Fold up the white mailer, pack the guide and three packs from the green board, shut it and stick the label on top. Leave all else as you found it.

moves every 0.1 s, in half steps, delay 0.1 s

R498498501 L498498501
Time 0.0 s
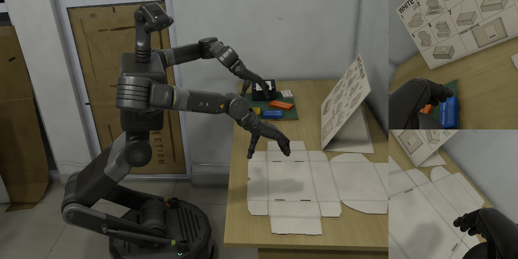C528 R543669519500600500599500517096t515488623i521606624m504606625r487607622l472604602e447596496 L549671636500600500401500483096t515512623i521394624m504394625r487393622l472396602e505632708

R498492501 L496492501e501506496
R496478501e491508486 L496478501e496512493
R496458501499500498500e489506479 L496460501499500498500e490508489
R496444501e490500476 L496444501e486498484
R496438501499500498500e493490479 L496438501e485492482
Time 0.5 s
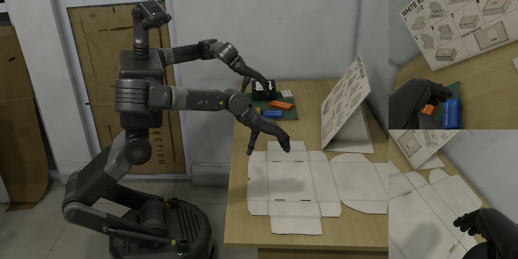C528 R543664519500600500599500517096t515488623i521606624m504606625r487607622l472604602e446597494 L548665636501600500401501483096t515512623i521394624m504394625r487393622l472396602e504633707

R497442503e496484482 L499444503e485484482
R499448503e499480485 L499450503e484478484
R499452503e502478487 L499452503e485476486
R501452502e502478489 L498454501e485476486
R499456503e503478491 L498456501e487478486
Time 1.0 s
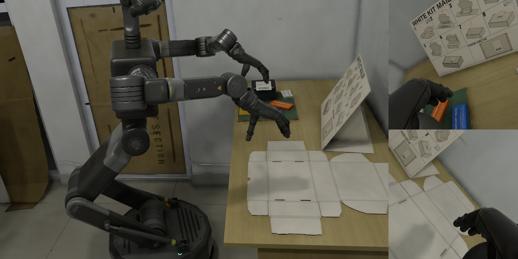C528 R543650519501600500599499517096t515488623i521606624m504606625r487607622l472604602e445592489 L548651636500600500401500483096t515512623i521394624m504394625r487393622l472396602e500628703

R499456503e503478491 L499458503e486480484
R499454503e503476491 L501456502e485482482
R501458502500500500500e504474492 L501462502e485486480
R501470502e506478494 L501472502e487496479
R501488502501500502500 Le489514480
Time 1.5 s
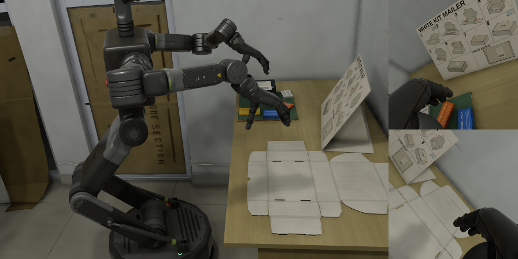C528 R543640519501600500599499517096t515488623i521606624m504606625r487607622l472604602e446586487 L548642635501600500401501483096t515512623i521394624m504394625r487393622l472396602e496624699

L499498503501500502500
hold
L498496501500500500500
hold
hold
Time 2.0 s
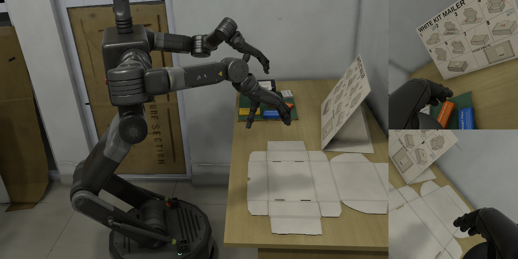C528 R543640519500600500599500517096t515488623i521606624m504606625r487607622l472604602e446586487 L548642635500600500401500483096t515512623i521394624m504394625r487393622l472396602e495626698

R521518531498500501500 L515522533500502500500e494492532
R543542559499502503500 L534548564499502503500e482500559
R560560577499504504500 L548566587497502505500
R562560578499504504500e602682533 L551566588498504507500
R562558578499504504500e600646553 L550564585500504506500
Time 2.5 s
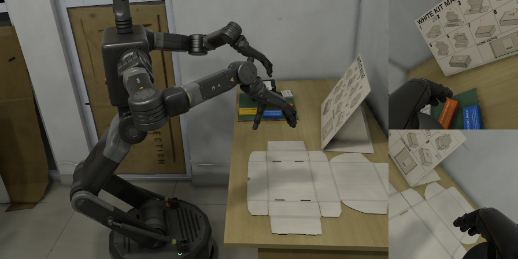C528 R553650531497600500599503515096t515488623i521606624m504606625r487607622l472604602e463614489 L556653649497600500401497485096t515512623i521394624m504394625r487393622l472396602e491628709

R559556581497504505500 L548564585500504506500e475528532
R559556579497504505500 L545564584497504505500e477530525
R559558579497502505500 L546566586497504505500
R558558578499502504500 L546564586499504504500
R558558578499504504500 L545566584500504506500
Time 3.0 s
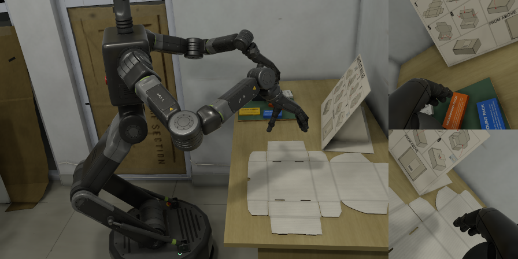C528 R567665550492600499599508512096t515488623i521606624m504606625r487607622l472604602e483635506 L567669669491600499401491489096t515512623i521394624m504394625r487393622l472396602e486634715

R558558578499504504500 L547562581499504504500
R558558578499504504500 L547562581499504504500
R557558576499504504500 L545564584499504503500
R557556576499504503500 L541560579499502503500
R557556576499502503500 L526538552
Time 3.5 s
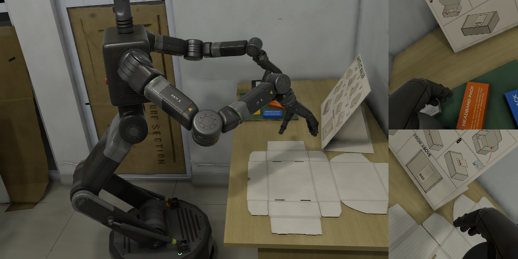C528 R581680569487599499599513509096t515488623i521606624m504606625r487607622l472604602e498643526 L579685689486599498401486492096t515512623i521394624m504394625r487393622l472396602e486635713

R554552573 L510514522
R535536547498502501500
R513512521
hold
R497496499
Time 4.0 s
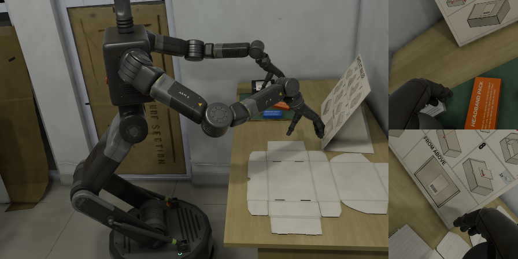C528 R589687579486599498599514507096t515488623i521606624m504606625r487607622l472604602e504644538 L580687692487599498401486492096t515512623i521394624m504394625r487393622l472396602e486635713

hold
hold
hold
R497496499 L498494501
hold
hold
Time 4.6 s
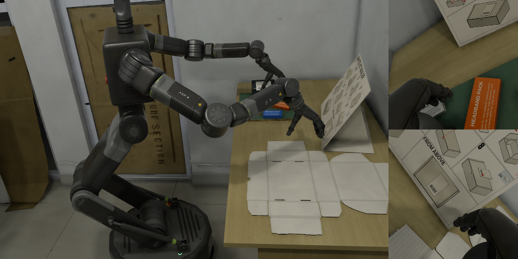C528 R589687578486599498599514507096t515488623i521606624m504606625r487607622l472604602e503644538 L580687692487599498401487492096t515512623i521394624m504394625r487393622l472396602e486635713

R496496501
hold
R498496501
hold
Re496518518
Re492534532
Re489540544
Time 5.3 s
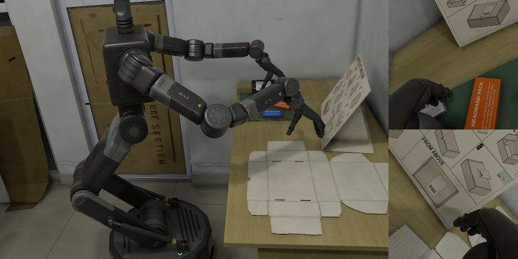C528 R589687579486599498599514507096t515488623i521606624m504606625r487607622l472604602e503647540 L580687692487599498401487492096t515512623i521394624m504394625r487393622l472396602e486635713

Re491536543
Re493532547
Re491530549
Re493526549
R498498501500500500500
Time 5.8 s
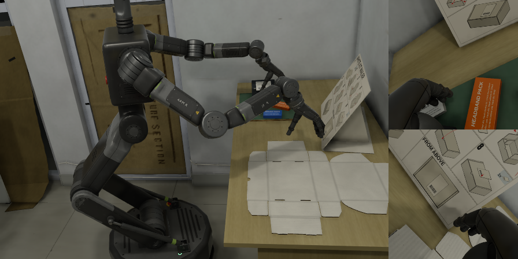C528 R589687579486599498599514507096t515488623i521606624m504606625r487607622l472604602e500655551 L580687692487599498401487492096t515512623i521394624m504394625r487393622l472396602e486635713

hold
hold
hold
hold
B499497499
B498489495
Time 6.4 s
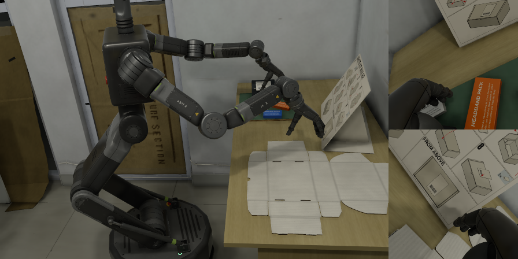C528 R589687579486599498599514508096t515488623i521606624m504606625r487607622l472604602e500656552 L580687692487599498401487492096t515512623i521394624m504394625r487393622l472396602e486635713

B495478489
B492466483
B489456478
B487447474
L497496497 B485442472
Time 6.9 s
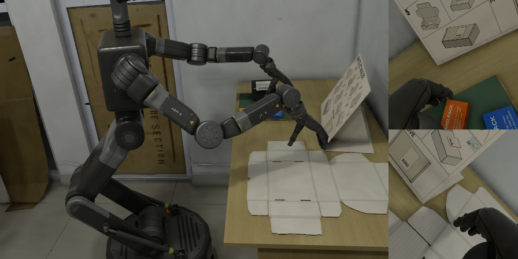C528 R584687548486599499599514501096t515488623i521606624m504606625r487607622l472604602e493656527 L583687662487599499401487499096t515512623i521394624m504394625r487393622l472396602e491635689

B484438470
B484438470
B485440471
B486444472
B487450475
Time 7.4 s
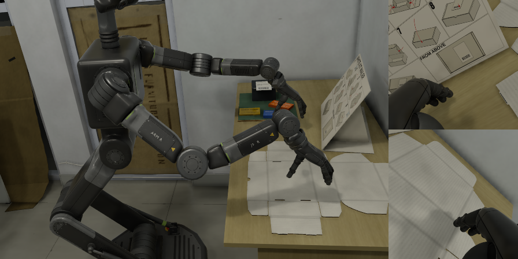C528 R572687498486599501599514490096t515488623i521606624m504606625r487607622l472604602e480656488 L583687611486599501401486509096t515512623i521394624m504394625r487393622l472396602e494635648

B490459479
R498496507 B493469485
B496481490
B498492496
hold
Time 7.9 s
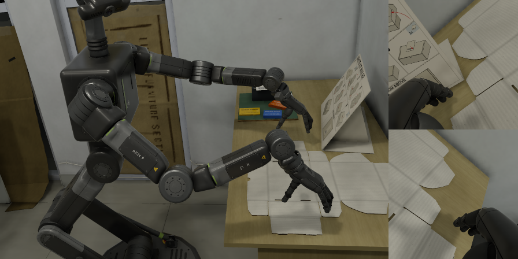C528 R564687476486599502598514485096t515488623i521606624m504606625r487607622l472604602e472656471 L581687588487599502402486514096t515512623i521394624m504394625r487393622l472396602e494635630

hold
hold
hold
hold
hold
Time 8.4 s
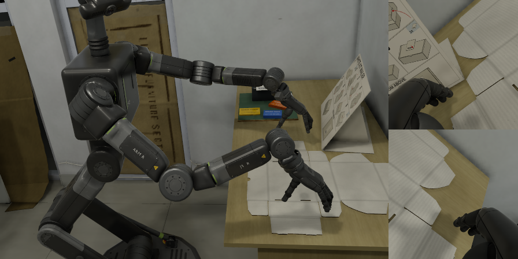C528 R564687477486599502598514485096t515488623i521606624m504606625r487607622l472604602e472656471 L581687589487599501402487514096t515512623i521394624m504394625r487393622l472396602e494635630

hold
hold
R515530499 L513530500
R528562497 L525562498
R525578498 L522580497
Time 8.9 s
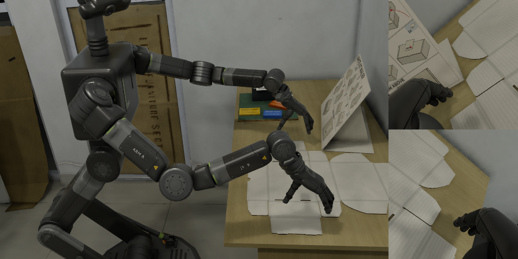C528 R567692476486599502598514485096t515488623i521606624m504606625r487607622l472604602e473655472 L583692589486599501402486514096t515512623i521394624m504394625r487393622l472396602e495636626

R515568499 L512570498
R503550501 L503552501502500499500
R497536503 L497536503
R496518501 L496516501
hold
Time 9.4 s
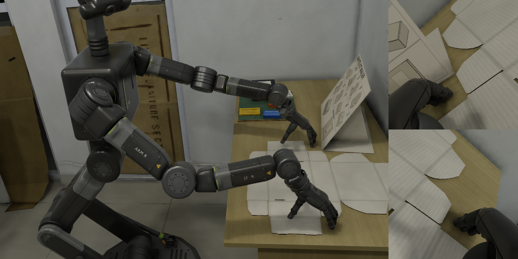C528 R569704476487599502598513485096t515488623i521606624m504606625r487607622l472604602e473656475 L585704589487599502402487514096t515512623i521394624m504394625r487393622l472396602e495638618

L496508501
hold
hold
R484502501 L482502502m500498501
R465498501 L465498503
R442496505 L441498507
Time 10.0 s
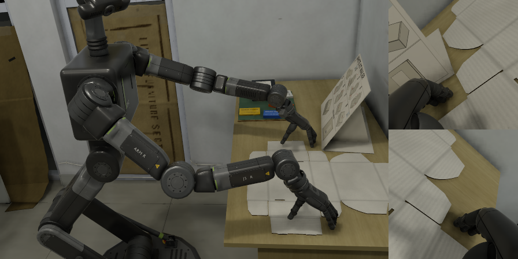C528 R568704476488599501598512485096t515488623i521606624m504607625r487607622l472604602e472657475 L585704588488599502402488514096t515512623i521394624m503393625r487393622l472396602e495638619

R425496509 L424498511m501503501
R415496512501498502500m500498501 L410500516m501504501e458528588
R413498512m500498501 L406500517e456520582
R415498512m500498501 L408500516499498503500m500504500e457516574
R418498513 L412500513m500504500
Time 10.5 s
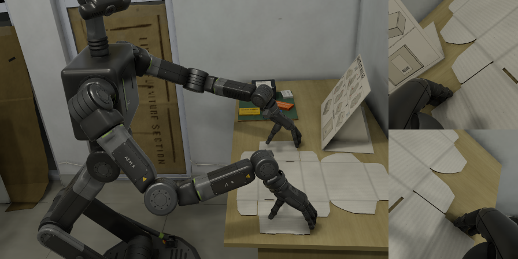C528 R550703478487599501598513486096t515488623i521606624m504607626r487607622l472604602e455668468 L566703591488599502402487514096t515512623i521394624m504392626r487393622l472396602e483646642

R417500511 L412500513
R418500513503498501500 L412500513
R417500511m500499500 L413500512
R420500512 L413500512
R430498511 L425500510
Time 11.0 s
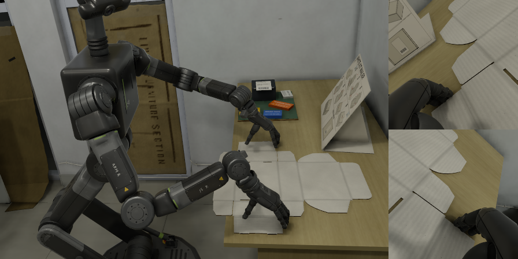C528 R530703481487599502598513487096t515488623i521606624m504607626r487607622l472604602e438674464 L546704594488599501402488513096t515512623i521394624m504394625r487393622l472396602e472649655

R446498508 L444500508
R468500505m500499500 L468500505
R489494499 L485494501m499501501
R509464495499494498500 L496464489
R520436489501486496500 L497436472500502500500e523480494
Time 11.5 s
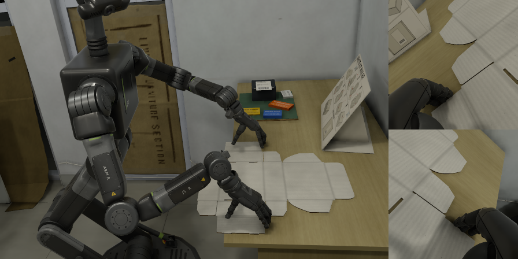C528 R521703482487599502598513487096t515488623i521606624m504606626r487607622l472604602e433675462 L536703595487599502402487513096t515512623i521394624m504394626r487393622l472396602e468649659

R525438481502476489500 L481440443499506496500m500499500
R523466475506470485500m500501500 L460472419498510494500
R522488471504466482500 L446498402498512494500
R520494472504464482500 L443504401498512494500
R520494472506464481500 L446504402499512492500m500500499
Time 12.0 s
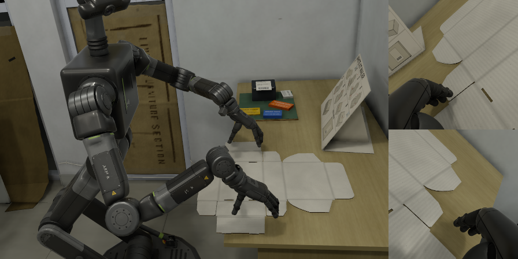C528 R527694477497600503599503510096t515488623i521606624m504606626r487607622l472604602e433670454 L529695578490600501402490520096t515512623i521394624m504394626r487393622l472396602e473652651

R522494471506464481500 L446504404499514492500
R522496471506464481500 L446504402497514492500e513528439
R523496473504466482500 L444504403498512494500e512526437
R523496473504466480500 L445502405497512492500e510526431
R523494473504464480500 L445504405497512492500e505526429
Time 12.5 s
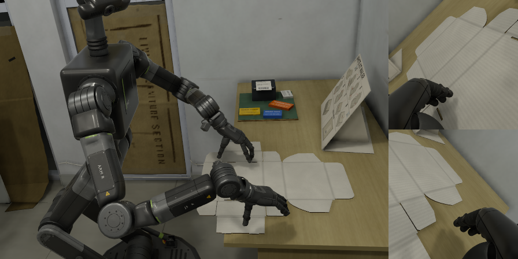C528 R534693471510599509591487539096t515488623i521606624m504606626r487607622l472604602e433666448 L516696554497600501405497530096t515512623i521394624m504394625r487393622l472396602e476659636

R522496471504464482500 L445504405497512492500
R521494474504468482500 L451504411498512494500
R514496485502478489500 L466502442
L486500477499504498500
hold
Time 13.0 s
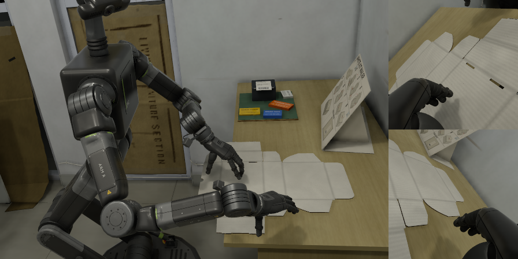C528 R539692465520597516577474559096t515488623i521606624m504606626r487607622l472604602e437663446 L506697534502600500407501538096t515512623i521394624m504394625r487393622l472396602e476663622

R499498503500500500500 L499498503
hold
R498498501
Rt505503501i500502499
Rt534523502i501509496m500508498r500503499
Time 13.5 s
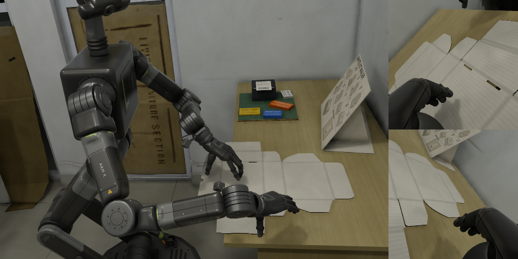C528 R539692465520597516576474559096t515488623i521606624m504606626r487607622l472604602e437663446 L506697534502600500408502538096t515512623i521394624m504394625r487393622l472396602e476663622

Rt557554489i503525486m500519495r499512496l498504497
Rt553580469i505535476m500533487r497525488l494507495
Rt516589454i505529477m500532485r496528484l491513489
Rt487566462m501523486r497519486l490516486
Rm501514488r498510491l494511489
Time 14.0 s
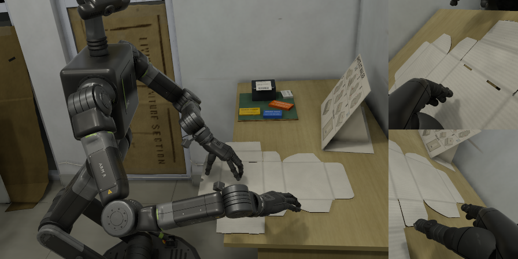C528 R539692465520597516577474559047t578580587i526641601m504643612r484635608l466612597e437663446 L506697534502600500408502538096t515512623i521394624m504394625r487393622l472396602e476663622

Rt486512494r499507493l497506493
Rt492505498i500501498r499506493l499503496
R504514501501496497500t495503499l498505494 L499510503
R515542501504490494500l499504495 L499530503
R525568500508486491500i500501498 L497542503
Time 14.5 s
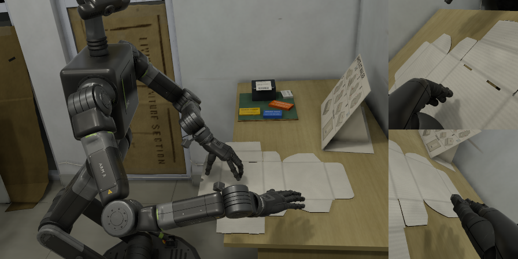C528 R539694465521596517575473560029t556603575i527642599m505653602r483644598l461620589e438664448 L506699534502600500408502538096t515512623i521394624m504394625r487393622l472396602e475664623

R532576500508484491500t501500499i500500499l499502497 L499534503
R531578498508482491500r500500501 L499522503497498492500
R531578498507482489500t500500499i500501499 L496514501495498479500e486510509
R521562499506486492500t499500500i500501499 L492514503495500468500
R511530501i500504495 L491512503494500464500
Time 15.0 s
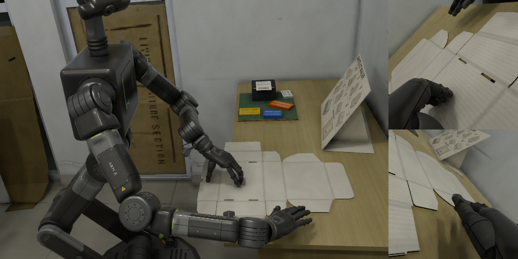C528 R547713465525593527564463568028t556604574i526640602m505653602r483645598l460620588e451664456 L506705534510599498408510537096t515513623i521394624m504394625r487393622l472396602e471667624

R503506501499498498500 L491512503494500462500
Rr500500499 L493512504494500462500
R498498501 L493514504495500461500
L495514504495500461500t500498501m501500501e478514503
R510506522502500499500r500501500 L497512503496500470500
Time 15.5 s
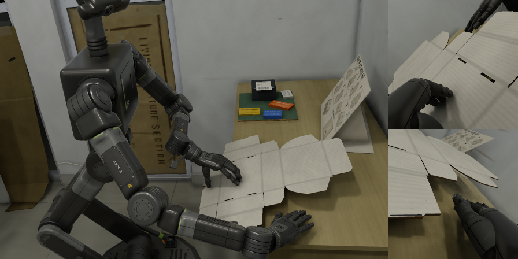C528 R548715465526593528562462569028t555604574i526641600m505653602r483644597l460621588e452664457 L505707534540591494416539537096t515513623i521394624m504393625r487393622l472396602e465671626

R527516561503498497500l500502497 L499508503
R542522598503496497500
R543516614503498497500 L503504503500500500500
R540506619 L505502503501500508500t501499500
R536500619 L507498502504500524500
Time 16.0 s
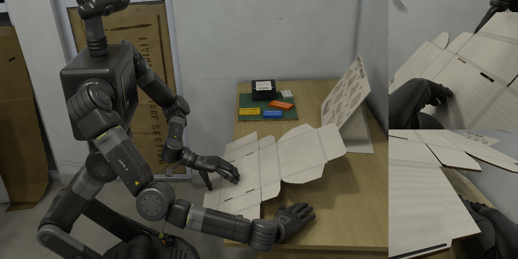C528 R555719483527591531560459568028t555604574i526641600m505653602r482645597l461620588e458666468 L505708534549587493420549536096t515512623i521394624m504393625r487393622l472396602e464672627

R528498594 L509492501506500538500
R513498552 L509490501507500544500m501501500
L508490499507500546500e534478488
R499498503 L508492497509500545500m500502500e537478483
R503492503498494501500 L507496496511500545500e534478476
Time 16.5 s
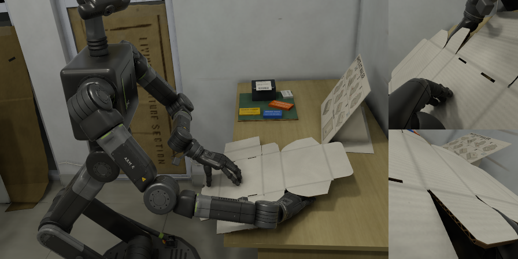C528 R559719498527591531561459568028t555604574i526641600m505653602r482645598l461620588e460668473 L506706534524597496410524537096t515512623i521394624m504393625r487393622l472396602e468669625

R508482506496486501500 L506504492511500545500t500501500m501501501e530482469
R511466509494478502500 L504510492509500539500m501501502
R510454511495476504500i501503496 Lm503501503
R504444513494476506500t501500500i501503495
R501440515492476507500i501504494 Lm504500503
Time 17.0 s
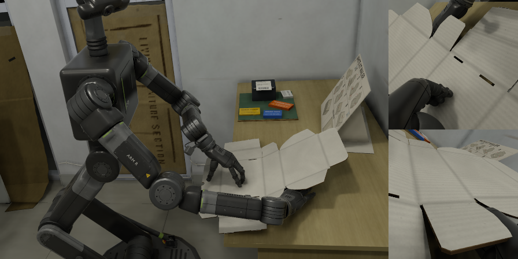C528 R560714500521593531551462577028t555603575i526641600m505653602r482645598l461620588e466662473 L507703533499600501407499536096t515512623i521394624m501395624r487393622l472396602e475665620

R492442515489478506500t499501499i500503495 L492526501
R484446514487480506500t500501499 Lm505500504
R472454511486480509500i500500499 Lm506501504
R463462510484480510500t502500499 Lm506501503
R457470510484482508500i500500499 Lm506501502
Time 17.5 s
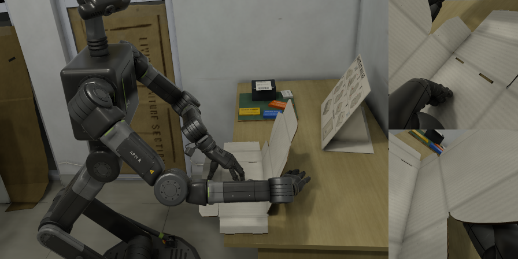C528 R556702503511596525538472588027t555604574i526640601m505653602r483645598l461621588e468659469 L507704533499600501407499536096t516512623i521394624m502393626r487393622l472396602e475665620

R451478510483484506500t502499500i500501499 Lm507501501
R444486510489488504500i501504495
R436498509e452522470 Lm506502501
R432510510t505499499e441528469 L493516498502504512500m506502501
R431520509500498500500i500503496e437530475
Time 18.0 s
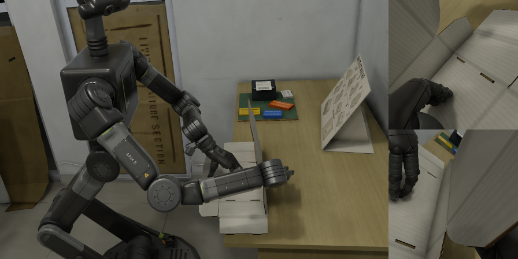C528 R542699505506598517530482594027t552605575i527640601m505653602r483645598l461621588e459663463 L507704533499600501407498536096t515513623i521394624m504393626r487393622l472396602e475665620

R446520508t507498499 Lm505502501
R470512504 Lm505502501
R510496499t507497500
R548482492
R578480488502502499500t504498501 Lm504503501
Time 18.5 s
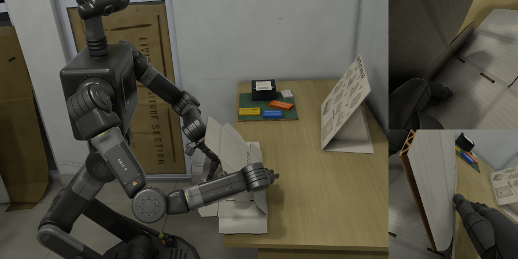C528 R536701505505598517529482594028t557604573i526641601m505653602r483645598l461621588e456665462 L507704533498600501407498536096t515513623i521394624m505393625r487393622l472396602e475665620

R590490486506506498500
R584506486511512494500t500499501
R571520486516518492500t500499501 Lm503503501
R556534485518522490500t499500501 Lm503503502
R542546486518526490500t501499500
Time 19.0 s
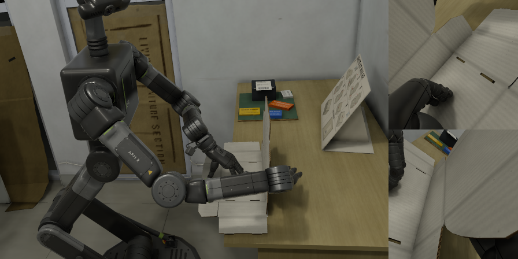C528 R555702503509596525537474589029t559602574i526641601m505653602r482645598l461621588e469658469 L507704533498600501407498537096t515512623i521394624m505393624r487393622l472396602e475665620

R519538464510522492500t501500500
R494514426498514501500t498501500
R477490394489506504500
R470480379485502507500t497502500
R462482382486500509500 Lm503504502
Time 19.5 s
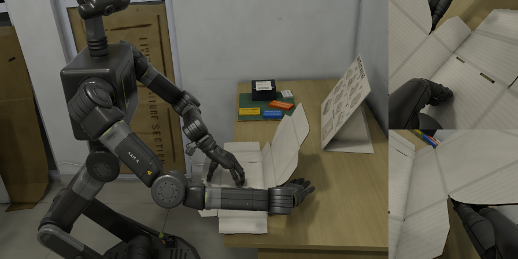C528 R557706490515596526547470583029t558603575i526641601m505653602r483645598l461621588e466659466 L507704533498600501407498537096t515512623i521394624m505393625r487393622l472396602e475665620

R454484389484498510500
R438492398482496510500t495502500
R424500407479494511500t494502500l500499500 Lm503504502
R432504430482494510500t499501500
R463504464t502499500
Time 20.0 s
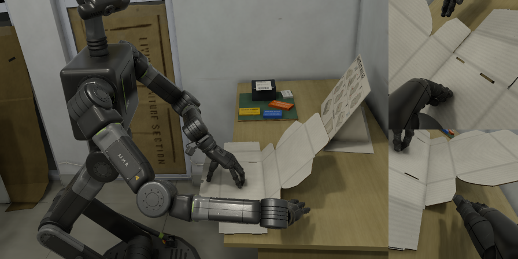C528 R542704461506599510546488588027t552605575i526641601m505653602r483645598l461620589e456655450 L507704533498600501407498537096t515513623i521394624m504393625r487393622l472396602e475665620

Rl499504495
hold
R501498504t501500500l499504495
L494514502503502509500
hold
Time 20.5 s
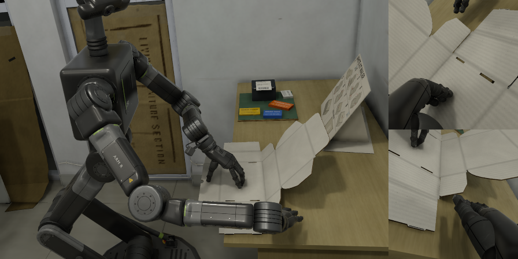C528 R539705458505600508546491589028t556604575i526641600m505653602r483645598l461620588e455655449 L507704533498600501407498537096t515512623i521394624m504393625r487393622l472396602e475665620

Lm503505503
Rt501500500 Lm502505503
hold
R501500502t501500500
R503500501t499500500
Lm502505501
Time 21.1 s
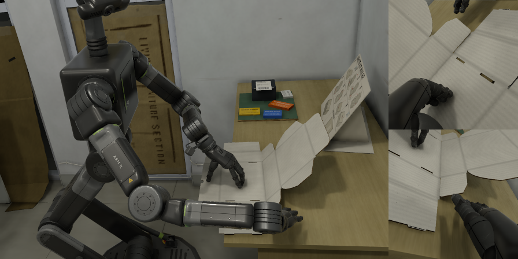C528 R539705458505600508546491589028t556604574i526641600m505653602r482645598l461620588e455655449 L507704533498600501407498537096t515512623i521394624m504393626r487393622l472396602e475665620

Rt499500500
hold
hold
R507512527504498499500
R513528551508498497500
R516538566509496495500
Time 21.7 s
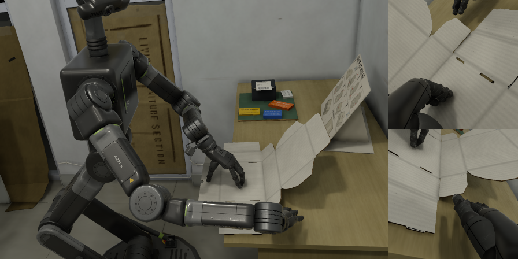C528 R541707463505599511545488589028t555604574i526641600m505653602r482645598l461620588e457657451 L507704533498600501407497537096t515512623i521394624m504393625r487393622l472396602e475665620

R512532561507498496500
R496510546505498496500
R476486529
R457466523502500499500
R446460529502500499500i501503496e437514471
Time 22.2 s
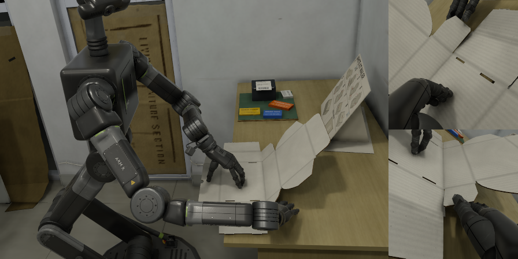C528 R538709473507599514543484589028t555604574i526641600m505653602r483645598l461621588e452661453 L507704533498600501407497537096t515512623i521394624m504394625r487393622l472396602e475665620

R448464539i501503495
R451472548i501503495
R450482553i502504494
R450488551i503504493
R465496558500502500500i502504494
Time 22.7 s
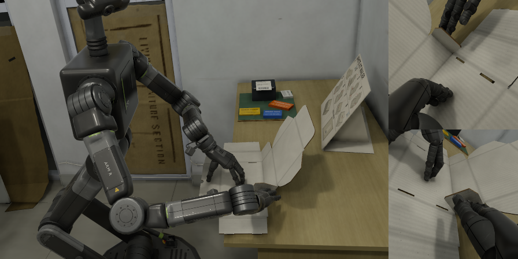C528 R525703483508599515544483588028t555604574i527642599m503652603r482645598l461621588e438665449 L507704533498600501407497537096t515512623i521394624m504393625r487393622l472396602e475665620

R484504566500504500500i500501499m502502498
R507514571501508502500
R522522564501510502500
R520516542i500501498 Lm501506502
R510508509
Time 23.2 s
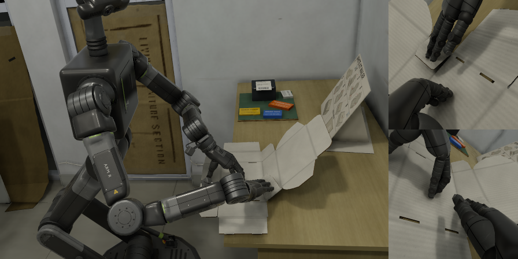C528 R526706498508599515549483586030t555604574i527643598m505654601r483645598l460621588e438669455 L507704533497600501407497537096t515512623i521394624m504393625r487393622l472396602e475665620

R497496459
R490490415i500500499 L494510502
R488486388i500500499 L494486502
R480488391 L494462502
R448492429500502500500i500504495m499499501 L499460503
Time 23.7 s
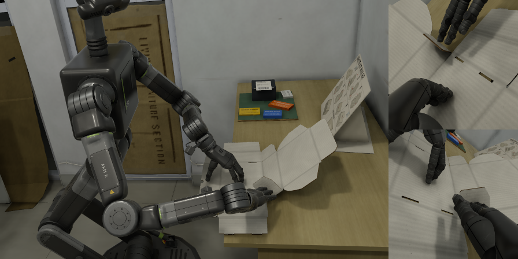C528 R524704479508599515549483585028t555604574i526639603m505654601r482645598l460621588e434665447 L506702533495600502407495537096t515512623i521394624m505398627r487393622l472396602e476664619

R411496469500504500500 L501476504501504504500m499497499
R387500496498504501500 L505494509501516502500m499496498
R382500500498504501500l500499500e380490482 L514498510497528499500m499496498
R384502501498504501500 L520500510497536499500
R384502501 L523502511497538499500m500499500
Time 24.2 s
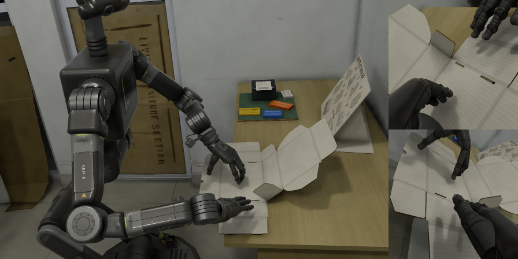C528 R499704475509599514552483584028t555604574i526640601m504653602r482645598l461619590e409662441 L508699534495600503414494551096t515512623i521394624m504394625r487393622l472396602e478661624

R384504501499504503500l499504495 L523500511497540499500
R385506503501506502500 L523502511497540499500
R391510520502506499500 L521502512498540501500
R395516540505508496500 L523502511498540501500e521468525
R410522564509508495500 L523502513497538499500e520466521
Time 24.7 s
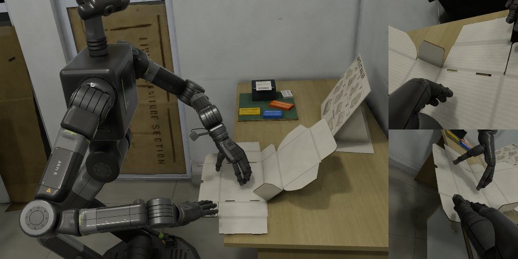C528 R472706477511598515556482581028t555604574i526641601m504653602r482645598l460621588e380656445 L513700536496600503436495577096t515512623i521394624m504394625r487393622l472396602e482654631

R426528580511510494500 L523500511497538499500e518470517
R435532589512510492500 L523500511497540499500
R440538592512510492500e430504591 L523502511499540498500
R456550589510508492500e451510586 L523502513499540498500
R474566585507504496500e477522575 L523502511497538499500
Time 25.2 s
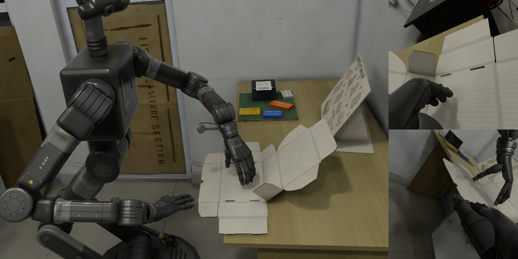C528 R456714498519596522561471574028t555604574i526641601m504653602r483645598l460621588e361656465 L519700539499600503465497594096t515512623i521394624m504394625r487393622l472396602e486648634

R494582576e504536562 L525502511498538501500
R507584565 L527502510498540501500
R510558541 L525502511497540499500
R506524517 L523504511497538499500
L513516508499526498500
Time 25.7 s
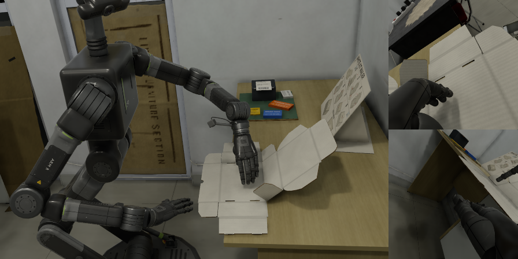C528 R456730510520595524561469573028t555604574i526641601m504653602r483645598l460621588e363663475 L524701542500600502497498600096t515512623i521394624m504394625r487393622l472396602e489644632

L507528502
L500538500
L500538500
L499530503
Lm499498501
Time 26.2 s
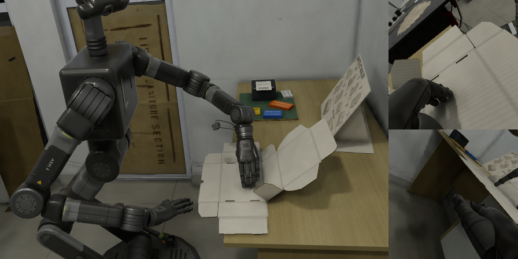C528 R456730510520595524560469573028t555604574i526641601m504653602r483645598l460621588e363663475 L525705541501600499502501600096t515512623i521394624m505395624r487393622l472396602e488646630

hold
hold
L499524504m499497502
Lt500499500
Lm498496502
R504500499 Lm498496502
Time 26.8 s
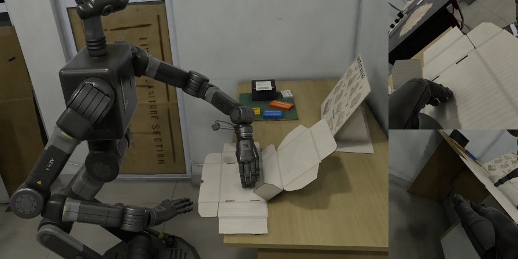C528 R456730511520595524561469573028t555604574i526641601m504653602r483645598l460621588e364663475 L525705541501600498502502600096t515513623i521394624m505395625r487393622l472396602e488647630

R505500496l500499500 Lm498496502
Lt499499500m498495502
hold
Rl499504495 Lm497495501
Lt500499500
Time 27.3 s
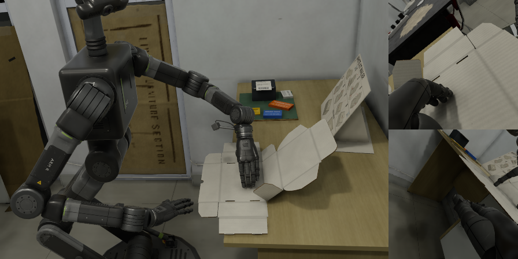C528 R456730510520595524561469573028t555604574i526641600m504653602r483645598l461619590e364663475 L525705541502600497502503600096t515512622i521394624m505395626r487393622l472396602e487647631

Lt500498500m497494501
Lt500497501
Lt500495501m497494500
hold
Lm496494500
Lm496494500
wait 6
Lm496494500
Rl500502497
hold
hold
Lt501497501
hold
hold
R528500509
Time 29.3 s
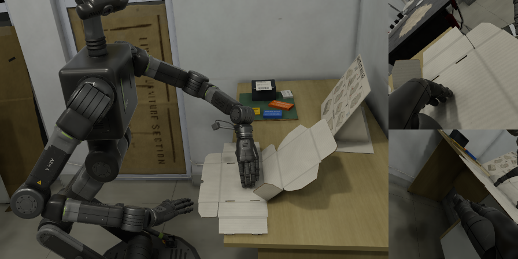C528 R456730510520595524561469573028t555604574i526641600m504653602r483645598l461621588e364663475 L525705542501600498502502600096t515510623i521394624m504394625r487393622l472396602e488647631

R558502521
R577502527
R573502528 Lm496493500
R552488523
R529472516e512512517 Lm497496500
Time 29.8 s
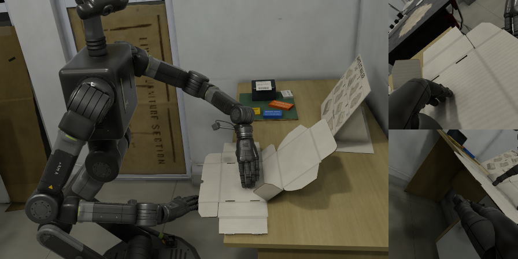C528 R468730515520595524561469573029t555604574i526641600m504653602r483645598l461621588e373671477 L525705541501600498502502600096t516511623i521394624m503392625r487393622l472396602e488647630

R505450509
R494434506 Lm498500501
R498424501l499503496 Lm499501501
R514422497l499503495 Lm500502502
R534430495l499504494 Lm501503502
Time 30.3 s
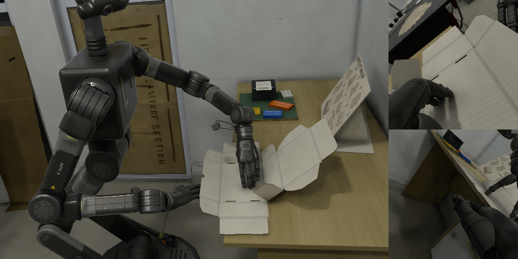C528 R470719518519595524561469573029t555604574i526641600m504653602r483645598l461620589e373671478 L525705541501600499502501600096t515510623i521394624m501388624r487393622l472396602e488647630

R553444495r500499500l498505492e545526495 Lm501505502
R569460491l498506491 Lm502506502
R577480491501502497500r500501499l497507490
R579502490l496506489 Lm503507503
R575518490l495505490 Lm503509503
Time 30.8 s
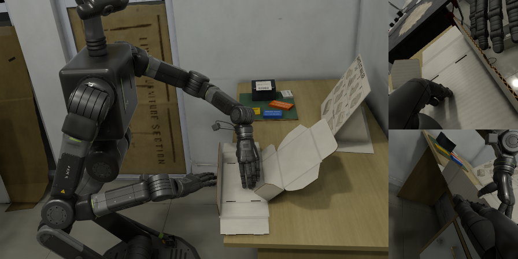C528 R483707516520595524561469573029t555604574i526641600m504653602r483645597l463621588e388678476 L526705541502600499501501600096t516510623i521394624m502389624r487393622l472396602e488647630

R554522492l495504492 Lt500497501
R534518495r499501499l495502495 Lm503511503
R518516498r497501499l498501497 Lm503511503
R515514499r496500499l500500501e511506509 Lt499497500m503512503
R510512499r495500499l502499504e508506510 Lm504513503
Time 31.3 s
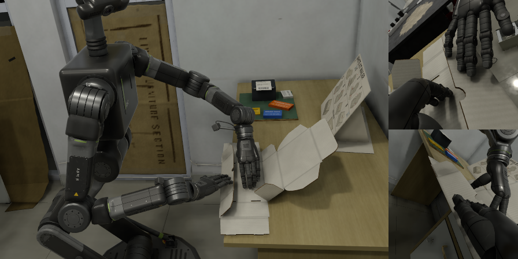C528 R492711515521595524560468573029t555604574i526641600m504653602r486646597l458625578e395680475 L526705541502600498501502600096t516511623i521394624m502389625r487393622l472396602e488647630

R502504499l502498505
R472486503r494498501 Lm504514503
R439470506i500500499r494498502l501498503 Lm504515503
R411482505r495498502l501499503 Lt498497501m504516503
R406502498r497498502l501498503e404458503 Lm504517503
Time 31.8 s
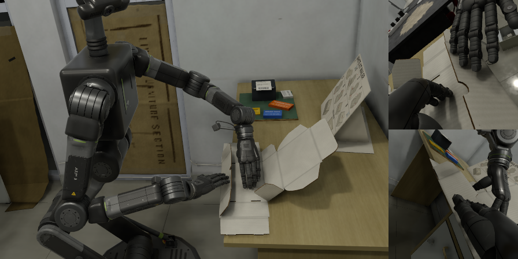C528 R485707516521595524561468573028t555604574i526640601m504653602r480645597l460624583e385677475 L526705541502600498501502600096t516511622i521394624m503390625r487393622l472396602e488647630

R430514462496502506500i501504495r501500500l500497504e430460486
R462512426494502508500r503501500l500498502e462466462 Lm503517503
R486510401492502509500l499500500e488472445 Lm503517503
R492508395492504509500l500501499 Lm503518503
R491506393492504507500r501500500
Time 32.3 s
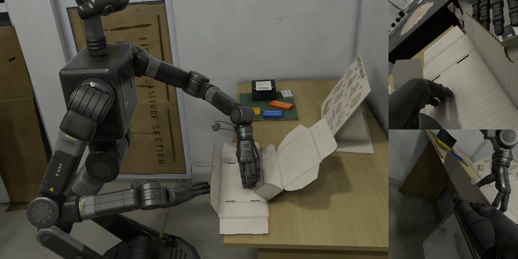C528 R473710504518596521563473573028t555604574i527640601m504653602r481645597l461622587e375670470 L526705540502600498501502600096t515512623i521394624m504392625r487393622l472396602e488647630

R492504401492504507500l500501499 Lt499496501
R497504436 Lm502517502
R501502472
Lt499497500
hold
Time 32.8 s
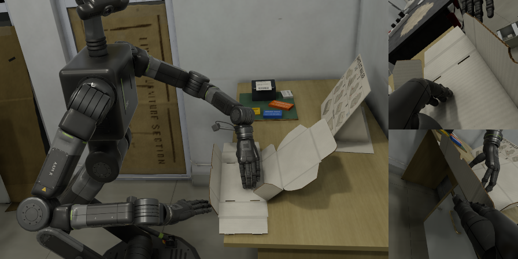C528 R471711485514598516565479573028t555604574i527641601m504653602r482645597l460623585e375664460 L526705540502600497501502600096t515511623i521394624m505394625r487393622l472396602e488647630

Lt500497500
Lt500496501m501515503
hold
R502500506
Lt501497501m501514503
Lm501513503
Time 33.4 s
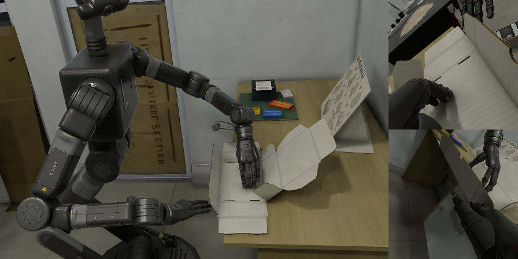C528 R471711485514598516565479573028t555604574i527641601m504653602r482645597l460623585e375664460 L526705540502600497501503600096t514510623i521394624m505395625r487393622l472396602e488647630

hold
Lm500513502
Lm500512502
Lt502497501
hold
Lm500511502
Lt502498501
Lt502498500
Lm500510502
Lt503498500
hold
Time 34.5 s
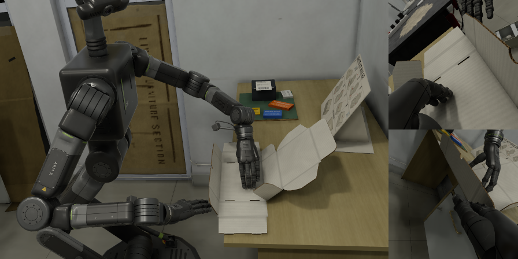C528 R471711485514598516565479573028t555604574i527641600m504653602r482645597l460623585e375664460 L526705540502600498502502600096t515509623i521394624m504395625r487393622l472396602e488647630

Lm500509502
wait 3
Lm500509502
hold
R503500501 Lm500508502
R491516505
R474538511 Lt503499501
R482538502
R510516486e511508501
R544492473500494500500e542514475 Lm500507503
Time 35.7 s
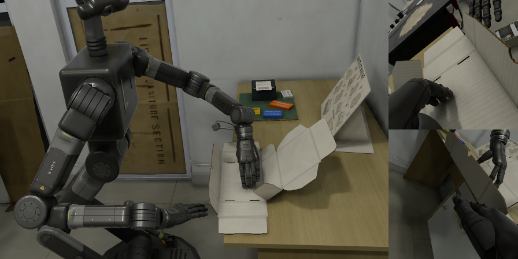C528 R468716486514598516565479573028t555604574i527641600m504653602r482645597l460623585e373664462 L525705540502600498502502600096t515509623i521394624m504395625r487393622l472396602e488647630

R561478469500488500500e564514459
R569474474498482501500 Lt503499500
R573472484498478501500 Lt503499500
R578474495500472500500 Lm499507502
R580476505500468500500
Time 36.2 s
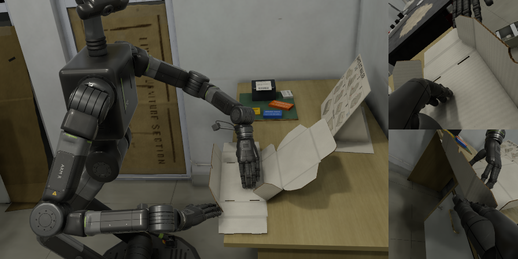C528 R482712480512598517555479581029t555604574i527641600m504653602r483644598l460623585e393667452 L526705540502600497502503600096t516509623i521394624m504394626r487393622l472396602e488647630

R576480519500466500500 Lm499506502
R572482531500462500500
R567486543500462500500 Lt502499500
R563488550501462502500m499502498
R552494561501462502500m499502497
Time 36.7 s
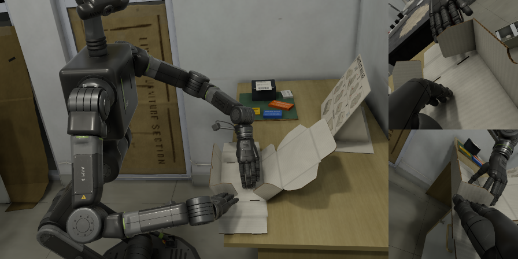C528 R499708486507598520528479594028t555604574i527641600m505652604r482645598l460623585e420669449 L526705540502600498502502600096t516509623i521394624m504394626r487393622l472396602e488647630

R541500566500460500500
R524504551500472500500m500500499
R511502526500486500500i500503496m500500501 Lm499505501
R500500475i500503495 Lt501499500
R493500429i501503495
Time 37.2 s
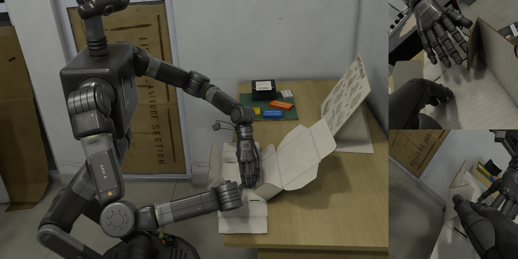C528 R506707497501598521506479598029t555604574i526641600m504654601r482645598l460623585e432669452 L526705540501600498502502600096t516509623i521394624m504394625r487393622l472396602e488647630

R477500402500506500500i501503495
R457498405500514500500i501503495m500500499e437484462
R436496429500526500500i500500499 Lm499505503
R420494457498534501500m501500500
R413492479498538501500 Lt501499501
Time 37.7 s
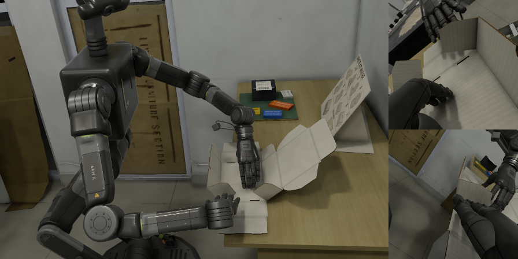C528 R497707477504598521518478596029t555604574i526641601m504654601r482645598l460623585e415665444 L526705540501600498502502600096t516509622i521394624m504394625r487393622l472396602e488647630

R413492485500540500500i500500499
R415494485500540500500i501504495 Lm500504502
R415498486500540500500 Lt501499500
R426524493502536499500
R444560502504532499500
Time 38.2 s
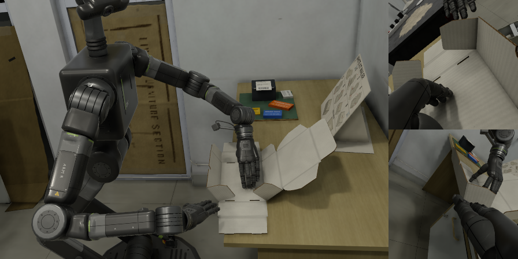C528 R476706473511598518548478585028t555604574i527640601m505653602r482645598l460623585e383661449 L525705540501600498502502600096t516509623i521394624m504394625r487393622l472396602e488647630

R463592510506528498500i500503496
R477608514506524498500e471534575
R488584515504514499500e488528557
R499542509
Lm500504502
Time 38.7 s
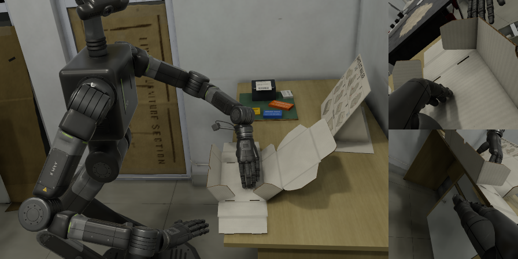C528 R468725475517597520563474573028t555604574i526640601m505653602r482645598l460623585e376666463 L525705541501600498502502600096t516509623i521394624m504394625r487393622l472396602e488647630

R502500499 Lt500499500
hold
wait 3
R504498499
hold
hold
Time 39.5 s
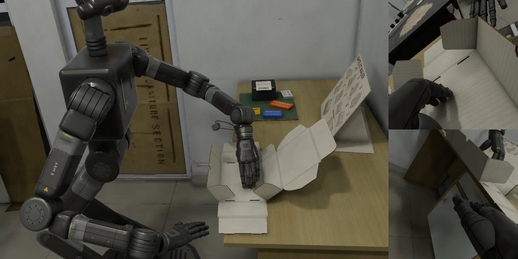C528 R468726475517597520563474573028t555604574i526640601m505653602r482645598l460623585e376666462 L525705541501600498502502600096t516509622i521394624m504394625r487393622l472396602e488647630

Lm499504502
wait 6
Lm500503501
hold
hold
hold
hold
Lm500504502
hold
hold
Lm500504503
hold
hold
hold
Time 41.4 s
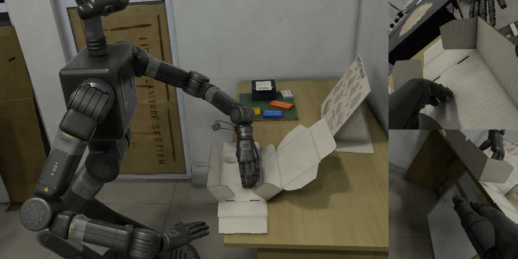C528 R468726475517597520563474573028t555604574i526641601m505653602r482645598l460623585e376666462 L525705541501600498502502600096t516509623i521394624m504393625r487393622l472396602e488647630

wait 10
Lm500504501
hold
hold
hold
hold
hold
Lm499504502
hold
hold
Lm500504503
hold
hold
hold
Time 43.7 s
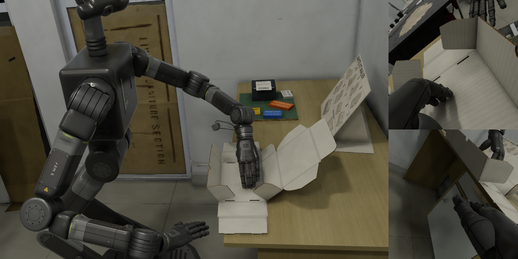C528 R468726475517597520563474573029t555604574i526641600m505653602r482645598l460623585e376666462 L525705541501600498502502600096t516509623i521394624m504394625r487393622l472396602e488647630

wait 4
R522498503
R544496506500502500500
R559494507
R556490509500500500500
R542466500500498500500 Lm499504501
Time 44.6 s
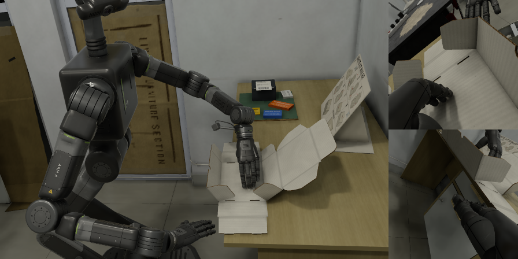C528 R476725476517597520563474573029t555604574i526641600m505653602r482645598l460623585e383669461 L525705541501600498502502600096t516509622i521394624m504394626r487393622l472396602e488647630

R530442494501496497500
R539434483503490497500l499499500
R552442480505484496500l499500500
R558444491505480496500m499500500
R550442511505476496500m498503496 Lm500504502
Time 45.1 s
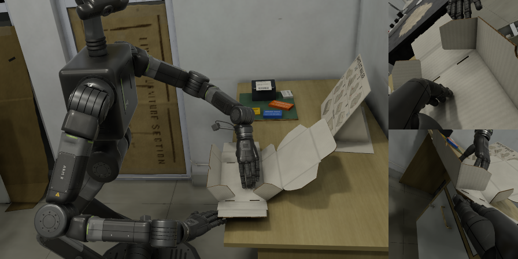C528 R486713473517596523557471577028t555604574i526641600m506651605r482645598l460623585e393668452 L525705541501600498502502600096t515509622i521394624m503394625r487393622l472396602e488647630

R537454542502476499500m498504495
R529474566499478503500m499504495l500501499
R522490583497486503500i498503496m499503496
R517498589495490504500
R515508588i500502497m500498503 Lm500503503
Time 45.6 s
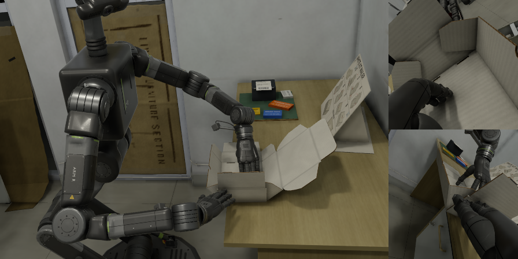C528 R493705484514596526543470585031t555604574i526641600m504657597r482645598l460624584e403669450 L525705541501600498502502600096t515509622i521394624m504394625r487393622l472396602e488647630

R513514582i500500499m500496505
R507514559e508520529
R504506524i500500499m501497503 Lm500503502
R494494477500506500500i501504495
R488482434502510499500m502499501
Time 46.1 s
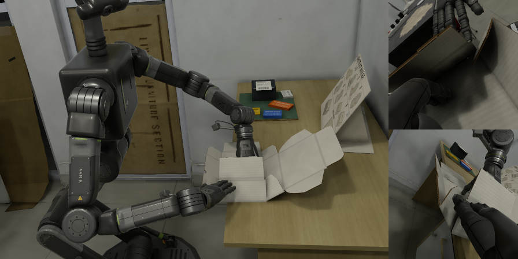C528 R494706497513596526542471586027t555604574i526638603m503653602r482645598l460624584e405672454 L525705541502600497502503600096t515509622i521394624m504394626r487393622l472396602e488647630

R483476406502510499500
R484476396500508500500
R488476396
R493472399499502503500m500501499
R502458406495502504500
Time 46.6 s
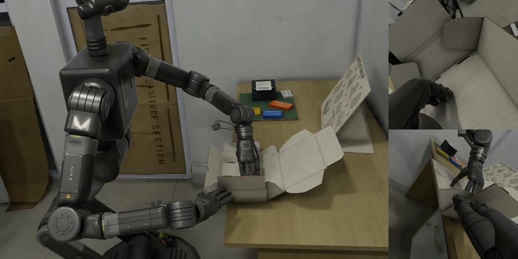C528 R491700475516595527547469582027t555604574i526640601m505652603r482645598l460624584e399665446 L526705541502600498501502600096t515509623i521394624m504394626r487393622l472396602e488647630

R510442418492504507500
R517424437490506508500m500501499
R518412458488510508500
R514404491488512508500e516464465
R510406522486514509500 L496522508m500502501
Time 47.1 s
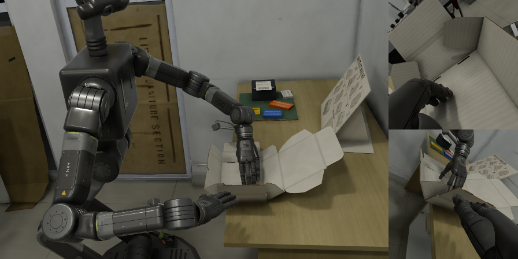C528 R493683459513597519553477582028t555604574i526640601m505653602r482645598l460624584e403655436 L526705541502600498501502600096t515509622i521394624m504394625r487393622l472396602e488647630

R512430561487518511500 L496496508
R520464590489522510500 L499462509t500490504i500503501m500504501r500503500l500502501
R524484608489524512500 L500418506507498502500t500488502i500508501m501510500r500508500l500506503e523456511
R523484612489524510500e563502498 L504390507503494503500t499491501i500511501m500510499r500512500l500508504e525444517
R521486611489524510500e581514509 L511404520502482506500t500492499i500512500m500510499r500512500
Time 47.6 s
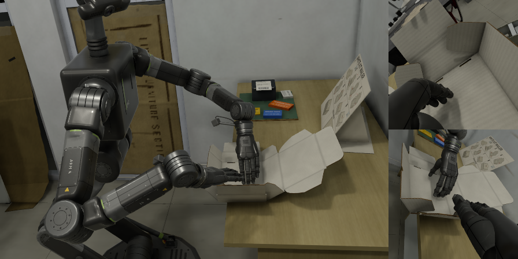C528 R497672475506600507567491573028t555604574i526640601m505653602r482645598l460624584e412651431 L525696542500600501501499600084t515499626i521400626m504400626r488399622l472400604e491640633

R521490613491526510500e595528525 L522432533501470510500t500500499i500511500m500511500r500512500l500504502
R516500609492528513500e598538541 L529462541500462513500t500497500i500505500m500505500r500505500l501507503
R508508605492532515500e596546558 L529482543500460513500i500504500m500505500r500504500l501507503
R499516597492534515500e585550570 L529492543500460513500t500486500i500505500
R495522592492534515500 L529496543500460513500t500499500i500502500
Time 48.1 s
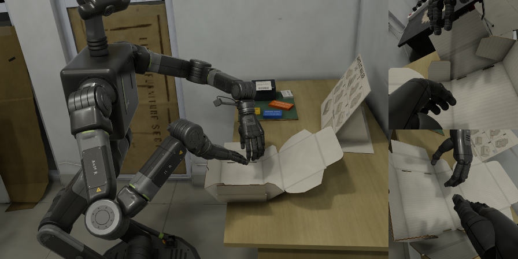C528 R500672501495600498583505556028t555604574i526641601m505653602r482645598l460624584e435660443 L531684550492600500475497597067t515494625i521413625m504412625r488412622l473410609e490635640

R493524587492534515500 L529498543500460513500t500494500i500504500m500503500
R493524585492532515500 L527498542500460513500t500505500i500498500m500501500
R493524587492534515500 L527498542500460513500
R493522580492532513500e560514571 L527498542500460513500m500499500
R495514553494520508500e541500539 L527500544502460512500
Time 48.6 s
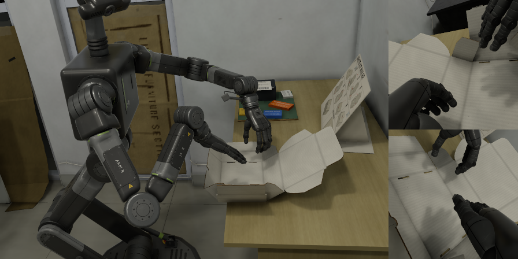C528 R498678522481598495593519530028t555604574i526641601m505653602r482645598l460624584e451669463 L537683559481598495444493583063t515492625i521414625m504414625r488413622l473411609e488635646

R497506522e518494511 L527498544502458512500
Re502500499 L526496540502460512500
R497498499502500499500 L526496540500460513500
R497498499 L529498541500460513500
L529498541500460513500
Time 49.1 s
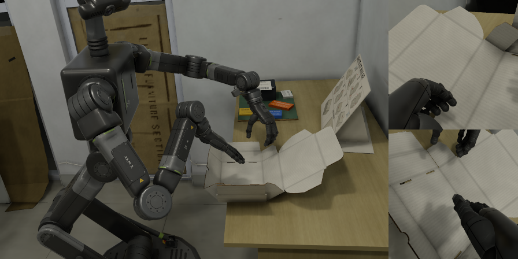C528 R497679526479598494595522524028t555604574i526641601m505653602r482645598l460624584e453668464 L544683570473596488421485559064t515492625i521413625m504414625r488413622l473411609e486633650

L527498542500460513500
L527498542502460512500
L525496542502460512500
L527496542502460512500
L527496542499460511500e501488508
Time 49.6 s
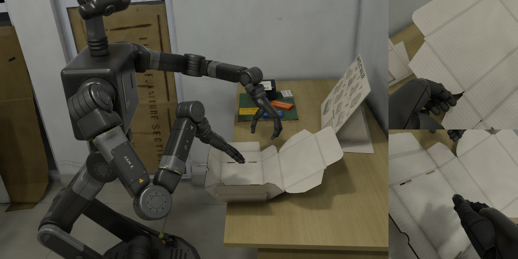C528 R497679526479598494595522524028t555604574i526641601m505653602r482645598l460624584e453668464 L550683580469593479408476530064t515492625i521413625m504414625r488413622l473411609e486632652

L524498538499462511500
L515498527500474506500
hold
hold
hold
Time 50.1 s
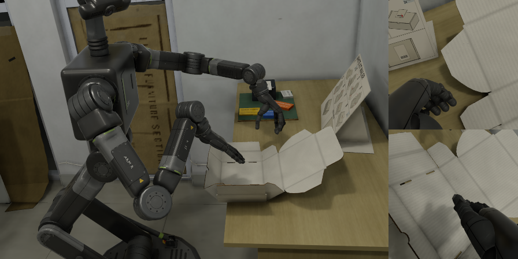C528 R497679526479598494595522524028t555604574i526641600m505653602r482645598l460624584e453668464 L555683586469591472405470510064t515492625i521413625m504414625r488413622l473411609e485631653

hold
hold
R496498499
R495500497 L497498497
R495500497
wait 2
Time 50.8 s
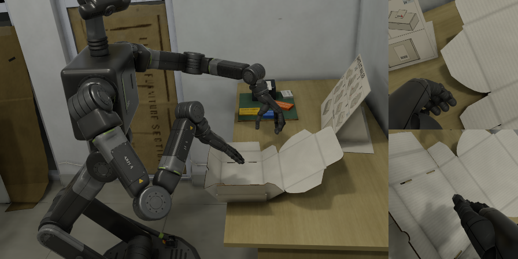C528 R497679526479598494595522524028t555604574i526641600m505653602r482645598l460624584e452668464 L554683585469591472405470510064t515492625i521413625m504414625r488413622l473411609e486631653

hold
Rt511492505i499498502m500498503
Rt523468520i497487512m500487511r501494506l501499501
Rt514438538i496477518m499474518r503485513l504493508
Rt480415545i496475516m499461519r504473520l507490511
Rt442414530i497480511m500472512r504470517l510484514
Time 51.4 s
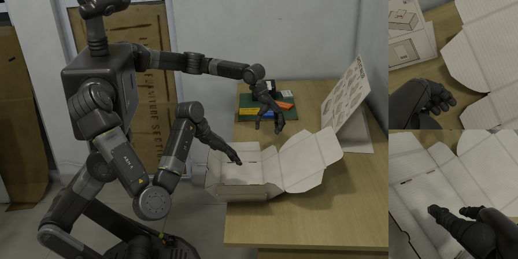C528 R497679526479598494595522524061t572547611i522619618m504627620r485630611l464618591e452668464 L554683585469591472405470510064t515492625i521413625m504414625r488413622l473411609e486631653

Rt449444513i499487506m500481505l508489509
Rt466470499m500491501r501488504l504494505
Rl501497502
Rt493495498l501497502
hold
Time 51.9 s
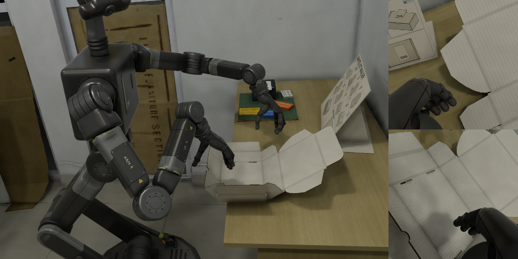C528 R497679526479598494595522524096t517488623i521606624m504607625r487607621l471606601e452668464 L555683585469591472405470510064t515492625i521413625m504414625r488413622l473411609e486631653

Rl501498502 Le496520493
Le490542484
Rl500499500 Le485558475
Le486558471
Rl500502499 Le487558467
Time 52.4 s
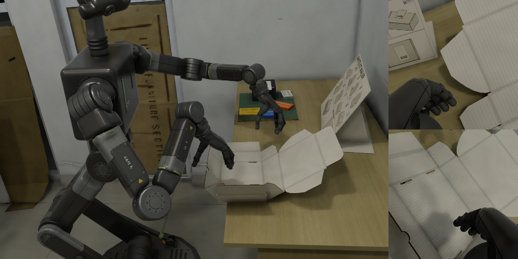C528 R497679526479598494595522524096t515488623i521606624m504607625r487607621l472602604e452668464 L555683585469591472405470510064t515492625i521413625m504414625r488413622l473411609e484637650

Le487556462
Le488554458
L497498499e487550454
Le487548448
Le488544445
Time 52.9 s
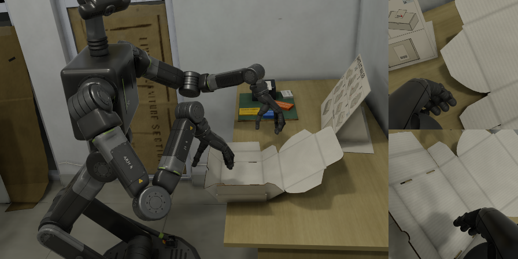C528 R497679526479598494595522524096t515488623i521606624m504607625r487607621l472604602e452668464 L555683585469591471405470510064t515492625i521413625m504414625r488413622l473411609e480653638

Le490542440
Le490538438
Le492530439
hold
hold
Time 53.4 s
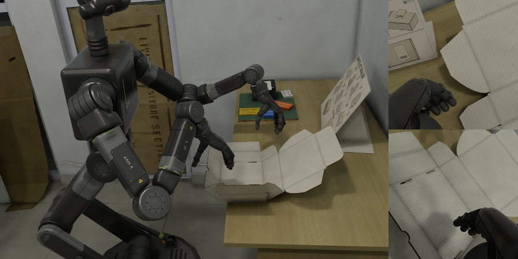C528 R497679526479598494595522524096t515488623i521606624m504607625r487607621l472604602e452668464 L555683585469591471405470510064t515492625i521413625m504414625r488413622l473411609e478661625

hold
hold
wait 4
R487538504 L508530493506502506500
R479580507 L516564484510506511500
R487610504501502502500 L514582472517508518500e526478470
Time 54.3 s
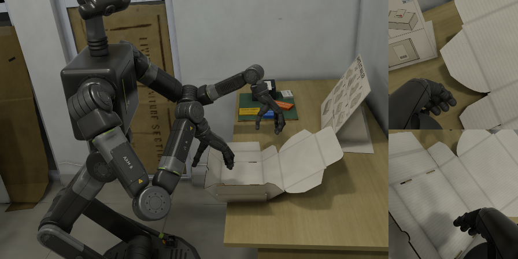C528 R496684527478597494595522524096t515488623i521606624m504607625r487607621l472604602e448670463 L556686585466590474406468510064t515492625i521413625m504414625r488413622l473411609e480660623

R504604501500502500500 L505572471518508517500e528474471
R513580500 L499546479515504512500e521480480
R511548501500500500500t500502501i500498501m500497500r500497500l500499501
R511516501498500507500
R507506502497500516500t500504501i500495501m500497501r500496500l500497502 L496496501
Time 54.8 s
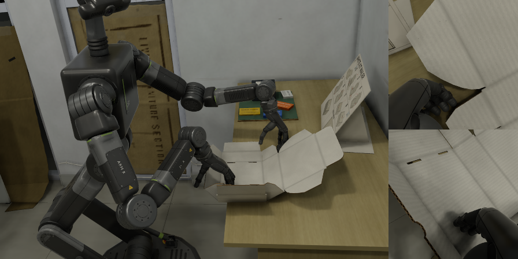C528 R497702527479598495595522523096t515488623i521605624m504603624r487605621l472603603e442672462 L557699581456589485410457510064t515492625i521413625m504414625r488413622l473411609e484656619

R509502501495500523500r500497500 L483492499497500499500
R509502501494500525500t500501500i500499500m500497501r500497500l500499500 L468486500495498497500
R507502502494500527500t500503500i500500499m500499501r500497500l500498501 L460478501489496491500
R507504502494500525500t500506501i500502499m500498501r500495500l500497502 L457472504482494485500
R504506501495500523500 L453476503480494477500
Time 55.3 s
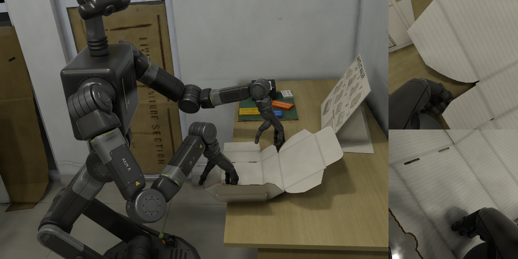C528 R500700528465593492591536522089t515493624i521596627m504597625r488600621l472599605e450671467 L551696580461590479408462510064t515492625i521413625m504414625r488413622l473411609e476663624

R503508501496500518500t500501500i500501498m500498500r500495500l500497501 L447486505482496470500i500501500
R502510499496500514500t500502501i500505499 L444496502487500467500
R500514500496500512500t500506501i500506498 L442502498493506467500i500502500
R499516498t500512501i500505499m500498500 L441506488500512468500
R499518498497500505500t500513501i500505499m500498500 L442508477503516472500i500503500
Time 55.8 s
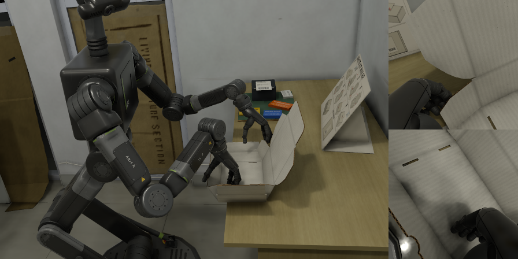C528 R502700528458590490588543521082t515496625i520592628m504594625r488595621l472595607e454670470 L539694580484594469402488513065t515493625i521412625m504414625r488413622l473411609e456674633

R499518498498500501500t501511501i501505499m500497500 L451508462507520477500
R499520498498500501500t501510501i501505499m500497500r500498500l500499501 L464508449509522482500i501504500
R499520498498500501500t501510501m500497500l500498501 L481506439511524488500
R499522498498500501500r500498500 L496504438510524492500
R499522498499500498500 L505500458
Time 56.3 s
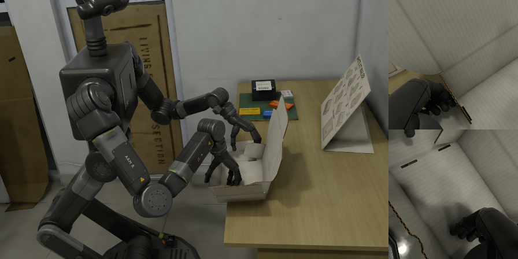C528 R502700529461592491589540522073t515501625i520588628m504590625r488593621l472594607e452671469 L530695570496597477405503530063t515493625i521416625m504414625r488413622l473411609e451677632

R501524497500500500500 L505494484502508499500i501499500
R501524497500500500500 L499462509
R503524497498500501500 L491432522501502497500i500498501
R503524497497500499500 L473426532500502487500i500497501
R503526497499500498500 L456442534502504476500
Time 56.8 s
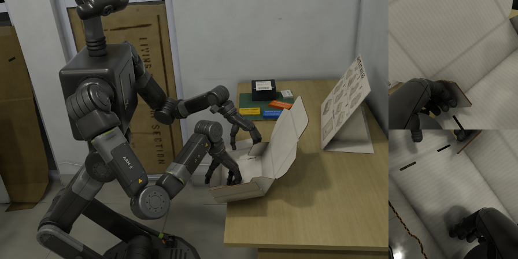C528 R503701529466594492591535523072t515500625i520584629m504589625r488592621l472593608e451671468 L529689568497598479406504535063t515493625i522416625m504414625r488413622l473411609e454675633

R504526499499500498500 L445464531502506470500i500498500
R503524497500500500500t500509500i501511498m500499500r500499500l500498501 L442474528501508466500i500500499
R501524497498500501500i501512498m500498500r500498500 L442480528501508466500
R501524497498500501500t500505499m500497500r500497500 L441486526503508465500
Rt500514498i500502498m500487500r500493500l500494501 L444510523502506470500
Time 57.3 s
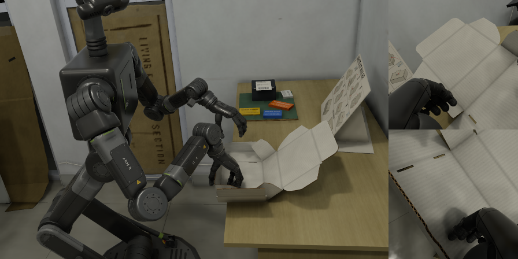C528 R505702529472596494593529523057t516511625i520578628m504588625r488591621l472592608e449671467 L517679576520596480412526540064t515493625i521414625m504414625r488413622l473411609e438676645

Rt500514498i500502498m500487500r500488500l500489501 L451538519501506477500
Rt500513498i500501498m500488499r500486500l500487500 L474568505500504487500
R495516497497500505500t500509498i500499499m500492499r500488500l500489500 L500578494
Rt500507499i500499500m500495500r500492500l500493500 L532558489
Ri500498500m500496500r500495500l500496500 L557524493500502500500
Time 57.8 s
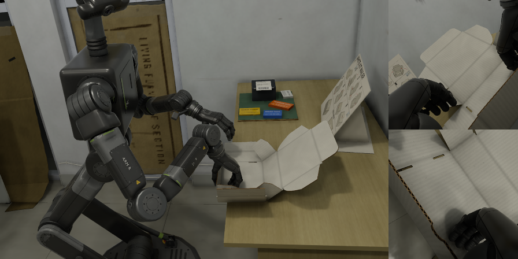C528 R505703529474596494593527523033t516526623i520576624m504571624r488574621l472576609e449672467 L509690578535592480419540543064t515493625i521414625m504414625r488413622l473411609e418675650

Rt500506499l500497500 L567502486500512500500
Rt500504500i500498501m500498500r500497500l500497500 L561500473500524500500
Rt500502500i500499501 L549500458500534500500
Rt500500501l500498500 L535498446500538500500t499498499
Rr500498500l500498500 L519498437503536501500
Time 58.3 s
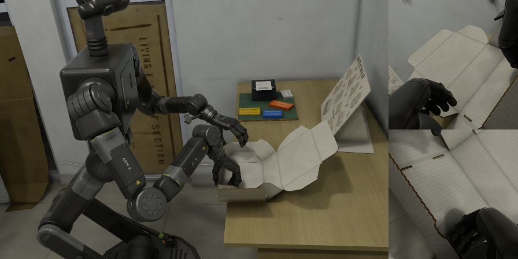C528 R506703529474596494594527523030t516527623i520575624m504568624r488569621l472571610e449672467 L522692572532592475428540556066t516495625i521414625m504414625r488413622l473411609e439671654

R492512496t499500501i500500501 L504498431503530503500
Rm500499501r500498500l500498500 L493500429510520511500t500497500
Rt499500500 L487502430516508516500t501496500
L490500453513502513500
Ri501501501 L495494480t502497501
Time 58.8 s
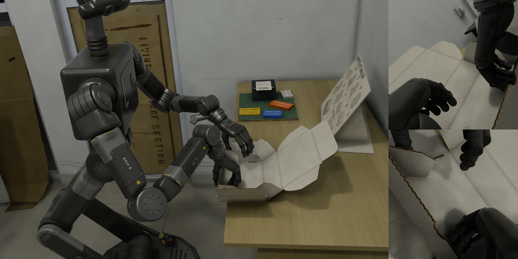C528 R506703529474596494593527523030t515525625i520574625m504567625r488566621l472568610e449672467 L522692557520595477437530571065t513493624i521414625m504414625r488413622l473411609e452671645

Rt500500499 L506462511503504501500t502498501
L513430527503512501500
L525434530506524500500t502500500
L534464525507534502500t501501500
L538488519509540503500t500502500
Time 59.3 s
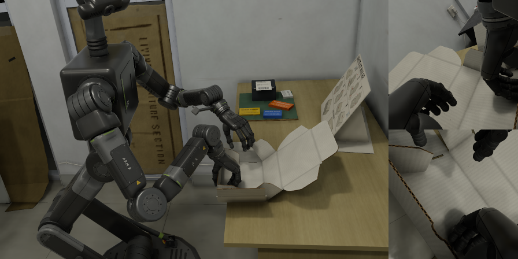C528 R506703529474596494594527523031t516524624i521574625m504567625r488566621l472568610e448672467 L524682560516596479445526579063t516491624i521414625m504414625r488413622l473411609e461663650

Rt500500501 L541492520509542503500
L537494517509542503500
L539494516508542504500
L537494515508540504500
L537494515509542503500
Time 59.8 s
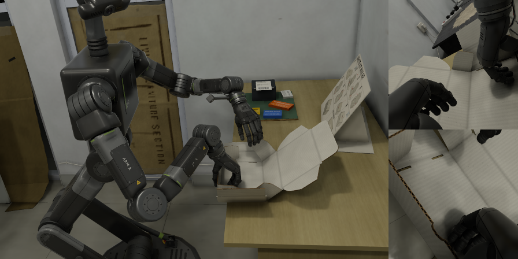C528 R506703529474596494594527523032t515523625i521574625m504567625r488566621l472568610e448672467 L532681564508598482471519594064t515493625i521414625m504414625r488413622l473411609e472654650

L537494515509542503500
L537494515509542503500
L537494515509542503500
L534494514509538503500
L522496508507526502500
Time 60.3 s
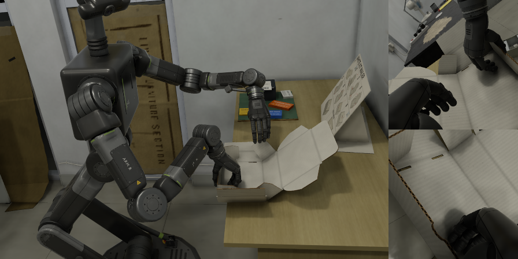C528 R506703529474596494594527523032t515523625i521574625m504567625r488566621l472568610e448672467 L541680569499599488505512599064t515493625i521414625m504414625r488413622l473411609e484646641

hold
hold
hold
L500498500
L500498500
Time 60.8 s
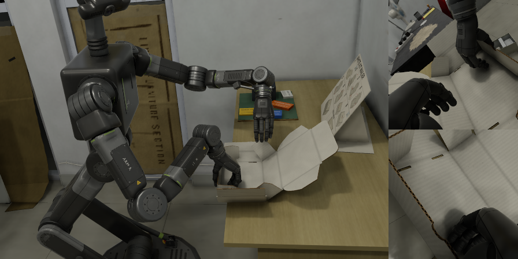C528 R506703529474596494594527523032t516523625i521574625m504567625r488566621l472568610e449672467 L544680570497600492516509598064t515493625i521414625m504414625r488413622l473411609e488643636

hold
L501498502
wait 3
L499518498498500494500t500498500i500504500m500503500r500503500l500501500
L497536497498500488500t500496500i500506500m500505500r500505500l500506500
L495550497497500486500m500505500r500505500l500503500
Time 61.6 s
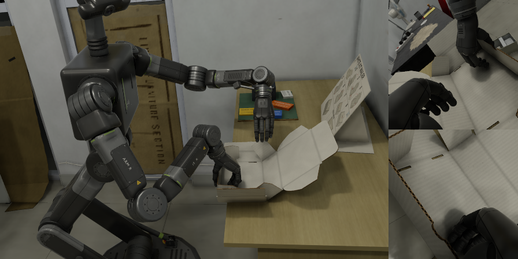C528 R506703529474596494594527523032t516523625i521574625m504567625r488566621l472568610e449672467 L544682570499600491517509598062t516492625i521416625m504415625r488414622l473412610e487645637

L496548499497500486500t499496500i500505500m500505500r500505500l499503500
L496550499497500486500t499496500m500504500r500504500l500503500
L497546497499500485500t500494500i500505500m500506500r500506500l500506500
L497530497t500489500i500509500m500510500r500510500l500510500
L499512496t500489500i500512500m500512500r500512500l500510500
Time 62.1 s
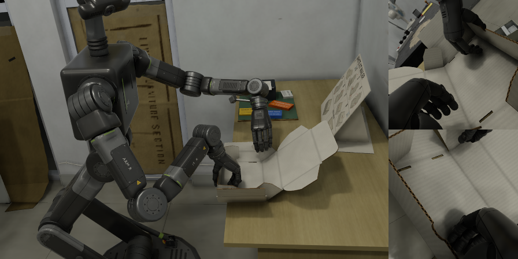C528 R506703529474596494594527523032t516523625i521574625m504567625r488566621l472568610e449672467 L544694570511599490518508598047t515485625i521423625m504423625r488422622l473420610e482651639

L499500496t500489500i500510500m500507500r500511500l500510500
L498500494t500496500i500505500m500505500r500505500l500504500
L498498494t500496500i500503500m500503500r500503500l500504500
L498498494t500497499m500502500r500501500
Lt501490498i499505499m500503499
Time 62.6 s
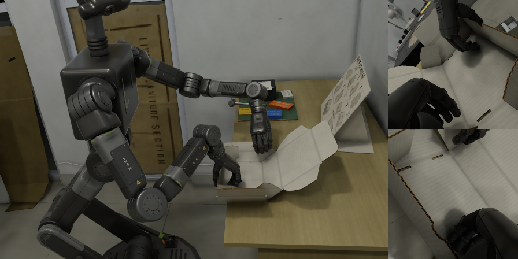C528 R506703529474596494594527523032t516523625i521574625m504567625r488566621l472568610e449672467 L544694569511599490517508598024t515474625i521435625m504434625r488434622l472431610e482651638

L498498494t501484496i499508498m500505499
Lt501484495i499509497m500505498r500506500l500507500
Lt502478491i500512496m500507498r500507500
Lt503477488i500513495m500507497
L500498500
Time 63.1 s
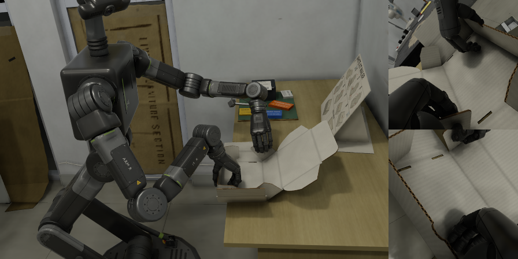C528 R506703529474596494594527523032t516523625i521574625m504567625r488566621l472568610e449672467 L544694568511599490517508598000t516456620i521443623m504442623r488440622l472439610e482651638

Lt502480490i499516494m500506498r500503500l500503500
Li499517493m500507498r500503500
Lt502480490i498518493m501508498r500504500l500503500
Lt503478488i498519492m501508497r501506498l500503500
Lt503477488
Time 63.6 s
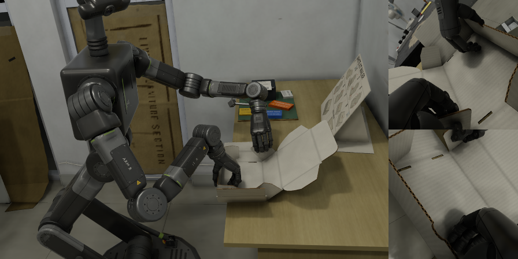C528 R506703529474596494594527523032t516523625i521574625m504567625r488566621l472568610e449672467 L544694568511599490518508598000t516456620i519444624m504443624r487443622l472442610e482651638

hold
L500500500499498498500
L492502503499498485500t504475487i503519492m500508497l500502499
L484506503497498472500
L476508504496500463500
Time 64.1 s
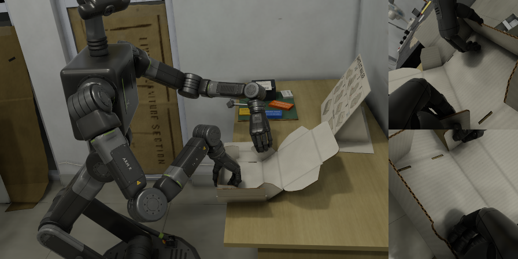C528 R506703529474596494593527523032t516523625i521574625m504567625r488566621l472568610e449672467 L543694568520597489518508598000t515457621i516445624m504444624r488444622l471445609e479653641

L476512504495500460500
L476514504495500460500
L479516505495498460500
L480518505495498461500
L480520505495498461500
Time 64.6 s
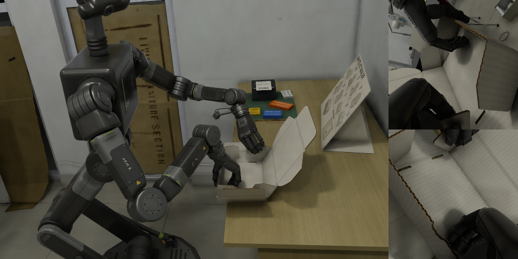C528 R506703529474596494594527523032t516523625i521574625m504567625r488566621l472568610e449672467 L538696569550585485520505598000t515457621i516445624m504444624r488444622l471445609e466659651

L482522504495500461500
L484522503495500460500
L486524503495500460500
L486524503496498463500t505474487i503519491r500503499
L491520499500490475500
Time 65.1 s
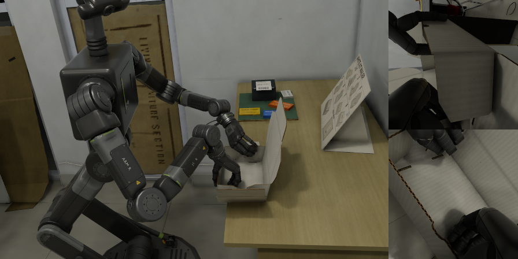C528 R506703529474596494594527523032t516524625i521574625m504567625r488566621l472568610e449672467 L535700569574564482522502598000t515457621i518445624m504444624r488444622l471445609e453664656

L496516493500484487500
L498512488501480496500
L499512490502480499500
L502512493502484499500
R493514498498500507500 L504510499
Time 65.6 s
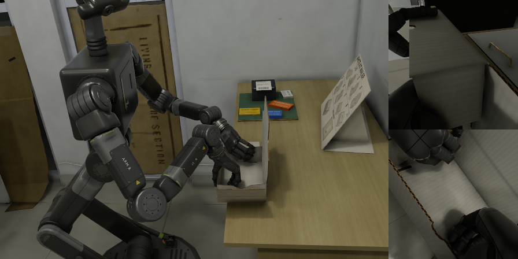C528 R505703529474596494594527523032t516524625i521575625m504567625r488566621l472568610e449672467 L533701567580559493509500600000t516457621i521445624m504445624r488445622l472445609e444672649

hold
hold
L505508503501500497500t504477488i499517492r500503499
L505508503500500494500t504480490i499516493
L505508503499500490500t503482492i500515494m500506497r500502499l499500500
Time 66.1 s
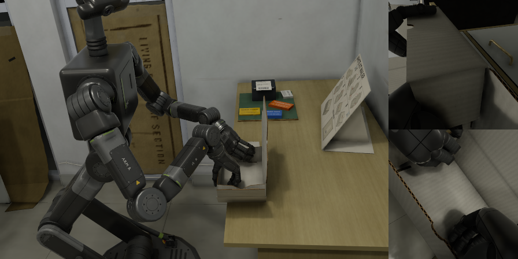C528 R506703529474596494594527523032t516523625i521575625m504567625r488566621l472568610e449672467 L533701567582557493508500600000t516457621i518445624m504445624r488445622l471445609e443673648

L505508503499498490500t503484492
Lt503485493i501514494m500505497
Li500513494r500502499l502502500
Lt502485494i499512495
Li499511495m501504498r500501500
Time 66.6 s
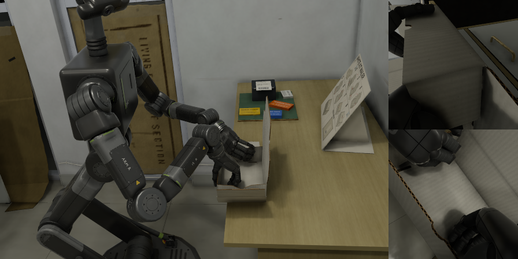C528 R506703529474596494594527523032t516524625i521575625m504567625r488566621l472568610e449672467 L534701567584554494507501600000t516458622i521446624m504445624r487444622l472446609e442673648

Lt502485494
R491512497t499500500i500501501m500501500r500501500l500501500
R488512496t499497500i500502501m500505500r500505501l500505500
R486512496t499496500i500501500m500507500r500508500l500508500
R484512495t500490500i500505500m500513500r500512500l501512500 Lt502486494i499510496r500502499l500500499
R484510495t500496500i500499500m500505500r500506500l501506500
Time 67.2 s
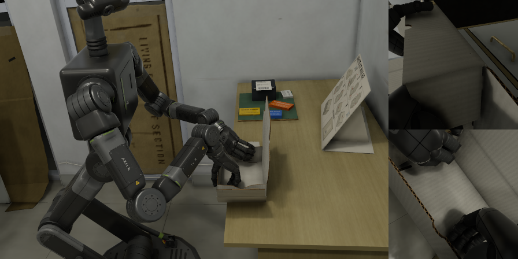C528 R504703529474596494594527523042t515519625i521578625m504574626r488574622l472577610e448672467 L534700567584554494507501600000t516458622i521446624m505445624r487444622l472446609e442673648

R484510495t500493500i500503501m500507500r500508500l500508499
R480486496t500497500i500499501m500502500r500503500l500503499
R476442498t500492500i500505501m500508500r500508500l500508500 Li499511495l500499501
R480398498499498503500t500489500i500510500m500511500r500511500l501508500
R493376492499496498500t500486500i500514500m500514500r500514500l501509498e554468497 Ll501500500
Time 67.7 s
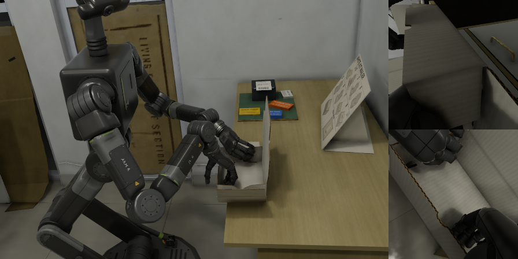C528 R500693528472596493593529523062t515509625i521585626m504585626r488586622l472589609e450671466 L534701567584554494507501600000t516458622i521445624m505445624r487444622l471445609e442673648

R503388472502486493500i500510499l500507497e547448459 Ll501502500
R514410442506476487500i500504499e518442422
R522434421511468482500
R526450413512466479500
R527456413511464477500
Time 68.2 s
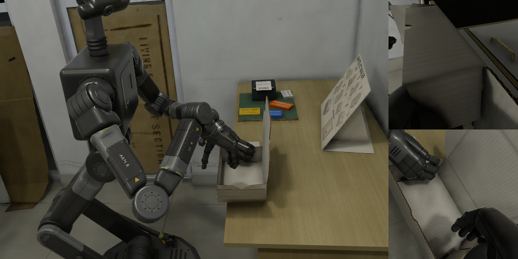C528 R504673515485599495589516542081t515498625i521595625m504595626r488595622l473592608e451659450 L534701567584554494507500600000t516458622i520445624m505445624r487444622l472446610e442673648

R527462411511464477500
R523472412514466478500
R519488411516468478500e408472440
R512506411521472476500e396480455
R507522413523474475500e394484466
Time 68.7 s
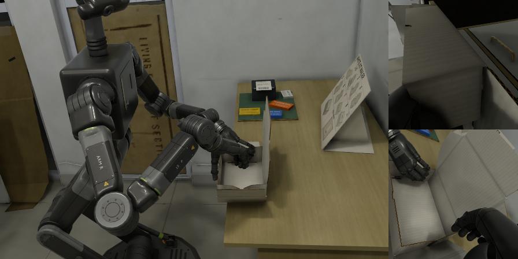C528 R509668496502600504577496564081t515498625i521595625m504595626r488595622l473592608e437651435 L534701567584554493507501600000t516458622i520445624m505445624r487444622l472446610e442673648

R505530414525476475500e404486478
R503534415526476476500e422502495
R505536414528476476500
R505536414528476476500
R505546420525478475500
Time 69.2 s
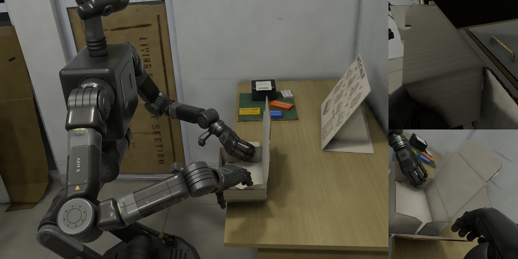C528 R511676473520593531557463574081t515498625i521595625m504595626r488595622l473592608e415652432 L534700567584554494507500600000t516458622i520445624m505445624r487444622l472446610e442673648

R504564429524478477500
R504588454518482483500
R506608485509490490500
R505594509
R502554512 Lt501486494i500512495r500501500l501500500
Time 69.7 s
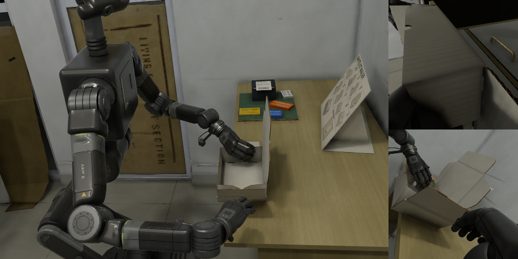C528 R511696465527585546543447573081t515498625i521595625m504595626r488595622l473592608e418663442 L534701567584554493507501600000t516458622i520445624m505445624r487444622l472446610e442673648

hold
hold
R503500501
R504496505502498499500t500501500i500498501m500498500r500498500l499502499
R512480523509490495500m500500499
R520462542518482490500t500505501i500496501m500499500r500495500l499500500
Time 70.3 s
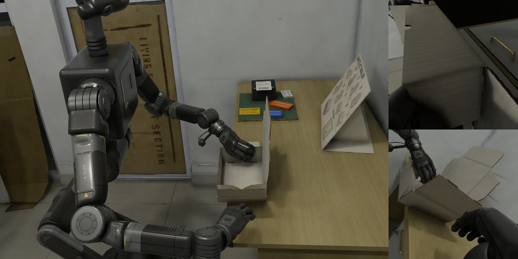C528 R511697466527584547542446573080t515499625i521594626m504594626r488594622l473592608e419664443 L534700567584554494507501600000t516458622i522446624m505445624r487444622l472446610e442673648

R527452556516478492500t500502500i500497500m500496500
R527450561508476497500t500502499i500498499m500495500r500495500l500499500
R526452565502476499500t500500499i500499499m500495500
R526456569500478500500t500502500i500497500m500495500r500495500l500499500
R523464575500484500500t500505500i500495500m500496500r500497500
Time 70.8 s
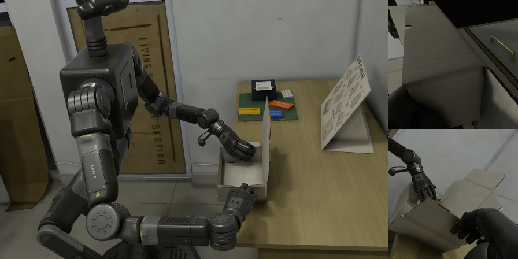C528 R517686480520579558526438575072t515502624i521590625m504589625r488588622l474586610e431664445 L534700567584554494507501600000t516458622i522446624m505445624r487444622l472446610e442673648

R522472577500490500500i500495500m500497500r500497500l499501499
R519482580499496496500m500498500r500499500e515510518
R516490579499502492500t500501500i500499500e505514520
R510496554t500505500i500497500m500498500
R506498523499502496500t500510500i500494500m500497500
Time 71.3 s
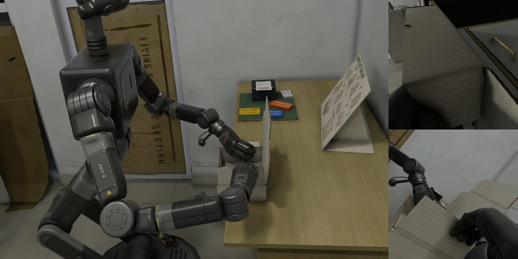C528 R521681498520579559520438576062t515507625i521584625m504584625r488585622l474583611e434667450 L534700567584554494507501600000t516458622i522446624m505445624r487444622l472446610e442673648

Rt501511500
R503500501t500498500i500503500m500501500
hold
hold
R503500501i500503500m500501500
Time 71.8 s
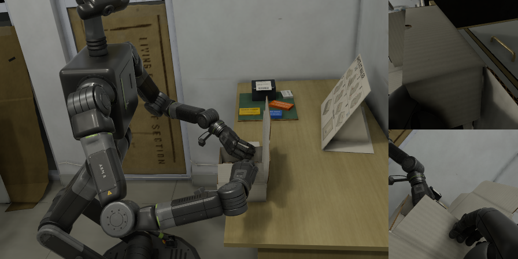C528 R521681499521579558519439577057t515511625i521582625m504584625r488585622l474583611e434667450 L534700567584554494507501600000t516458622i522445624m505445624r487444622l472446610e442673648

R505500503i500503500 Lr501502499
Ri500503500
R505500503i500503500
Ri500503500
Ri500503500
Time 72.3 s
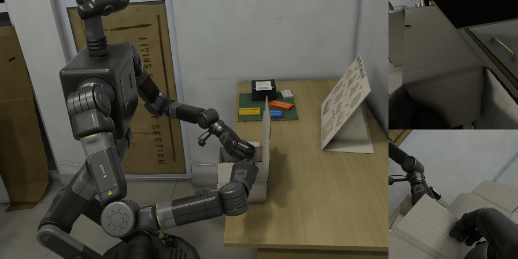C528 R521681499521579558519439576060t515509625i521584625m504584625r488585622l474583611e435667450 L534700567584554493507501600000t516458622i522445624m505445624r488445622l472446610e442673648

Ri500503500
R503502514496504495500
R506506536486508484500
R508510550476510479500 Li498513494r500501500
R510516554468508481500
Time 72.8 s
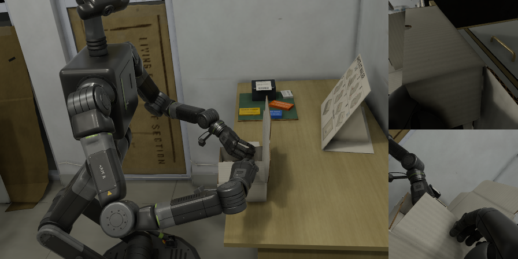C528 R522682503528580553518441579060t515509625i521584625m504584625r488585622l474584611e432668451 L534700567584554494507501600000t517458622i522445624m505445624r488445622l472446610e442673648

R512522547464506487500
R511530539459504491500
R509534527458504493500
R508540516456504496500
R504542507458504495500
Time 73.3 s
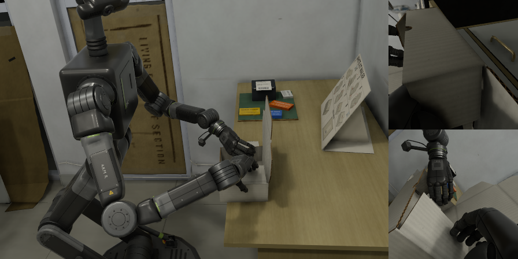C528 R524689511538589525517467593061t515509625i521587625m504584625r488585622l474584611e435667451 L534701567584554494507501600000t516458622i521445624m505445624r488445622l472446610e442673648

R505542496458502495500
R503538491465502497500t500504500i500495500m500495500r500495500l499502499
R504528492477500499500i500499500l499502499
R505522496488498502500t500505500m500501500r500495500l499502498
R506520498495498504500t500504500m500502500r500495500
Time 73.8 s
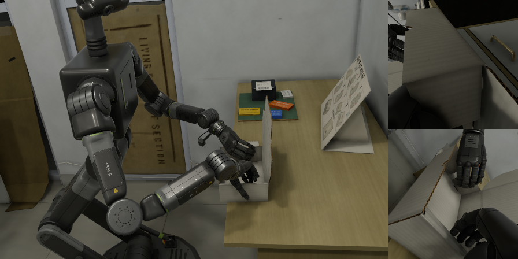C528 R525697509541591500517492598056t515512625i521586625m504582625r488581622l473582611e437667451 L534701567584554494507501600000t516458622i521445624m505445624r488445622l472446610e442673648

R505520496496498506500t500504500r500495500
R505520496496498506500t500504500r500495500l500497499
R505518496496498506500t500504500r500501500l500494500
R503520497496498506500t500504500r500501500l500494500
R503520497494498506500t500504500l500494500
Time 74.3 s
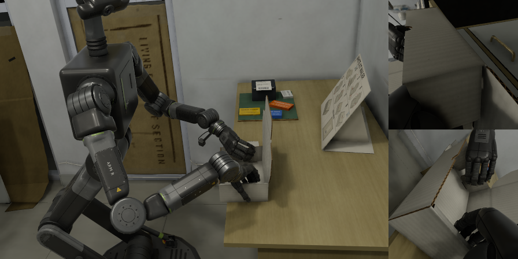C528 R525701509538592497515496599052t515518625i521587625m504584625r488579622l473580609e439667452 L534701567584554494507501600000t516458622i521445624m505445624r488445622l472446610e442673648

R503520497t500504500l500494500
R505514496495498504500r500499500l500494500
R504508499t500504500r500499500l500494500
R502502499503500501500r500499500l500498500
R501500497508502499500t500504500l500501500
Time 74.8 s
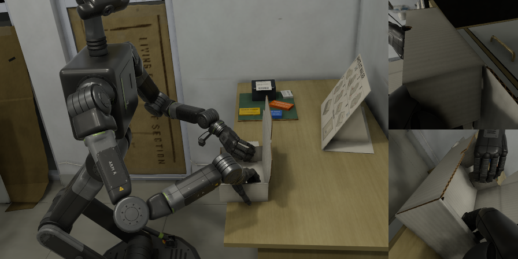C528 R526704508536593495514500599047t515524625i521587625m504584625r487580622l472572609e440667453 L534701567584554494507501600000t516458622i521445624m505445624r488445622l472446610e442673648

R503498495513502500500t500504500l500501500
R503498495513500500500t500504500
R503498497515500499500t500504500r500499500
R503496497514500497500t500504500
R503496497512502498500t500504500
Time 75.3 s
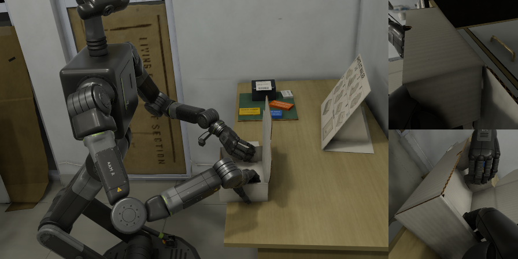C528 R526704508536593504514490599041t515529625i521587625m504584625r487581622l473575609e438667452 L534701567584554494507501600000t516458622i521445624m505445624r488445622l472446610e442673648

Rr500499500
R501500497498502494500t499503500
R503502501488502483500t499503500r500499500l500499500
R503504503481502475500t500503500
R503504503479502469500t500504500
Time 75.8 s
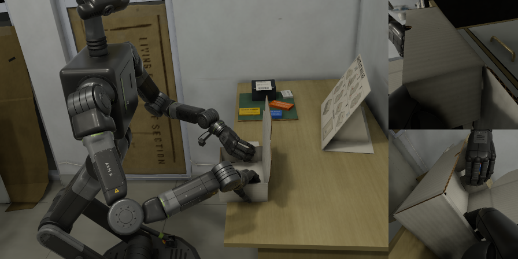C528 R526704508543590503514490599036t515534625i521587625m504584625r487581622l473575609e435668452 L534701567584554494507501600000t516458622i521445624m505445624r488445622l472446610e442673648

R501506504482502470500t500504500
R501510504484502472500t500504500
R501516504489502472500t500505498i500495500m500498500l500507500
R501522502493502473500t502519492i500487500m500494499r500497499
R503524501495500480500t504531484i500480499m500490499r500495499l500506500
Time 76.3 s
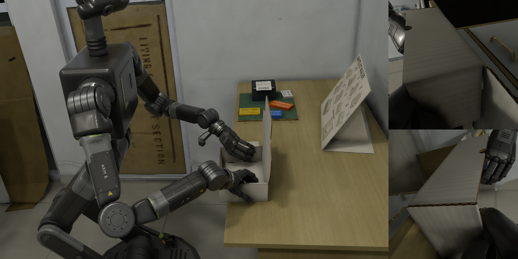C528 R527704509564576492514499599033t515537625i520587625m504584625r487580622l473578609e427670452 L534700567584554494507500600000t516458622i521445624m505445624r488445622l472446610e442673648

R502524499495500491500t504535481i500480498m500491498
Rt503536481i500483497m500492499r500496500l500497500 Lt502486494i499514493l499500500
Ri500482497r500496500l500497500
Rm500493499r500499500
Rr500502500l500498500 Ll501500499
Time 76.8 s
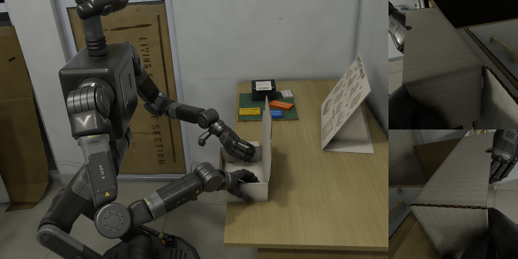C528 R527704508566574490516500599024t517539624i521579625m504577625r487575621l473578609e427671453 L534701567584554494507500600000t516458622i519445624m505445624r488445622l472446609e442673648

hold
R499524503499496496500
R500520500503496508500r500497500l500501500
R499514498510496522500e520494495
R499508498513496532500
R499502498513496538500r500502500
R497498499512496542500r501500500l500499500
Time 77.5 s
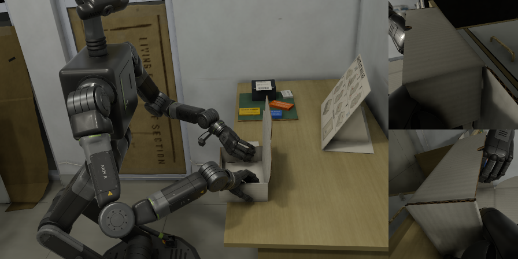C528 R527704508557582494515497599022t515541624i520579625m503578624r487575621l473578609e431670452 L534701567584554494507500600000t516458622i519445624m505445624r488445622l472445609e442673648

R497496499512498540500t505532482i500482497m501492498r501496500
R498496501508498529500r500494499
L503510501
Rr500494499l499501500
R501498504499500498500
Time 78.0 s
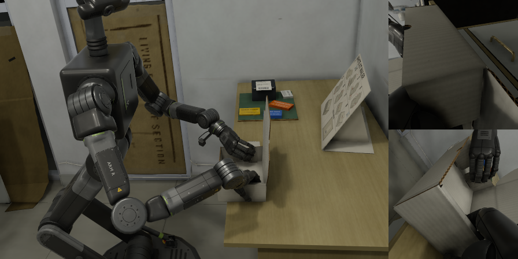C528 R526704507535594501514493599018t516544623i520577625m504577623r487575621l473578609e439667452 L534701567584554493507501600000t516458622i519446624m505445624r488445622l472445609e442673648

R500500506495502485500t504531483i500484496m501492499l500498500
R501500510489502472500
R500500513483502463500i500485497r500495500l500497500
R502500512483500463500m500493499r500494499l500498500 Lt502487495i501513494m499502499r500504498
R501506510489500468500r500494499
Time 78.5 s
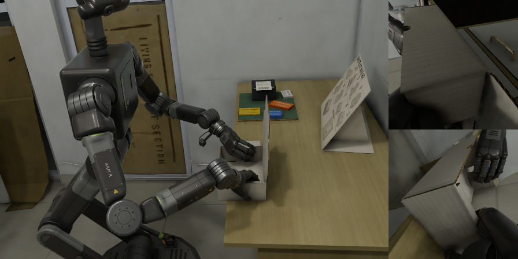C528 R526704508551586494514498599011t517547622i521573624m504573623r487573621l473575609e433668451 L534701567584554494507500600000t516458622i519445624m505445624r488445622l472446609e442673648

R502510506494500475500r500497500
R501518504497500480500t501529483r500499500l500501500 Lr500501500
R503524503497498480500r500501500
R503530503497498478500t502531482i499488497m500496499r500502500
R501536504496498476500r500501500
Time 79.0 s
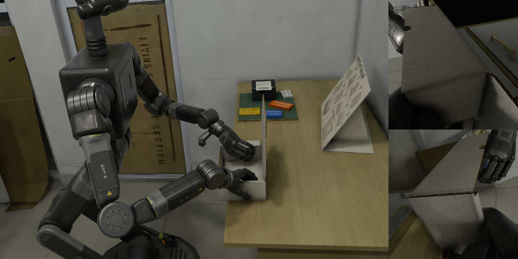C528 R527703508562578490516500599010t519546623i521571624m504571623r487572621l473575609e429670452 L534700568585553494507501600000t516458622i521445624m504445624r487446622l472446609e442673648

R501538502495496479500r500499500l500499500
Rr500498500
hold
Rr500501500
R501536502498494482500r500502501
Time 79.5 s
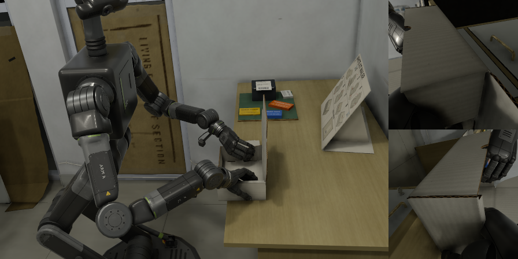C528 R527703508564576489517501599011t521545623i521571624m504571623r487571621l473575609e428670453 L534701568584553494507501600000t516458622i521445624m504445624r487446622l472446609e442673648

hold
Rr501500500
R500534500500494487500
R502530499504494499500e491500497
R501524497507494508500
R501518497509494514500r499499500
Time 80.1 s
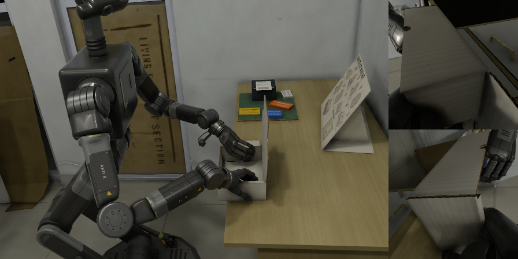C528 R527704508561579490517500599010t519545623i520571624m504571623r488572621l473575609e429670452 L534701568584554494507501600000t516458622i521445624m504445624r487446622l472446609e442673648

R503512497510494518500
R503506495512494523500
R501502496511494528500r500499500
R501498497512496530500t503529483i501487497
R500496500510498524500t503529484i501485497m500492499r501494499l500498500
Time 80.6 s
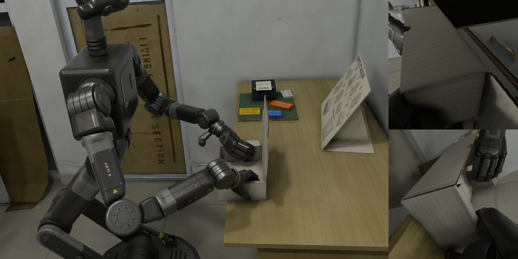C528 R526705507542591498515495599006t517551621i520571624m504572623r487573622l473575609e437667451 L534701567584554494507501600000t516458622i521445624m504445624r487446622l472446609e442673648

R501494504506498513500i500485497
Ri500484496
Rl500498500
R501498504497502492500t503527484r500495499
R501500508490502478500
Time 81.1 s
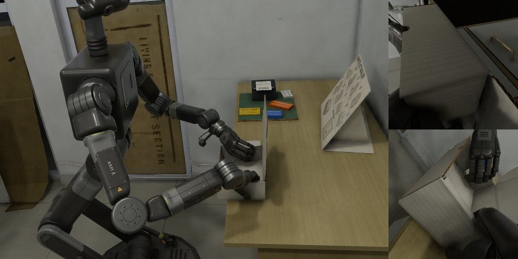C528 R526704507535594501514493599004t517552622i520570625m504571624r488572621l473574609e439666451 L534701567584553494507501600000t516458622i521445624m504445624r487446622l472446609e442673648

R501500510487502467500
R502500512485502461500 Lt500487494i499514494
R501504510488502464500
R501510508490500472500
R502520506492500475500 Lt501488496m501501500r501503499
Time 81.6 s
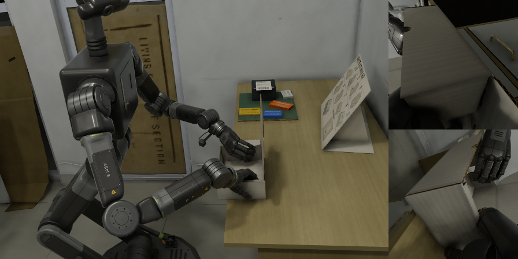C528 R526703508556582493515499599004t519551622i521569625m504571624r488571621l473573609e432668450 L534700567585553494507501600000t516457621i520444624m504445623r487447622l472446609e442673648

R502528506492500477500t501529482i499487496l500498500
R502534506492500475500
R501540504492500475500r500495499l500499500e460522518 Lt501488495m500502499r500501500
R499542504492500475500
R499544504t499530482i499488497
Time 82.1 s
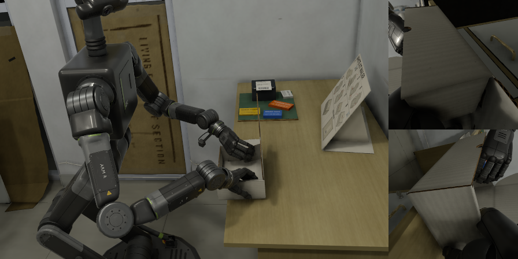C528 R527703508563577492515498599004t521550623i521569624m504570624r488571621l473572609e429669451 L534701567585553494507501600000t516457622i520444624m504445624r488447622l472446609e442673648

hold
hold
R499538504t498524487i499492498m500497499r500497499l499500500 L504506501502500512500t501491496i500512495
R499530504492500484500t497520490i499495499m500498499 L504502501504500524500t501493498i500510496m500501500
R500522506492500484500t496516492i499497499m500499499 L504498499504500530500t501494498
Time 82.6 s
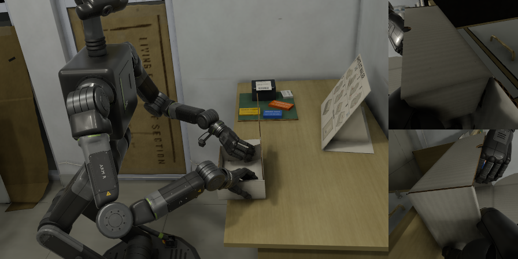C528 R527703508563577492515498599005t521550623i521569624m504570624r488571621l473572609e429669451 L534701568583556494507500600000t516457621i520444624m504445624r488447622l472446609e444673648

R500514506493500485500t496514494i500498500m500500499r500498500 L504496499505500532500t501495499i501509497m500499500
R500508506493500485500t496512495i500499500l500501500 L504494499505500532500t500496499m500499500r500501499
R500502506494500489500t497508496i500500499m500500501r500499500 L502494499504500530500t500497499i500506498
R501502508t499503499i500499500m500500501l501500500 L502496499503500520500t500498499i499502499m500501500r500499500
Rt501500500i500499500r500500499l499500500 Lt500499499i499499500m500501500l500499500
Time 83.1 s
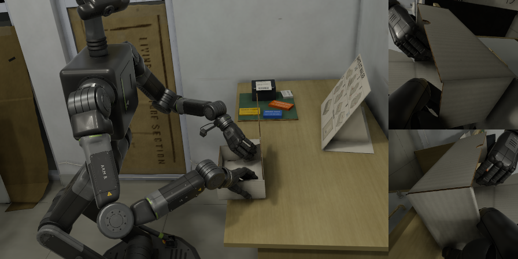C528 R527702508563577491515499599007t521549623i521570624m504571625r488571622l472573609e429669451 L534700567566575496507499600000t516460623i521445625m504444624r488449621l472446609e453670647

Rt501499500i500501500m500501499r500501500l500501500 Lt500500499i499498500m500499500r500498501l500498500
R499504503t500499500i500502500m500502500r500503500l500502500 L500498500t500501500i499498500m500497500r500497501l500497500
Rt499499499i500503500m500503500r500503500l500503500 Lt499502500i500497500m500496500r500497500l500497500
Rt498493499i500506500m500506500r500506500l500506500 Lt499506501i500494500m500493501r500492500l500493500
Rt495481499i500507500m500507500r500506500 Lt499516501i501488500m500488501r500487500l500488501
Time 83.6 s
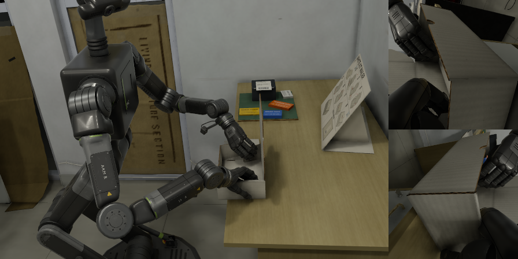C528 R527702509565575490515500599013t522545624i521572625m504574625r488574621l472575609e428670452 L534700567565576496507499600006t516462622i520441625m504442624r488445622l472442609e453669647

Rt494474499m500504500r500503500l500502500 Lt499518501m500489501r500489500l500489501
Rt495482501i500501501m500500501r500499500l500498500 Lt499513501r500490500l500490500
Rt498493501i500498501m500498501r500497500l500497500 Lt500503501r500494500
Ri500496501m500497501r500496500l500496500 Lm500499500
Rt500502500i500496500m500496500r500496500l500497500 Lm500499500
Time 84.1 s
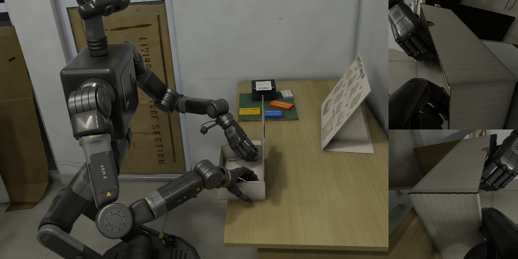C528 R527702509566575490515500599041t515521624i521577626m504577625r488576622l473577609e427670452 L534700567565576496507499600035t515480624i520430625m504430625r488430622l472428609e453669647

Ri500496500m500495500r500496500
Ri500496500m500495500l500499500 Li501499501
hold
R501494502t499496500i500503500m500503500r500504500l500504500 L500494500t500502500i500497500m500497500r500497500l500496500
R501462508t499490500i500510500m500510500r500510500l500507500 L500466500t500508500i500492500m500491500r500491500l500491500
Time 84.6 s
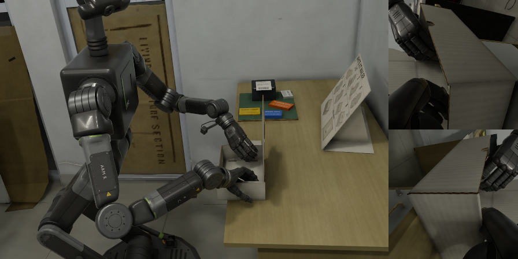C528 R527703509566575490515500599033t516523624i521571626m504571626r488572622l473574609e427670452 L534700567565576496507499600034t515478625i521429626m504429625r488429622l472427609e453669647

R503426516t500485500i500515500m500515500r500514500l500514500 L501434502t500513500i500486500m500486500r500487500l500486500
R503400516t500482500i500517500m500517500r500516500l500513499 L501414502t500512500r500488500l501490500
R501402516501500502500t500482500i500517499m500517499r500516500l500513497e537492502 L497414505499498503500t500500499i500501500m500501500r500501500l501501500e523484505
R500430544504500513500t500486500i500513499m500513499r500513500l500509497 L479442530494492513500t500501500i500500499m500499500r500499500l501500500e499486522
R500464580508500525500m500508500r500508500 L458476558489486525500t500506500i500494500m500494500r500494500l500494499e470488544
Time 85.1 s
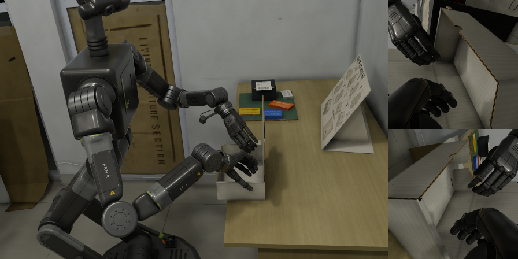C528 R527685512565575490515500599079t515500624i521594625m504594625r487594622l473593608e435669453 L533684568564577496506500600055t515489624i521418626m504418625r488418622l473416609e457666649

R500486606509498533500i500503500r500504500l500503499 L446502577488482534500t500514500i500486500m500486500r500486500l499487497
R498492613510498535500l500503499 L445506580487480536500t500517500i500483500m500484500r500483500l499487495
R500492612510498537500 L445506580489478535500t500517499i500484499m500483500r500483499l500489495
R499492608510498535500 L444506578488478534500t500511498l500491495
R498492606510498535500 L444504578488480534500i500495499l500495497
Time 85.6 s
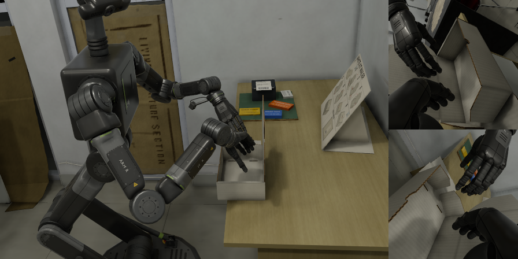C528 R526682538542591497514497599090t515495624i521599625m504600625r487599622l473599605e454671472 L520685586542591496489509599096t515510624i521397625m504397626r488397622l472399604e444661664

R498492606510498535500e562484578 L444506578488480534500r500498500
R499492608512498534500e568468557 L444506578489480535500
R500492606512498534500e575452540 L444508578488478534500e435450551
R499494604512500534500e568452545 L439518576486480532500e425448546
R501498597511500532500e548466562 L433532569486480528500e416450539
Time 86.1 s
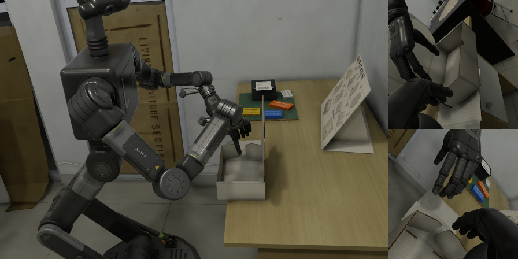C528 R524681564514599505514493599090t515495624i521599625m504600625r487599622l473599605e471663486 L505687605517598490469514594096t515512623i521394624m504394625r488393621l473399604e427649678

R498522564508500523500 L427558554486482515500
R498552524 L424578536487486504500
R496570495 L423592522486488496500
R499574490 L429588515488490496500
R501574491 L453560510492492496500
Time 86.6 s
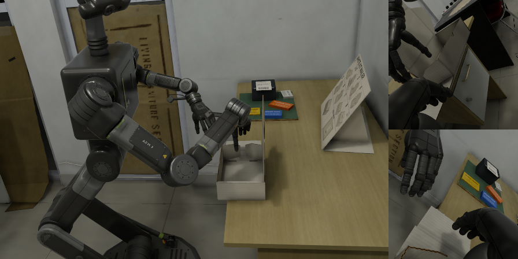C528 R523691575501600508515492598090t515495624i521599625m504600625r487599622l473599605e470664492 L487703615511597479456524587096t515512623i521394624m504394625r488393621l473399604e403646678

R500572494 L480526505
R501560496
R501544496t500503500i500497500m500498500r500498500l500499501
R501522496t500504501m500499500
R499512492t500509502i500495501m500498500r500495500l500497501
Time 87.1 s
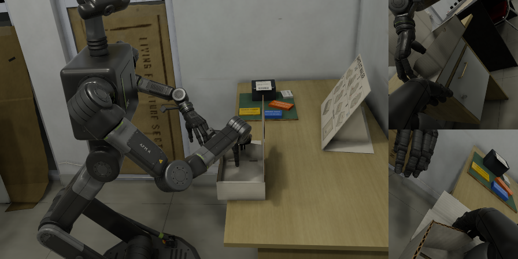C528 R523704574501600509515491598089t515494624i521597625m504599625r487599622l473598606e467667493 L483709616513596477454526585096t515512623i521394624m504394625r488393621l473399604e400647676

R499512490t500514502i500494501m500497500
R498512488t500510501i500497501m500498500r500496500l500497502 L501498497
R499512490t500511501i500497500m500498500
R499512490t500507501i500501500r500498500
R499512490t500510501i500498500m500498500r500498500l500499501
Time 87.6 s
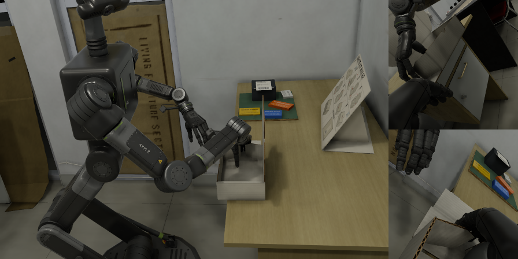C528 R523704573501600507515493599079t515500625i521591626m504596625r488593622l473594607e467667492 L482708616513597477454526585096t515512623i521394624m504394625r488393621l473399604e400647676

R499514490t500506500i500499500m500499500
R499514490t500509500i500497500m500499500
R499514490t500509500m500499500r500499500l500499500
R498514488t500509500i500497500m500497500r500498500l499499500
Rt500509500i500497500m500497500r500497500l499499501
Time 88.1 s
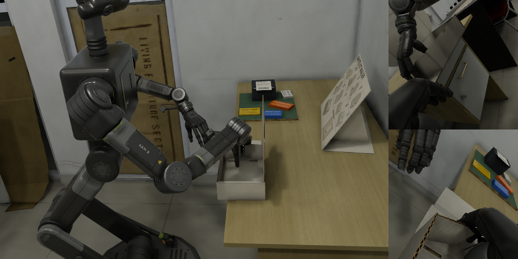C528 R523704571501600507515493599072t516505625i521589626m504594625r488591622l473591609e467667491 L482708616513597477454526585096t515512623i521394624m504394625r488393621l472398604e400647676

R497514491t500509500i500497500m500496500r500496500l499500500
R497514491t500509500i500496500m500496500r500496500l499499500
R498516488m500496500r500496500l500497500
R499516490t500509499i500496499m500496499r500496500l500496500
R499516490t500509499i500495499m500496499r500496500l500496500
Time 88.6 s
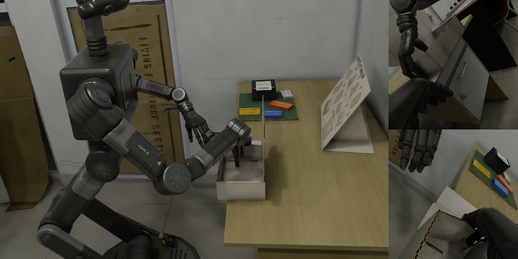C528 R523704569502600507515493599060t516511625i521584626m504588625r488586622l473587609e466667489 L482708616513597477454526585096t515512623i521394624m504394625r488393621l472398604e400647676

R497516491t500510499i500495499m500495500r500495500l500496500
R497514491t500511499i500495500m500494500r500494500l500499500
R497514491t500511499i500495500m500494500r500494500l500499500
R497514492t500510499i500495500m500495500r500495500
R497514492t500510499i500495499m500496500r500495500
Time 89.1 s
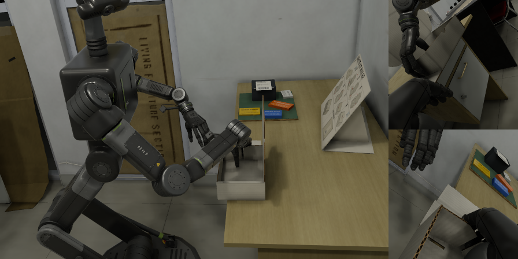C528 R523704568502600507515493599047t516517624i521577625m504581625r488578622l473584609e466667488 L482708616513597477454526585096t515512623i521394624m504394625r488393621l472398604e400647676

R497514492t500510499i500495499m500496500
R497514492i500496500r500496500
R498514494t500509499i500496500m500497500
Rt500509500r500497500
Rt500508500i500497500m500497500r500497500
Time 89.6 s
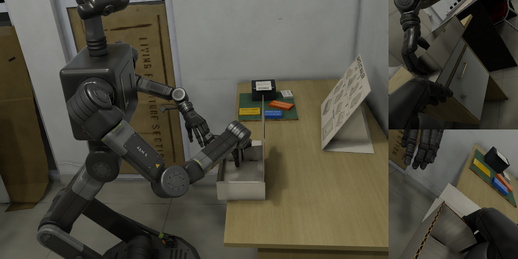C528 R522705566502600507515492599034t515524623i521571625m504575625r488572622l473583609e465668487 L482708616513597477454526585096t515512623i521394624m504394625r488393621l472398603e400647676

Rt500507500i500497500m500497500r500497500l500499500
Rt500506499i500496499m500497499r500496500
Rt500506499i500496499m500497500r500496500
Ri500496500m500497500r500496500
Rl500499500 L505500496
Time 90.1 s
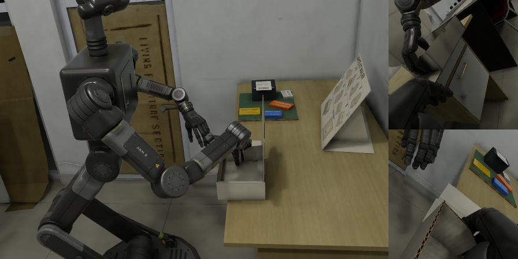C528 R522705566502600508515492599021t515532622i521566624m504571624r488568622l473582609e465668487 L482708616513597477454526585096t515512623i521394624m504394625r488393621l472397603e400647676

Rt500503500m500498500
Rt500503500i500497499m500498500r500498500
Rm500498500r500497500
Rt500500501i500499500
Rt500498501
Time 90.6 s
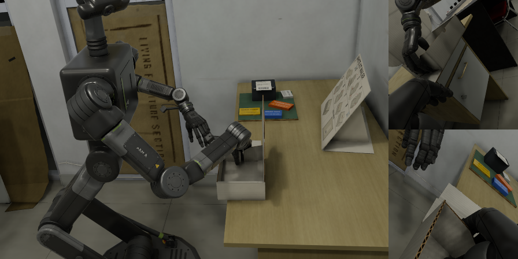C528 R522705566502600508515492598015t516535622i521563624m504567625r488565622l473581609e465668487 L483709615513597477454526585096t515512623i521394624m504394625r488393621l472397603e400647676

Rt500497501
Rt500495501i500502500r500504499
Rt500495502 Lt505497501i500498499m500499500
Lt532478502i501487494m500491499r500497499
Lt556447490i503477488m500478494r499488496l498496498
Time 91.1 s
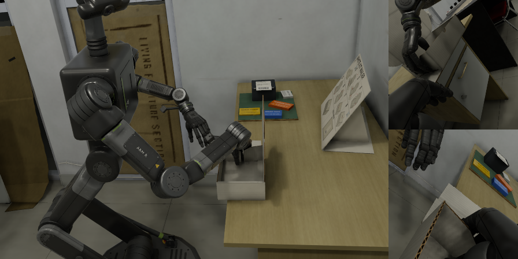C528 R522705567502600508515491598017t516534622i521566625m504567625r488567621l473581609e465668487 L483709615513597477454526585096t518511623i521394624m504393625r488393621l472397603e400647676

Lt554421470i505466476m500464485r497473486l493488492
Lt518411454i504475480m501468483r496473484l490484486
Lt485431460m501477484r496478483l491485485
Lm500489490r497487488
Lt488488493i501496495m500494494
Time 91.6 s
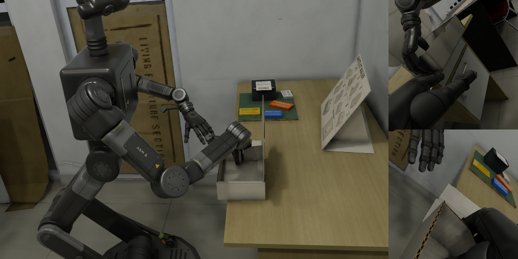C528 R522705567502600508515491598018t516534622i521566625m504567625r488568621l473581609e465668487 L483709615513597477454526585033t567404578i526362603m505351606r483360603l462380588e400647676

Lt493496499
Rt500495501 L504518499500502500500r500499499
Rt500494502m500501501 L509554497
Ri500500501 L517580494t501500500
L528584490501502502500t501500500
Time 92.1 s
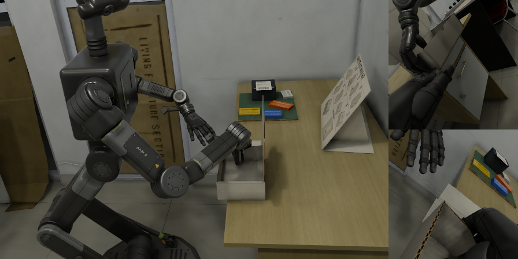C528 R522705567502600508515491598018t516534622i521566625m504568625r488568621l473581609e465668487 L484715615512596477455526585028t556396575i526361602m504347602r482355598l461378585e402653672

Rt500494502 L545562483t499500500
Rt500493502 L568530475t498499500
L570488476499502498500
L549454488
Ri500500499 L534438501497506499500t501500500
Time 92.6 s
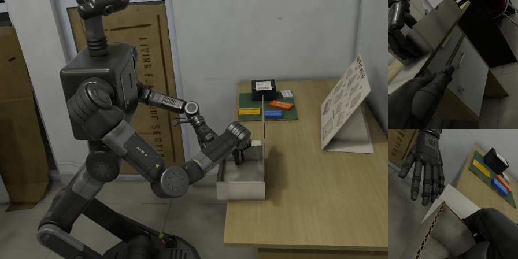C528 R522705567502600509515491598019t516534623i521567626m504568626r488568621l473581609e465668487 L495725612512597477456526586028t556396575i526361602m504347602r482355598l461378585e412662667

L541438507497512499500l499500500
Rt499494502i500499500r500495500 L552442504495516497500t499500500i500496496
Rr500493500 L552442493492520496500
L538446475493522498500m496497496
Rr500497500 L519458449498522501500i500497496m498496496
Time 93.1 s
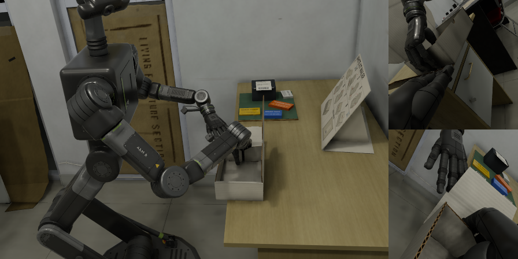C528 R522705567502600509515491598019t515533623i521567626m504568626r488563621l473581609e465668487 L506710612510595472468530590027t555396575i526359600m505349605r482355598l460378585e425660669

Rt500495501 L505476446503516501500i500499499
Ri500499500m500504502r500501500 L501488460i500498497m500495494
Rt501497501i500499500r500498500 L518486496498506501500i499498497m502496495
Rm500507502 L546470531491508499500i498498497
R497508503t502495502i500501500m500508502r500500501 L570464559489510498500i497497495m503494493
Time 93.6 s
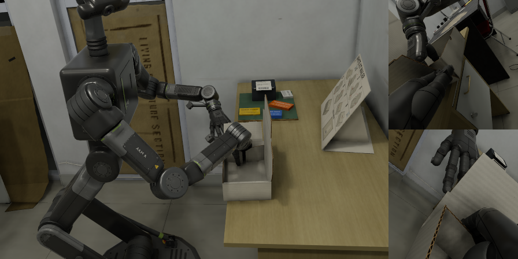C528 R523705566502600509516490598015t513532623i521565626m504560624r488562622l473581609e464668486 L509704606507595471478530593026t555396575i529359600m503351607r482355598l460378585e433660668

R496498501t502488502i500508500m500512502r500510501l500502500 L572478575487510498500m502494492
R496472501t502492501i500505499m500508501r500508500l500493500 L548504585i500498497m501494492
R496432499t501486501i500509500m500511501r500509499l500497500 L517522595497502499500i501500499
R498402488t500486500i500512500m500514500r500510499l500504500 L491512585502502499500m500496495
R496398470498502501500t500483500i500516500m500517500r500513500l500513500 L483476561502504499500i500500499m499502503
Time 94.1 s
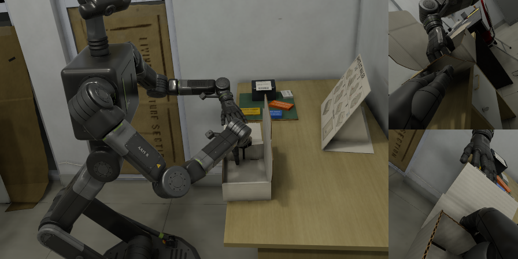C528 R522697566501600508515492598037t515521625i521574625m504573625r488571622l473577609e467666485 L520703625506593463483537591030t555396575i526360601m505343597r482355598l460378585e440658668

R493424443496506501500t500482500i500517500m500518500r500519500l500513499 L489438518500508500500i500499499m499504505
R493454416494510502500t500482500i500517500m500517500r500520500l500511497 L502414474496510499500i500496495
R492484395492512503500t500482499i500514500m500517500r500518499l500513494 L511404444494512500500
R492496389492512503500t500486498i500510499m500513499r500515499 L514400430491512499500
R491514398492508503500i500507499m500508500r500510500l500508496 L511420444494510500500m500500501
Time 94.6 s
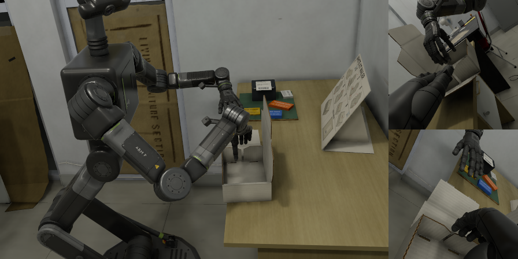C528 R521684549501600504522496597093t515492624i521600626m504601626r487599622l473598605e465663471 L520687624504592461490540591028t555396575i526360601m504347601r482355598l460378585e444654670

R493538411492506503500i500505499l499505497 L504456469
R493568435492500503500 L499486492498502501500
R495590460494496502500 L497498499
R495590480496492501500
R497566491
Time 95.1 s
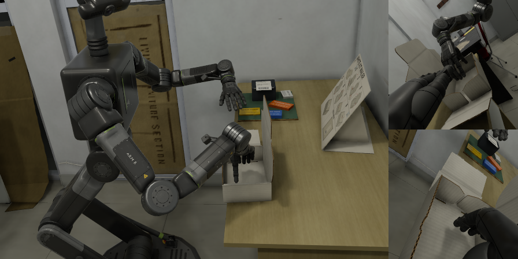C528 R520695533499600499524501597096t515488623i521606624m504606626r487607622l473602604e458664463 L521679619503591458494542591028t555396575i526360601m504346602r482355598l460378585e446654670

R499542496499498498500
R499532498
R498526501
hold
R497522497
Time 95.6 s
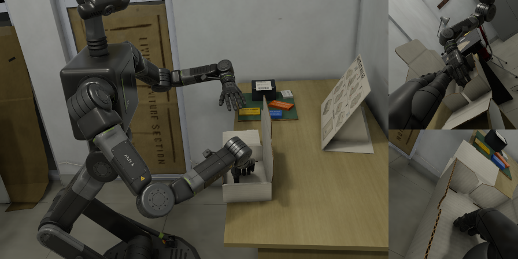C528 R520705532502600501522499598096t515487623i521606624m505605624r487607622l473602604e455666464 L520679618503591458494542590028t555396575i526360601m504346602r482355598l460378585e446654670

Rm499502501 L504500499
hold
Rt501501500 Lt501500500
Rm498503502 Lt511508504i500501501m500502502
Lt523533520i498513511m500511510r501505506l501501501
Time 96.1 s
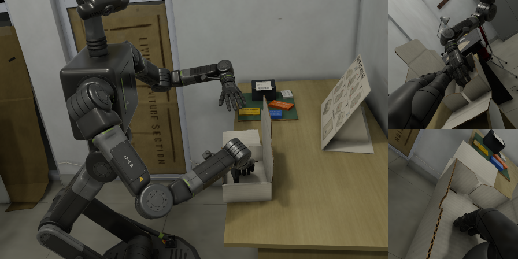C528 R520705532502600502522498598096t515487623i521606624m505605624r487607622l473602604e455666464 L520679618503591458494542590029t558398576i526360602m504347603r482355598l460378585e446654670

Lt514562538i496520516m500527518r503517515l503503504
Rm497503502 Lt480585545i496528518m500537518r504527519l507509510
Rm497504502 Lt441586531i497521511m500531513r504526515l510517515
Lt449557513m500519506r502519509l508512511
Lt466530499m500510502r501512505l504506505
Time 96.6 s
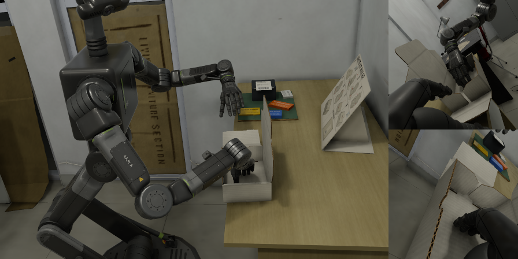C528 R520705532502600502522497598096t515488623i521606624m504605626r487607622l473602604e455666463 L520679618503591458494542590095t529501626i521394624m504389625r487386619l470392600e446654670

Rt500501500 Lt487511497l502504503
Rm497505500
Rt500501500
Rt500502500 Ll501500500
Rm497505500
Rt501503500
Rt501503501
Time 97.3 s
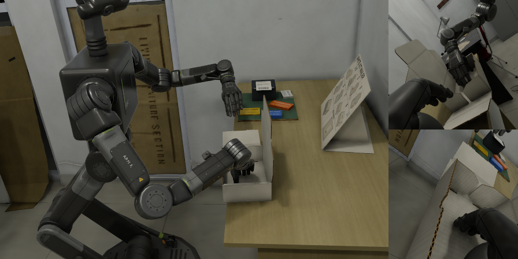C528 R520705532502600502521498598096t515490623i521606624m504606625r487607622l472602603e455666463 L520679618503591458494542590096t516512623i521395625m504394625r487393622l472395602e446654670

Rm497505501
hold
hold
Rm497506500
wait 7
Rt500501500
Rm496506500
hold
Rt500502500
Rm497507500
Rt500502501
hold
hold
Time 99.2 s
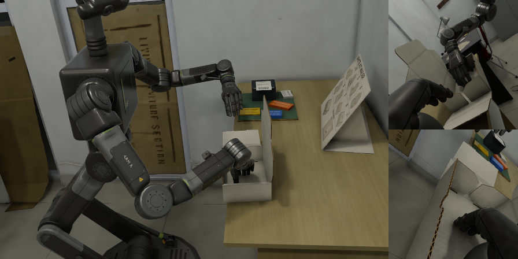C528 R520705532502600502522498598096t516491623i521606624m503609625r487607622l472603603e455666463 L520679618503591458494542590096t516512623i521395625m504394625r487393622l472395602e446654670

hold
Rt500502500m498501501
Rt500502500m499499501
Rm500497501
Rm500496501
Rm500494502
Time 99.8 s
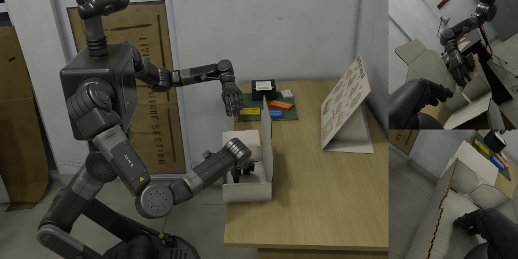C528 R520706532502600501522499598096t516490623i521606624m502613624r487607622l472603603e455666464 L520679618503591458494542590096t516512623i521395625m504394625r487393622l472395602e446654670

Rm501493503
Rm501492503
Rm501491503
Rt499503501m501490503
Rm501489503
Rm501488503
Rm501487503
Rt498503500m501486503
Rm502485503
Rm502485503
Rm502484503
Rm502483503
Rm502482503
Rm502482503 L503504497502496499500t499496501i500505501m500504500r500505500l500503502
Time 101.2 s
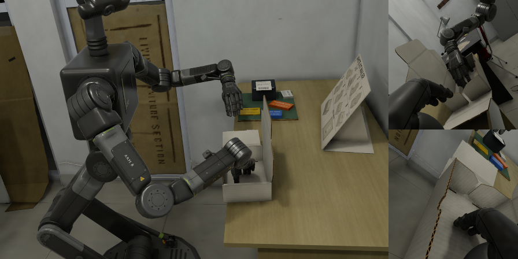C528 R521705532502600501522498597096t515490622i521606624m504610624r487607622l472603603e455666464 L521679619503591458494542590096t516512623i521395625m504394625r487393622l472395602e446654670

Rm502481503 L511512496507484502500t499490502i500505501m500510500r500510500l500507504
Rm502480503 L518522496511474502500t500492501m500505500r500509500l500504502e484496510
L520526495514470504500t500494500i500499499m500505500r500504500l500504502
Rm502479503 L520534495513472502500m500503500r500502500l500502501
L518548492513472502500i500496498
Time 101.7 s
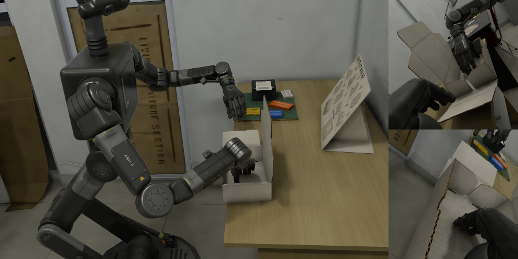C528 R521705533502600502522498597096t515490622i521606624m504607625r487607622l472603603e455666464 L524683618508594466478535591084t515503624i521405627m504402625r487402622l473403606e444653671

L516566490511476502500
L509582489i500494498
Rm501486502 L504576488497494499500t500493501m500501500r500502500l500501500
Rm501489502 L501540483481500494500t500485501i500498500m500504500
Rt501498501m500493503 L500508475469502489500t501477500i501501500m500506500
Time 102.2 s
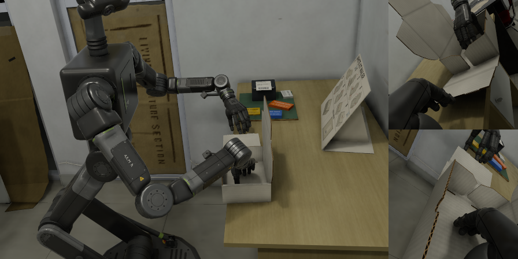C528 R521705533502600502522497597095t514491623i521606624m505596625r487607622l472603603e455666464 L527700617512594468466534588074t515496625i519409628m504405625r487405622l473406607e441660666

Rt501497501m500497503 L499490473463502485500t501481500i501501500m500506500
Rm500500503 L500484468466506486500t500510499i502492497m500501500r500502500l499499500
Rt501498500m501502502 L502472457469512489500i503491496
Rt500499500m501504502 L506462443477520493500t499514499i503488495m499500500r500504500l499500500
Rm501507501 L508454430486524496500i503489496
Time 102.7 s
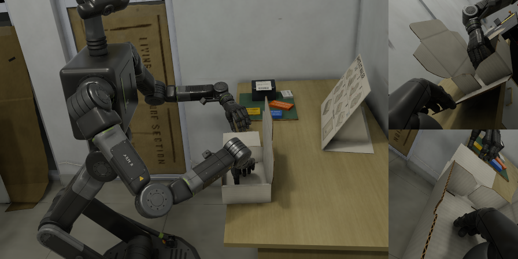C528 R521705532502600502522498597096t515488623i521606624m504596626r487607622l472603603e455666464 L528693609519580443475560576069t515496624i519414625m504409625r487407622l472407608e440666660

Rm501509501 L510454425494526500500t500498500i503497500m500504500r500503500l500503501
Rm500510501 L512452424498526501500t500495501i501506502m500501500r500503500
Rm500510501 L513456426500522500500t500488500i500513502m500502500r500505500l501504501
Rm500511501 L508464423500516500500t500497500i499505501m500503500r500503500
Rm500512500 L507474420499510498500t500496500i500503500r500503500l500503500e530502475
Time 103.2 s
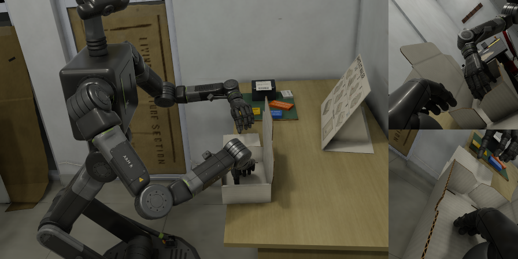C528 R521705531502600502522497597096t515488623i521606624m505600626r487607622l472603603e454666463 L530683590508579439490561578058t515488625i521418625m504412625r488413622l473412609e453666653

Rm499513500 L504484418500502494500t500503500i500498500m500503500l500501500
Rm499514499 L501494422504496486500
Rm499515499 L499500429509490478500
Rm499517498 L498508439516488473500
L500516449525492473500
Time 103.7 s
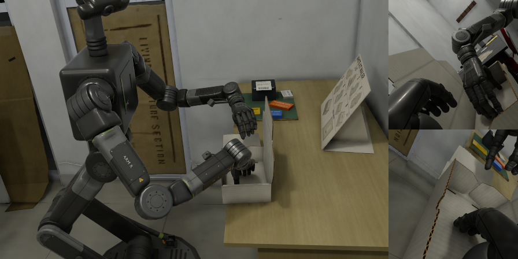C528 R521705531502600502522497597096t515488623i521606624m504608625r487607622l472603603e454666463 L530682574517580443494559581060t515490625i521416625m504415625r488415622l473413609e454668649

L502522455532494476500
Rt501500500m499502500 L505526465537496483500
Rm499499501 L504532473538496487500
Rm500495502 L502536482540498488500
Rm500493502 L501538491540498487500
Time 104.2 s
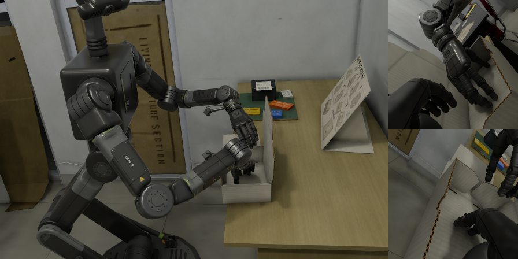C528 R521706532501600501522499598096t514487623i521606624m504617623r487607622l472603603e455666464 L531690566533590472498531595060t515490625i521416625m504415625r488415622l473413609e457667647

Rt501502501m500491503 L503540501540496487500
Rt502502501m500489503 L503538509534498488500t500496500i500504500m500505500r500504500l500504500
Rm500487503 L505528509523500494500i500505500r500505500l500505500
Rt502503501m500485504 L504520505513502500500t500496500i500505500m500505500r500505500
Ri501501500m500484504 L503518501t500496500i500505500m500505500r500505500l500504500
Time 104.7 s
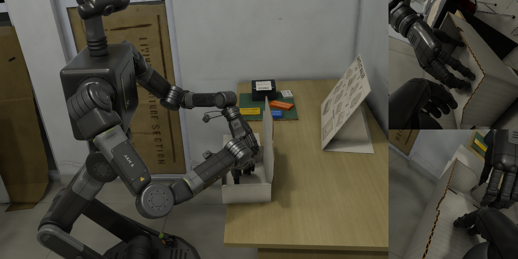C528 R521706532501600501522499598096t515486622i521605624m504616623r487607622l472603603e455666464 L532697568540592494499507600052t515487625i521420625m504420626r488419622l473418609e460667645

Rm500482504 L504516501505502503500t500496500i500505500m500505500r500505500l500505500
Rt502504502m500480504 L504516501505502503500t500496500i500505500m500505500r500505500
Rt502505502m500479504 L504514501505502503500t500496500i500505500m500505500r500505500l500505500
Rm501478503 L502514499505502503500t500496500i500505500m500505500r500505500l500505500
Rt501506502i500502499m501478503 L502514499506502504500t500496500i500505500m500505500r500506500l500505500
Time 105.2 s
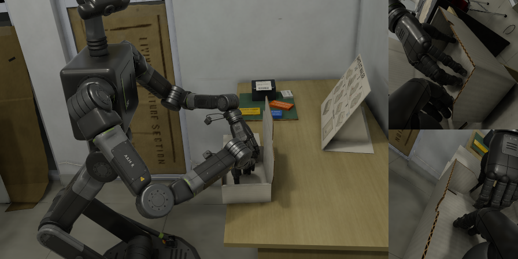C528 R521706532502600502522498598096t515486622i521605625m503612624r487607622l472603603e455666464 L533701568538592497500504600040t515482625i521427625m504427626r488426622l473424609e461666644

Rm501479503 L502516499506502504500t500495500i500505500m500505500r500506500l500505500
Ri500503499m501480503 L503514501505502503500t500495500i500506500m500506500r500506500l500505500
Ri500503499 L503510501t500495500i500506500m500506500r500506500l500505500
Rt501504501i500502499 L502504499498500501500t500495500i500506500m500506500r500506500l500505500
L502500499492500501500t500494500i500506500m500506500r500506500l500505500
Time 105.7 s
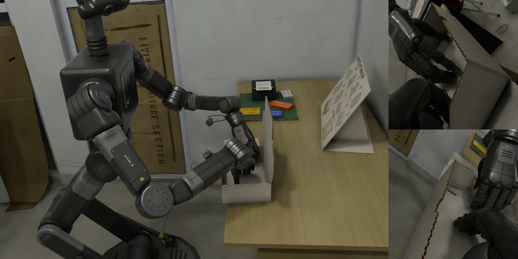C528 R521705532502600502522498598096t516489623i521606624m504603625r487607622l472603603e455666464 L533704568536593499501500600024t514475625i521437626m504436626r488436622l472433609e462666643

L501498502488500502500t501494500i500506500m500506500r500506500l500505500
Rt500503501m500487503 L501498504486500503500t501493500i500506500m500506500r500506500l500505500
L501498502485500501500t501493500i500506500m500506500r500506500l500505500
Rm500488503 L503500501485500501500t501493500i500506500m500506500r500506500l500505500
Rm500489502 L503500501489500499500i500506499m500506499r500506500l500506500
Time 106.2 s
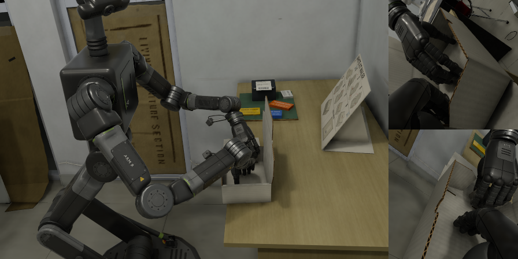C528 R521705533502600502522497598096t516489623i521606624m504603625r487607622l472603603e455666464 L533703568536593490502510599009t515468625i521445626m504445626r488444622l472440609e460667645

Rt500502500m500490502 L503500501494500500500t501487496i499506497m500502498r500503499l500503500
Rt500501500 Lt503473489i499511494m501504497r501506497l501503499
Rm500490502 Lt505462480i499515491m501507495r501509496l501505499
Rm500491502 Lt505467483i499514493m501509495r501509496
Lt504467483i499516492m500511494l501505499
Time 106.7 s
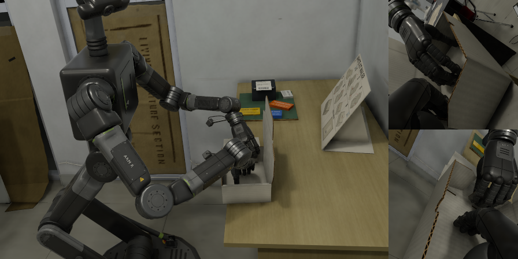C528 R521705532502600502522497598096t515489623i521606624m504604625r487607622l472603603e455666464 L533703568536592486503514599000t515462623i520451623m505447624r487445623l471441610e459667645

Rm499492503 Lt504468484m500511495r502509496l502506498
hold
Rm499492503
Rm500493502
Rt500501500
hold
Rm499494502 L504500505503496495500
Rt500502500 L503502503507496483500
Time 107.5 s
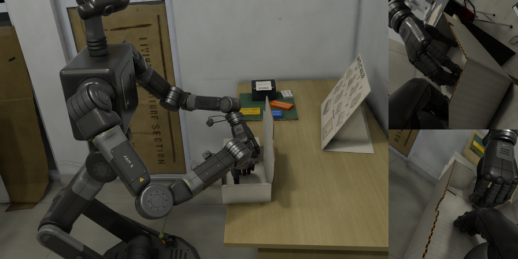C528 R521705532502600502522497598096t515490623i521606624m504605626r487607622l472603603e455666464 L533703568536592487503513599000t515462624i521451623m504448625r487445622l472442610e459667645

L503504501512494473500
Rm499495502 L504504499514494468500
Rt500502500 L506506498514496466500
L506510500509496465500
Rm500496501 L509514501506496466500
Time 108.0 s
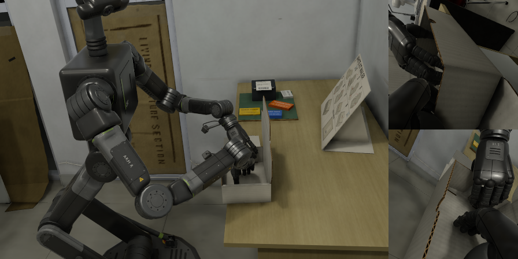C528 R520705532502600502522497598096t515491623i521606624m503605626r487607622l472603603e455666464 L533704567557582497503502600000t515463624i521452623m504449625r488447622l473446609e454670646

Rt501502501 L509522503502498470500m501510494r501506497l500501500
Rm501496501 L509524503502498476500
L510524505t504465481i499514493m501508495r500505498
Rm502496502 L513522506503498495500
Rt502501500
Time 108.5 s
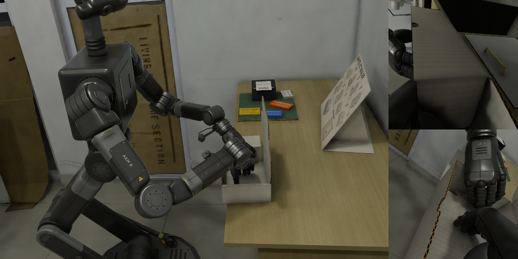C528 R520705532502600501522498598096t515492624i521606624m503606625r487607622l472603603e455666464 L533705567569572498502501600000t515463624i520452623m505450624r487448621l473446609e448672646

Rt502500500m503496502 L513520506
hold
hold
hold
Rm502496502
hold
hold
hold
hold
hold
hold
Rm502497502
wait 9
Rm503497502
hold
hold
Rm502497502
hold
hold
hold
hold
Rm502497501
hold
hold
hold
hold
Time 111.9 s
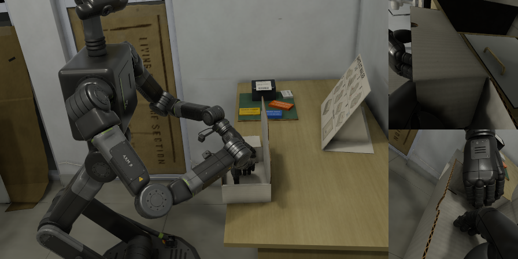C528 R521705532502600501523498597096t516492624i521606624m504606625r487607622l472603603e455666464 L533705567569572498502501600000t515463624i520453623m505450624r487448622l473447609e448672646

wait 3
L511504502501500515500
L508490499503500528500t503473488i500510495m500505497r501504499
L508488497502500525500t501490497i500504498m500502499r500501500
Rm501498502 L506490498t500501500i500500499m500499500r500499500l500499500
Rt499500499 Lt500502500r500498500l500498500
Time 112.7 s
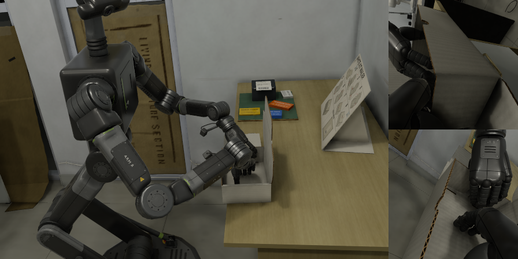C528 R521705532502600502522498597096t517492623i521606624m505606625r487607622l472603603e455666464 L533704567559581499502500600000t515464624i519451623m505449624r487448622l473446609e454670645

Rm500498502 Li500499500m500498500r500498500l500497500
Rm500498502 L502498499t499501499i500498500m500498500r500497500l500497500
Lt499504500i500493501m500492501r500493500l500493500
Rt499501500 Lt500511500i501485502m500487501r500487500l500490500
Rm500498502 Lt500512500i501483502m499484501r501490500l499486501
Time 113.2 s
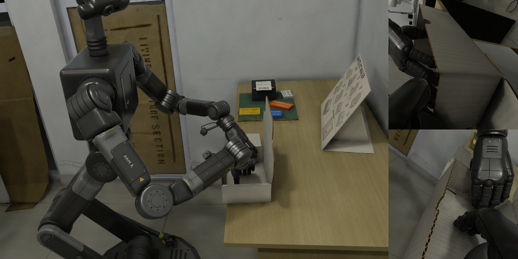C528 R521705532502600502522498597096t516491622i521606624m504606625r487607622l472603603e455666464 L533703567559581499502500600014t515471624i520443624m505441625r487440622l473438609e454670645

Lt500508500i501487501r500490500l500490501
Lt500503500i501493501r500493500l500493500
hold
L502492499t500501500i500497500m500498500r500497500l499497500
L502454499t501507500i500493500m500493500r500493500l499492500
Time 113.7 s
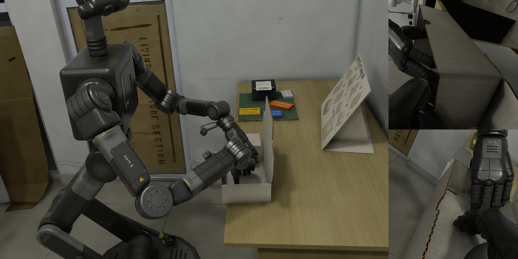C528 R521705532502600502522498597096t516491622i521606624m504606625r487607622l472603603e455666464 L533703566559581499502500600034t515479624i521429625m504429625r487428622l473427609e454670645

Rt499501500 L501412504499500503500t501513500i500487500m500488500r500488500l500490500e523486505
L489394518496496508500t500516500i500484500m500484500r500486500l501487500
L474408534494490515500t500517500i500483500m500482500r500484500l501487498
L457444555491484524500t500518500i500483500m500482500r500482500l500487496
L446476571487478530500t500517499i500486500m500482500r500482500l499485494
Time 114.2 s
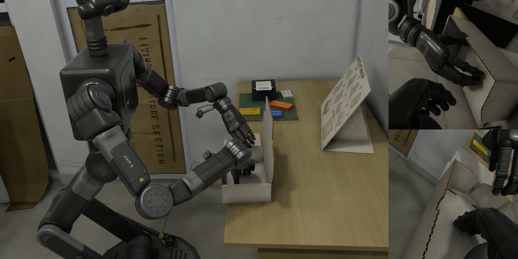C528 R521705532502600502522498597096t516491622i521606624m504606625r487607622l472603603e455666464 L528683572552585499496504600080t515501625i521406626m504406626r487407622l473408608e456666651

L438496580486476534500i500491499r500489500l499488494
Rt498501500m500499501 L436500581486476534500i500494499r500493499
L436500581486478534500i500497499l500498499
L436500581484478535500l500501501
L438500580486478534500e426460561
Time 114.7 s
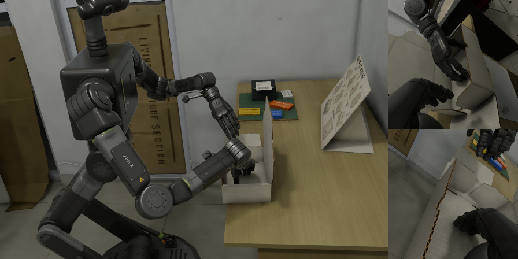C528 R521705532502600502522498597096t515492622i521606624m504606625r487607622l472603603e455666464 L511683591527596495475513596096t515512623i521396625m504394626r487393621l472396602e440659667

Rm501499502 L436504581486476534500l500499500
L433520576485476530500
L431542564484478522500
L432570542485484511500
Rt500500501 L434594524488488502500e389502491
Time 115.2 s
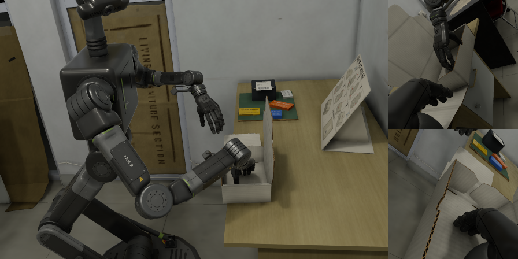C528 R521705532502600502522498597096t515492622i521606624m504606625r487607622l472603603e455666464 L493690607509598484455518588096t515512623i521395624m504394626r487393621l473397603e416649678

L435606514488490496500
L441602512490490495500
L461568509494492496500
L484530503497496499500
Rm501500501
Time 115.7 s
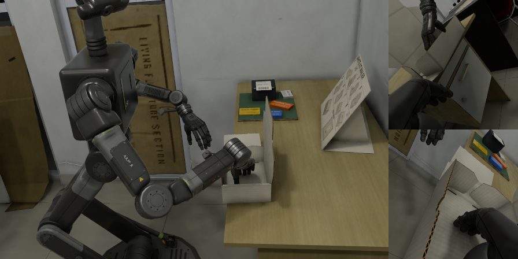C528 R521705532502600502522498597096t515492623i521606624m504606625r487607622l472603603e455666464 L482708609514596478450526583096t515512623i521395624m504394626r487393621l473397603e398651672

hold
hold
Rt501500499
Rt501500500m501501502
Rt501501500 Li500499500
Lt518489503i501493497m500496499r500499500
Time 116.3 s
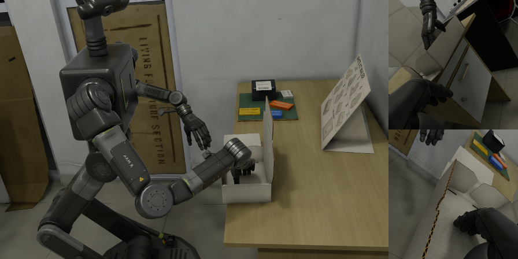C528 R521705532502600502522498597096t515492623i521606624m504606625r487607622l472603603e455666464 L482708609513597478450526583096t515512623i521395624m504394626r487393621l473397603e398651672

Rm501501501 Lt546463498i502480490m500485497r500492498l498497498
Lt559433480i504470481m500473492r498484493l496495497
Lt539414460i505467474m500465484r496469482l492487491
Lt499419454i504480482m500470482r496476485l490483485
Lm500481485l492487488
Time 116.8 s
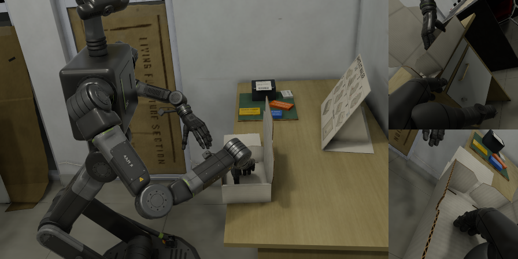C528 R521705532502600502522498597096t515492623i521606624m504606626r487607622l472603603e455666464 L482708609513597478450526583058t581435597i525363604m504360614r484368610l467389598e398651672

Lt480476486i501496495r499492492
Lm500496496r499493493l498497496
Lt494496498l499498497
Ll499497497
Rm500501500 Ll499498497
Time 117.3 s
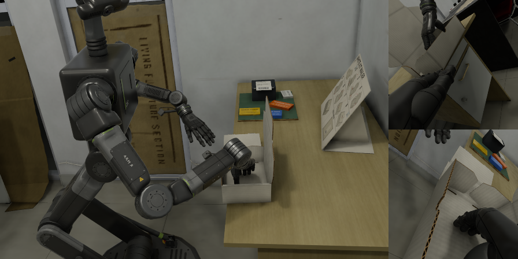C528 R521705532502600502522498597096t515492623i521606624m504606626r487607622l472603603e455666464 L482708609513597478450526583029t557397575i527359600m504346602r482355598l461379588e398651672

Li500497496l499498497
Lm500500499l500500499
hold
Lm501500500
Rt502501500
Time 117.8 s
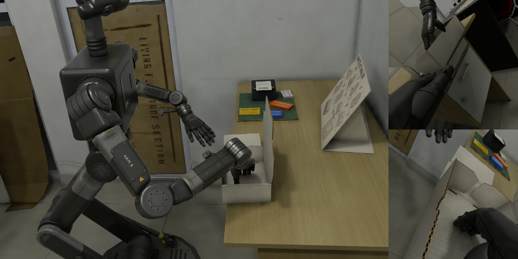C528 R521705532502600501522499598096t515492623i521606624m504606625r487607622l472603603e455666464 L482708609513597478450526583028t556396574i526359600m504346601r482355598l460378585e398651672

hold
Rm501501502 Lm500501500
hold
hold
hold
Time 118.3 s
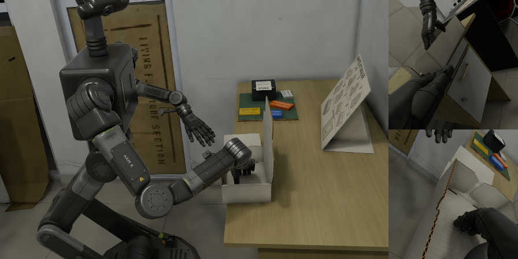C528 R521705532502600501522498598096t516492623i521606624m504607625r487607622l472603603e455666464 L482708609513597478450526583028t556396574i526359600m505347602r482355598l460377585e398651672

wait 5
Rm500501502
hold
R496520499t501501502i500499501m500500502r500499500l500499501
R496492499t499511503i500489502m500494500r500494500l500495503
R496448499t499510501i500485501m500488499r500488500l500491505
R499402503t499506500r500489500
R503374509498500501500t499501499i500497499m500490499r500491500l500497501
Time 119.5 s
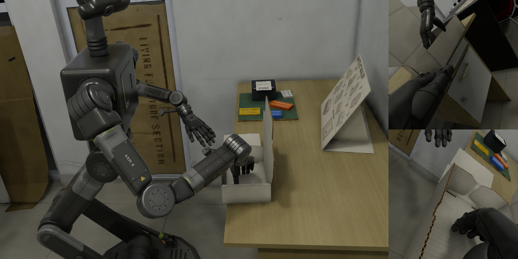C528 R520696532500600499522501598077t515502625i521591625m504596625r487596622l472595607e458664463 L482709609513597478450526583028t556396574i526359600m505347601r482355598l460377585e398651672

R504398537503496501500t500501500i500499500m500495500r500496500l500498501
R509432575509492501500t500505500i500498500m500499500r500497500l500498501
R512464606513490500500t500501500i500499500m500499500
R516482617514490497500
R518490621516490497500
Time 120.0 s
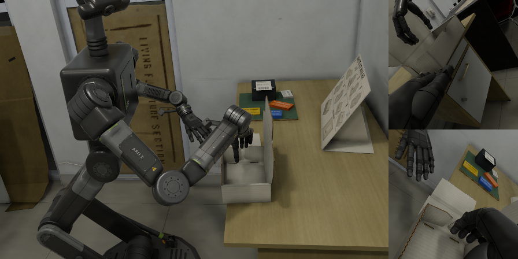C528 R522681550501600506516494599072t515503624i521590625m504591625r488591622l472593608e469661474 L482709609513597478450526583028t556396574i526359600m505347601r482355598l460377585e398651672

R514492618516490497500
R511510589514492497500
R506540542
R501568504502498499500
R499576492
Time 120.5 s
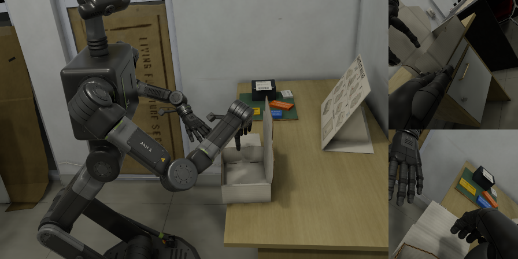C528 R524687568501599514511486598073t515503624i521590625m504591625r488591622l472593608e471663486 L482709609513597478450526583028t556396574i526359600m505347601r482355598l460377585e398651672

R499576492
R500576494
R500566494
R501552496t500501500i500498500m500499500
R499530496t500502500i500497500r500498500l500498501
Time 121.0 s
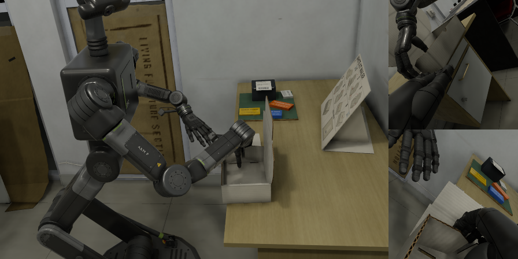C528 R524703567501599514510486599073t515503624i521590625m504591625r488591622l472593608e466667487 L482709609513597478450526583028t556396574i526359600m505347601r482355598l460377585e398651672

R498514494t500507500i500495500m500498500r500495500l500497501
R499514490t500513500i500494500m500496500l500496501
R499514490t501514500i500493500m500496500r500495500l500496501
R499514492t501514500i500494500m500495500
R500514494t501514500i500494500m500495500r500495500
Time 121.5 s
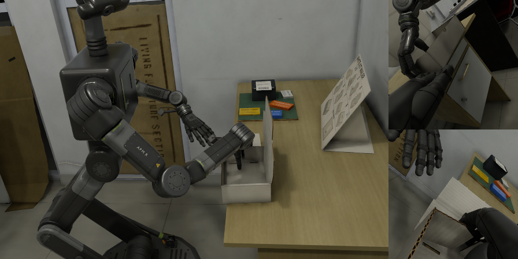C528 R524704566502599512510488599060t515508624i521581625m504586625r488585622l472588609e466667486 L482709609513597478450526583028t556396574i526359600m505347601r482355598l460377585e398651672

R500514494t501514500i500495500m500495500
R499514492i500496500m500496500r500495500
R497514492t500513499i500496500m500496500
R497514492t500513499i500496500m500496500r500495500
R498514494t500513499i500496500m500496500
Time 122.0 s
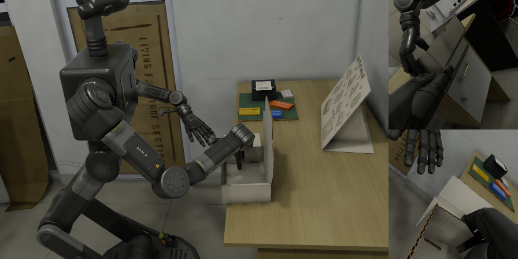C528 R524704564502599512510488599048t515514624i521575625m504580625r488579622l472587610e466667485 L482709609513597478450526583028t556396574i526359600m505347601r482355598l460377585e398651672

R498514494t501511499i500496500m500496500r500495500
R497514492t500509499i500495499m500496500
R499512490t500508499i500495499m500496499r500495500
R499512490t500506499i500495499m500496499r500494500
R499510492t500504500m500496500r500494500
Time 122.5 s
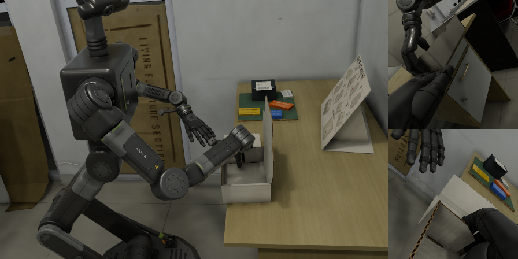C528 R524705563502599513510487599026t516529622i521568624m504573624r488571622l472587610e465667484 L482709609513597478450526583028t556396574i526359600m505347601r482355598l460377585e398651672

R499510492t500503500i500497500
R499510492t500503500m500498500r500497500
R497510492t500503500i500497500m500498500r500497500
Ri500497500m500498500
Ri500497500m500498500
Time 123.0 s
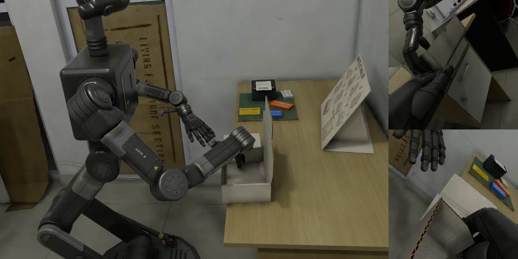C528 R523705562502599513510486599018t516533622i521565624m504569625r488565622l472587610e464668483 L482709609513597478450526583028t556396574i526359600m505347601r482355598l460377585e398651672

Rt500502501i500497500m500498500r500498500
Rm500498500l500501500
Rt500501501r500498500
Rt500499501m500499500r500497499
Rt500497501l500501500
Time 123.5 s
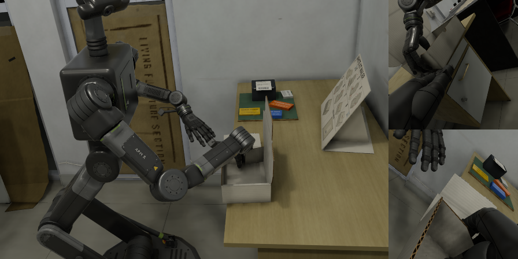C528 R523705562502599513510486599015t515534622i521562625m504566625r488563622l472589609e464668483 L482709609513597478450526583028t556396574i526359600m505347601r482355598l460377585e398651672

Ri500500501l500502499
Rt500496501i500501500
Rt500495501i500504500m500501500r500507500 L503514497
Rt500494502m500501501 L503540497
L504564494
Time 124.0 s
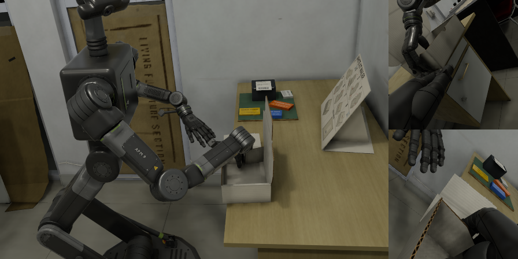C528 R523705562502599514510486599018t515533622i521565625m504567625r488565621l473587610e464668483 L482710609513597478450526583028t556396574i526359600m505347601r482355598l460377585e398652672

L505572496
L516564492
Rt500494501 L536546488
L556524483
L567506479
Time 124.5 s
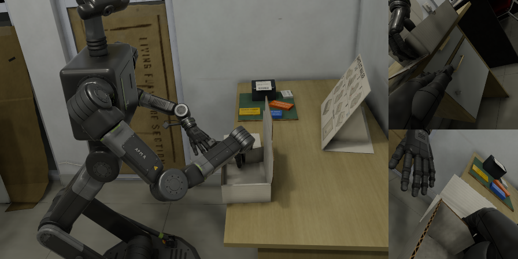C528 R523705562502599514510486599020t515533622i521567625m504567625r488569621l473587610e464668483 L488725607513597477450526583028t556396574i526359600m505347601r482355598l460377585e404662665

L560482484500502500500
Rt500495502 L540452495
Rt500496501 L534432507497508499500
Rt500497501 L546430512495514497500
Ri500496500m500499499r500492500 L553436501492522496500
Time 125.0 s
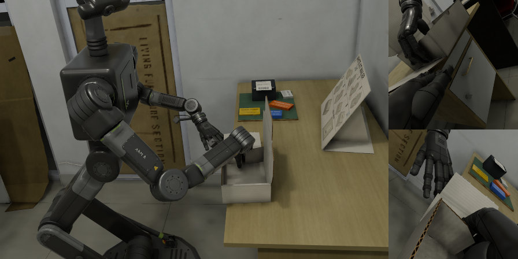C528 R523705562502599514510486599020t515533622i521567625m504567625r488569621l473587610e464668483 L499715607513596475455528585028t556396574i526359600m505347602r482355598l460377585e414662667

Rm500499500 L542438480495526497500m499499500
R499506498t500495502i500499500m500501500r500495500l500501500 L526448470497524499500
R500496500t500488503i500508501m500507501r500507501 L512470479
R499486504t499480502i500516500m500514500r500519501l500499500
R499478509t500479501i500517500m500516500r500516500l499500500 L499496498497500499500i500498497m500498498
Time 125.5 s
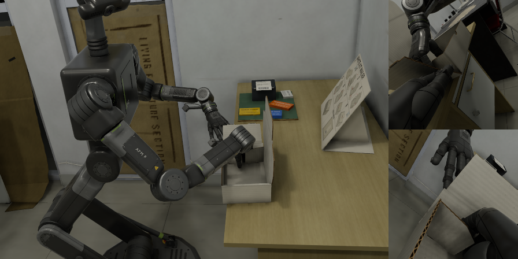C528 R524704562501599513510487599031t515524624i521572626m504569625r488570622l473587610e465667483 L505706603510595472467530590027t556396574i526359600m504349605r482355598l460377585e425662668

R499456511t500495500i500501500m500505501r500504499l501485499
R501422508t500498500i500502500m500506501r500502499l500493499 Li501497496m502498497
R501404491500502500500t500495500i500508500m500509500r500507500l500503499 Li501497496m502498497
R498408463496504501500t500488500i500516500m500514500r500514500l500513499 Lm501497497
R496436432492506503500t500484500i500517500m500515500r500517500l500514498
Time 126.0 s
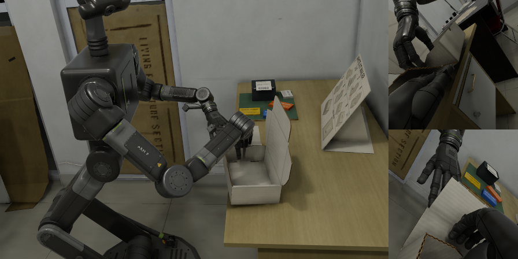C528 R524688561502599513512487598060t515510625i521585626m504585625r488584622l473586609e469663481 L505705603511595471468531589028t556396574i527359600m505347602r482355598l460377585e424662668

R495466409490508501500t500482500i500516500m500516500r500518500l500513496
R496492396488508502500t500483498i500512499m500516499r500516500l500512495e478494440
R494504390486510503500t500489498i500507499r500511500l499510495 Lm500503503
R497518398489508504500i500505499m500506500
R496542413489504504500
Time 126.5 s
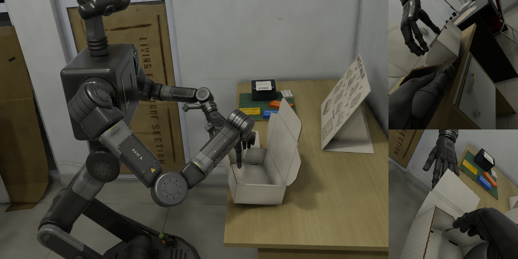C528 R523684537501600503519497598096t515488623i521604625m504606625r488606622l472602603e464661466 L505705603511595471468531589027t556396574i527359600m505349605r482355598l460377585e424662668

R497570434491498503500 Lm499499498
R498592456494494500500 Lm500497497
R497588480496494499500
R499566492498496501500 Lm500498498
R499542498 Lm500501500
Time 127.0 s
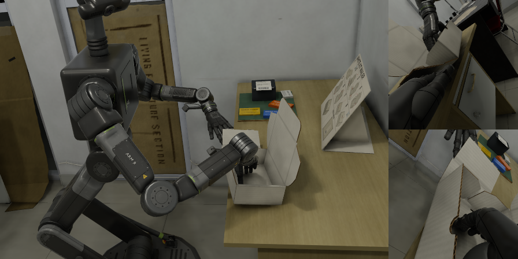C528 R523703528500600498516502599096t515488623i521604625m504607625r488607622l472603603e458664463 L505705603511595471468531589028t556396574i527359600m505347603r482355598l460377585e424662668

R499534498 L499498498m500501500
R499526498 Lm500498498
Lm500498498
Rm499500501 Lm500497497
R497520499
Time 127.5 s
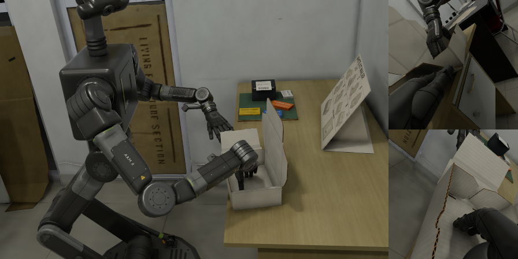C528 R523705528501600502516498599096t515488623i521604625m505606624r488607622l472603603e457665463 L505705603511595471468531589028t556396574i527359600m504347603r482355598l460377585e424662668

hold
Rm499500502 Lm500498497
Rm498500502
hold
Rm498501502 Lm501499498
Rt501501500
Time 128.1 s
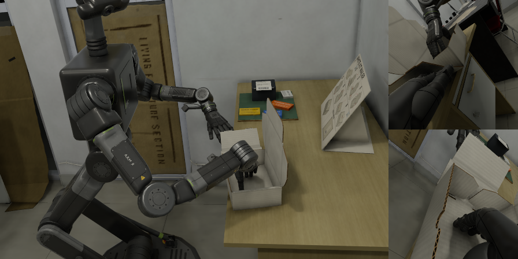C528 R523705528501600502516498599096t515487623i521604625m504606624r488607622l472603603e457665463 L505705603511595471468531589028t556396574i527359600m504346601r482355598l460377585e424662668

Rm498501503 Lm501499499
Lm501500500
hold
Rt500501501m498502502
Rm498502501 Lm500500501
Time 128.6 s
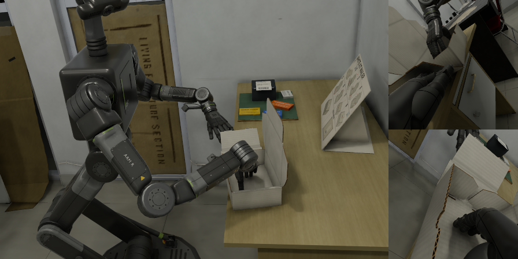C528 R523705528502600502515497599096t515488623i521604625m504606626r488607622l472603603e457665463 L505705603511595471468531589028t556396574i527359600m505347602r482355598l460377585e424662668

Rt500502500
Lm500499500
Lm500499499
hold
Rt501502501m498503501 Lm500502502
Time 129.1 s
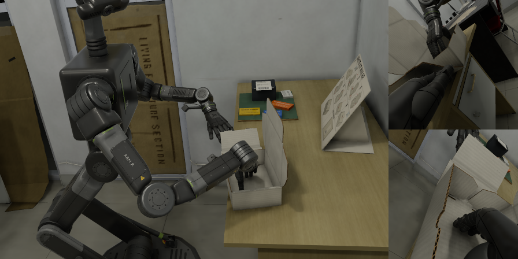C528 R523705528501600503515497599096t515489623i521604625m504606626r488607622l472603603e457665463 L505705603511595471468531589028t556396574i527359600m504347603r482355598l460377585e424662668

Rt501503501 Lm500498496
hold
Rm497503500 Lm500495492
Lm500495492
Lm500495492
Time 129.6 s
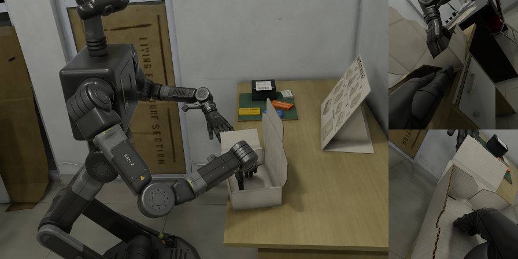C528 R523705528501600502515497599096t515490623i521604625m504606625r488607622l472603603e457665463 L505705603511595471468531589027t556396574i527359600m504349605r482355598l460377585e424662668

Lm500495492
Lm500496492
hold
Lm500498494
Lm500498495
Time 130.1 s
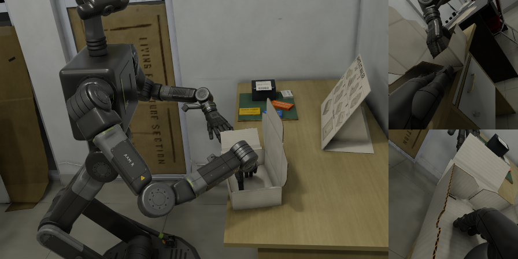C528 R523705528501600502515498599096t515490623i521604625m504607625r488607622l472603603e457665463 L505705603511595471468531589028t556396574i527359600m504346600r482355598l460377585e424662668

hold
Lm500499498
Lm500499499
Lm500499500
Lm500499501
Rm498502502
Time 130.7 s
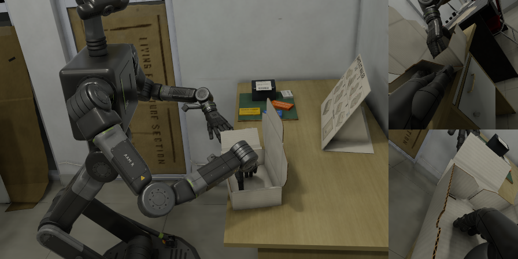C528 R523705528501600502515498599096t515491623i521604625m504607625r488607622l472603603e457665463 L505705603511595471468531589029t556396574i527359600m504345598r482355598l460377585e424662668

Lm500500501
Lm500500501
Lm500500501
Lm501500501
Rm497503501 Lm501501501
Lm501501502
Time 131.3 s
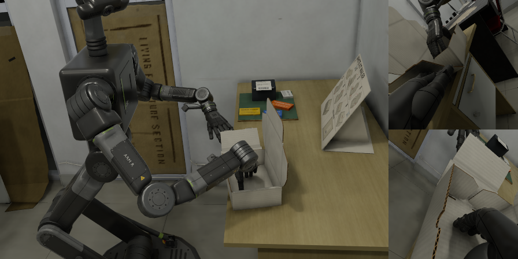C528 R523705528501600502515497599096t516491623i521604625m504606626r488607622l472603603e457665463 L505705603511595471468531589029t556396574i527359600m504345600r482355598l460377585e424662668

Lm500501502
Lm500501502
Rm497503500 Lm500500501
hold
Rt500501500 Lm500499499
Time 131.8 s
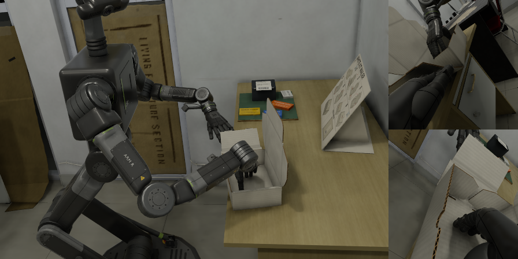C528 R523705528501600502515497599096t516491623i521604625m504606625r488607622l472603603e457665463 L505705603511595471468531589028t556396574i527359600m505347603r482355598l460377585e424662668

Lm500498497
Rm498503501
L501502496501498502500m500499498
L489510479503486501500
L474516460503472501500e453514486
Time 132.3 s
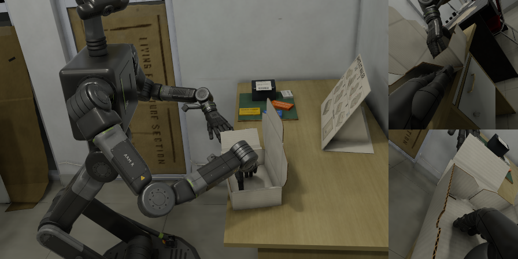C528 R523705528501600502515498599096t516491623i521604625m504606625r488607622l472603603e457665463 L505705603511595471466531589028t556396574i527359600m504347602r482355598l460377585e423662667

L468516448501468502500
L474510448500474500500
L494502445499494498500
L507498441500512500500m501501502
L517488439503518501500m502501502
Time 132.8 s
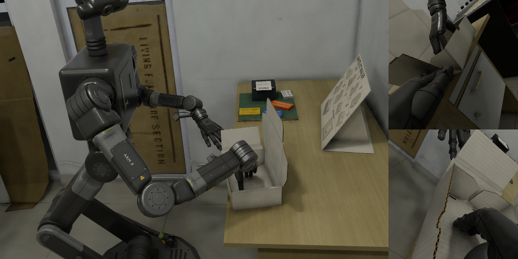C528 R523705528502600502515498599096t515491623i521604625m504606625r488607622l472603603e457665463 L499708592516595473451531581030t556396574i527359600m503344599r482355598l460377585e415666663

L515490444506516504500
L509494463m502506508
Rt500502500 L508494493503504501500m502504504
L510488537497502499500m503502502
Rm498504501 L519482576492502496500m503501501
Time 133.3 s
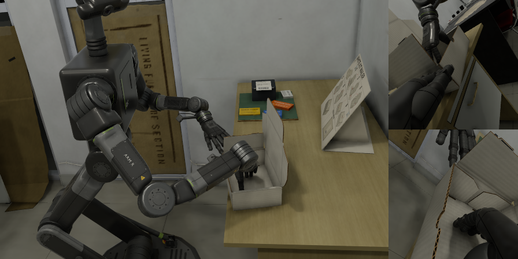C528 R523705528501600502515498599096t515491623i521604625m504606625r488607622l472603603e457665463 L502705583513595472458531585028t556396574i527359600m503348604r482355598l460377585e423669660

L524482602492502496500m502499499e482458548
L527488605491500497500m501499498
L548480592487498494500m500498498
L569470574480496492500m499498498
L584460560477494489500m498499499
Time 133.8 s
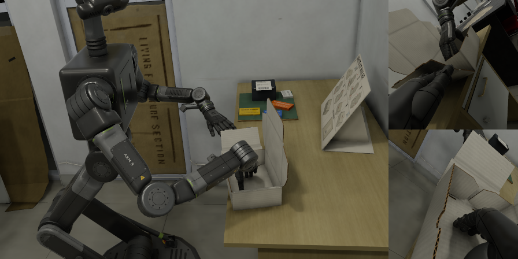C528 R523705528501600502516498599096t515491623i521604625m504606625r488607622l472603603e457665463 L509700605518591464460541582028t556396574i527359600m506347602r482355598l460377585e422662667

L579464553477496489500
L551476533
L523490513495498497500
hold
hold
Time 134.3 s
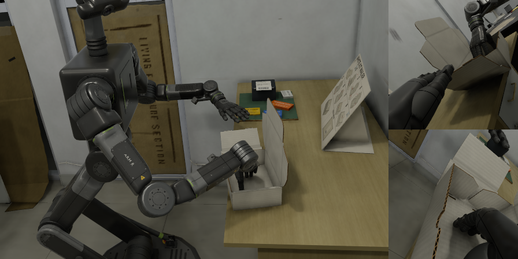C528 R523705528501600502515498599096t516491623i521604625m504606625r488607622l472603603e457665463 L522694613524585453461553575028t556396574i527359600m504347602r482355598l460377585e428664664

hold
hold
L502502499
L503504501
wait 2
L504502499
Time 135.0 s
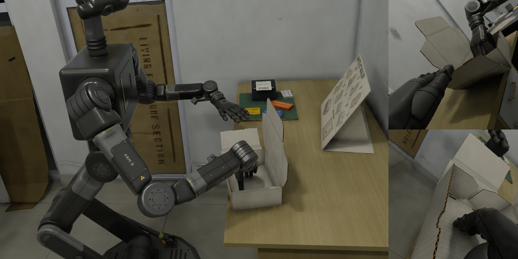C528 R523705528501600502515498599096t515491623i521604625m504606625r488607622l472603603e457665463 L521694613525585453461553575028t556396574i527359600m504347602r482355598l460377585e428664664

hold
Rm497504501
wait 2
Lt503502501i500499498
Lt519519512i498507507m500506506r501502502
Lt521548530i496520517m500517515r502509509l502502503
Rt501501500m498504500 Lt500576544i495529520m500533520r504523518l505507509
Lt457590539m500534516r504525517l509514514
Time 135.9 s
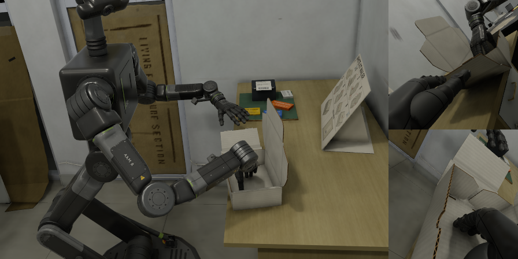C528 R523705528501600502515498599096t515491623i521604625m504606625r488607622l472603603e457665463 L521694613525585453461553575053t576439603i523378616m504364617r484365607l462379588e428664664

Lt445571521i498516508m500529509r503521512l509513512
Rt501501501 Lt458542505m500515503r502517507
Rm498504501 Lt481519497m500507501r501511504l503504503
Lt493508498l502504503
Rt501501500 Lt493503499l501503502
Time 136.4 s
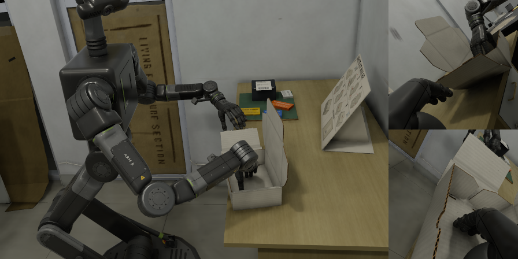C528 R523705528501600502515498599096t516491623i521604625m504606625r488607622l472603603e457665463 L521694613525585453461553575096t520511623i521394624m504393625r488392621l471394601e428664664

hold
hold
Lt499500500
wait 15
Rm499505500 L504504486498502501500t500495501i500505501m500505500r500506500l500505502
L505508471496502499500t500490501i500510501m500511500r500511500
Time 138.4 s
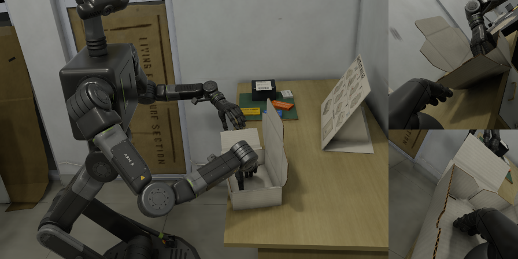C528 R523705528501600502515498599096t516491623i521604625m504606625r488607622l472603603e457665463 L521694613525585453461553575096t515512623i521394624m504393625r488393621l472398603e428664664

L506512460495502497500t500493502i500504501m500504500r500507500l500502501
L506512460495502497500t500482503i500509502m500506500r500506500l499500500
Rm498505501 L506512462t500497500i500503500
L508508461496504499500t500496500i500503500m500502500r500504500l500501500
L512486456492510496500t500489500i500506500m500504500r500503500
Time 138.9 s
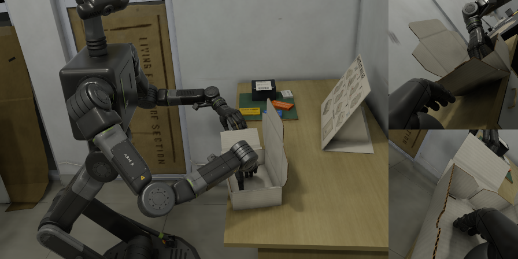C528 R523705527501600502516498599096t516491623i521604625m504607625r488607622l472603603e457665463 L522697603525583450463556574078t515498626i521406626m504404625r488404621l473406608e430668659

L516462448488518496500t500503499i500501500m500505500r500505500l500501501
L519450445491524497500t500503499i500502500
L522450440495524497500t500505498i500500499m500505500r500505500l499502501
Rm498504500 L522454434497522499500t500500499m500504500
L518460428500518500500t500497500i500502500m500505500r500505500l500504501
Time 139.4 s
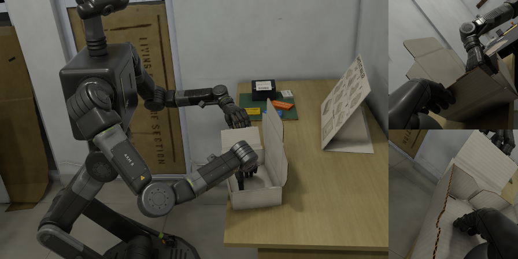C528 R523705527501600502516498599096t516491623i521604625m504607625r488607622l472603603e457665463 L526687589518579441478562576072t515497624i521409626m504411625r488411621l472410609e442669654

Rt500501500 L517470425501514502500t500495500i500504500m500504500
L514476423500508500500i500504500l500502500
L513486420500502494500t500496500i500503500
L510492423502496489500t500496500i500501500m500502500
L506498449501496489500t500489500i500505500m500504500
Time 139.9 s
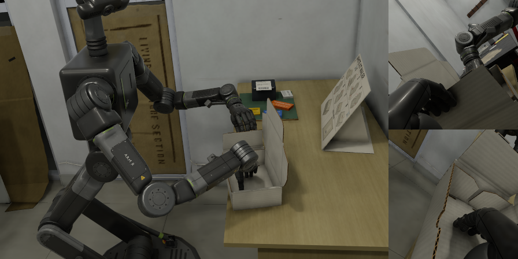C528 R523705527501600502515498599096t516491622i521604625m504607625r488607622l472603603e457665463 L529682571516579441484561577061t515491625i521415626m504415625r488414621l472413609e451671646

Lt501484499i500508500m500505500
Rm497504501 L502502499499498498500t500502500i500499500m500499500
hold
Li500494500
Li500495500
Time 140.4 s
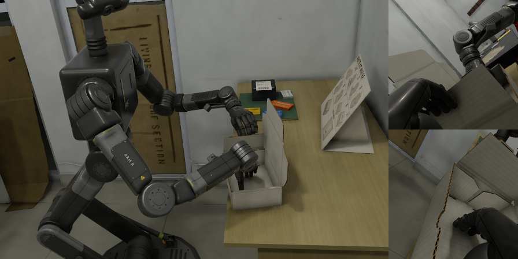C528 R523705527501600502515498599096t516491622i521604625m504607625r488607622l472603603e457665463 L530681568520578441485562577058t515489625i521417626m504416625r488414621l472413609e450672645

Rm498504501
hold
Li501497499
hold
Rm498503501 L504500499
Li500499500
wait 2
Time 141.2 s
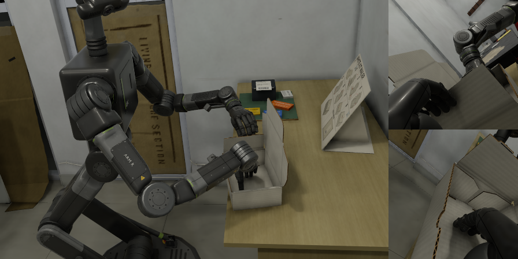C528 R523705527501600502515498599096t516491622i521604625m504607625r488607622l472603603e457665463 L530681568520578441485562577061t515490625i521414625m504416625r488414621l472413609e451672645

Li500500501
hold
hold
Li499501500
hold
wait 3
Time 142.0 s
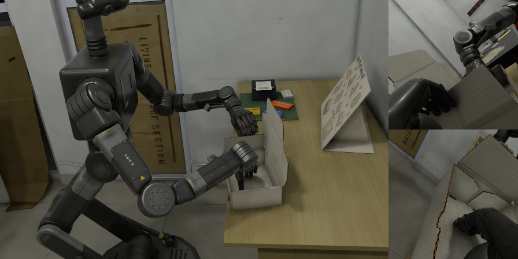C528 R523705527501600502515498599096t516491622i521604625m504607625r488607622l472603603e457665463 L530681568520578441485562577060t515490625i521416626m504416625r488414621l472413609e451672645

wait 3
R497518499499500503500t500501500
R497514497507500502500t499504502i500499501m498499501r500497500l500499500 Li501500499
R498512494509500501500t499504501
R498510488510500499500t499508503i500496501m501493500r500495500l500498501
R496512487510500499500m502495499
R496512487t499508503i500496500m502499499r500499500l499500500
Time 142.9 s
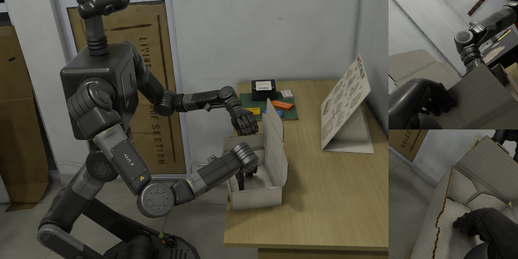C528 R523705527502600506515494599096t516492623i521602625m503604626r488602622l473598605e455665462 L530681568520578441485562577060t515490625i521416625m504416625r488414621l472413609e451672645

R496516487t499504501i500497500m501497499r500497500 Li500499501
R496516487506500500500t499504500i500496500m500496500r500496500l500498501
R496516487508500499500t499502499i500496500m500495500
R496518487t499502499i500495500m500495500r500496500l500498501
R496518487509500501500t500503500i500496500m500495500r500496500
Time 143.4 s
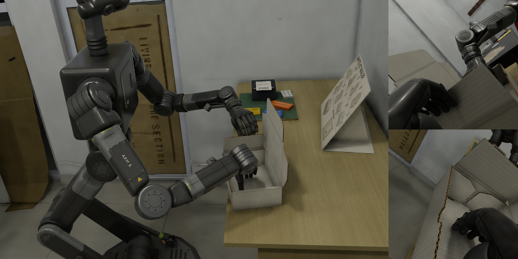C528 R523704525502600508516491598083t515499625i521595626m504598625r488598622l473596607e454665460 L530681568520578441485562577060t515490625i521416626m504416625r488414621l472413609e451672645

R496518487t499505500i500496500m500495500r500496500l500496502
R496520487i500496500m500495500r500496500
R496520489t499505500i500496500m500495500r500496500l500496501
R495522491503498501500i500496500m500495500r500496500l500497501 Li499499500
R496524493498498501500t499503500i500496500m500495500r500496500l500497501
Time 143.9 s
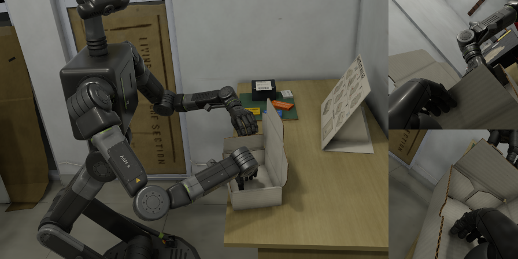C528 R522704523502600509516491598069t516506624i521589626m504590625r488591622l473590609e453664459 L530681568520578441485562577060t515490625i521416626m504416625r488414621l472413609e451672645

R496526495490500501500t499504500i500498500m500499500r500495500
R497526499484500503500t500509500i500496500m500498500
R497524499489500504500t499499501i500499500
R497522499m500498500 L502500499
Rt499495500i500501500 Li501499500
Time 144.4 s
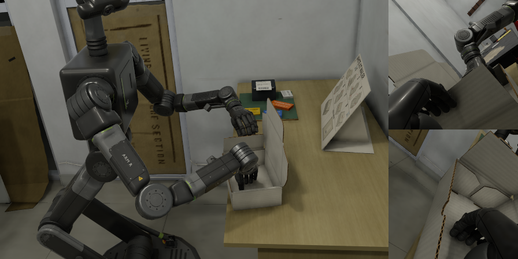C528 R522705523501600500516500599058t516512624i521584625m504586625r488586622l473588609e456664460 L530681568520578441485562577060t515490625i520416626m504416625r488414621l472413609e451672645

Ri500502500
Rt499494500
L502502487507498496500
Rt499493501 L504508467516492484500
Rt498493501i500503501 L505512452525490479500
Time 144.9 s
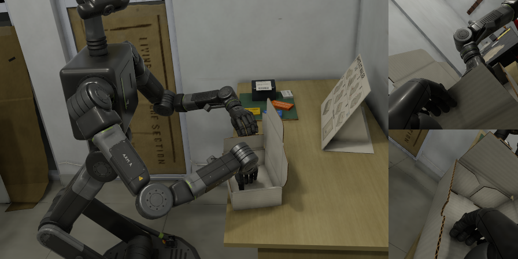C528 R522705523501600500516500599059t516511624i521584625m504585625r488586622l473588609e456664460 L530682566524580445486559579060t515490625i521415625m504416625r488414621l472413609e451672644

Rt498492500i500504500 L506518449532494481500
Ri500504500m499501501 L508524455535498486500
L509530463539498489500i500497500
Rt499491499 L506536473539496491500
Rt499491500i500504500m500501500 L505538484542496492500
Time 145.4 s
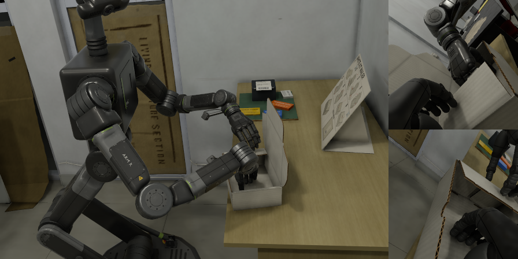C528 R522705523501600500516500599060t515510624i521586625m504585625r488586622l473588609e456664460 L532688558536589470488536593060t515490625i521415625m504416625r488414621l472413609e456671641

Rt499491500 L504540494542496492500
Rt499492500 L506542504541496490500
Ri501501500 L505538509533498493500t500496500i500505500m500505500r500505500l500505500
Rt500502500i500499500m500499500 L504530507522500497500i500501500
Rt501510500i500496500m500498500 L506522504511502502500t500496500m500505500r500505500l500504500
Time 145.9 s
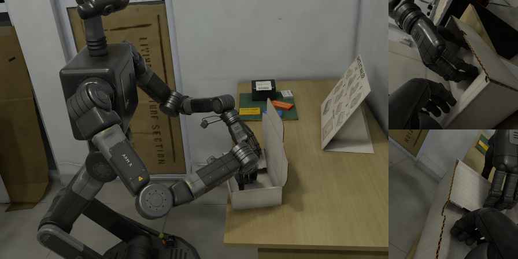C528 R522705523501600500516499599068t514504624i521588625m504586625r488586622l473588609e456664460 L532696559541591496488510599058t515489625i521415625m504418626r488417621l472416609e459670638

Rt501515500i500493500m500496500 L505520503506502504500t500496500i500499500m500499500r500505500l500504500
L505518503504502505500t500496500i500499500r500505500l500505500
L505520503506502504500t500496500r500505500
Rt501514500 L505518503506502504500t500496500r500505500l500504500
Rt501512500 L505518503506502504500t500496500r500499500l500505500
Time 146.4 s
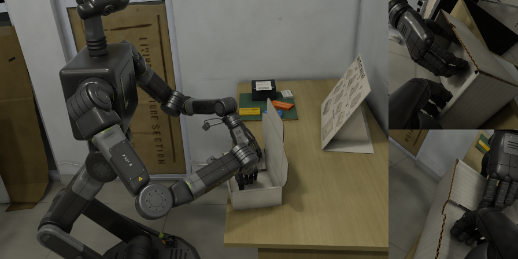C528 R522705522501600500516500599065t514506624i521587625m504584625r488586622l473588609e455664460 L533701559539592501489504599052t515483625i521413625m504417625r488424621l472423609e461670637

Rt501511500i500495500m500499500 L505520503506502504500t500496500
Rt501509500 L506520504506502504500t500496500l500505500
Rt501508500i500496500 L505516503504502505500t500496500l500505500
Rt501507500m500500501 Lt499496500l500505500
Ri500497500 L503502501498500501500t499496500l501500500
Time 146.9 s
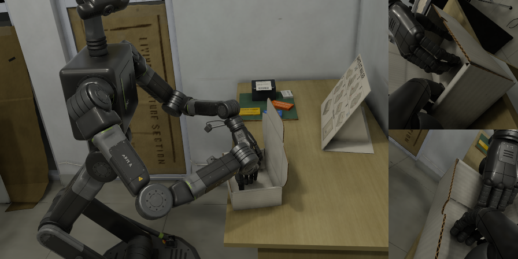C528 R522705522501600500516500599065t514506624i521587625m504584624r488586622l473588609e456664460 L534704560536593503491500600047t516477625i521413625m504417625r488421621l472429609e463669636

Rt501506501m500501501 L501500504492500501500t500496500
Rt501505501 L502500506487498500500t500496500
L502500506487498500500t500496500
Ri500498501 L501498504487500500500t500496500r499500500l500500499
Rt501507500i500497501 L501498504485500501500t500496500l500499500
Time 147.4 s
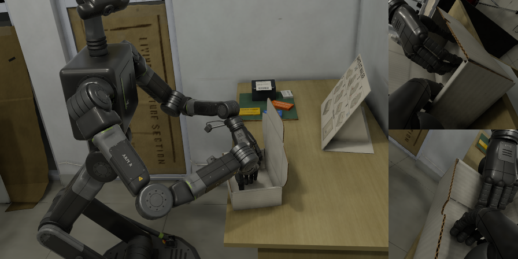C528 R522705522501600500516500599064t515506625i521586625m504583625r488586622l473588609e456664460 L534704560536593496491508599040t515471625i521414625m504417626r488421621l473427609e460670638

Rt501510500i500496501m500500501 L503498503487500500500t500497500
Rt501512499i500495500 Lt500497500l500501500
Rm500499500 L503498501t500496500r501500500l500501500
Ll500501500
Rt500507500i499496500m499500500 Lt500496500l500499500
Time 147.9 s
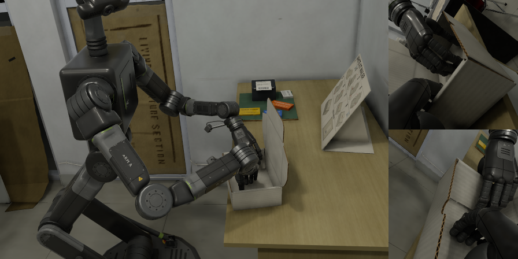C528 R522705522501600500516499599059t515510624i521585625m505583625r488586622l473588609e455664460 L534704560536593490491514599036t515466625i521414625m504417626r488419622l472426609e459670639

Rt500503500i500498500 Lt500496498i500504500m500502499l500493500
Rm500501500 Lt502482493i500511500m500507499r500503500l500494500
Rt500501500i500499500 Lt503470485i499518498m500511498r500505499
Rt500500501m500502501 Lt504468483i499519498m500511498r500505499l499500500
Lt504469484i499516497m500510498r500505499l500502500
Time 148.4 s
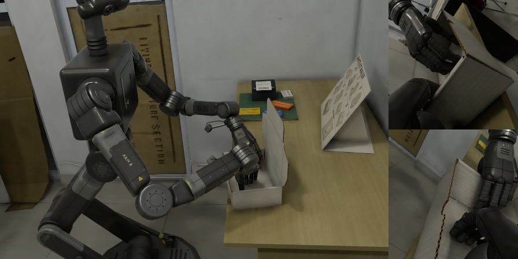C528 R522705523501600500516500599059t515510624i521584625m504583625r488586622l473588609e456664460 L534704561536593491491513599023t515459622i521421625m504421625r488422621l472420609e459670639

Rt500500501 Lm500510498
Ll500502500
Ri500501500 Lr500504500l500502500
Lr500504500
Rt500499500 Lt504472485i500513498r500504500
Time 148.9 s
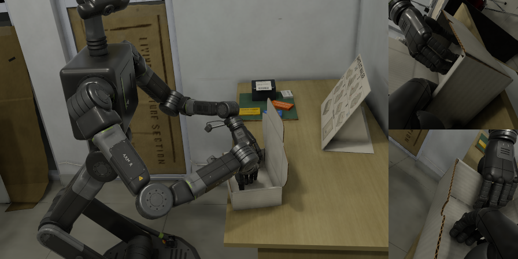C528 R522705523501600500516500599059t515510624i521584625m504583625r488586622l473588609e456664460 L534704561536593491491513599018t516457622i520424625m504424624r487424621l472423609e459670639

Lr500504500
Lr500503500
Li500511498r500501500
Lr501500500
hold
L501496491496500499500r500502500
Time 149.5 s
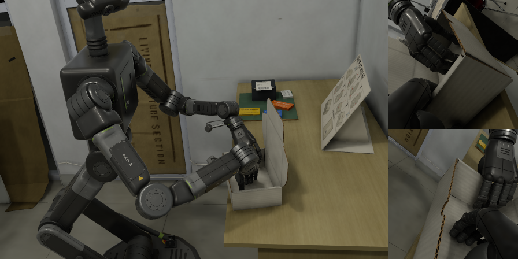C528 R522705523501600500516500599059t515510624i521584625m504583625r488586622l473588609e455664460 L534704561536593491491513599017t516457622i521425625m504425624r488425621l473423609e459670639

L499494492489500499500r500503499
L500494494483500499500t503473485
L500494494481500500500t503471484i499513497m500508498r500505499l500502500
L500492494481500500500t504471485
L500490494480500498500m500508498
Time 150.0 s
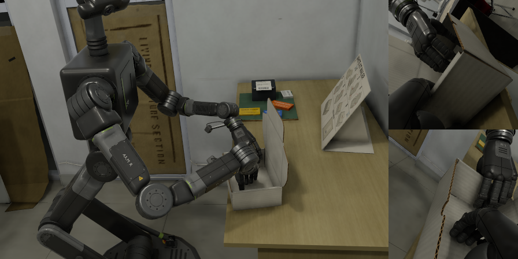C528 R523705523501600500516500599059t515509624i521584625m504582625r488586622l473588609e455664460 L534705562536591482491523597013t515455622i521429624m504427624r488426621l472424609e456671641

L499490492482500498500i500510498r500505499l500502500
Li500508498r500505499
Lm500504499
Ll500503500
hold
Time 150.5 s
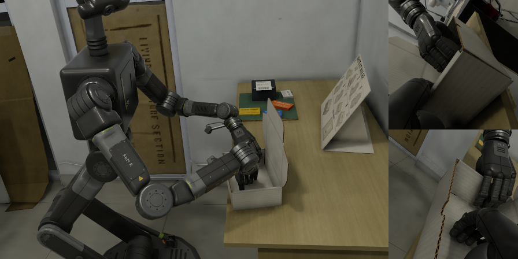C528 R523705523501600500516500599059t515510624i521584625m504583625r488586622l473588609e456664460 L534705562537590477491528596012t515456622i521431624m504429624r487427621l473424609e455671641

hold
L499488492
hold
L501486491
hold
Lr500505499
Ll499503500
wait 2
L501488489506500498500t504479491i500502500m500502500l500501500
L501490485519500500500t503487495i500498501m500499500r500503499
L502492482528500501500t502492497i500495501m500498500
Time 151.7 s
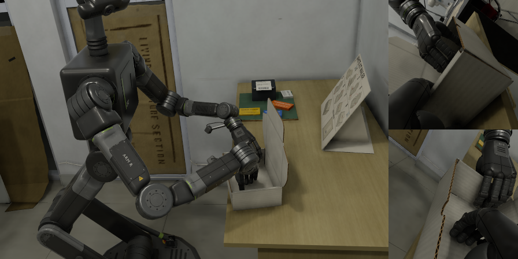C528 R523705523501600500516500599059t515510624i521584625m504582625r488586622l473588609e455664460 L534704562537591481491524597012t515456623i521430624m504428625r487427621l472424609e457670641

L502496480530500501500t501494498i500495501r500502500
L501500478532500500500i500497500m500498500r500500501
L500502481530502501500t500494498i500498500
L501502485522502501500t500494498m500498500r500498500
L501502489509500501500t500495498i500498500
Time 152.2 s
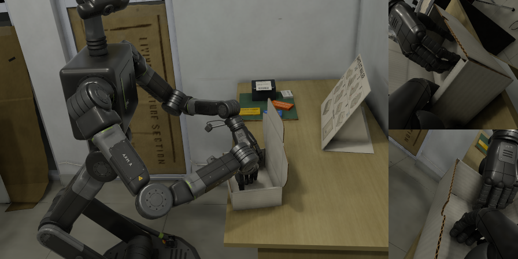C528 R523705523501600500516500599059t515509624i521584625m504582625r488586622l473588609e455664460 L534704561536593504491499600019t515460624i521426625m504426624r487428622l472425609e464668636

hold
Lt500494498i500497500
Lt500495499
Lt501486495i500501500m500502500r500501500
Lt503474488i500508499m500505499r500502500
L502502493496502501500t504464480i500514497m500508498r501504500l500501500
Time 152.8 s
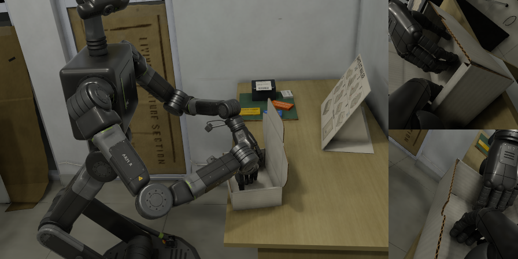C528 R523705523501600500516500599059t515510624i521584625m504582625r488586622l473588609e455664460 L534704560536593507491496600019t516460624i520427624m504427624r487428621l472425609e464668635

L502502493492502501500
L499500492485500501500t504468482i500512498m500506499r500504499l500503500
L497498492483500499500r500502500
L497496492483500499500t505471484l500501500
L499494490483502499500l500499500
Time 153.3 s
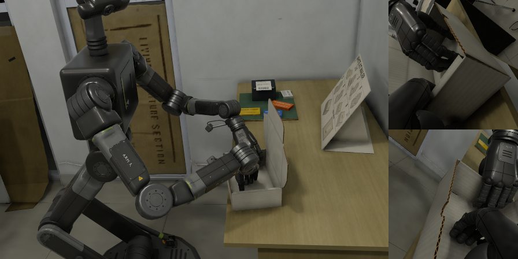C528 R523705522501600500516500599060t516507624i521583625m504581625r488586622l473588609e455664460 L534705561536593498491506599005t515452622i520434624m504432624r488430621l472428609e462669638

L499494490487502498500t505471484i500510497m500506498r500505499l500502500
L498494488491500499500
hold
hold
L499496485504500488500r500505499
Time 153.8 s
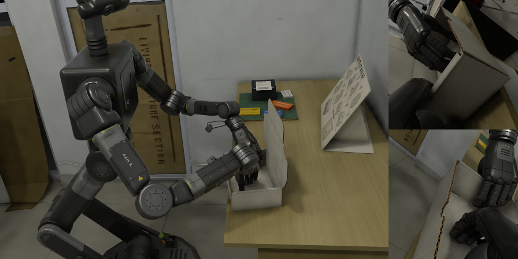C528 R523705522501600500516500599060t516507624i521583625m504582625r488586622l473588609e455664460 L534705561536593493491511599004t515452622i520434624m504432624r487430622l472428609e460669639

L499498484511500475500
L499498484514498468500i500510497
L499502484516498465500r500504499
L499508485512500466500
L500514487508500468500r500501499
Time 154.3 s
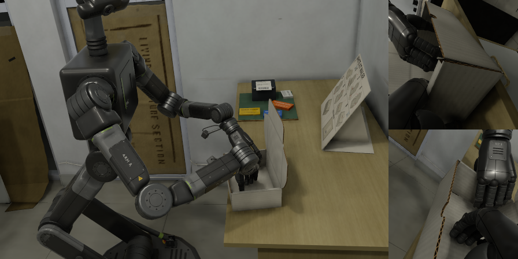C528 R523705522501600500516500599060t515507624i521583625m504581625r488586622l473588609e455664460 L535704561556583504491501600004t517453623i521435624m504433623r487432621l472430609e456672638

L501522489505500471500t504469482m500504499
L499532490503502472500
L499534492503504478500t501468481r501503500
hold
L500534494502504487500
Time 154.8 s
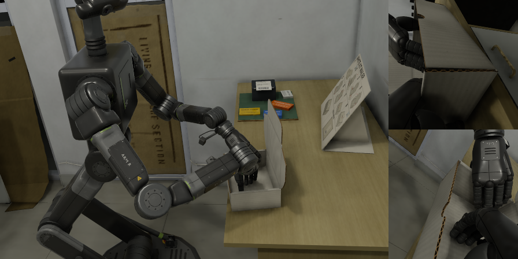C528 R522705522501600500516500599060t516507624i520583625m504582625r488586622l473588609e455664460 L535704560565576507490500599005t519454623i521436623m504434624r488433621l472430609e453674637

Lr500499500
Lr500498500
Lr500499500
Lr500502500
L502528493r500503499
L503518491501506489500r500502500
L505508490501508491500r500499500
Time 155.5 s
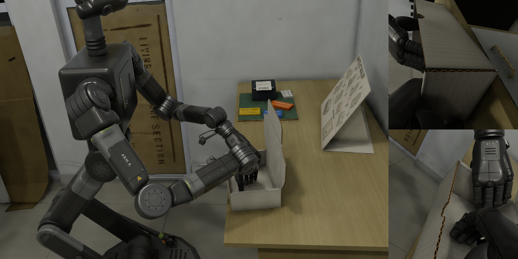C528 R522705522501600500516500599060t516507624i521583625m504581625r488586622l473588609e456664460 L535704560564577507490499599005t519454623i521435623m504434624r488433621l472430609e453674637

L508498487499510492500
L508494485t500483492i500504499m500502499r500500499
Lt500501500i500501500m500501500r500501500
Li500499500m500499500r500499500l500499500
Lt499500499i500498500m500498500l500498500
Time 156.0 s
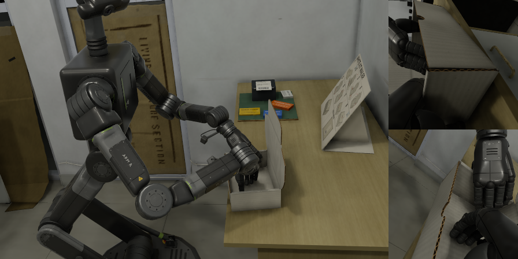C528 R523705522501600500516500599060t517506624i520582625m504581625r488586622l473588609e455664460 L536703559565576505494499600009t520459625i521436624m504434623r488432621l472429609e455673638

Lt499499499i500497500m500496500r500497500l500497500
Lt499499499i500497500m500496500r500497500l500496500
Lt497511499i500490501m500490501r500491500l500492500
Lt495519499i500489502r500493500
Lt495520498i500492501m500495501r500496500l500497500
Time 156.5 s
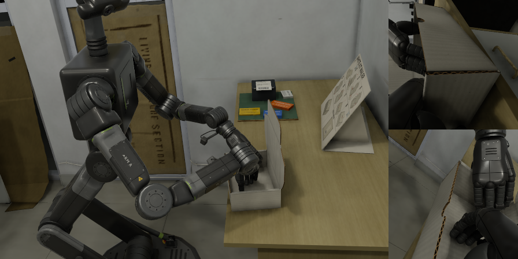C528 R523705522501600500516500599060t517507624i520583625m504582625r488586622l473588609e455664460 L536703558567574504494500600029t518469624i521425625m504424624r488424621l473421609e454673638

Lt497510500i500498501m500500501r500501500l500502500
L498476501497498503500t499507501i500495500m500496501r500497500l500497500
L494432500490494508500t500509501i500490500m500490500r500491500l500491500
L489398506483490512500t500514501i500485500m500485500r500485500l500489500
L486396515478486516500t500514500i500487500m500487500r500487500l500491499
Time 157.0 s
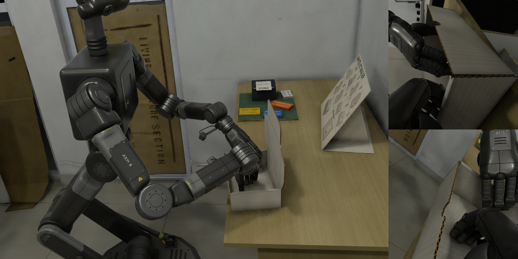C528 R523705522501600500516500599060t517507624i520583625m504582625r488586622l473588609e455664460 L535692558564577502491506599060t515488624i521413626m504414625r488415621l472412609e456672639

L484420529475482519500i500493500m500493500r500493500l500497499
L486452541473480520500i500499500m500499500r500499500l500497499
L486478551471480520500i500503500m500502500e462506530
L488488557471480520500
L488492557470480523500
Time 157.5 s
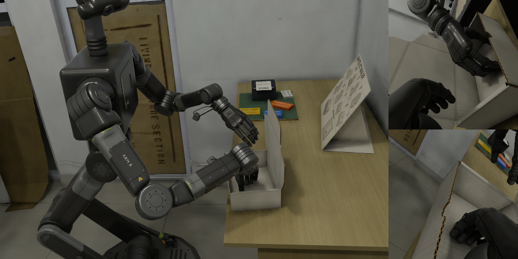C528 R523705522501600500516500599060t517507624i520583625m504581625r488586622l473588609e455664460 L530680568551585492473525593074t515497624i521409626m504409625r488409621l472407608e450672645

L489492556470480523500
L489492554472480522500
L487492555471478520500
L493492553471478520500
L504496549472480522500
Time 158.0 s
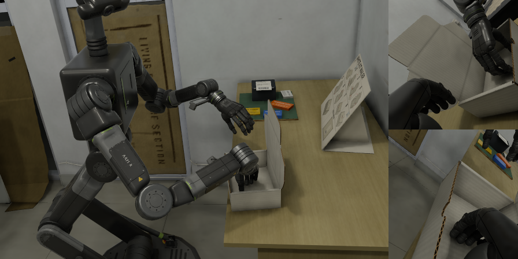C528 R523705522501600500516500599060t517507624i520583625m504582625r488586622l473588609e455664460 L526679581538589477452541578073t515497624i521409626m504409625r488409621l472407608e439671654

L525498538472480522500
L547502526470480523500
L565502516469478521500
L573504511471480520500e536512463
L573506503471480520500
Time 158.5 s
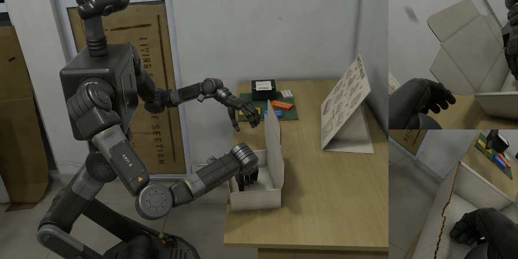C528 R523705522501600500516500599061t517507624i520583625m504582625r488586622l473588609e455664460 L536679587528587460433548557073t515497624i521409626m504409625r488409621l472407608e441672651

L569506491470480523500
L551506464472478522500
L526508428473480520500
L497508423480486515500
L477502457
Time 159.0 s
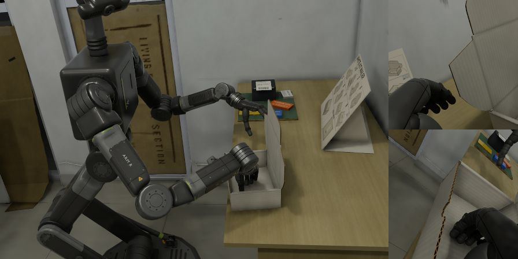C528 R523705522501600500516500599061t517506624i520582625m504581625r488586622l473588609e455664460 L546680578521580445418546535073t515497624i521409626m504409625r488409621l472407608e447675640

L466500493496502501500
L460500507500508500500
L461500503500514500500
L461502496500516500500
L463504485500518500500
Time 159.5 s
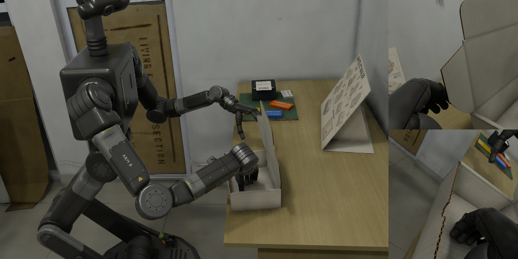C528 R523705522501600500516500599061t517507624i520582625m504581625r488586622l473588609e455664460 L537680575517579442420545538074t515497624i520408625m504409625r488409621l472407608e442677641

L461504473500522500500i501502500
L469500460500526500500i502503500
L483498449500526500500e526500483
L497496442500520500500i503501500
L505496441
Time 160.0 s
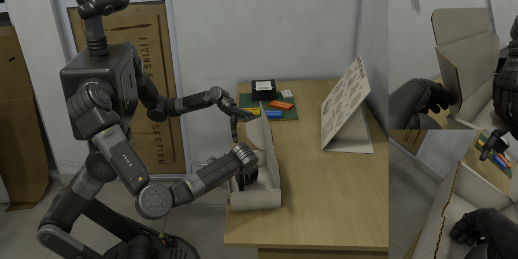C528 R523705522501600500516500599061t517506624i521582625m504581625r488586622l473588609e455664460 L530680565506579440428545552072t515497624i520411625m504409625r488409621l472407608e445676639

L509496453
L507498472500502500500i502498500
L485500505i501497500
L449498536i500498500m501499500
L419494559i499498500
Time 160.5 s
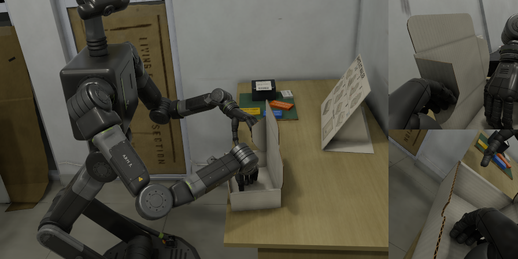C528 R523705522501600500516500599061t517507624i521583625m504582625r488586622l473588609e455664460 L527680562505579439429545554073t515497624i522410625m504409625r488409621l472407608e444677639

L403486564i499498500
L422484550i499499500
L460490526i499500500
hold
hold
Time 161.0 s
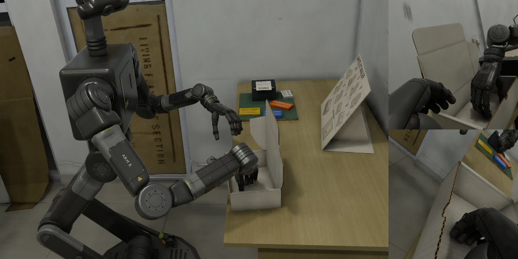C528 R522705522501600500516500599061t516506624i521583625m504582625r488586622l473588609e455664460 L512677571505579439429546554073t515497624i521409625m504409625r488409621l472407608e430675649

hold
L502500499
hold
R494498500501500502500m500504501r500501500 L503500491506504498500t500505500i500495500m500494500r500494500l500496498
R487454500505504503500t499500501i500504501m500506501r500503500l500502499 L506502473516514492500t500510500i500490500m500490500r500491500l500492496
R485410501509510501500t499496500i500506500m500507500r500505500l500504499 L509502457523522488500m500491500r500491500
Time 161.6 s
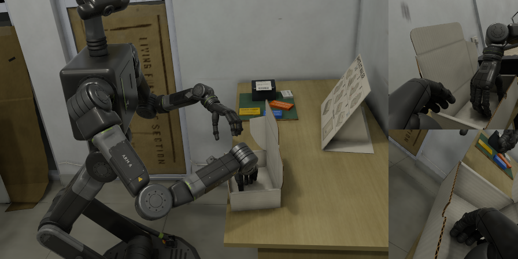C528 R522704522500600500516500599062t515508624i521585625m504584625r488586622l473588609e455664460 L513677570505581441430545556079t515500624i521406625m504406625r488406622l473406607e430675649

R486380496511512501500i500505500m500505500l500504499 L507500451529526486500l499494497
R491396473511516502500 L504500450529526486500
R500424437516520503500l500501500 L504500450529526486500r500499500
R507456403520526504500t500499500 L504500450529524486500
R512476384522528503500 L504500450529524486500
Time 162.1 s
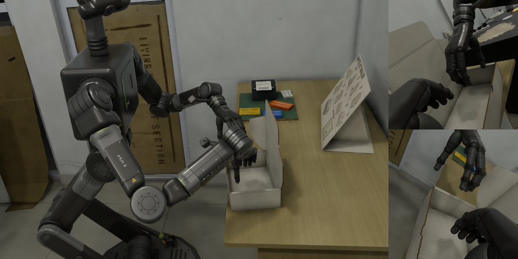C528 R520682513500599513532488594072t515503624i521590625m504590626r488591622l473592608e451659449 L515679559504593463451534580093t515507624i521399625m504399625r488399622l473402606e450673644

R513488377522530503500 L504500450529526486500
R514492379522528503500 L504502450530526488500e564486453
R515492381522528501500 L505502452529526486500
R516490379522528501500 L505502452529526486500
R521492387522530503500 L505504452527526487500
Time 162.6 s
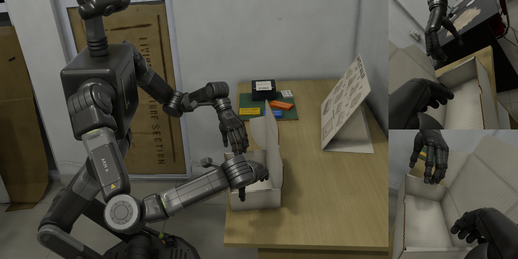C528 R525679484503595531553472580073t515503624i521590625m504590626r488591622l473592608e438655439 L516680547509599486473516595093t515507624i521399625m504399625r488398622l473402606e466669633

R534496406522530503500 L505510452527524487500
R556498435524532502500 L510532454525522487500
R576500464524532502500 L517562463520518491500
R585502488524532502500 L523588473511512494500
R584506505524532502500 L526604483
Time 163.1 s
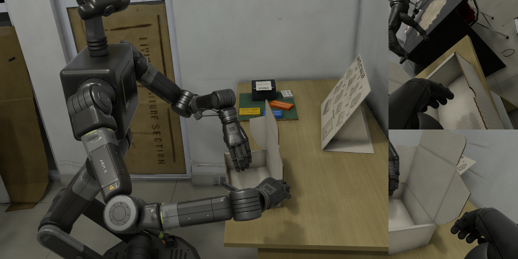C528 R537678469510588547571461559073t515503624i521590625m504590626r488591622l473592608e441656440 L520688538516599503489499599093t515507624i521399625m504399625r488398622l473402606e474665624

R563506536522532503500 L520600491
R532506576520528502500 L509582497
R497504583513520500500 L500554500
R472500549
R463498508502500499500 L496522508504498501500
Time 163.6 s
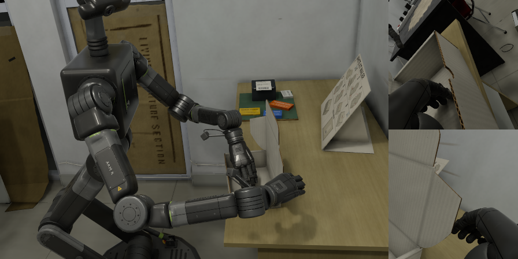C528 R546680482520580557582455535073t515503624i521590625m504590626r488591622l473592608e442663449 L523705535518598501491501600094t514508624i520397625m503399625r488398622l473402606e470669620

R462500494502490499500
R461502498500486500500 L498520507505500503500i502502501m501499501
R461502505500484500500 Lt503500500
R461504515501480502500 Li503503501
R463502529501476502500
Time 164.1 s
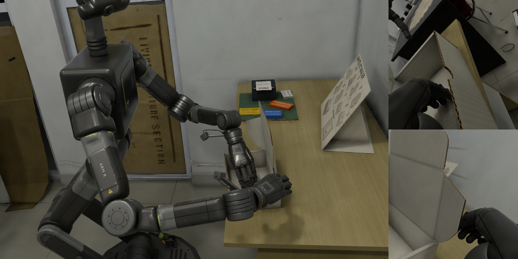C528 R536680482514579559578454543073t515503624i520592625m504590626r488591622l473592608e436663446 L523705535518598501491501600094t514508624i520398625m504400625r488398622l473402606e470669621

R470500544500474500500 Lt503499501
R483498554500474500500i502499501 Lm500497500
R495496561500480500500 Lt503498501
R506496561i503501501
R509496552i503501500 Li503503501
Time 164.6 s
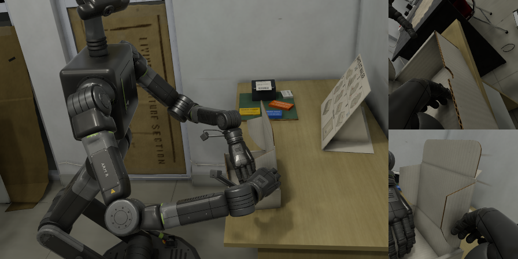C528 R532680493504579561570454555072t515503624i520589626m504590626r488591622l473592608e439664449 L523705535518598501491501600094t515508624i520398625m504400625r488398622l473402606e470669621

Ri502502500 Li503504501
R485498499500498500500i501503499
R449496467 Lm500497500
R418492445
R402484436i500502500 Li503505501
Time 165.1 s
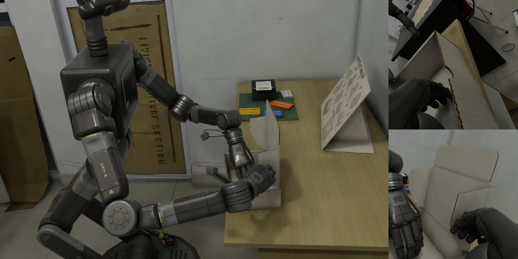C528 R524679490504579561570454555073t515503624i522591625m504590626r488591622l473592608e432664446 L524705535518598501490501600095t515508624i521398625m504398625r488398622l473402605e470669621

R422484450i499501500 Li503505502m500498501
R460490475i499499500
Ri499499500 Li503506501
Lt501497501i501504501m500501500
R503500501 Lt501492502i500505501m500502500
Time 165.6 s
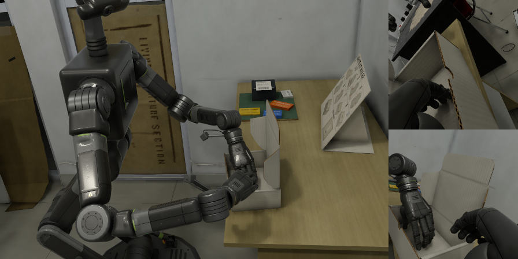C528 R514677484504579561569454555073t515503624i521591625m504590626r488591622l473592608e422662441 L523705535518598500490501600095t515508624i521398625m504397626r488398622l473401605e470669621

Lt501487503i499508502m500503500
L496516508t501488503i500507502
L499510511t501490502
L507510533t502492502
L518510559505502503500
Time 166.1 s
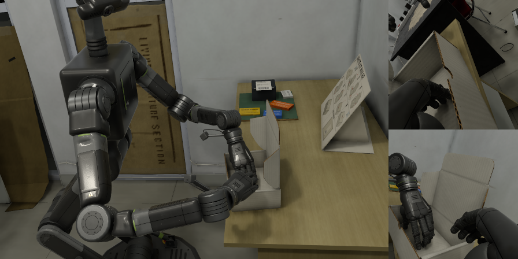C528 R514677484503579561570454555073t515503624i521591625m504590626r488591622l473592608e422662441 L523705536518598501491500600091t514503625i520398625m504398625r488398622l473401605e470669621

L525512580503504501500
L527512586503504501500i500505501
L527514586503504501500t500502500i500504501
L527514586
L526514584501504502500t501503499i500504501
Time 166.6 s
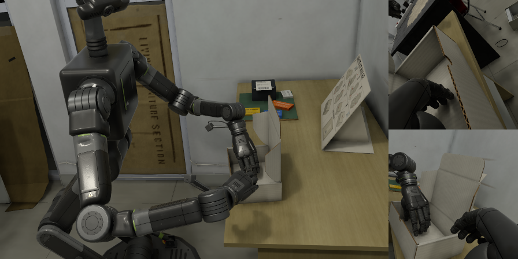C528 R514677484503579561570454555073t515503624i521591625m504590626r488591622l473592608e422662441 L529705554518598502494499600084t514497627i521398625m504399625r488398622l473401605e470665633

L524512585t501503499
L524514585501504502500
L527514586t501504500
L527514586501504502500t501506499i500502500
L527514586t501507499
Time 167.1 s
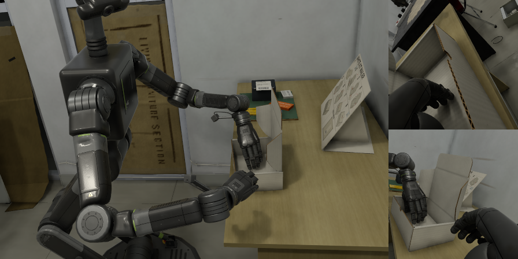C528 R514677484503579561570454555073t515503624i521591625m504590626r488591622l473592608e422662441 L534705572517598502497499600082t514497626i521399626m504400626r488398622l472401605e469662643

L524514585500504500500i500501501m500499500
L524514585t501508499
L525514587503504501500
L524514585
L524514585501504502500
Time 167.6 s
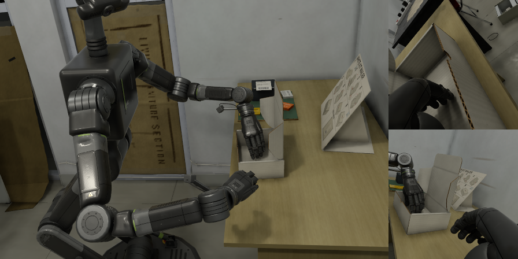C528 R514677484503579561570454555073t515503624i521591625m504590626r488591622l473592608e422662441 L540705589518598501500499600084t514497626i521399626m504399626r488398622l472400605e468658650

L524514585t501507499
L525514587501504502500t501506499
L524514585i500502500m500501500
L524514585501504502500t501504499i500503500
L522514579t501503499
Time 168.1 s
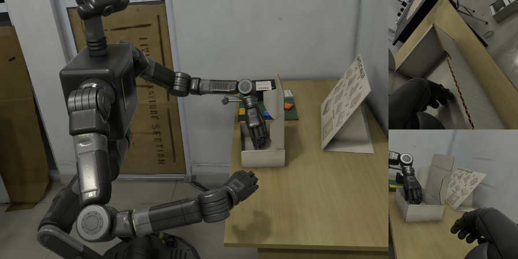C528 R514677484503579561570454555073t515503624i521591625m504590626r488591622l473592608e422662441 L545705605517598500503499600083t514497627i520399625m504399626r488398622l472400605e469655653

L515514558t501503499
L506508532500502500500t501505499i501503501
L501482515t502506499i501502501
L499448509
L501416502t501505499
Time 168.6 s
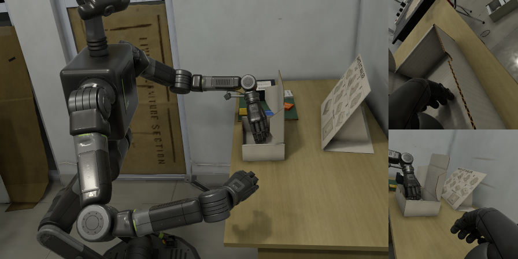C528 R514677484503579561570454556073t515503624i521591625m504590626r488591622l473592608e422662441 L548702614517599500504499600087t515502625i521401626m504400626r488398622l472400605e470651656

L500406500t500505499i500498500m500499500
L498410501
L498438501
hold
Lt500501500
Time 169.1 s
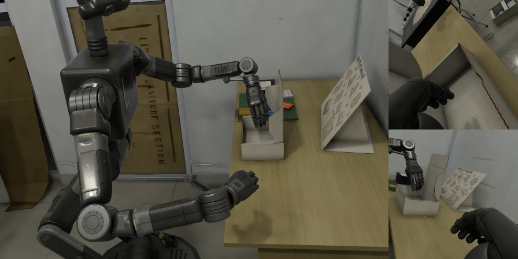C528 R514677484503579561570454556073t515503624i521591625m504590626r488591622l473592608e422662441 L548685614518598500504499600093t515507624i521399626m504399626r488398622l472400605e471646659

hold
L498492501
L498478501
L491466505500496500500
L468470519495482504500
L450480532489468506500
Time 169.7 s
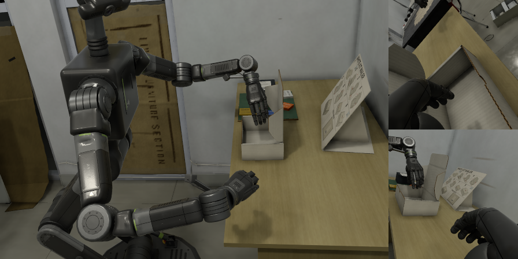C528 R514677484503579561570454556073t515503624i521591625m504590626r488591622l473592608e422662441 L547682615517598501504499600094t515508624i521399626m504399626r488398622l472400605e471645660

L441490539485462507500
L444490536485460507500
L448492534485460507500
L452492533485458507500
L450492534485460507500
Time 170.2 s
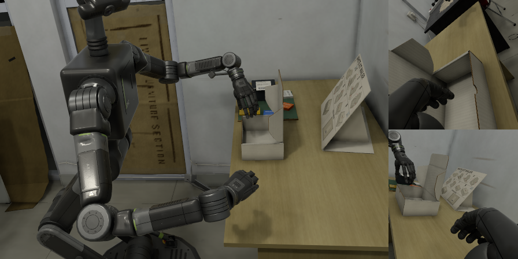C528 R514677484503579561570454556073t515503624i521591625m504590626r488591622l473592608e422662441 L534678623513599494471509595094t515508624i521399626m504399626r488398622l472400605e450644675

L446490535485460507500
L441490539485462507500
L441490537487466506500
L462494524493480504500
hold
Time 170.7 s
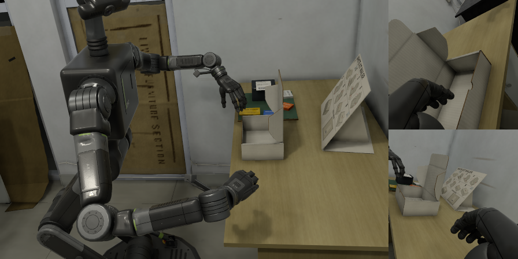C528 R514677484503579561570454556073t515503624i521591625m504590626r488591622l473592608e422662441 L520676631511598486442518580094t515508624i521399626m504399626r488398622l472400605e431634686

L500500500
L502500499
hold
B502504499
B507514497
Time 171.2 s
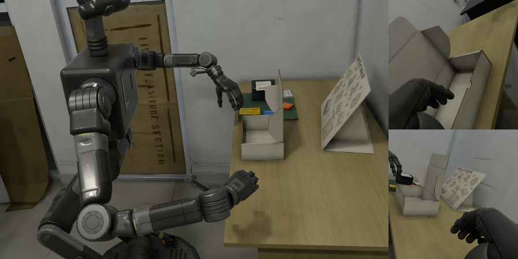C528 R514677484503579561570454555073t515503624i521591625m504590626r488591622l473592608e422662442 L520676631510598486441517579094t515508624i521399626m504399626r488398622l472400605e431633686

B514527493
B520539490
B525548488
B528553487
B528553486
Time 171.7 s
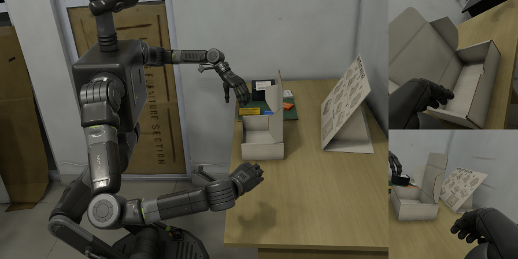C528 R522677498505579561571454553073t515503624i521591625m504590626r488591622l473592608e430662461 L532676646510598486444517581094t515508624i521399626m504399626r488398622l472400605e448634705

B526549487
B522542489
B516531492
B510519495
hold
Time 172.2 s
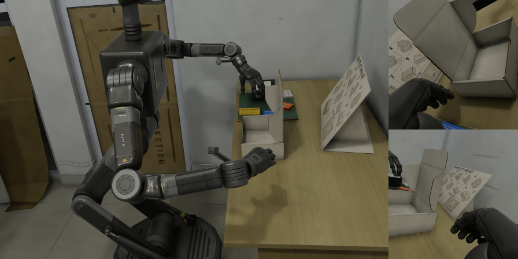C528 R534677516508579560573455551073t515503624i521591625m504590626r488591622l473592608e438662480 L550677663509598485447517583094t515508624i521399626m504399626r488398622l472400605e465633723

hold
hold
hold
hold
hold
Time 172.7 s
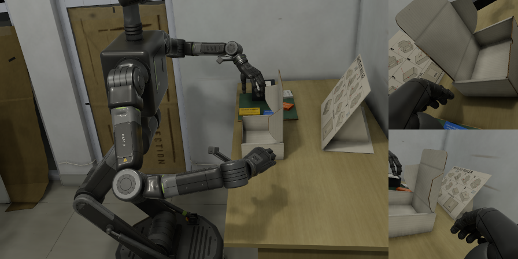C528 R533677515508579561573454550073t515503624i521591625m504590626r488591622l473592608e438662479 L549676662510599486447517583094t515508624i521399626m504399626r488398622l472400605e464633723

hold
hold
hold
L499504509504514501500t500497500i500502500m500503500r500503500l500501500
L498510518507528502500
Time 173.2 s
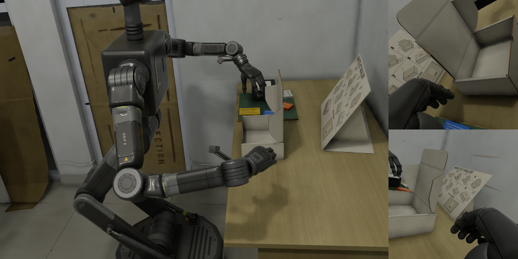C528 R533677516508579560573454550073t515503624i521591625m504590626r488591622l473592608e438662480 L549676662509599486447517583094t515507624i521399626m504399626r488399622l472400605e465634723

L497514522509536501500t500499500m500499500r500502500
L496512518507538502500t500495501i500501500m500501500
L498510518509538501500t500500499i500501500
L497508516509538503500t500496501m500501500
L497510516509536503500t500493501i500503501m500502500
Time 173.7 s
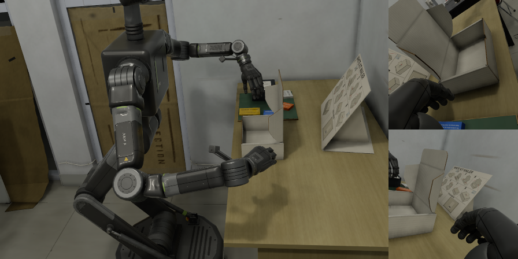C528 R533677516508579560573454550073t515503624i521591625m504590626r488591622l473592608e438662480 L548679668504599490475510596086t515503625i521402626m504402625r488401621l473405607e471637719

L497510516509536503500t500502500i500500499m500500499
L498514518509536501500i500499499m500500499
L496520518509536501500m500499500
L496544518507530502500i500499500
L495564516507524502500
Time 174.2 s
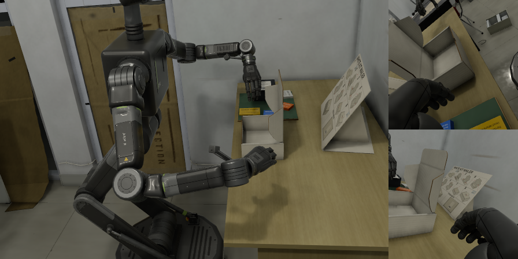C528 R533677516508579560573454550073t515503624i521591625m504590626r488591622l473592608e438662480 L547683672501600497504503600088t515504625i521402625m504402625r488401621l473405607e478640716

L497554509504514501500
L499524504
hold
hold
hold
hold
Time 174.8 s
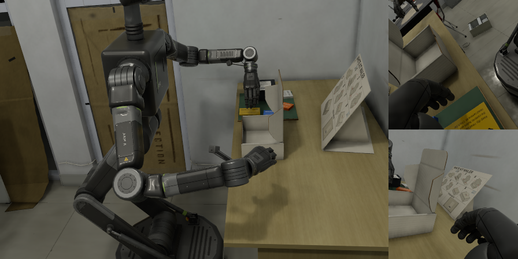C528 R533677516508579560573454550073t515503624i521591625m504590626r488591622l473592608e438662480 L547692674500600499513501599088t515505625i521402625m504401625r488401621l473405607e479642714

L498496501
hold
L498496501
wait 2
L499534498
L499566498
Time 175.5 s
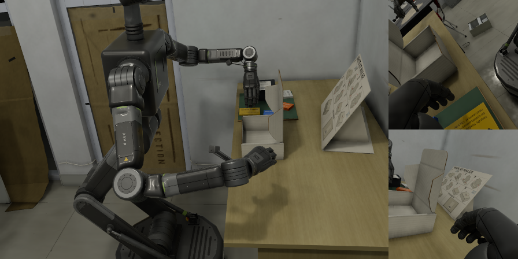C528 R533677516508579560573454550073t515503624i521591625m504590626r488591622l473592608e438662480 L546691674500600499513501599088t515505625i521402625m504401625r488401621l473405607e479643714

L497570499
L500544500
L500518500500500500500
hold
L500500500
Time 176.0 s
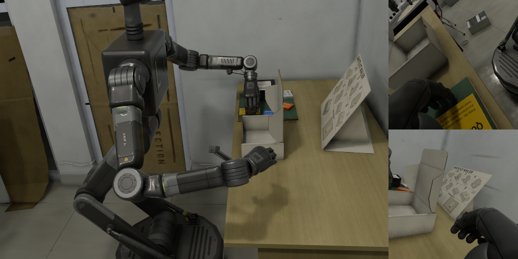C528 R533677516508579560573454550073t515503624i521591625m504590626r488591622l473592608e438662480 L546703674500600499513501599088t515505625i521402625m504401625r488401621l473405607e479647711

Lt500498500i500503500m500503500r500503500l499504502
Lt500496500i500505500m500505500r500505500l499506502
Li500505500r500505500
Lt500496500i500505500m500505500r500505500l500504501
Lt500496500i500505500m500505500r500505500l500506500
Lt500496500i500505500m500505500r500505500l500506500
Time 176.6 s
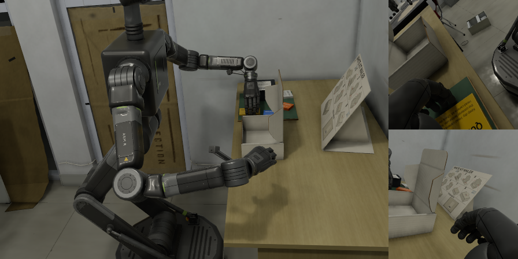C528 R533677515508579560573454550073t515503624i521591625m504590626r488591622l473592608e438662480 L546703674500600499513501599079t515501625i521409625m504406625r488407621l473411609e479647711

Lt500496500i500505500m500505500r500505500l500505500
Lt500496500i500505500m500505500r500505500l500505500
Lt500495500i500505500m500505500r500505500l500506500
Lt500495500i500505500m500505500r500505500l500505500
Lt501500500i500499500m500505500r500505500l500505500
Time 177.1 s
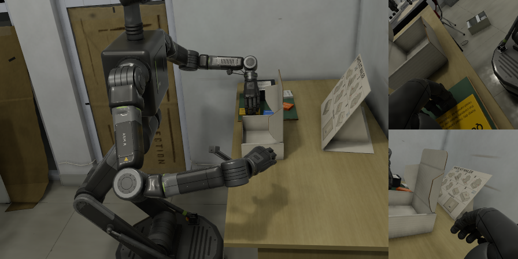C528 R533677516508579560573454550073t515503624i521591625m504590626r488591622l473592608e438662480 L546703674500600499513501599069t515497624i521415625m504413625r488415621l473422609e479647711

Li500499500m500505500r500505500l500505500
Lm500505500r499500500l500505500
Lt499494500i500502500m500499500r499500500l500493500
Lt499491500i500504500m500499500
Lr500501500
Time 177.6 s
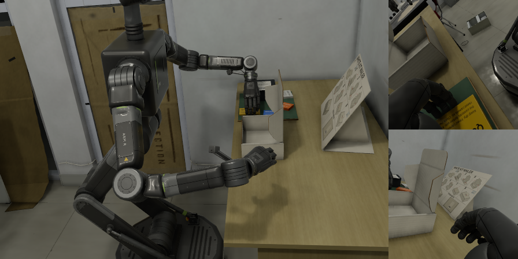C528 R533677515508579560573454550073t515503624i521591625m504590626r488591622l473592608e438662480 L546703674500600499513501599067t515498624i521415625m504416625r487418621l473423609e479647711

Li500504500m500502500l500498500
L499496498
L499492498
L500488500
L500488500
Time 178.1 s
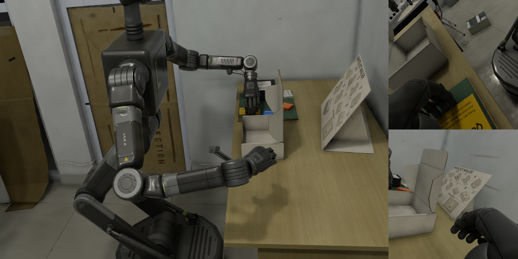C528 R533677516508579560573454550073t515503624i521591625m504590626r488591622l473592608e438662480 L546702674500600499513501599066t515496624i521415625m504415625r487419622l473418609e479646711

hold
hold
L500496500
hold
hold
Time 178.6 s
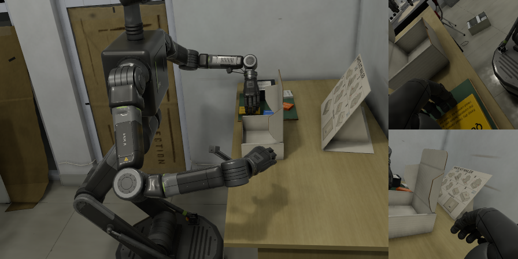C528 R533677516508579560573454550073t515503624i521591625m504590626r488591622l473592608e438662480 L546701674500600499513501599066t515496624i521415625m504415625r487419622l473418609e479646712

L495458485
L488420464500498500500
L481402437500494500500
L472416417500490500500t501494500i500504500m500504500r500501500l500504500
L468430405500482500500t500495500i500504500m500504500
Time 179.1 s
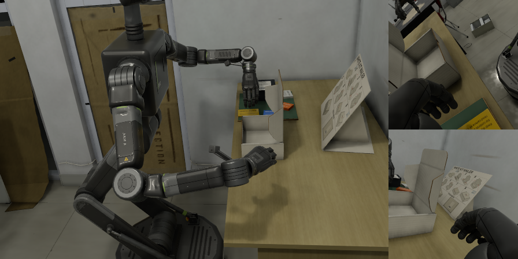C528 R533677516508579560573454550073t515503624i521591625m504590626r488591622l473592608e438662480 L543686664500600500509500600056t515490624i521420625m504418625r487419622l473419609e478642715

L472448417500482500500i500504500m500504500r500505500l500504500
L484472453t500495500i500505500m500505500l499505500
Lt500495500i500505500m500505500r500505500
Li500505500m500505500r500505500l500505500
L500500500500500500500t500496500i500505500m500505500r500505500l500505500
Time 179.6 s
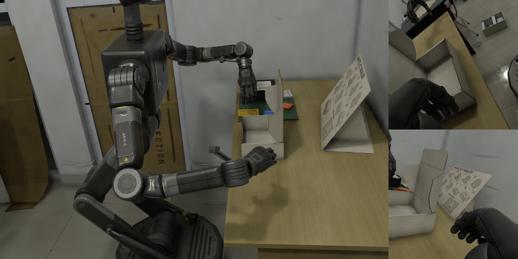C528 R533677515508579560573454550073t515503624i521591625m504590626r488591622l473592608e438662480 L540679653500600500501500600042t515483624i521426625m504425625r487424622l472426609e478642715

Lt500496500i500505500m500505500r500505500l500505500
Lt500496500i500505500m500505500r500505500l500505500
L500498500t500496500i500505500m500505500r500505500l500505500
Lt500496500i500505500m500505500r500505500l500505500
Lt500496500i500506500m500505500r500505500l500505500
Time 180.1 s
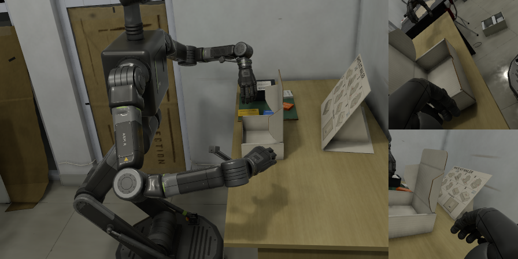C528 R533677515508579560573454550073t515503624i521591625m504590626r488591622l473592608e438662480 L540679653500600500501500600028t515477624i521435626m504433625r487433622l472435609e478642715

Lt500495500i500506500m500505500r500505500l500505500
Lt500495500i500506500m500505500r500505500l500505500
Lt500495500i500506500m500505500r500505500l500505500
Lt500495500i500506500m500505500r500505500l500505500
Lt500495500i500506500m500505500r500505500l500505500
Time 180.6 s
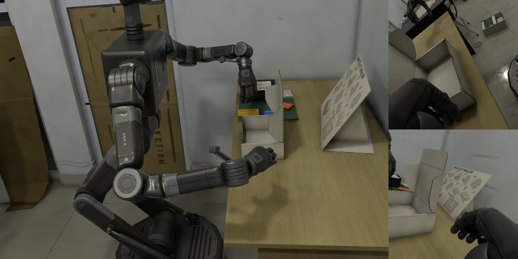C528 R533677515508579560573454550073t515503624i521591625m504590626r488591622l473592608e438662480 L540679653500600500501500600013t515470624i521444626m504441625r487441622l472442609e478642715

Lt500495500i500506500m500505500r500505500l500505500
Lt499495500m500505500r500505500
Lt499498500i500500499m499500500r500501500l500499500
Lt500505500i500487501m500491500r501492500l500490500
Lt500511500i500483501m500488500r501488500l500482500
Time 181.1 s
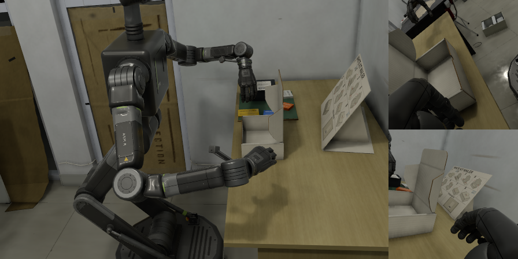C528 R533677515508579560573454550073t515503624i521591625m504590626r488591622l473592608e438662480 L540679653500600500501500600006t515465624i521447626m504443625r487444622l472444609e478642715

Lt500516500i500482500m501484500r501485500l500479500
Lt500518500i500481499m500483500r500485500l500485500
Lt500518500i500480499m500481500r500482500l500482500
Lt500518500i500480500m500480500r499479500l500482498
Lt500518500i500481500m500481500r500483501l500482496
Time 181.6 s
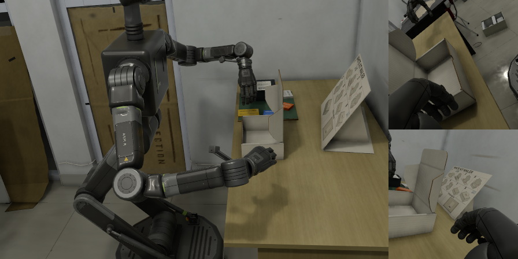C528 R533677515508579560573454550073t515503624i521591625m504590626r488591622l473592608e438662480 L540679653500600500501500600055t515488625i521418626m504419626r488421622l472416610e478642715

Lt500514500i500487500m500486500r500484500l500488496
Lr500490499
L501500502r500494499
L508520523500502500500
L515546552500506500500
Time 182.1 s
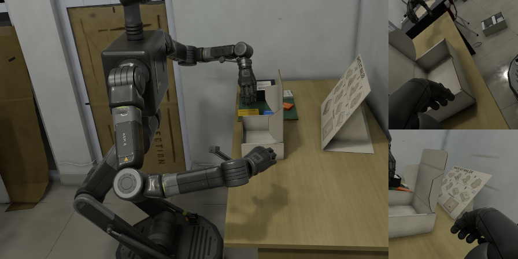C528 R533677515508579560573454550073t515503624i521591625m504590626r488591622l473592608e438662480 L540680654501600500502500600088t515505625i521402626m504402626r488401622l472403606e478642715

L521568575498510501500
L523576581498512501500
L521574567500510500500
L513568544
L506556523
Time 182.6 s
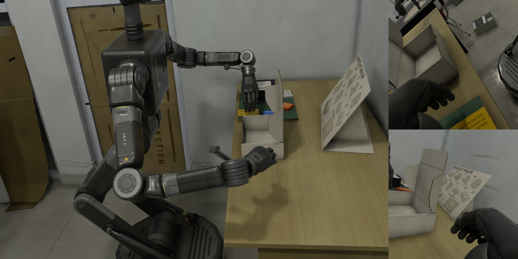C528 R533677516508579560573454550073t515503624i521591625m504590626r488591622l473592608e438662480 L544697670500600499509501600088t515505625i521402626m504402626r488401622l472403606e477645713

L503542508
L501528502
hold
L500502500500500500500
hold
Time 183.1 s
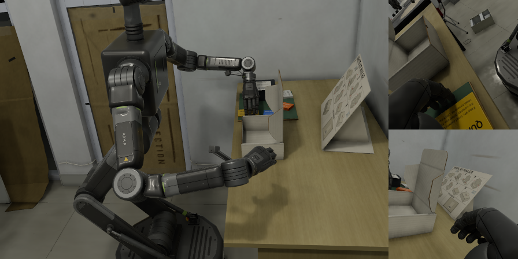C528 R533677515508579560573454550073t515503624i521591625m504590626r488591622l473592608e438662480 L545703671500600499509501600088t515505625i521402626m504402625r488401622l472403606e477647712

hold
L498502501501500496500
L498502501501500489500t500498500i500502500m500503500r500503500l500503501
Lt500496500i500504500m500505500r500505500l500505502
L498502501501500496500r500505500l500505502
L500502500t500495500i500504500m500505500r500505500l499506501
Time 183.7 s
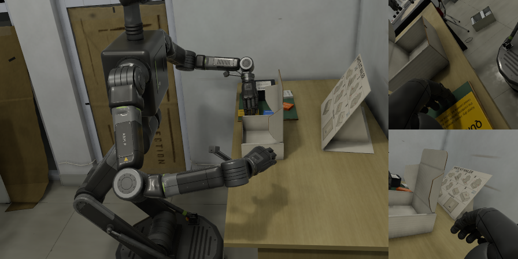C528 R533677515508579560573454550073t515503624i521591625m504590626r488591622l473592608e438662480 L545703671505600499510501600086t515504624i521404626m504403625r488405622l473409608e475647713

Lt500495500i500504500m500505500r500505500l499505501
Lt500494500i500504500m500505500r500505500l499503500
Lt500494500i500505500m500505500r500505500l499499499
Lt500493500i500505500m500505500r500505500l499497498
Lt500493500i500506500m500505500r500505500l499496498
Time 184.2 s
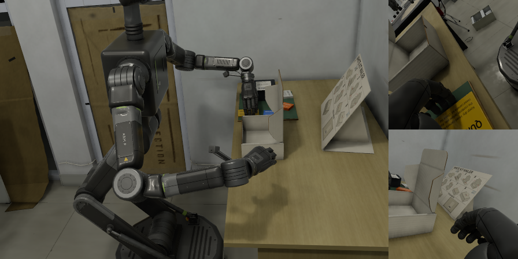C528 R533677515508579560573454550073t515503624i521591625m504590626r488591622l473592608e438662480 L545703671505600499510501600078t515501624i521407625m504409625r488412622l473418611e475647713

Lt500492500i500506500m500505500r500505500l499494498
Lt500492500i500506500m500505500r500505500l499492498
Lt501492500i500507500m500505500r500505500
Lt501497500m500505500r500505500
Li500507500m500499500r500505500
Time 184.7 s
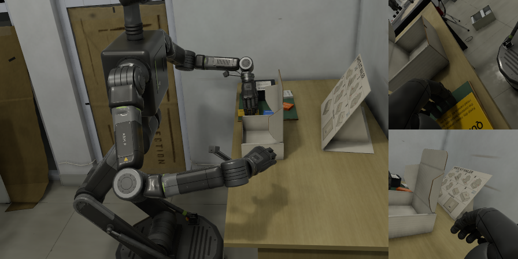C528 R533677515508579560573454550073t515503624i521591625m504590626r488591622l473592608e438662480 L545703671505600499510501600068t515496624i521412625m504415625r488419622l472411609e475647713

Li500506500m500499500r500505500
Lt500498501i500506501r500505500
Lt500493501i500502501m500502500r500499500
Lt500489501i500503500r500499500
hold
Lt501491500r500501500
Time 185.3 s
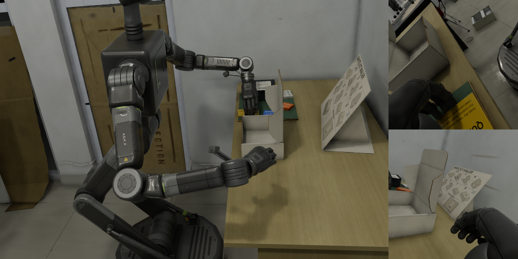C528 R533677515508579560573454550073t515503624i521591625m504590626r488591622l473592608e438662480 L545703671505600498510501600067t515496624i521414625m504415625r488420622l472410609e475647713

Li500504500m500502500
L500500500
L500494500
L500490500
L500486500
L499484498
L499486498
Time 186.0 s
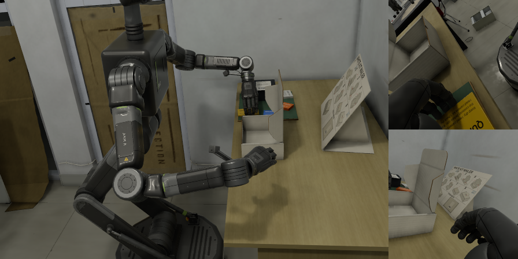C528 R533677516508579560573454550073t515503624i521591625m504590626r488591622l473592608e438662480 L545702671505600499510501600066t515495624i521414625m504414625r488420622l472410609e475646714

L500490500
hold
L500498500
hold
Lt499492500i500505500
L499488498
L499468498
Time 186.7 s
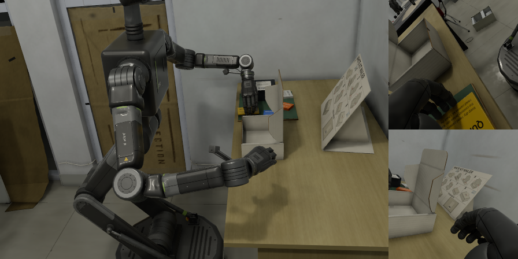C528 R533677516508579560573454550073t515503624i521591625m504590626r488591622l473592608e438662480 L545700671505600499510501600066t515495624i521414625m504414625r488420622l472410609e475646714

L494450494498496501500
L483442482497488503500
L475448470496478506500
L473462463496468508500
L475474456494462508500
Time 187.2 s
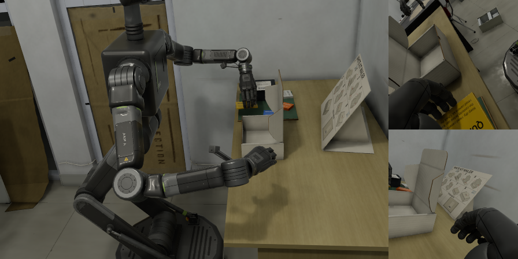C528 R533677516508579560573454550073t515503624i521591625m504590626r488591622l473592608e438662480 L541689667503600497500503600066t515495624i521414625m504414625r488420622l472410609e471640718

L478480453496458508500
L481482451497458505500
L485482448497458505500
L489480442499458504500
L492478439499458504500
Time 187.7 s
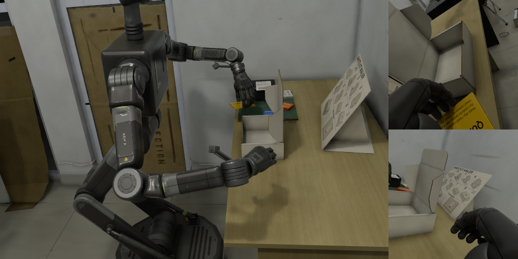C528 R533677516508579560573454550073t515503624i521591625m504590626r488591622l473592608e438662480 L537685655499600495465504594066t515495624i521414625m504414625r488420622l472410609e466637721

L495476436501458504500
L497478434501458504500
L500478432503458503500
L502480432503458503500
L506482430503458503500
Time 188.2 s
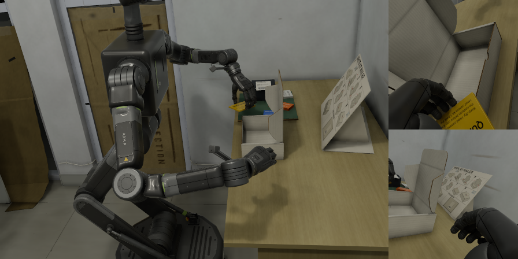C528 R533677516508579560573454550073t515503624i521591625m504590626r488591622l473592608e438662480 L536680640498600497435501576066t515495624i521414625m504414625r488420622l472410609e471645715

L509484432503458501500
L512488428504458501500
L516492429504458499500
L520496428506458498500
L522502429506458498500
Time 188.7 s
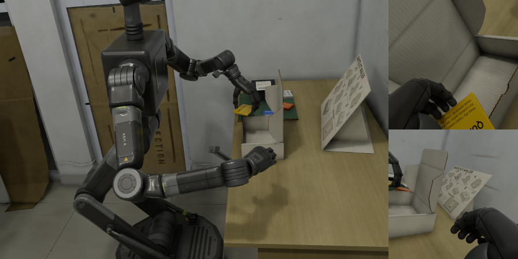C528 R533677515508579560573454550073t515503624i521591625m504590626r488591622l473592608e438662480 L539677623498600499413499549066t515495624i521414625m504414625r488420622l472410609e484660696

L526510426506458498500
L530520427505460496500
L529534429507464496500
L527550436506470494500
L523566450504480494500
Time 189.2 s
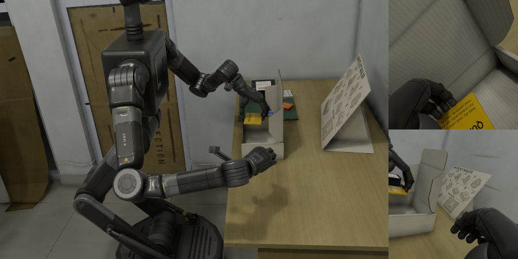C528 R533677515508579560573454550073t515503624i521591625m504590626r488591622l473592608e438662480 L546682606500600504402499518066t515495624i521414625m504414625r488420622l472410609e493669671

L516580467
L509578484
L504564494
L502548499
L500540500
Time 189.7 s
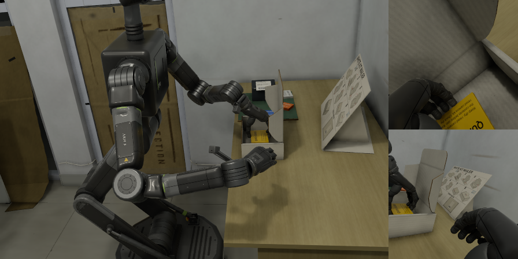C528 R533677515508579560573454550073t515503624i521591625m504590626r488591622l473592608e438662480 L549699599501600505401501512066t515495624i521414625m504414625r488420622l472410609e489673668

L499530503t500496500i500502500m500501500r500501500
L499516503t500499500i500501500m500501500r500500501
Lt500501500i500499500m500499500r500499500l500499500
Lt500502500i500498500m500498500r500498500l500498499
Lt500502500i500497500m500497500r500497499l500497499
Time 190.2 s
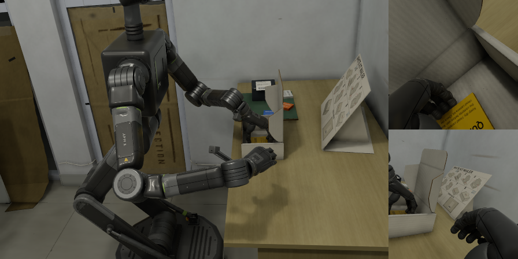C528 R533677515508579561573454550073t515503624i521591625m504590626r488591622l473592608e438662480 L549704599502600505401501512068t515496624i521414625m504414625r488420622l472410609e487674668

Lt500503500i500497500m500496500r500496500l500496499
Lt500504500i500494500m500493500r500490500l499494498
Lt500503500m500495500r500488500l500497499
Ll500497499
Lm500499500
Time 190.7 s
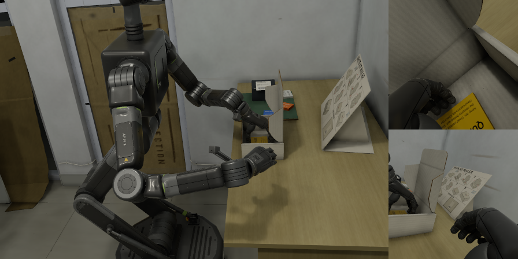C528 R533677515508579561573454550073t515503624i521591625m504590626r488591622l473592608e438662480 L549704599502600505401501512079t515501624i521407625m504407625r488408622l472405607e487674668

hold
Lt500499500
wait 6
L499454504t500497500i500502500r500503500l500503501e520488502
L499412509t501493501i500504501m500502500
L496388525t500498500i500501500m500501500
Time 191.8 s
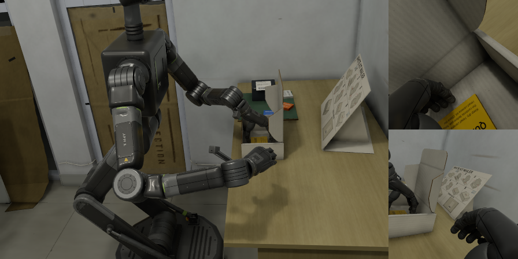C528 R533677515508579561573454550073t515503624i521591625m504590626r488591622l473592608e438662480 L549696600502600505401501512075t515498624i521408625m504406625r488407622l473407608e490672668

L487398542498500501500t500494500i500503500m500502500
L478422573494498500500t500502500i500500499m500502500l500501501
L471450596492494501500t500502500
L470480611492490501500i500499500l499500500
L471496615492486501500l500499500e435478607
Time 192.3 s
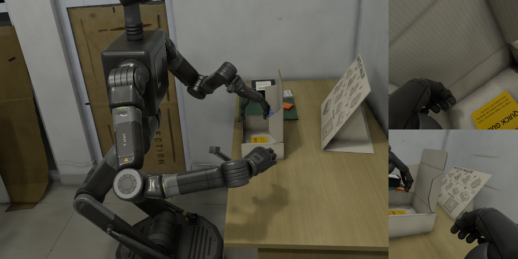C528 R533677515508579561573454550073t515503624i521591625m504590626r488591622l473592608e438662480 L544680617502600500400502508073t515497625i521409625m504409625r488408622l473409609e487668682

L478506617490482501500
L485508619491476503500
L499506614492470503500
L511500608494466502500
L526496597495462504500
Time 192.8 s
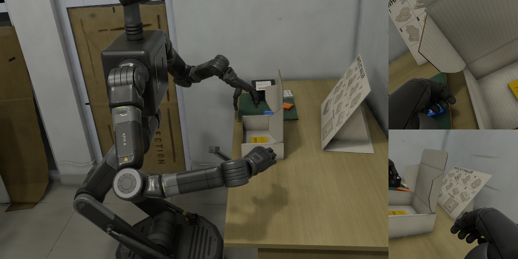C528 R533677515508579561573454550073t515503624i521591625m504590626r488591622l473592608e438662480 L540681642502600494400501491073t515497624i521409625m504409625r488408622l473407608e472662701

L540494586497460505500
L553494571499460504500
L564494563501460504500
L574496557503458503500
L584498556505458503500
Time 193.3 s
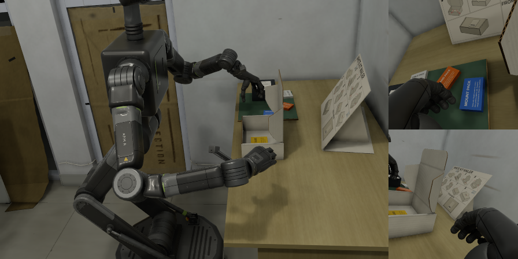C528 R533677515508579560573454550073t515503624i521591625m504590626r488591622l473592608e438662480 L551680661501600492409497459073t515497624i521409625m504409625r488408622l473407608e472659704

L594502553505460503500e570496464
L600506553507462502500
L603514550507464502500
L602524546508466499500
L596542541508472499500
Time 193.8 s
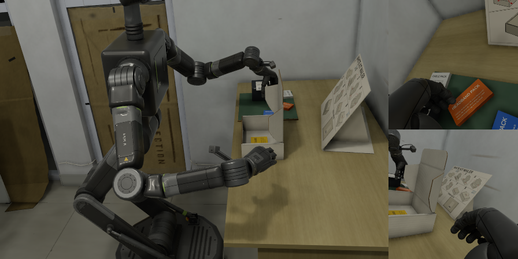C528 R533677515508579560573454550073t515503624i521591625m504590626r488591622l473592608e438662480 L577683675500600497429498429073t515497624i521409625m504409625r488408622l473407608e492658693

L584554535508480499500
L551542521506490498500
L520520508
hold
hold
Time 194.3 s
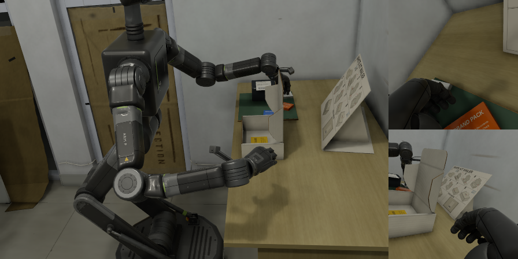C528 R533677515508579560573455550073t515503624i521591625m504590626r488591622l473592608e438662480 L588691680500600501436501423073t515497624i521409625m504409625r488408622l473407608e498658686

L498498501500500500500
hold
hold
L505536503
L510570505500498500500
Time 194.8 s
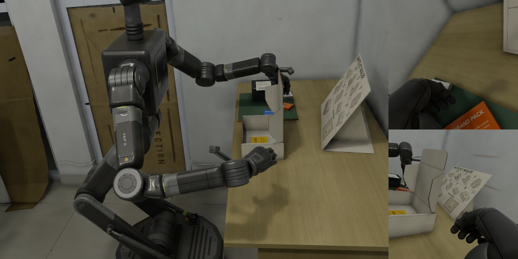C528 R533677515508579560573454550073t515503624i521591625m504590626r488591622l473592608e438662480 L588691680500600501436501423073t515497624i521409625m504409625r488408622l473407608e498658686

L508574504
L504546501
L500520500
hold
hold
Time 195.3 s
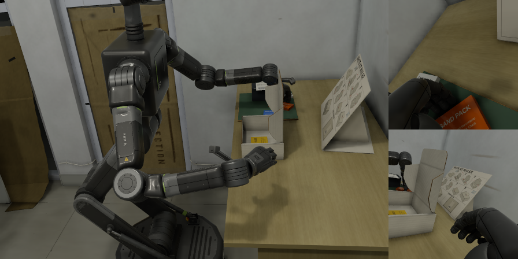C528 R533677515508579560573454550073t515503624i521591625m504590626r488591622l473592608e438662480 L590703680500600501437501423073t515497624i521409625m504409625r488408622l473407608e498660683

Lt500498500i500503500m500503500r500502500l500506501
Lt500495500i500506500m500505500r500505500l500508501
Ll500507501
Li500505500m500505500r500505500l500506500
Lt500495500i500505500m500505500r500505500l500505500
Lt500495500i500505500m500505500r500505500l500505500
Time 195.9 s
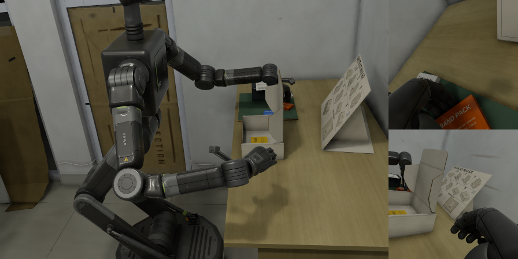C528 R533677515508579560573454550073t515503624i521591625m504590626r488591622l473592608e438662480 L590703680500600501437501423065t515494624i521416625m504413625r488414622l473418609e497660683

Lt500495500i500505500m500505500r500505500l499505500
Lt500495500i500505500m500505500r500505500l499505500
Lt500495500i500505500m500505500r500505500l500505500
Lt500495500i500505500m500505500r500505500l500506500
Lt500495500i500505500m500505500r500505500l500506500
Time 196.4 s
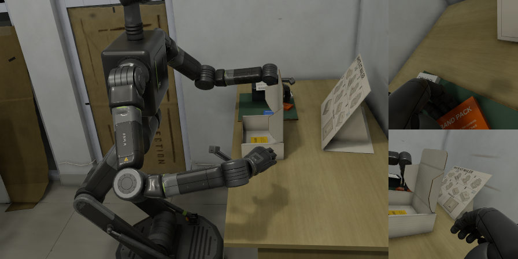C528 R533677515508579560573454550073t515503624i521591625m504590626r488591622l473592608e438662480 L590703680500600501437501423056t515491624i521422625m504419625r488421622l472425609e497660683

Lt500499500i500505500m500505500r500500499l500505500
Li499500500m500505500r500499500l500505500
Lt500497500i500501500m499500500r500501500l500496500
Lt500492500i500503500r500501500
Lt500490499i500504499m500501499
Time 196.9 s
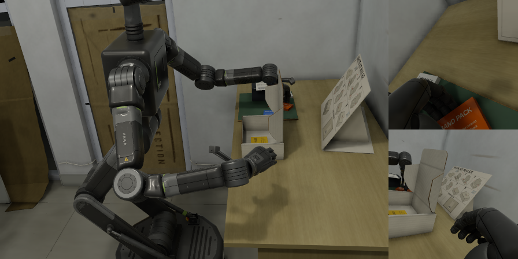C528 R533677515508579560573454550073t515503624i521591625m504590626r488591622l473592608e438662480 L590703680501600501437501423053t515490624i521423626m504423625r488423622l472428609e497660683

Li500505499m500502499r500501500l500499500
Li500506499m501504499l500501500
hold
L500496500t500492500
L500492500
L500488500
L500488500
L498490501
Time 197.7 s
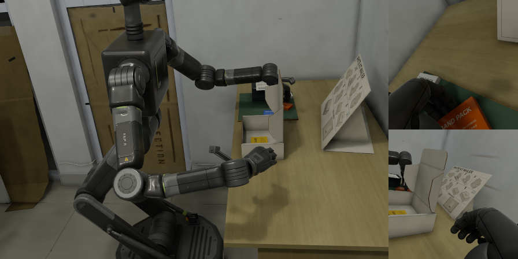C528 R533677515508579560573454550073t515503624i521591625m504590626r488591622l473592608e438662480 L590702680500600501437501423051t515489624i521424625m504423625r488423622l472427609e498660683

hold
hold
hold
L506454498499502498500e511484513
L511410494497508499500
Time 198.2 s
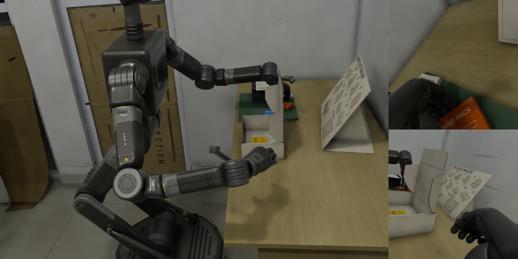C528 R533677515508579560573454550073t515503624i521591625m504590626r488591622l473592608e438662480 L590701680500600501437501423051t515489624i521424625m504423625r488423622l472427609e498659684

L519384487493518498500
L521394480489530499500
L510416473489538499500
L490436472491540497500
L461464467492540496500
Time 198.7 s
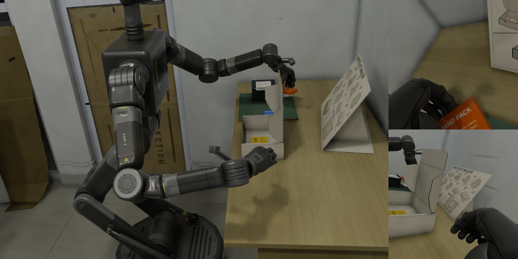C528 R533677515508579560573454550073t515503624i521591625m504590626r488591622l473592608e438662480 L593678676501600494422497437051t515489624i521424625m504423625r488423622l473427609e501653689

L435482463492540496500
L412500458495540497500
L397512457495538497500
L391522452497534497500e417514549
L392526450497530499500
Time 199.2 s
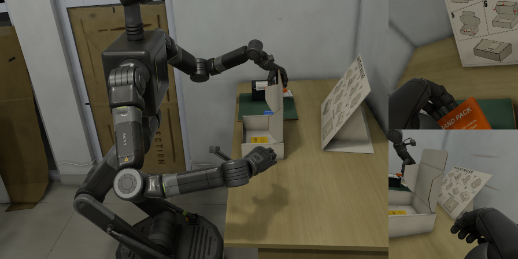C528 R533677515508579561573454550073t515503624i521591625m504590626r488591622l473592608e438662480 L575677665501599490406498466051t515489624i521424625m504423625r488423622l473427609e485657700

L397526444499526498500
L400524437499526498500
L410516427501526497500
L421508415504526499500
L437496401506524498500i500504500m500502500r500502499
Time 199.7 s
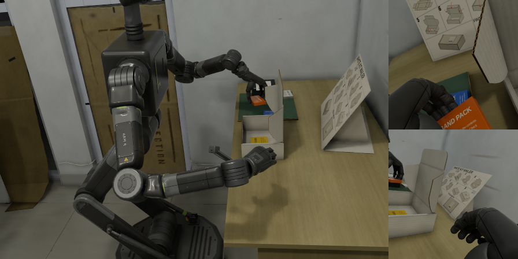C528 R533677515508579560573454550073t515503624i521591625m504590626r488591622l473592608e438662480 L551682650502599490401501488051t515489624i521424625m504423625r488423622l472427609e472660703

L455488391506524498500
L474478384506522500500
L490474383506520500500
L504474380506518500500
L515482381506514500500
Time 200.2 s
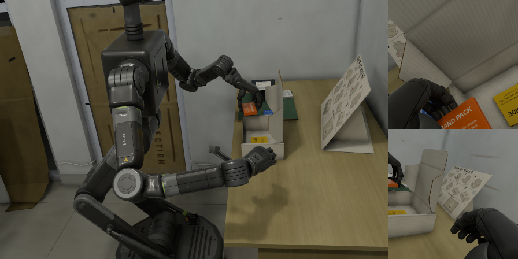C528 R533677515508579560573454550073t515503624i521591625m504590626r488591622l473592608e438662480 L543678623502600495400502506051t515489624i521424626m504423625r487423621l472427609e485667686

L521502387506510500500
L522528396504506501500
L516566423504502501500e509514444
L511592452
L506598479500498500500
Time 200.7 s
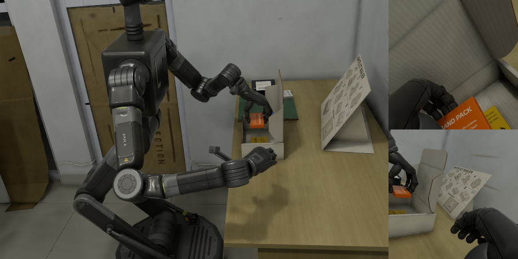C528 R533678515508579561573454550073t515503624i521591625m504590626r488591622l473592608e438662480 L548685599501600500401501513051t515489624i521424626m504423625r487423621l473427609e493671667

L500588494
L500566500
L499550504t499493500i500503500r500501500
L499526504t500498500i500501500m500501500r500501500
L499510503t500501500i500499500m500499500r500499500l500499500
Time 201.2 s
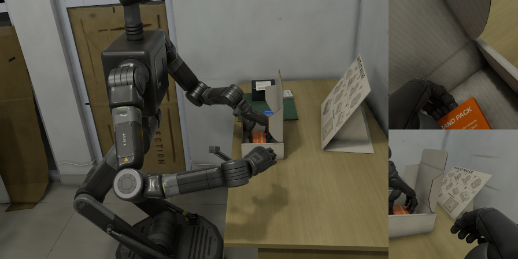C528 R533677515508579560573454550073t515503624i521591625m504590626r488591622l473592608e438662480 L549702597500600500401500512051t515489624i521423626m504423625r487423621l472427609e488674668

L501500502t500501500m500498500l500498500
Lt500502500i500498500m500497500r500497500l500497500
Lt500502500i500497500m500497500r500497500l500497500
Lt500505500i500492500m500493500r500492500l500493500
Lt500504500i500489500m500493500r500493500l500488500
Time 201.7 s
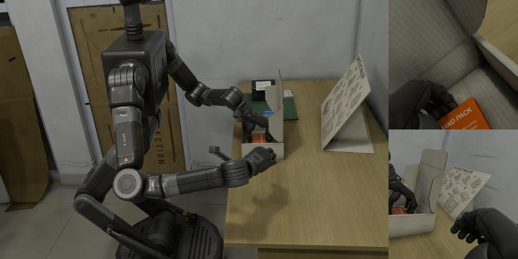C528 R533677515508579561573454550073t515503624i521591625m504590626r488591622l473592608e438662480 L549703597501600500401501512059t515493625i521420626m504419625r487419621l473423609e487674668

Lt500501500i500492500r500494500l500488500
Lt500498500i500498500l500493500
hold
hold
L499454503t500503500i500496500m500496500r500496500l500496499
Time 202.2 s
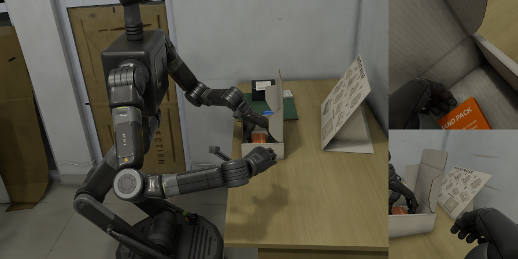C528 R533677515508579561573454550073t515503624i521591625m504590626r488591622l473592608e438662480 L549703597501600500401501512065t515494625i521413626m504413625r487413621l472411609e487674668

L498412507500502500500e533482497
L494386515499510498500e541472509
L490400527502518499500
L486418534502528499500t500501500r500499500
L484440539502536499500
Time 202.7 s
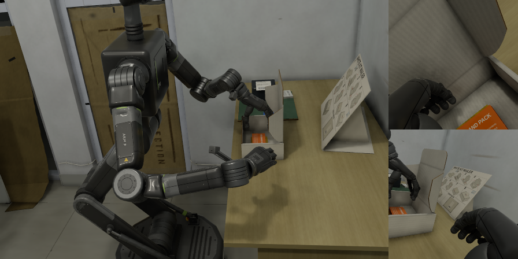C528 R533677515508579561573454550073t515503624i521591625m504590626r488591622l473592608e438662480 L547681601502600500403501522072t515497625i521409626m504410625r487409621l473409609e494668672

L482456546502540499500
L479464551502540499500
L477470556502542499500
L476476561502542499500
L478482566502542499500
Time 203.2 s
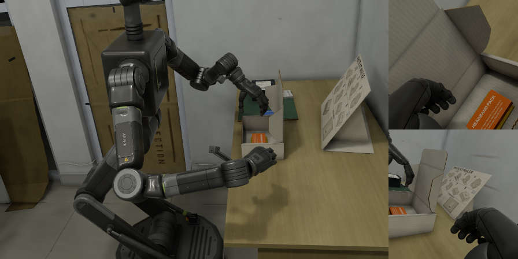C528 R533677515508579561573454550073t515503624i521591625m504590626r488591622l473592608e438662480 L542673613503600502416502554073t515497625i521409626m504410625r487409621l473409608e491661690

L479488570502540499500
L483496573502540499500
L485502579502540499500
L489510580503540501500
L494516582503540501500
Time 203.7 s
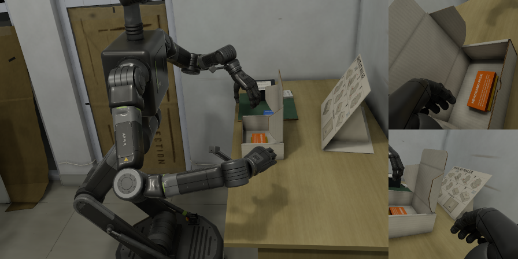C528 R533677515508579561573454550073t515503624i521591625m504590626r488591622l473592608e438662480 L537672631504600503439501579073t515497625i521409626m504410625r487409621l473409608e480647711

L502524582503540501500
L509528582503540501500
L518532578503540501500
L523534575501540502500
L534536569501542502500
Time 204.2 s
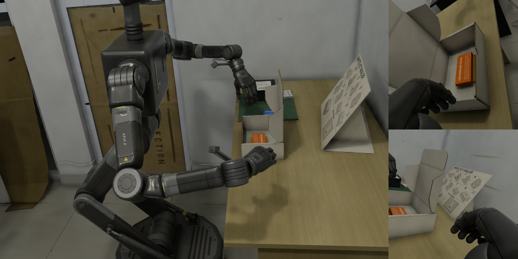C528 R533677516508579560573454550073t515503624i521591625m504590626r488591622l473592608e438662480 L540679650504600503468498595073t515497625i521409626m504410625r487409621l473409608e472635720

L542534562501542502500
L557526550501542502500
L570520538501542502500
L585512522499542504500
L598512509499540504500
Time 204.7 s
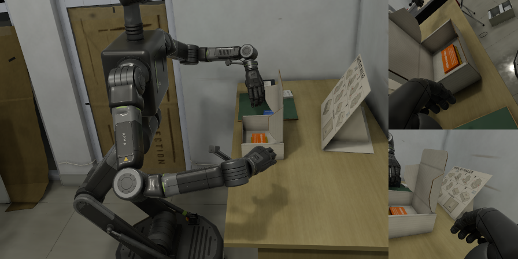C528 R533677516508579560573454550073t515503624i521591625m504590626r488591622l473592608e438662480 L554686662503600501502499600073t515497625i521409626m504410625r487409621l473409608e485642711

L602524497497534505500
L592538490499526503500
L558532491501516502500
L524514496502506499500
hold
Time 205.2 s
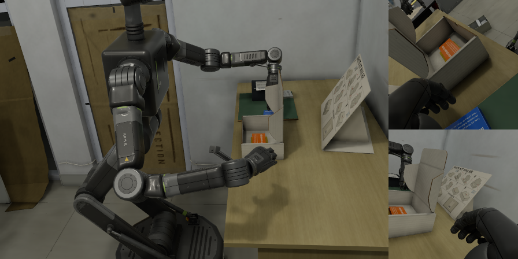C528 R534678515508579560574455550073t515503624i521591625m504590626r488591622l473592608e438662480 L571692661499600499522501598073t515497625i521409626m504410625r487409621l473409608e505643693

L497498503
hold
hold
L504534499
L506564498500498500500
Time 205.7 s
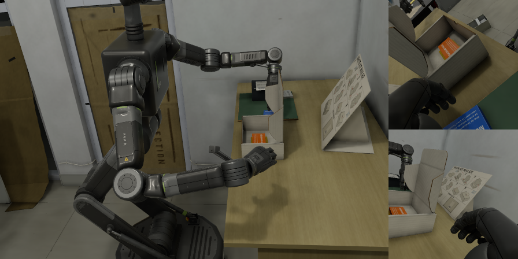C528 R533677515508579560573454550073t515503624i521591625m504590626r488591622l473592608e438662480 L572693661500600499521501598073t515497625i521409626m504410625r487409621l473409608e505644693

L504566499
L501540502
L498518501
hold
hold
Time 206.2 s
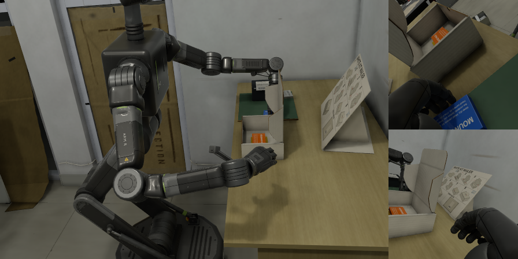C528 R533677515508579560573454550073t515503624i521591625m504590626r488591622l473592608e438662480 L572703661500600499521501598073t515498624i521409626m504410625r487409621l473409608e506646690

Lt500498500i500501500m500503500r500503500l500503501
Lt500495500i500503500m500505500r500506500l500505501
Lm500505500
Lt500495500i500503500m500501500r500505500
Lt500495500i500503500r500505500l499498499
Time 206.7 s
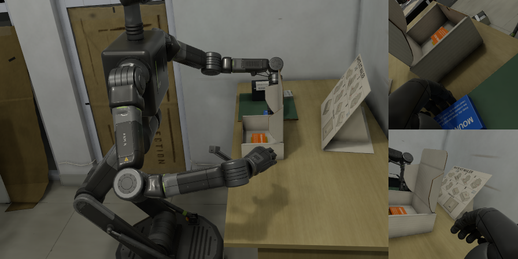C528 R533677515508579560573454550073t515503624i521591625m504590626r488591622l473592608e438662480 L572703661500600500521500598068t515495624i521412626m504412625r487415621l474417611e506646690

Lt500495500i500503500r500505500
Lt500495500i500503500r500505500l499492498
L500500500t500494500i500504500r500505500
Li500499500r500505500
Lt500494500r500505500
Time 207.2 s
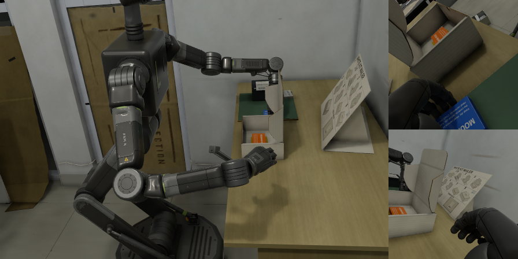C528 R533677515508579560573454550073t515503624i521591625m504590626r488591622l473592608e438662480 L572703661500600500521500598064t515492624i521414626m504412625r487422621l473410609e506646690

Lr500505500
Lt500494500r500505500
Li500499500r500505500
Lt500497500r500491500
Lt500492500i500502500m500502500
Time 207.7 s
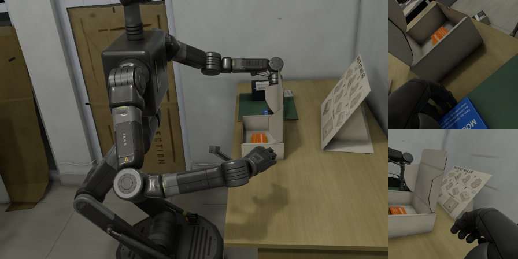C528 R533677515508579560573454550073t515503624i521591625m504590626r488591622l473592608e438662480 L572703661500600500521500598064t515491624i521413626m504412625r487425622l473409609e506646690

Lr500492500
hold
hold
Lr500501500
L500496500
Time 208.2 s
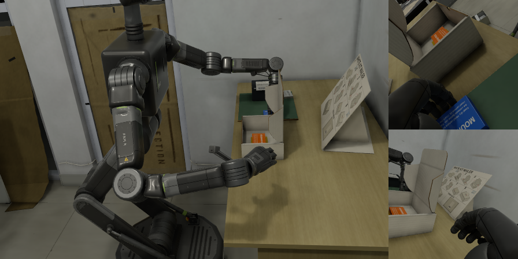C528 R533677515508579560573454550073t515503624i521591625m504590626r488591622l473592608e438662480 L572703661500600500521500598060t515488624i521414626m504412626r487417622l473409609e506646690

L500492500
L500488500
L498488501t500495500i500504500m500504500r500501500
hold
L498494501
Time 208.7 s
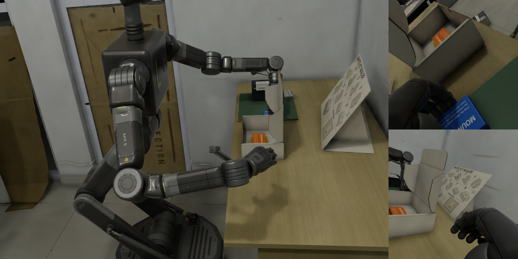C528 R533677515508579560573454550073t515503624i521591625m504590626r488591622l473592608e438662480 L572702661500600500521501598053t515483625i521416626m504416626r487418622l473409609e506646690

Lt500495499i500505499m500503499
hold
Lt501494499
Lt501493499m500502500r500501500
hold
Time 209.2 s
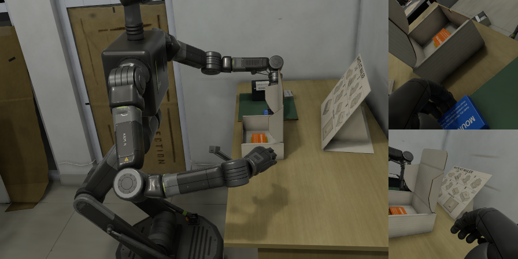C528 R533677515508579560573454550073t515503624i521591625m504590626r488591622l473592608e438662480 L572701661500600499521501598052t515484624i521417625m504418625r487419622l473409609e506646690

L497498499
hold
hold
hold
L482460498499494503500
L463426496499488504500
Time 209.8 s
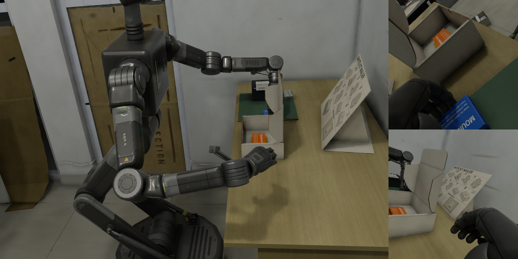C528 R533677515508579560573454550073t515503624i521591625m504590626r488591622l473592608e438662480 L572701661500600499520501598051t515483624i521417625m504418625r487419622l473409609e505646692

L446422495497476505500
L437446494498466507500e433496569
L434466491497458509500
L437474488497458509500
L440478484497458509500
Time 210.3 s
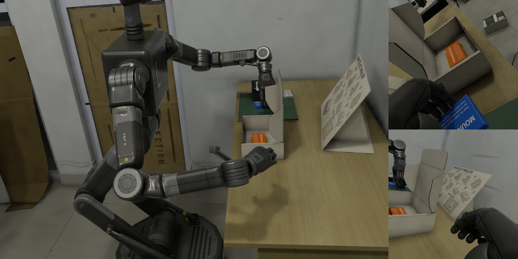C528 R533677516508579560573454550073t515503624i521591625m504590626r488591622l473592608e438662480 L558687659495600497496502600051t515483624i521417625m504418625r487419622l473409609e489645707

L446480483499458509500
L449482479501458510500
L452484476501458508500
L455484473501458508500
L458484470501458508500
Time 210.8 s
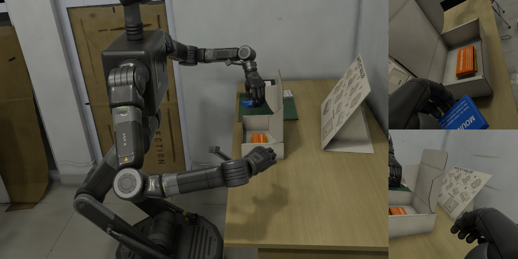C528 R533677516508579560573454550073t515503624i521591625m504590626r488591622l473592608e438662480 L546683654490599495461501592051t515483624i521417625m504418625r487419622l473409609e476640717

L465484465503458508500
L471486459503458508500
L476488453504458507500
L480488448504458505500
L486488441506458504500
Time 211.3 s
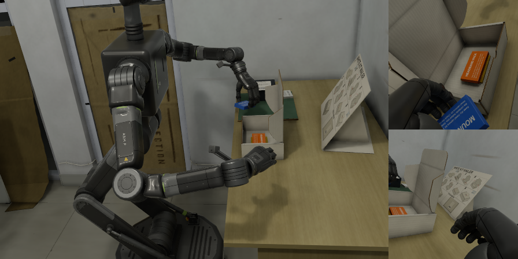C528 R533677516508579560573454550073t515503624i521591625m504590626r488591622l473592608e438662480 L538680644486599493432496573051t515483624i521417625m504418625r487419622l473409609e473638718

L489490436506458504500
L496490432507458502500
L501492428507458502500
L509494421508456499500
L516500416509456497500
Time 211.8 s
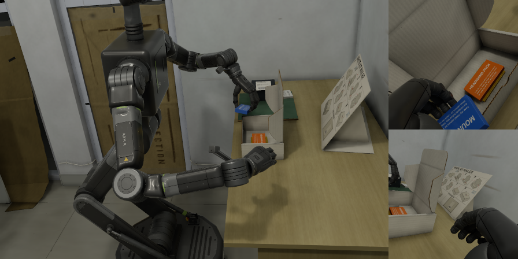C528 R533677515508579560573454550073t515503624i521591625m504590626r488591622l473592608e438662480 L537678628486599493411491545051t515483624i521417625m504418625r487419622l473409609e484653704

L525506411510460492500
L532516407509462489500
L539534404509468484500
L542554412509476482500
L536572437506490487500
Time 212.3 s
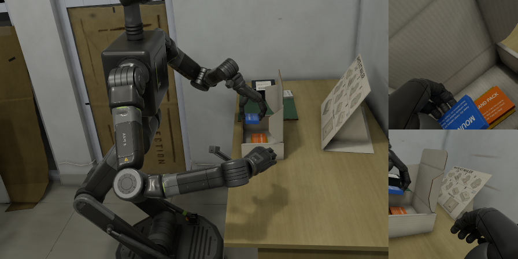C528 R533677515508579560573454550073t515503624i521591625m504590626r488591622l473592608e438662480 L543681608494600497401495516051t515483624i521416625m504418625r487419622l473409609e495663681

L522582465502498493500
L511574488501502496500
L504554499t499495499i500503500m500501500
L501528504t500498500i500501500
L499510504t500501500i500499500m500499500r500499500
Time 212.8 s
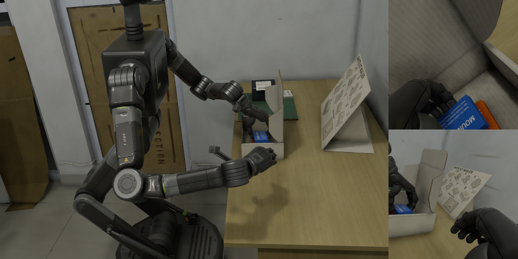C528 R533677515508579560573454550073t515503624i521591625m504590626r488591622l473592608e438662480 L549699599501600500401501512052t515484624i521416625m504417625r487419622l473409609e493669673

Lt500501500i500498500m500498500r500498500l500499499
Lt500502500i500498500m500497500r500497500l500498499
Lt500503500i500498500m500497500r500497500l500496499
Lt500504500i500496500m500497500r500496500l499494498
Lt500506500i500498500m500499500l499496499
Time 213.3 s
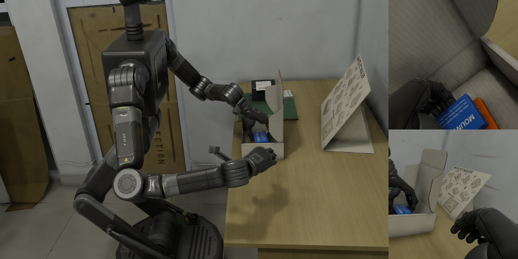C528 R533677515508579561573454550073t515503624i521591625m504590626r488591622l473592608e438662480 L549699599501600500401501512058t515487624i522414625m504414625r487416622l473408608e492669673

Li500501500l500501500
Lt500504500l500503501
Ll500503501
Ll500503501
Ll500503501
hold
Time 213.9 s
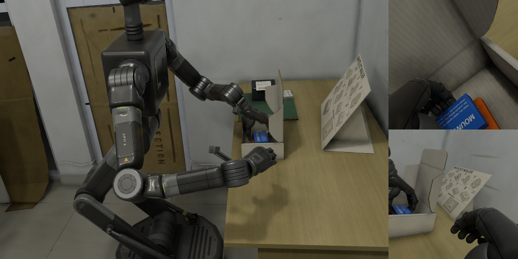C528 R533677515508579561573454550073t515503624i521591625m504590626r488591622l473592608e438662480 L549699599501600500401501512064t515493624i522414625m504414625r487413622l472411609e492669673

hold
hold
hold
L501500502
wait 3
L496454508t500502500i499498500m500498500r500498500l500498500e516486505
L491414518e527476510
L478396541499500503500
L460418564500500506500
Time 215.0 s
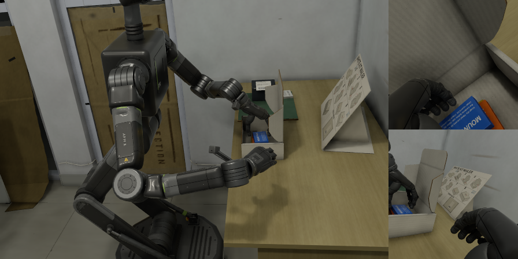C528 R533677515508579561573454550073t515503624i521591625m504590626r488591622l473592608e438662480 L548689601501600500401501512067t515494624i521412625m504412625r487412622l472409609e496666675

L450442584501498510500
L449460598503498509500
L456474608503498509500
L471482613501498510500
L495486618501496510500
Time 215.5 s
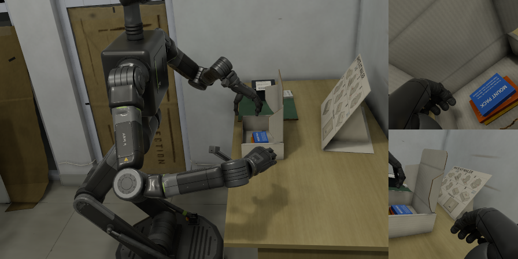C528 R533677515508579561573454550073t515503624i521591625m504590626r488591622l473592608e438662480 L536678622495600501401495511067t515494624i521412625m504412625r487412622l472409609e487659695

L522490615501496508500
L550492604502496506500e473438570
L571494592502496506500
L589494582
L597496575501498502500
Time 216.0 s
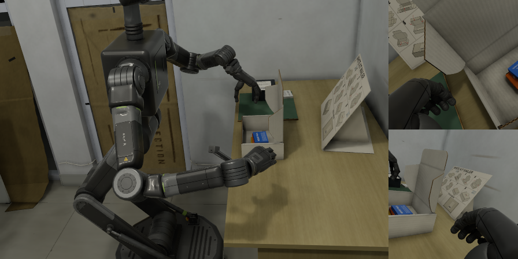C528 R533677515508579560573454550073t515503624i521591625m504590626r488591622l473592608e438662480 L545676648489599502401489507067t515494624i521412625m504412625r487412622l472409609e481647710

L597498569
L598496566502496499500
L600496565501496497500
L598496566
L595498569501498496500
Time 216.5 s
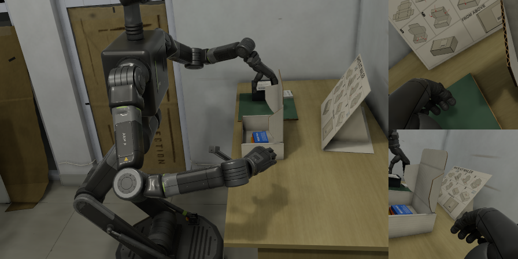C528 R533677515508579560573454550073t515503624i521591625m504590626r488591622l473592608e438662480 L569675665488599502401488505067t515494624i521412625m504412625r487412622l472409609e489644708

L592498572501498496500
L586496579500498494500
L579496585499496492500
L570498595499496492500
L559502600499496492500
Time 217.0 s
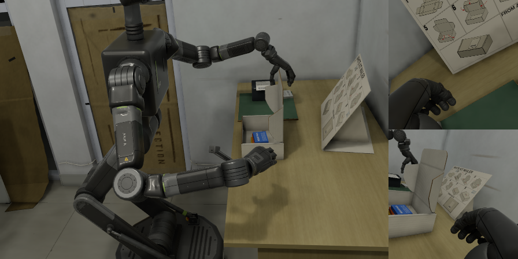C528 R533677515508579560573454550073t515503624i521591625m504590626r488591622l473592608e438662480 L590674684492600501400492503067t515494624i521412625m504412625r487412622l472409609e497641704

L548510604501498489500
L538520607501498489500
L527546599501498489500
L517564581501498491500
L508552548
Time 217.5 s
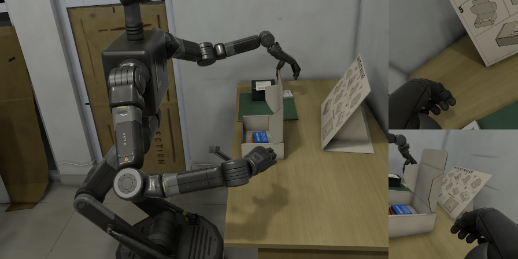C528 R533677516508579560573454550073t515503624i521591625m504590626r488591622l473592608e438662480 L600681708499600500400499502067t515494624i521412625m504412625r487412622l472409609e500639702

L502522518
L500502500499500498500
hold
hold
hold
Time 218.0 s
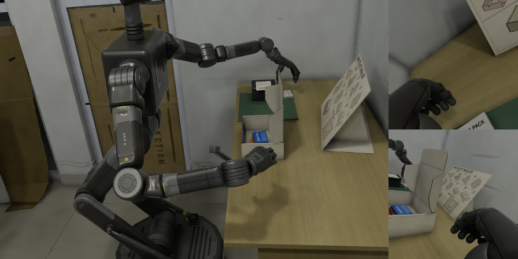C528 R533677516508579560573455550073t515503624i521591625m504590626r488591622l473592608e438662480 L601686713501600500400501501067t515494624i521412625m504412625r487412622l472409609e500639702

hold
hold
L497496499
hold
L499496498
L499498498
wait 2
L499534503
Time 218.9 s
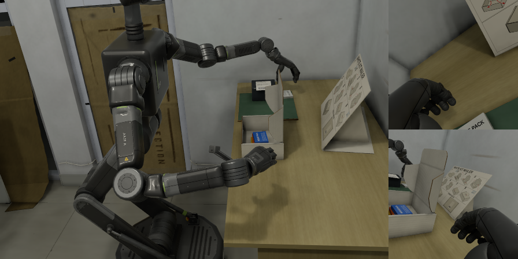C528 R533677516508579560573455550073t515503624i521591625m504590626r488591622l473592608e438662480 L601686712501600500400501501067t515494624i521412625m504412625r487412622l472409609e500640702

L499570504
L499580503
L501560502
L500542500
L499532498
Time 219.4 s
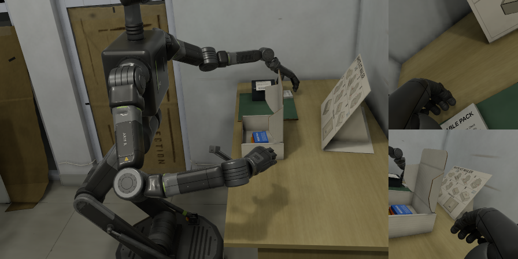C528 R534677516508579560573455550073t515503624i521591625m504590626r488591622l473592608e438662480 L601701713500600499400500501068t515494624i521412625m504412625r487412622l472409609e502643697

L498518501
hold
hold
Lt500496500i500504500m500503500r500503500l500504500
Lt500494500i500506500m500505500r500505500l500506500
Li500506500l500506500
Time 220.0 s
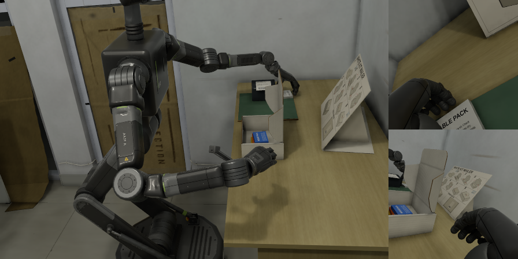C528 R533677516508579560573455550073t515503624i521591625m504590626r488591622l473592608e438662480 L601703713501600500400501501065t515493624i521414625m504413625r487413622l473412609e503644696

Lt500494500i500506500m500505500r500505500l500506500
Lt500495500i500505500m500505500r500505500l500506500
Lt500495500i500505500m499500500r500505500l500506500
Lt500496500i500505500r500505500l500506500
Lt500496500i501505500m500499500r500505500l500506500
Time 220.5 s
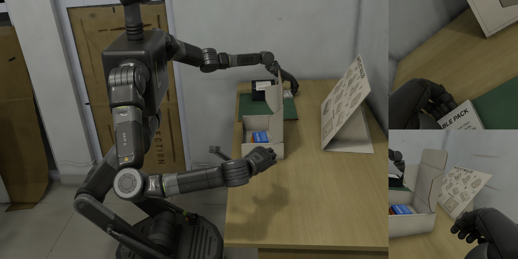C528 R533677515508579560573455550073t515503624i521591625m504590626r488591622l473592608e438662480 L601703713501600500400501501052t515487624i520422625m504417625r487421622l472422609e503644696

Lt500495500i501501500r500505500l500506500
Lt500497500m500501500r500502500l500498500
Lt500492500i500502500m500503500
Li499503500
Li499504500l500499500
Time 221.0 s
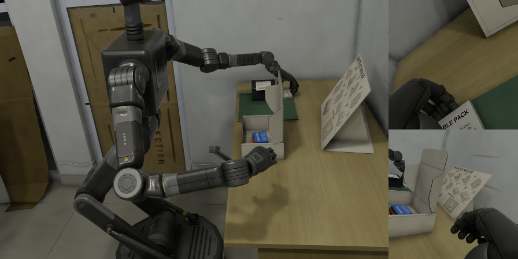C528 R533677516508579560573454550073t515503624i521591625m504590626r488591622l473592608e438662480 L601703713500600500400500501051t515486624i521424625m504417625r487424622l472424609e503644696

Lt500492499i500505500m500503500l500502500
Lt500491499
L500496500i500506499l500502500
L499492498
L499488498
L500488500
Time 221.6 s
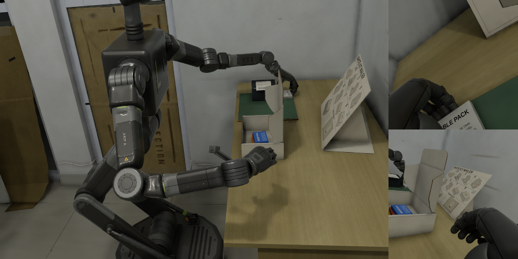C528 R533677516508579560573455550073t515503624i521591625m504590626r488591622l473592608e438662480 L601703713500600500400500501047t515485625i521424625m504421625r487424622l472425609e502644696

L500490500
hold
hold
hold
L493454492
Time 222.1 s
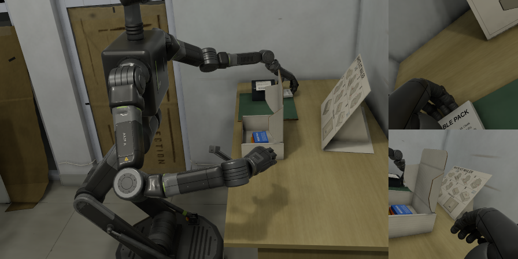C528 R533677516508579560573455550073t515503624i521591625m504590626r488591622l473592608e438662480 L601701713501600500400501501047t515485625i521424625m504421625r487424622l472426609e502643697

L485412482500498500500
L471392463501498504500
L454410444499498509500e461484547
L441426425499498511500
L435442419498496513500
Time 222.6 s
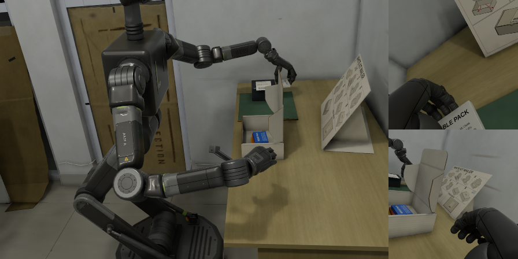C528 R533677516508579560573455550073t515503624i521591625m504590626r488591622l473592608e438662480 L593681703497600500400497500047t515485625i521424625m504421625r487424622l472426609e493641707

L429452414498496513500
L425458416498498511500
L421464417498498511500
L417470418498498511500
L412476420498500511500
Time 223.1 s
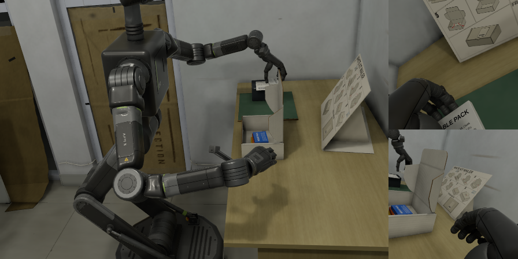C528 R533677516508579560573454550073t515503624i521591625m504590626r488591622l473592608e438662480 L575672683488599499401488497047t515485625i521424625m504421625r487424622l472426609e486639712

L409480423
L407484426498502507500
L405490424497502505500
L410496421499504503500
L414502415498504501500
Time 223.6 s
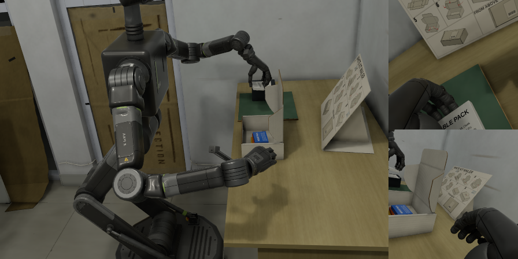C528 R533677516508579560573454550073t515503624i521591625m504590626r488591622l473592608e438662480 L553669664485599498401485498047t515485625i521424625m504421625r487424622l472426609e480639715

L428506404499506498500
L442510397499508496500
L460514389500508494500
L478520385499508492500
L494522384499508492500
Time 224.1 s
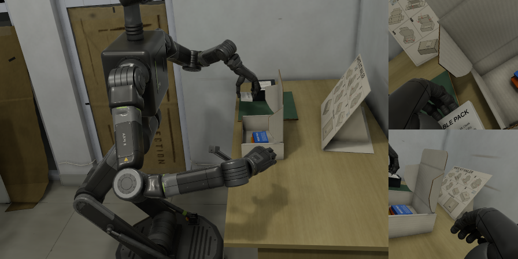C528 R533677515508579560573454550073t515503624i521591625m504590626r488591622l473592608e438662480 L541672639489599499401489504047t515485625i521424625m504421625r487424622l472426609e486650705

L507524384499508492500
L516528385499508492500
L521534387501508489500
L524542390501506489500
L523548399501506489500e520526421
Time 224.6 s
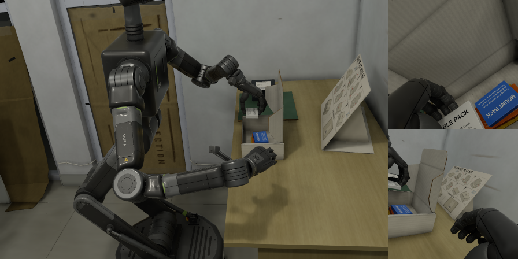C528 R533677515508579560573454550073t515503624i521591625m504590626r488591622l473592608e438662480 L545680612497600500401497510047t515485625i521424625m504421625r487424622l472426609e497662682

L519562420499504492500e506522443
L516572446
L508566474499500498500
L504548492499500498500t501494499i499504499
L500526500t500498500i500501500r500501500
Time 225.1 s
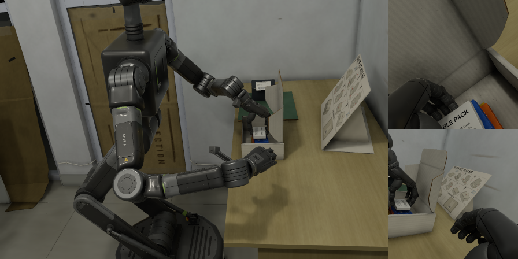C528 R533678515508579561573454550073t515503624i521591625m504590626r488591622l473592608e438662480 L549694599500600500401500512047t515485625i521424625m504421625r487424622l472426609e496666673

L499510503t500501500i500499500m500499500r500499500l500499500
Lt500501500m500498500r500498500l500498500
Lt500502500i500498500m500497500r500497500l500497500
Lt500503500i500498500m500497500r500497500l500497500
Lt500505500i500493500m500495500r500494500l500494500
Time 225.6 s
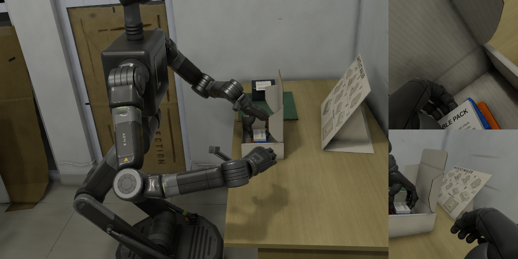C528 R533677515508579561573454550073t515503624i521591625m504590626r488591622l473592608e438662480 L549696599501600500401501512051t515487625i521422625m504419625r487421622l472423609e496667673

Lt500503500i500493500m500498500l501493500
Lm500499500
Li500499500l500497500
Ll499497500
Li500501500
Ll500499500
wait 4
L501500504
hold
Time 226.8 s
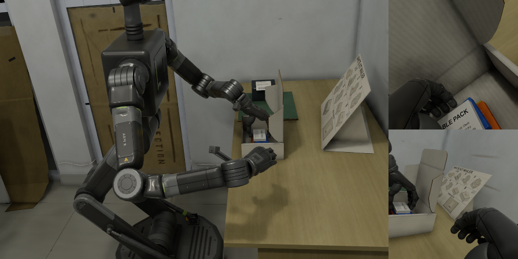C528 R533677515508579561573454550073t515503624i521591625m504590626r488591622l473592608e438662480 L549696599501600500401501512059t515490625i521416625m504416625r487416622l473414609e496667674

L499500504
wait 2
L501498502
L497474503
L489432504
L464406506
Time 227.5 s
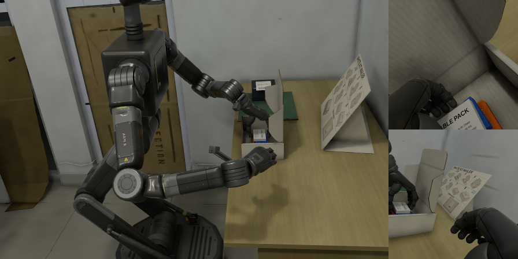C528 R533677515508579561573454550073t515503624i521591625m504590626r488591622l473592608e438662480 L549693599501600500401501512059t515490625i521416625m504416625r487416622l473414609e497666674

L429416509e511492501
L426446512
L453474510
hold
hold
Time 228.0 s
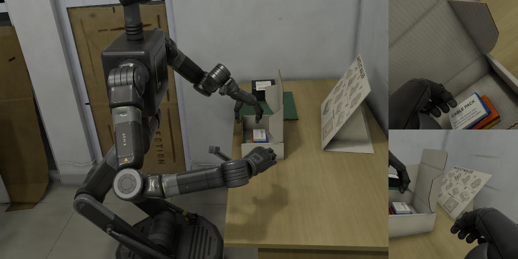C528 R533677515508579561573454550073t515503624i521591625m504590626r488591622l473592608e438662480 L536679601501600500401501512059t515490625i521416625m504416625r487416622l473414609e498665674

hold
hold
hold
Lt516493501i501490499m500496501r500499500
Lt543470493i502472494m500483502r500488500l499497499
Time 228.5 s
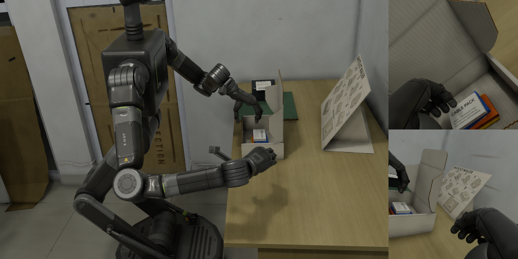C528 R533677515508579561573454550073t515503624i521591625m504590626r488591622l473592608e438662480 L537679601501600500401501512060t518489625i521414625m504415626r487416622l473414609e498665674

Lt554446477i504457485m500456495r498473498l495487495
Lt537430460i505453473m500440479r497458488l491477489
Lt501432454i503474483m501457481r496454477l490473483
Li502488490r497473484l493477482
Lt488481486i501494494m500490491r499487490l496486487
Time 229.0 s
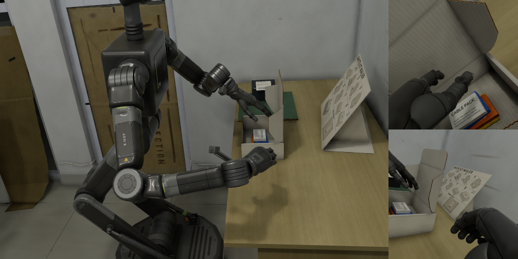C528 R533677515508579561573454550073t515503624i521591625m504590626r488591622l473592608e438662480 L537679601501600500401501512030t565403577i526362602m504354609r483362604l462384592e498665674

Lt493494497m500493493r499493493
R501498508497498499500t500503500i500497500m500497500r500498500l500497501 L499496503500502500500t495497500l499498497
R503500535489494493500t500509500i500491500m500492500r500492500l500491501 L497476509498514507500t495498501m500498497
R505502564479488488500t500512500i500488500m500488500r500489500l500488500 L496452518499526515500t497499500m500497497r500499499
R507504578471484484500t500512500i500488500m500488500r500489500l500491499 L494434525496536518500t501500500
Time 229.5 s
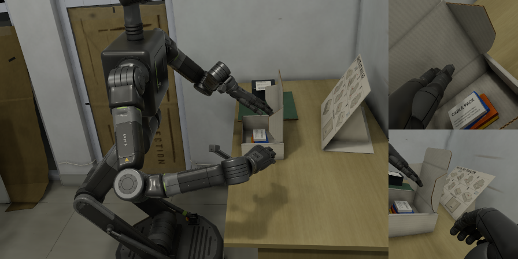C528 R534678521509583556570455556058t515510624i521583625m504583626r488584622l473582610e439663480 L536675602496600500402496520029t556396575i527357597m504348604r482355597l460377585e499663676

R507502578469482483500t500511500i500488500m500488500r500488500l499491499 L492424526495538516500t501500500e536448537
R505502572468482481500t500509500i500495500m500494500r500495500l500495500 L491408524493538511500t499500500m500499498e549420551
R506502568469482483500t500502500i500495500m500496500r500494500l500496500 L492392522491532505500t498500500m500500499e553396558
R503502564469482483500t500503500 L497380516488522496500t499500500m500501501e546398548
R505502564469482483500t500502499i500497499m500497499 L505380509485512488500m500501501e536422526
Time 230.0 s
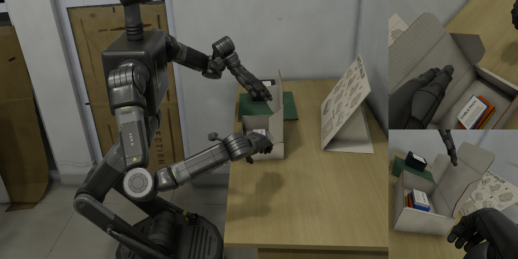C528 R535680537515593534553464576036t515521624i521572625m504572626r488572622l473574609e446663482 L534652607490599496412493547030t555396574i527357597m504346601r482355597l460377585e510644687

R502504563468482481500t500501500i500499500m500499500 L525398498486500477500
R502504563468480481500t500503500i500498500m500499500 L545418489485488469500
R502504563469482483500t501508499i500496500m500498500 L561446481488480464500
R505504564469482483500t500500501i500501500m500501500 L571468480490478465500
R503504566471482482500t500498500m500501500 L577492478495476466500
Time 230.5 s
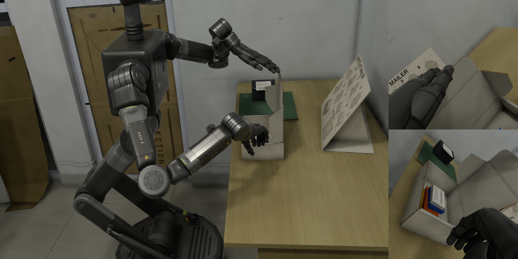C528 R536681551525596512536479591027t515527624i521568625m504570625r488571622l473573609e456665486 L546634604515598487410519539029t555396574i527357597m504347602r482355597l460377585e515637685

R503506571468480481500 L580512475495476468500
R502512575468482481500t500498500 L566546478497478473500
R505522577471482482500 L549572483498484482500
R504546568479486488500 L527560493
R503568552487492494500 L510528499
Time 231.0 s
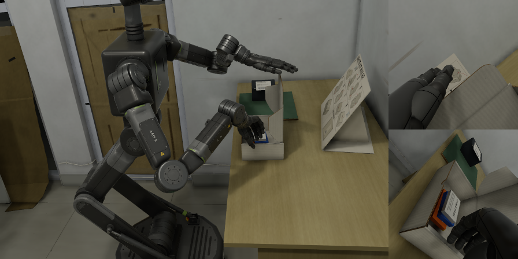C528 R538686568539592494520498598034t515523624i521571625m504571625r488571622l473573609e466668496 L562644600534593489410536524029t555396574i527357597m504347602r482355597l460377585e513644681

R499568530
R498550511
R498524501
L497498499
R498500501499500498500
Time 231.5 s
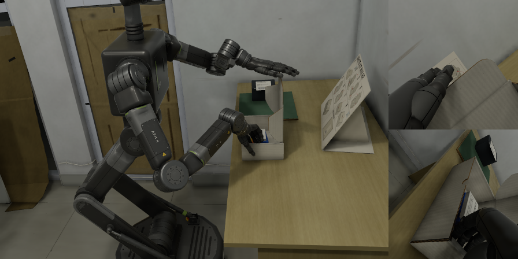C528 R538697572540592492519500598034t515522624i521571625m504571625r488571622l473573609e464671499 L562645600535593489410537524029t555396574i527357597m504347602r482355597l460377585e512645681

R498498501t500503500i500498500m500497500r500496500l500497500
Rt500505500i500496500m500495500r500494500l500495500
Rt500505500i500496500m500495500r500494500l500495500
Rt500505500i500496500m500495500r500494500l500495500
Rt500504500i500495500m500495500r500494500l500495500
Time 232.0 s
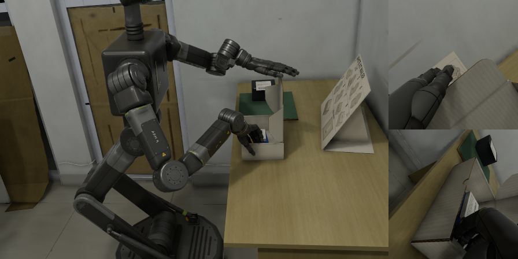C528 R538697572540591492519500598023t515528624i521567625m504566625r488564622l473568609e464671499 L562645600535593489410537524029t555396574i527357597m504347602r482355597l460377585e512645681

Rt500504500m500495500r500494500l500496500
Rt500504500i500495500m500495500r500494499l500496500
Rt500504500i500495500m500495500r500494499l500496500
Rt500504500i500495500m500494500r500499500l500496500
Rt500505500i500495500m500494500l500496500
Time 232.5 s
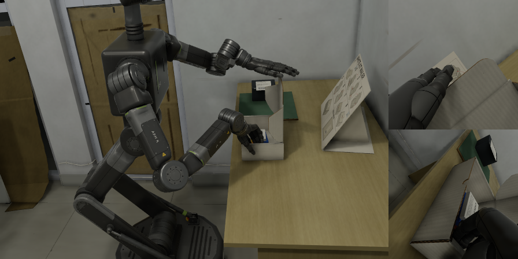C528 R538697572540591492519500598010t515533625i521559625m504558626r488558622l472561609e464671499 L562645600535593489410537524029t555396574i527357597m504347602r482355597l460377585e512645681

Rt500500499i500495500m500497500l500496500
Rt500499500i500495500m500500499l500496500
Ri500494500l500496500
Rt500507499i500498499m500496499r500498499l500494500
Rt501516495i499495497m500494498
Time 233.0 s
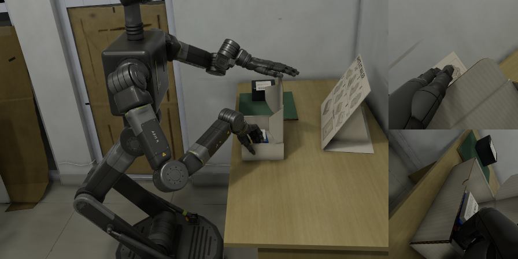C528 R538697572540591492519500598009t515532625i521554626m504557625r488558622l472556609e464671499 L562645600535593489410537524029t555396574i527357597m504347602r482355597l460377585e512645681

Rt502523492i499493496m500493498r500497499l501499500
Rt502523491i499492496m501494497l502498499
Rt502522492m501494497
Rm501493497l501498499
Rr500498499
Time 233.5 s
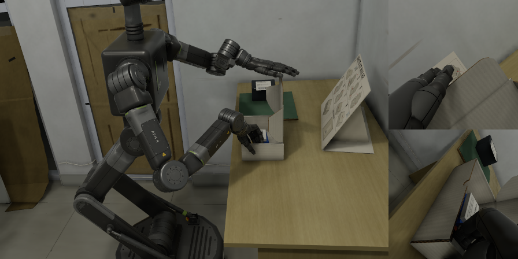C528 R538697572540591492519501598005t515535624i521554625m504555625r488556621l472555609e464671499 L562645600535593489410537524029t555396574i527357597m504347602r482355597l460377585e512645681

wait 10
R497498499 L499498498
hold
hold
L497498499
hold
hold
L493516498498502494500
L486532496499504490500
L473538501499504492500
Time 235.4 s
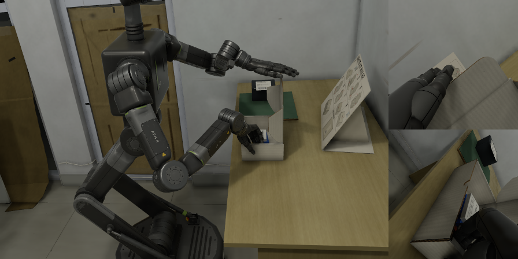C528 R538697572540591492519500598005t515535624i521554625m504555626r487556621l472555609e464671499 L561648599537592488412539525029t555396574i527357597m504347602r482355597l460377585e510647682

L463528504e479514520
L458526506
L458530506l500501501
L460540507500500500500l500501501
L466552505499500498500l500503504
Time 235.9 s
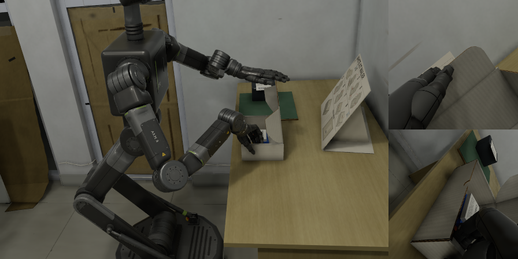C528 R538697572540591492519501598005t515535624i521555625m504555626r487556621l472555609e464671499 L552653600542590487414544526031t555396574i527355594m504347602r482354596l460374581e505651686

Rt502520493i500492498m500492496 L474566505499500492500i500501502
L484580503498500488500i500503504r500503503l501505507
L496590501499500484500i500505506r500504505
R500498500 L506582500496500476500i500504506m500501502l501506508
L510562499494500468500i500503504r500500501e449524517
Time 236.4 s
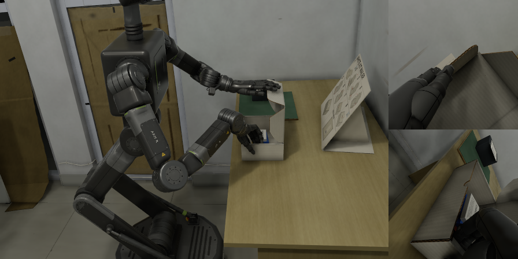C528 R538697572540591492519500598005t515535625i521554626m503555626r487556621l472555609e464671499 L549666601558580485424560524030t555396574i527357597m504347602r482356599l460377585e492659691

L512554498492502465500r500499499
L520548495494502462500i500501501
L524546496494500464500i500501501m500500499r500498498
L532544494494500462500r500499498l500503503
L533540493494500464500i500501501m500500499
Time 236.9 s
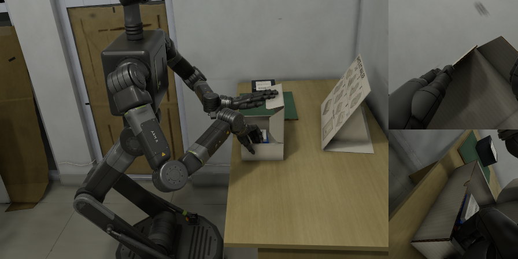C528 R538697572540591492519500598005t515535625i521554626m503555626r487556621l472555609e464671499 L555675600581556482447583521029t555396574i527357597m504347602r482355598l460378586e483665691

L523530494497502478500r500499498l500502502
L508512497498502494500
L478478503501500515500i500501501e501490515
L452446508504500530500r500498497l501501501e503482527
L436426511506500538500l501500500e507478527
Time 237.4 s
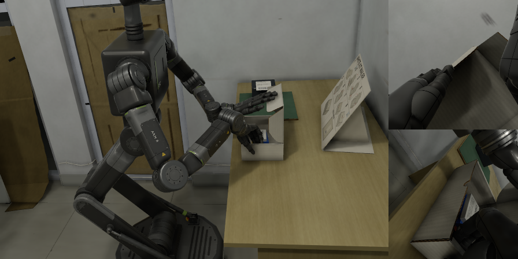C528 R538697572540591492519500598005t515535625i521554626m503555626r487556621l472555609e464671499 L553674600582554481449584520029t555396574i527358598m504347602r482357600l460379587e482665691

Rt501515495i499494497m501494497r500499500 L441426514507502540500i500499499r500496494e517476520
Rt500505498i500498499m500498499l500499500 L488442527508506537500r500498496l500499499e532452533
Rt500499500i500501500m500501500r500501500l500501500 L543462545508510535500r500500499l499499498e543422553
Rt500499500i500501500m500501500r500502500l500502500 L577472559508514535500
Rt500499500i500502500m500502500r500503500l500502500 L580474562504518537500r500498498
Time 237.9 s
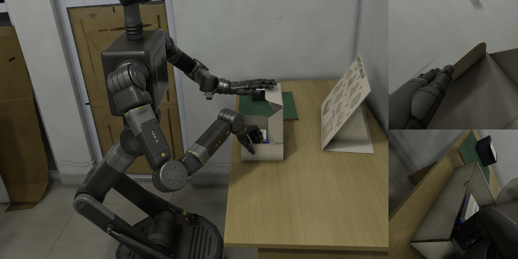C528 R538697572540591492519500598008t515533625i521556626m504556626r487557621l472556609e463671499 L553662608560578481428563529030t555396574i527357597m504347602r483358601l460378586e489651701

Rt500499500i500503500m500503500r500503500l500503500 L577472565502520537500r499497496
Rt500495500i500507500m500507500r500506500l500507500 L569470565500520538500t501500500l500499500
Rt500491500i500512500m500511500r500510500l500511500 L556466566498520537500t499499500
R497494499t500500499i500503500m500502500r500502500l501504500 L540464562494522534500t499499500r500500499
R484466497t500497500i500504500m500503500r500504500l501506500 L518462559491526528500t497499500r501500500
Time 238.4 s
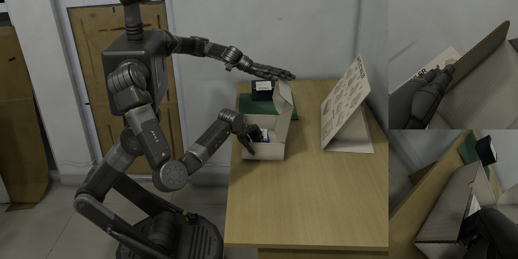C528 R538697572540591492519500598024t515527625i521565625m504565626r487566621l472565609e463671499 L566657622534591475419542542030t558397574i527357597m504347602r482358601l460377585e492630713

R468432494t500494500i500506500m500507500r500508500l500509500e503494491 L500460557489528523500r500497496l500499499
R459424472t500486500i500513500m500514499r500511500l500513500 L483462556486530515500
R455442437t500483500i500517500m500515500r501513501l500516500 L472464556485532507500
R457464405t500482500i500518500m500517500r500515501l501515500 L471472552485534499500t501500500
R458474389t500482500i500518500m500518500r500517501l501515498 L478478548484536491500
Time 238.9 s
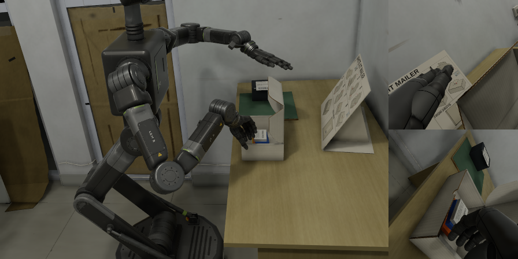C528 R529683562540591492519500598057t515510625i521583626m504582626r488581622l472584610e459666489 L563648637513590459428537559029t555396574i527357597m504347602r483358602l460376584e481614723

R474472397509502501500t500484500i500516500m500517500r500518499l500512496 L488490544486536484500
R498462418520506504500t500490500l499510496 L498498543486534477500
R523450442531510504500 L508504544487532475500t501500500
R539444466537514504500l500502500e492488490 L515510544489530472500e500534494
R545446485540514506500l500501500 L520514542490528470500
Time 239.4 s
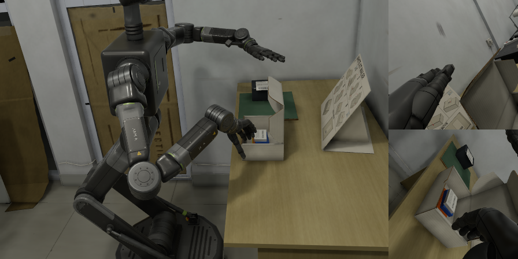C528 R529673544538592506525483595089t515495625i521599626m503598626r488599621l472599605e448656475 L562647648516582446455555570030t557396574i527357597m504347602r483358602l460376584e477617724

R547446490540514506500 L525520542492526469500
R547446490539514504500 L522516535494518475500t498500500
R545446491541514503500 L510510518497510484500
R545448491541514503500 L501502504t499500500
R545446489541514503500
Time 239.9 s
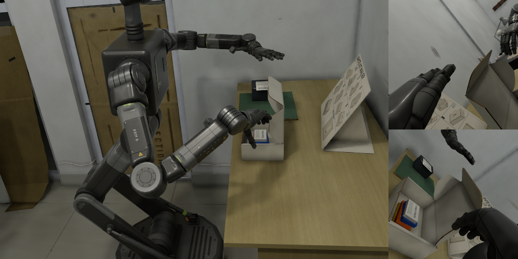C528 R541661544536587533536454581089t515495625i521599626m503598626r488599621l472599605e452658478 L566650655522576439475565572030t557397574i527357597m504347602r483358602l460376584e479624722

R545448489539514504500
R544450492539514504500 Lt498499500
R535460492531512504500 Lt499499500
R520476495518508502500 Lt501500500
hold
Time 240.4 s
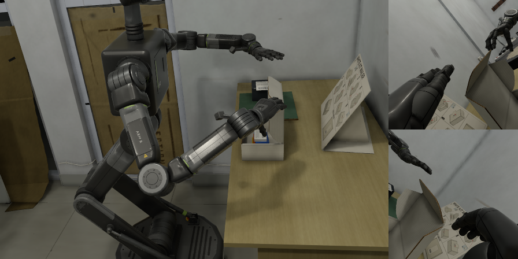C528 R550650543538577551545437563089t515495625i521599626m503598626r488599621l472599605e456661482 L566650655522577439475564572029t556396574i527357597m504347602r483358602l460376584e479624722

Lt500500501
Lt499500500
hold
Lt499500500
Lt503502501i500502502m500500501r500499498l500500499
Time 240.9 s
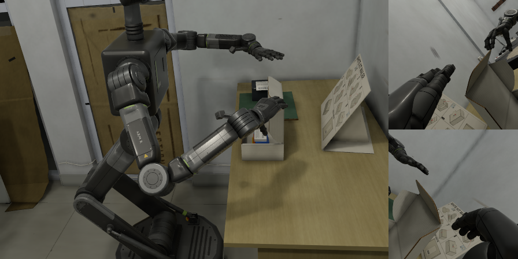C528 R550650543538577551546436562089t515495625i521599626m503598626r488599621l472599605e456662483 L566650654522577440475564572030t556397574i527357597m504347602r483358602l460376584e479624722

Lt517516509i498510510m500506506
Lt522543527i496522520m500520516r501504504l502503503
Lt504571542i495531522m500537520r503519513l505507508
Lt463588542i496523515m500532515r504526516l509514513
Lt439577524i498517508m500523508r503524512l509514512
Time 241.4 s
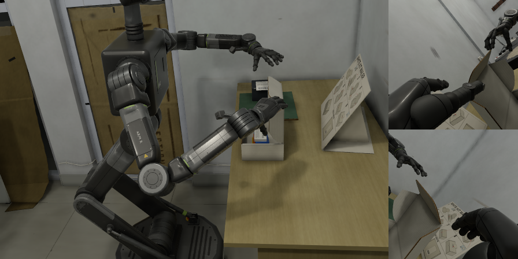C528 R550650543538577551546436562089t515495625i521599626m503598626r488599621l472599605e456662483 L566650654522577440475564572065t567464617i522388622m504380622r486377616l465385594e479624722

Lt450546507m500513503
Lt474522497i500503501r501508502
Lt491508497
R516498509 L512498479t497496500i500503500m500506500r500508501l501504503e513522487
R546498531 L535496448i500503500e540544468
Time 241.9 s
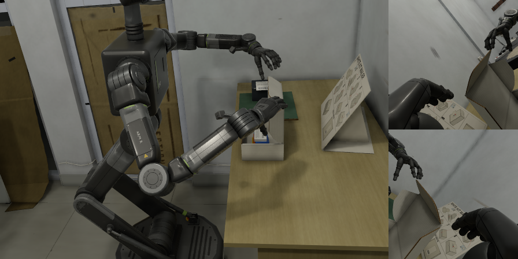C528 R551650543538577551546436562089t515495625i521599626m503598626r488599621l472599605e457661483 L567650654522577440475564572096t516510623i521399626m504394625r488394621l471396602e480625721

R568498551 L551498419i500502500m500505500r500505500l501503502e561548454
R574502564 L553500408m500504500r500504500l501502501e566536450
R557508574 L531508403500500500500l500502501e549526458
R528518588 L498518401i501495498l500502501e528524470
R500520587 L471522413500500500500t500495501i500494498e508518487
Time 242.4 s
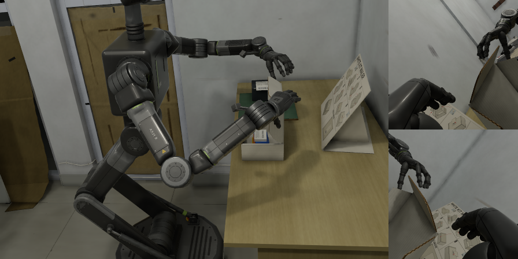C528 R565652559537577551546436562089t515495625i521599626m503598626r488599621l472599605e472663494 L576652632521577439475564572087t515505624i521405627m505401625r487400622l472401605e492634711

R481510574501502497500 L457512434t499500500i500493498l500499500
R476502561 L455502448t500501500i500496498l501500500
R479498556 L461498452
R477508550495500504500 L463506458505500503500
R470522536487500511500t500502500 L461522473516500505500
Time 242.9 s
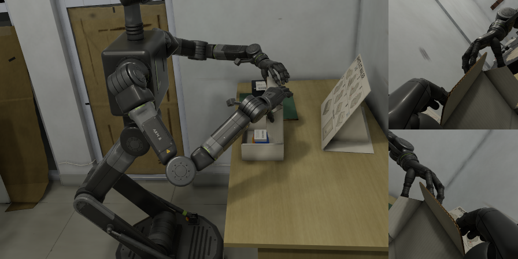C528 R560654575538577551546437562090t514493624i521599626m503598626r488599621l472599605e473667500 L567654619521577440474563573088t514506624i521404627m505401625r487401622l473401605e491635711

R462536524478500516500 L456534488526500508500l499500500
R459542516477500518500t501502500 L454540494528500509500t501497501i501493498r500503500l500502501
R460544513477500518500t501503501i500498501r500496500l500498501 L456544496528500509500t501492501i501498499m500502500
R462546513479500518500t501508502i500496501m501499500r500495500l501496502 L458546495527500510500t501491501
R464548512482500515500 L461548496522500508500i500501500e503482503
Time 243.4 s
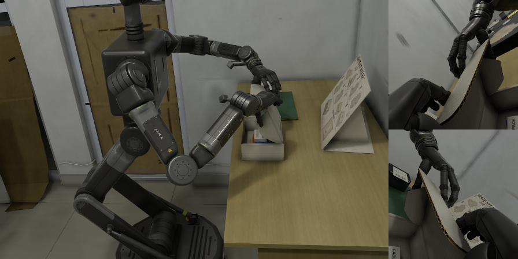C528 R552663579528589536553454571089t514495625i521599626m503598626r488597621l472598606e473667500 L558663618516589457471546584086t514503625i521402627m505402625r487403622l473403606e491629714

R468552511487500511500t501507501i500497500m500498500 L465552497516500505500t501494501i500501500m500503500r500502500l500501501
R470554506t501505501i500497501 L471554501t502495501i500499500
R473556503t501505501i500496501m500498500e461522503 L474558505t501497500i500497499r500502500
R480546498i500495501r500499500l500499500e465520501 L480548505t501500500i501495499m499500500l500501500
R491526497t500502500i500496500 L490526501
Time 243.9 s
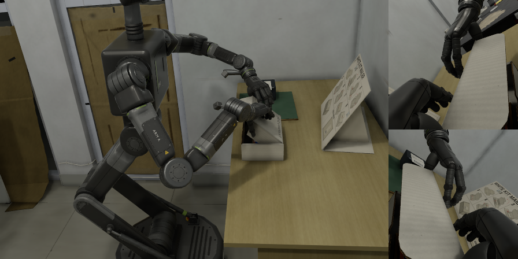C528 R544677580522593530556463574080t514501626i521596627m504596626r488594621l473595607e466671501 L550677619513593465469537588079t514498625i520403627m504405625r487405622l473405607e489629715

R497508497t500500499i500497500 Lt501501500r500501500
R499500498m500501500 L499498498t501501500
Ri500498500m500500499 Li500499500
Rt501501500r500499500l500499501
Rt501500500m500499500r500498500
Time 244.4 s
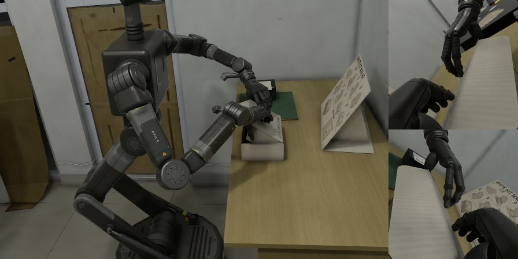C528 R544678580522593530556463574081t514500625i521597626m504596625r488593621l473594607e466671501 L550678619513593465469537588083t514501625i521401626m504405625r487406622l473405607e489629715

R498496494t501499500i500498500 L500498500t501500500i500499499
R485476467t501498500i500499500m500501500 L510498509510494505500m500499500
R469454441 L517500520520488510500i500498499
R448430452t501499500i500502500m500503500r500508500l500506497 L524500528527484512500l500500501
R437420488501504502500t501501500i500498500m500497500r500498500l500498501 L522502528527484510500t501503500m500497500r500495500l500496499
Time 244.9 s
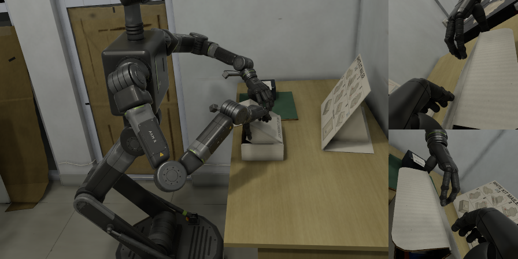C528 R540673573523593529556463574083t514498625i521596626m504596625r488592621l473593608e464669496 L552679622510596473464529589084t514501625i521402626m504404625r487406622l473405607e491627715

R450432526496516506500t501503500i500496500m500495500 L516502522519488506500i501497498
R475458534494522508500r500495500 Li501496497
R494482525496516508500t500503499i500496499m500495500r500498500
Rt500502499i500496499 Li500498497
Rt500503500i500497500 Li500502498
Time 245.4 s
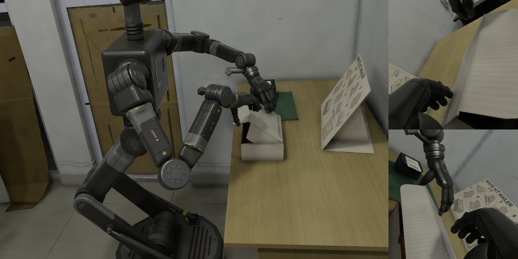C528 R532662577521595525565467568074t515501625i521591625m504591625r488590621l473591609e467668498 L555679626508598484457518588091t515505625i521396623m504401625r487401622l473402606e493625714

Rt500504500i500497500m500498500 Li500504500
Rt500503500i500500501m500499500 Li500505501
R498496501500502500500 Li500505502
R499494503499506503500 L499498498i500506502
R499492517496514506500 L499498498502500499500i500506503
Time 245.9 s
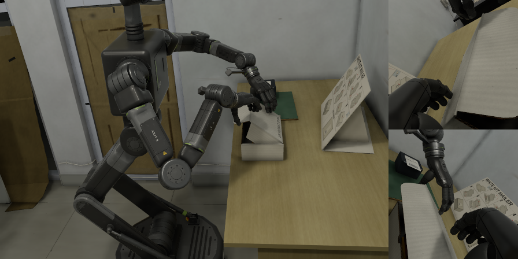C528 R532662577521595525566468568068t515505624i521589626m504588625r488590621l473591609e467668498 L555679626508598484457518588090t515505625i521398623m504401625r487401622l473402606e493625714

R504490530493526511500 Li500506503
R506488542492534513500 Li500506502
R507486546491538516500
R508488548489538516500e570484576
R507488546489538516500e579464560 Li501506502
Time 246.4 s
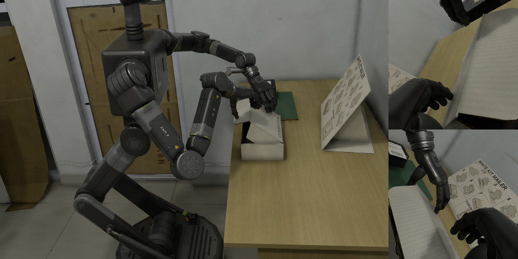C528 R533660585516598514583479552069t515505624i521589626m504588625r488589621l473591609e477669511 L555679626508598484457518588089t515505625i521400625m504401625r487401622l473402606e493625714

R509490545490538514500e584450548
R509492545490536514500e579444545 Li501507502
R512514549492530513500e562450538
R517542549495524510500e542460524
R513548533497514505500e520480510 L508480510503504501500i500506501
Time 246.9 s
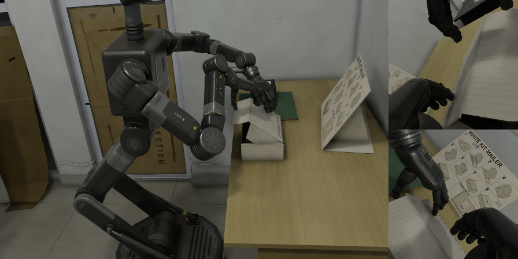C528 R536662598506600502597494525069t515505624i521589626m504588625r488589621l473591609e496657525 L555679626508598484457518588088t515505625i522401626m504401625r487401622l473402606e493625714

R507526515e509490503 L522448526503508501500
L537444515504518501500i499504500
R497498499 L545468483504530501500i499497499
L548496454504538501500i500495499
L551506445506540500500i500495499
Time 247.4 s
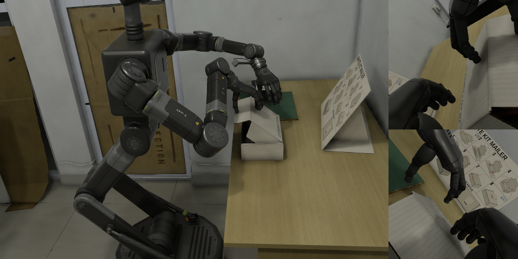C528 R537665600505600501597495523069t515505624i521589626m504588625r488589621l473591609e498656525 L563672625504599486473515595087t515505625i521404626m504401625r487401622l473402606e501625708

L549508445506540500500
L549506445506540500500
L547506446506540500500
Rt499500500 L547508446506540498500
R501506497501500491500e497500484 L538530451504534499500
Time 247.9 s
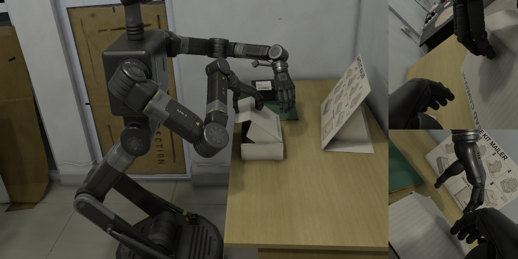C528 R537666600505600501597495523069t515505624i521589626m504588625r488589621l473591609e498656525 L576674613499599490507510599088t515505625i521402625m504401625r487401622l473402606e518629686

R504520494506500479500 L525562460504526499500
R510526492507500470500e478512459 L505588471
R515526493508500468500 L487596481502506499500
R525520492505500471500 L480574492
R531518492505500477500 L485536499
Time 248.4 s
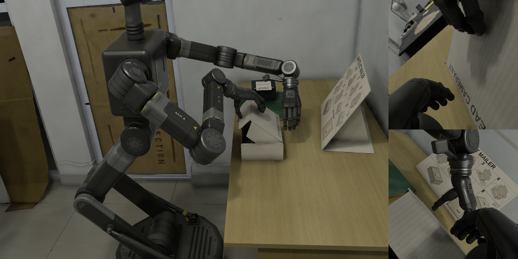C528 R541671599526596506594474522070t515504624i521589626m504588625r488589621l473591609e493659517 L577693606498600492519509598088t515505625i521402625m504401625r487401622l473402606e521636673

R537516490503500484500t500501501 L492506501e499498509
R539518491503500491500 L494498500
R525526494499500498500 L494498500
R503538497498500507500t499505500
R488546502496500514500t498506500
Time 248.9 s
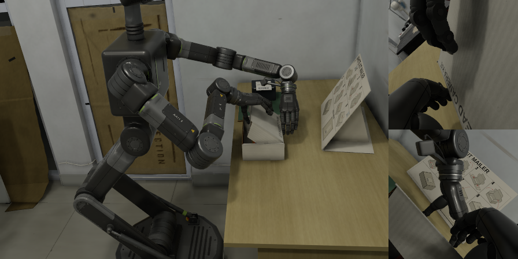C528 R548675598531595507592468522073t516501625i521589626m504588625r488589621l473591609e492659515 L576694607498600492518509598088t515505625i520401625m504401625r487401622l473402606e521636674

R482546504498500518500t498506500e496506506 Li502500501
R484538503496500520500t499503500i500502499
R490532501494500525500t500505500i500497500m500498500r500496500l500496501
R496520499493500523500t500502500i500499500m500498500r500498500l500498500 Li503501500
R496512499496500520500t500501500i500500501m500499500r500501500l500501500
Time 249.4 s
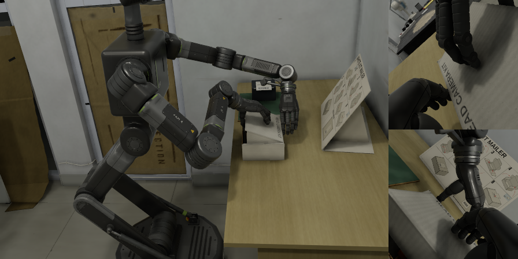C528 R544683599516599504596483522075t516501624i520591625m504590624r488587621l473588609e492660517 L576694607499600491518509598089t515505625i520401626m504401625r487401622l473402606e521636674

R493510498496500518500t499501500i500502500m500500501r500504500l500504499 Li503502500
R493508498495500523500i500501500m500499501r500503500 Li503501500
R495504497494500525500i500501500m500499501r500502500l500502499 Li503501500
R495504497493500530500t498502500i500501500m500499501r500502500l500502499
R493506498493498530500t497497500i500507500m501506501r500509500l500508497
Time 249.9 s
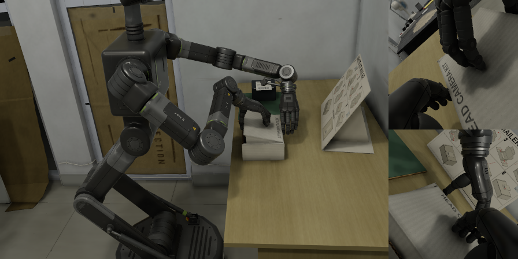C528 R543683599502600501597498522082t518497624i520595625m504594624r488591621l473591609e494658520 L576694607498600491518509598088t515505625i521402625m504401625r487401622l473402606e521636674

R492508496494498532500t496501501i501504501m501501502r500504500l499505498 Li503501500
R493508498494500527500t496497501i501506500m500506501r500507500l499507497
R493506498495500523500t499496500m500508501r500506500l499507497
R493506498495500516500t501496500i500501500m500508500
Rm500507500r500502500 Li502500501
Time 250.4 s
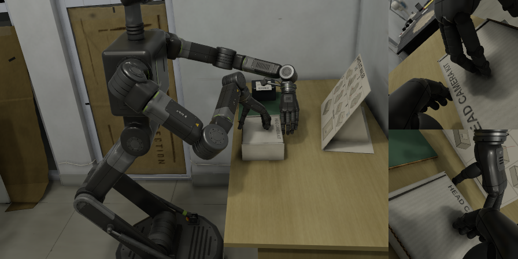C528 R541685598484599496596517522094t514492624i521602625m504600625r488602622l472600605e497656524 L576694607498600491518509598088t515505625i522402625m504401625r487401622l473402606e521636674

R495488497 L503472501
R497466497m499506500e520476495 L512438504
R499442498m499504500e533454491 L523406507i501500500
R497432499m500497500e539442489 L525400506i498500500
R497448499e527456493 L518424504
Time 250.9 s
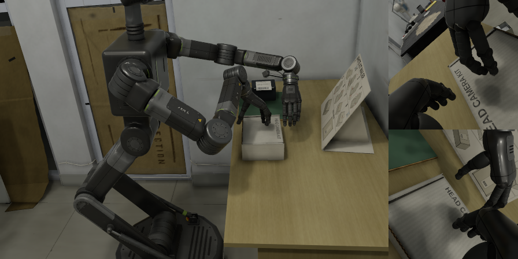C528 R541676598482598496596519522096t515492624i521601626m504606625r488602622l472601604e502649524 L580680608499600491519509598088t515505625i523402626m504401625r487401622l473402606e523629675

R497474499m500496500e514478497 L507462502
hold
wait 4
L497498497
R497498497 L496498495
hold
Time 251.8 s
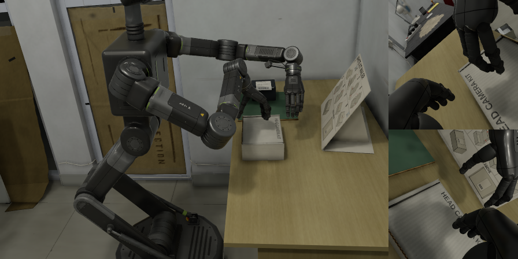C528 R541673598481598495596519522095t515492624i521601626m504602625r488602622l472601604e504647523 L581675608498600492519509598088t515505625i521402626m504401625r487401622l473402606e524627674

hold
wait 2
Lt500501500i500498500m501499500r500503500
Lt500504499i501495499m501497500r500521497l501511504
Lt500506499i502494499m502494500r501552476l504540499
Lt500506499i502495499m502494500r502552456l507557476
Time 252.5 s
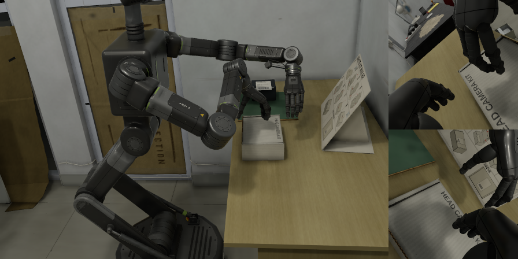C528 R541673598481598495596519522095t515492624i521601626m504602625r488602622l472601604e504647523 L581675608498600492519509598091t515506624i522399626m504400625r487408621l473405607e524627674

Lt500504499m502495500r505532454l505544453
Lr503509469l504515458
Lm500499500r500501486l500500477
Lr500500494l501500494
Ll501500496
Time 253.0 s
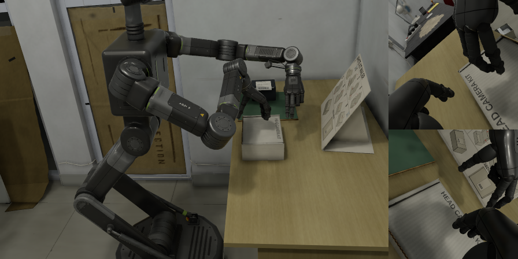C528 R541673598481598495596519522095t515492624i521601626m504602625r488602622l472601604e504647523 L581675608498600492519509598096t515512623i524396625m506394625r490460568l478461562e524627674

Ll500500498
Lr500500499
hold
L498494501t500493502i500503501m500503500
L498476511498492494500t500487502i500508501m500508500
L495460523495482491500t500485501i500511500m500512500
L493462530491472486500t500489500m500512500
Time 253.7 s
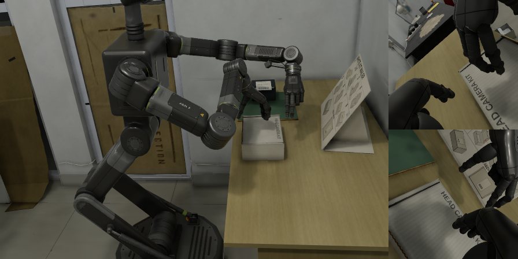C528 R541673598481598495596519522095t515492624i521601626m504602625r488602622l472601604e504647523 L581674608499600491518509598093t515506625i523400626m506397625r490460566l478461560e523627676

L493478528490466482500t500492499i500504498m500512500
L494490527489464480500t500490500i500506499m500512500
L493492528487464481500t500487500i500511500m500512500
L493492530487464481500t500488500i500512500m500512500
L492494532489464480500t500490500i500512500m500512500
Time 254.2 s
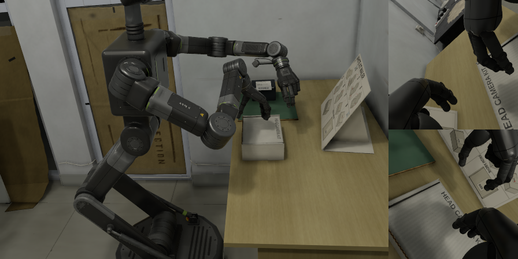C528 R541673598481598495596519522095t515492624i521601626m504602625r488602622l472601604e504647523 L580669616519597485490517598054t515486625i523416625m506418625r490460566l478461560e511628697

L493496534489464480500t500491500i500512500m500512500e450490559
L491496537489464479500t500497500i500511500m500505500e450488557
R497498499 L490496539489464479500t500497500i500505500m500504500e450490551
L488498540490464478500e448500545
L488498538489466479500t500490498i500503499m500506498r500500498l501499498
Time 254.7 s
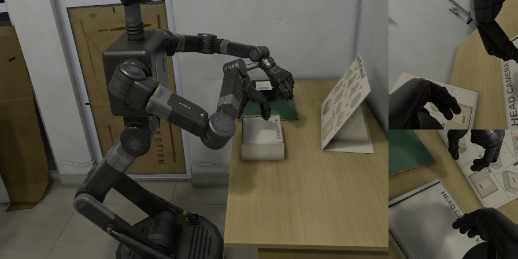C528 R541673598481598495596519522095t515492624i521601626m504602625r488602622l472601604e504647523 L579668626540591486465530589031t515477625i523431625m506431626r490460566l478461560e498626710

L488498538489466479500t500499500i500501500m500501500r499500500l501500500
L486498539489466479500t500493498i500505499m500504499r500500499l500500499
L486498541490464478500t500503501i500500501m500498501r500500501l500500501
L486500541490464478500
L484500541488464477500
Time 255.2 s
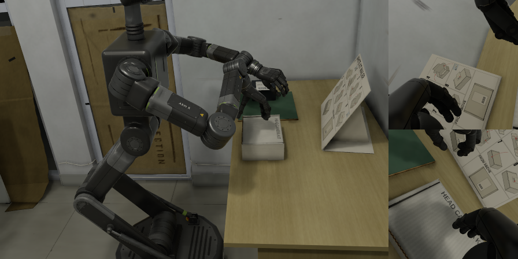C528 R541673598481598495596519522095t515492624i521601626m504602625r488602622l472601604e504647523 L577667635558581492448545573023t515472624i523433625m506434625r490460565l479461559e484635715

L481500538488464477500
L479500537488464477500
L477500537488464477500
L473502539488466477500
L471504539488466477500
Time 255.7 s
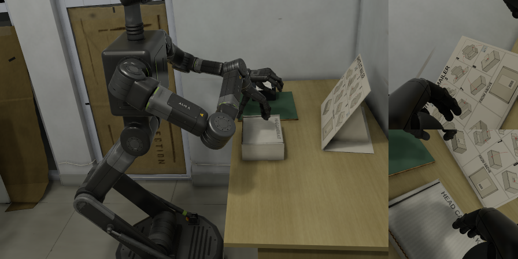C528 R541673598481598495596519522095t515492624i521601626m504602625r488602622l472601604e504647523 L573667645573568503440562550027t515474625i523432626m506432625r490460566l479461560e465654710

L469504540486466477500
L468504543486464477500
L466502543484464478500
L463502546484466478500
L461504553482466479500
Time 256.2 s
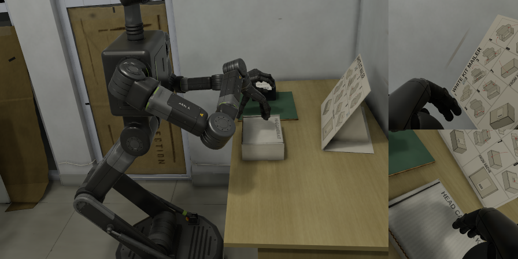C528 R541673598481598495596519522095t515492624i521601626m504602625r488602622l472601604e504647523 L566667655581556516442577527027t515474625i523432626m506432625r490460566l479461560e447671695

L459504565481466481500
L457506574479468482500e426528388
L454506587478468484500e440506436
L453506598478472486500e449492475
L454504608480476490500e456484502
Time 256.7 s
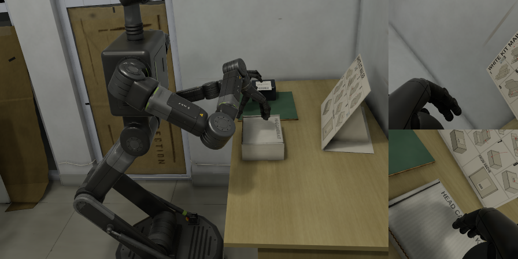C528 R541673598481598495596519522095t515492624i521601626m504602625r488602622l472601604e504647523 L555669675583547531452588495027t515474625i523432626m506432625r490460566l479461560e425679670

L459504605481484494500
L474500568489492498500
L488498527496496499500
hold
hold
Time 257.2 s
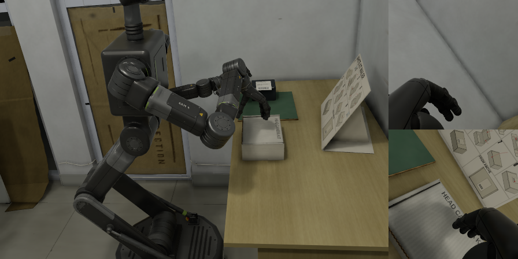C528 R540673598481598495596519522095t515492624i521601626m504602625r488602622l472601604e504647523 L547670692581547534457588482027t515474625i523432626m506432625r490460566l479461560e420676671

hold
hold
L502498499
L504498499
hold
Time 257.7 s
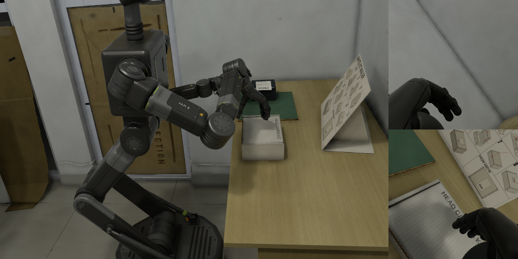C528 R541673598481598495596519522095t515492624i521601626m504602625r488602622l472601604e504647523 L548670692581547535457588482027t515474625i523432626m506432625r490460566l479461560e420677671

hold
hold
hold
Le499490528
Le499480553
Le503472571
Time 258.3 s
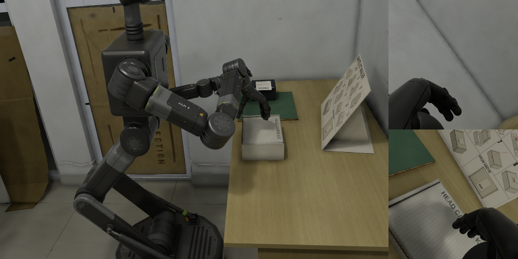C528 R541673598481598495596519522095t515492624i521601626m504602625r488602622l472601604e504647523 L548670692581547535457588482027t515474625i523432626m506432625r490460566l479461560e420676672

Le507470570
Le507472559
hold
hold
hold
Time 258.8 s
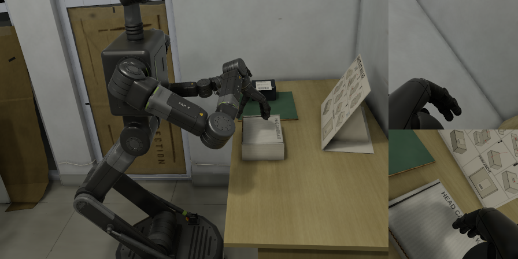C528 R541673598481598495596519522095t515492624i521601626m504602625r488602622l472601604e504647523 L548670692581547535457588482027t515474625i523432626m506432625r490460566l479461560e421670687

L504528499
L506556500
L511576501e510512486
L515572501e518508498
L531556511501502502500e534510506
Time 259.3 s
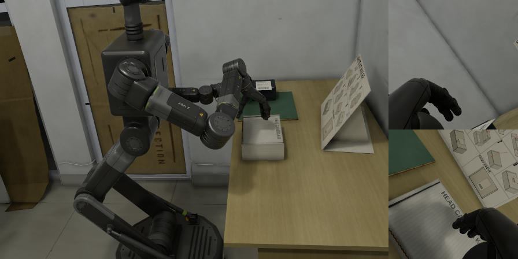C528 R541673598481598495596519522095t515492624i521601626m504602625r488602622l472601604e504647523 L549680692581547535457588482027t515474625i523432626m506432625r490460566l479461560e422672684

L546540516t500496500i500504500m500503500e546514506
L548516518t500495499i500503499m500502499e546512506
L540506512t500491498i500505499m500504499r500500498l500500498e537508504
L531498511t500499500i500502500m500501500r500500501l501500500e531506504
L527498510t500496499i500504499m500502499r500500499l500500499e527504504
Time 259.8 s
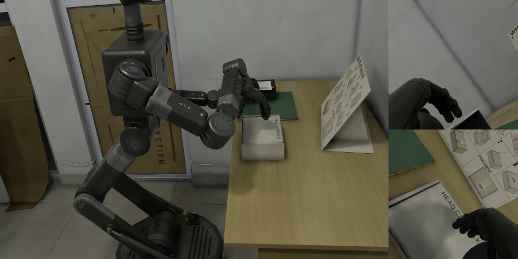C528 R541673598481598495596519522095t515492624i521601626m504602625r488602622l472601604e504647523 L560687696581547534456588482016t515467624i523437625m506436625r490460565l479461559e433675685

L517498507t500503501i500499500m500500501r500500501l500500501e518502502
Le509500501
L501498497m500500501
Lt500498500i500502500m500503500
Lt500495500i500504500m500506500
hold
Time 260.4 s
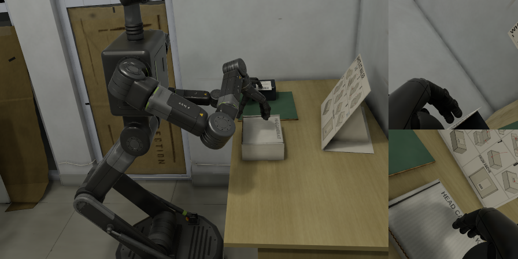C528 R541673598481598495596519522095t515492624i521601626m504602625r488602622l472601604e504647523 L562687697581547534456588482016t515469624i523437625m506437625r490460566l478461560e435675686

Lt500496500i500504500m500505500
Lt500496500i500504500m500506500
Lt500496500i500504500m500506500
Lt500496500i500505500m500503499
Lt500496500i500505500m500500499
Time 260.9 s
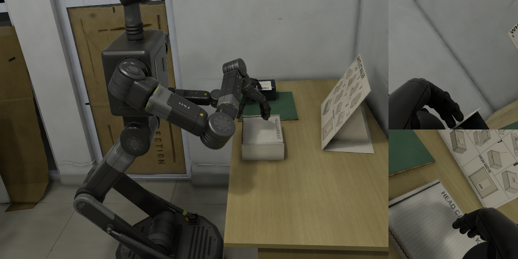C528 R541673598481598495596519522095t515492624i521601626m504602625r488602622l472601604e504647523 L562687697581547534456588482003t515462625i523444625m506445626r490460566l478461560e435675686

Lt499500500i500505500
Lt500497499i500501499m500504499
Lt501492497i499504498m500507497r500500498l501500498
Lt501486495i498506497m499509497r500500497
Lm499509496l501500497
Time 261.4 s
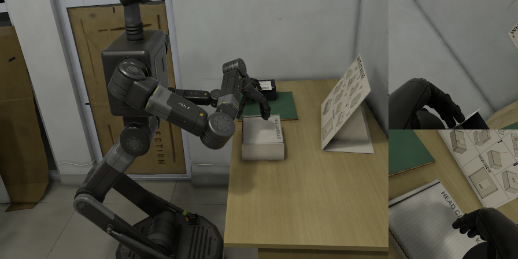C528 R541673598481598495596519522095t515492624i521601626m504602625r488602622l472601604e504647523 L562687697581547534456588482000t515460624i524446625m507445626r490460566l479461559e435675686

Lr500500497
L499496498r500500497l501500497
L500474494r500500497
L497446486r500500497l500500498
L495428474t502489496i499506497r500500497l500500498
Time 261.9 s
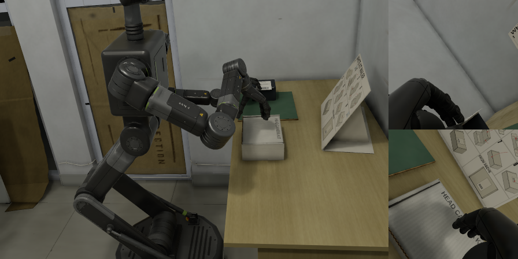C528 R541673598481598495596519522095t515492624i521601626m504602625r488602622l472601604e504647523 L562684697581547534456588482000t514458624i523447625m506446625r490460560l479461555e434675685

L493422467l500500498
L495424466e503496509
L497426467i499506498r500499498l500499499e509492520
L497430467e514490523
L495434468e515492520
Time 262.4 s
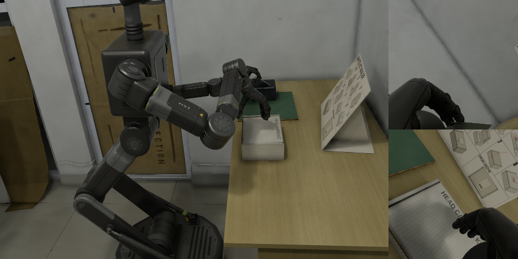C528 R541673598481598495596519522095t515492624i521601626m504602625r488602622l472601604e504647523 L561667690581548534456588482000t515458624i524447625m506447625r491460557l479460552e435674687

L496454476r499499499l500499499e513494514
hold
hold
L500498500r500498499l500499499
hold
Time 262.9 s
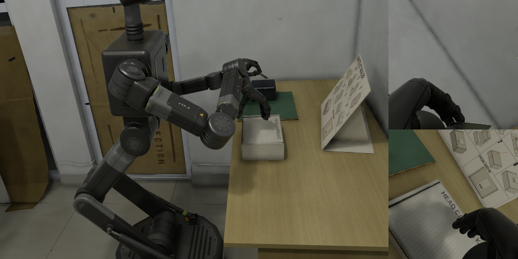C528 R541673598481598495596519522095t515492624i521601626m504602625r488602622l472601604e504647523 L560660686581548534456588482000t515458624i524447625m506447625r490459556l478459551e437674689

hold
hold
L499496498
hold
hold
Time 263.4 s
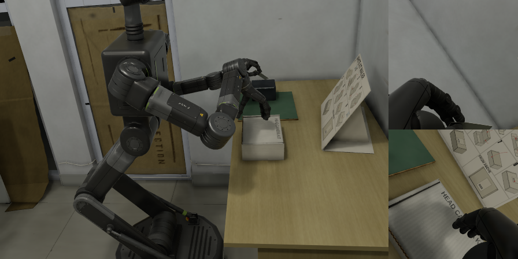C528 R541673598481598495596519522095t515492624i521601626m504602625r488602622l472601604e504647523 L560660686581547534456588482000t515458624i524447625m506447625r490457555l478458550e436674689

hold
R511496469503486497500t500503500i500498500m500498500r500497500l500498501 L492498463500512500500
R520494440504472494500t500508500i500492500m500492500r500492500l500493503 L485498425500524500500
R525494424504462494500t500512500i500489500m500488500r500488500l500490504 L481498405500536500500e480488511
R522494429506458494500t500511500i500490500m500488500r500488500l500489503 L482500409500540500500t503489496i498507497e482482523
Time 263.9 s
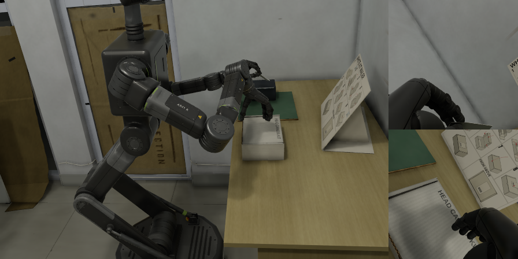C528 R544673590485599495592516537079t515500625i521593626m504595625r488594622l473592608e502646513 L559660675585548523454588488000t515458624i524447625m506447625r490457555l478458550e434673689

R521494438506458492500t500511500i500490500m500488500r500488500l500488501 L486500420499542498500e487478530
R521494442506460492500t500512500i500490500m500488500r500488500l500491500 L486502427498542501500e494480525
R520494440504458492500t500511500i500490500m500488500r500488500 L488498426500542500500e498482524
R521494438504460494500t500510500i500489500m500488500r500488500l499493499 L486500429500542500500e503486520
R523496435506458494500t500510500i500489500m500495500r500495500l500498499 L488500428500542500500e508488518
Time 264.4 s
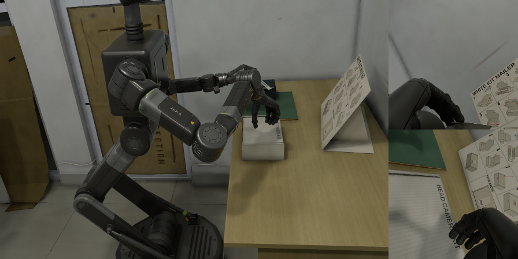C528 R549671577492600495576510564048t515515625i521579626m504578626r488577622l473578610e497644500 L556660657588547496453588503000t515458624i523447625m506447625r490457555l478458550e432669694

R522500434506460494500t500503500i500494500m500495500r500495500l500497500 L490500432500542500500e511492515
R523514431504464494500t500503500i500496500m500497500l500498500 L490498434500540500500e516494511
R522528434504472494500i500497499m500498499l500497500 L489500436500540500500e520500508
R516526454503482495500t500509498i500494498m500497499 L491500436498542501500e525502506
Rt500502500i500499500m500499500 L491498436498542501500e533504504
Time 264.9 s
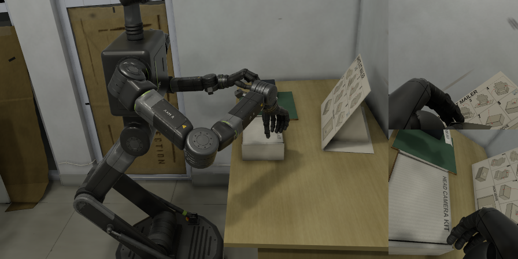C528 R555675560498600498554503584031t515523624i521568625m504571625r488570622l473573609e490642488 L553660638580547464457588520000t515458624i523447625m506447625r490457555l478458550e437668698

R501500497i500502500 L490498434500542500500e539504502
Ri500503501 L490500434500542500500e544504500
L491498429500542500500e550504498
L492498427500542500500e556504496
L491500423500542500500e563506493
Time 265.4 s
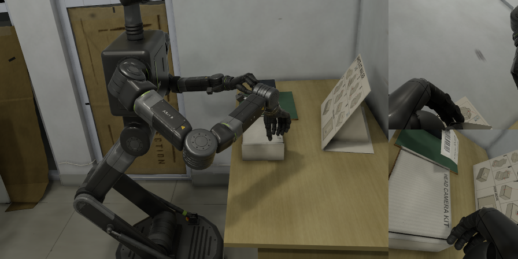C528 R555675560499600497553503584031t515524625i521570626m504570625r488570622l473573609e489642488 L550661620563547438466588533000t515458624i523447625m506447625r490457555l478458550e448669698

L490500421500540500500
L490500415500540500500
L488502409500540500500
L487514405498534501500
L486524410500526500500
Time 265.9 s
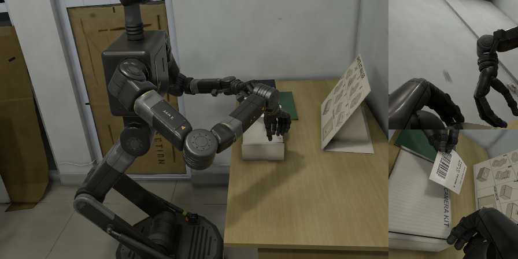C528 R555675560499600497554503584031t515524625i521570626m504570625r488570622l473573609e489642488 L547662599539547421479588542000t515458624i523447625m506447625r490457555l478458550e464671693

L490520438500516500500
hold
hold
hold
hold
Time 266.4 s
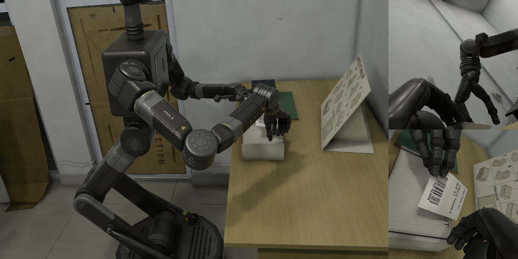C528 R555675560499600497553503584031t515524625i521570626m504570625r488570622l473573609e489642488 L546665591534547418482588543000t515458624i523447625m506447625r490457555l478458550e468673688

hold
hold
hold
L498500501
hold
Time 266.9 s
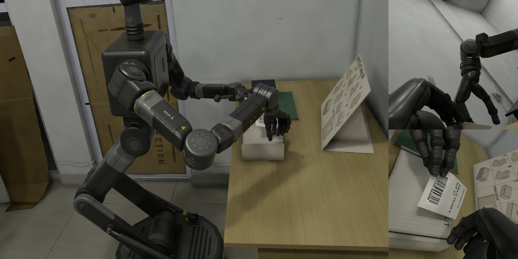C528 R555676560499600497554503584031t515524625i521570626m504570625r488570622l473573609e489642488 L546665591534547418482588543000t515458624i523447625m506447625r490457555l478458550e468673688

L498498501
hold
hold
L494514508
L489530516e466514488
L483542525
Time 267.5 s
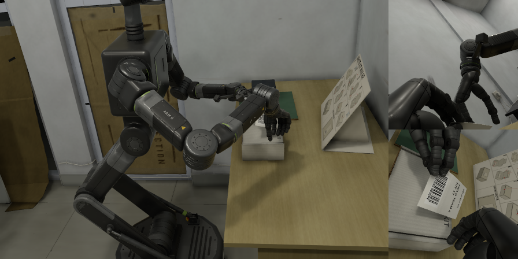C528 R555676560499600497554503584031t515524625i521570626m504570625r488570622l473573609e489642488 L546667592533547419482588544000t515458624i523447625m506447625r490457555l478458550e465674688

L482540527
L482542529
R500498506 L483540525
R502500537 L486544522
R504502575 L489542516
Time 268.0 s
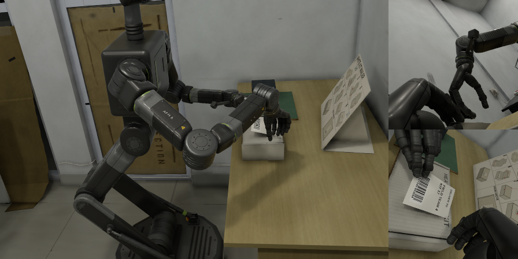C528 R555676560499600497554503584031t515524625i521570626m504570625r488570622l473573609e490642489 L542676598534547419482588543000t515458624i523447625m506447625r490457555l478458550e458676686

R505504602 L493530511
R506504606
R505502604500500500500
R505506597
R503528579
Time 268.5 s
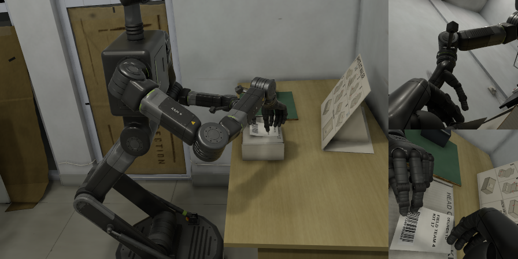C528 R557677585498600497553503584031t515524625i521570626m504570625r488570622l473573609e500644507 L541682600534547418482588543000t515458624i523447625m506447625r490457555l478458550e455677685

R500552557
R499552530500500500500
R499536511
R500522500
R499518496 Lt502492497i499506498m500505498
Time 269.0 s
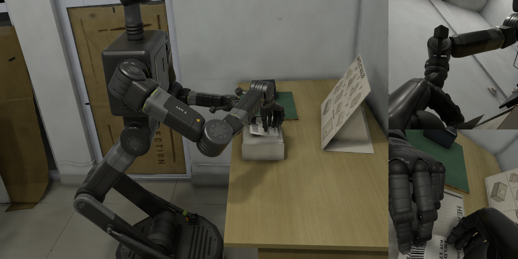C528 R557686595498600497553503584031t515524625i521570626m504569625r488570622l473573609e500648514 L541682600534547419482588543000t515458624i523447625m506447625r490457555l478458550e455677685

R499518496 Lt501497499i500502499m500501499
R498516494 Lt501500500i500499500m500499500
Lt501500500i500498500m500498500
Rt500502500m500503502 Lt501500499i500497500m500497500
Lt501500499i500496500m500497500
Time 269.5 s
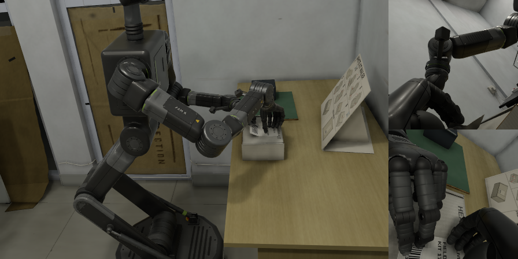C528 R557687595499600498553503585032t515522625i521570625m504568624r488570622l473573609e500649514 L541682600534547419482588544001t514462625i523446625m506446625r490457555l478458550e455677685

Rt499502499 Lt502503499i500494500m500493500r500501501l500501501
Rm500503502 Lt502504500i500495501r500501502l501503503
Rt499502499m500503501 Lt502504500i500496501r500501505l500501504
Rm500504501 Lt502503500r500501504l501502504
Rt500502500i500499500 L499500504t502502500r500501506l501501505
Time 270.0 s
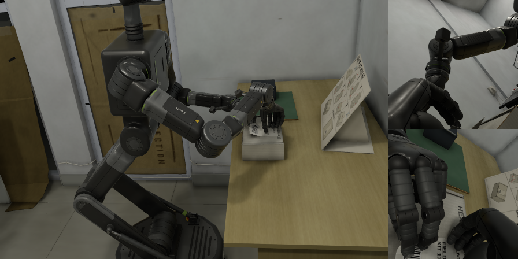C528 R557687595499600498553502585031t515524624i521570625m504569625r488570622l473573609e500649514 L540682600534547418482588543014t514468624i523440625m506439625r490458559l478460554e455677685

L491500528r500501505
L480498553r500501505l500500503
Rt500500501 L468490568t501498500r500500502
Rm500504502 L463484565t499498500r500500501l500500501
Rt500499500 L458476558t499498500r500500501e446476535
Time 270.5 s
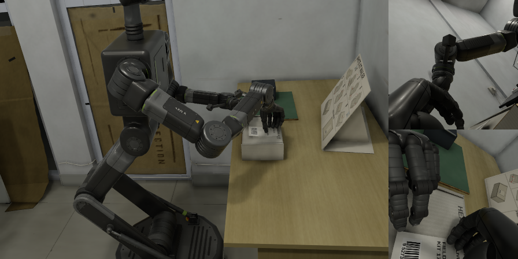C528 R557687595499600498553502585029t515525624i521570625m504569625r488570622l473573609e500649514 L537681608534547419482588544016t516470624i523439625m506439625r490460565l478461559e450674690

R496512495t500499500 L455472555e444474534
R482512496 L453470554l500500501e442468534
R468512498m499505502 L455472549
R454512501 L470480531
R452510501m500503502 L487490511
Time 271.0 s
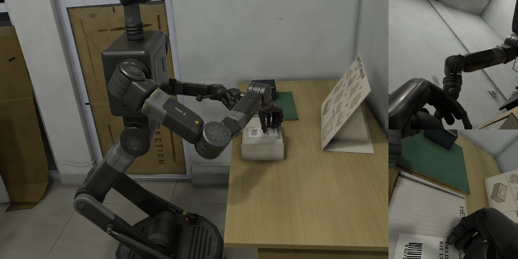C528 R554687595500600498554502584032t515524625i521569625m503571625r488570622l473573609e498650512 L525675623534547419482588544014t515468624i523439625m506439625r490460566l478461560e435666699

R452510501
R454510501m501501501e489506487
R453510503m501500501
R453508503
R452508501i500501500m501499501
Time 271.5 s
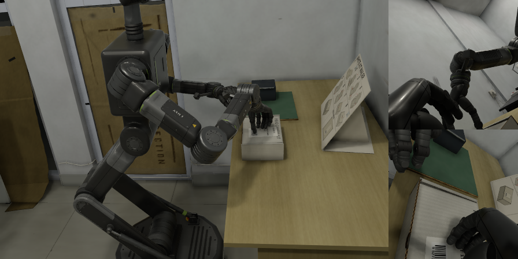C528 R544687597500600498554502584032t515524625i521569625m503572626r488570622l473573609e495652509 L524674624534547418482588543014t515468624i523439625m506439625r490460566l478461560e435665700

R456506500
R470506499
Rm501500501
hold
hold
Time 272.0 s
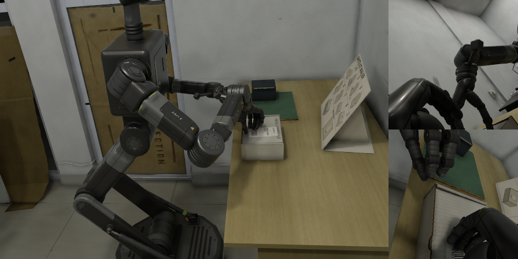C528 R537687598499600498554502584031t515524625i521570625m504570626r488570622l473573609e494653508 L524674624534547418482588543014t515468624i523439625m506439625r490460566l478461560e435665700

Rm500500501
hold
L501500497
hold
Rm500501500
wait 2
R480476484t500495500i500505500m500506501r500505500l500505500 L488470515t500505500i500494500m500494500
R465446472t500489500i500512500m500513501r500511500l500511500 L477440531t500511500i500488500m500489500
R456422464t500484500i500516500m500517500r500513500l500515500 L467420541t500516500i500484500m500484500
R454420465t500484500i500516500m500515499r500515500l501512500 L465420541t500518500i500482500m500483500
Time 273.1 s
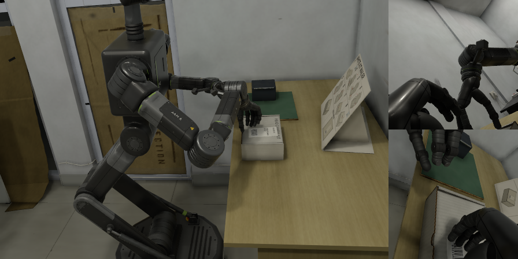C528 R532679594498600497553503584053t515514625i521581626m504582626r488580622l472583609e493651504 L520665629534547419482588544035t515478625i523428625m506428625r490460566l478461560e431660705

R456420464i500510500r500511500 L467422541t500518500i500482500m500482500
R459426465i500504500l500503499 L470428537t500514500i500487500m500487500e460464518
R473450477l499503499 L480452523e471478508
R488480489 L491478510m500497500e485492501
Le498498501
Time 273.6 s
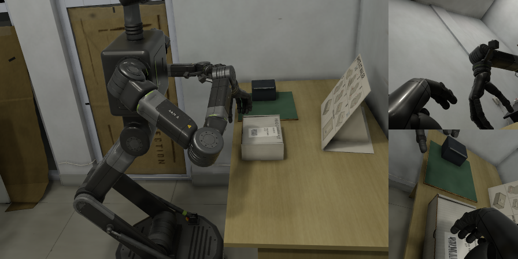C528 R524665587499600497554503584072t515503625i521591626m504591625r488591622l472592608e494646498 L514652636534547419482588544072t515497625i523410626m506410625r490460566l478461560e424652709

hold
L503500497
hold
hold
R503500497
hold
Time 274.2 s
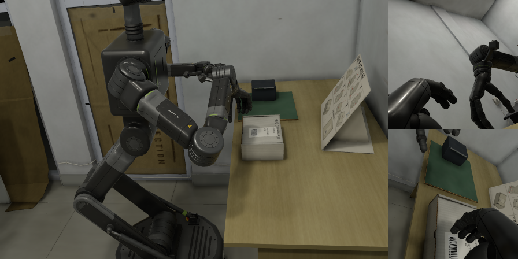C528 R524665587498600497553503584073t515503625i521591626m504591625r488591622l472593608e494646498 L514652636534547418482588544073t515497625i523410626m506409625r490460566l478461560e424652709

hold
hold
hold
hold
hold
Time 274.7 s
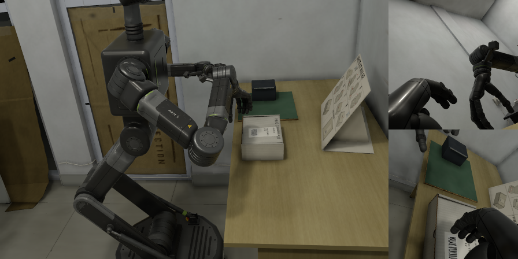C528 R524665587498600497553503584073t515503625i521591626m504591625r488591622l472593608e494646498 L514652636534547418482588544073t515497625i523410626m506409625r490460566l478461560e424652709

hold
hold
hold
hold
hold
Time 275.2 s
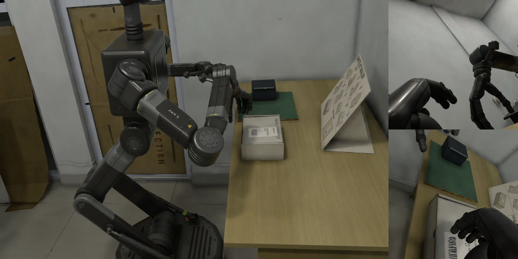C528 R524665587498600497553503584073t515503625i521591626m504591625r488591622l472593608e494646498 L514652636534547418482588543073t515497625i523410626m506409625r490460566l478461560e424652709

done
